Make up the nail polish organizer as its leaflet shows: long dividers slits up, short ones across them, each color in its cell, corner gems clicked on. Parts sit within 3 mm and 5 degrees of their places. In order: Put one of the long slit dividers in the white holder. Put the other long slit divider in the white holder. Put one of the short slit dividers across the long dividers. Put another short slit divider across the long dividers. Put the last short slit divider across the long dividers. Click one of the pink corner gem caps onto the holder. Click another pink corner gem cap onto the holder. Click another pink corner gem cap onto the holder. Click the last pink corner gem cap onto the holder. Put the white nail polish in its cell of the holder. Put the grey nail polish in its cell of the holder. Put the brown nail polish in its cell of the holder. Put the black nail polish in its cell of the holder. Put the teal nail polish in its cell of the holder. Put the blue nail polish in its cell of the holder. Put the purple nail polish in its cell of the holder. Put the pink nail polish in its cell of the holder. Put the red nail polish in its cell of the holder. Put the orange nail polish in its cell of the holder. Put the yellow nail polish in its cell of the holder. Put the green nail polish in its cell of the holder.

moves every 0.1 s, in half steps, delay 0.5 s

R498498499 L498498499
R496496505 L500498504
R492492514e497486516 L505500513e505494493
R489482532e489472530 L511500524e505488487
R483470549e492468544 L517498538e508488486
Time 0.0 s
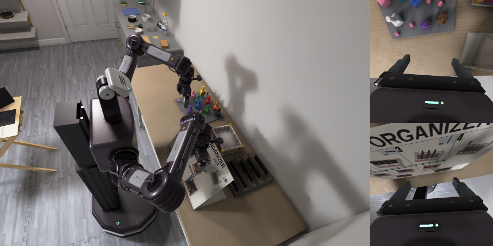C549 R535715372500600500528500404110e500645306 L519721482500600500528500404110e449648506

R480462563e499470554 L517498538
R475458574e490464563 L514498528
R473458578e481460570 L506500516
R473456578e483466571
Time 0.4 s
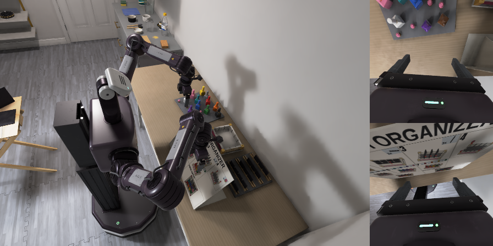C549 R534713376500600500528500404110e499641309 L521721485500600500528500404110e449647505

R476458572 L498498499
R480462563
R484472548
R489482532
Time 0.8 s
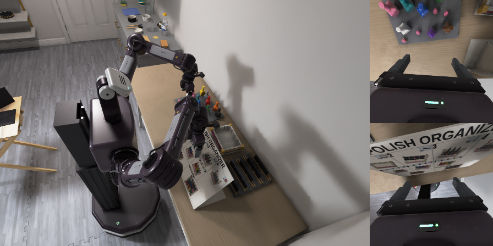C549 R530705392500600499528500404110e496633323 L524721491500600500528500404110e450646504

R492490514
R497494503
hold
hold
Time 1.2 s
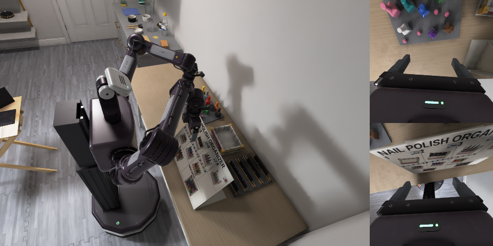C549 R526697405500600500528500404110e494630333 L524721492500600500528500404110e450646504

hold
hold
R497500497
R496498494 L495496496
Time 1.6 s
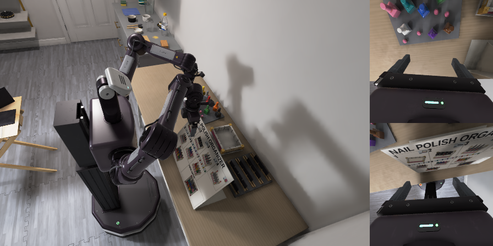C549 R525695409500600500528500404110e493629338 L524721491500600500528500404110e450646504

hold
hold
L499498497
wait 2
R499494497 L499492497
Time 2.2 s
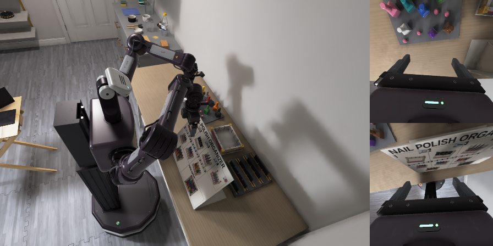C549 R524695408500600500528500404110e493629337 L524721491500600500528500404110e450646504

R499484497e498484504 L499482497e505484498
R497472497e499470502 L497472497e504472500
R497464497e502462501 L497464497e504464500
R499456497e500460504 L499456497e505460498
R499448497e497456507 L499446497e505456493
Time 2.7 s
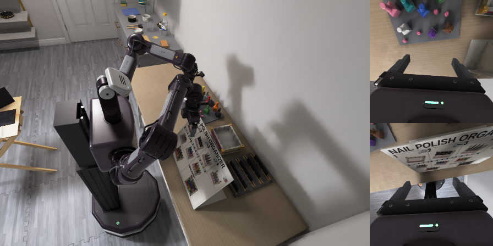C549 R525695408500600500528500404110e493629338 L524721491500600500528500404110e450646503

R499450497e497458507 L499448497e504456495
R497456497e500460504 L499456497e505460498
R497460497e503460503 L497460497e505460498
R499460497e503460503 L497458497e505460498
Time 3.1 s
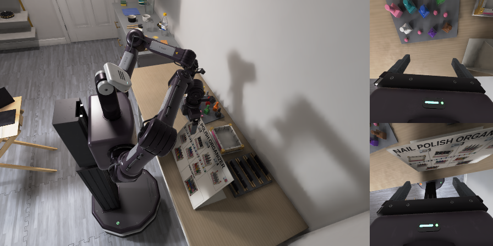C549 R525687408500600500528500404110e492621338 L524713491500600500528500404110e450638503

R499458497e502460505 L499456497e505460498
R499460497e503460503 L498460499e505460498
R499460497e503460503 L498460499e505460498
R497460497e503460503 L497460497e504460500
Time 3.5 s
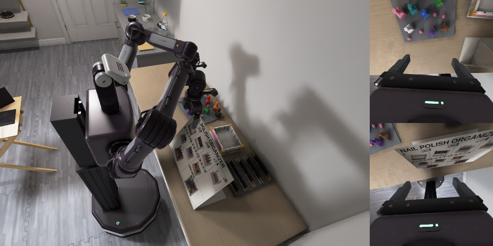C549 R524677408500600500528500404110e491611338 L524703491500600500528500404110e450629503

R497460497e503460503 L497458497e505460498
R499458497e503460503 L499456497e505460498
R499458497e503460503 L499456497e505460498
R497460497e503460503 L499458497e505460498
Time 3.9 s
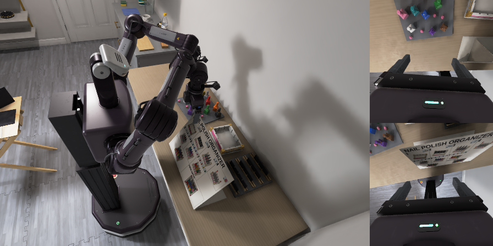C549 R525668408500600500528500404110e491602338 L524694491500600500528500404110e450620503

R497458497e502460505 L497458497e505460498
R499458497e503460503 L497460497e505460498
R499458497e503460503 L499458497e505460498
R497460497e503460503 L499458497e505460498
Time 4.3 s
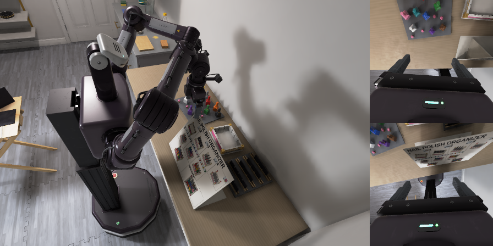C549 R525658408500600500528500404110e491593338 L524684491500600500528500404110e450611503

R497460497e503460503 L497458497e505460498
R499464497e506462502 L497462497e506462501
R499472497e511466500 L499470497e506464502
R497482497e508478501 L499482497e506476501
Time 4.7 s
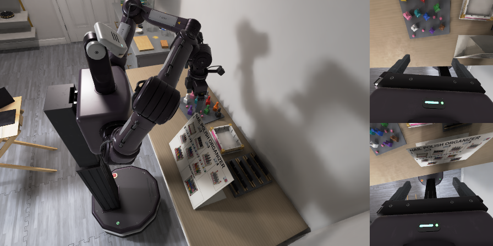C549 R525649408500600500528500404110e491584338 L524675491500600500528500404110e450602503

hold
hold
hold
hold
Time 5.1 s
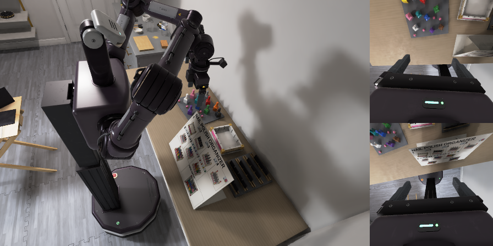C549 R525642408500600500528500404110e492575338 L524668491500600500528500404110e450593504

hold
B501498494
B504494482
B507489469
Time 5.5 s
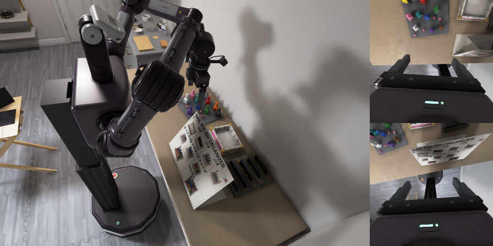C549 R525641408500600500528500404110e492574337 L524667491500600500528500404110e450592504

B510484458
B511480449
B513477440
B514475432
B515473428
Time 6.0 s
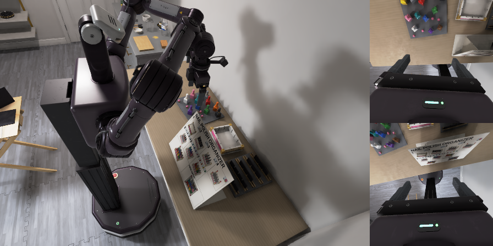C549 R526641404500600499525499403110e492574332 L528667487500600499524499403110e458592500

B515472425
R496498498 B515472426
B515473427
B515474430
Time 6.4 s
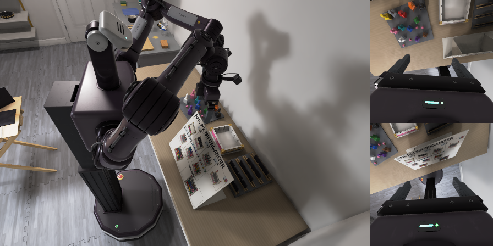C549 R535641379500600500508500400110e487574313 L551667460500600500508500400110e485592485

B514476436
B512479444
B510483454
B507487465
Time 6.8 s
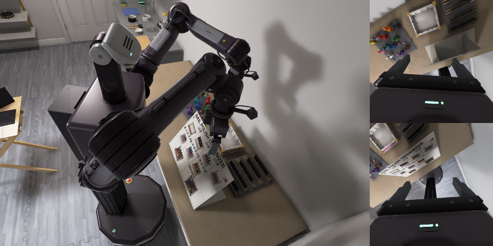C549 R538641344500600500485500401110e477574291 L572667420500600500485500401110e513592459

B505492476
B503496488
B505496497
B514489501
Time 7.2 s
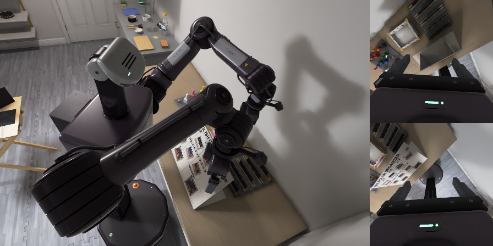C549 R536641318500600500468500405110e468574278 L582667386500600500468500405110e528592439

B525480501
B531476500
B529478499
B520484499
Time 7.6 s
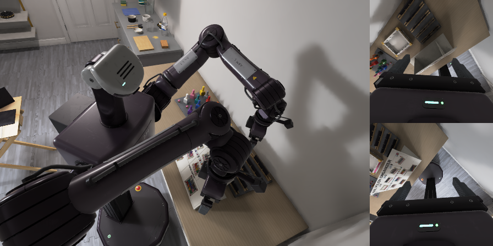C549 R532641306500600500461500408110e463574271 L585667371500600500461500408110e536592427

hold
hold
hold
hold
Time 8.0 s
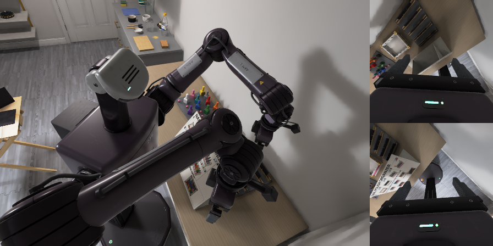C549 R540641295500600500461500408110e471575258 L592667359500600500461500408110e543592413

hold
hold
hold
hold
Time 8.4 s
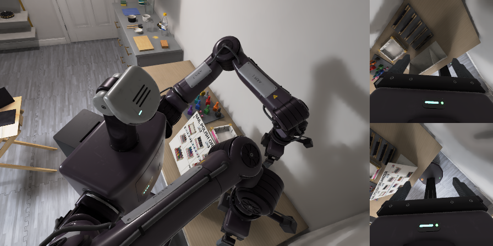C549 R541641291500600500461500408110e471574256 L593667355500600500461500408110e543592413

hold
hold
E504501
R501502496 E522505
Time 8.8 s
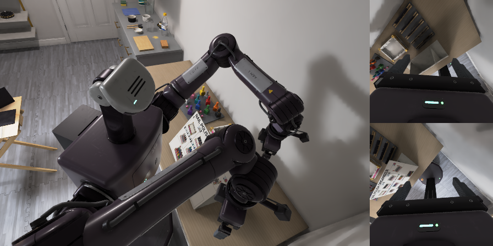C549 R542641290499600500461500408110e472574256 L594667355500600500461500408110e544592411

R502502493 E552512
E586519
L496498499 E613525
E626528
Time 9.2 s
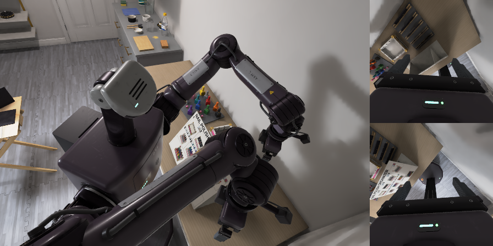C549 R541641292500600500461500408110e472574257 L593667356500600500461500408110e544592412

E623528
E604523
E572516
hold
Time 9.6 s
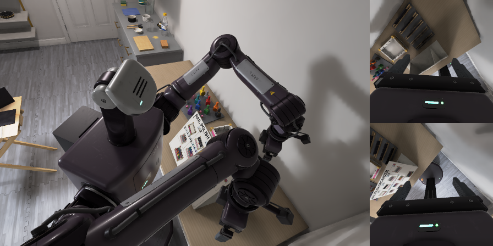C549 R542641291500600500461500408110e472574257 L594667355500600500461500408110e544592412

hold
hold
hold
hold
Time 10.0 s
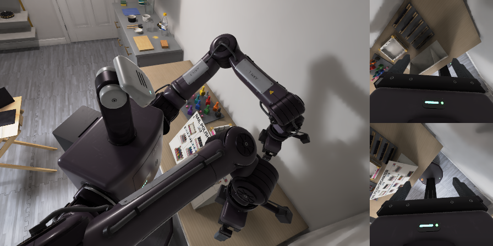C549 R541641291500600500461500408110e472574257 L594667356500600500461500408110e544592412

hold
hold
L496510502500504500460
L497526505500508500460
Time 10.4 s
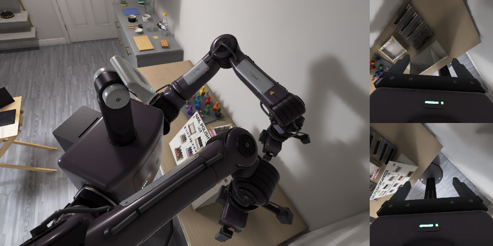C549 R542641291500600500461500408110e472574257 L594667356500600500461500408110e544592412

L494550510500514500460
L492568516500520500500
L493582519500524500500e514530519
L493592522500526500460
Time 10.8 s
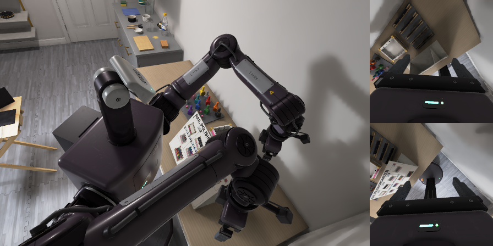C549 R542641291500600500461500408110e472574257 L594667356500600500461500408110e544592412

L492594521500528500460e524550522
L492592521498528499460e527562524
L494592520499528497463e524562522
L493594522501528498500e523568519
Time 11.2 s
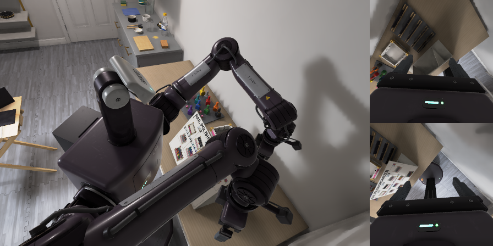C549 R542641291500600500461500408110e472574257 L593682359499600500447500415080e547598417

L492594521500526500500e521574518
L493592522500526500500e515568517
L493592522498528499500e511566512
L493592519498528499500e509568513
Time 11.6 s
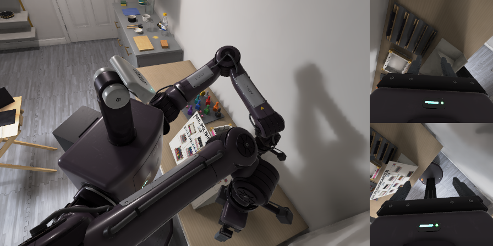C549 R542641291500600500461500408110e472574257 L592704364500600500430500428036e552610422

L493584519501524498500e507560507
L494574517501522498500e505548503
L495554511498516499500e502534504
L496532507498510499500e502520501
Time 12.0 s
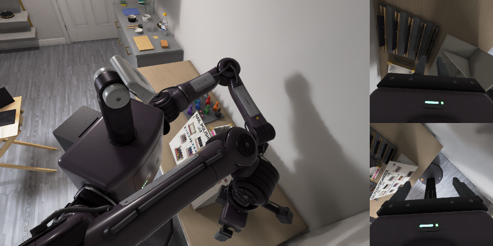C549 R542641291500600500461500408110e472574257 L591725369499600500417499445028e555626426

L496514502
hold
hold
hold
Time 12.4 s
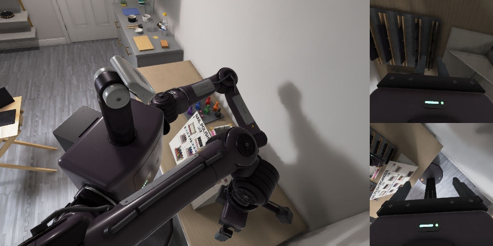C549 R542641291500600500461500408110e472574256 L590742373500600500409500459028e556637428

hold
hold
hold
hold
L497506498
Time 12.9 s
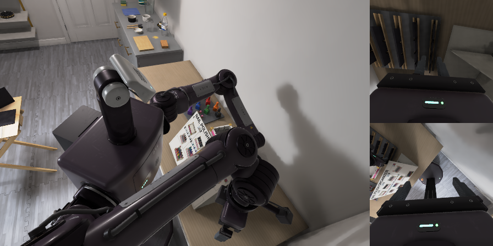C549 R542641291500600500461500408110e472574256 L590744373500600500408500461028e556638428

L497520498
L497538498
L497548498500502500500e510532485
L496548500e509534487
L497540501e510526485
L498528499
L496520500501500498472
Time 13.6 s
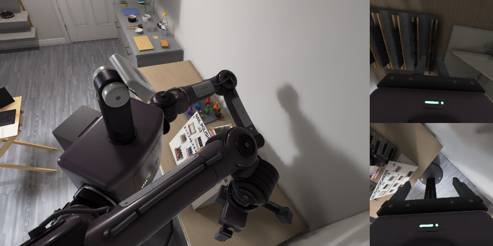C549 R542641291500600500461500408110e472574256 L590747373500600500408500461028e557640427

L497510501
hold
hold
hold
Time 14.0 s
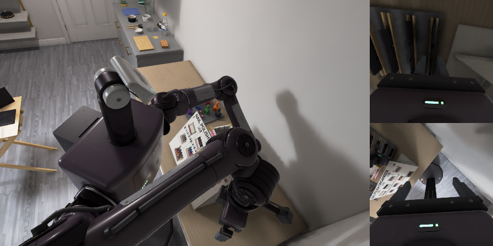C549 R542641291500600500461500408110e471575257 L590757373500600500408500461028e558645425

hold
hold
L498486499
L498470499
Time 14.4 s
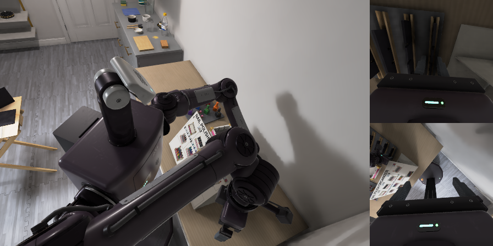C549 R542641291500600500461500408110e471575257 L590760373500600500408500461024e558646424

L497448498
L497432501
L498434511
L500444526
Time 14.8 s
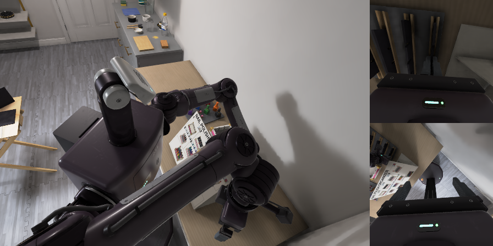C549 R542641291500600500461500408110e471575257 L590759373500600500408500461004e558645424

L504460553500502500500
L506474580502504501500e464488546
L506486594502504501500
L509494598500504500500
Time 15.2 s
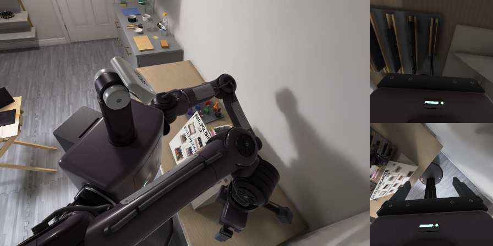C549 R542641291500600500461500408110e471575257 L590748374501600500408501461004e555641429

L508498600500504500500
L509496598500504500500
L508496600501504498500
L508498600501504498500
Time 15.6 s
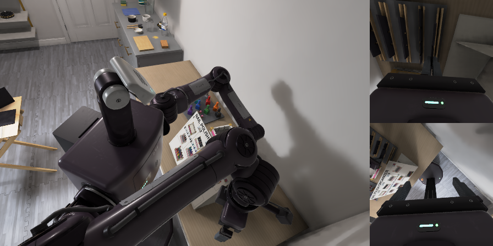C549 R542641291500600500461500408110e472574256 L592740387500600500407500463004e547639439

L508498600502504501500
L507500597502504501500
L507502590501504498500
L506506580
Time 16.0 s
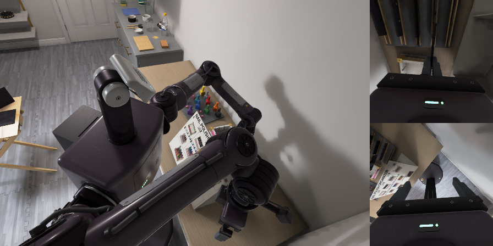C549 R542641291500600500461500408110e472574256 L594740410500600500406500466004e536641448

L503510554
L501512529500502500500
L498508511
L499502502503500499500
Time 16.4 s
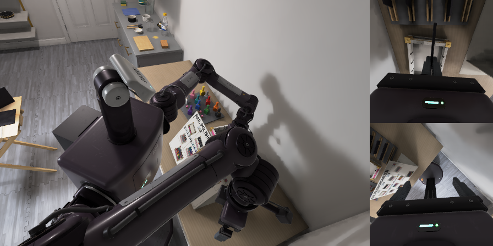C549 R542641291500600500461500408110e472574256 L596740432500600500405500469004e531642451

hold
L497496498
L496498500498500499500
L500510500497500498500
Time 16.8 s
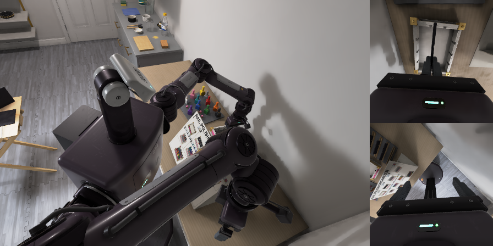C549 R542641291500600500461500408110e472574256 L597743442500600500404500471004e531642451

L503520502496500500500
L506524502494500498500
L504524500495500497500
L502514501497500498500
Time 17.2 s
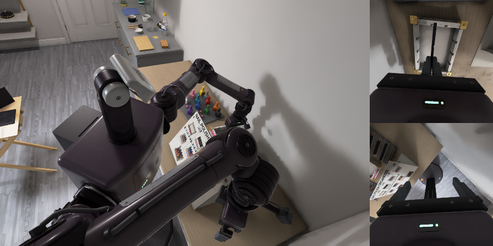C549 R542641291500600500461500408110e472574256 L598743442500600501404500470004e531642451

hold
L497496498
hold
hold
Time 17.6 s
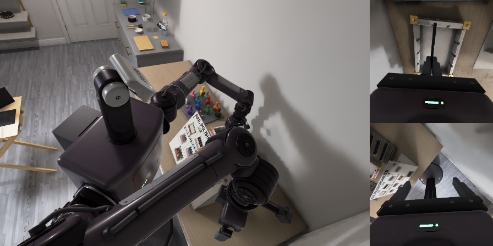C549 R542641291500600500461500408110e472574256 L599748443501600497404500470004e533643450

L498502499
L498506499
L497506501
L495504504
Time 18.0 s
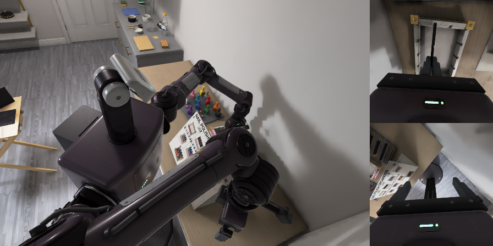C549 R542641291500600500461500408110e472574256 L599749443501600496404500470004e533643450

L496502502503500499500
L496500500504498500500
L497500498504500500500
L497500498503500502500
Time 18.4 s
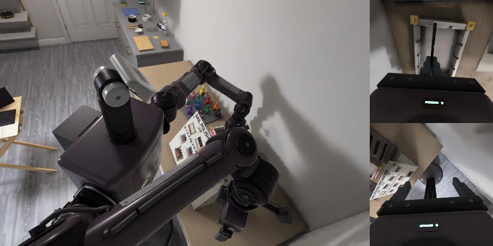C549 R542641291500600500461500408110e472574256 L599750443501600496404500471004e534643450

L498500499503500502500
L498502499504500500500
L497504498
L497506498
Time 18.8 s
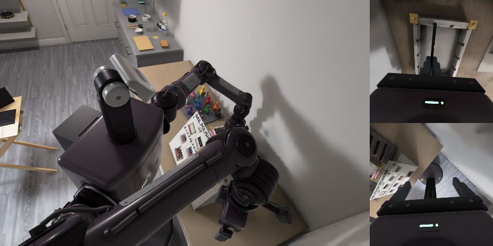C549 R542641291500600500461500408110e472574256 L599751443501600498405500470004e534643449

L497508498
L498508499
L498508499
L497508498
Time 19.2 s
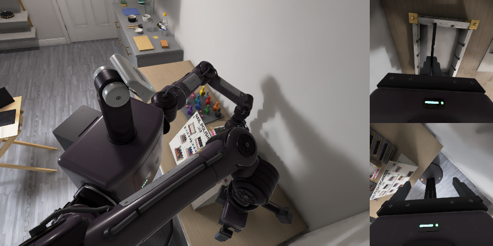C549 R542641291500600500461500408110e472574256 L599752443500600501405500470004e535643448

L497508498
L498508499
L498508499
L497508498
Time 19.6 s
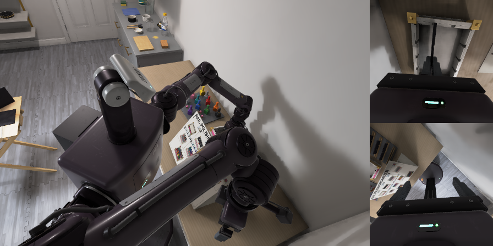C549 R542641291500600500461500408110e472574256 L599754443500600501405500470004e536644448

L497506498
L497506501
hold
hold
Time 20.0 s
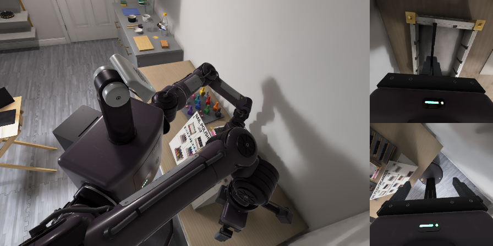C549 R542641291500600500461500408110e472574256 L599757443500600501405500470004e537645447

hold
L498500499500500500516
hold
hold
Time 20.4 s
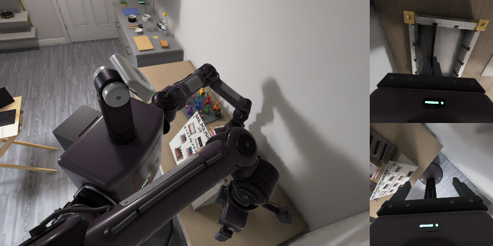C549 R542641291500600500461500408110e472574256 L599758443500600500405500470004e538645446

hold
L497494498
L497482498
L497470498
L497456493
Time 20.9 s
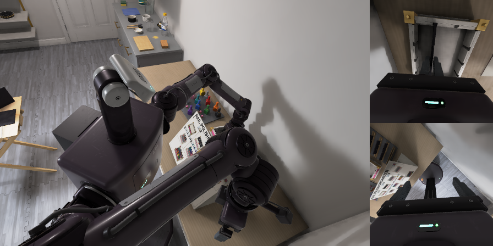C549 R542641291500600500461500408110e472574256 L599759443500600500405500470020e538645446

L498448485500500500508
L500452460500498500500
L501464435
L503478414500496500500
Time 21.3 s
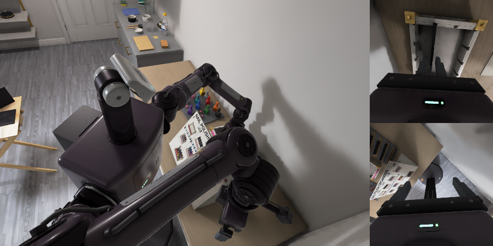C549 R542641291500600500461500408110e472574256 L599757443500600500405500470020e537645447

L503490402500496500500
L502496400499496502500
L503498398499496502500
L502498400500496500500
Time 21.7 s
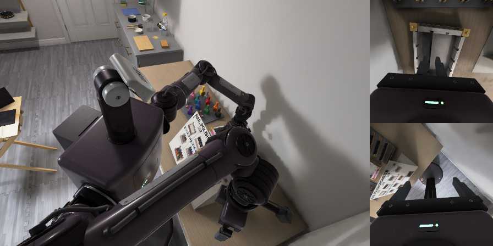C549 R541641291500600500461500408110e472574256 L600746435501600500405501469024e535643449

L502498400500496500500
L502500400500496500500e550500451
L504500401500496500500e546498446
L503506409500496500500e544506445
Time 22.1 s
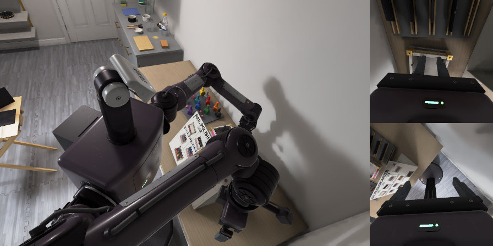C549 R542641291500600500461500408110e472574256 L601745413500600500406500466028e542643444

L500516422500496500500e538512448
L500520448e529512459
L500518474e517506473
L498512492e509508487
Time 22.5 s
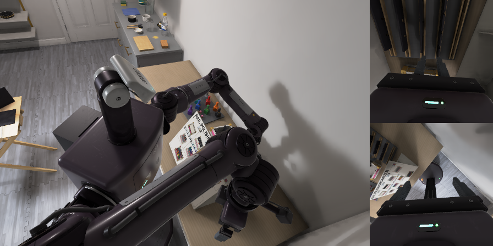C549 R542641291500600500461500408110e472575256 L602745391500600500407500463028e552643434

Le504506493
hold
hold
L497508498
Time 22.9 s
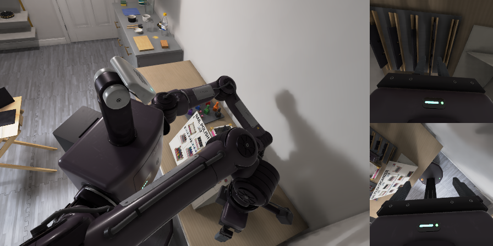C549 R542641291500600500461500408110e472574257 L603750379500600501408500461028e557645426

L497518498
L497528501
L497532501
L497528501
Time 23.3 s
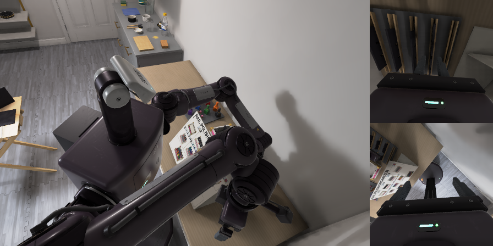C549 R542641291500600500461500408110e472574256 L603750379500600500408500461028e557646425

L497520501500500500472
L498510499
L497502498
hold
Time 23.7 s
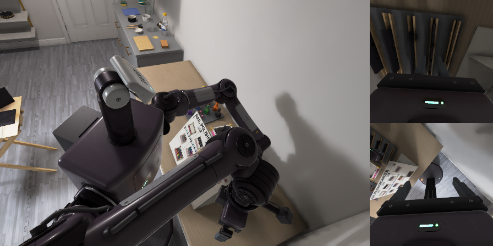C549 R542641291500600500461500408110e472574256 L603756379500600500408500461028e558648424

L497498501
hold
hold
hold
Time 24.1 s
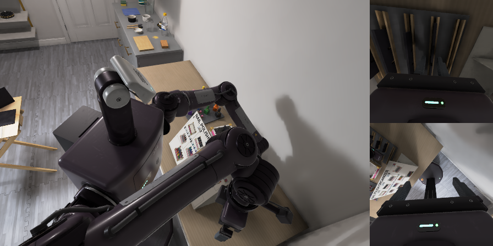C549 R542641291500600500461500408110e472574256 L603760378500600500408500461020e559650423

hold
L497484498
L497466498
L498444499
L496428502
L493432519e488472523
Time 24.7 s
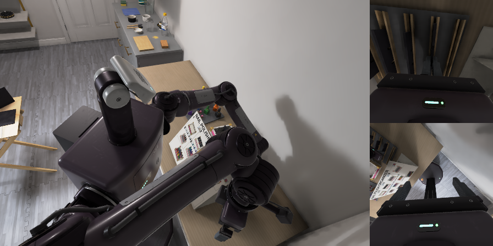C549 R542641291500600500461500408110e472574256 L603760379500600500408500461004e559650423

L488448537e478474531
L480464565500502500500
L474478590500504500500
L472490600500506500500
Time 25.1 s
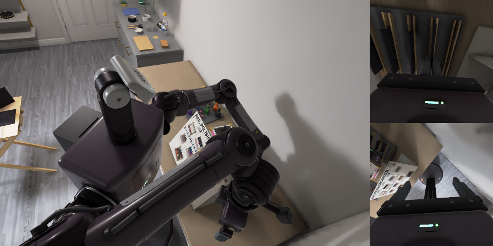C549 R542641291500600500461500408110e472574256 L603751379500600500408500461004e557645426

L471496602500506500500
L471498602500504500500
L471498602500504500500
L472500603500504500500
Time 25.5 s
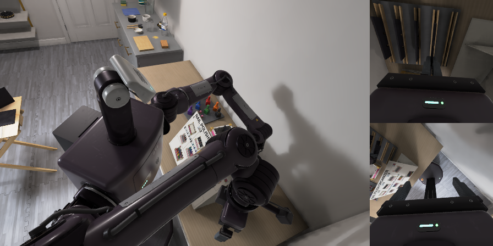C549 R542641291500600500461500408110e472574256 L600741390500600500407500462004e548642438

L472502600503504499500
L474512593503504499500
L477522580500504500500
L484528551
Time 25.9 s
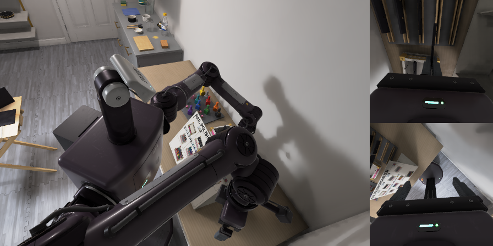C549 R542641291500600500461500408110e472574256 L595740410500600500406500466004e537642447

L490526522
L497514505
hold
hold
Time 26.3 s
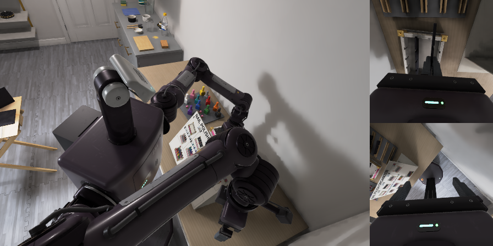C549 R541641291500600500461500408110e472574256 L589742434500600500405500469004e524643455

hold
L500502500498500499500
L504506500497502498500
L507508500495502497500
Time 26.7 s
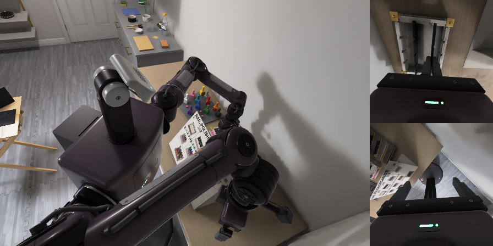C549 R542641291500600500461500408110e472574256 L588747439500600500405500470004e524643455

L507508500494500498500
hold
L498500499498500499500
hold
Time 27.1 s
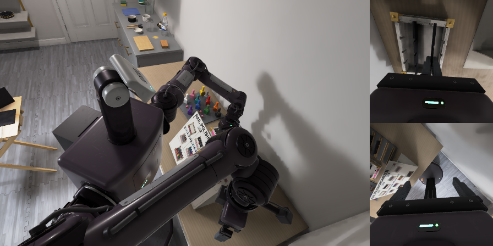C549 R541641291500600500461500408110e472574256 L588748440500600499405500470004e524643455

hold
hold
L498502499
L498506499
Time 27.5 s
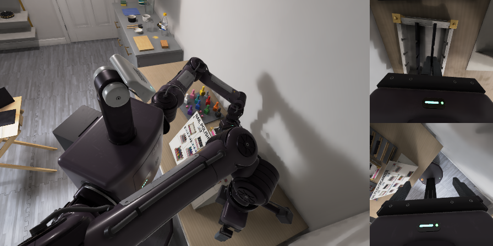C549 R542641291500600500461500408110e472574256 L590749440501600496405500470004e525643454

L497506501
L496504502502500501500
hold
L497500501504500500500
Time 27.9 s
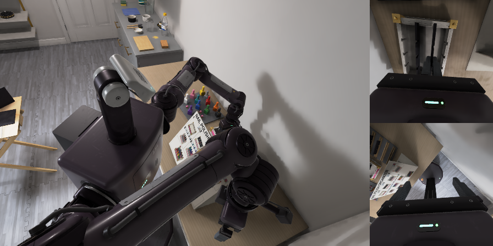C549 R542641291500600500461500408110e472574256 L589749440502600495405500470004e525643454

hold
L496500500504498500500
L497502498504498500500
L497502498503500502500
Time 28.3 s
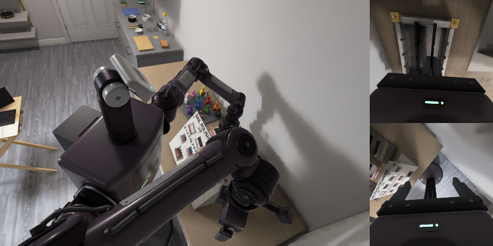C549 R542641291500600500461500408110e472574256 L589751440501600496404500470004e526643454

L497504498502500501500
L497506498
L497508498
L497508498
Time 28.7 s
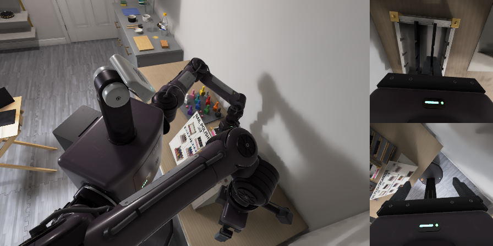C549 R542641291500600500461500408110e472574256 L589752440501600499405500470004e527643454

L497508498
L497508498
L498510499
L498508499
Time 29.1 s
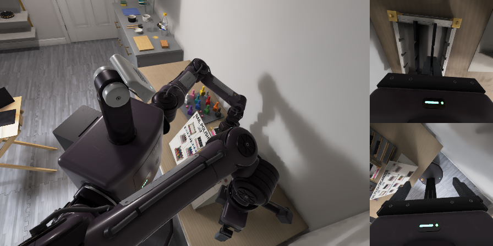C549 R542641291500600500461500408110e472574256 L589753440500600500405500470004e528644453

L497508498
L497508498
L497508501
L497506501
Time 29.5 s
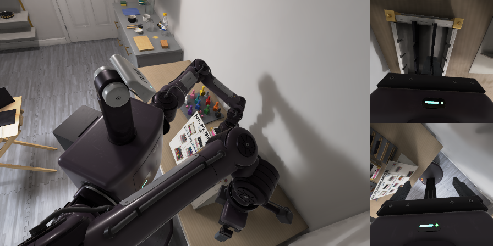C549 R542641291500600500461500408110e472574256 L589755440500600500405500470004e529644452

hold
L497500498
hold
hold
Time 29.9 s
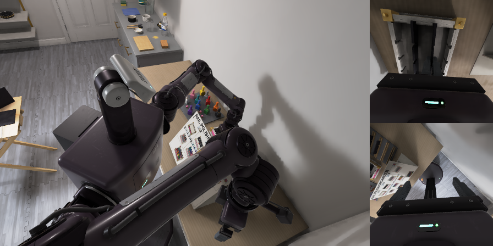C549 R542641291500600500461500408110e472574256 L590758440500600500405500470004e530644452

L498498499
hold
hold
hold
L498498499501500498516
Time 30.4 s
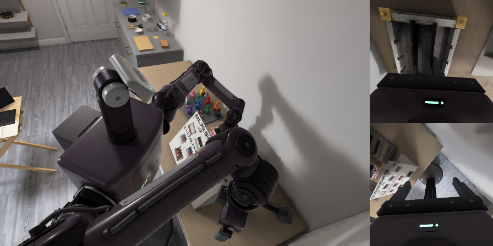C549 R542641291500600500461500408110e472574256 L589758440500600500405500470004e530644452

hold
L498498499500500500500
hold
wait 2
L497492498
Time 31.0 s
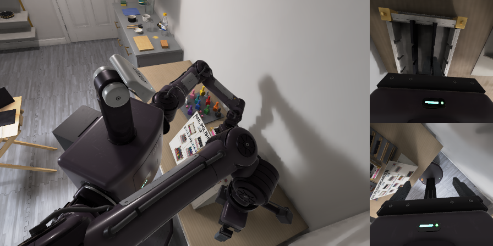C549 R542641291500600500461500408110e472574256 L590758440500600500405501470004e530644452

L497480498
L499464494
L503450488
L510446473500498500508
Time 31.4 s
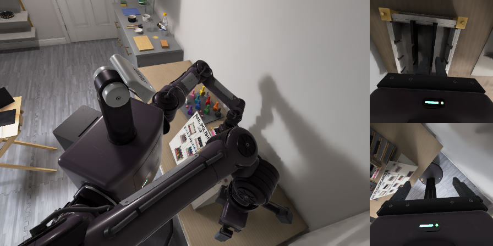C549 R542641291500600500461500408110e472574256 L590758440500600500405500470020e530644451

L522456443
L534472420500496500500
L544486405500496500500
L545494400500496500500
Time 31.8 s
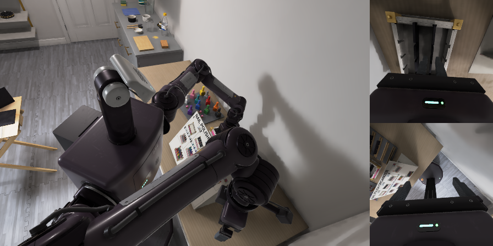C549 R542641291500600500461500408110e472574256 L590752439500600500405500470020e528643453

L543498399500494500500
L542498401500494500500e570500438
L543498402500496500500
L545500403500496500500
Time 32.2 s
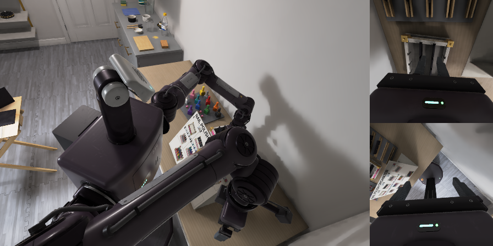C549 R542641291500600500461500408110e472574256 L597745423501600500405501467028e535643448

L537508408500496500500
L532514423
L520520454498498499500
L507520478
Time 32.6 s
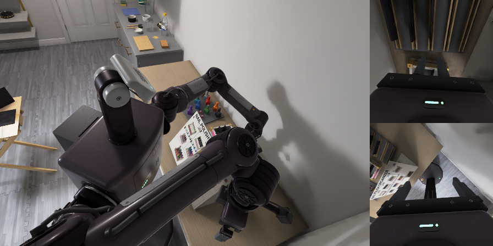C549 R542641291500600500461500408110e472574256 L608745401500600500407500464028e550644435

L499510494
L497500498501500498500
hold
hold
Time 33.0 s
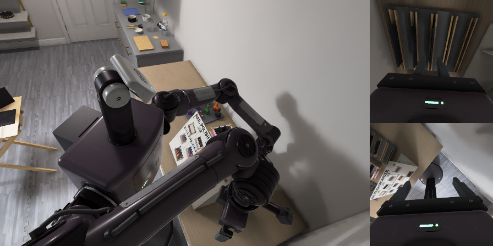C549 R542641291500600500461500408110e472574256 L615749384500600500408500461028e559647422

L498508499
L497520501
L496530500
L497534501
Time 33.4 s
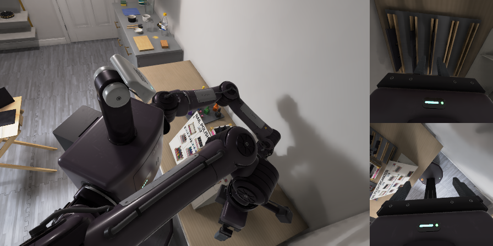C549 R541641291500600500461500408110e472574256 L615750384500600500408500461028e560648421

L496528500
L497518498500500500472
L498510499
hold
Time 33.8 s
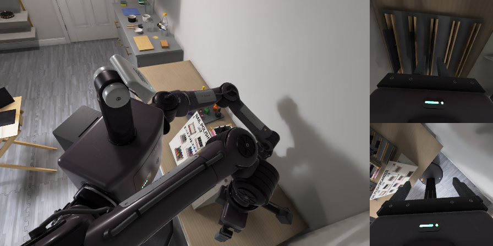C549 R542641291500600500461500408110e472574256 L615754384500600500408500461028e560650420

hold
L496498500
hold
hold
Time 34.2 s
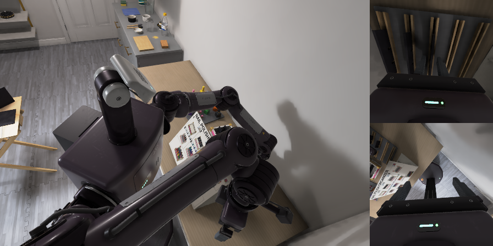C549 R542641291500600500461500408110e472574256 L615760384500600500408500461028e561653418

hold
hold
hold
hold
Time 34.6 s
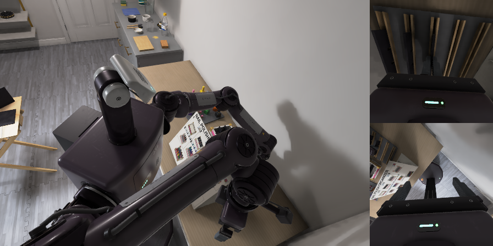C549 R542641291500600500461500408110e472574256 L615760384500600500408500461004e561653418

L497498501
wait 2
L496486500
L496468500
L498446499
L497432501500498500500
L492432512500492500500e492470521
L486444526500484500500e487474527
L477460552500466500500e476482542
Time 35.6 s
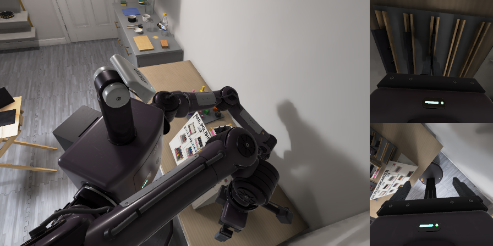C549 R542641291500600500461500408110e472574256 L615758384500600500408500461004e560651419

L469474575500450500500e463492555
L463488588500442500500
L461494591500440500500
L461496594500438500500
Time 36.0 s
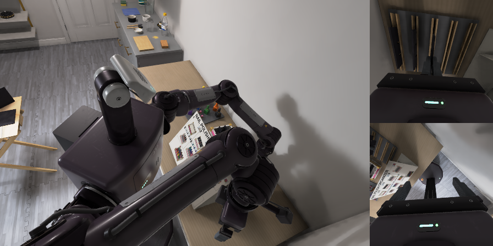C549 R542641291500600500461500408110e472574256 L615744386500600500410500457004e557645426

L461498594500438500500
L461498591500440500500
L463498592500440500500
L461500594500438500500
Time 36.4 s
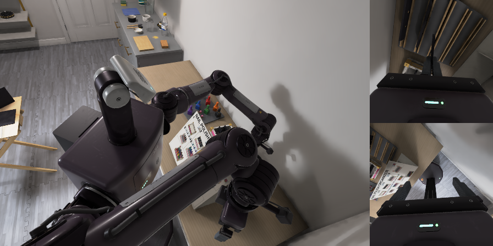C549 R542641291500600500461500408110e472574256 L608740403500600500432500426004e547644439

L463500592500438500500
L465504585500444500500
L468512572500452500500
L478518550500468500500
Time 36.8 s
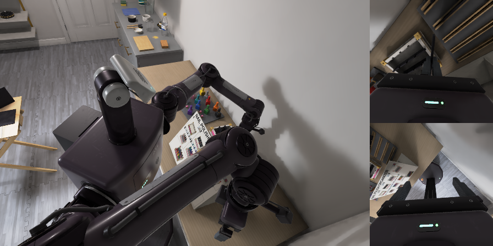C549 R542641291500600500461500408110e472574256 L600740424501600500474500404004e534643449

L488518526502484501500
L495510508502492501500
hold
hold
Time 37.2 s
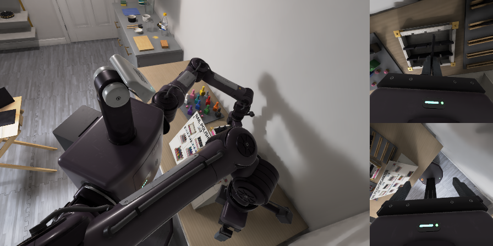C549 R541641291500600500461500408110e472574256 L593741444500600500518500402004e525642454

hold
L498500503500500496500
L499504509503500492500
L501504510503502492500
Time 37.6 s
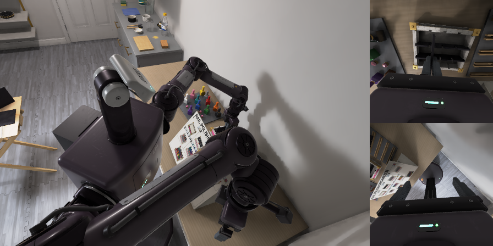C549 R542641291500600500461500408110e472574256 L591744449500600500530500405004e524643455

L501504510503502492500
L498502506502500494500
hold
hold
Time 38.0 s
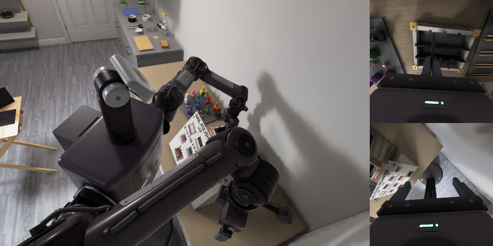C549 R542641291500600500461500408110e472574256 L591745450502600501530500405004e523642455

hold
L498498499
L498502499
L498508499
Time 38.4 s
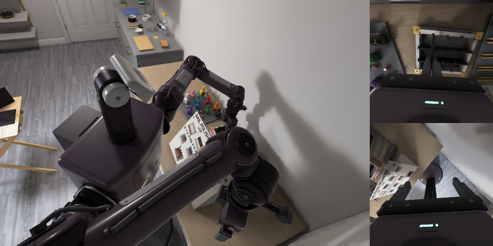C549 R542641291500600500461500408110e472574256 L592746452506600502530500405004e521642456

L497508498
L497508498
L498508499
L498508499
L498508499
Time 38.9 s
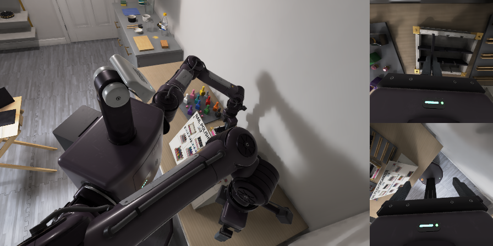C549 R542641291500600500461500408110e472574256 L592747452506600502530500405004e522642456

L496508500500500500500
L494504498499500502500
L494502498
L495502497499500502500
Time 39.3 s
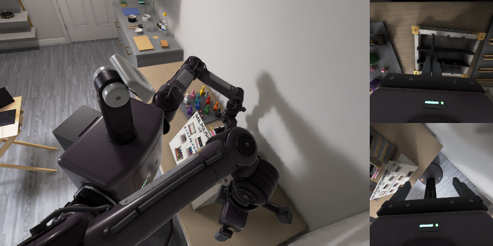C549 R542641291500600500461500408110e472574256 L592749452506600502530500405004e523642455

L497500498500500504500
L497500498500500504500
L497500498498500503500
L497500498498500503500
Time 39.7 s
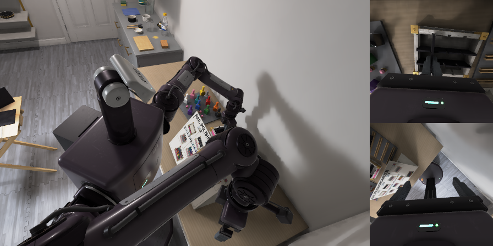C549 R542641291500600500461500408110e472574256 L591751452505600502530500405004e524643455

L496500500
L496500500501500503500
L496504500501500503500
L498508499
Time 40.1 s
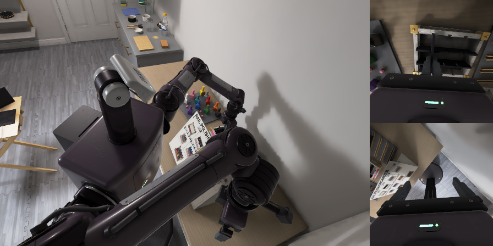C549 R542641291500600500461500408110e472574256 L591751451503600501530500405004e525643454

L497510501
L497508501
L498508499
L498508499500500500500
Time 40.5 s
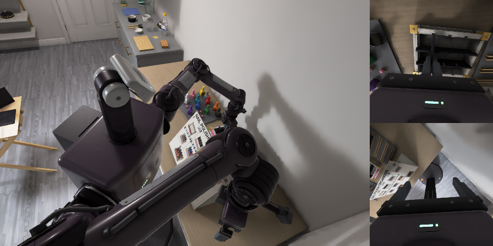C549 R542641291500600500461500408110e472574256 L592752451500600500530500405004e527644453

L498508499
L498508499
L498508499
L497508498
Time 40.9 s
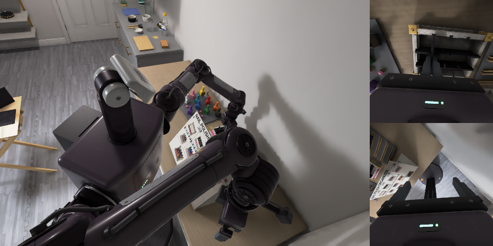C549 R542641291500600500461500408110e472574256 L592755452500600500530500405004e528644453

L497506498
L498506499
L498504499
hold
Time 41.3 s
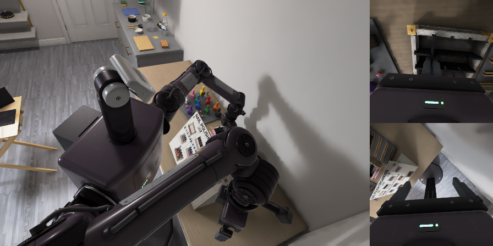C549 R542641291500600500461500408110e472574256 L592757452500600500530500405004e530645452

hold
L498500499500500500516
hold
hold
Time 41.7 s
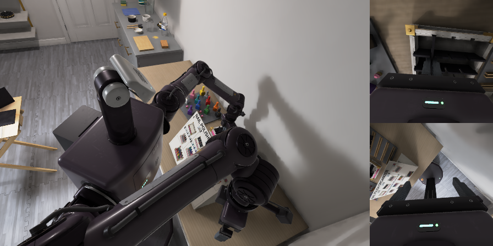C549 R541641291500600500461500408110e472574256 L592758452500600500530500405004e530645451

hold
L496498500
hold
L496494500
L498482499
L499468497
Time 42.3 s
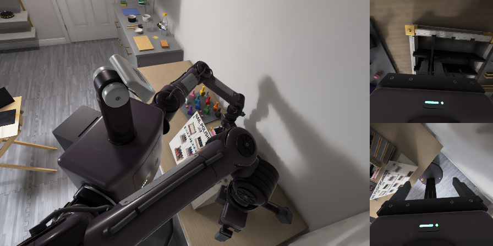C549 R542641291500600500461500408110e472574256 L592759451500600500530500405020e531646451

L503454492500504500500
L507444481500512500508
L521452456501530498500
L537466431501546498500
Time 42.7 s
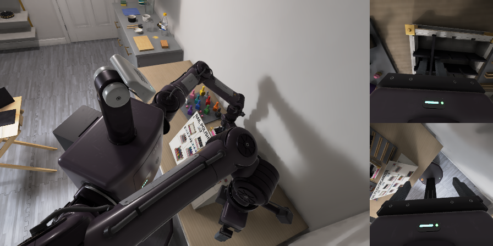C549 R542641291500600500461500408110e472574256 L591758452500600500530500405020e530645452

L548482414501556498500e553502472
L552492407501562498500e564502463
L555496407501564498500
L552498407503564499500
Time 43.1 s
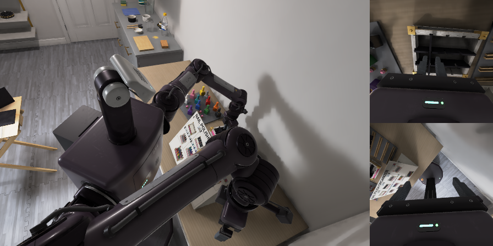C549 R542641291500600500461500408110e472574256 L593748449500600500523500403020e528644453

L550498406503562499500
L550498406502562497500
L550498406502564497500
L550500406504562498500
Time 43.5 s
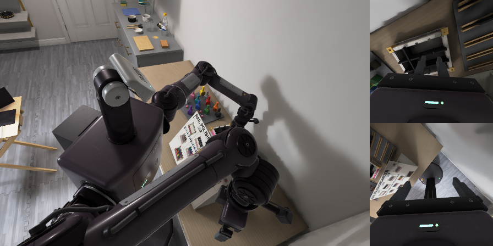C549 R542641291500600500461500408110e472574256 L604745430502600501479501402028e540644445

L549506412503558499500e559502412
L541512424503552499500
L529516447501536498500
L510522473501518498500
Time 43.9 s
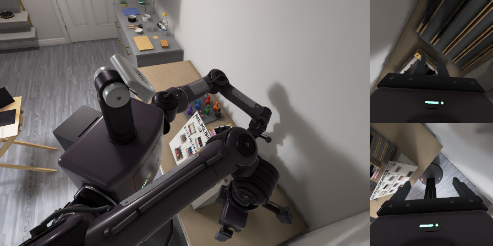C549 R542641291500600500461500408110e472574256 L616745409503600501436503424028e553645432

L503512492
hold
L496498500
hold
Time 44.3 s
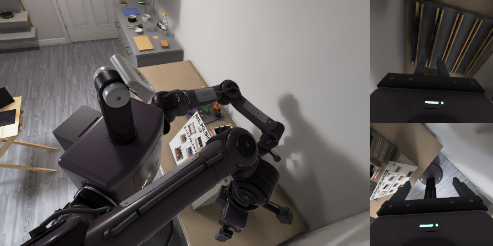C549 R542641291500600500461500408110e472574256 L627748391504600502410504457028e562647416

hold
hold
L497508501
L497518501
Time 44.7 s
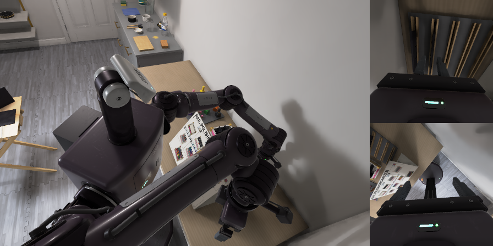C549 R541641291500600500461500408110e472574256 L628750389505600502408505461028e563648414

L496528500
L496534500
L497528498
L497518498500500500472
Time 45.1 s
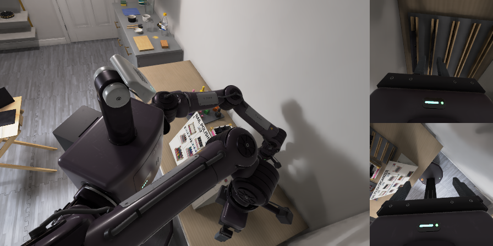C549 R542641291500600500461500408110e472574256 L628751389505600502408505461028e563648414

L497510501
hold
hold
hold
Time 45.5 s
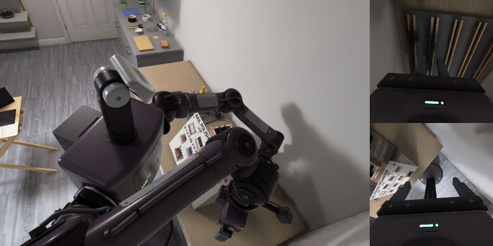C549 R542641291500600500461500408110e472574256 L628758389505600502408505461028e563652412

hold
hold
L497484498
L497466498
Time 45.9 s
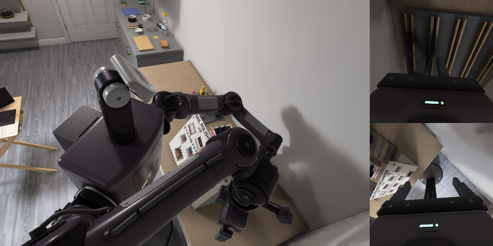C549 R542641291500600500461500408110e472574256 L628760389504600502408505461027e563653411

L496442500
L495426504500498500500
L486432515500488500500
L475446529499474502500
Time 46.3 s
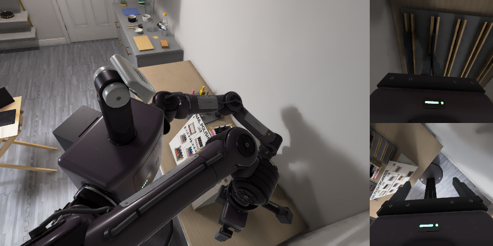C549 R542641291500600500461500408110e472574256 L628760389504600502408505461004e563652411

L459464552497456501500e471484557
L447478573497440501500e459486569
L441488581496432502500
L440496583496430502500
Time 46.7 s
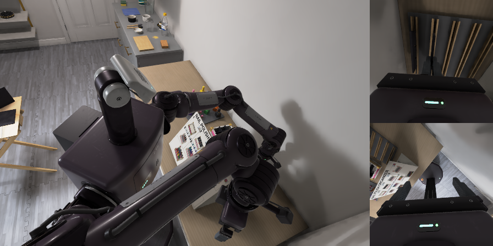C549 R542641291500600500461500408110e472574256 L628747390505600502409505459004e561646418

L441498581497430501500
L442498579499430502500
L441498581498430503500
L441500581498430503500
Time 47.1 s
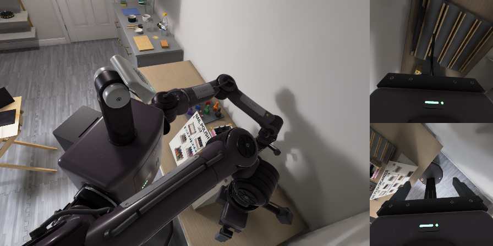C549 R542641291500600500461500408110e472574256 L619740403504600502430504429004e552643433

L444506576499434502500
L450512568499442502500
L465516547499460502500
L482518524500478500500
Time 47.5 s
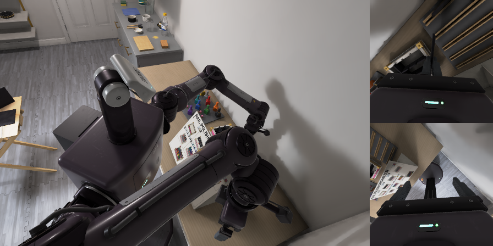C549 R542641291500600500461500408110e472574256 L606740421502600501477501403004e539643446

L493512507
L497502501
hold
hold
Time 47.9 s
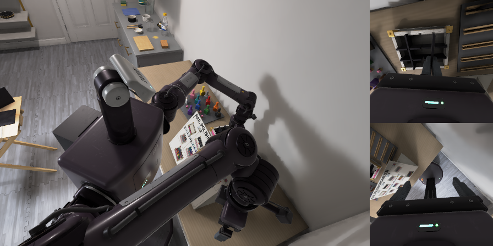C549 R541641291500600500461500408110e472574256 L595742438500600500524500403004e529643452

L496500502500500496500
L497504508503500492500
L499504509503500492500
L499502509503500492500
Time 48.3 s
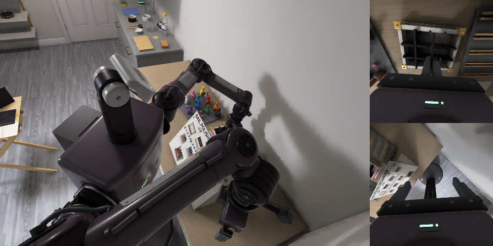C549 R542641291500600500461500408110e472574256 L594745439500600500530500405004e529643453

L500500504
hold
L498498499
hold
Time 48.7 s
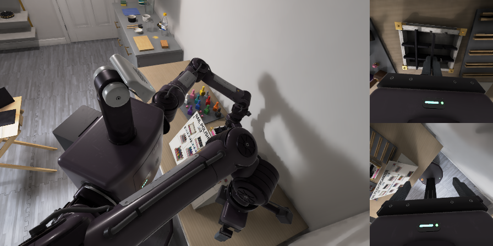C549 R542641291500600500461500408110e472574256 L594745441503600501530500405004e526643454

hold
L498502499
L498506499
L497508498
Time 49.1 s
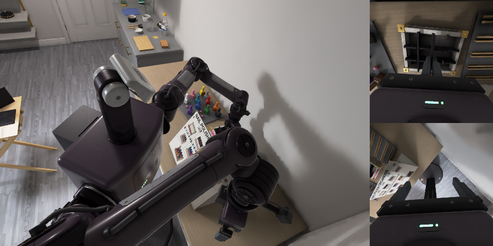C549 R542641291500600500461500408110e472574256 L594746442506600502530500404004e525643454

L497508498
L496508500
L497508501
L498508499
L497508498
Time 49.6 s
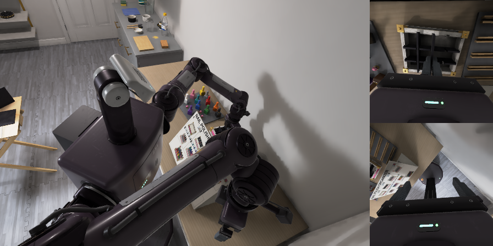C549 R542641291500600500461500408110e472574256 L595747442506600502530500404004e526643454

L494506498
L494504498499500502500
hold
L497500498499500502500
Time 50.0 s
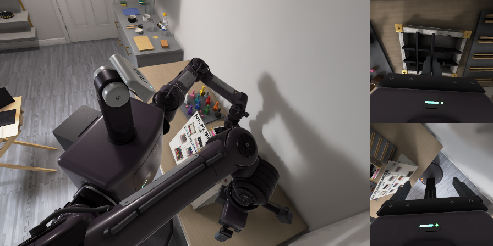C549 R542641291500600500461500408110e472574256 L594750442506600502530500404004e527643453

L497500498500500504500
L497500498500500504500
L496500500498500503500
L497500501498500503500
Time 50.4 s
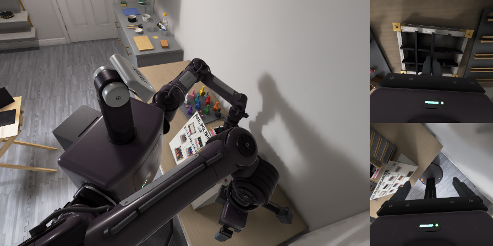C549 R542641291500600500461500408110e472574256 L594751442505600502530500404004e528643453

hold
L498502499501500503500
L498504499
L498508499
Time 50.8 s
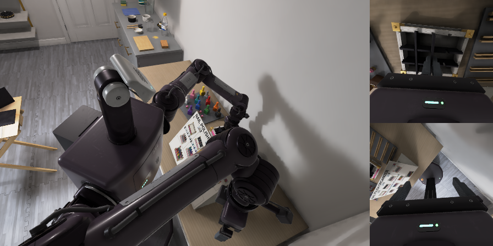C549 R542641291500600500461500408110e472574256 L594752442502600500530500404004e529644452

L498508499
L498508499
L498508499
L498508499
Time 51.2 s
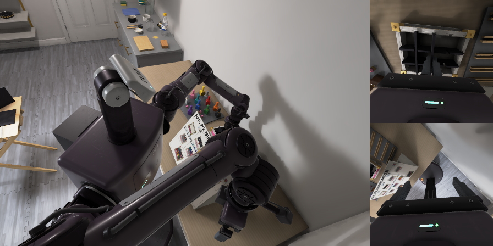C549 R542641291500600500461500408110e472574256 L594752442500600500530500404004e531644451

L498508499
L498508499
L498508499
L498506499
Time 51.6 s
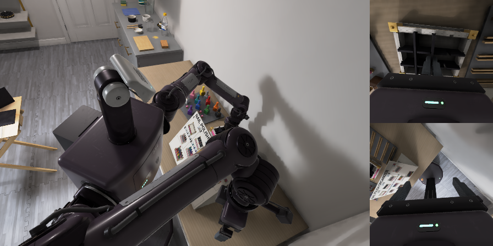C549 R542641291500600500461500408110e472574256 L594755442500600500530500405004e532645451

L497506501
L496506500
hold
L497500498
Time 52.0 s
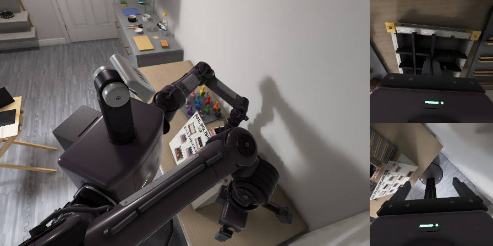C549 R542641291500600500461500408110e472574256 L595757442500600500530500404004e533646450

hold
hold
L497500498500500500516
hold
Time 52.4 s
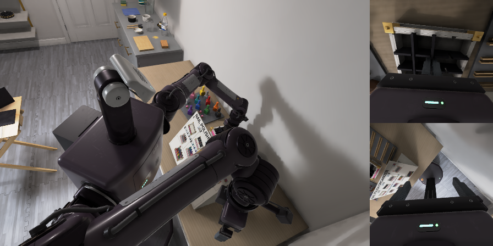C549 R541641291500600500461500408110e472574256 L595759442500600500530500405004e533646450

hold
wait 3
L497490501
L497478501
L499462497500502500500
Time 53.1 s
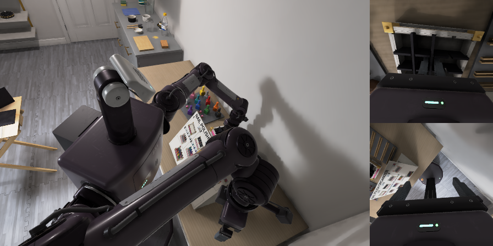C549 R542641291500600500461500408110e472574256 L594759442500600500530500404020e534646449

L504448493498504499500
L517448480499516497508
L535456460503534495500
L552472441506550494500
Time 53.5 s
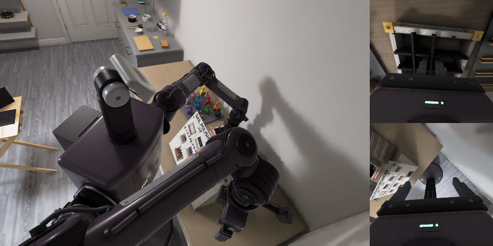C549 R542641291500600500461500408110e472574256 L594757442500600500530500404020e533645450

L566484430507560493500e557500463
L568494427507566493500e565498454
L569496425509566494500
L566496426509564494500
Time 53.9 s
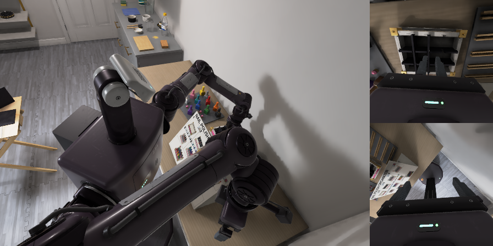C549 R541641291500600500461500408110e472574256 L599747437502600500516500401021e532644450

L566496426510564492500
L568498427512566493500
L569498425513566494500
L564502429513562494500e554502418
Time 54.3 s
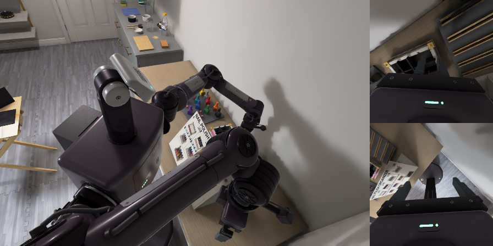C549 R542641291500600500461500408110e472574256 L614745422508600504468506405028e545644441

L557510437512556496500e547504416
L545516452509542496500
L523522472507524497500
L506518490
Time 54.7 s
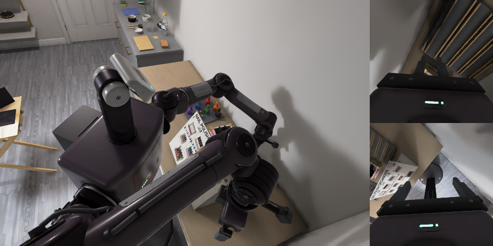C549 R542641291500600500461500408110e472574256 L629745405515599506427515433028e556645427

L498506499501502498500
L496498500
hold
hold
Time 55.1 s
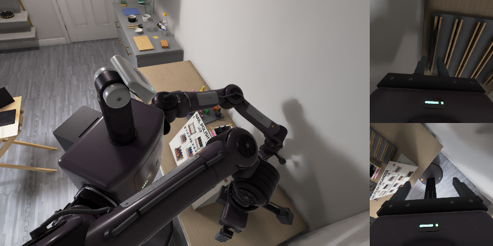C549 R542641291500600500461500408110e472574256 L640749395519598508410520461028e563647413

L498508499
L498518499
L496528500
L496532500
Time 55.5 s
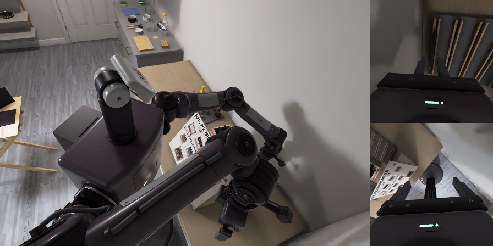C549 R541641291500600500461500408110e472574256 L640750394519598508410521462028e564648412

L494530498
L496520500500500500472
L496508500
L498500499
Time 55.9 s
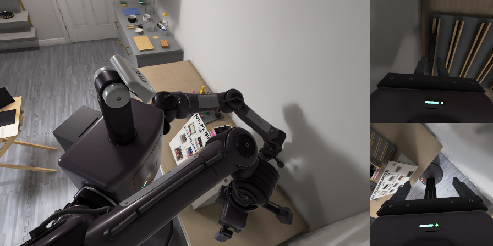C549 R542641291500600500461500408110e472574256 L640754394519598508410521462028e564650410

hold
hold
L496498500
hold
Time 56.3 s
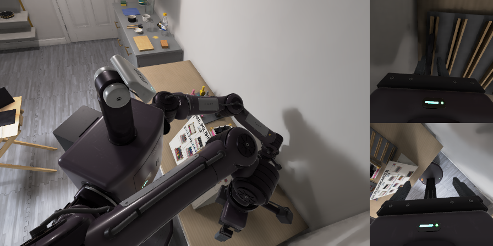C549 R542641291500600500461500408110e472574256 L640760394519598508410521462028e564653408

hold
hold
L497484501
L497466501
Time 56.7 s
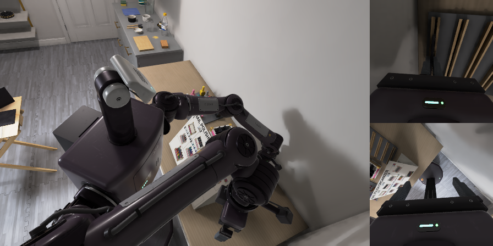C549 R542641291500600500461500408110e472574256 L640760394519598508410520462005e564654408

L498440499
L497424501499498497500
L485428509497488501500
L469444523494474501500
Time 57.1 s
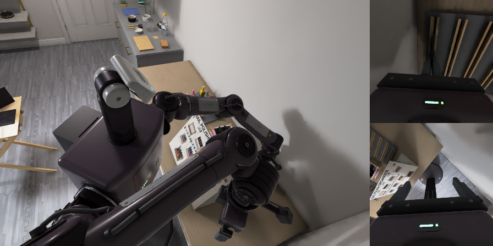C549 R542641291500600500461500408110e472574256 L640759394518598508410520462004e564653408

L450462537489454502500e475480555
L436478549485440505500e465490563
L428490556487434506500e461496561
L425496559487432506500
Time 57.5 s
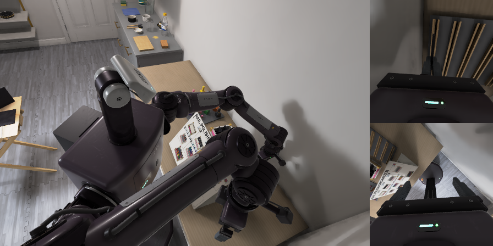C549 R541641291500600500461500408110e472574256 L639745395519598508411520458004e562646415

L426498557488430507500
L427498555490430508500
L427498555491430506500
L429500556491432506500
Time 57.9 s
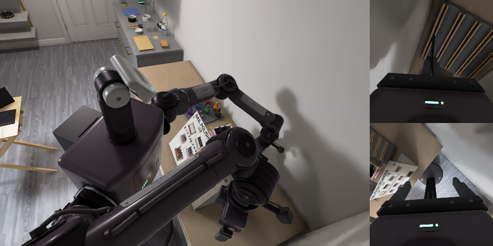C549 R542641291500600500461500408110e472574256 L626740406514599506436513424004e554642430

L432506554493436507500
L439512547495442508500
L456518531497458505500
L475518517498478503500
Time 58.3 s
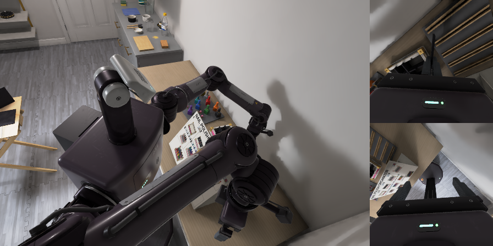C549 R542641291500600500461500408110e472574256 L611740419507600503484504401004e542643443

L488512507499492502500
L497502501500498500500
hold
hold
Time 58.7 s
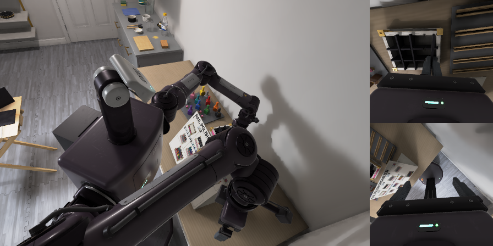C549 R541641291500600500461500408110e472574256 L599743429501600500526500403004e533643450

L496500502500500496500
L497502508503500492500
L498504511503500492500
L499504509503498492500
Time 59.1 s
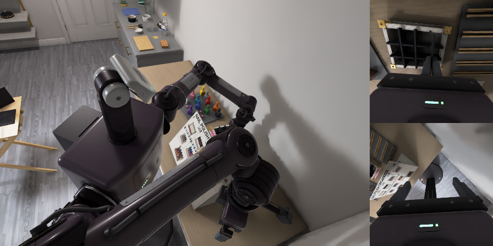C549 R542641291500600500461500408110e472574256 L597745430500600500530500404004e533644450

hold
hold
hold
L497498498
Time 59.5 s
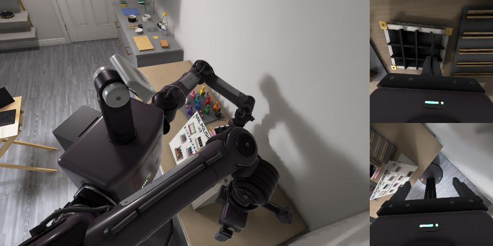C549 R542641291500600500461500408110e472574256 L597745431504600501530500405004e531644451

L497502498
L497506501
L497508501
L498508499
L497508498
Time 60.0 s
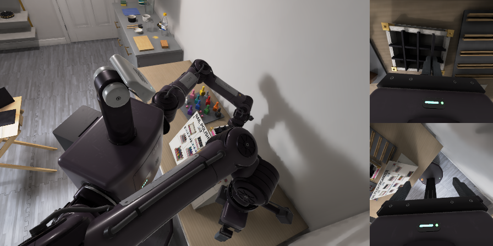C549 R542641291500600500461500408110e472574256 L598746432506600502530500405004e530643452

L497508498
L498508499
L498508499
L496506500
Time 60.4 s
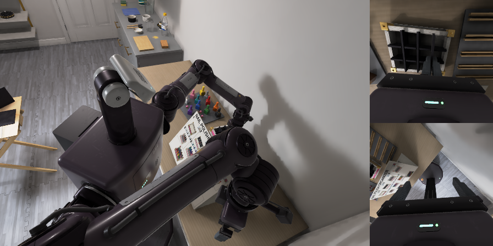C549 R542641291500600500461500408110e472574256 L598748432506600502530500405004e531644451

L494504498499500502500
hold
L497500498501502503500
L497500498500502504500
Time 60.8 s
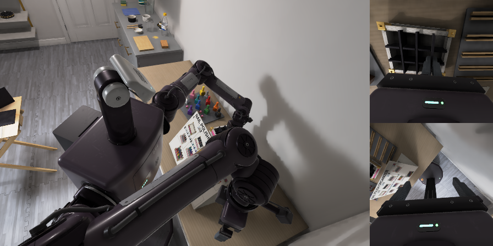C549 R542641291500600500461500408110e472574256 L598750432506600502530500405004e532644451

L497500498498500503500
L496500500498500503500
L496500500
L496500500501500503500
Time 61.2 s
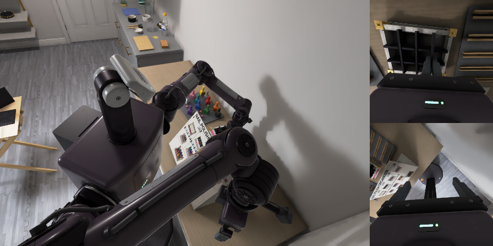C549 R542641291500600500461500408110e472574256 L597751432504600501530500405004e532644450

L496502500500500504500
L498506499
L498508499
L497510501
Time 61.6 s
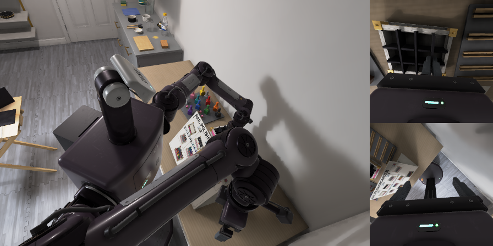C549 R542641291500600500461500408110e472574256 L597752432502600500530500405004e534645449

L497508501
L498508499
L497508498
L497508498
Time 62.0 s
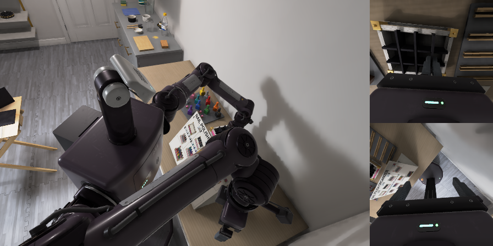C549 R542641291500600500461500408110e472574256 L598753432500600500530500405004e535645448

L498508499
L498508499
L498508499
L498508499
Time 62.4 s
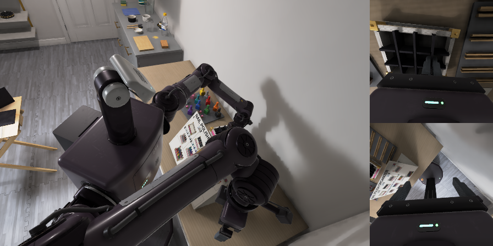C549 R542641291500600500461500408110e472574256 L598755432500600500530500405004e536646448

L496506500
L496502500
hold
hold
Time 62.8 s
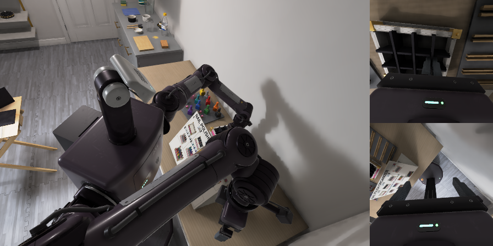C549 R542641291500600500461500408110e472574256 L598758432500600500530500405004e537647447

L498500499500500500516
hold
hold
hold
hold
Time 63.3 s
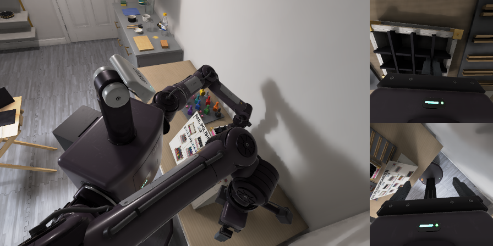C549 R541641291500600500461500408110e472574256 L598759432500600500530500405004e537647447

hold
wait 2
L497490498
L497480498
L497462501
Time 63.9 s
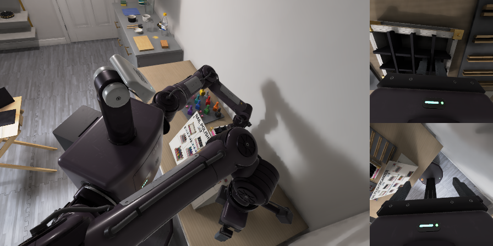C549 R542641291500600500461500408110e472574256 L598759432500600500530500405020e538647447

L497444501
L500434496503500495500
L504436490506500490500
L506444483510500485500
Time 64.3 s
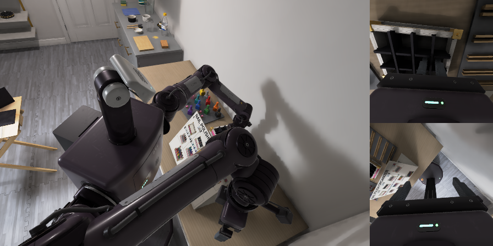C549 R542641291500600500461500408110e472574256 L598757432500600500530500405020e537647447

L510452480512500481500
L508464484511500483500
L505474489508500488500
L503486492504500493500
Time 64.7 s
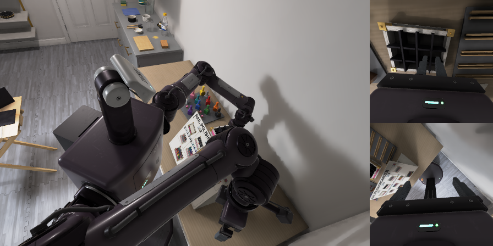C549 R542641291500600500461500408110e472574256 L598746432503600501530501405020e533644450

hold
L498498499
hold
hold
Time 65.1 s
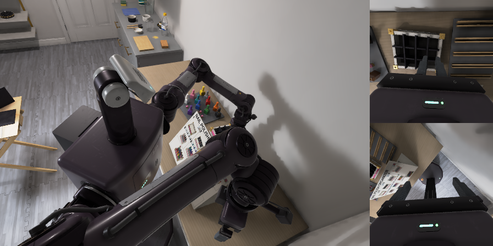C549 R542641291500600500461500408110e472574256 L600736428516598510530504405020e528643453

R497494498 L496492500
R497482498e505482503 L497480498e503482499
R496466500e506464502 L498464499e504464498
R496454500e505456503 L498452499e504456498
R494450498e504456509 L497448498e503458499
R497450498e504458509 L497450498e503460499
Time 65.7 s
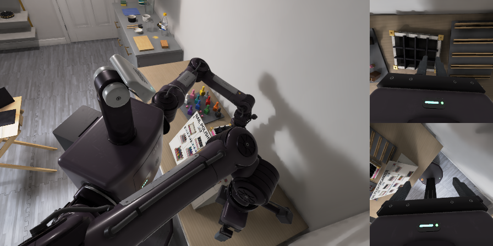C549 R542641291500600500461500408110e472574256 L601736428517598510530505405020e527642453

R497458498e506460506 L497456501e504460498
R497470498e508464498 L498468499e507460497
Re508478495 Le508474495
hold
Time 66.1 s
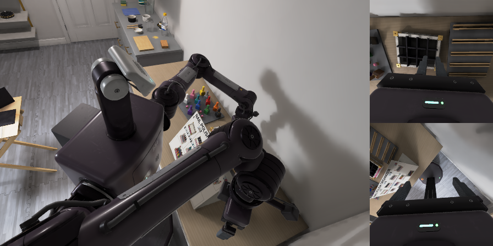C549 R542633291500600500461500408110e471565257 L601727427517598510530505405020e527634453

hold
hold
hold
hold
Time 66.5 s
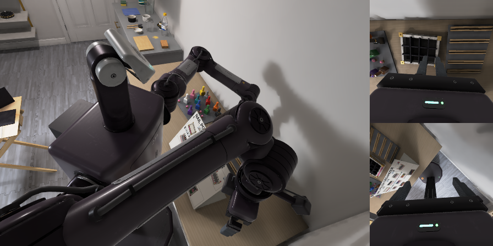C549 R542625291500600500461500408110e472558256 L601719427517598510530505405020e528626453

R496498500 B496504500
B489511500
B481519500
B473527500
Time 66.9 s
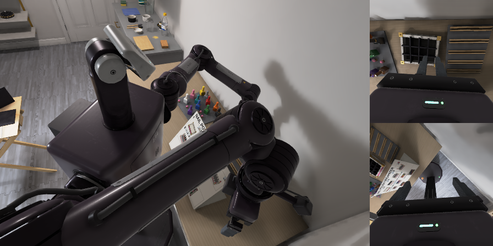C549 R542625291500600500461500408110e472558256 L601720427517598510530505405020e527626453

B467533501
B462538501
B458542500
B456545500
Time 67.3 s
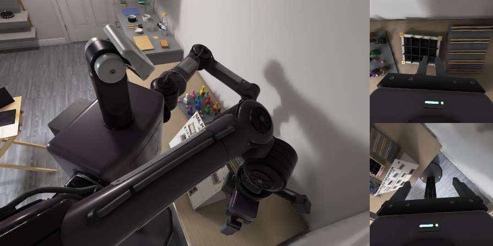C549 R541625293500600501461500408110e469558262 L600719430517598511530505405020e525626459

B454546500
B454546501
B456544501
L496496500 B459541500
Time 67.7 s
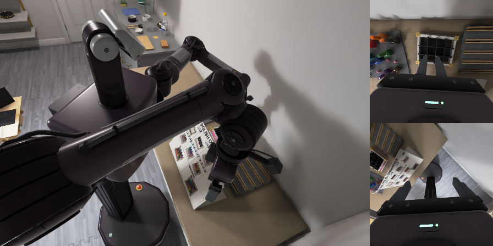C549 R533625312500600500461500408110e463558277 L592719449517598510530505405020e518626474

B463538500
B468532500
B474526500
B481519500
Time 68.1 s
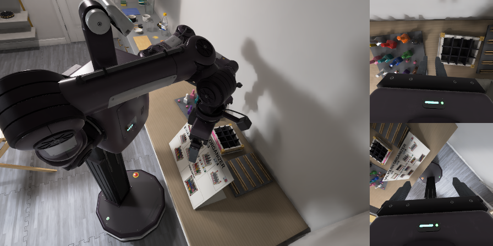C549 R521625342500600500461500408110e450558310 L580720479517598510530505405020e505626507

B489511500
B497503501
B500500505
B501499511
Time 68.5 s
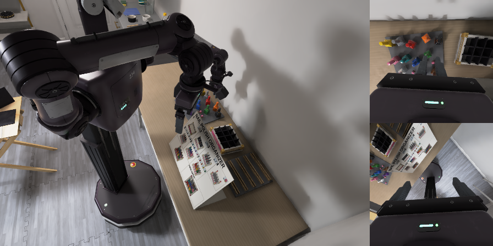C549 R513625363500600500461500408110e442558329 L571720500517598510530504405020e498626526

B500500517
B500500523
B500501530
B500501536
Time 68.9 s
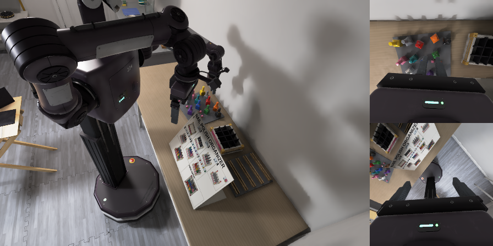C549 R510625369500600500461500408110e441558332 L569720505517598510530504405020e496626530

B499500542
B500500547
B500500553
B500500558
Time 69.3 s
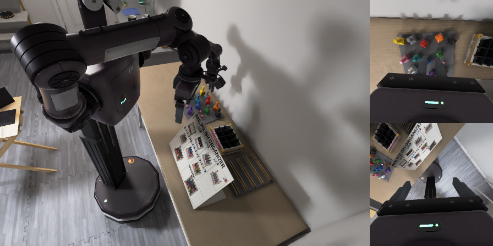C549 R514625373500600500467500406110e447558334 L564719513516598511536505407020e487626535

B500499562
B500500566
B500500571
B500500574
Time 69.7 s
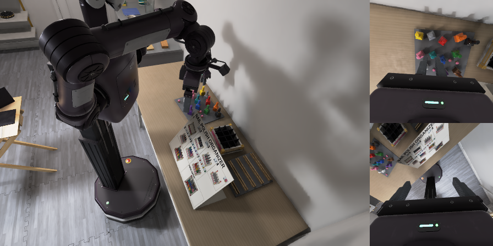C549 R519625386500600500480500402110e459558338 L550719531514598513548505413020e470626543

B500500577
B500500578
B500500580
B500500582
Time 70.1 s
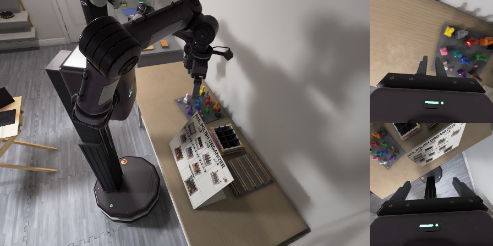C549 R523625402500600500497500400110e470558344 L529720551512598516563505422020e451626548

B500500583
B500500584
B500500583
B500500582
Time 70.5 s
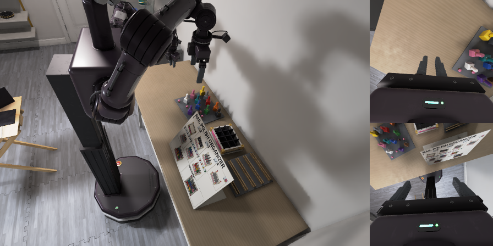C549 R524625425500600500521500402110e486558357 L495720571508598518579505439020e420626551

B500500581
B500500579
B500500577
B500500574
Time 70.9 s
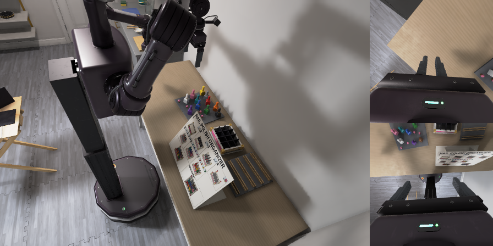C549 R517625453500600500548500412110e502558379 L448720585503598519593505464020e378626542

B500500571
B500500567
B500500564
B500500559
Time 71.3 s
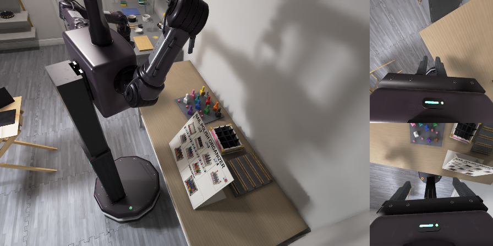C549 R506625475500600500568500426110e509558399 L406720586498598520599505488020e349626527

B500500554
B500500549
B500500544
B500500537
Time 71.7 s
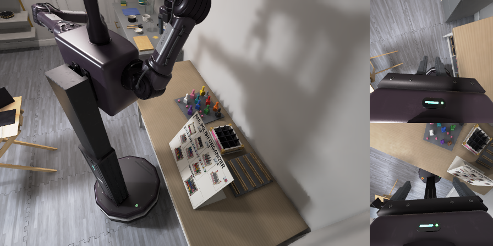C549 R491625491500600500582500443110e511558418 L370720578494598519599505509020e328626509

B500500531
B500500525
B500500519
B500500512
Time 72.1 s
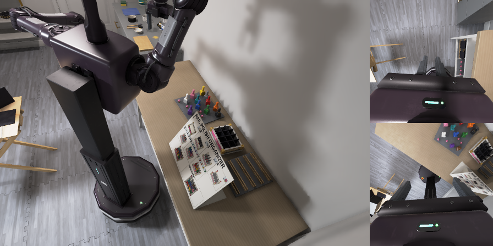C549 R478625501500600500590500457110e510558431 L345720567491598517597505526020e315626493

B500500506
hold
hold
hold
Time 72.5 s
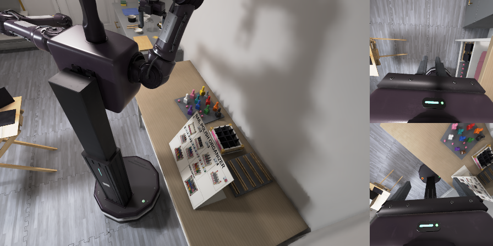C549 R471625506500600500594500465110e509558438 L332720559489598516594505534020e309626484

E492501
E474502
E448503
E419504
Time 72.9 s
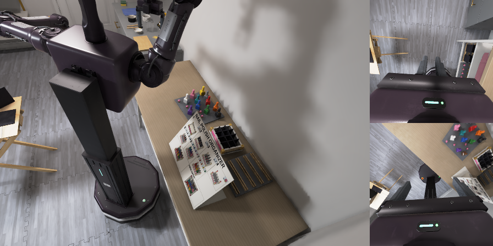C549 R469625507500600500594500467110e508558439 L329720557489598516593505536020e308626483

E391506
E368507
E350508
E339509
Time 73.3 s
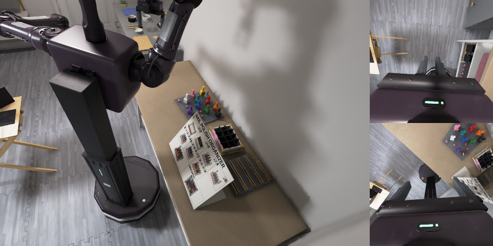C549 R469625506500600500594500467110e508558439 L330720557489598516593505536020e308626483

E334509
E336509
E344509
E359508
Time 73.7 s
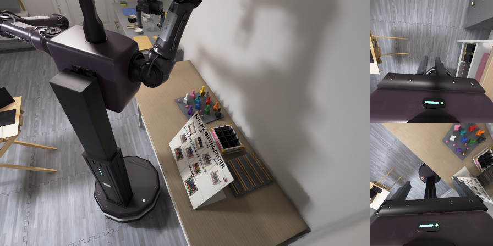C549 R469625506500600500594500467110e508558439 L330720557489598516593505536020e308626483

E381507
E407505
E437503
hold
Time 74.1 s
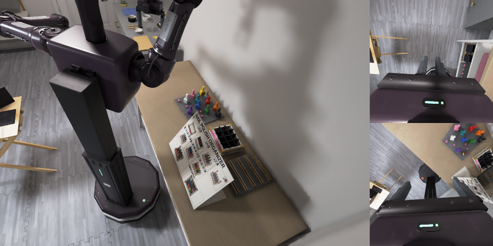C549 R469625506500600500594500467110e508558439 L330720557489598516593505536020e308626483

hold
hold
hold
hold
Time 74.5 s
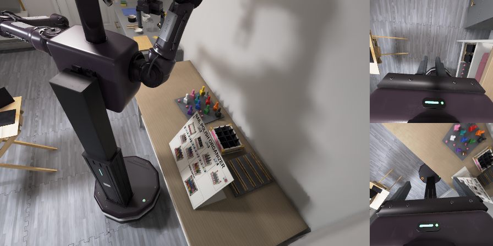C549 R469625506500600500594500467110e508558439 L330720557489598516593505536020e308626483

hold
hold
R511510493500500500460
R524524492500502500460
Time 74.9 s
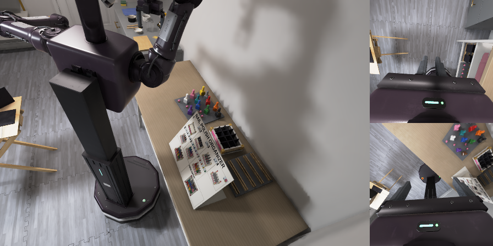C549 R469625506500600500594500467110e508558439 L329720557489598516593505536020e308626483

R542544489500502500460
R558562484500502500500
R568574481500504500500e561532494
R570578482502504501460e558532491
R571578480502504501460e554536491
R569578480500504500460e549538492
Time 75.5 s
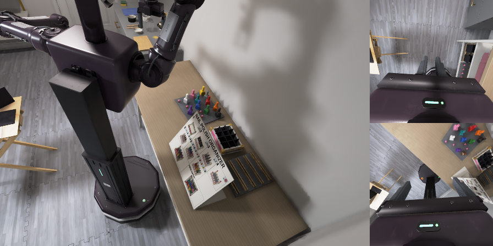C549 R472629506500600500594500466110e514560439 L329720557489598516593505536020e308626483

R568578481500504500469e545538492
R570578482501504498500e543538492
R572580483501504498500e549548494
R572580481500504500500e551558494
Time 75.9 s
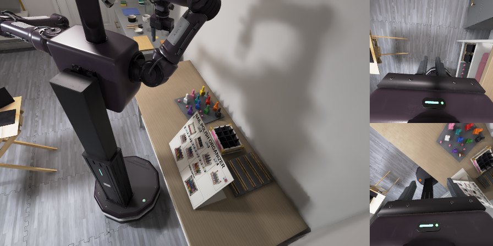C549 R487645503500600500593500464070e528568436 L330719557489598516593505536020e308626483

R572580481e546558491
R572580481501504498500e547564487
R570578482e543566487
R570578482500504500500e537566485
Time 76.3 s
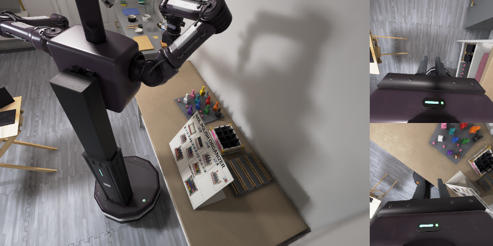C549 R500661500500600500592500461032e536574434 L329720557489598516593505536020e308626483

R570578482502504501500e532568482
R572580483503504499500e526564480
R572580483501504498500e521562482
R572580483500504500500e519566483
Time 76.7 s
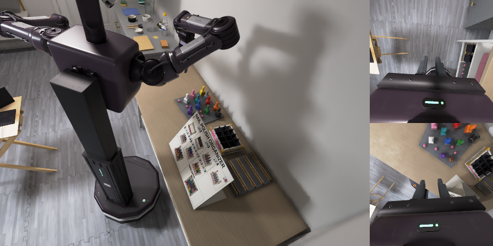C549 R518681496500600500591500458032e549592430 L330719557489598516593505536020e308626483

R569578484500504500500e514560484
R570578482501504498500e510550484
R565572483503504499500e507544487
R558566484e505538493
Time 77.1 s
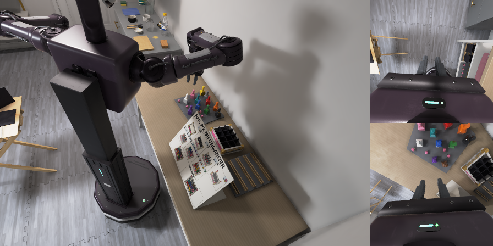C549 R534699492500600500590500456032e556606425 L330720557489598516593505536020e308626483

R544550490500502500500e504530501
R528530493500502500500
R512512496
hold
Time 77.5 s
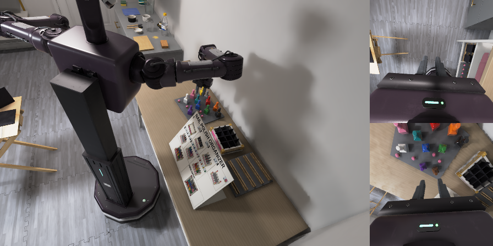C549 R549717489500600500588500453032e558618421 L330719557489598516593505536020e308627482

R499498497
hold
hold
hold
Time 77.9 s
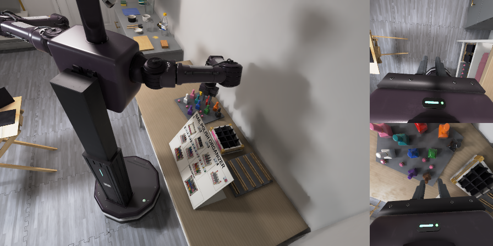C549 R558727487500600499588500452032e558623421 L330719557489598516593505536020e308626483

R498498499
R497498501
hold
R499500497
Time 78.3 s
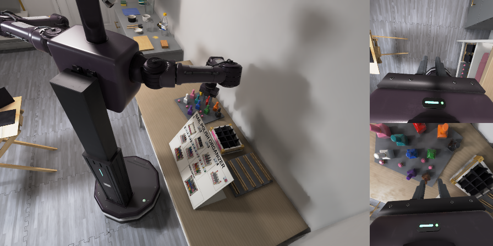C549 R558727487500600500588500452032e558623421 L330719557489598516593505536020e308626483

hold
hold
R501512498
R500528500
R501550503
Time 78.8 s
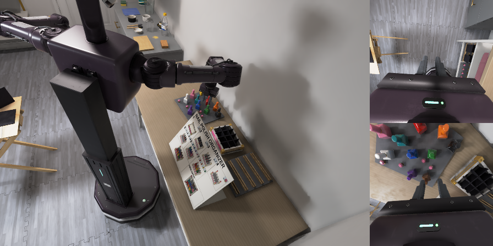C549 R557727487500600500588500452032e558623421 L330719557489598516593505536020e308626483

R501562504501498498500
R502554501
R501536498
R499516497502500501500
hold
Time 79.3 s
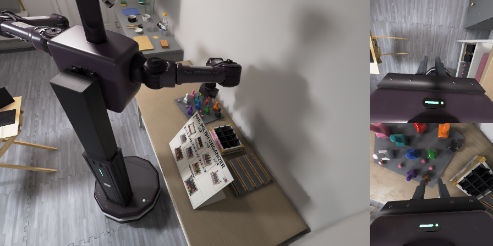C549 R557731487500600500588500452032e558625424 L330719557489598516593505536020e308626483

hold
hold
R500512500
R501530503
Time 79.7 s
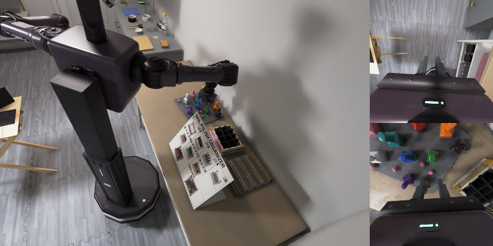C549 R558742488501600500588499452032e557628428 L330719557489598516593505536020e308626483

R500552500e491516537
R500568500e488526540
R501568498e488536530
R499560496e489544519
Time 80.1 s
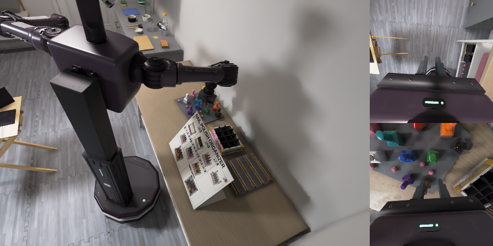C549 R558742488500600500588500452032e557628428 L330719557489598516593505536020e308626483

R499544497e490538516
R499528496500500500468
R501512498
R500504500
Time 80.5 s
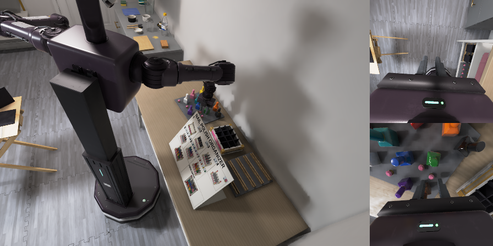C549 R558753489500600500588500452032e556632434 L330719557489598516593505536020e308626483

hold
hold
hold
hold
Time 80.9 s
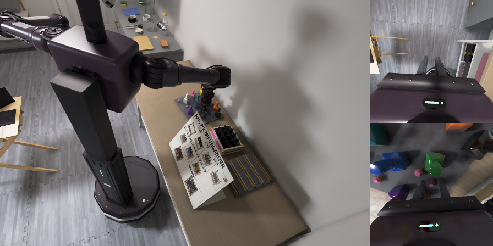C549 R558764488500600500588500452032e554639437 L330719557489598516593505536020e308626482

hold
R499486497
R499468497
R501442498
R501424496
R499418496
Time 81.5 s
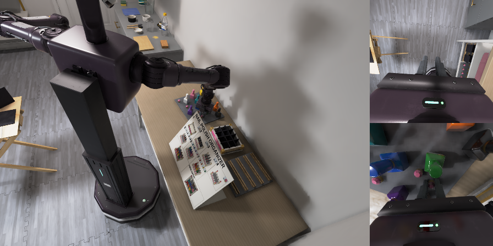C549 R558764489500600500588500452017e554640437 L330719557489598516593505536020e308626483

R503422492e509462475
R518436479e507470467
R534454463e507484456
R553474445e505488449
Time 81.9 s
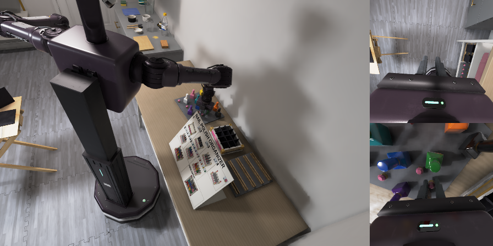C549 R558755489500600500588500452017e556634431 L330719557489598516593505536020e308626482

R567486430
R571494423
R574498422
R573498426
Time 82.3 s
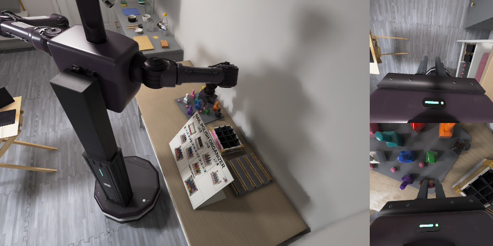C549 R560739486500600500588500452017e558628422 L330720557489598516593505536020e308626483

R571500425
R571500423
R571500423
R571498425
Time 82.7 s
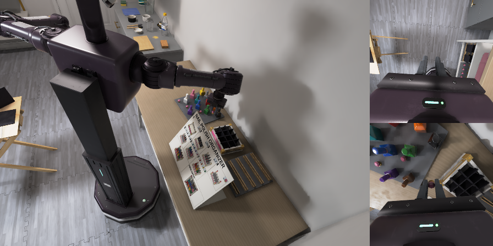C549 R575737471500600500588500452017e558627409 L330719557489598516593505536020e308626483

R571498425
R571500425
R570504427
R564514431
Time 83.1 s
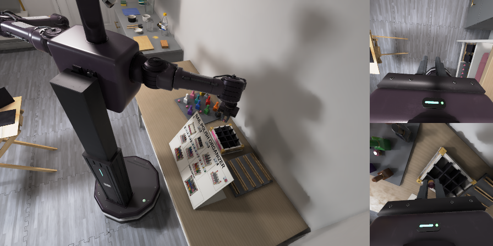C549 R591737454500600500588500452017e557627400 L330719557489598516593505536020e308626483

R557524440
R538538458
R517548481
R505544493
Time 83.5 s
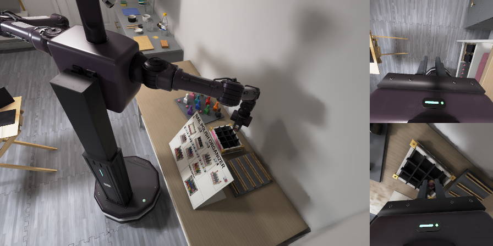C549 R607737438500600500588500452017e557628399 L330719557489598516593505536020e308626483

R499532497
R496516499
R496504499
hold
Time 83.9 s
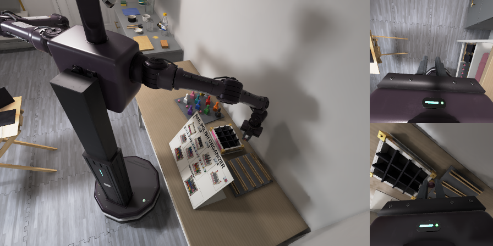C549 R617744427500600500588500452017e558632407 L330719557489598516593505536020e308626483

hold
hold
hold
hold
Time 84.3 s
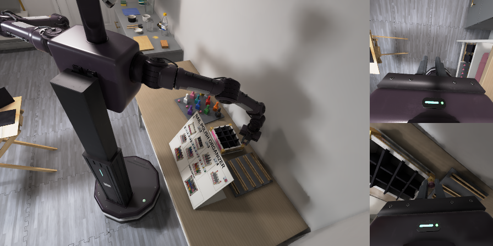C549 R618750426500600500588500452017e557635409 L330719557489598516593505536020e308626483

R498496499
hold
R498498499
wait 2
R498500499
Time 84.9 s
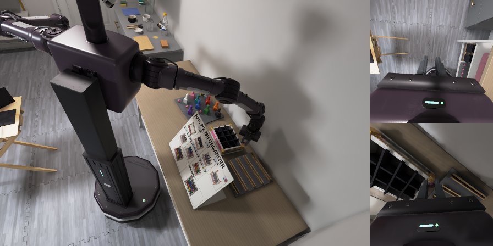C549 R618750426500600500588500452017e558635409 L330719557489598516593505536020e308626483

R497504497
R497506497
R499508497
R498508499
R498508499
R498508499
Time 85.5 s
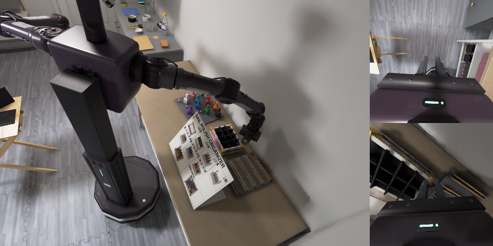C549 R618750427500600500588500452017e557635409 L330719557489598516593505536020e308626483

R498508499
R499508497
R497508497
R496508499
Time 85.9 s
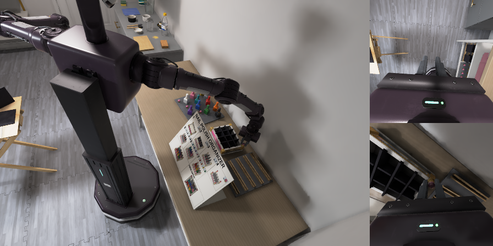C549 R617753426500600500588500452017e557637410 L330719557489598516593505536020e308626483

R498512499
hold
R501500498500500500500
R498500499
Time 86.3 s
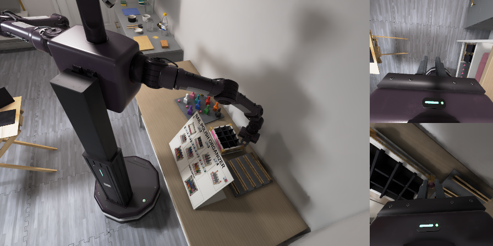C549 R617754426500600500588500452017e557638411 L330719557489598516593505536020e308626483

hold
hold
hold
hold
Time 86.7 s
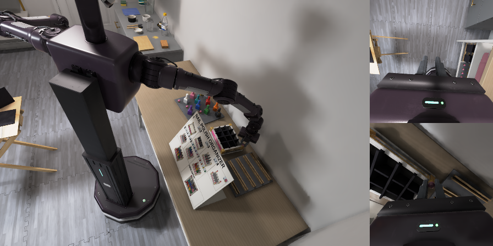C549 R618755426501600500588499452017e557638412 L329720557489598516593505536020e308626483

R496498499
R496496499
hold
hold
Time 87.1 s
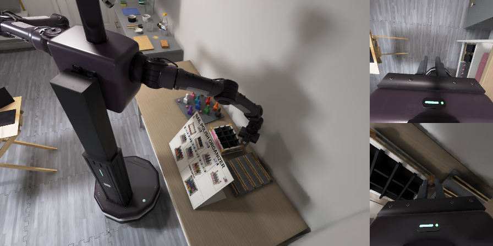C549 R618755426501600500588499452017e557638411 L330719557489598516593505536020e308626483

hold
hold
hold
R496496499501498503515
R496496499501498503511
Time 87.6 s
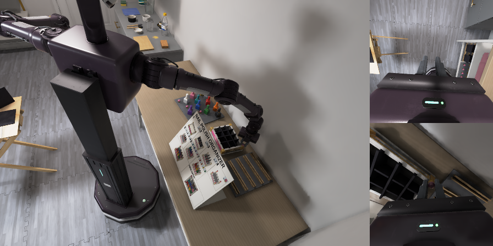C549 R618755426501600500588499452017e557638411 L330719557489598516593505536020e308626483

R496496499500500500500
hold
R498496499
hold
R499490497
R499476497
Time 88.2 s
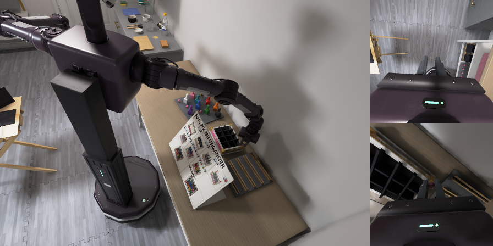C549 R617755426500600500588500453021e557638411 L330719557489598516593505536020e308626483

R498456499
R495440502500498500500
R482436515500490500504
R463448538500476500500
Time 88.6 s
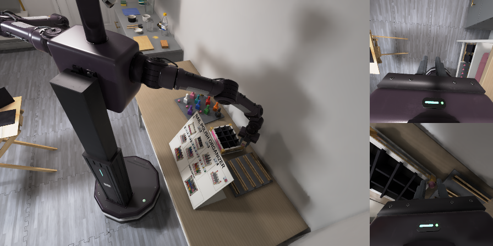C549 R617754426500600500588500453028e557637411 L330719557489598516593505536020e308626483

R447466560500462500500
R434482574500454500500
R427494580499450502500
R427498582499448502500
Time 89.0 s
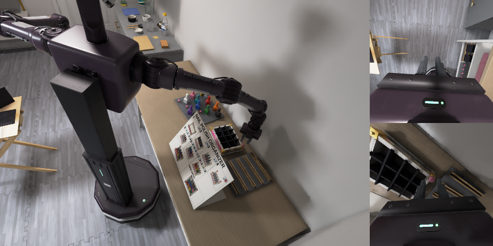C549 R616742428500600500590500456028e557630403 L330719557489598516593505536020e308626483

R427498582500448500500
R427498582500448500500
R427498580500448500500e507496545
R427498582502448501500
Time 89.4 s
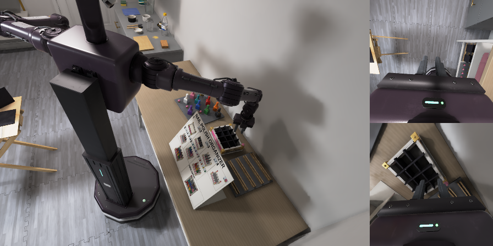C549 R603738444500600500599500487032e557628400 L330719557489598516593505536020e308626483

R427498582502448501500
R425500580500448500500
R427498582500448500500
R429500581500448500500
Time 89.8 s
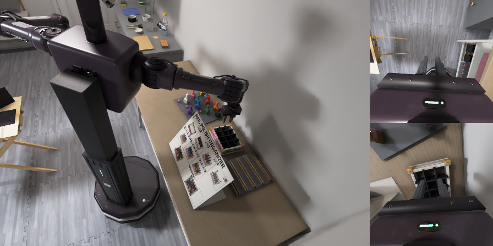C549 R587738462500600499596500527032e558628407 L330719557489598516593505536020e308626483

R430504577500450500500e490500581
R434508572500454500500e485500579
R448512558502464501500e485506567
R467520533501478503500
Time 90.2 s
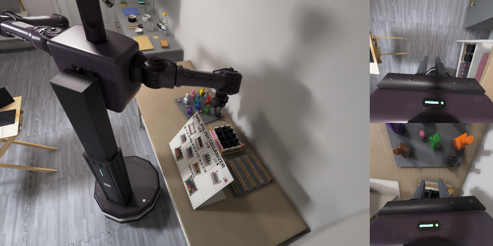C549 R571738481500600500577500563032e558628419 L330719557489598516593505536020e308626483

R487518512500490500500
R497508503
hold
hold
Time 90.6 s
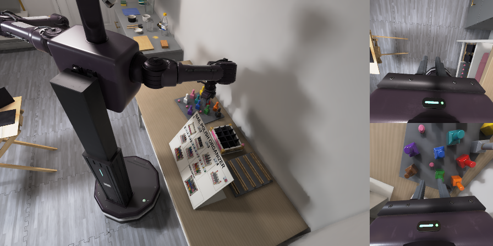C549 R557740497500600500552500586032e556629435 L330719557489598516593505536020e308626483

hold
hold
hold
R501500496
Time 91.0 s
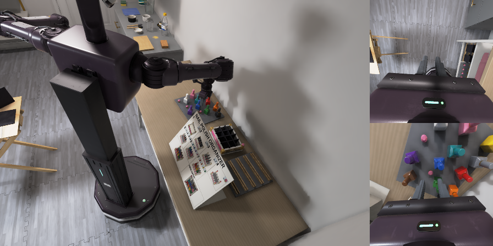C549 R555742499500600500548500588032e555630438 L330719557489598516593505536020e308626482

hold
R501498496
R501498496
hold
R501502498
R499512497
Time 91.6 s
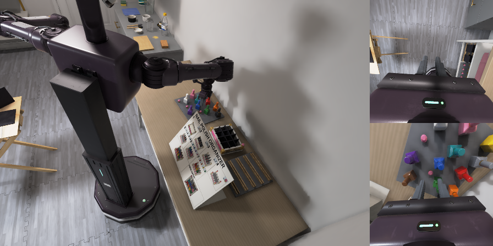C549 R555742499500600500548500588032e555630438 L330719557489598516593505536020e308626483

R497528497
R497550497
R499568497
R501568498
R501558498
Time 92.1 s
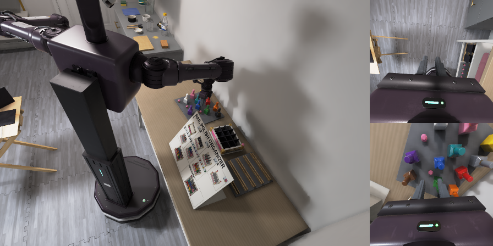C549 R555743499500600500548500588032e555630438 L330719557489598516593505536020e308626483

R499542497
R499528497502498501468
R501514498
R501504498
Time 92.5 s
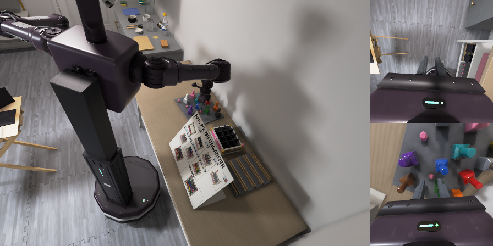C549 R555755499500600500548500588032e552637443 L330719557489598516593505536020e308626483

hold
hold
hold
hold
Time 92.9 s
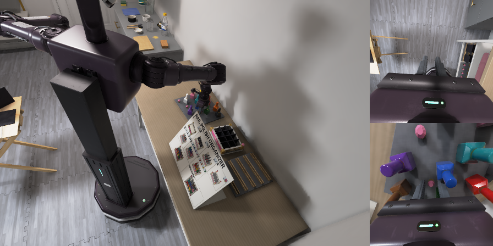C549 R555764499500600500547500588032e550642445 L330719557489598516593505536020e308626482

hold
R501486498
R501468498
R501442498e512464489
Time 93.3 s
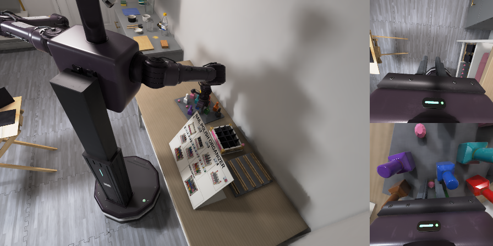C549 R555764499500600500547500588017e550642445 L330719557489598516593505536020e308626483

R499420496
R499416496
R503424491
R510438472
R518454449
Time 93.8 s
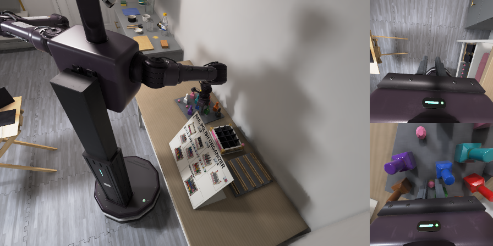C549 R555757499500600501547499588017e552637443 L330719557489598516593505536020e308626482

R529474423
R536488404
R535494400
R537498401
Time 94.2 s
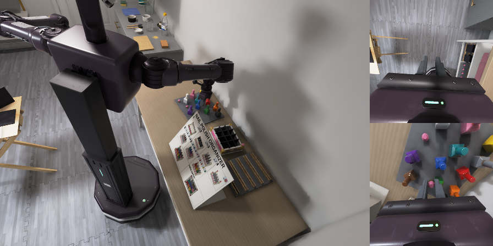C549 R556740496500600501547499588017e556629434 L329720557489598516593505536020e308626482

R537500401
R535500400
R534500402
R535500400
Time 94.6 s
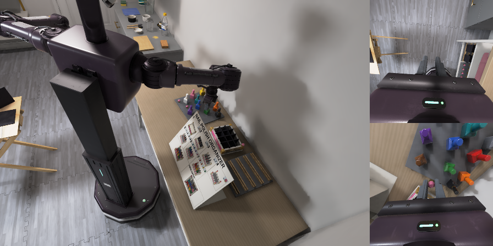C549 R563737477500600501547499588017e558627414 L330719557489598516593505536020e308626483

R535500400
R537500401e469506432
R536500403
R534504404
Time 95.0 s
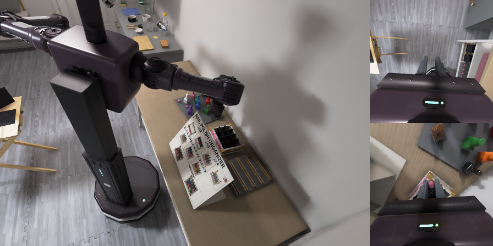C549 R571737456500600500547500588017e555627394 L330719557489598516593505536020e308626483

R532512408
R529524419
R520540443
R510548472
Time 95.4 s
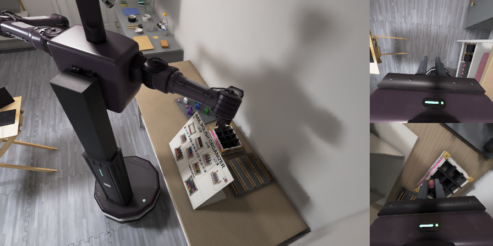C549 R579737434500600501547499588017e549628378 L330719557489598516593505536020e308626483

R503544491e522492533
R501534498e518492532
R498518499e510498519
hold
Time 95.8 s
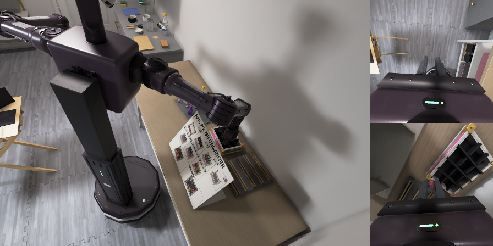C549 R585743417500600500547500588017e546627373 L330719557489598516593505536020e308626483

hold
hold
hold
hold
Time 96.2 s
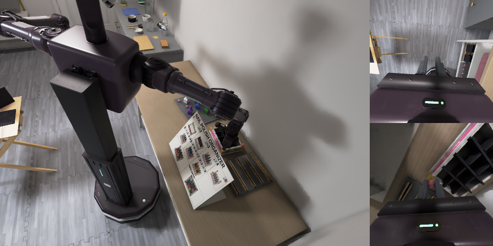C549 R585750416500600500547500588017e549626379 L330720557489598516593505536020e309626483

hold
R497500501
hold
hold
R499498497
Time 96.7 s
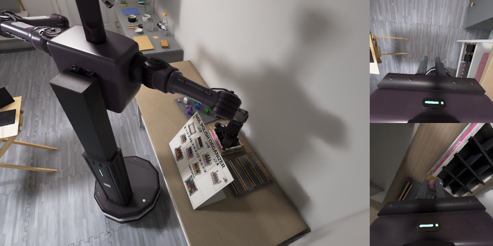C549 R585750416500600500547500588017e549626379 L330719557489598516593505536020e308626483

hold
R499500497
R497504497
R497508497
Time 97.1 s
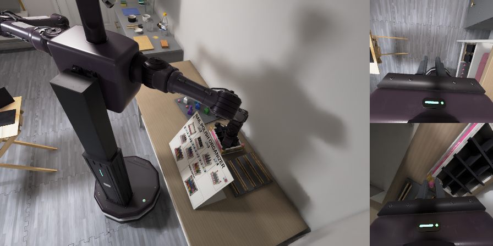C549 R585750416500600500547500588017e549626379 L330719557489598516593505536020e308626483

R496508499e509496512
R498508499e507494515
R498510499e508500513
R498508499e507500511
R499508497e507498511
R501510498e506500513
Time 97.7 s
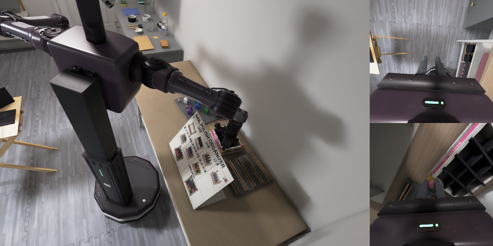C549 R585751416500600500547500588017e550626380 L330719557489598516593505536020e308626483

R500510500e506502513
R500508500e504500512
R500510500
R500512500
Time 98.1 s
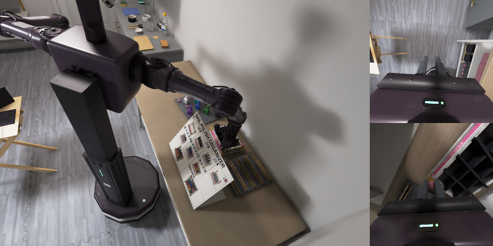C549 R585754416500600500547500588017e551625383 L330719557489598516593505536020e308626483

hold
R503502499
hold
hold
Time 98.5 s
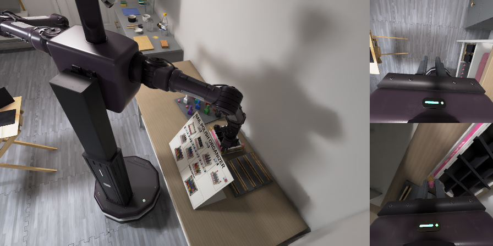C549 R585755416500600500547500588017e552625385 L329719557489598516593505536020e309626483

R500502500
hold
hold
R500500500
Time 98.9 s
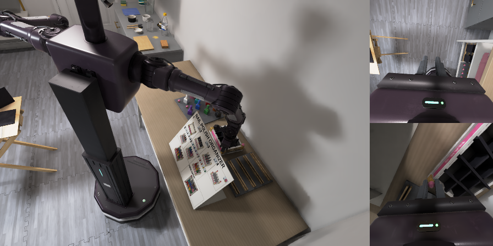C549 R585755416500600500547500588017e552625385 L330720557489598516593505536020e309626483

R500498500
hold
hold
hold
hold
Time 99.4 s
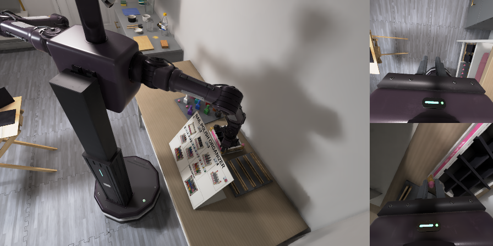C549 R585755416500600500547500588017e552625384 L330719557489598516593505536020e308626483

hold
R500496500500500500514
R500498500500500500511
hold
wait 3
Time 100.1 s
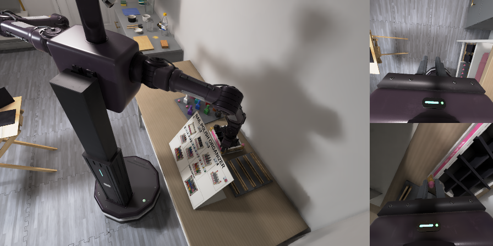C549 R585755416500600500547500588017e552625384 L330719557489598516593505536020e308626483

R499490497
R499478497
R499462497
R496444499
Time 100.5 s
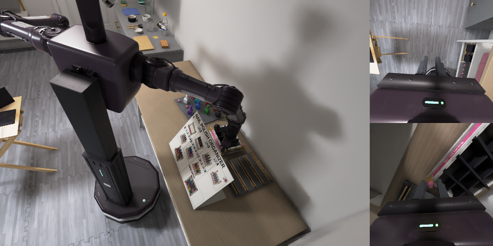C549 R585755416500600500547500588028e552625385 L330719557489598516593505536020e308626483

R490440511500506500504
R481448531500514500500
R468464555500522500500
R457480574500530500500
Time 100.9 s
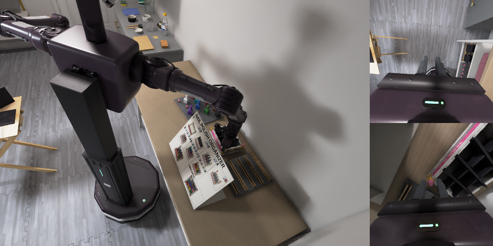C549 R585750416500600500547500588028e550623381 L330719557489598516593505536020e308626483

R449492586500534500500
R448496588500536500500
R447498585499536502500
R447498585501536503500
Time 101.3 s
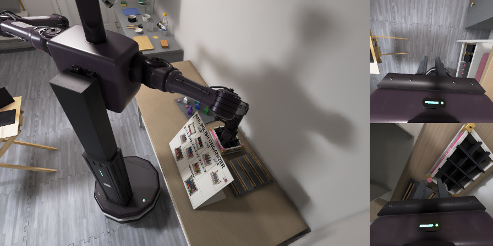C549 R581739423500600500556500583028e547621376 L330719557489598516593505536020e308626483

R449498586502534501500
R447500583500534500500
R449500586500536500500
R449498586500536500500
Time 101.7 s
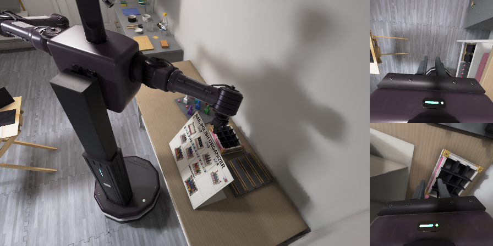C549 R570738442500600500576500565032e552624385 L330719557489598516593505536020e308626483

R449498586500536500500e512512587
R449498586500536500500e506512591
R449498586500536500500e500512589
R449500584500536500500e493516591
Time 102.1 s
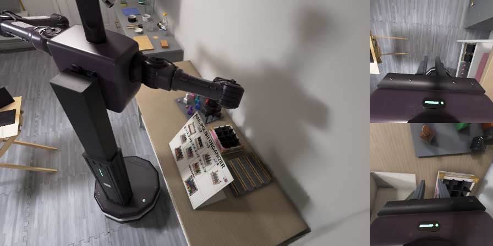C549 R558738462500600500590500543032e557628399 L330719557489598516593505536020e308626483

R449500586500534500500e487518591
R449500584500534500500e481518591
R451502580500534500500e475516589
R455508575502532501500
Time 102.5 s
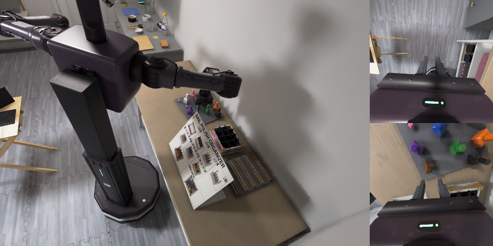C549 R547738481500600500599500516032e558631418 L330719557489598516593505536020e308626483

R465516558502524501500
R480520533500514500500
R492516512500508500500
R499506502
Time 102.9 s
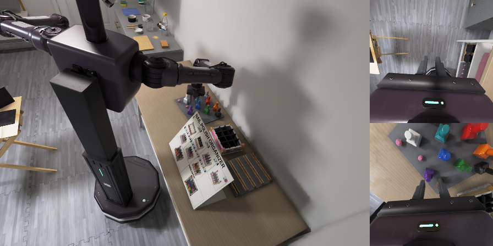C549 R536738501500600500599500490032e554635438 L330720557489598516593505536020e308626483

hold
hold
hold
hold
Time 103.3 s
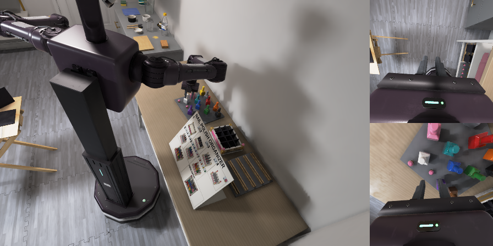C549 R531742510500600499597500477032e550638447 L329720557489598516593505536020e308626482

R501500496
R502500494
hold
R502498494
R501498496
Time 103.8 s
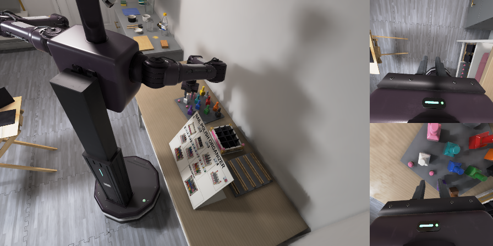C549 R531742510500600500597500477032e550639447 L330719557489598516593505536020e308626483

hold
R501502498
R501514498
R501528496
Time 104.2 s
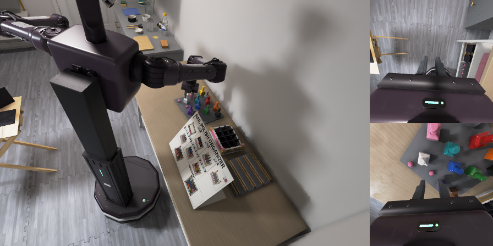C549 R531742510500600500597500477032e550638447 L330719557489598516593505536020e308626483

R501550496
R501568498
R501570498
R501558498
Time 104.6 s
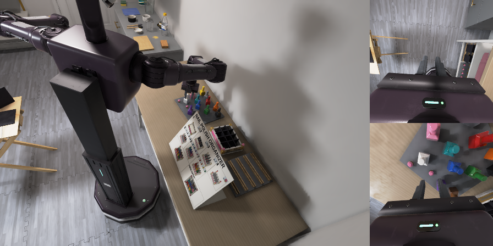C549 R531744509500600500597500477032e550639447 L330719557489598516593505536020e308626483

R501542496
R499528496502500501468
R501514498e492504510
hold
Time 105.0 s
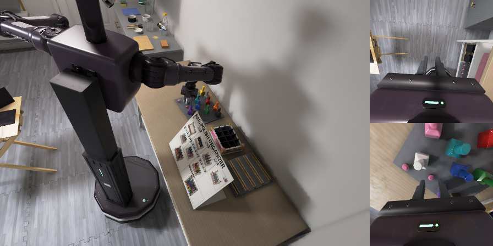C549 R531757509500600499597500477032e547646450 L330719557489598516593505536020e308626483

hold
R501500496
hold
hold
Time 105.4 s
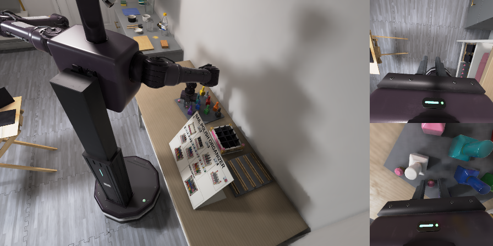C549 R531764509500600500597500477027e544649451 L330719557489598516593505536020e308626482

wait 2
R501484496
R501464498
R501436498
R501416496
R503414497
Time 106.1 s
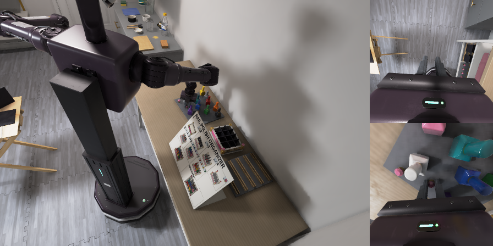C549 R531764509500600500597500477017e544649451 L329720557489598516593505536020e308626483

R511422493e515462486
R534440480e517468474
R559460466e521474459
R580478452500502500500e522480448
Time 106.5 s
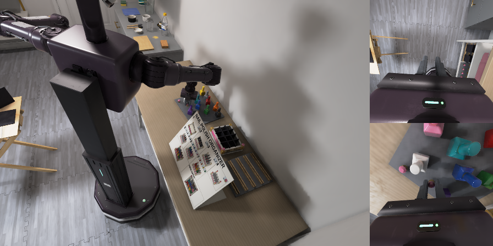C549 R531754509500600501597500477017e549643448 L330720557489598516593505536020e308626483

R593490446500504500500e519488445
R596498443500504500500e515488450
R596498445500504500500
R595498446500504500500
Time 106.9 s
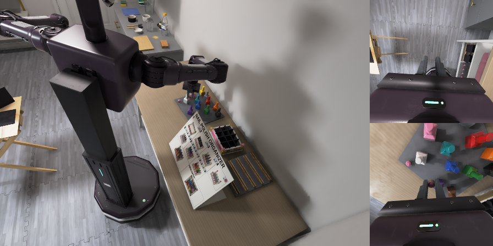C549 R536739506500600500597500477017e553636440 L329720557489598516593505536020e308625483

R594500444500504500500
R596500445
R596500445500504500500
R596500445
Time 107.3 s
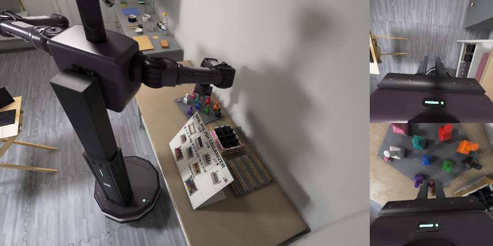C549 R556737495500600500597500474017e557632428 L330719557489598516593505536020e308626483

R594502444501502498500
R589510446501504498500
R582520453
R556536467e498518537
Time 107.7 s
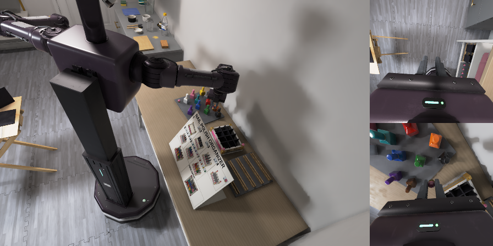C549 R577737483499600500596501472017e558632420 L330719557489598516593505536020e308626483

R529550483
R511546493
R499536497
R498518499
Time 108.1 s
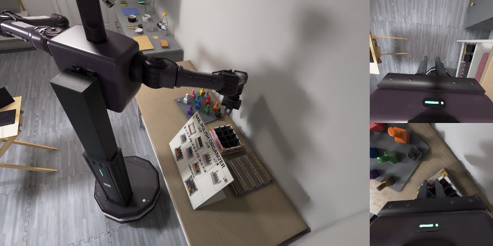C549 R598739471499600501595501469017e558634420 L330719557489598516593505536020e308626483

R499504497500502500500
hold
hold
hold
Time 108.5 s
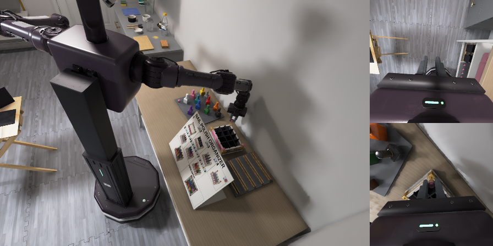C549 R604749468500600500595500469017e556638426 L330719557489598516593505536020e308626483

hold
R496498499
R494496500
R496496499
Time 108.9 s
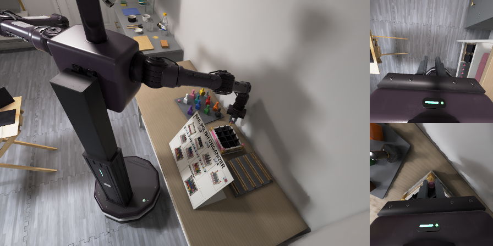C549 R604750468500600500595500468017e556639427 L330719557489598516593505536020e308626483

hold
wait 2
R498502499
R498504499
R501506498
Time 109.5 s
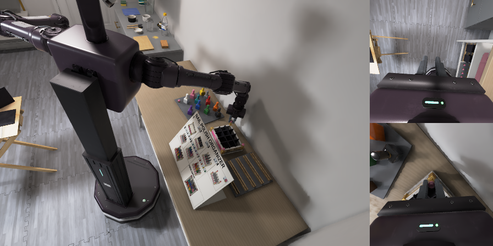C549 R604750468500600500595500468017e556639426 L330719557489598516593505536020e308626483

R501508498
R499510497
R499510497
R499508497
R498508499
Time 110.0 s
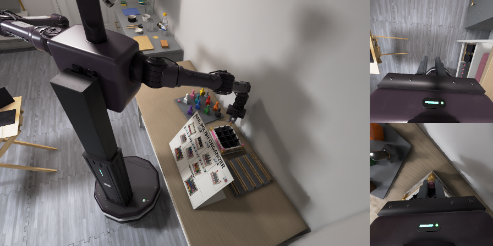C549 R604751468500600500595500468017e556639427 L330719557489598516593505536020e308626483

R498508499
R498508499
R498508499
R499512497
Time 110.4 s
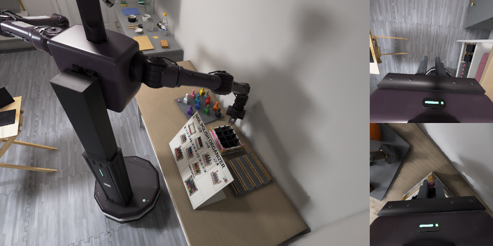C549 R604753468500600500595500468017e555641429 L330719557489598516593505536020e308626483

R499514497
hold
R501502498
hold
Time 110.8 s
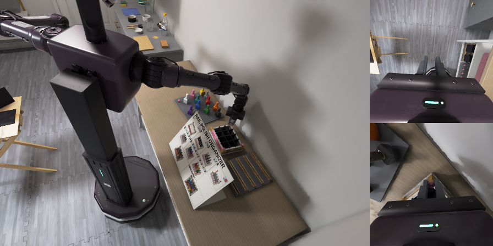C549 R604755468500600500595500468017e555642430 L330719557489598516593505536020e308626483

hold
hold
hold
hold
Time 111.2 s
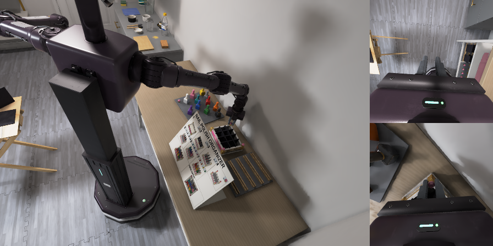C549 R604755468500600500595500468017e555643430 L329720557489598516593505536020e308626483

R498498499
R498496499
hold
hold
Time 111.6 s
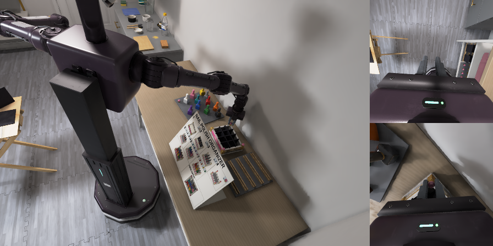C549 R604755468500600500595500468017e555643430 L330719557489598516593505536020e308626483

hold
hold
hold
R498496499500500500514
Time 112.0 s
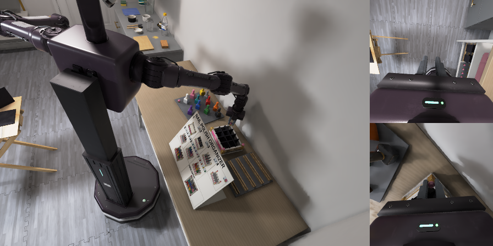C549 R604755468500600500595500468017e555642429 L330719557489598516593505536020e308626483

R498496499500500500511
hold
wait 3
R498490495
R497476497
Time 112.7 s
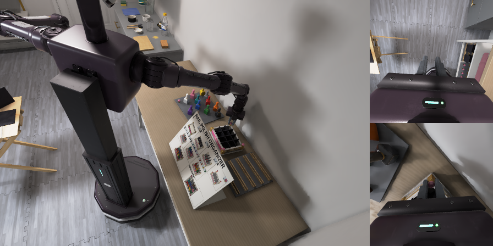C549 R604755468500600500595500468026e555642430 L330719557489598516593505536020e308626483

R496458499
R496442501500498500500
R483440507500494500504
R459450521500486500500
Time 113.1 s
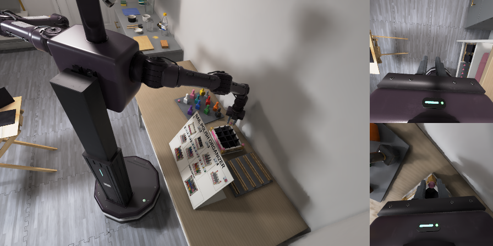C549 R604754468500600500595500468028e555642429 L330719557489598516593505536020e308626483

R434464536500478500500
R418480547500472500500
R409492553500470500500
R408496557499470502500e497496527
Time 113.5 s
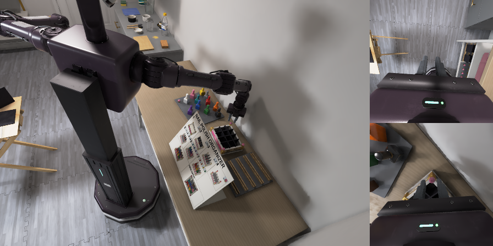C549 R603744469500600500595500469028e557635423 L330719557489598516593505536020e308626483

R409498555499470502500e496496535
R407500554500468500500e495500539
R407500554500468500500
R407498554500470500500
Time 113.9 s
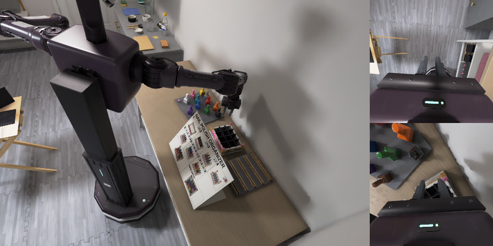C549 R588738478500600500599500487032e558632420 L330719557489598516593505536020e308626483

R409498553500470500500
R409498555502468501500
R409500553502468501500
R407500552500470500500e474506569
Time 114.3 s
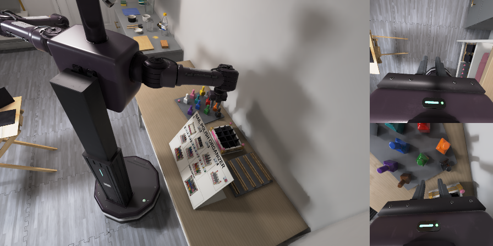C549 R568738491500600500599500511032e557632428 L330719557489598516593505536020e308626483

R409498555500470500500e468504573
R409498555500468500500e463502576
R414504550500470500500
R420508548500474500500
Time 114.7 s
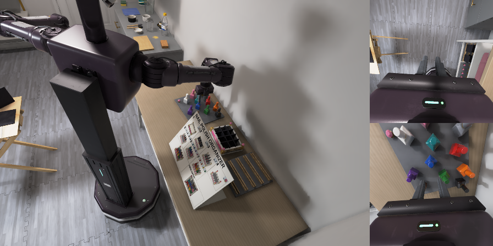C549 R548738503500600501594500534032e554634439 L330719557489598516593505536020e308626483

R437514535499478502500
R461520520501486503500
R485516507502494501500
R498508499
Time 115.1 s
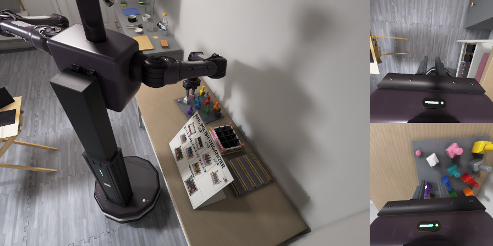C549 R528738516500600500583500555032e546635455 L330720557489598516593505536020e308626483

hold
hold
hold
hold
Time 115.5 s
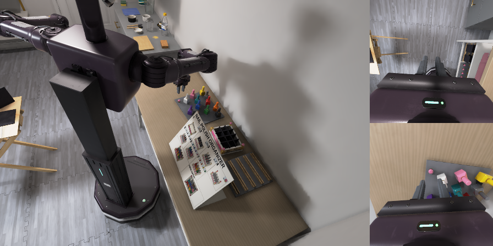C549 R516742523500600500575500566032e540638462 L329720557489598516593505536020e308626482

hold
hold
R503498497
hold
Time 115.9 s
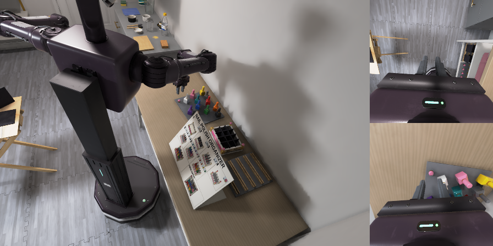C549 R516742523500600500575500567032e540638462 L330719557489598516593505536020e308626483

hold
hold
R499514496
R500530494
R500552494
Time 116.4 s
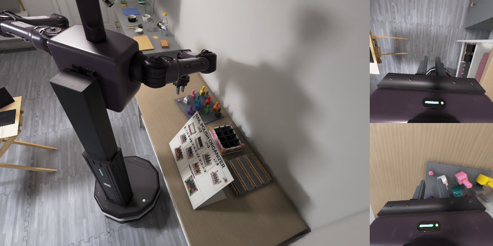C549 R516742523500600500575500566032e540638462 L330719557489598516593505536020e308626483

R499568496
R501568496
R501558498
R501542498
R501528496500500500468
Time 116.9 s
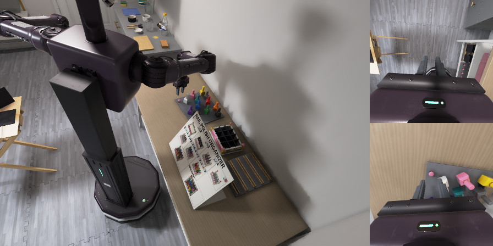C549 R516747523500600500575500567032e539641463 L329720557489598516593505536020e308626483

R501514498
R501506498
hold
hold
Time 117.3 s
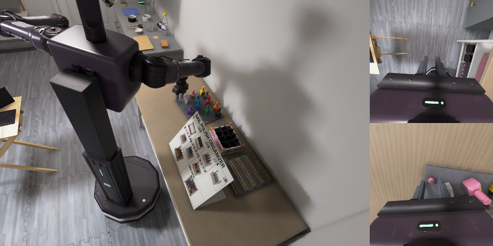C549 R516761523500600500575500567032e534649465 L330720557489598516593505536020e308626483

hold
hold
hold
hold
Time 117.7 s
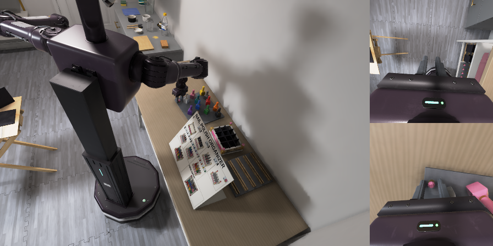C549 R516764523500600500575501567024e533650466 L329720557489598516593505536020e308626482

R501484496e501488504
R501466496e511474500
R501444498
R501426496500500500500
R501416496
R505422491
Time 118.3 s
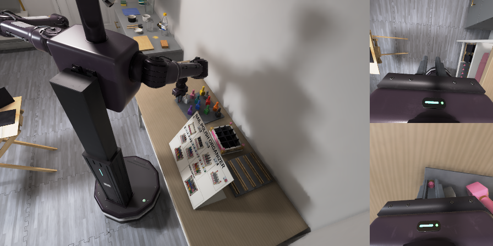C549 R516764523500600500575500567017e533649466 L330720557489598516593505536020e308626483

R518438479
R533456461
R551472439
R564484425e543480432
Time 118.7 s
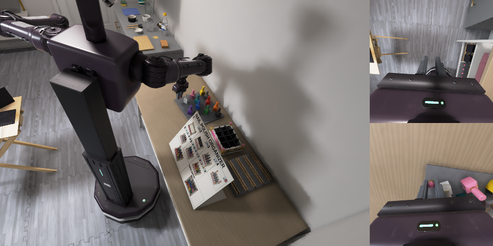C549 R516751523500600500575500567017e539641463 L330720557489598516593505536020e308626483

R568494420e540480429
R568498420
R566500419
R568500420
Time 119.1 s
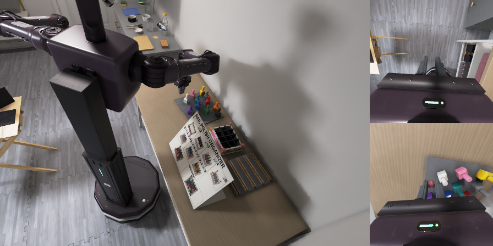C549 R521738517500600500575500567017e547635453 L329720557489598516593505536020e308626483

R568500420
R568500420
R566500421
R566500419
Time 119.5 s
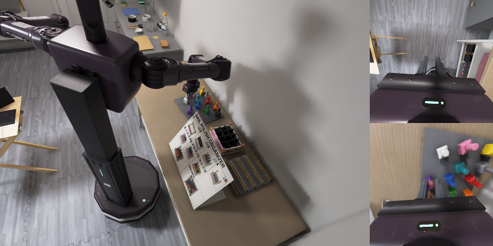C549 R536737500500600500575500567017e556631435 L330719557489598516593505536020e308626482

R568502420e499486436
R566504421
R561512428
R554526436
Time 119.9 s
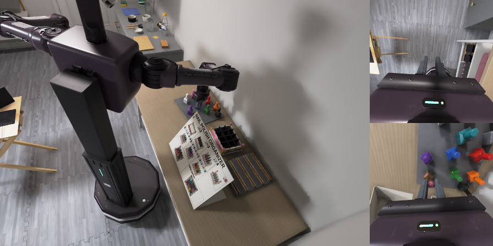C549 R549737485500600500575500567017e558630421 L330719557489598516593505536020e308626483

R535540459
R516550478
R505544493
R501532498
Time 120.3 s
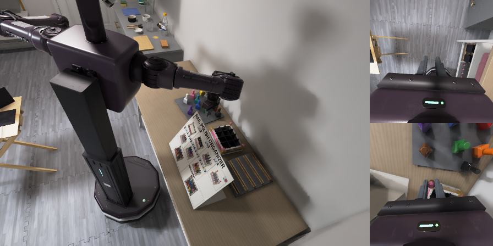C549 R565738465500600500575500567017e557628402 L330719557489598516593505536020e308626483

R499516497
hold
hold
hold
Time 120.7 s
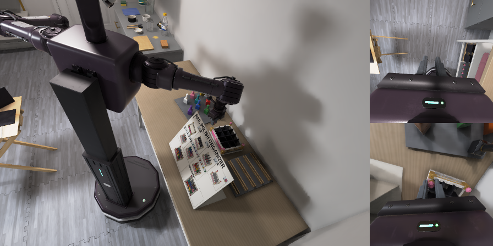C549 R572747457499600500575501567017e557629404 L330719557489598516593505536020e308626483

hold
hold
R499498502
hold
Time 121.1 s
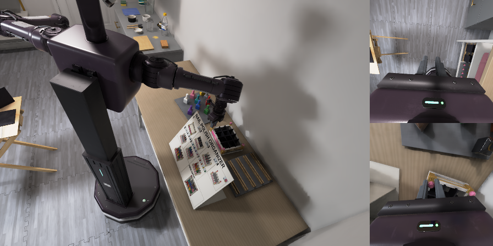C549 R572751457500600500575500567017e557630405 L330719557489598516593505536020e308626483

hold
R499500497
hold
hold
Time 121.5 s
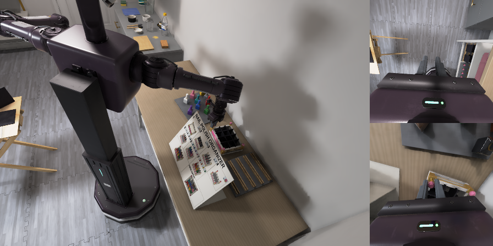C549 R572751458500600500575500567017e558630405 L330719557489598516593505536020e308626483

R498500499
R498504499
R499508497
R499508497
R498508499
R499510497
R499510497
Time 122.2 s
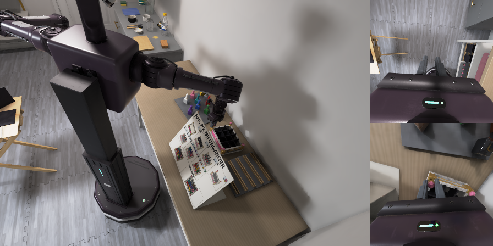C549 R572751458500600500575500567017e558630405 L330719557489598516593505536020e308626483

R501508498
R500508500
R498508499
R499508497
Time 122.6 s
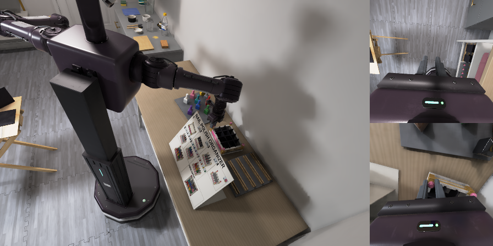C549 R571753458500600500575500567017e558631407 L330719557489598516593505536020e308626483

R499512497
R499512497
R503500499
R501500498
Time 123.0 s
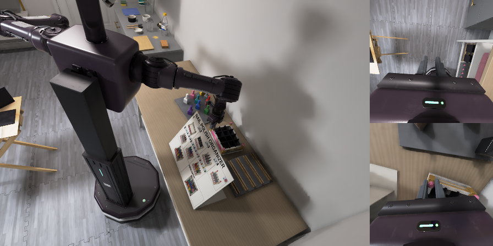C549 R571755458500600500575500567017e558632408 L330719557489598516593505536020e308626483

hold
hold
hold
hold
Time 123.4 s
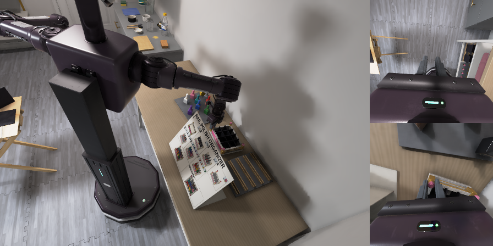C549 R571755458500600500575500566017e558632408 L329720557489598516593505536020e308626483

hold
R501498498
hold
hold
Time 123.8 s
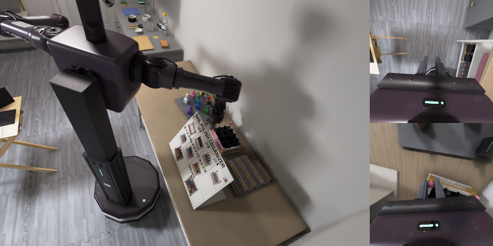C549 R571755458500600500575500567017e558632408 L330719557489598516593505536020e308626483

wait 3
R501496498500500500515
R501496498500500500511
hold
hold
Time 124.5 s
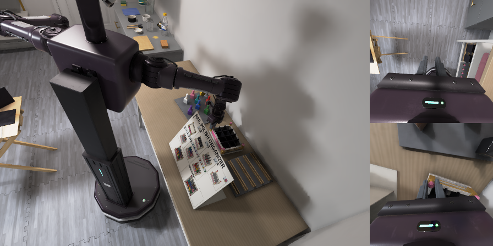C549 R571755458500600500575500567017e558632408 L330719557489598516593505536020e308626483

R496500499
hold
R499492497
R499478497
R500460500
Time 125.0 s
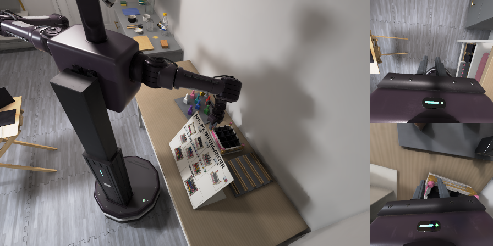C549 R572755458500600500575500566028e558631407 L330719557489598516593505536020e308626483

R500442500
R490436511500500500504
R476446532
R464464555
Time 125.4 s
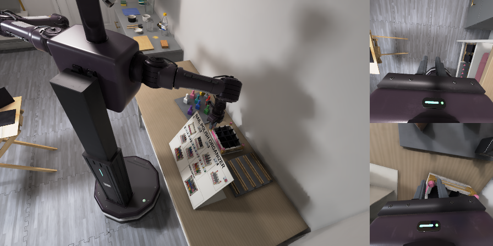C549 R571753458500600500575500567028e558631406 L330719557489598516593505536020e308626483

R450480576
R444492586
R442496588
R440498585e497506588
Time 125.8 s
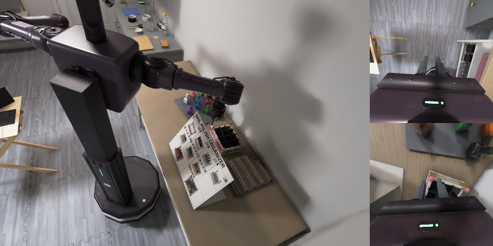C549 R569740461500600500575500566028e557628402 L330719557489598516593505536020e308626483

R440498585
R442498588
R442500586
R442500588
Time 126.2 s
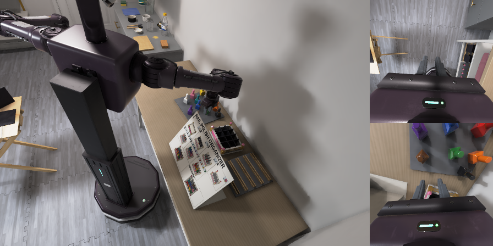C549 R558738480500600500575500566032e558630416 L330720557489598516593505536020e308626483

R442500586500502500500
R446502583e458510589
R450506576e453510585
R460510560
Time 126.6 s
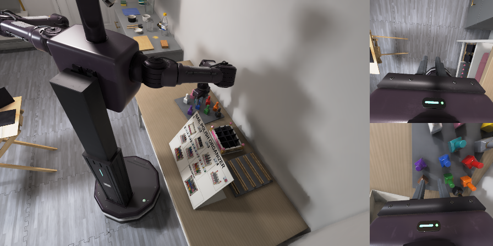C549 R545738500500600500575500566032e555632436 L330719557489598516593505536020e308626483

R475518534
R491516514
R499506504
hold
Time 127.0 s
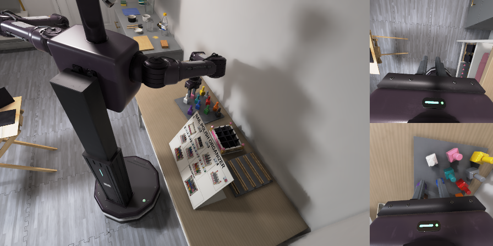C549 R533739519500600499575501566032e547635454 L330720557489598516593505536020e308626482

hold
hold
hold
R501500496
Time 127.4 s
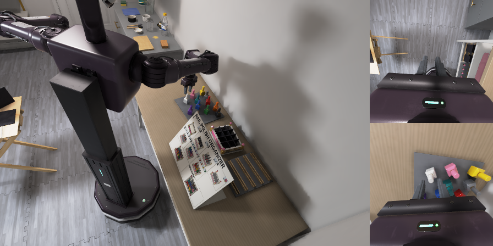C549 R529742524500600499575501566032e542637460 L330719557489598516593505536020e308626482

R502500494
hold
R502498494
R501498496
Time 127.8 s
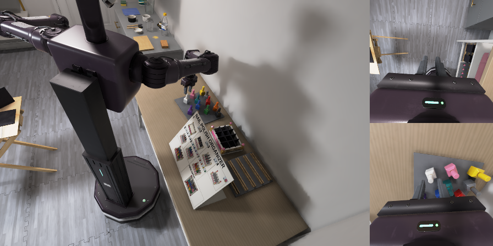C549 R529742524500600500575500566032e542637460 L329720557489598516593505536020e308626482

hold
R501500498
R501508496
R499520496
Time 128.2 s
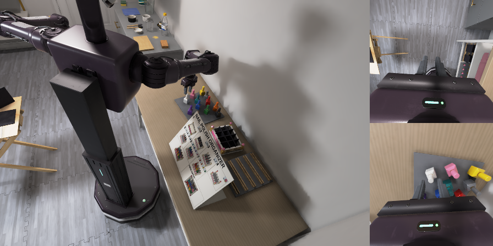C549 R529742524500600500575500566032e543637459 L330719557489598516593505536020e308626482

R499530496
R499534496
R501528498
R501520496500500500468
R501510496
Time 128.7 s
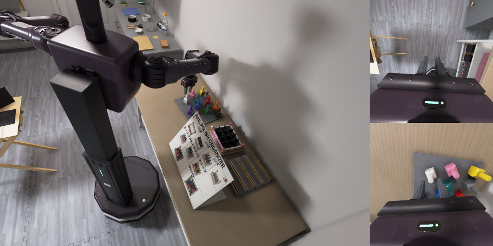C549 R529743524500600500575500566032e542638460 L329720557489598516593505536020e308626482

R499504497
R501500498
hold
hold
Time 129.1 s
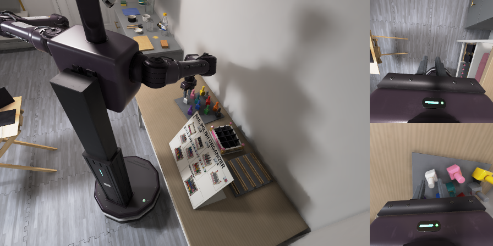C549 R529750524500600499575501566032e540642461 L330720557489598516593505536020e308626482

hold
hold
R501484496
R501466496
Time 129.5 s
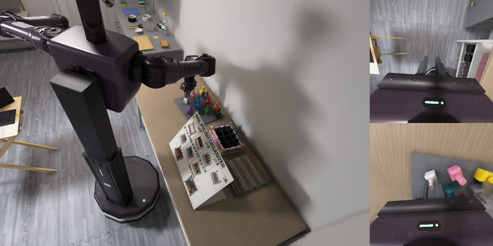C549 R529751523500600499575501566015e540642461 L329720557489598516593505536020e308626482

R501438498
R501416496
R502412494e515456486
R508422490500502500500e514460490
R525440477500508500500e520468473
R548458455500512500500
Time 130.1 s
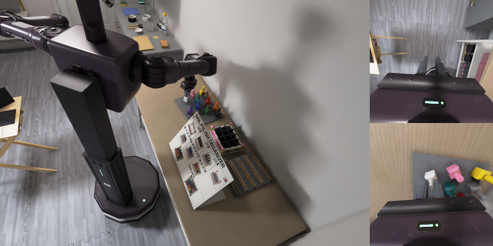C549 R529744523500600500575500566015e543639459 L330720557489598516593505536020e308626482

R565472440500516500500
R578488428499520502500
R582496425499522502500
R580500424500522500500
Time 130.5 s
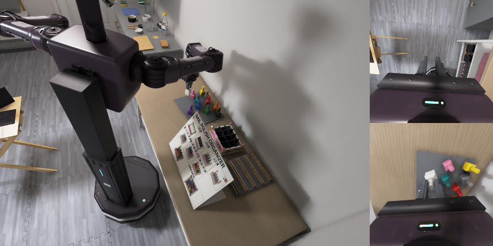C549 R531727521500600500577500564015e547630454 L329720557489598516593505536020e308626482

R579500426500522500500
R581498427500522500500
R581498427500522500500
R581500427500522500500
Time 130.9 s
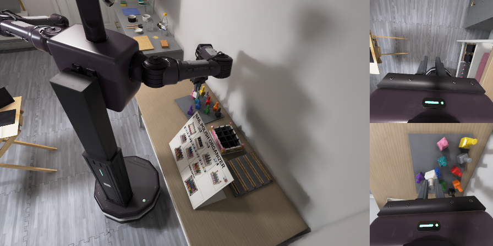C549 R547723507499600500586501552015e555628438 L330719557489598516593505536020e308625483

R579500426498522499500
R579500426498522499500
R581498427500522500500
R580500429501522498500
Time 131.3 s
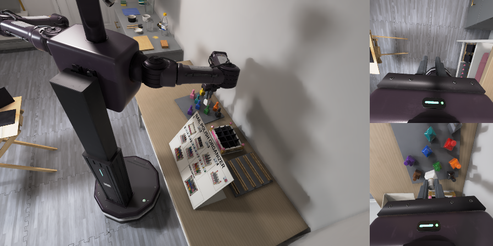C549 R565723491499600500593501537015e558628422 L330719557489598516593505536020e308625483

R576508429501522498500
R571518432500520500500
R551532450500514500500
R531544471500508500500e503504520
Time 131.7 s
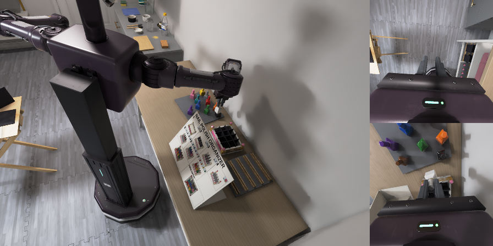C549 R583724474499600500598501520015e558627411 L330719557489598516593505536020e308625483

R513542488
R503532499501502498500
R497518497
hold
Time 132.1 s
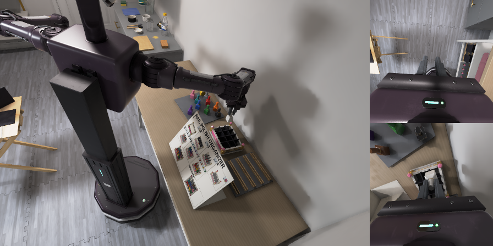C549 R598728461499600500600501506015e558628407 L330719557489598516593505536020e308625483

hold
R498498499
hold
hold
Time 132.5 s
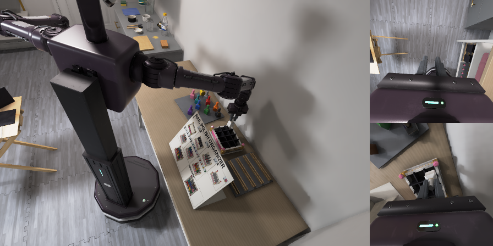C549 R600736459499600500600501504015e558629410 L330719557489598516593505536020e308625483

R497498501
R496498501
hold
hold
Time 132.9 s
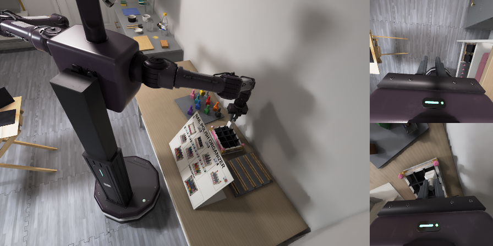C549 R600736459499600500600501504015e558629410 L330719557489598516593505536020e308625483

hold
R499506497
R499516497
R499522497
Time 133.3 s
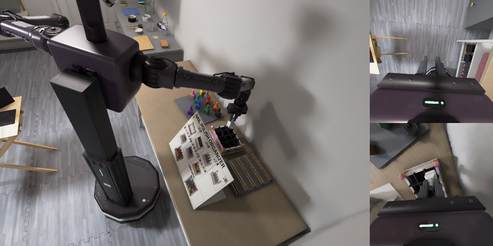C549 R600736460499600500600501504015e558629410 L330719557489598516593505536020e308625483

R499522497
R499520497
R499522497
R498524499
R499526497
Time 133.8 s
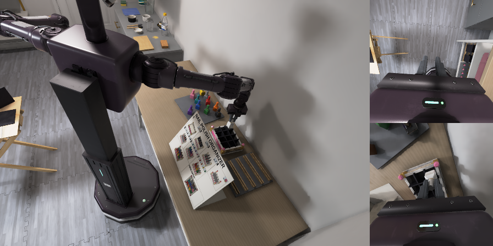C549 R600738460499600500600501504015e558630412 L330719557489598516593505536020e308625483

R499524497
R497522497
R499512497
hold
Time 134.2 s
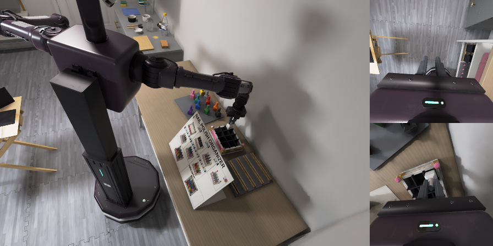C549 R600744460499600500600501504015e558632414 L330719557489598516593505536020e308625483

hold
hold
hold
R498498499500500500517
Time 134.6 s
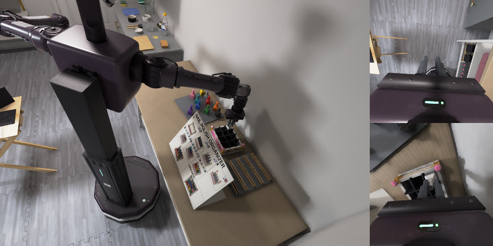C549 R600749459499600500600501504015e558635416 L330719557489598516593505536020e308625483

hold
hold
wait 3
R501492498
R501478498
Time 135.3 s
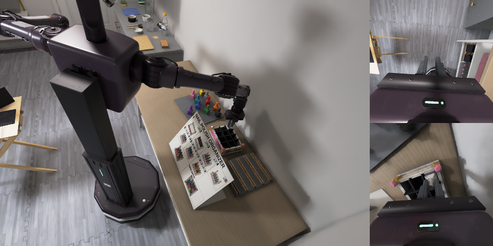C549 R600749459499600500600501504028e558635416 L330719557489598516593505536020e308625483

R497462503
R493448508502502501500
R485448531504506499500
R473460558505510498500
R465476583508512496500
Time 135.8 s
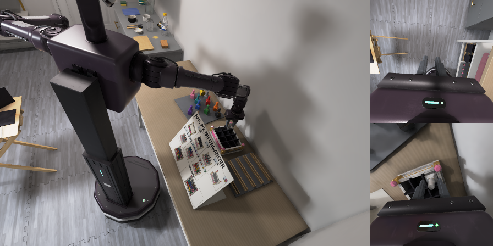C549 R600748459499600500600501504032e558634415 L330719557489598516593505536020e308625483

R460488596510514497500
R457496597511514498500
R457498597512514496500e497504550
R458498595512516496500
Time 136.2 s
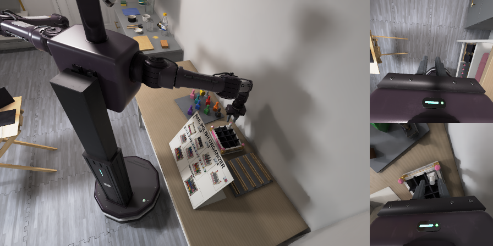C549 R598738465500600502600500501032e558630413 L330719557489598516593505536020e308625483

R459496598513516498500
R457498597513514498500
R459498600513514498500
R457500597511514500500
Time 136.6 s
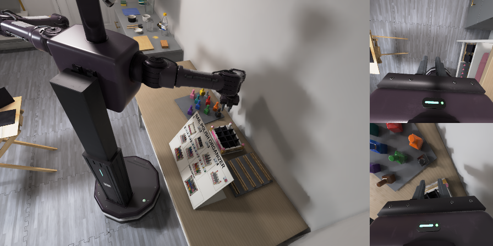C549 R589736486503600509600498490032e558632421 L330720557489598516593505536020e308626483

R460500596511516498500
R461502594513514498500
R464508585513512500500
R471516564509510499500e468516555
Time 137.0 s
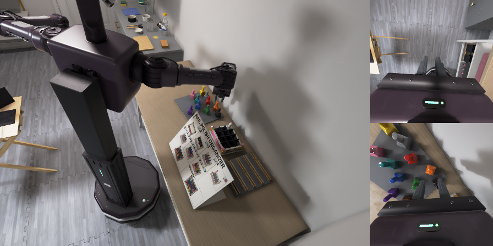C549 R580736508507598518598497479032e556635433 L330719557489598516593505536020e308626483

R482520538507506498500
R493516514
R500508500
hold
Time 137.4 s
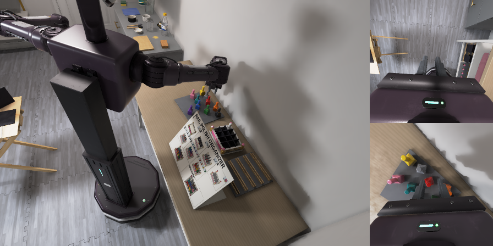C549 R571737530510596526595499468032e550639447 L330719557489598516593505536020e308626483

hold
hold
hold
hold
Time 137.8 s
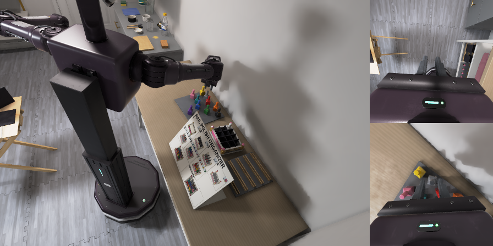C549 R568741538511595529593500464032e547641451 L330720557489598516593505536020e308625482

R501498496
R502498494
hold
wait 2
R499508496
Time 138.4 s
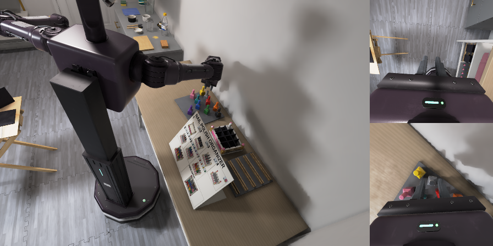C549 R568741538511595529593500464032e547641451 L330720557489598516593505536020e308625483

R499520496
R499530496
R499534497
R499530497
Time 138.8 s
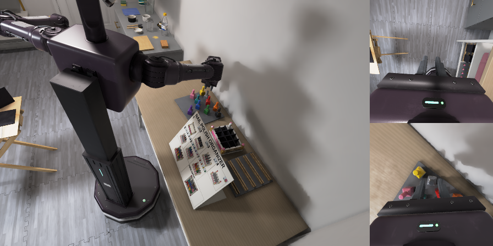C549 R568741537511595529593500464032e547641451 L330719557489598516593505536020e308625483

R499520496500500500468
R499510496
R501504498
hold
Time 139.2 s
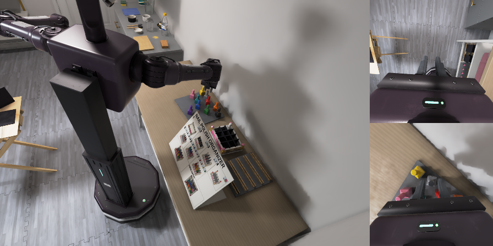C549 R568747537511595529593500464032e545644453 L330719557489598516593505536020e308625483

hold
hold
hold
hold
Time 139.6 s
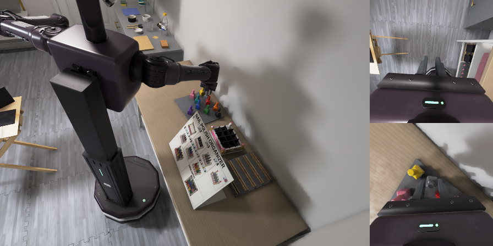C549 R568750537511595529593500464029e544646454 L330719557489598516593505536020e308625483

hold
R499482496
R499464496
R501438496
R499418496
R501410496e519454490
R503418491499502502500
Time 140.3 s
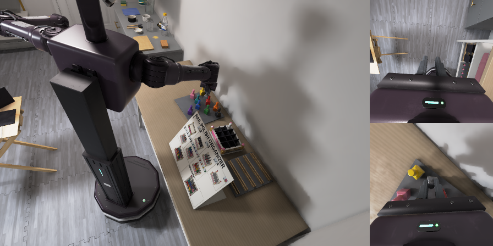C549 R568750537511595529593500464015e544646454 L330719557489598516593505536020e308625483

R511436470499506502500
R522454444499512502500
R535472419500516500500
R540486404500518500500
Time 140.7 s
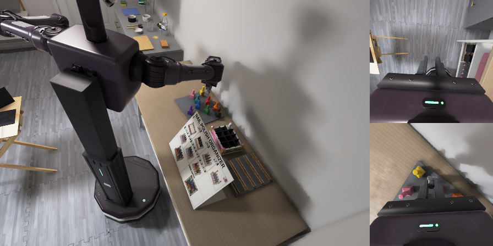C549 R568735537511595529593500464015e549637448 L330719557489598516593505536020e308626482

R541496396497520501500
R540498398497520501500
R542500398500520500500
R542500398500520500500
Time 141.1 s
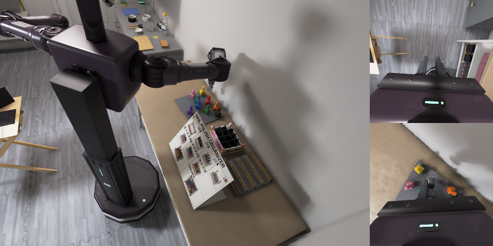C549 R571723529513595528591500458015e555632436 L329720557489598516593505536020e308626483

R540498398500520500500
R541500396500520500500
R542498398500520500500
R540498398500520500500
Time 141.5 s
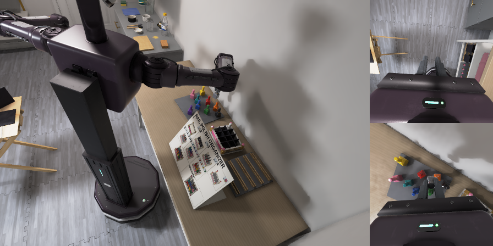C549 R581722506517595525583500445015e558630417 L330719557489598516593505536020e308626483

R540500399500520500500
R540502399500520500500
R538510403500518500500
R536520411501518498500
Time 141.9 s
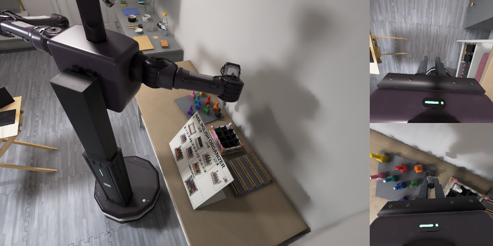C549 R590722484520595522574500433015e557627400 L330719557489598516593505536020e308626483

R524536437501512498500
R513548464501506498500
R505546487
R499534496500502500500
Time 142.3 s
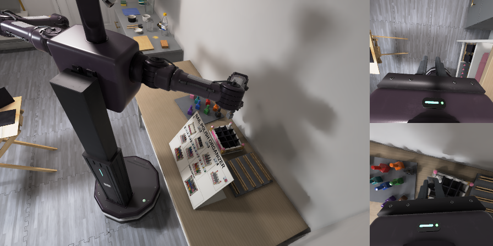C549 R599722462523595519563500422015e553623387 L330719557489598516593505536020e308626483

R499516497
hold
hold
hold
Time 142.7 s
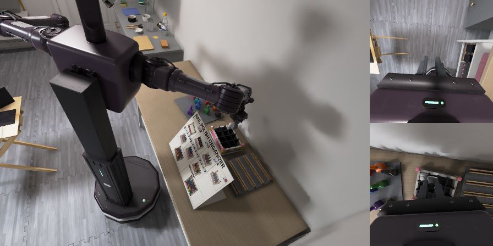C549 R604731450526595517557500417015e553623386 L330719557489598516593505536020e308626483

R498498499
R497500501
hold
R498498499
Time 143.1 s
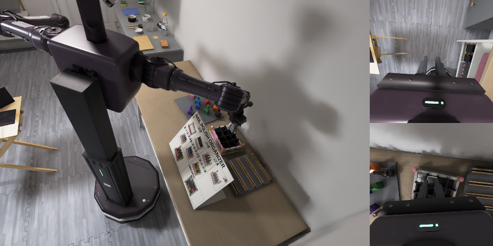C549 R604735450526595517556500417015e553624387 L330719557489598516593505536020e308626483

hold
hold
hold
R498502499
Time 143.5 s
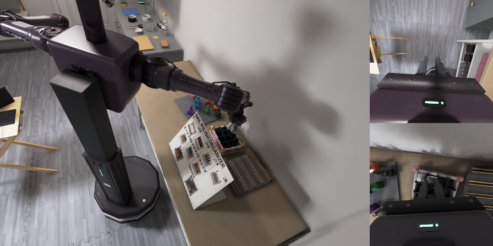C549 R603735450526595517556500417015e553624387 L330719557489598516593505536020e308626483

R497504497500502500500
R497506497500504500500
R497506497
R499508497
R499508497
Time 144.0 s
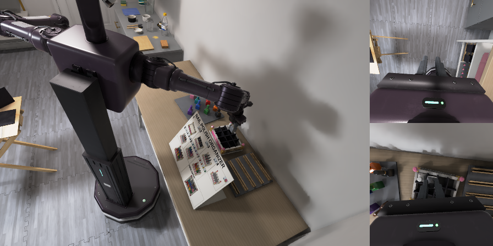C549 R603735450526595517556500417015e553624387 L330719557489598516593505536020e308626483

R498508499
R498508499
R499508497
R499508497
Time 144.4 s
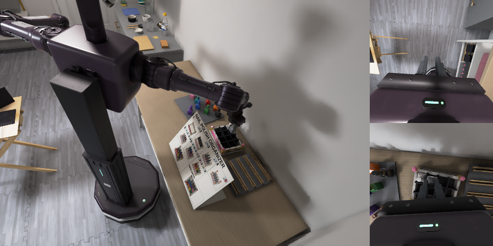C549 R603737450526595516554500416015e553624388 L330719557489598516593505536020e308626483

R499508497
R498510499
R498510499
R499508497
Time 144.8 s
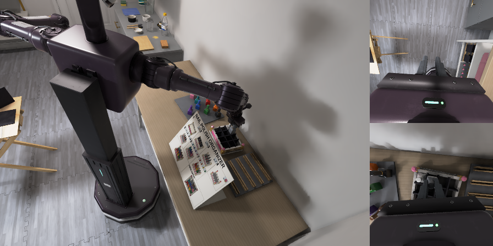C549 R603739450526595516554500416015e554625389 L330719557489598516593505536020e308626483

R499508497
R499508497
R499508497
R498508499
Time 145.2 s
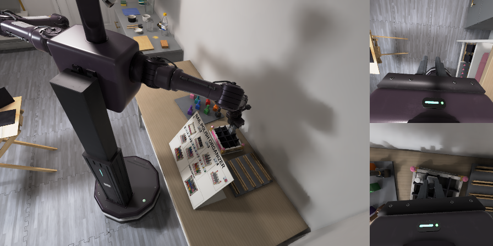C549 R603742450526595517555500416015e554626391 L330719557489598516593505536020e308626483

R498508499
R498508499
R499508497
R499508497
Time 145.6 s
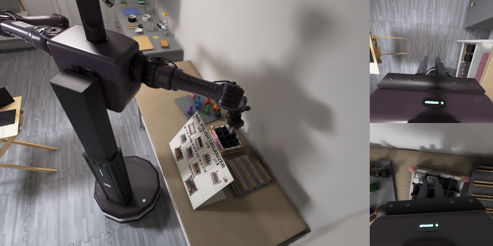C549 R603744450526595517555500416015e555626392 L330719557489598516593505536020e308626483

R499508497
R499508497
R498508499
R498506499
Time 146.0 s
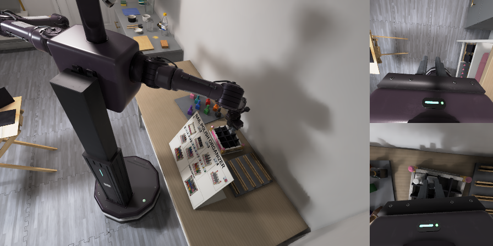C549 R603746450526595517555500416015e555627393 L330719557489598516593505536020e308626483

hold
hold
hold
hold
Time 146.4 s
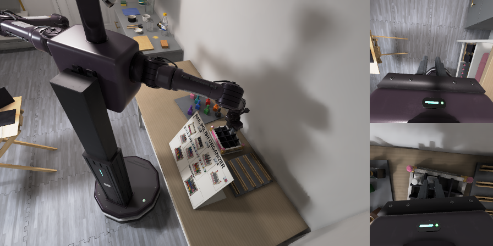C549 R603748450526595516554500416015e555628394 L330719557489598516593505536020e308626483

hold
R499496497
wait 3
R499498497500500500517
hold
hold
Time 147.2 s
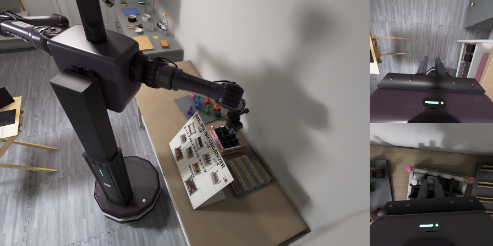C549 R603749450526595517554500416015e555628394 L330719557489598516593505536020e308626483

hold
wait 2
R498492499
R498480499
R496466501
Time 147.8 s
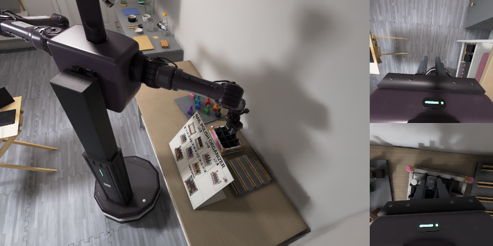C549 R603749450526595516554500416032e555628394 L330719557489598516593505536020e308626483

R490454503500498500500
R475452510497494503500
R451460525492486506500
R432474537489478507500
R419488544487476506500
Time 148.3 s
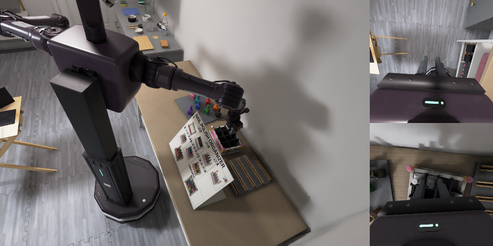C549 R603746450526595516554500416032e555627392 L330719557489598516593505536020e308626483

R413496548487474508500
R411498547488472509500
R411498547488472509500
R410500545488474511500
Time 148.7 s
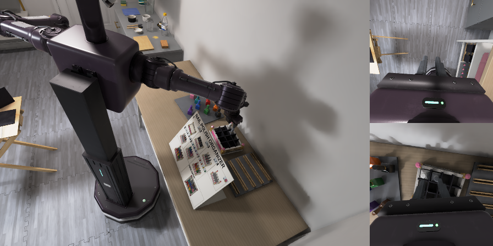C549 R595737454522596515561498421032e554625390 L330719557489598516593505536020e308626483

R411500547490474511500
R411502547490472511500
R416508545492474510500e505518563
R425516537492478510500e503514565
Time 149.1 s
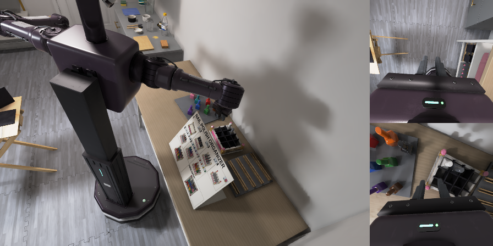C549 R579736463515598510574495433032e556627395 L330719557489598516593505536020e308626483

R446520528495482507500e499516557
R469522515496490505500e498516535
R486516504
R496508499
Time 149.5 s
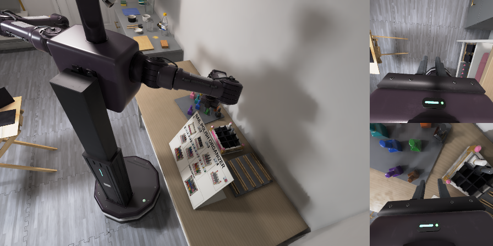C549 R557736476505600503588497453032e558632409 L330719557489598516593505536020e308626483

hold
hold
hold
hold
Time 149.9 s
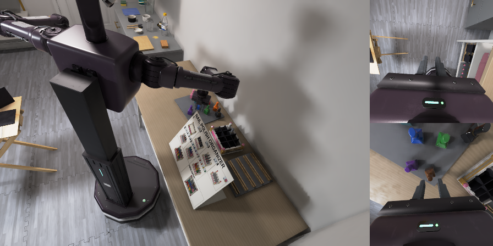C549 R547741481500600500593500463032e558635418 L330720557489598516593505536020e308626483

hold
R501500498
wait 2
R501510498
R501520498
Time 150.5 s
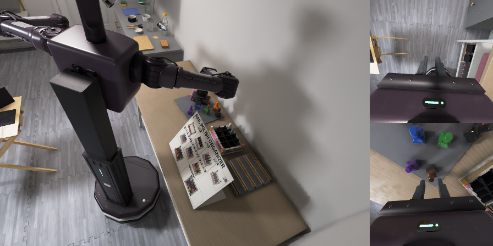C549 R547741481500600500593500462032e558635418 L330719557489598516593505536020e308626483

R499530497
R499534497
R501530498
R501520498502498501468
R501510498
R499504497500500500500
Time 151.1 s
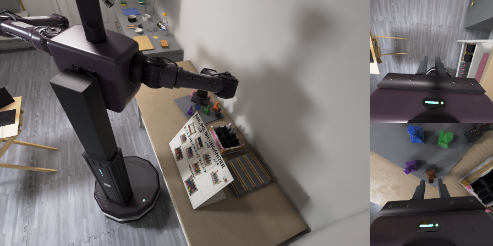C549 R547745481500600500593500462032e557637419 L330719557489598516593505536020e308626483

hold
hold
hold
hold
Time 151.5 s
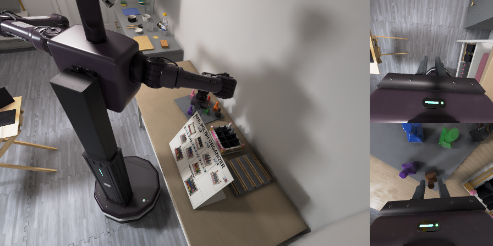C549 R547750482500600500593500463032e557639420 L330719557489598516593505536020e308626483

hold
hold
R501486496
R501468496
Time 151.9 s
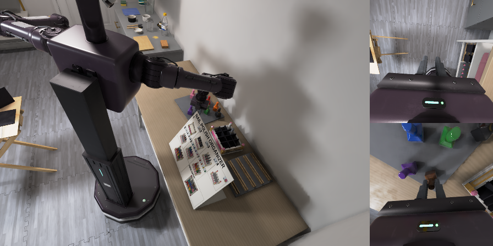C549 R547751481500600500593500463016e557639421 L330719557489598516593505536020e308626483

R501442498
R498424499
R499416497
R504416495
R517430487500496500500
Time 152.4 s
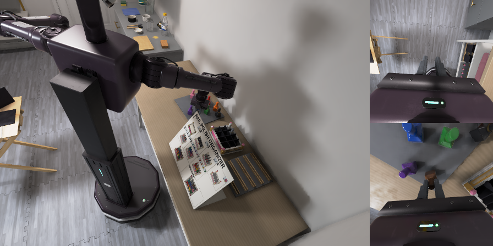C549 R547748481500600500593500463015e557638419 L330719557489598516593505536020e308626483

R532450475500492500500
R554470460500488500500
R574480447500484500500
R583490440500484500500
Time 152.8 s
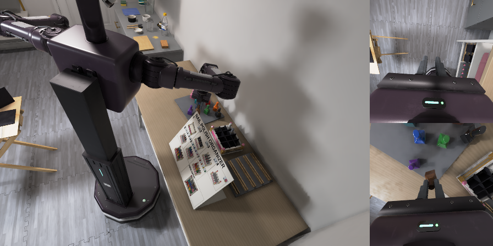C549 R547730481500600500593500463015e558632414 L330719557489598516593505536020e308626483

R585498439500484500500
R584500441500482500500
R584498441500482500500
R584498441501482498500
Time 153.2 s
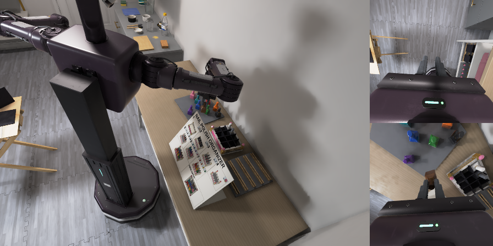C549 R558722473500600500596500471015e557628403 L330719557489598516593505536020e308626483

R584500441499482497500
R583500440498482499500
R580504441500482500500
R575514444501482498500
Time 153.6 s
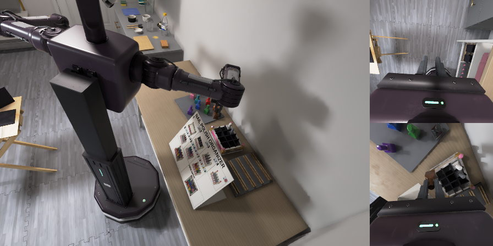C549 R577722460499600500599501484015e556626395 L330719557489598516593505536020e308626483

R566524451501484498500
R542538470
R520548486500496500500
R505544493
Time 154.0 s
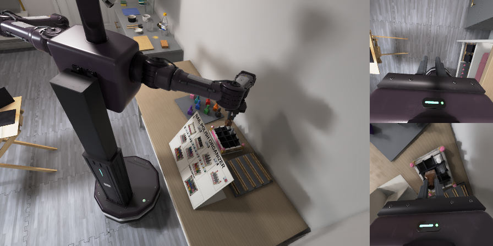C549 R596722447499600500600501498015e555625393 L330719557489598516593505536020e308626483

R499532497
R497516497
hold
hold
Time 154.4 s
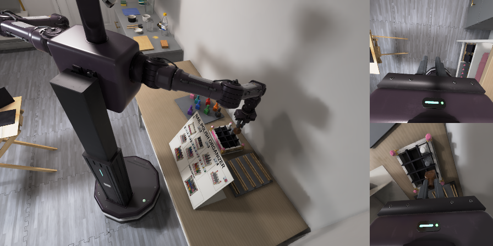C549 R606731440499600500600501506015e556628397 L330719557489598516593505536020e308626483

hold
hold
hold
R497498501
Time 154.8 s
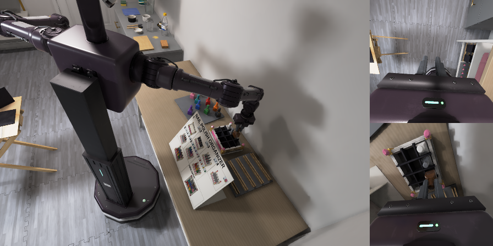C549 R606736440499600500600501506015e556629398 L330719557489598516593505536020e308626483

hold
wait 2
R496506499500498500500
R497514497500496500500
R497520497
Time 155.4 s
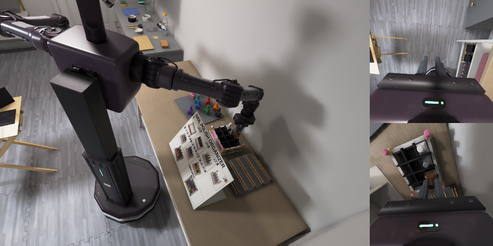C549 R606736440499600500600501506015e556629398 L330719557489598516593505536020e308626483

R499522497
R499522497501500498500
R499522497
R498526499
R498526499
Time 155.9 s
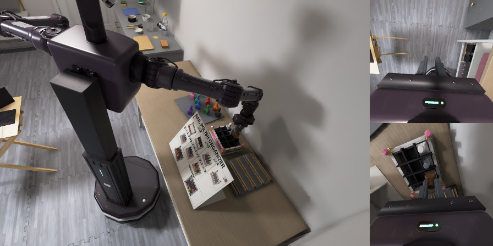C549 R606738440499600500600501508015e557630400 L330719557489598516593505536020e308626483

R499526497
R499522497
R499512497
R498502499
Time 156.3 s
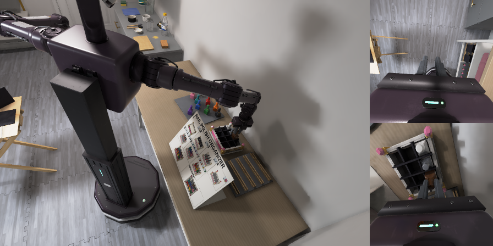C549 R606743440500600500600500508015e557632402 L330719557489598516593505536020e308626483

hold
hold
R498498499500500500517
hold
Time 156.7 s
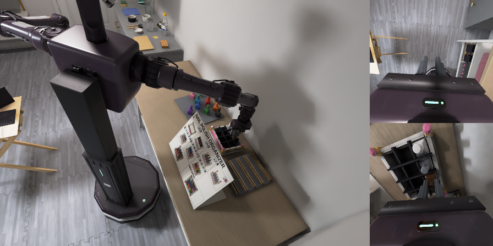C549 R606749440500600500600500508015e557635404 L330719557489598516593505536020e308626483

hold
hold
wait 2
R499490497
R499476497
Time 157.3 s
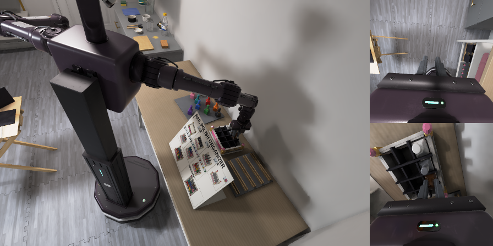C549 R606749440500600500600500508024e557635404 L330719557489598516593505536020e308626483

R497462503
R495450509500498500500
R488450530500494500500
R476460557500490500500
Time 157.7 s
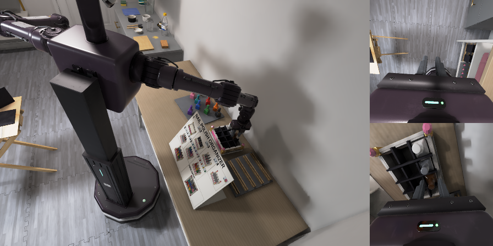C549 R606749440500600500600500508032e557634404 L330719557489598516593505536020e308626483

R467476582500486500500
R465488594500484500500
R464496597500482500500
R464498597500482500500
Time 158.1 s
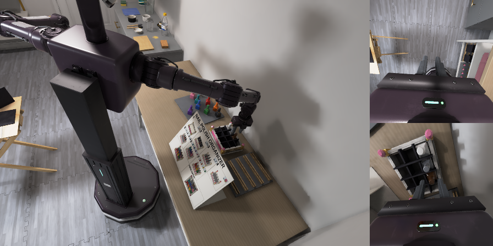C549 R605739443500600500599500510032e557631401 L330719557489598516593505536020e308626483

R462498595500484500500
R462498597500484500500e495514581
R466506592500484500500
R468512586500484500500
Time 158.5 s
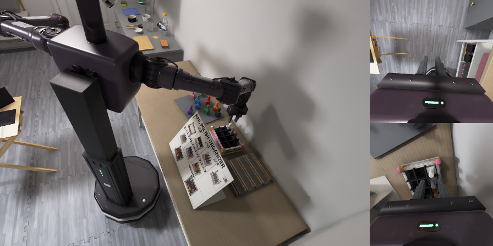C549 R598736463500600500598500522032e558634409 L330719557489598516593505536020e308626483

R474520563500488500500
R486524535501494498500
R494520511501498498500
R497508501
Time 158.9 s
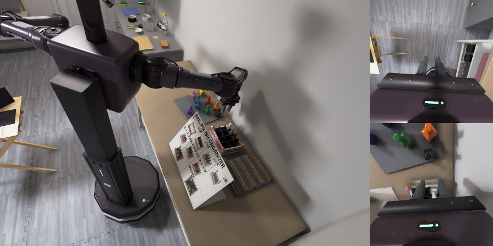C549 R590736485500600500594500534032e557637426 L330719557489598516593505536020e308626483

hold
hold
hold
hold
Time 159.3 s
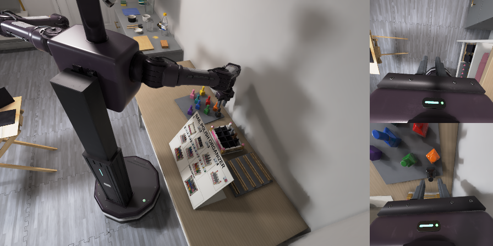C549 R586741494500600500592500540032e554641435 L330720557489598516593505536020e308626482

hold
R501498496
hold
hold
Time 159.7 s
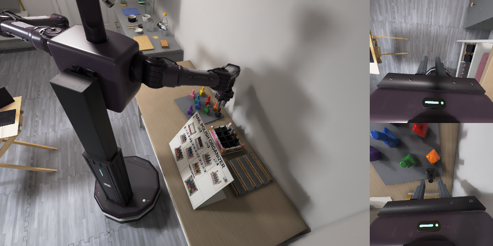C549 R586741494500600500592500540032e554641435 L330719557489598516593505536020e308626483

hold
R497510497
R496520494
R496530494
R499534497
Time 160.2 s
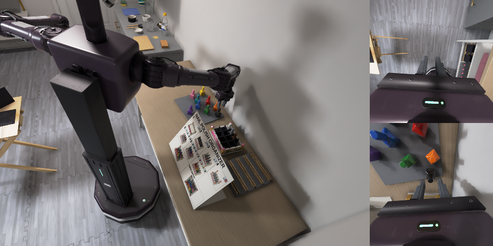C549 R587741494500600500592500540032e554641435 L330719557489598516593505536020e308626483

R499530497
R499520497500500500468
R499510497
hold
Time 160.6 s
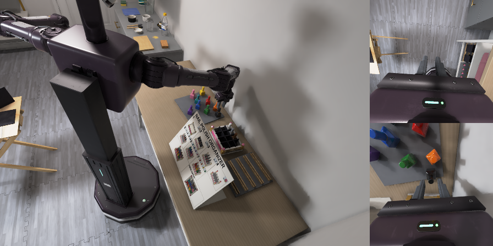C549 R586745494500600500592500540032e553643436 L330719557489598516593505536020e308626483

R499500497
hold
hold
hold
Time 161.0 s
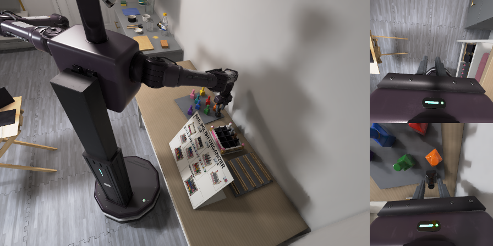C549 R586751494500600500592500540032e552645438 L330719557489598516593505536020e308626483

hold
hold
R499484497
R499464497
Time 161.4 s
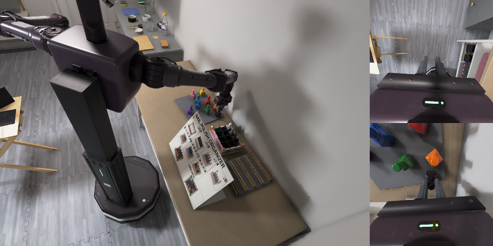C549 R586751494500600500592500540016e552646439 L330719557489598516593505536020e308626483

R499436496
R499416497
R499410496
R501416492
R507432473
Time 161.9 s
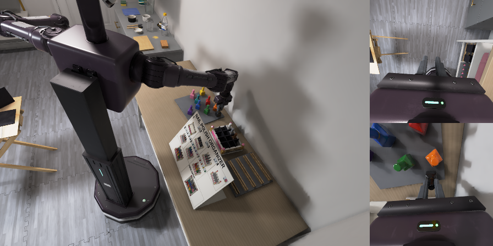C549 R586748494500600500592500540015e553644437 L330719557489598516593505536020e308626483

R516452448500502500500
R527472423500504500500
R534486402499504502500
R535494394501504503500
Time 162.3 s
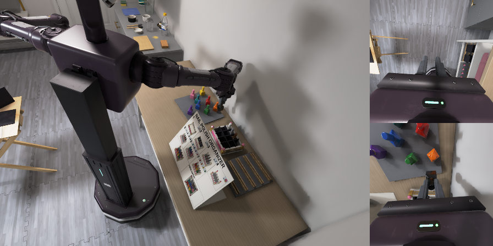C549 R586729493501600500592499540015e556636430 L330719557489598516593505536020e308626483

R535496396500506500500
R536498398500506500500
R535500400500504500500
R536500398500504500500
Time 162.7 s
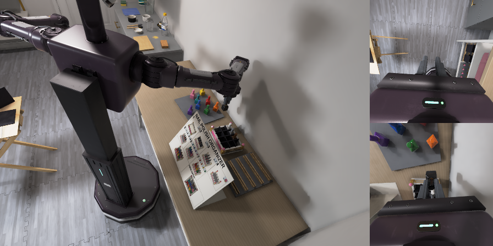C549 R592722478500600500593500538015e558632416 L330719557489598516593505536020e308626483

R536500398501506498500
R533510401
R529522411500504500500
R519538441
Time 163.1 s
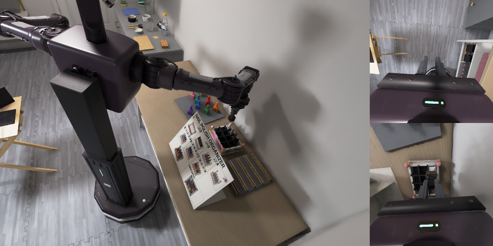C549 R600722455500600500594500534015e557628400 L330719557489598516593505536020e308626483

R509550469498502499500
R503546491
R501534496
R499518497
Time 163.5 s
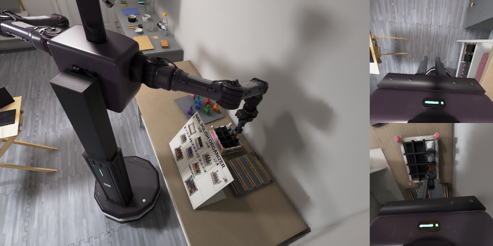C549 R607725434500600500595500531015e555625391 L330719557489598516593505536020e308626483

hold
hold
R496496499
hold
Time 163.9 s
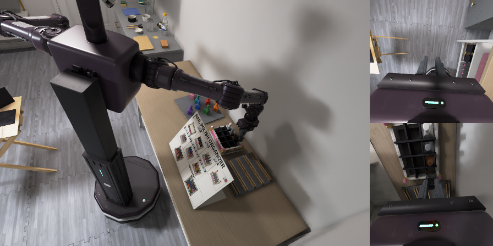C549 R609735430500600499595500530015e555627394 L330719557489598516593505536020e308626483

R497500501
R498508499500498500500
R498516499500496500500
R498520499
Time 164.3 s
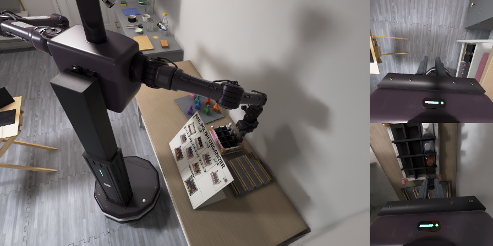C549 R609735430500600500595500530015e555627394 L330719557489598516593505536020e308626483

R499522497
R499522497
R498522499
R498524499
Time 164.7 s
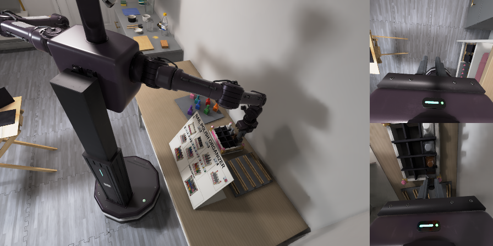C549 R609737430500600499595500532015e556628395 L330719557489598516593505536020e308626483

R499526497
R498526499
R498522499
R498512499
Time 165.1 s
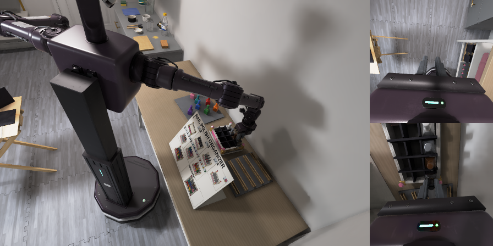C549 R609743430500600499595500532015e556630398 L330719557489598516593505536020e308626483

R499502497
hold
hold
R499498497500500500517
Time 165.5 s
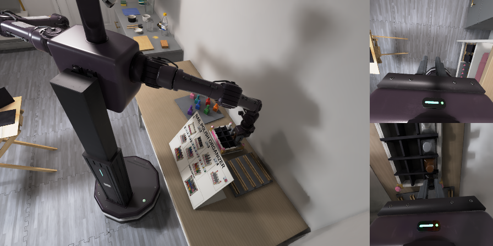C549 R609749430500600499595500532015e557633401 L330719557489598516593505536020e308626483

hold
hold
hold
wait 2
R498496499
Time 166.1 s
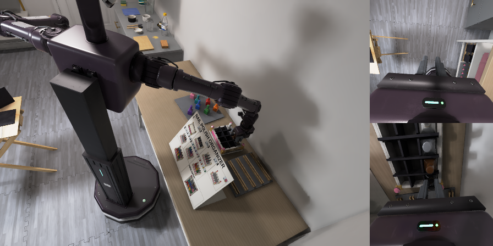C549 R609749430500600500595500532015e557633401 L330719557489598516593505536020e308626483

R498484499
R498468499
R494452506502502501500
R485446518502504501500
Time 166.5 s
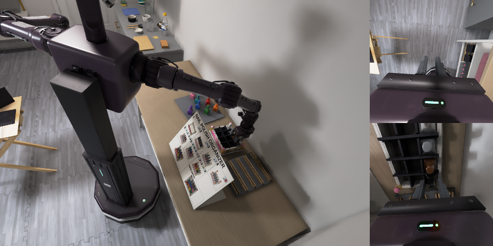C549 R609749430500600499595500532032e557633401 L330719557489598516593505536020e308626483

R468454542500510500500
R452468570500514500500
R444484586500516500500
R441494590500518500500
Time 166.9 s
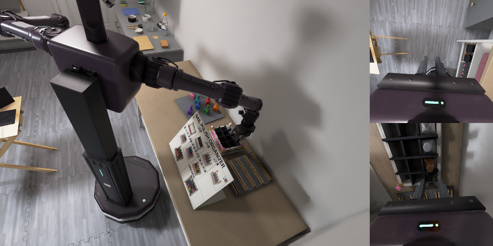C549 R608743431500600500595500531032e556630398 L330719557489598516593505536020e308626483

R440498591500518500500
R440498591500518500500
R439500589500518500500
R438500591500518500500
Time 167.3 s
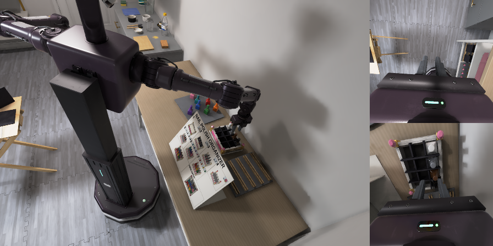C549 R599736445501600500598499522032e556629397 L330719557489598516593505536020e308626483

R438498591500518500500
R440498591502518501500e499520570
R441500590502518501500
R441498590500518500500
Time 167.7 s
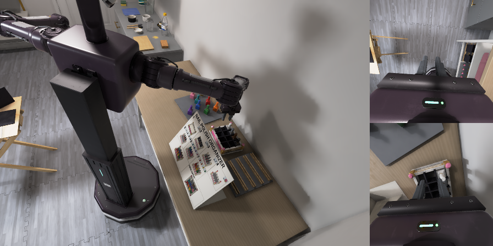C549 R587736465501600500600499508032e557633406 L330719557489598516593505536020e308626483

R439498589500518500500
R441498590500518500500
R441500590500518500500
R441500590502518501500
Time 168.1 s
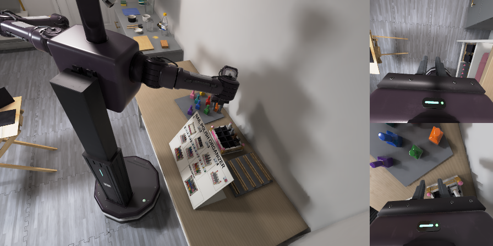C549 R574736486501600500600499494032e557637420 L330719557489598516593505536020e308626483

R446508583502518501500
R451516572500516500500
R466522548500510500500
R484524522
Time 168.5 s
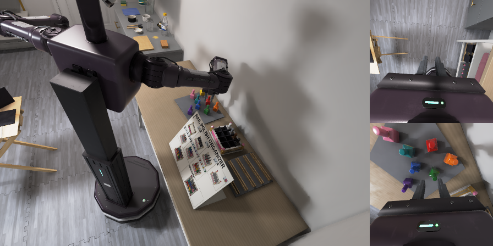C549 R561736506500600500598499480032e553643437 L330719557489598516593505536020e308626483

R497516503
R501504498
hold
hold
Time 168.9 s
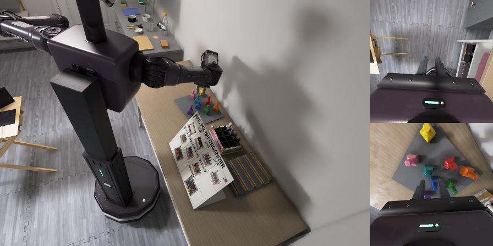C549 R550739523500600500595500469032e544647453 L329720557489598516593505536020e308626482

R499508497
R499520496
R501530496
R501534496
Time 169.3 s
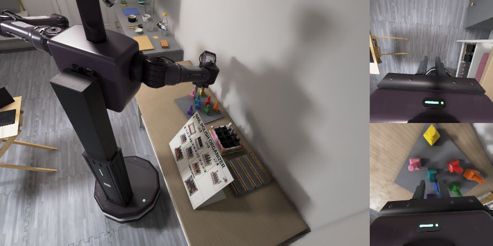C549 R550742523500600500595500469032e543648454 L330719557489598516593505536020e308626482

R501528496
R501520496500502500468
R501510498
R499504497
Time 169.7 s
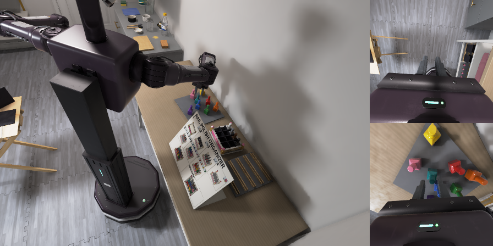C549 R550746523500600500595500469032e542649455 L329720557489598516593505536020e308626483

hold
hold
hold
hold
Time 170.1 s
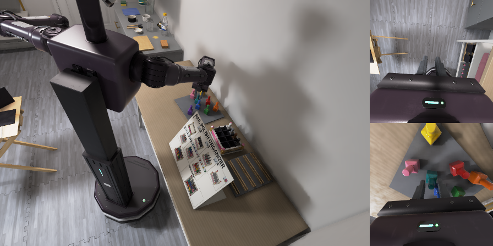C549 R550751524500600500595500468032e540651457 L330719557489598516593505536020e308626482

hold
hold
hold
hold
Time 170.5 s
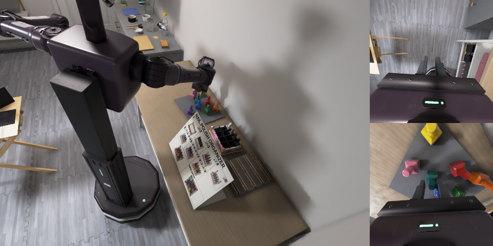C549 R550751524500600500595500468026e540652456 L330719557489598516593505536020e308626482

hold
R501498496
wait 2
R499498496
hold
R499490496e501490504
R501476496
R501454498
R501428496
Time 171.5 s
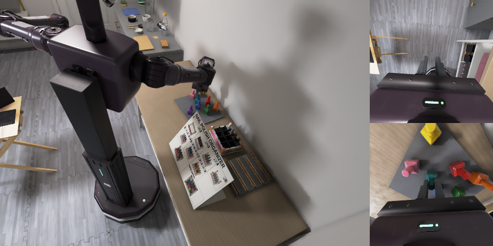C549 R550751523500600500595500468015e540652456 L330719557489598516593505536020e308626482

R499412496
R500412494
R508424484500504500500e520458486
R520440467500510500500e526450473
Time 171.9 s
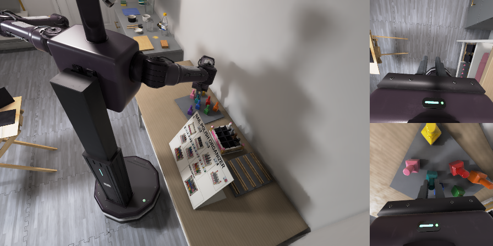C549 R550747523500600500595500468015e542649455 L330720557489598516593505536020e308626482

R534460444500516500500e531456454
R547478421499522502500e533466437
R554490407499528502500
R555496403499528502500
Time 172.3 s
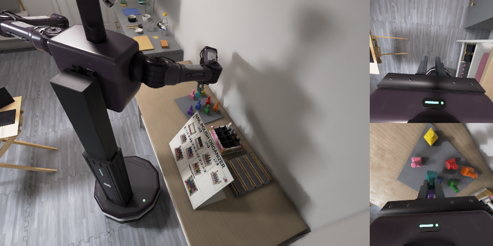C549 R550729523500600500595500467015e548640451 L330719557489598516593505536020e308626482

R555500405500528500500
R555498409500528500500
R555500409500528500500
R556500407500528500500
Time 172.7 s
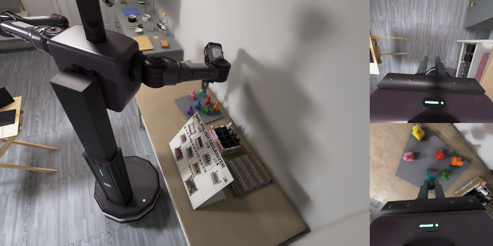C549 R558722509500600500589500454015e555633436 L330720557489598516593505536020e308626482

R554498407500528500500
R555498405500528500500
R551506410500528500500
R549518415500526500500
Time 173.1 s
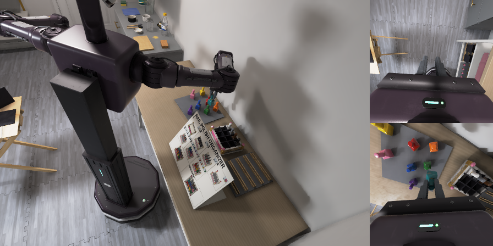C549 R571722489500600500577500436015e558631417 L330719557489598516593505536020e308626483

R538532435500520500500
R524546462500512500500
R510548484
R502542494
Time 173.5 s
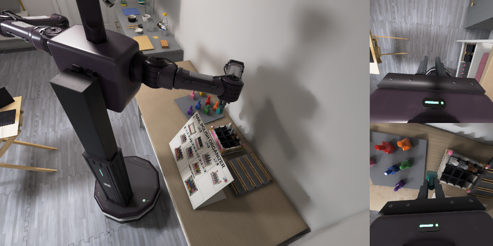C549 R583722468500600500561500421015e557628402 L330719557489598516593505536020e308626483

R499526497
hold
R497500497
hold
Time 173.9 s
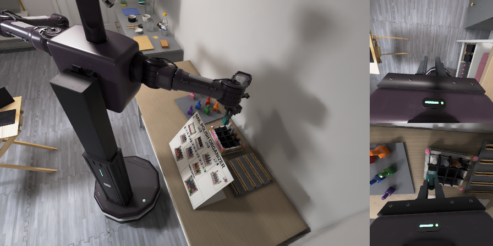C549 R590729457500600500551500414015e557628399 L330719557489598516593505536020e308626483

hold
hold
hold
R497498501
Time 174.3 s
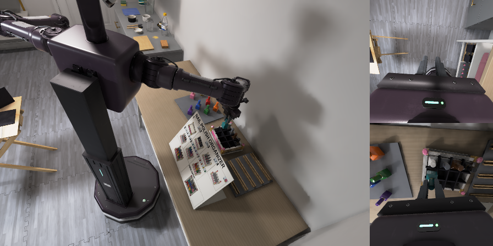C549 R590735456500600500551500414015e557629400 L330719557489598516593505536020e308626483

hold
hold
hold
R498508499
R498518499
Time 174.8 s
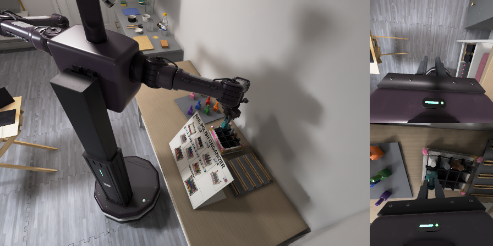C549 R590735456500600500551500414015e557629401 L330719557489598516593505536020e308626483

R498522499
R501520498
R501522498
R499522497
R498524499
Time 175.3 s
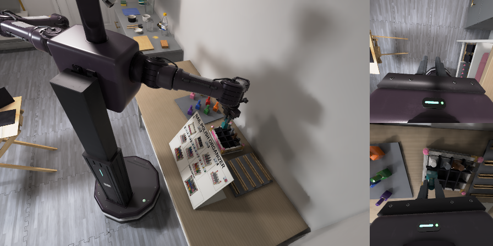C549 R590737457500600500551500414015e557630402 L330719557489598516593505536020e308626483

R499526497
R499526497
R499522497
R499512497
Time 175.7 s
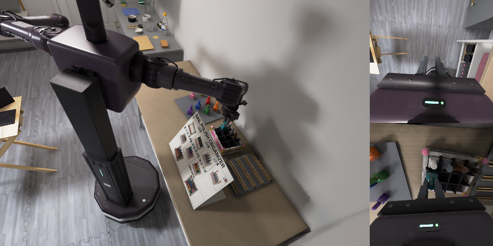C549 R590742457500600500551500414015e557632404 L330719557489598516593505536020e308626483

hold
R498498499
hold
R498498499500502500517
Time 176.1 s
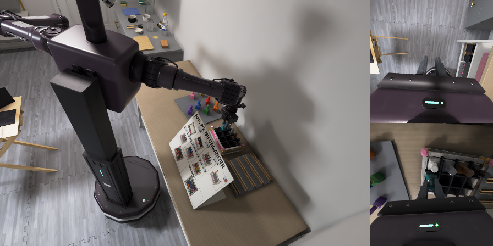C549 R590748457500600500551500414015e557634406 L330719557489598516593505536020e308626483

hold
hold
hold
hold
hold
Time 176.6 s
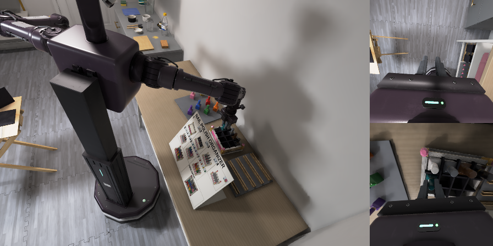C549 R590749457500600500550500413015e557635407 L330719557489598516593505536020e308626483

R501496498
R501486498
R498472499
R494458504500498500500
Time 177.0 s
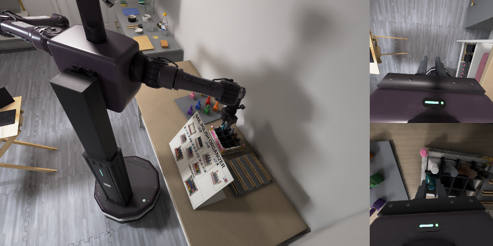C549 R590749457500600500550500413032e557635407 L330719557489598516593505536020e308626483

R490448511500496500500
R474454533500490500500
R458468553500484500500
R445480572500478500500
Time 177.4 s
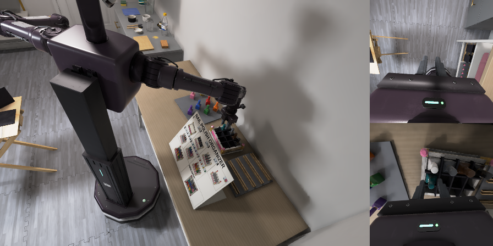C549 R590746457500600500550500413032e557633405 L330719557489598516593505536020e308626483

R441492579500476500500e504508554
R439496583500476500500
R441498579500476500500
R439500578500476500500
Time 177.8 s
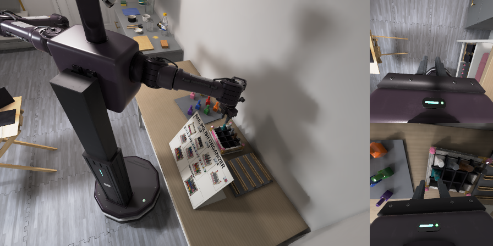C549 R584737464500600500556500417032e557632405 L330719557489598516593505536020e308626483

R439498578501476498500
R439500578500476500500
R441502579500478500500
R445510572500480500500
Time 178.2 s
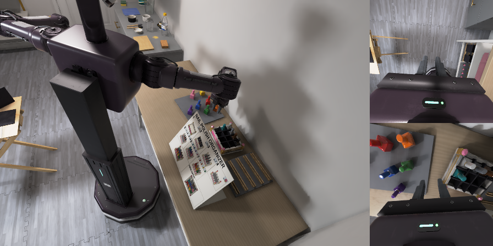C549 R571736482500600500571500429032e558634417 L330719557489598516593505536020e308626483

R453518562502482501500
R470522538502486501500
R486522516e487506531
R497514503
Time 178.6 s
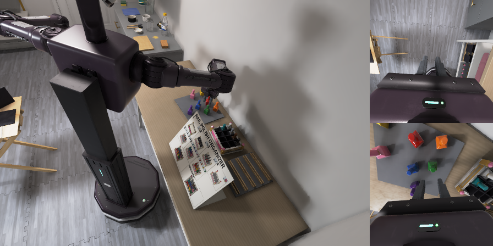C549 R558736500500600500582500443032e555638432 L330719557489598516593505536020e308626483

hold
R501500498500500500500
hold
hold
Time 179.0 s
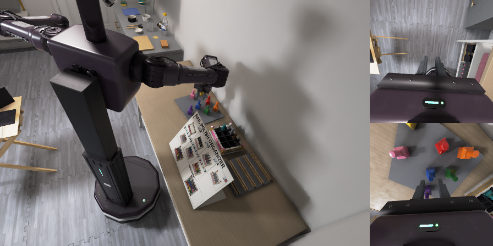C549 R551741510500600500587500451032e551641442 L330720557489598516593505536020e308626483

hold
R499498496
R499504496
R501514496
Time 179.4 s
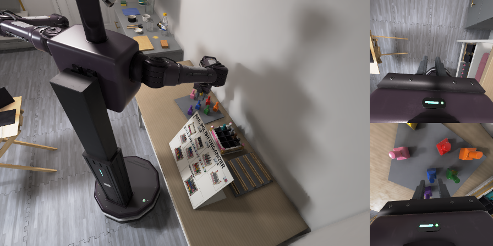C549 R551742510500600500587500451032e551641443 L330719557489598516593505536020e308626483

R501524496
R499532496
R499534497
R501526498
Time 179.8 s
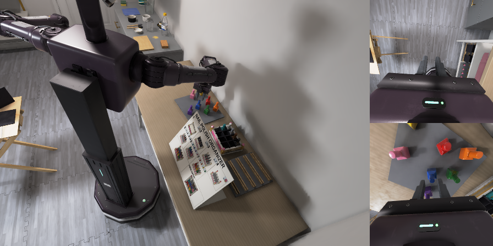C549 R551742510500600500587500451032e551641443 L330719557489598516593505536020e308626483

R501516498500500500468
hold
hold
hold
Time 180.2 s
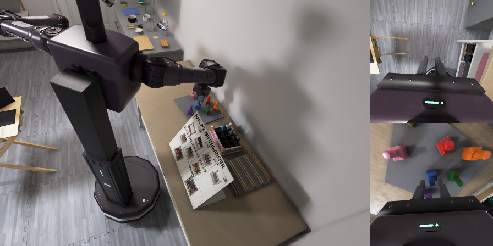C549 R551749510500600500587500451032e550644445 L330719557489598516593505536020e308626483

R501500498
hold
hold
hold
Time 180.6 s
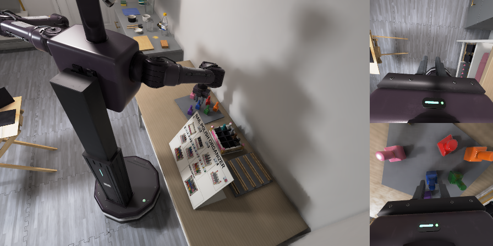C549 R551751510500600500587500451017e549645445 L330719557489598516593505536020e308626483

hold
R499486497
R499468497
R501440496
R501418496
R501410498
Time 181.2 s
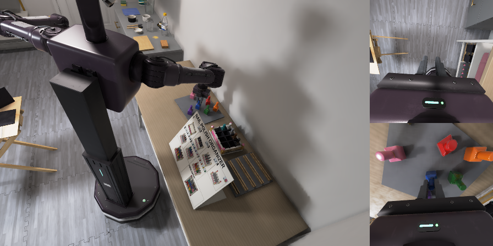C549 R551751510500600500587500451015e549645445 L330719557489598516593505536020e308626483

R502416494500498500500
R512432479500492500500
R525450460500486500500e516470465
R541468438500478500500
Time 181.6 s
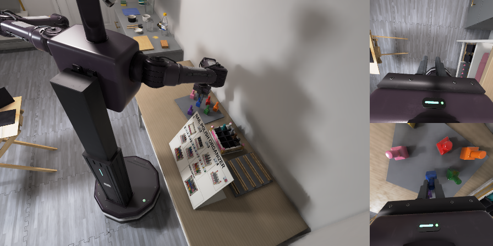C549 R551739510500600500587500451015e552640442 L330719557489598516593505536020e308626483

R554482419500472500500
R560492409499470502500
R560498409499468502500
R559500410500468500500
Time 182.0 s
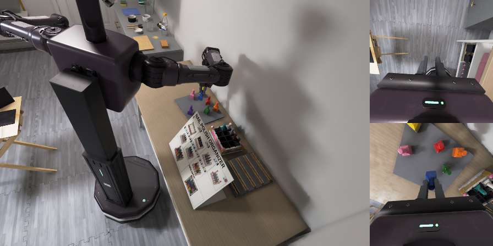C549 R554724506501600500590500457015e555633435 L329720557489598516593505536020e308626483

R556500414500468500500
R556500412498468499500
R559498410499468497500
R559500411501468498500
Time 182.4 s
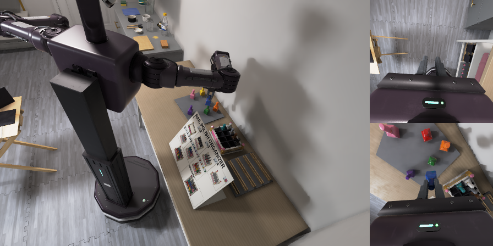C549 R566722487500600500598500478015e558630417 L330719557489598516593505536020e308626482

R558502412500468500500
R554512417500470500500
R546524429500474500500
R530540451500482500500
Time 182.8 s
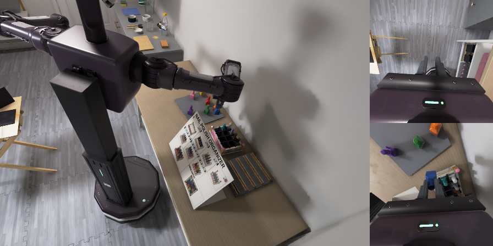C549 R579722468500600500600500503015e557627402 L330719557489598516593505536020e308626483

R515548476
R503544491499496497500
R501532498
R498516499
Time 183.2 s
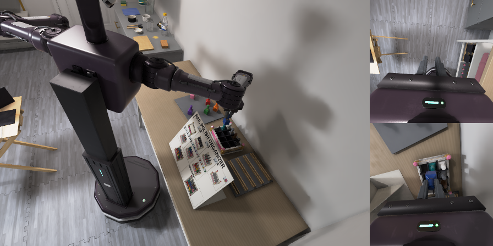C549 R591725450500600500597500525015e555626393 L330719557489598516593505536020e308626483

R497504497
R499498497
hold
R498500499
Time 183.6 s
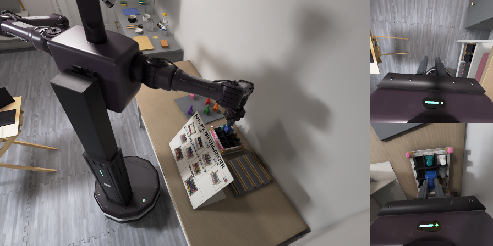C549 R593735447501600499596499529015e556627395 L330719557489598516593505536020e308626483

R499508497502500501500
R499516496
R499520496
R499522497
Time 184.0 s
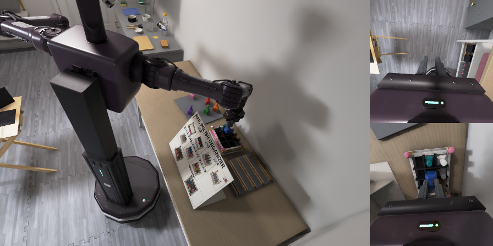C549 R593735447501600500596499529015e556627395 L330719557489598516593505536020e308626483

R499524497500498500500
R498524499
R498524499
R498526499
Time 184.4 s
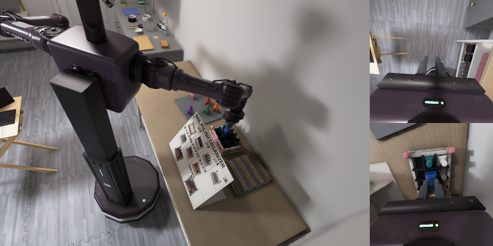C549 R593739447500600500596499529015e556628396 L330719557489598516593505536020e308626483

R499526497
R499522497
R499512497
R499502497
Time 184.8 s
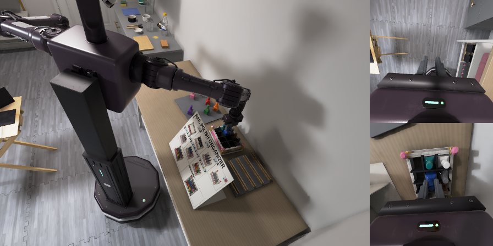C549 R593744447500600500595500530015e557630399 L330719557489598516593505536020e308626483

hold
hold
R498498499500500500517
hold
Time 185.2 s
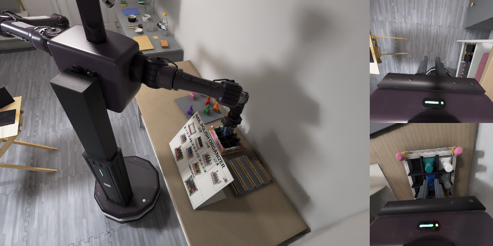C549 R593749447500600500595500530015e557632401 L330719557489598516593505536020e308626483

hold
hold
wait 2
R501490498
R501476498
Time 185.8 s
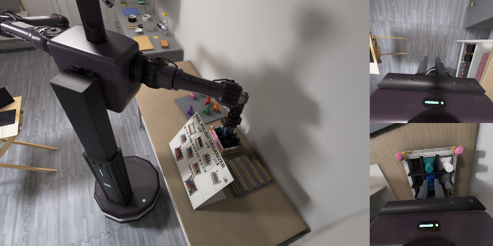C549 R593749447500600500595500530021e557632401 L330719557489598516593505536020e308626483

R496460501500502500500
R487448508500504500500
R469450523500510500500
R442464543500516500500
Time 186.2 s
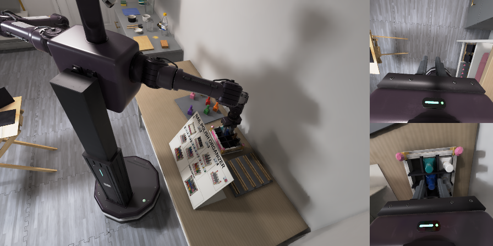C549 R593749447500600500595500530032e557631401 L330719557489598516593505536020e308626483

R426478561500520500500
R419490569500524500500
R416496570499526502500e509510541
R414500569499524502500e508508549
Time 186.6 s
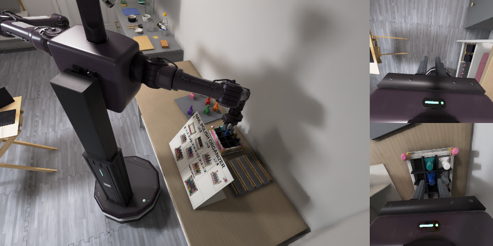C549 R591740448500600500596499528032e556628397 L330719557489598516593505536020e308626483

R416498570500524500500e507512560
R415498568500524500500e504514561
R415498568502524501500e501514568
R416500570502526501500e498518573
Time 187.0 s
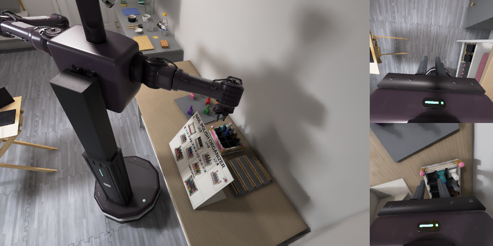C549 R575736462501600500599499511032e557629402 L330719557489598516593505536020e308626483

R419506567500524500500
R424514560500522500500
R442520545499518502500
R466524524499510502500
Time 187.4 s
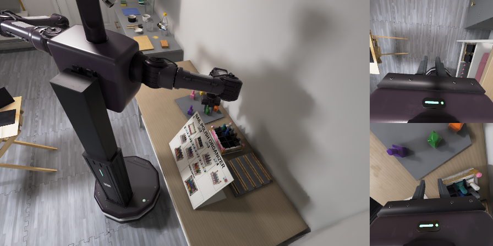C549 R556736478500600500600500493032e558632414 L330719557489598516593505536020e308626483

R486520510502504501500
hold
hold
hold
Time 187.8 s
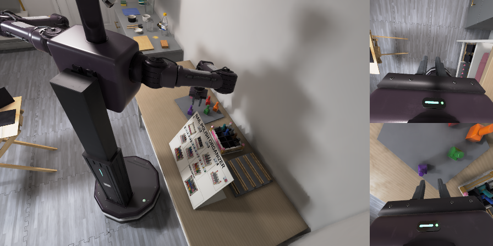C549 R539738493500600500597500475032e556637430 L330720557489598516593505536020e308626483

hold
hold
hold
R503500497
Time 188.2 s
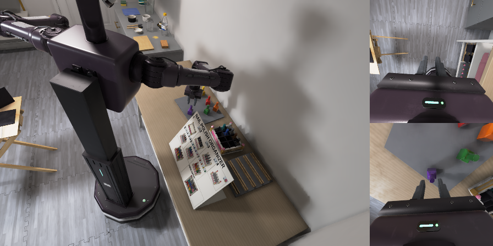C549 R536742495500600500596500472032e555639432 L330719557489598516593505536020e308626483

hold
hold
hold
R499508496
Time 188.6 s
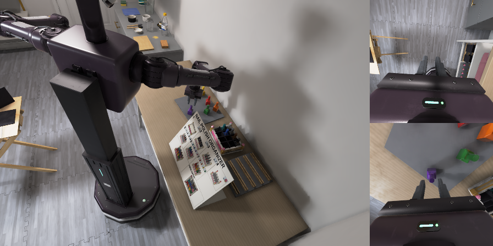C549 R536742495500600500596500472032e555639432 L330720557489598516593505536020e308626483

R499520496
R499530497
R499534497
R501530496
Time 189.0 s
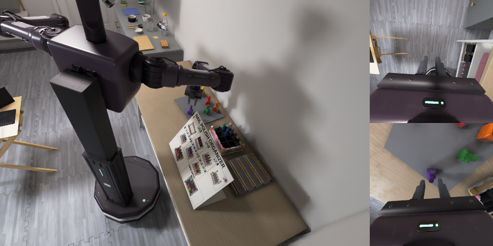C549 R536742495500600500596500472032e555639432 L330719557489598516593505536020e308626483

R501522496500500500468
R501510498
R500504500
R501500498
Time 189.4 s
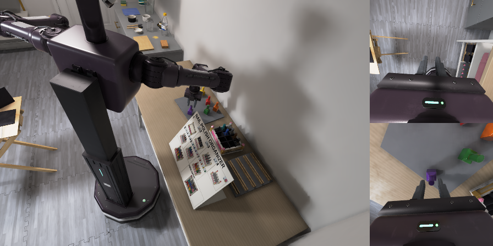C549 R536748495500600500596500472032e554641433 L330719557489598516593505536020e308626483

hold
hold
hold
hold
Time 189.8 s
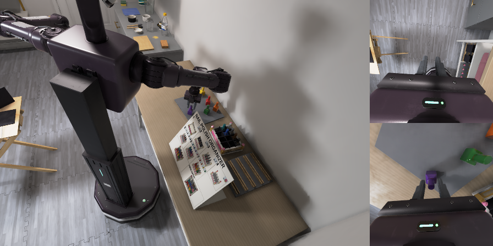C549 R536751495500600500596500472030e554643434 L330719557489598516593505536020e308626483

hold
R501486498
R501468498
R501444498
R499424497e510466491
R499414496
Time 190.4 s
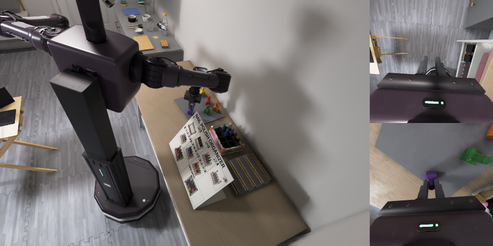C549 R536751495500600500596500472015e554643434 L330719557489598516593505536020e308626483

R502416494
R514432486500496500500
R530450470500490500500
R549466451500484500500
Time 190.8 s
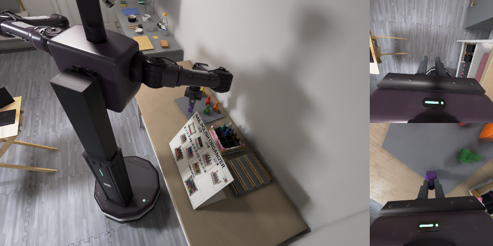C549 R536742495500600500596500472015e555640432 L330719557489598516593505536020e308626483

R565480436500480500500
R574490428500478500500
R575498427500476500500
R575500427498476499500
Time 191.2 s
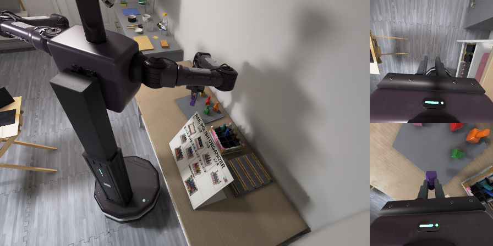C549 R539724492500600500597500476015e558632424 L329720557489598516593505536020e308626483

R574498428498476499500
R574498428500476500500
R572500428500476500500
R573500426500476500500
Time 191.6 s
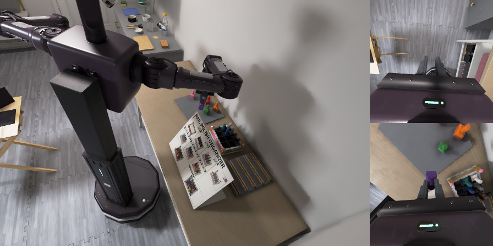C549 R555722477500600501600500492015e558629407 L330719557489598516593505536020e308626483

R575498427501476498500
R574500428501476498500
R571504430500476500500
R566514434500478500500
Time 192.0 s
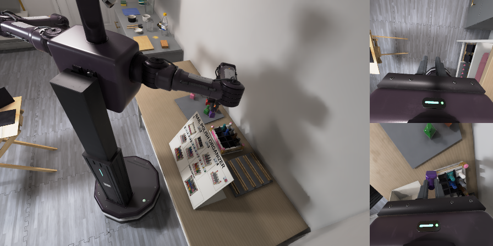C549 R571722461500600500599500511015e555626394 L330719557489598516593505536020e308626483

R557524441498482499500
R537538462499488497500
R517548483501494498500
R505544493
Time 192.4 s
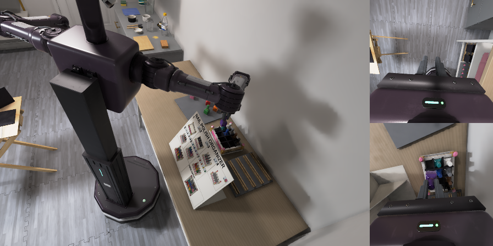C549 R587722446500600500596500529015e553624387 L330719557489598516593505536020e308626483

R501532498
R498516499
hold
hold
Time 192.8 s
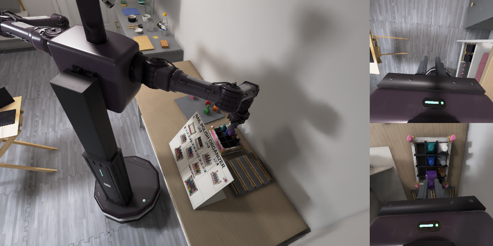C549 R596731437500600500592500538015e553624388 L330719557489598516593505536020e308626483

hold
hold
R496498499
hold
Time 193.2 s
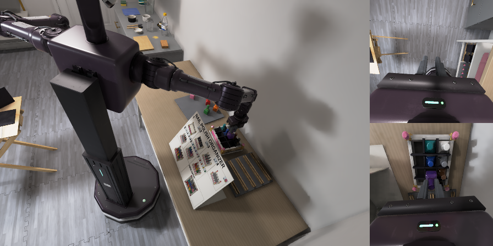C549 R596735437500600500592500538015e554625390 L330719557489598516593505536020e308626483

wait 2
R499508497500498500500
R499518497
R499522497
R501522498
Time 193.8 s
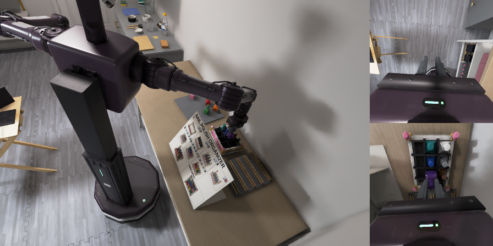C549 R596735437500600500592500538015e554625390 L330719557489598516593505536020e308626483

R499522497
R498522499
R498524499
R499526497
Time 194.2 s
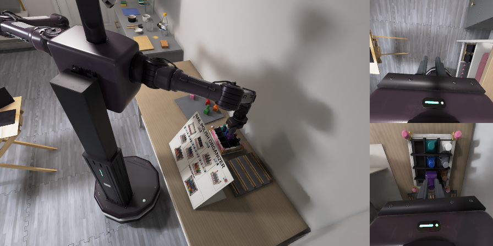C549 R596739437500600500592500539015e555626392 L330719557489598516593505536020e308626483

R499526497
R498522499
R498512499
hold
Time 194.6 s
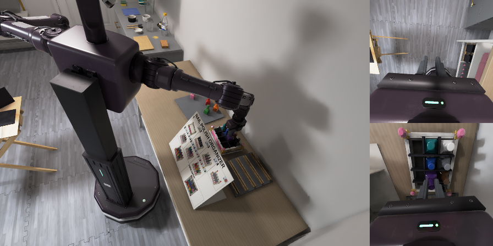C549 R596744437500600500592500539015e555628394 L330719557489598516593505536020e308626483

R499498497
hold
R499498497500500500517
hold
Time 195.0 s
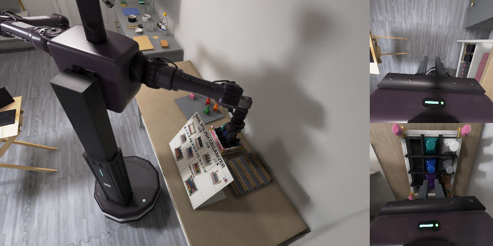C549 R596749437500600500592500539016e556630397 L330719557489598516593505536020e308626483

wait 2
R498496499
R498486499
R498472499
R496456505
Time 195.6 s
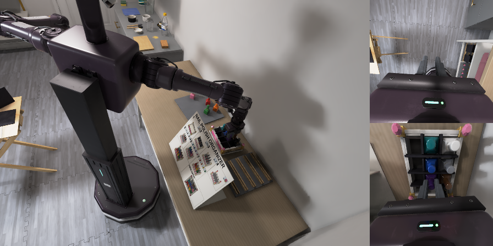C549 R596749437500600500592500539029e556630397 L330719557489598516593505536020e308626483

R490448516500502500500
R476454538502508501500
R464466561502512501500
R455480580503514499500
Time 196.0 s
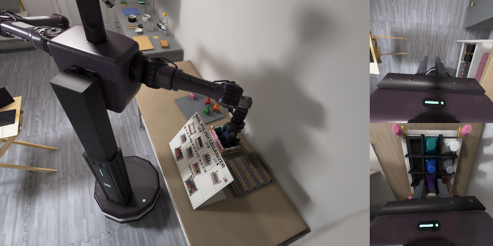C549 R596747437500600500592500539033e556629395 L330719557489598516593505536020e308626483

R450492588504516499500
R447498590504516499500
R447498590504516499500
R450498588504516501500
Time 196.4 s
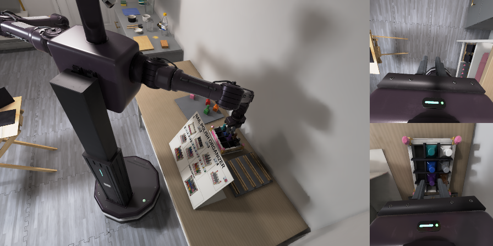C549 R593738443500600501594499535033e555627393 L330719557489598516593505536020e308626483

R450498588504516501500
R448500588504516499500
R449500590504516499500e501514570
R449498590504516501500e497516575
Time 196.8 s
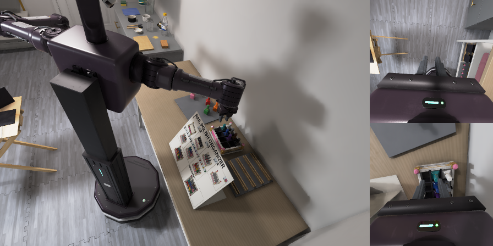C549 R582736463501600503597498524033e557630402 L330719557489598516593505536020e308626483

R449496590504516499500e492518576
R449500586504516499500
R451498586506516502500
R450498588504516501500
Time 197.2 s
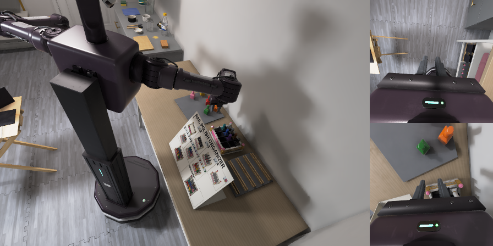C549 R571736483502600506599498511033e558634415 L330719557489598516593505536020e308626483

R450498588504516499500
R450500588504516499500
R451502586506516502500
R453506581506514502500
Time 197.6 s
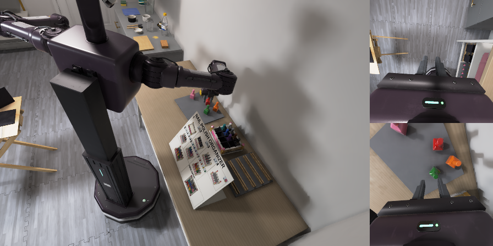C549 R560736503502600509600498499033e556638431 L330719557489598516593505536020e308626483

R461514569504512501500
R473520546502508501500
R486522521503504499500
R497514503
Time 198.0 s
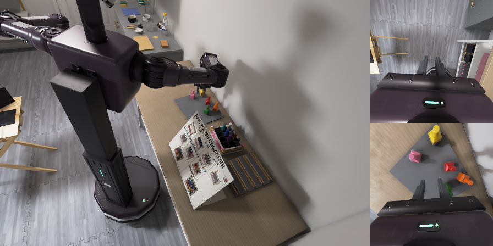C549 R549736524503599511599499486033e549642448 L330719557489598516593505536020e308626482

hold
hold
hold
hold
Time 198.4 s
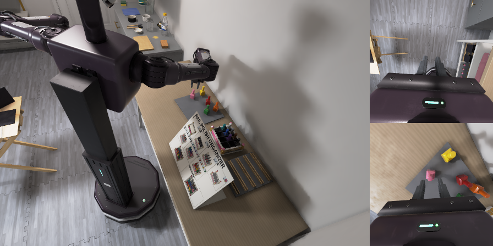C549 R541740537503599513598500478033e541646458 L329720557489598516593505536020e308626482

hold
R501500496
R503500497
hold
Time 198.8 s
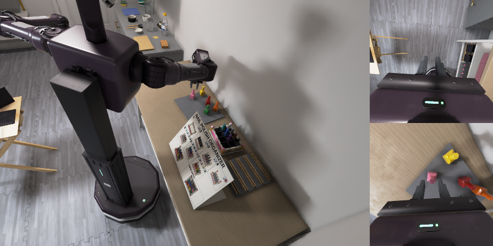C549 R541741537503599514598500478033e541646458 L330719557489598516593505536020e308626482

R501498496
hold
hold
R501508496
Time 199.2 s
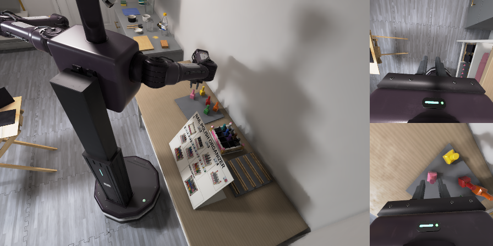C549 R541741537504599514598500478033e541646458 L329720557489598516593505536020e308626482

R501520496
R499530496
R501534496
R501530496
R501522496500500500468
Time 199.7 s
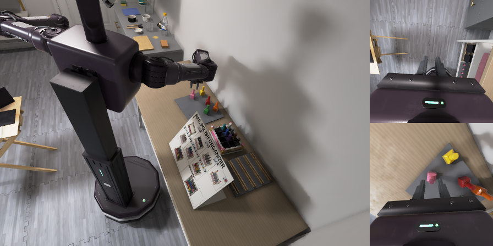C549 R541741537504599514598500478033e541646458 L329720557489598516593505536020e308626482

R499510497
R499504496
hold
hold
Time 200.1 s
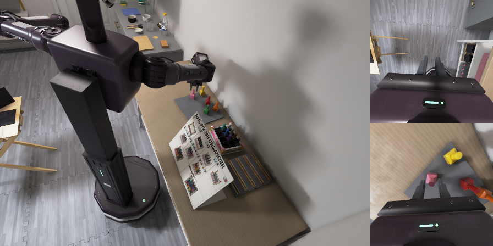C549 R542748537504599513598499478033e539650459 L330720557489598516593505536020e308626482

hold
hold
hold
hold
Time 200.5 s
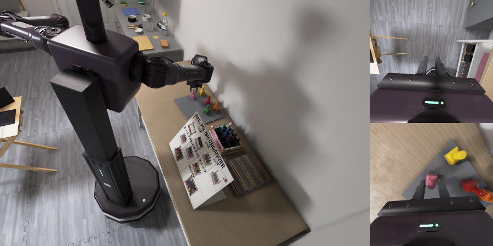C549 R541751537504599513598499478017e538651460 L330720557489598516593505536020e308626482

hold
R501498496
hold
R501498496
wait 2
R501484496
R501466496e508480501
R501440498e514470496
R499418497e518462496
R499412496
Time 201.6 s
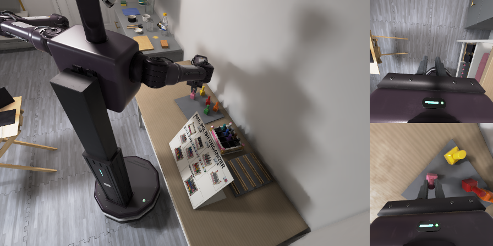C549 R542751537503599513598499478015e538651460 L330720557489598516593505536020e308626482

R503416492
R513432475499504502500
R525452454499510502500
R537470430499514502500
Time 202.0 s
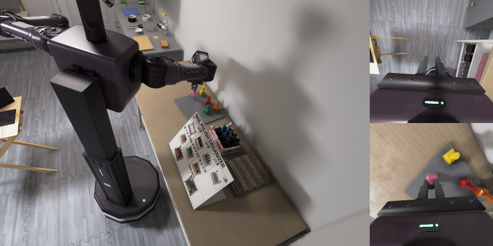C549 R542739537504599514598499478015e542644457 L330720557489598516593505536020e308626482

R546484412500516500500
R551492403500518500500
R551496403499520502500
R550500405497520501500
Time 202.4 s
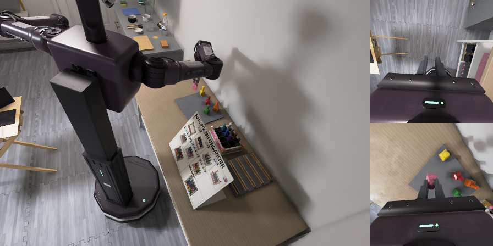C549 R544724532504599514597500475015e548638451 L329720557489598516593505536020e308626482

R550500405498518499500
R548500405500518500500
R548500405500518500500
R551500403500518500500
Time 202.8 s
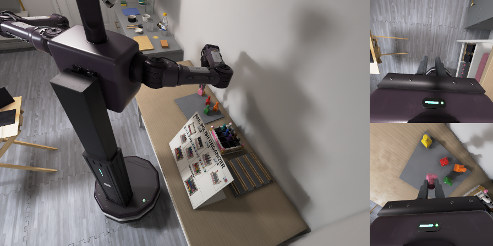C549 R555721512505599513592500462015e556636431 L330719557489598516593505536020e308626482

R551498403499520502500
R548498405499520502500
R550500405498518499500
R550500405501518498500
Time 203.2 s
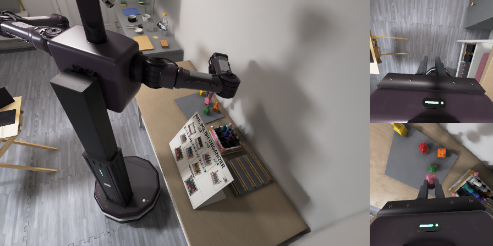C549 R565722492507599511586500449015e558633413 L330719557489598516593505536020e308626483

R548498405501518498500
R548498405500518500500
R548498405500520500500e481480453
R550500405501520498500e478484454
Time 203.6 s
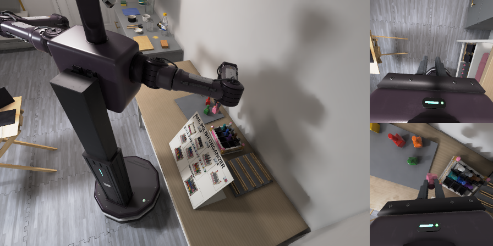C549 R577722470508599510578500437015e556627396 L330719557489598516593505536020e308626483

R550502407501518498500
R544512410500516500500
R539524420500516500500
R527538448501512498500
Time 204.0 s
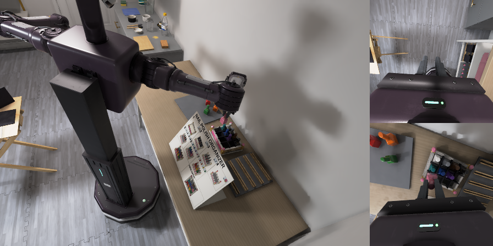C549 R588722450510599508568499426015e551621383 L330719557489598516593505536020e308626483

R514548473
R504544489
R499534496
R498518499
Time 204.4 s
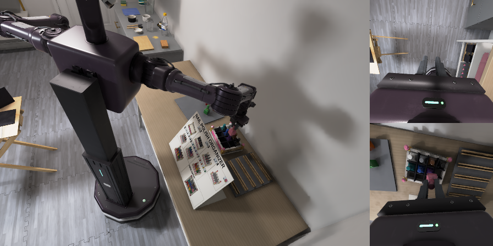C549 R598725430511599508557500418015e548618377 L330719557489598516593505536020e308626483

hold
hold
hold
hold
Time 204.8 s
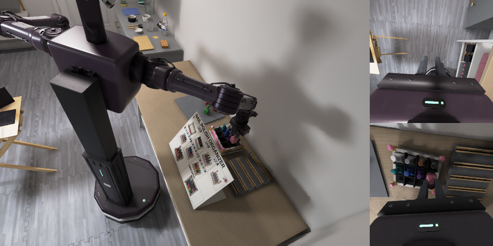C549 R600735427512599507556499417015e549619380 L330719557489598516593505536020e308626483

R498498499
R497498501
hold
hold
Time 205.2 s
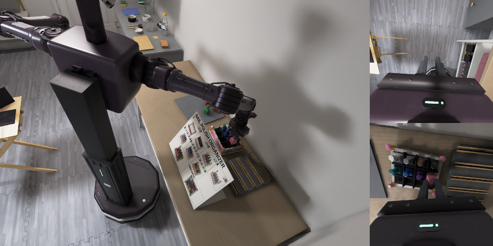C549 R600735427512599507556499417015e550619380 L330719557489598516593505536020e308626483

hold
R498508499
R498518499500502500500
R498522499
R498522499
R497522497
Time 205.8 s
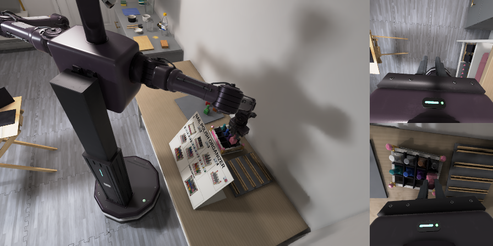C549 R600735427512599507556499417015e550620380 L330719557489598516593505536020e308626483

R499522497
R499524497
R498526499
R498526499
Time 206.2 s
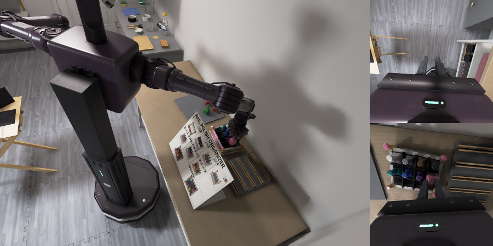C549 R600739428512599507555499416015e551621383 L330719557489598516593505536020e308626483

R498522499
R499512497
R499502497
hold
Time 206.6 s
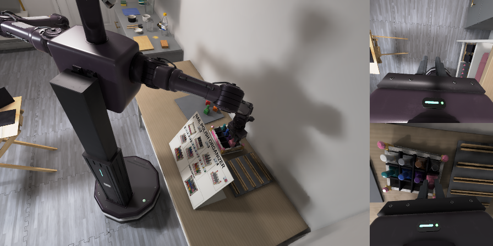C549 R599744427512599507555499416015e552623385 L330719557489598516593505536020e308626483

hold
R498498499500500500517
hold
hold
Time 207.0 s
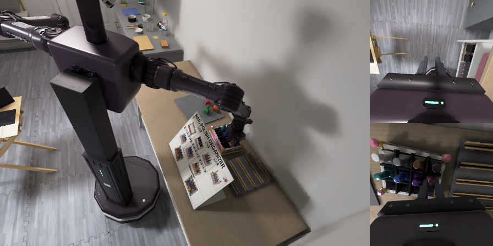C549 R600749427512599507555499416015e553625388 L330719557489598516593505536020e308626483

hold
hold
hold
R499496497
R499484497
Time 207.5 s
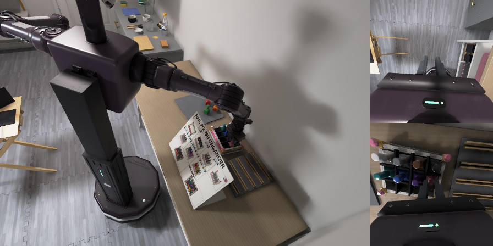C549 R599749427512599507555499416019e553625388 L330719557489598516593505536020e308626483

R500468500
R497454508
R489448524500498500500
R481456553500494500500
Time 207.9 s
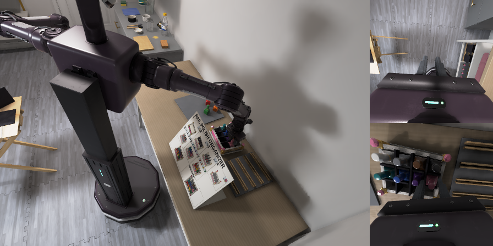C549 R599749427512599507555499416032e553624388 L330719557489598516593505536020e308626483

R473470582500492500500
R470484598500492500500
R468494603499490502500
R467498605499490502500
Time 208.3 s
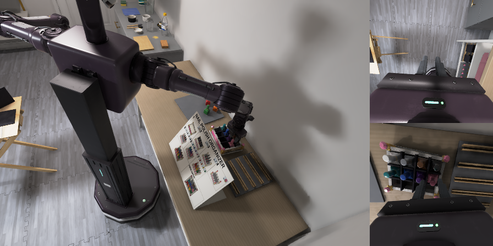C549 R598740430512599507555499417032e551621384 L330719557489598516593505536020e308626483

R466500603500492500500
R466500603500492500500
R466498603500490500500e511522576
R465496604502490501500
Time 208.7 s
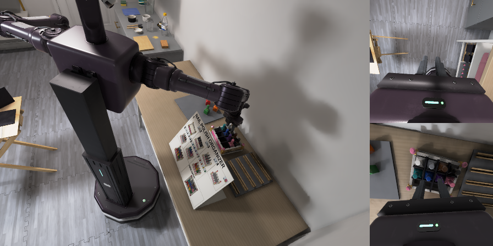C549 R592736451511599508561500421032e554625391 L330719557489598516593505536020e308626483

R467496605503492499500
R466500603500492500500
R466498603500490500500
R466498603500490500500
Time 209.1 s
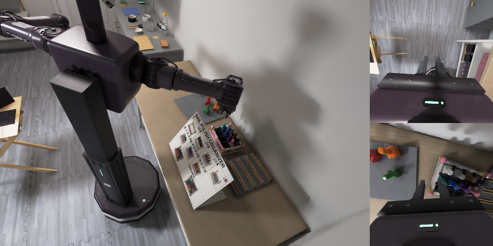C549 R585736474510599508566500425032e558632406 L330719557489598516593505536020e308626483

R469500601501492498500
R470508598501492498500
R472514586500492500500
R481520555
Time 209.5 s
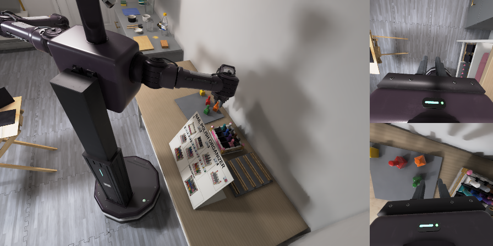C549 R578736498509599510571500430032e557636425 L330719557489598516593505536020e308626483

R491522526503498499500
R496516505
hold
R501498496
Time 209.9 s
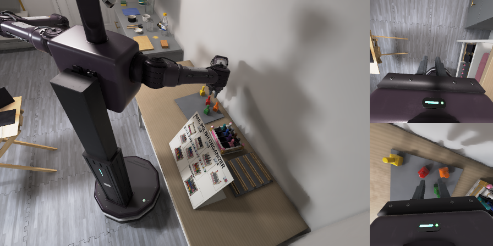C549 R572738519509599510576500434032e550641445 L330719557489598516593505536020e308626482

hold
hold
hold
R499508496
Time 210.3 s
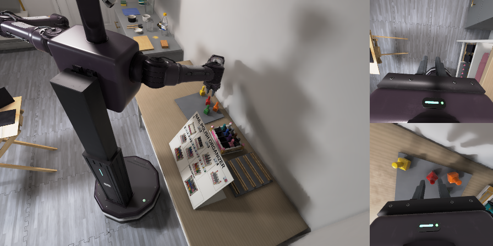C549 R570741523509599511576500435032e548643449 L330719557489598516593505536020e308626482

R498520495e491504514
R498532495
R501534498
R499530496
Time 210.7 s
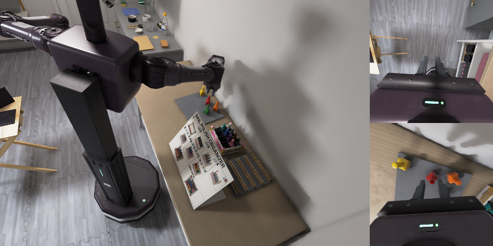C549 R570741523509599511576500435032e548643449 L330720557489598516593505536020e308626482

R499520497500498500468
R501510496
R501504496
hold
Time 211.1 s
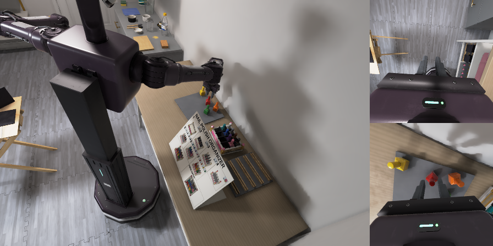C549 R570747523509599511576500435032e546645451 L330719557489598516593505536020e308626482

hold
hold
hold
hold
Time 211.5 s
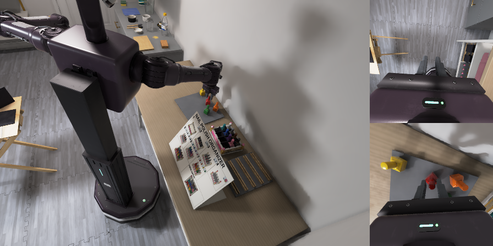C549 R570751523509599511577500436016e545647452 L330719557489598516593505536020e308626482

hold
hold
R499500496
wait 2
R499484496
R499466496
R501436498
R499414496
R502406494
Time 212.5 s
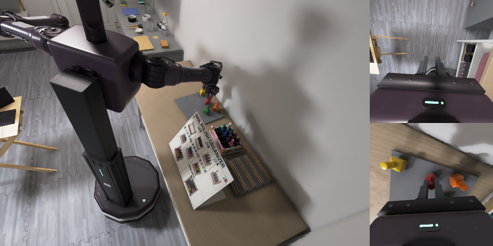C549 R570751523509599511577500436015e545647452 L330719557489598516593505536020e308626482

R501416490
R503434467499496502500
R508452441499492502500e526472445
R513472414500488500500e528478421
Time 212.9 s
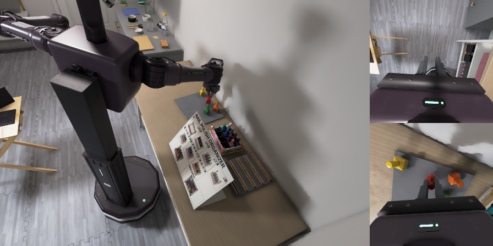C549 R570741523509599511577500436015e549641447 L330719557489598516593505536020e308626482

R516486395500484500500e524482407
R518496388500482500500
R518498390500482500500
R515500391499484502500
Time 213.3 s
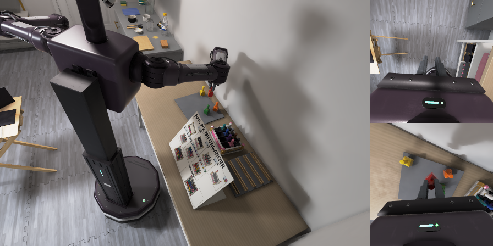C549 R571724518509599511578500437015e554634438 L329720557489598516593505536020e308626482

R515500391499484502500
R515500391500482500500
R515502391500482500500
R516510395500484500500
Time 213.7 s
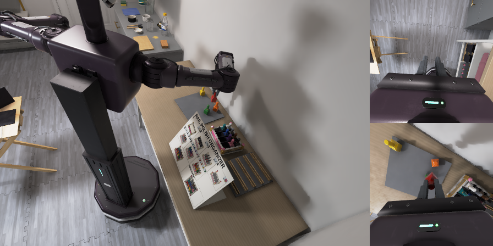C549 R574722495508599512585500447015e558630414 L330719557489598516593505536020e308626482

R512522405500486500500
R510538436500490500500
R506550466
R503546486500498500500
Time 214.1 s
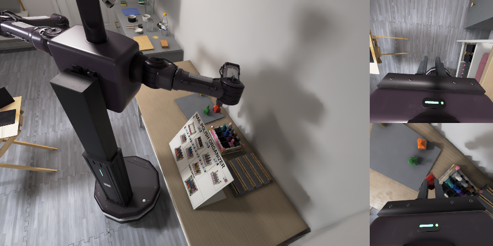C549 R577722475506599513591500458015e556627398 L330719557489598516593505536020e308626483

R499536496
R499518497
hold
hold
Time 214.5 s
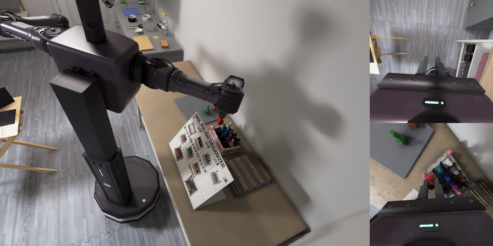C549 R580728454505599514595500468015e552623386 L330719557489598516593505536020e308626483

hold
hold
hold
R497500501
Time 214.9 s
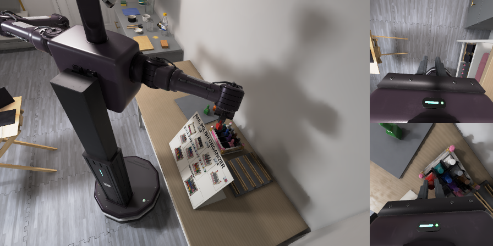C549 R581735454504599514595500468015e553624387 L330719557489598516593505536020e308626483

R497498501
R498498499
hold
hold
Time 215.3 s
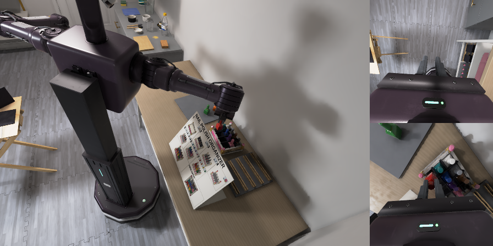C549 R581735453504599514595500468015e553624387 L330719557489598516593505536020e308626483

R499508497
R499518497
R500522500
R500522500
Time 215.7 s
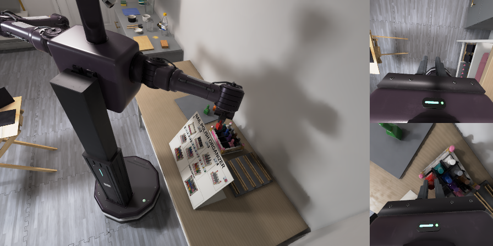C549 R580735454504599514595500468015e553624387 L330719557489598516593505536020e308626483

R499524497
R499524497
R498524499
R499526497
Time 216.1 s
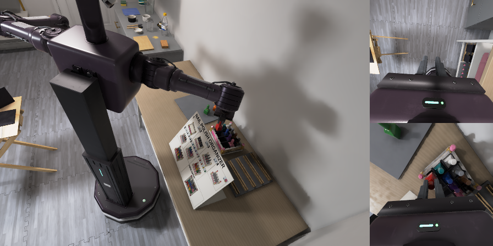C549 R580738454504599514595500468015e554625389 L330719557489598516593505536020e308626483

R499526497
R498522499
R499512497
hold
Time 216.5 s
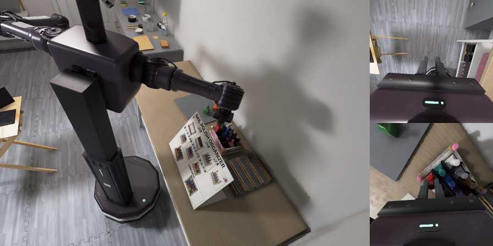C549 R580744454504599514595500468015e555627392 L330719557489598516593505536020e308626483

hold
hold
hold
R500498500500500500517
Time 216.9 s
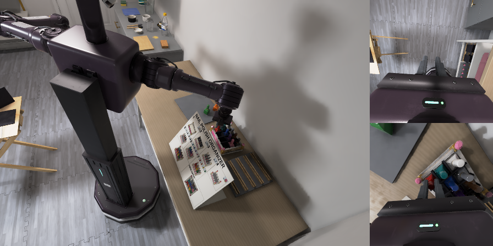C549 R580749454504599514595500468015e555628394 L330719557489598516593505536020e308626483

hold
hold
hold
hold
hold
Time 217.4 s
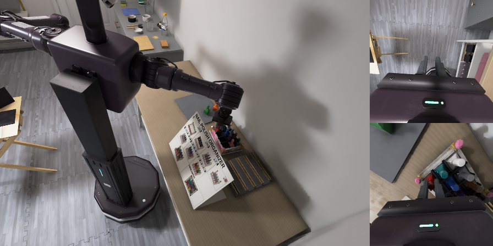C549 R580749454504599514595500468015e555628394 L330719557489598516593505536020e308626483

R499498497
R499486497
R498472499
R500458506
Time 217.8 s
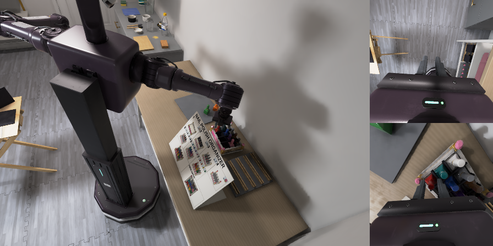C549 R580749454504599514595500468032e555628394 L330719557489598516593505536020e308626483

R500450517500502500500
R502456543500506500500
R503468569500510500500
R505482589500512500500
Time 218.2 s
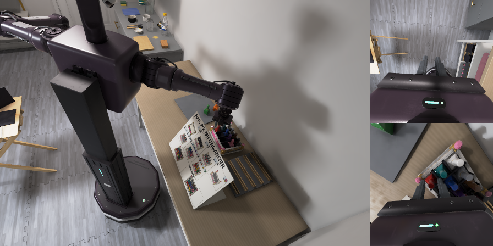C549 R580746454504599514595500468032e555627393 L330719557489598516593505536020e308626483

R506492598498512499500e516522582
R507496600500512500500e512520593
R507496600500512500500
R502500596500512500500
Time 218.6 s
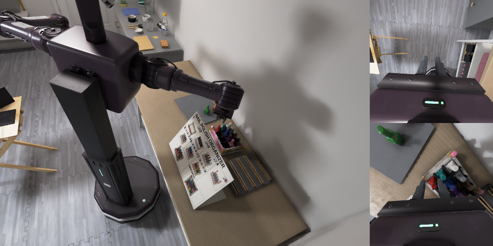C549 R581737463505599514593500464032e556628395 L330719557489598516593505536020e308626483

R504500597501512498500
R505508589501512498500
R503516577500510500500
R502522549
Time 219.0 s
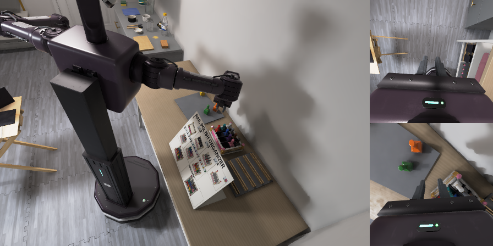C549 R583736486506599512590500455032e558632414 L330719557489598516593505536020e308626483

R502520524501502498500
R502512505
hold
hold
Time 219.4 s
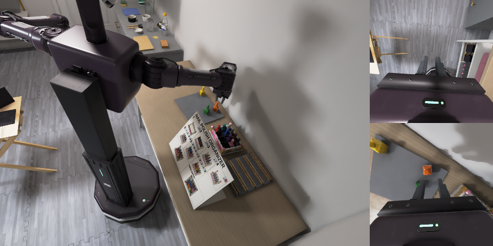C549 R584738506507599512585500448032e555638434 L330719557489598516593505536020e308626483

hold
hold
hold
R499498496
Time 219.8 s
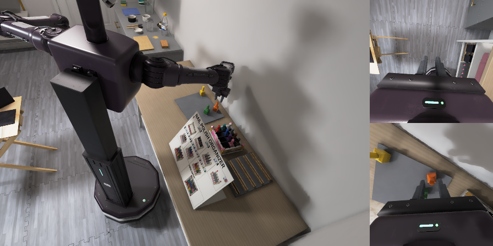C549 R584741509508599512585500447032e553640439 L330719557489598516593505536020e308626482

hold
R499498496
hold
hold
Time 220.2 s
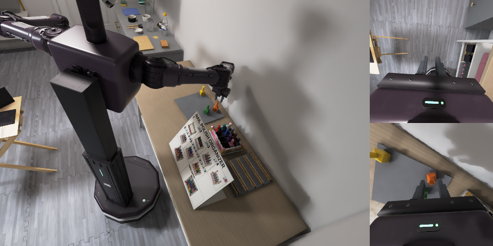C549 R584741509508599512585500447032e553640439 L330719557489598516593505536020e308626482

R498508495
R496520494
R498530495
R499532497
R497528497
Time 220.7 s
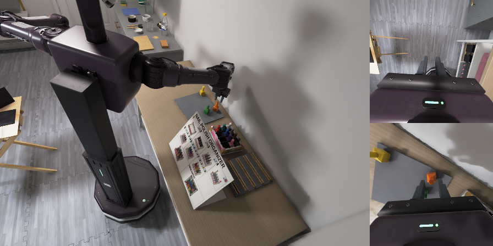C549 R584741509508599512585500447032e553640438 L330719557489598516593505536020e308626482

R499520497500500500468
R499510497
R499504497
hold
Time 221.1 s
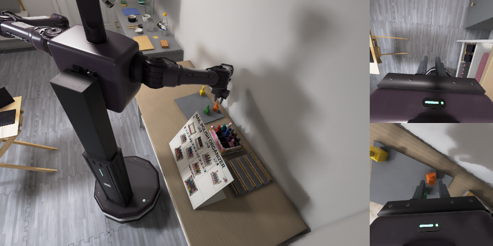C549 R584746508508599512585500447032e552643440 L330719557489598516593505536020e308626482

hold
hold
hold
hold
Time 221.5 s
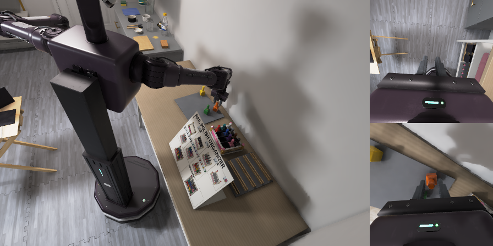C549 R583750508508599511585500447031e551644441 L330719557489598516593505536020e308626482

hold
R499484497
R499466497
R499442497e512468491
R499422497
R499414497
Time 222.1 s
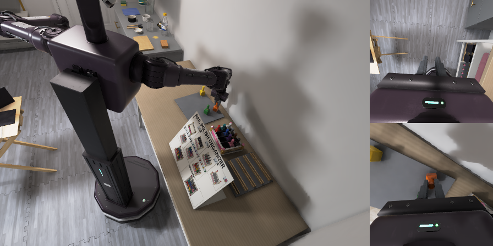C549 R584751508508599512585500447015e551644441 L330719557489598516593505536020e308626482

R498418493499498502500
R498434476499492502500
R501450456500484500500
R500468432500474500500
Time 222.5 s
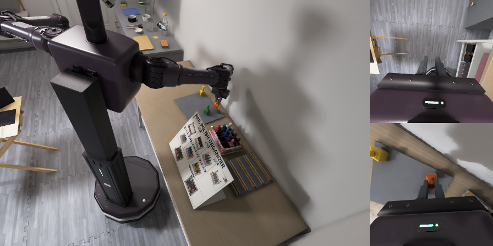C549 R584741508508599512585499447015e553640438 L330719557489598516593505536020e308626482

R499482417497468501500
R500492411497466501500
R500498411499464502500
R500500411500464500500
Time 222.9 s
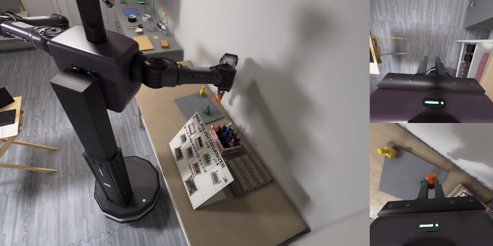C549 R583724504507599512588500453015e557632428 L330720557489598516593505536020e308626482

R500498411500466500500
R498498410500466500500
R498500410500464500500
R500500411500464500500
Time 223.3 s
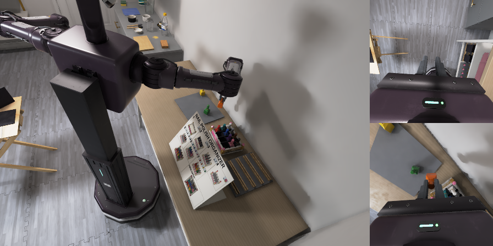C549 R583722485503599512597500477015e558629410 L330719557489598516593505536020e308626482

R500504411499466502500
R499512417501468503500e479494450 Le504500506
R499524425502470501500
R499538449503480499500
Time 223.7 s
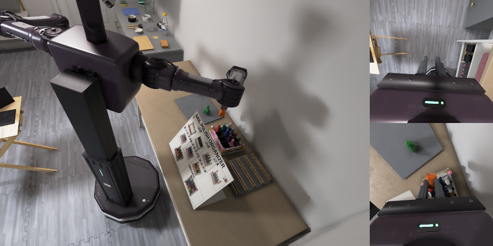C549 R583722465500599513600499504015e555626393 L330719557489598516593505536020e308626483

R499550472500490500500
R500546489
R499534497
R499516497501500498500
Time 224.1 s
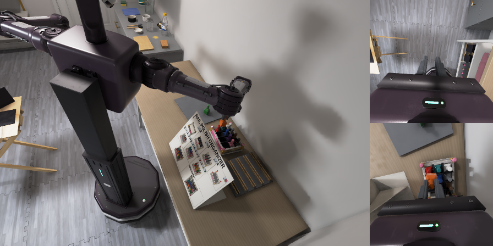C549 R583725447496599513596500529015e550624381 L330719557489598516593505536020e308626483

hold
hold
hold
hold
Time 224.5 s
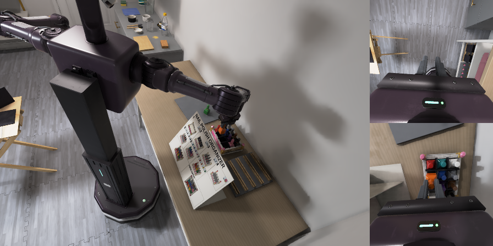C549 R583735444495599513594500533015e551624383 L330719557489598516593505536020e308626483

hold
R499498502
hold
hold
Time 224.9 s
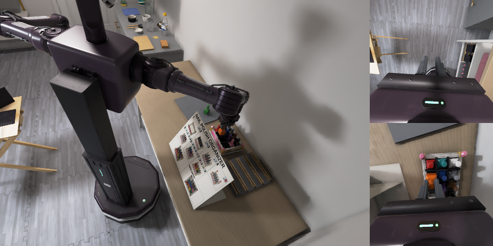C549 R583735444496599513594499533015e551624383 L330719557489598516593505536020e308626483

hold
R499508497
R499518497500498500500
R499522497
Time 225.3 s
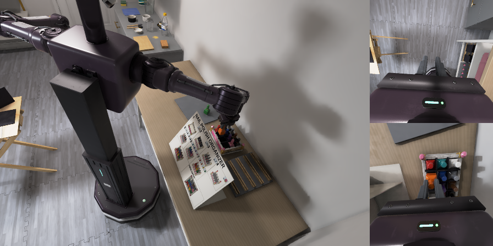C549 R583735444496599513594500533015e551624383 L330719557489598516593505536020e308626483

R499522497
R499522497
R499522497
R499526497
R499528497
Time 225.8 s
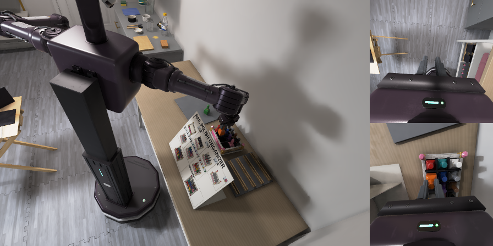C549 R583738444496599513594500534015e552625385 L330719557489598516593505536020e308626483

R498526499
R499522497
R499512497
hold
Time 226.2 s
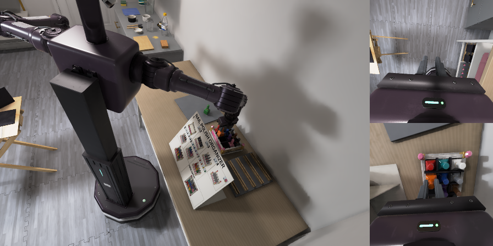C549 R583744444496599513594500534015e553626388 L330719557489598516593505536020e308626483

hold
hold
hold
R499498497
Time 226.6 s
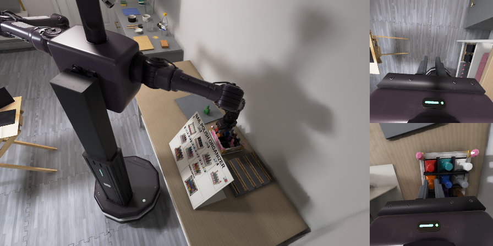C549 R583749444496599513594500534015e554627391 L330719557489598516593505536020e308626483

hold
hold
R499498497500500500517
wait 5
R498496499
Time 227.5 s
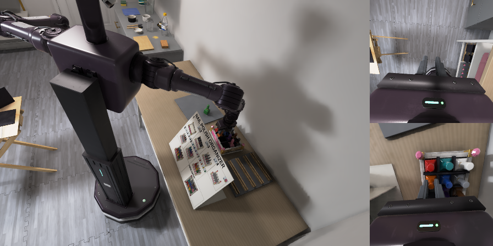C549 R583749444496599513594500534015e554627391 L330719557489598516593505536020e308626483

R498484499
R500470500
R497456508500502500500
R493448519502504501500
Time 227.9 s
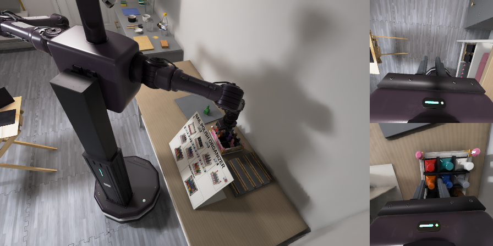C549 R583749444496599513594500534032e554627391 L330719557489598516593505536020e308626483

R487454549503510499500
R484468577503514499500
R479484596503518499500
R478494605504520499500
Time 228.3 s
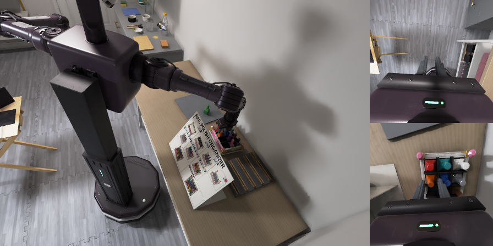C549 R583743444496599513594500533032e553626388 L330719557489598516593505536020e308626483

R476498604504520499500
R477498602504520499500
R477498602504518499500e511512578
R477498602507518498500e508508586
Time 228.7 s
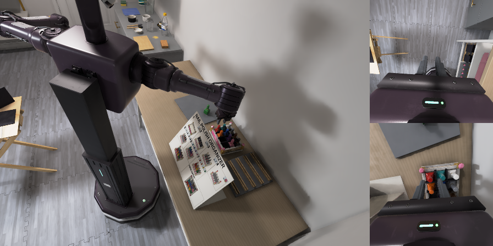C549 R580736460498599516597498523032e555627392 L330719557489598516593505536020e308626483

R478496605507520498500e502512585
R477498602506520500500
R477498602506520500500
R477498602506518500500
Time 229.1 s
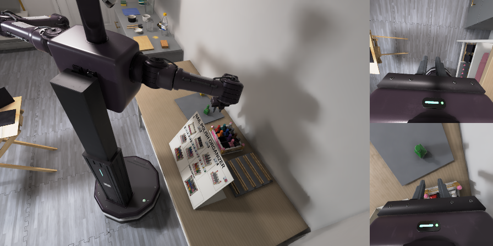C549 R575736483501598519600498509032e558630408 L330719557489598516593505536020e308626483

R476498604506518500500
R477498602506520500500
R477498602506520500500
R478500600506518500500e454516596
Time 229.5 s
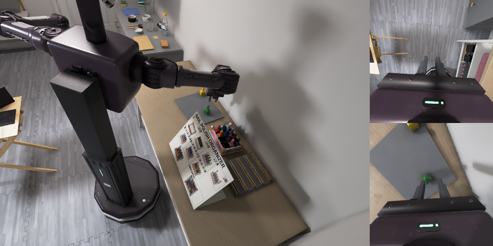C549 R570736507504597523600497493032e557633425 L330719557489598516593505536020e308626483

R480506595506518500500
R483510583506516500500
R488520553504510499500
R493520525504504499500
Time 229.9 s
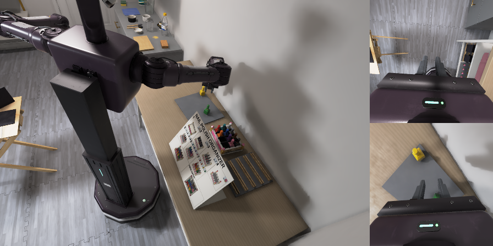C549 R565736530507596526598498478032e551638444 L330719557489598516593505536020e308626482

R498512506
hold
R502500494500500500500
hold
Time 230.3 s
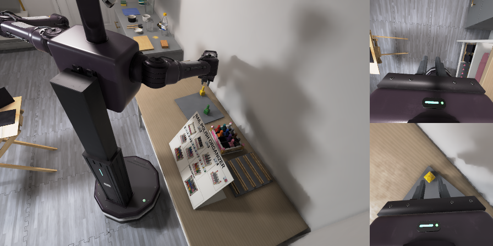C549 R561739549510595528595500467032e540642461 L329720558489598516593505536020e308626482

hold
hold
hold
hold
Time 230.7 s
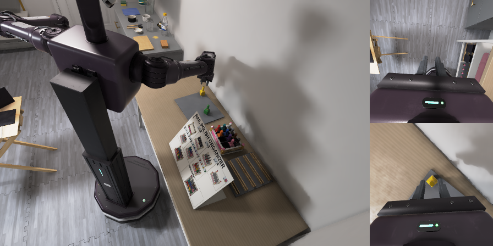C549 R561741550510595529594500467032e539643463 L330719557489598516593505536020e308626482

R502498494
hold
hold
hold
R498508495
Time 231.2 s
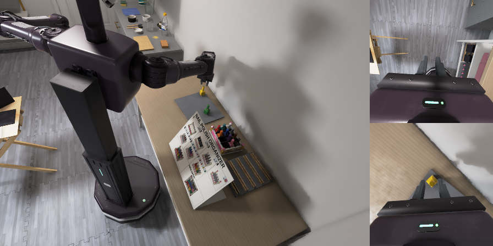C549 R561741550510595529594500467032e539643463 L330720557489598516593505536020e308626482

R498520493
R500530494
R499534496
R499528496
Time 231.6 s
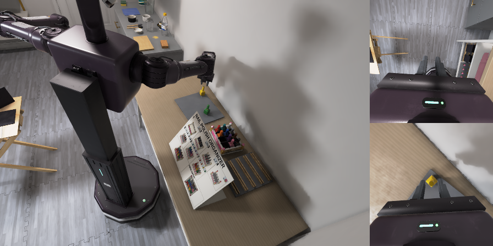C549 R561741550510595529594500467032e539643462 L330720557489598516593505536020e308626482

R499520496500500500468
R501510496
R499504496
hold
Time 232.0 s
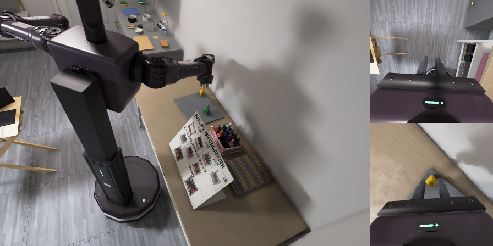C549 R561747549510595529594500467032e536647464 L330719557489598516593505536020e308626482

hold
hold
hold
hold
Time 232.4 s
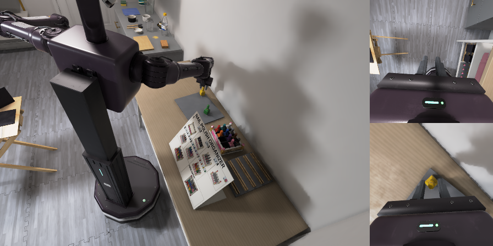C549 R561750549510595529594500467032e534649465 L330720557489598516593505536020e308626482

hold
R501482496
R501464496
R499438496
R500416494e531452485
R500410494
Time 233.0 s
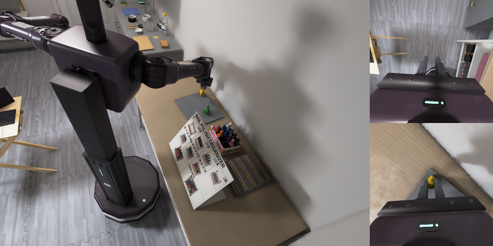C549 R561750549510595529594500467015e534649465 L330720557489598516593505536020e308626482

R502418488
R506436466
R512454441
R521472416502502501500
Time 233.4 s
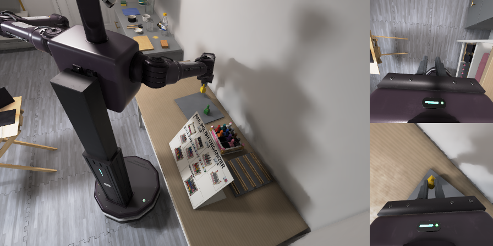C549 R561738549511595529594500467015e541642461 L330720557489598516593505536020e308626482

R525486399
R524496390e534488408
R523498392e525484409
R523500393
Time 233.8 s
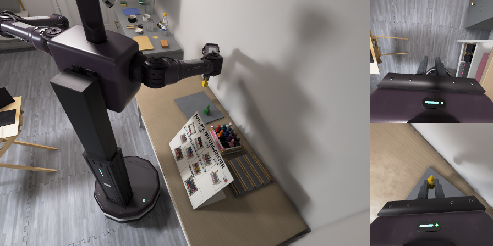C549 R562723542511595529594499467015e549634451 L329720558489598516593505536020e308626482

R523500393497502501500
R524500394
R524500394
R523498392
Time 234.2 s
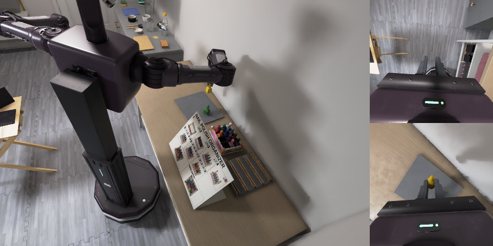C549 R568722519511595530594500466015e557631428 L330719557489598516593505536020e308626482

R523498392500502500500
R524500394
R523500393
R523498393
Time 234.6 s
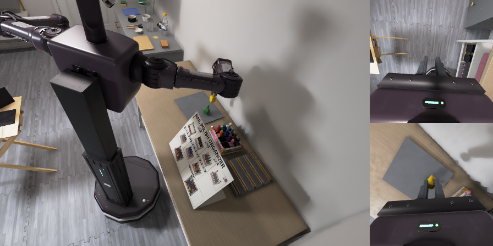C549 R573722496511595529594500465015e558628407 L330719557489598516593505536020e308626483

R523498393e465486424
R524500394500502500500e461488431
R524502396e461486437
R522510395
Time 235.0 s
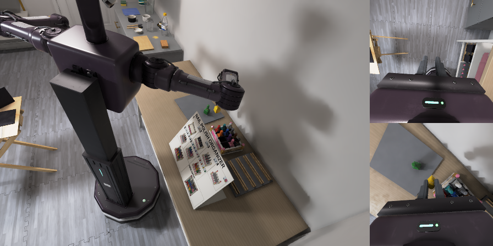C549 R578722473511595528593500464015e553624387 L330719557489598516593505536020e308626483

R520520407
R513538433
R508548465500502500500
R503546486
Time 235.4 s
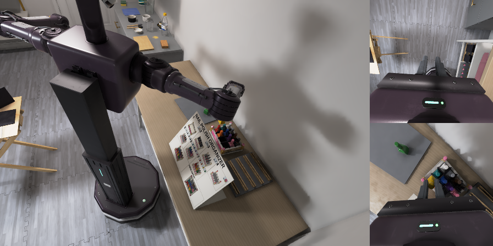C549 R583722449511595528593500464015e544621371 L330719557489598516593505536020e308626483

R501534496
R499518497
hold
hold
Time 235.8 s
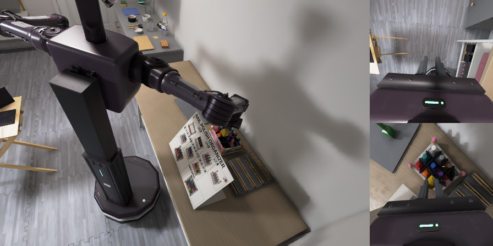C549 R586730435511595528593500463015e541619367 L330719557489598516593505536020e309626483

hold
hold
hold
R499500502
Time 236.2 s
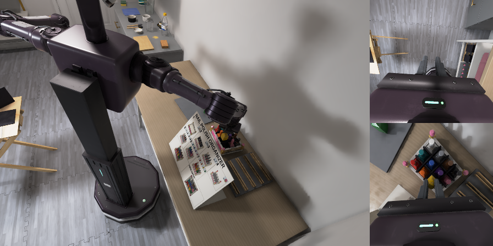C549 R587735434511595528593500463015e543620369 L330719557489598516593505536020e309626483

R499500504
hold
hold
hold
R499506497
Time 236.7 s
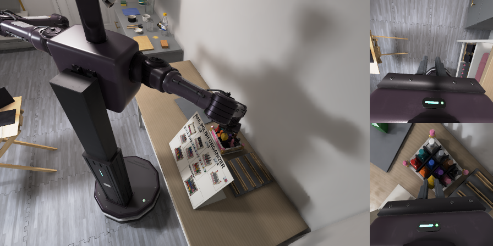C549 R587735434511595528593500463015e543620369 L330719557489598516593505536020e309626483

R499516496500498500500
R499522497
R499524497
R499524497
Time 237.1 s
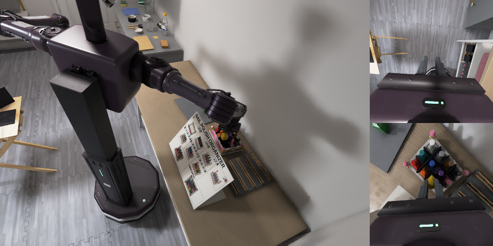C549 R587735435511595528593500463015e543620370 L330719557489598516593505536020e309626483

R499522497
R499524497e509512512
R499526497
R500524500
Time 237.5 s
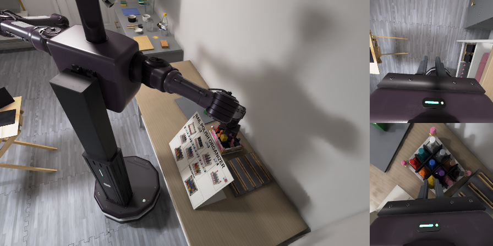C549 R587740435511595528593500464015e545621372 L330719557489598516593505536020e309626483

R499522497
R499514497
hold
hold
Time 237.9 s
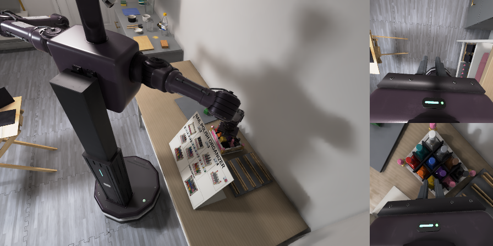C549 R587745435511595528593500464015e547623375 L330719557489598516593505536020e308626483

hold
hold
R498498499500500500517
hold
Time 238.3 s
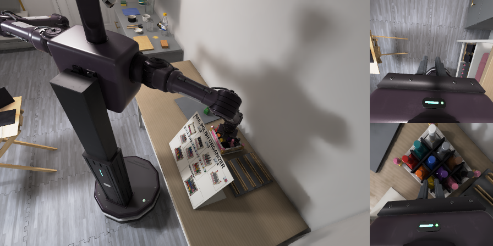C549 R587749435511595528593500464015e548624378 L330719557489598516593505536020e308626483

hold
hold
R499496497
R501484498
R500472500
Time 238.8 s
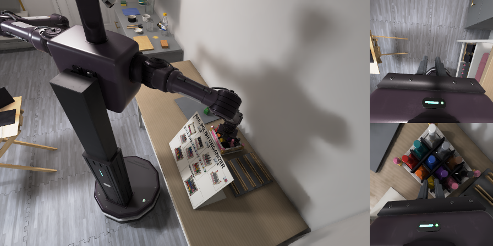C549 R587749434511595528593500464015e548624378 L330719557489598516593505536020e308626483

R495458507
R491448518499502502500
R485456543495504502500
R475470570490504503500
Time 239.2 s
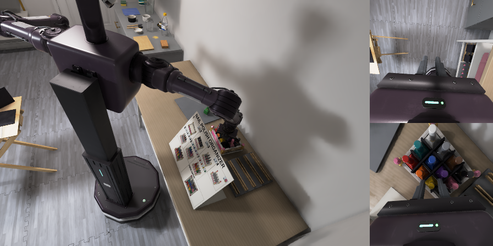C549 R587748434511595528593500464032e548623377 L330719557489598516593505536020e308626483

R471484589489504507500
R468494597487504506500
R468500597487506506500
R469500595487506506500
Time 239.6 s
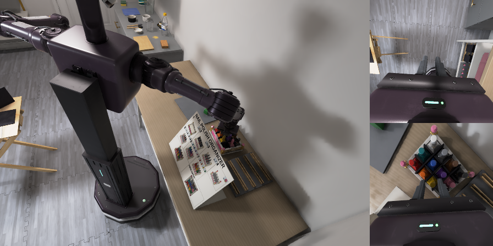C549 R586739437511596527593500462032e546622374 L330719557489598516593505536020e308626483

R469498595487506506500
R467498594487506506500
R467500594488504504500e510514616
R468502592490504505500e502512621
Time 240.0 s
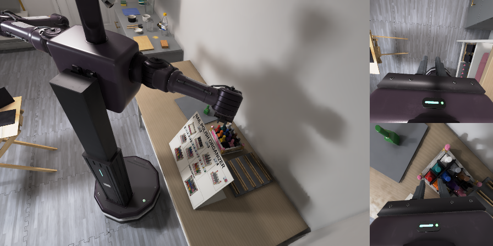C549 R579736458508598519591500460032e554626389 L330719557489598516593505536020e309626483

R471508587490506505500
R473516575490506503500
R483520549493502502500
R491522520
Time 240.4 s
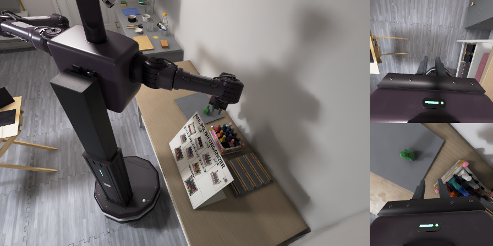C549 R573736479503600509589501455032e558630413 L330719557489598516593505536020e308626483

R498514506500500500500
R501504498
hold
hold
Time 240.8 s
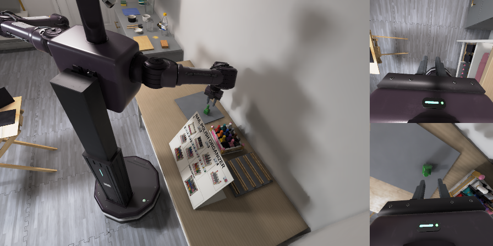C549 R567739498501600501588500452032e556633434 L330720557489598516593505536020e308626482

hold
hold
hold
hold
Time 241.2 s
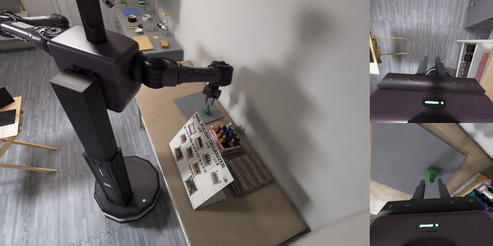C549 R566742499500600500588500452032e555635436 L330719557489598516593505536020e308626482

R501498496
hold
hold
hold
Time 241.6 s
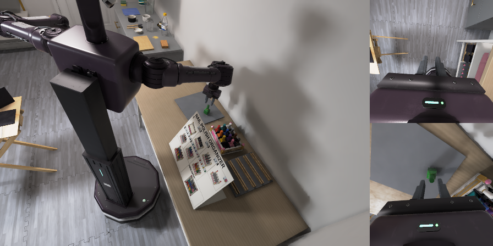C549 R566742500500600500588500452032e555635436 L330719557489598516593505536020e308626482

R499510496
R498520495
R499530496
R501534498
R499530497
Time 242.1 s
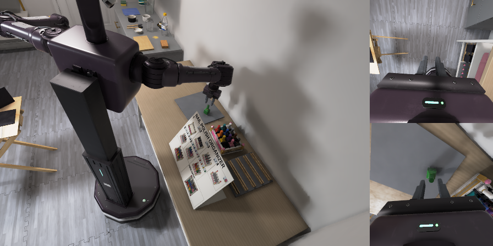C549 R566742499500600500588500452032e555635436 L330719557489598516593505536020e308626482

R498520499500500500468
R499510497
R501504496
hold
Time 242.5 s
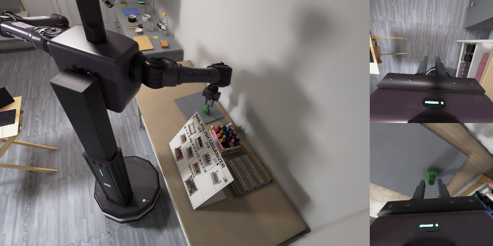C549 R566748499500600500588500452032e554638438 L330719557489598516593505536020e308626482

hold
hold
hold
hold
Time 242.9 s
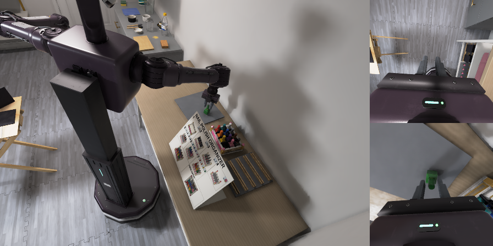C549 R566751499500600500588500452032e553639439 L330719557489598516593505536020e308626482

hold
R498484499
R498464499
R501438498
R501418496
R501410496e509460480
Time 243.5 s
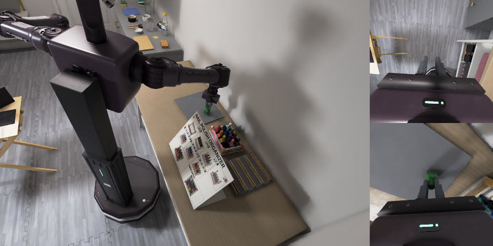C549 R566751499500600500588500452015e553639439 L330719557489598516593505536020e308626482

R501416492500502500500e509466482
R507434473500506500500e509476467
R514454448499510502500e510484448
R523470421499514502500e511488434
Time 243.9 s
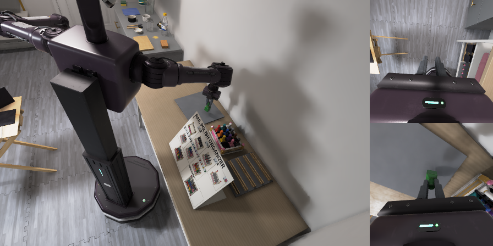C549 R566739499500600500588500452015e555634434 L330719557489598516593505536020e308626482

R530484402500518500500
R535494396500520500500
R533500395500522500500
R532500397500522500500
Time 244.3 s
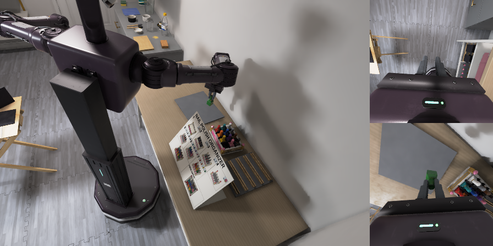C549 R568724493500600500586500448015e558628425 L330720557489598516593505536020e308626482

R530498396500520500500
R529498398500520500500
R532500397500520500500
R532500397498520499500
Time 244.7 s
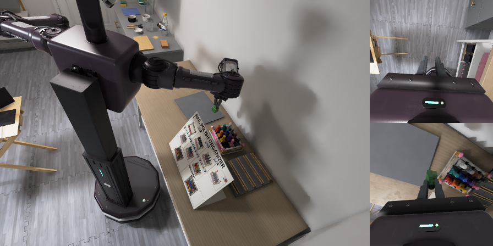C549 R575722471500600500577500436015e558627404 L330719557489598516593505536020e308626483

R530502396498520499500e473502444
R528512402500520500500e474502448
R526524414500518500500e480502466
R516538442500512500500
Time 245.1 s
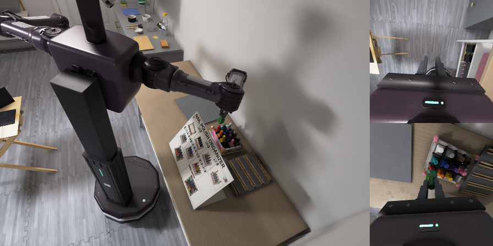C549 R582722449500600500566500425015e553625386 L330719557489598516593505536020e308626483

R508548471500506500500
R504546489
R501534498
R497518497
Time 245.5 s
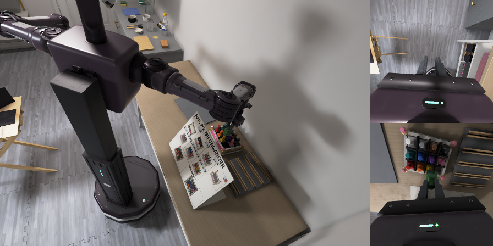C549 R588725427500600500554500416015e547625375 L330719557489598516593505536020e308626483

R497504497
hold
hold
hold
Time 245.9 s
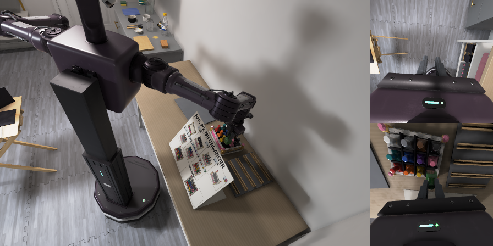C549 R590735424500600499551499414015e548625377 L330719557489598516593505536020e308626483

hold
hold
R497498501
hold
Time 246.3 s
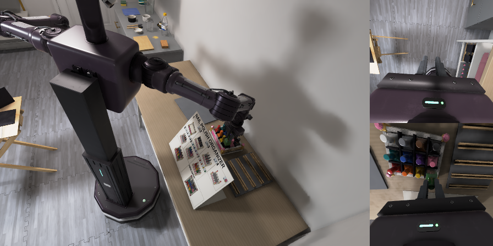C549 R589736424500600499551500414015e548625377 L330719557489598516593505536020e308626483

hold
hold
R499508497
R497516497
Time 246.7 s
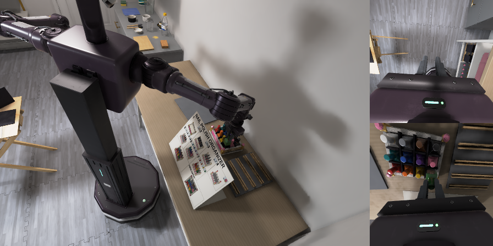C549 R589736424500600499552499414015e548625378 L330719557489598516593505536020e308626483

R497520497
R498522499
R498524499
R501522498
R499524497
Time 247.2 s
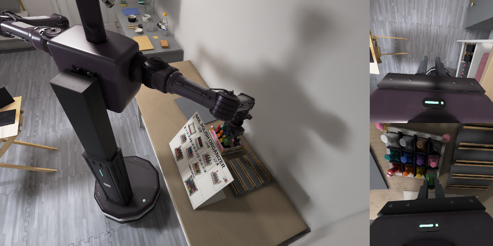C549 R589737424500600499552500414015e549625378 L330719557489598516593505536020e308626483

R498526499
R499526497
R499522497
R499512497
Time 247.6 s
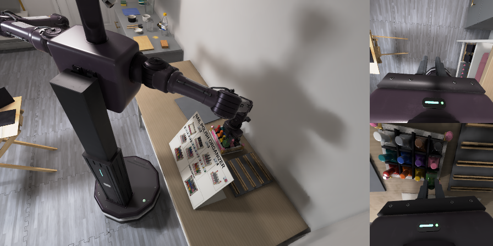C549 R589742424500600499551499414015e550626381 L330719557489598516593505536020e308626483

hold
hold
hold
hold
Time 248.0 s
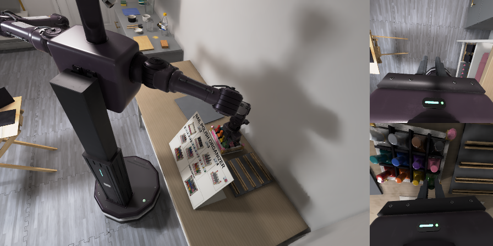C549 R589748424500600499552499414015e552627386 L330719557489598516593505536020e308626483

R498498499500500500517
hold
hold
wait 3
R501494498
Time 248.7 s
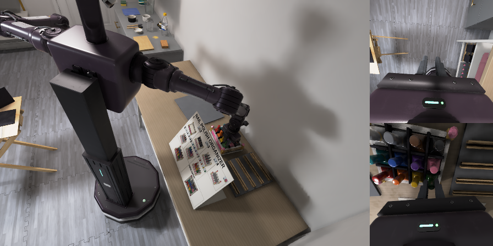C549 R589749424500600499552499414015e552627386 L330719557489598516593505536020e308626483

R501482498
R498460499500500500538
R498436499
R499420497
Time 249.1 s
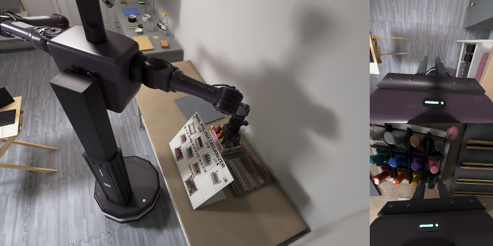C549 R589749424500600499552499414032e553627386 L330719557489598516593505536020e308626483

R499410497
R498408499
R498414499
R498430499
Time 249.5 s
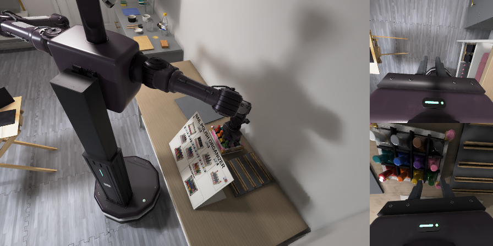C549 R589741424500600499552499414061e550625380 L330719557489598516593505536020e308626483

R499454497
R500474500e500488500
Re503490503
hold
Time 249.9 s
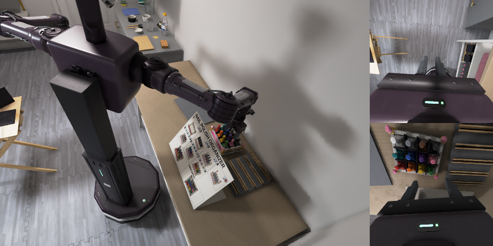C549 R589721424500600500552500414070e545623372 L330719557489598516593505536020e308626483

R499500497
hold
hold
hold
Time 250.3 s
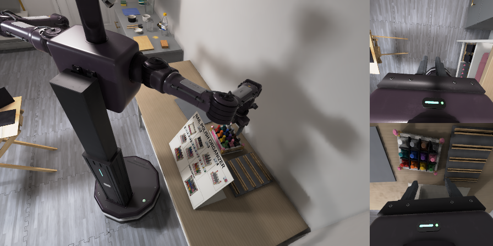C549 R589715424500600499552499414070e544622371 L330719557489598516593505536020e308626483

R497498497
hold
hold
hold
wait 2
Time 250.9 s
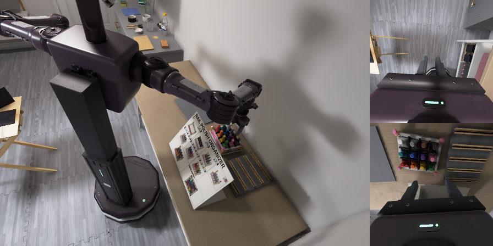C549 R589715424500600499552499414070e544622371 L330719557489598516593505536020e308626483

hold
hold
hold
hold
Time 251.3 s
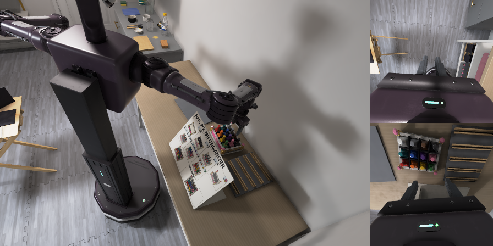C549 R589715424500600499552499414070e544622371 L330719557489598516593505536020e308626483

hold
hold
hold
hold
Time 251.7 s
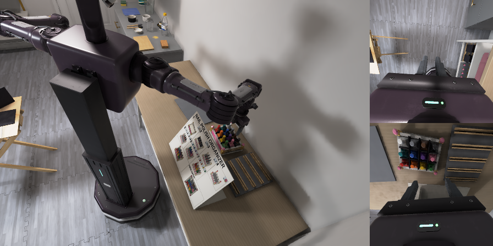C549 R589715424500600499552499414070e544622371 L330719557489598516593505536020e308626483

done
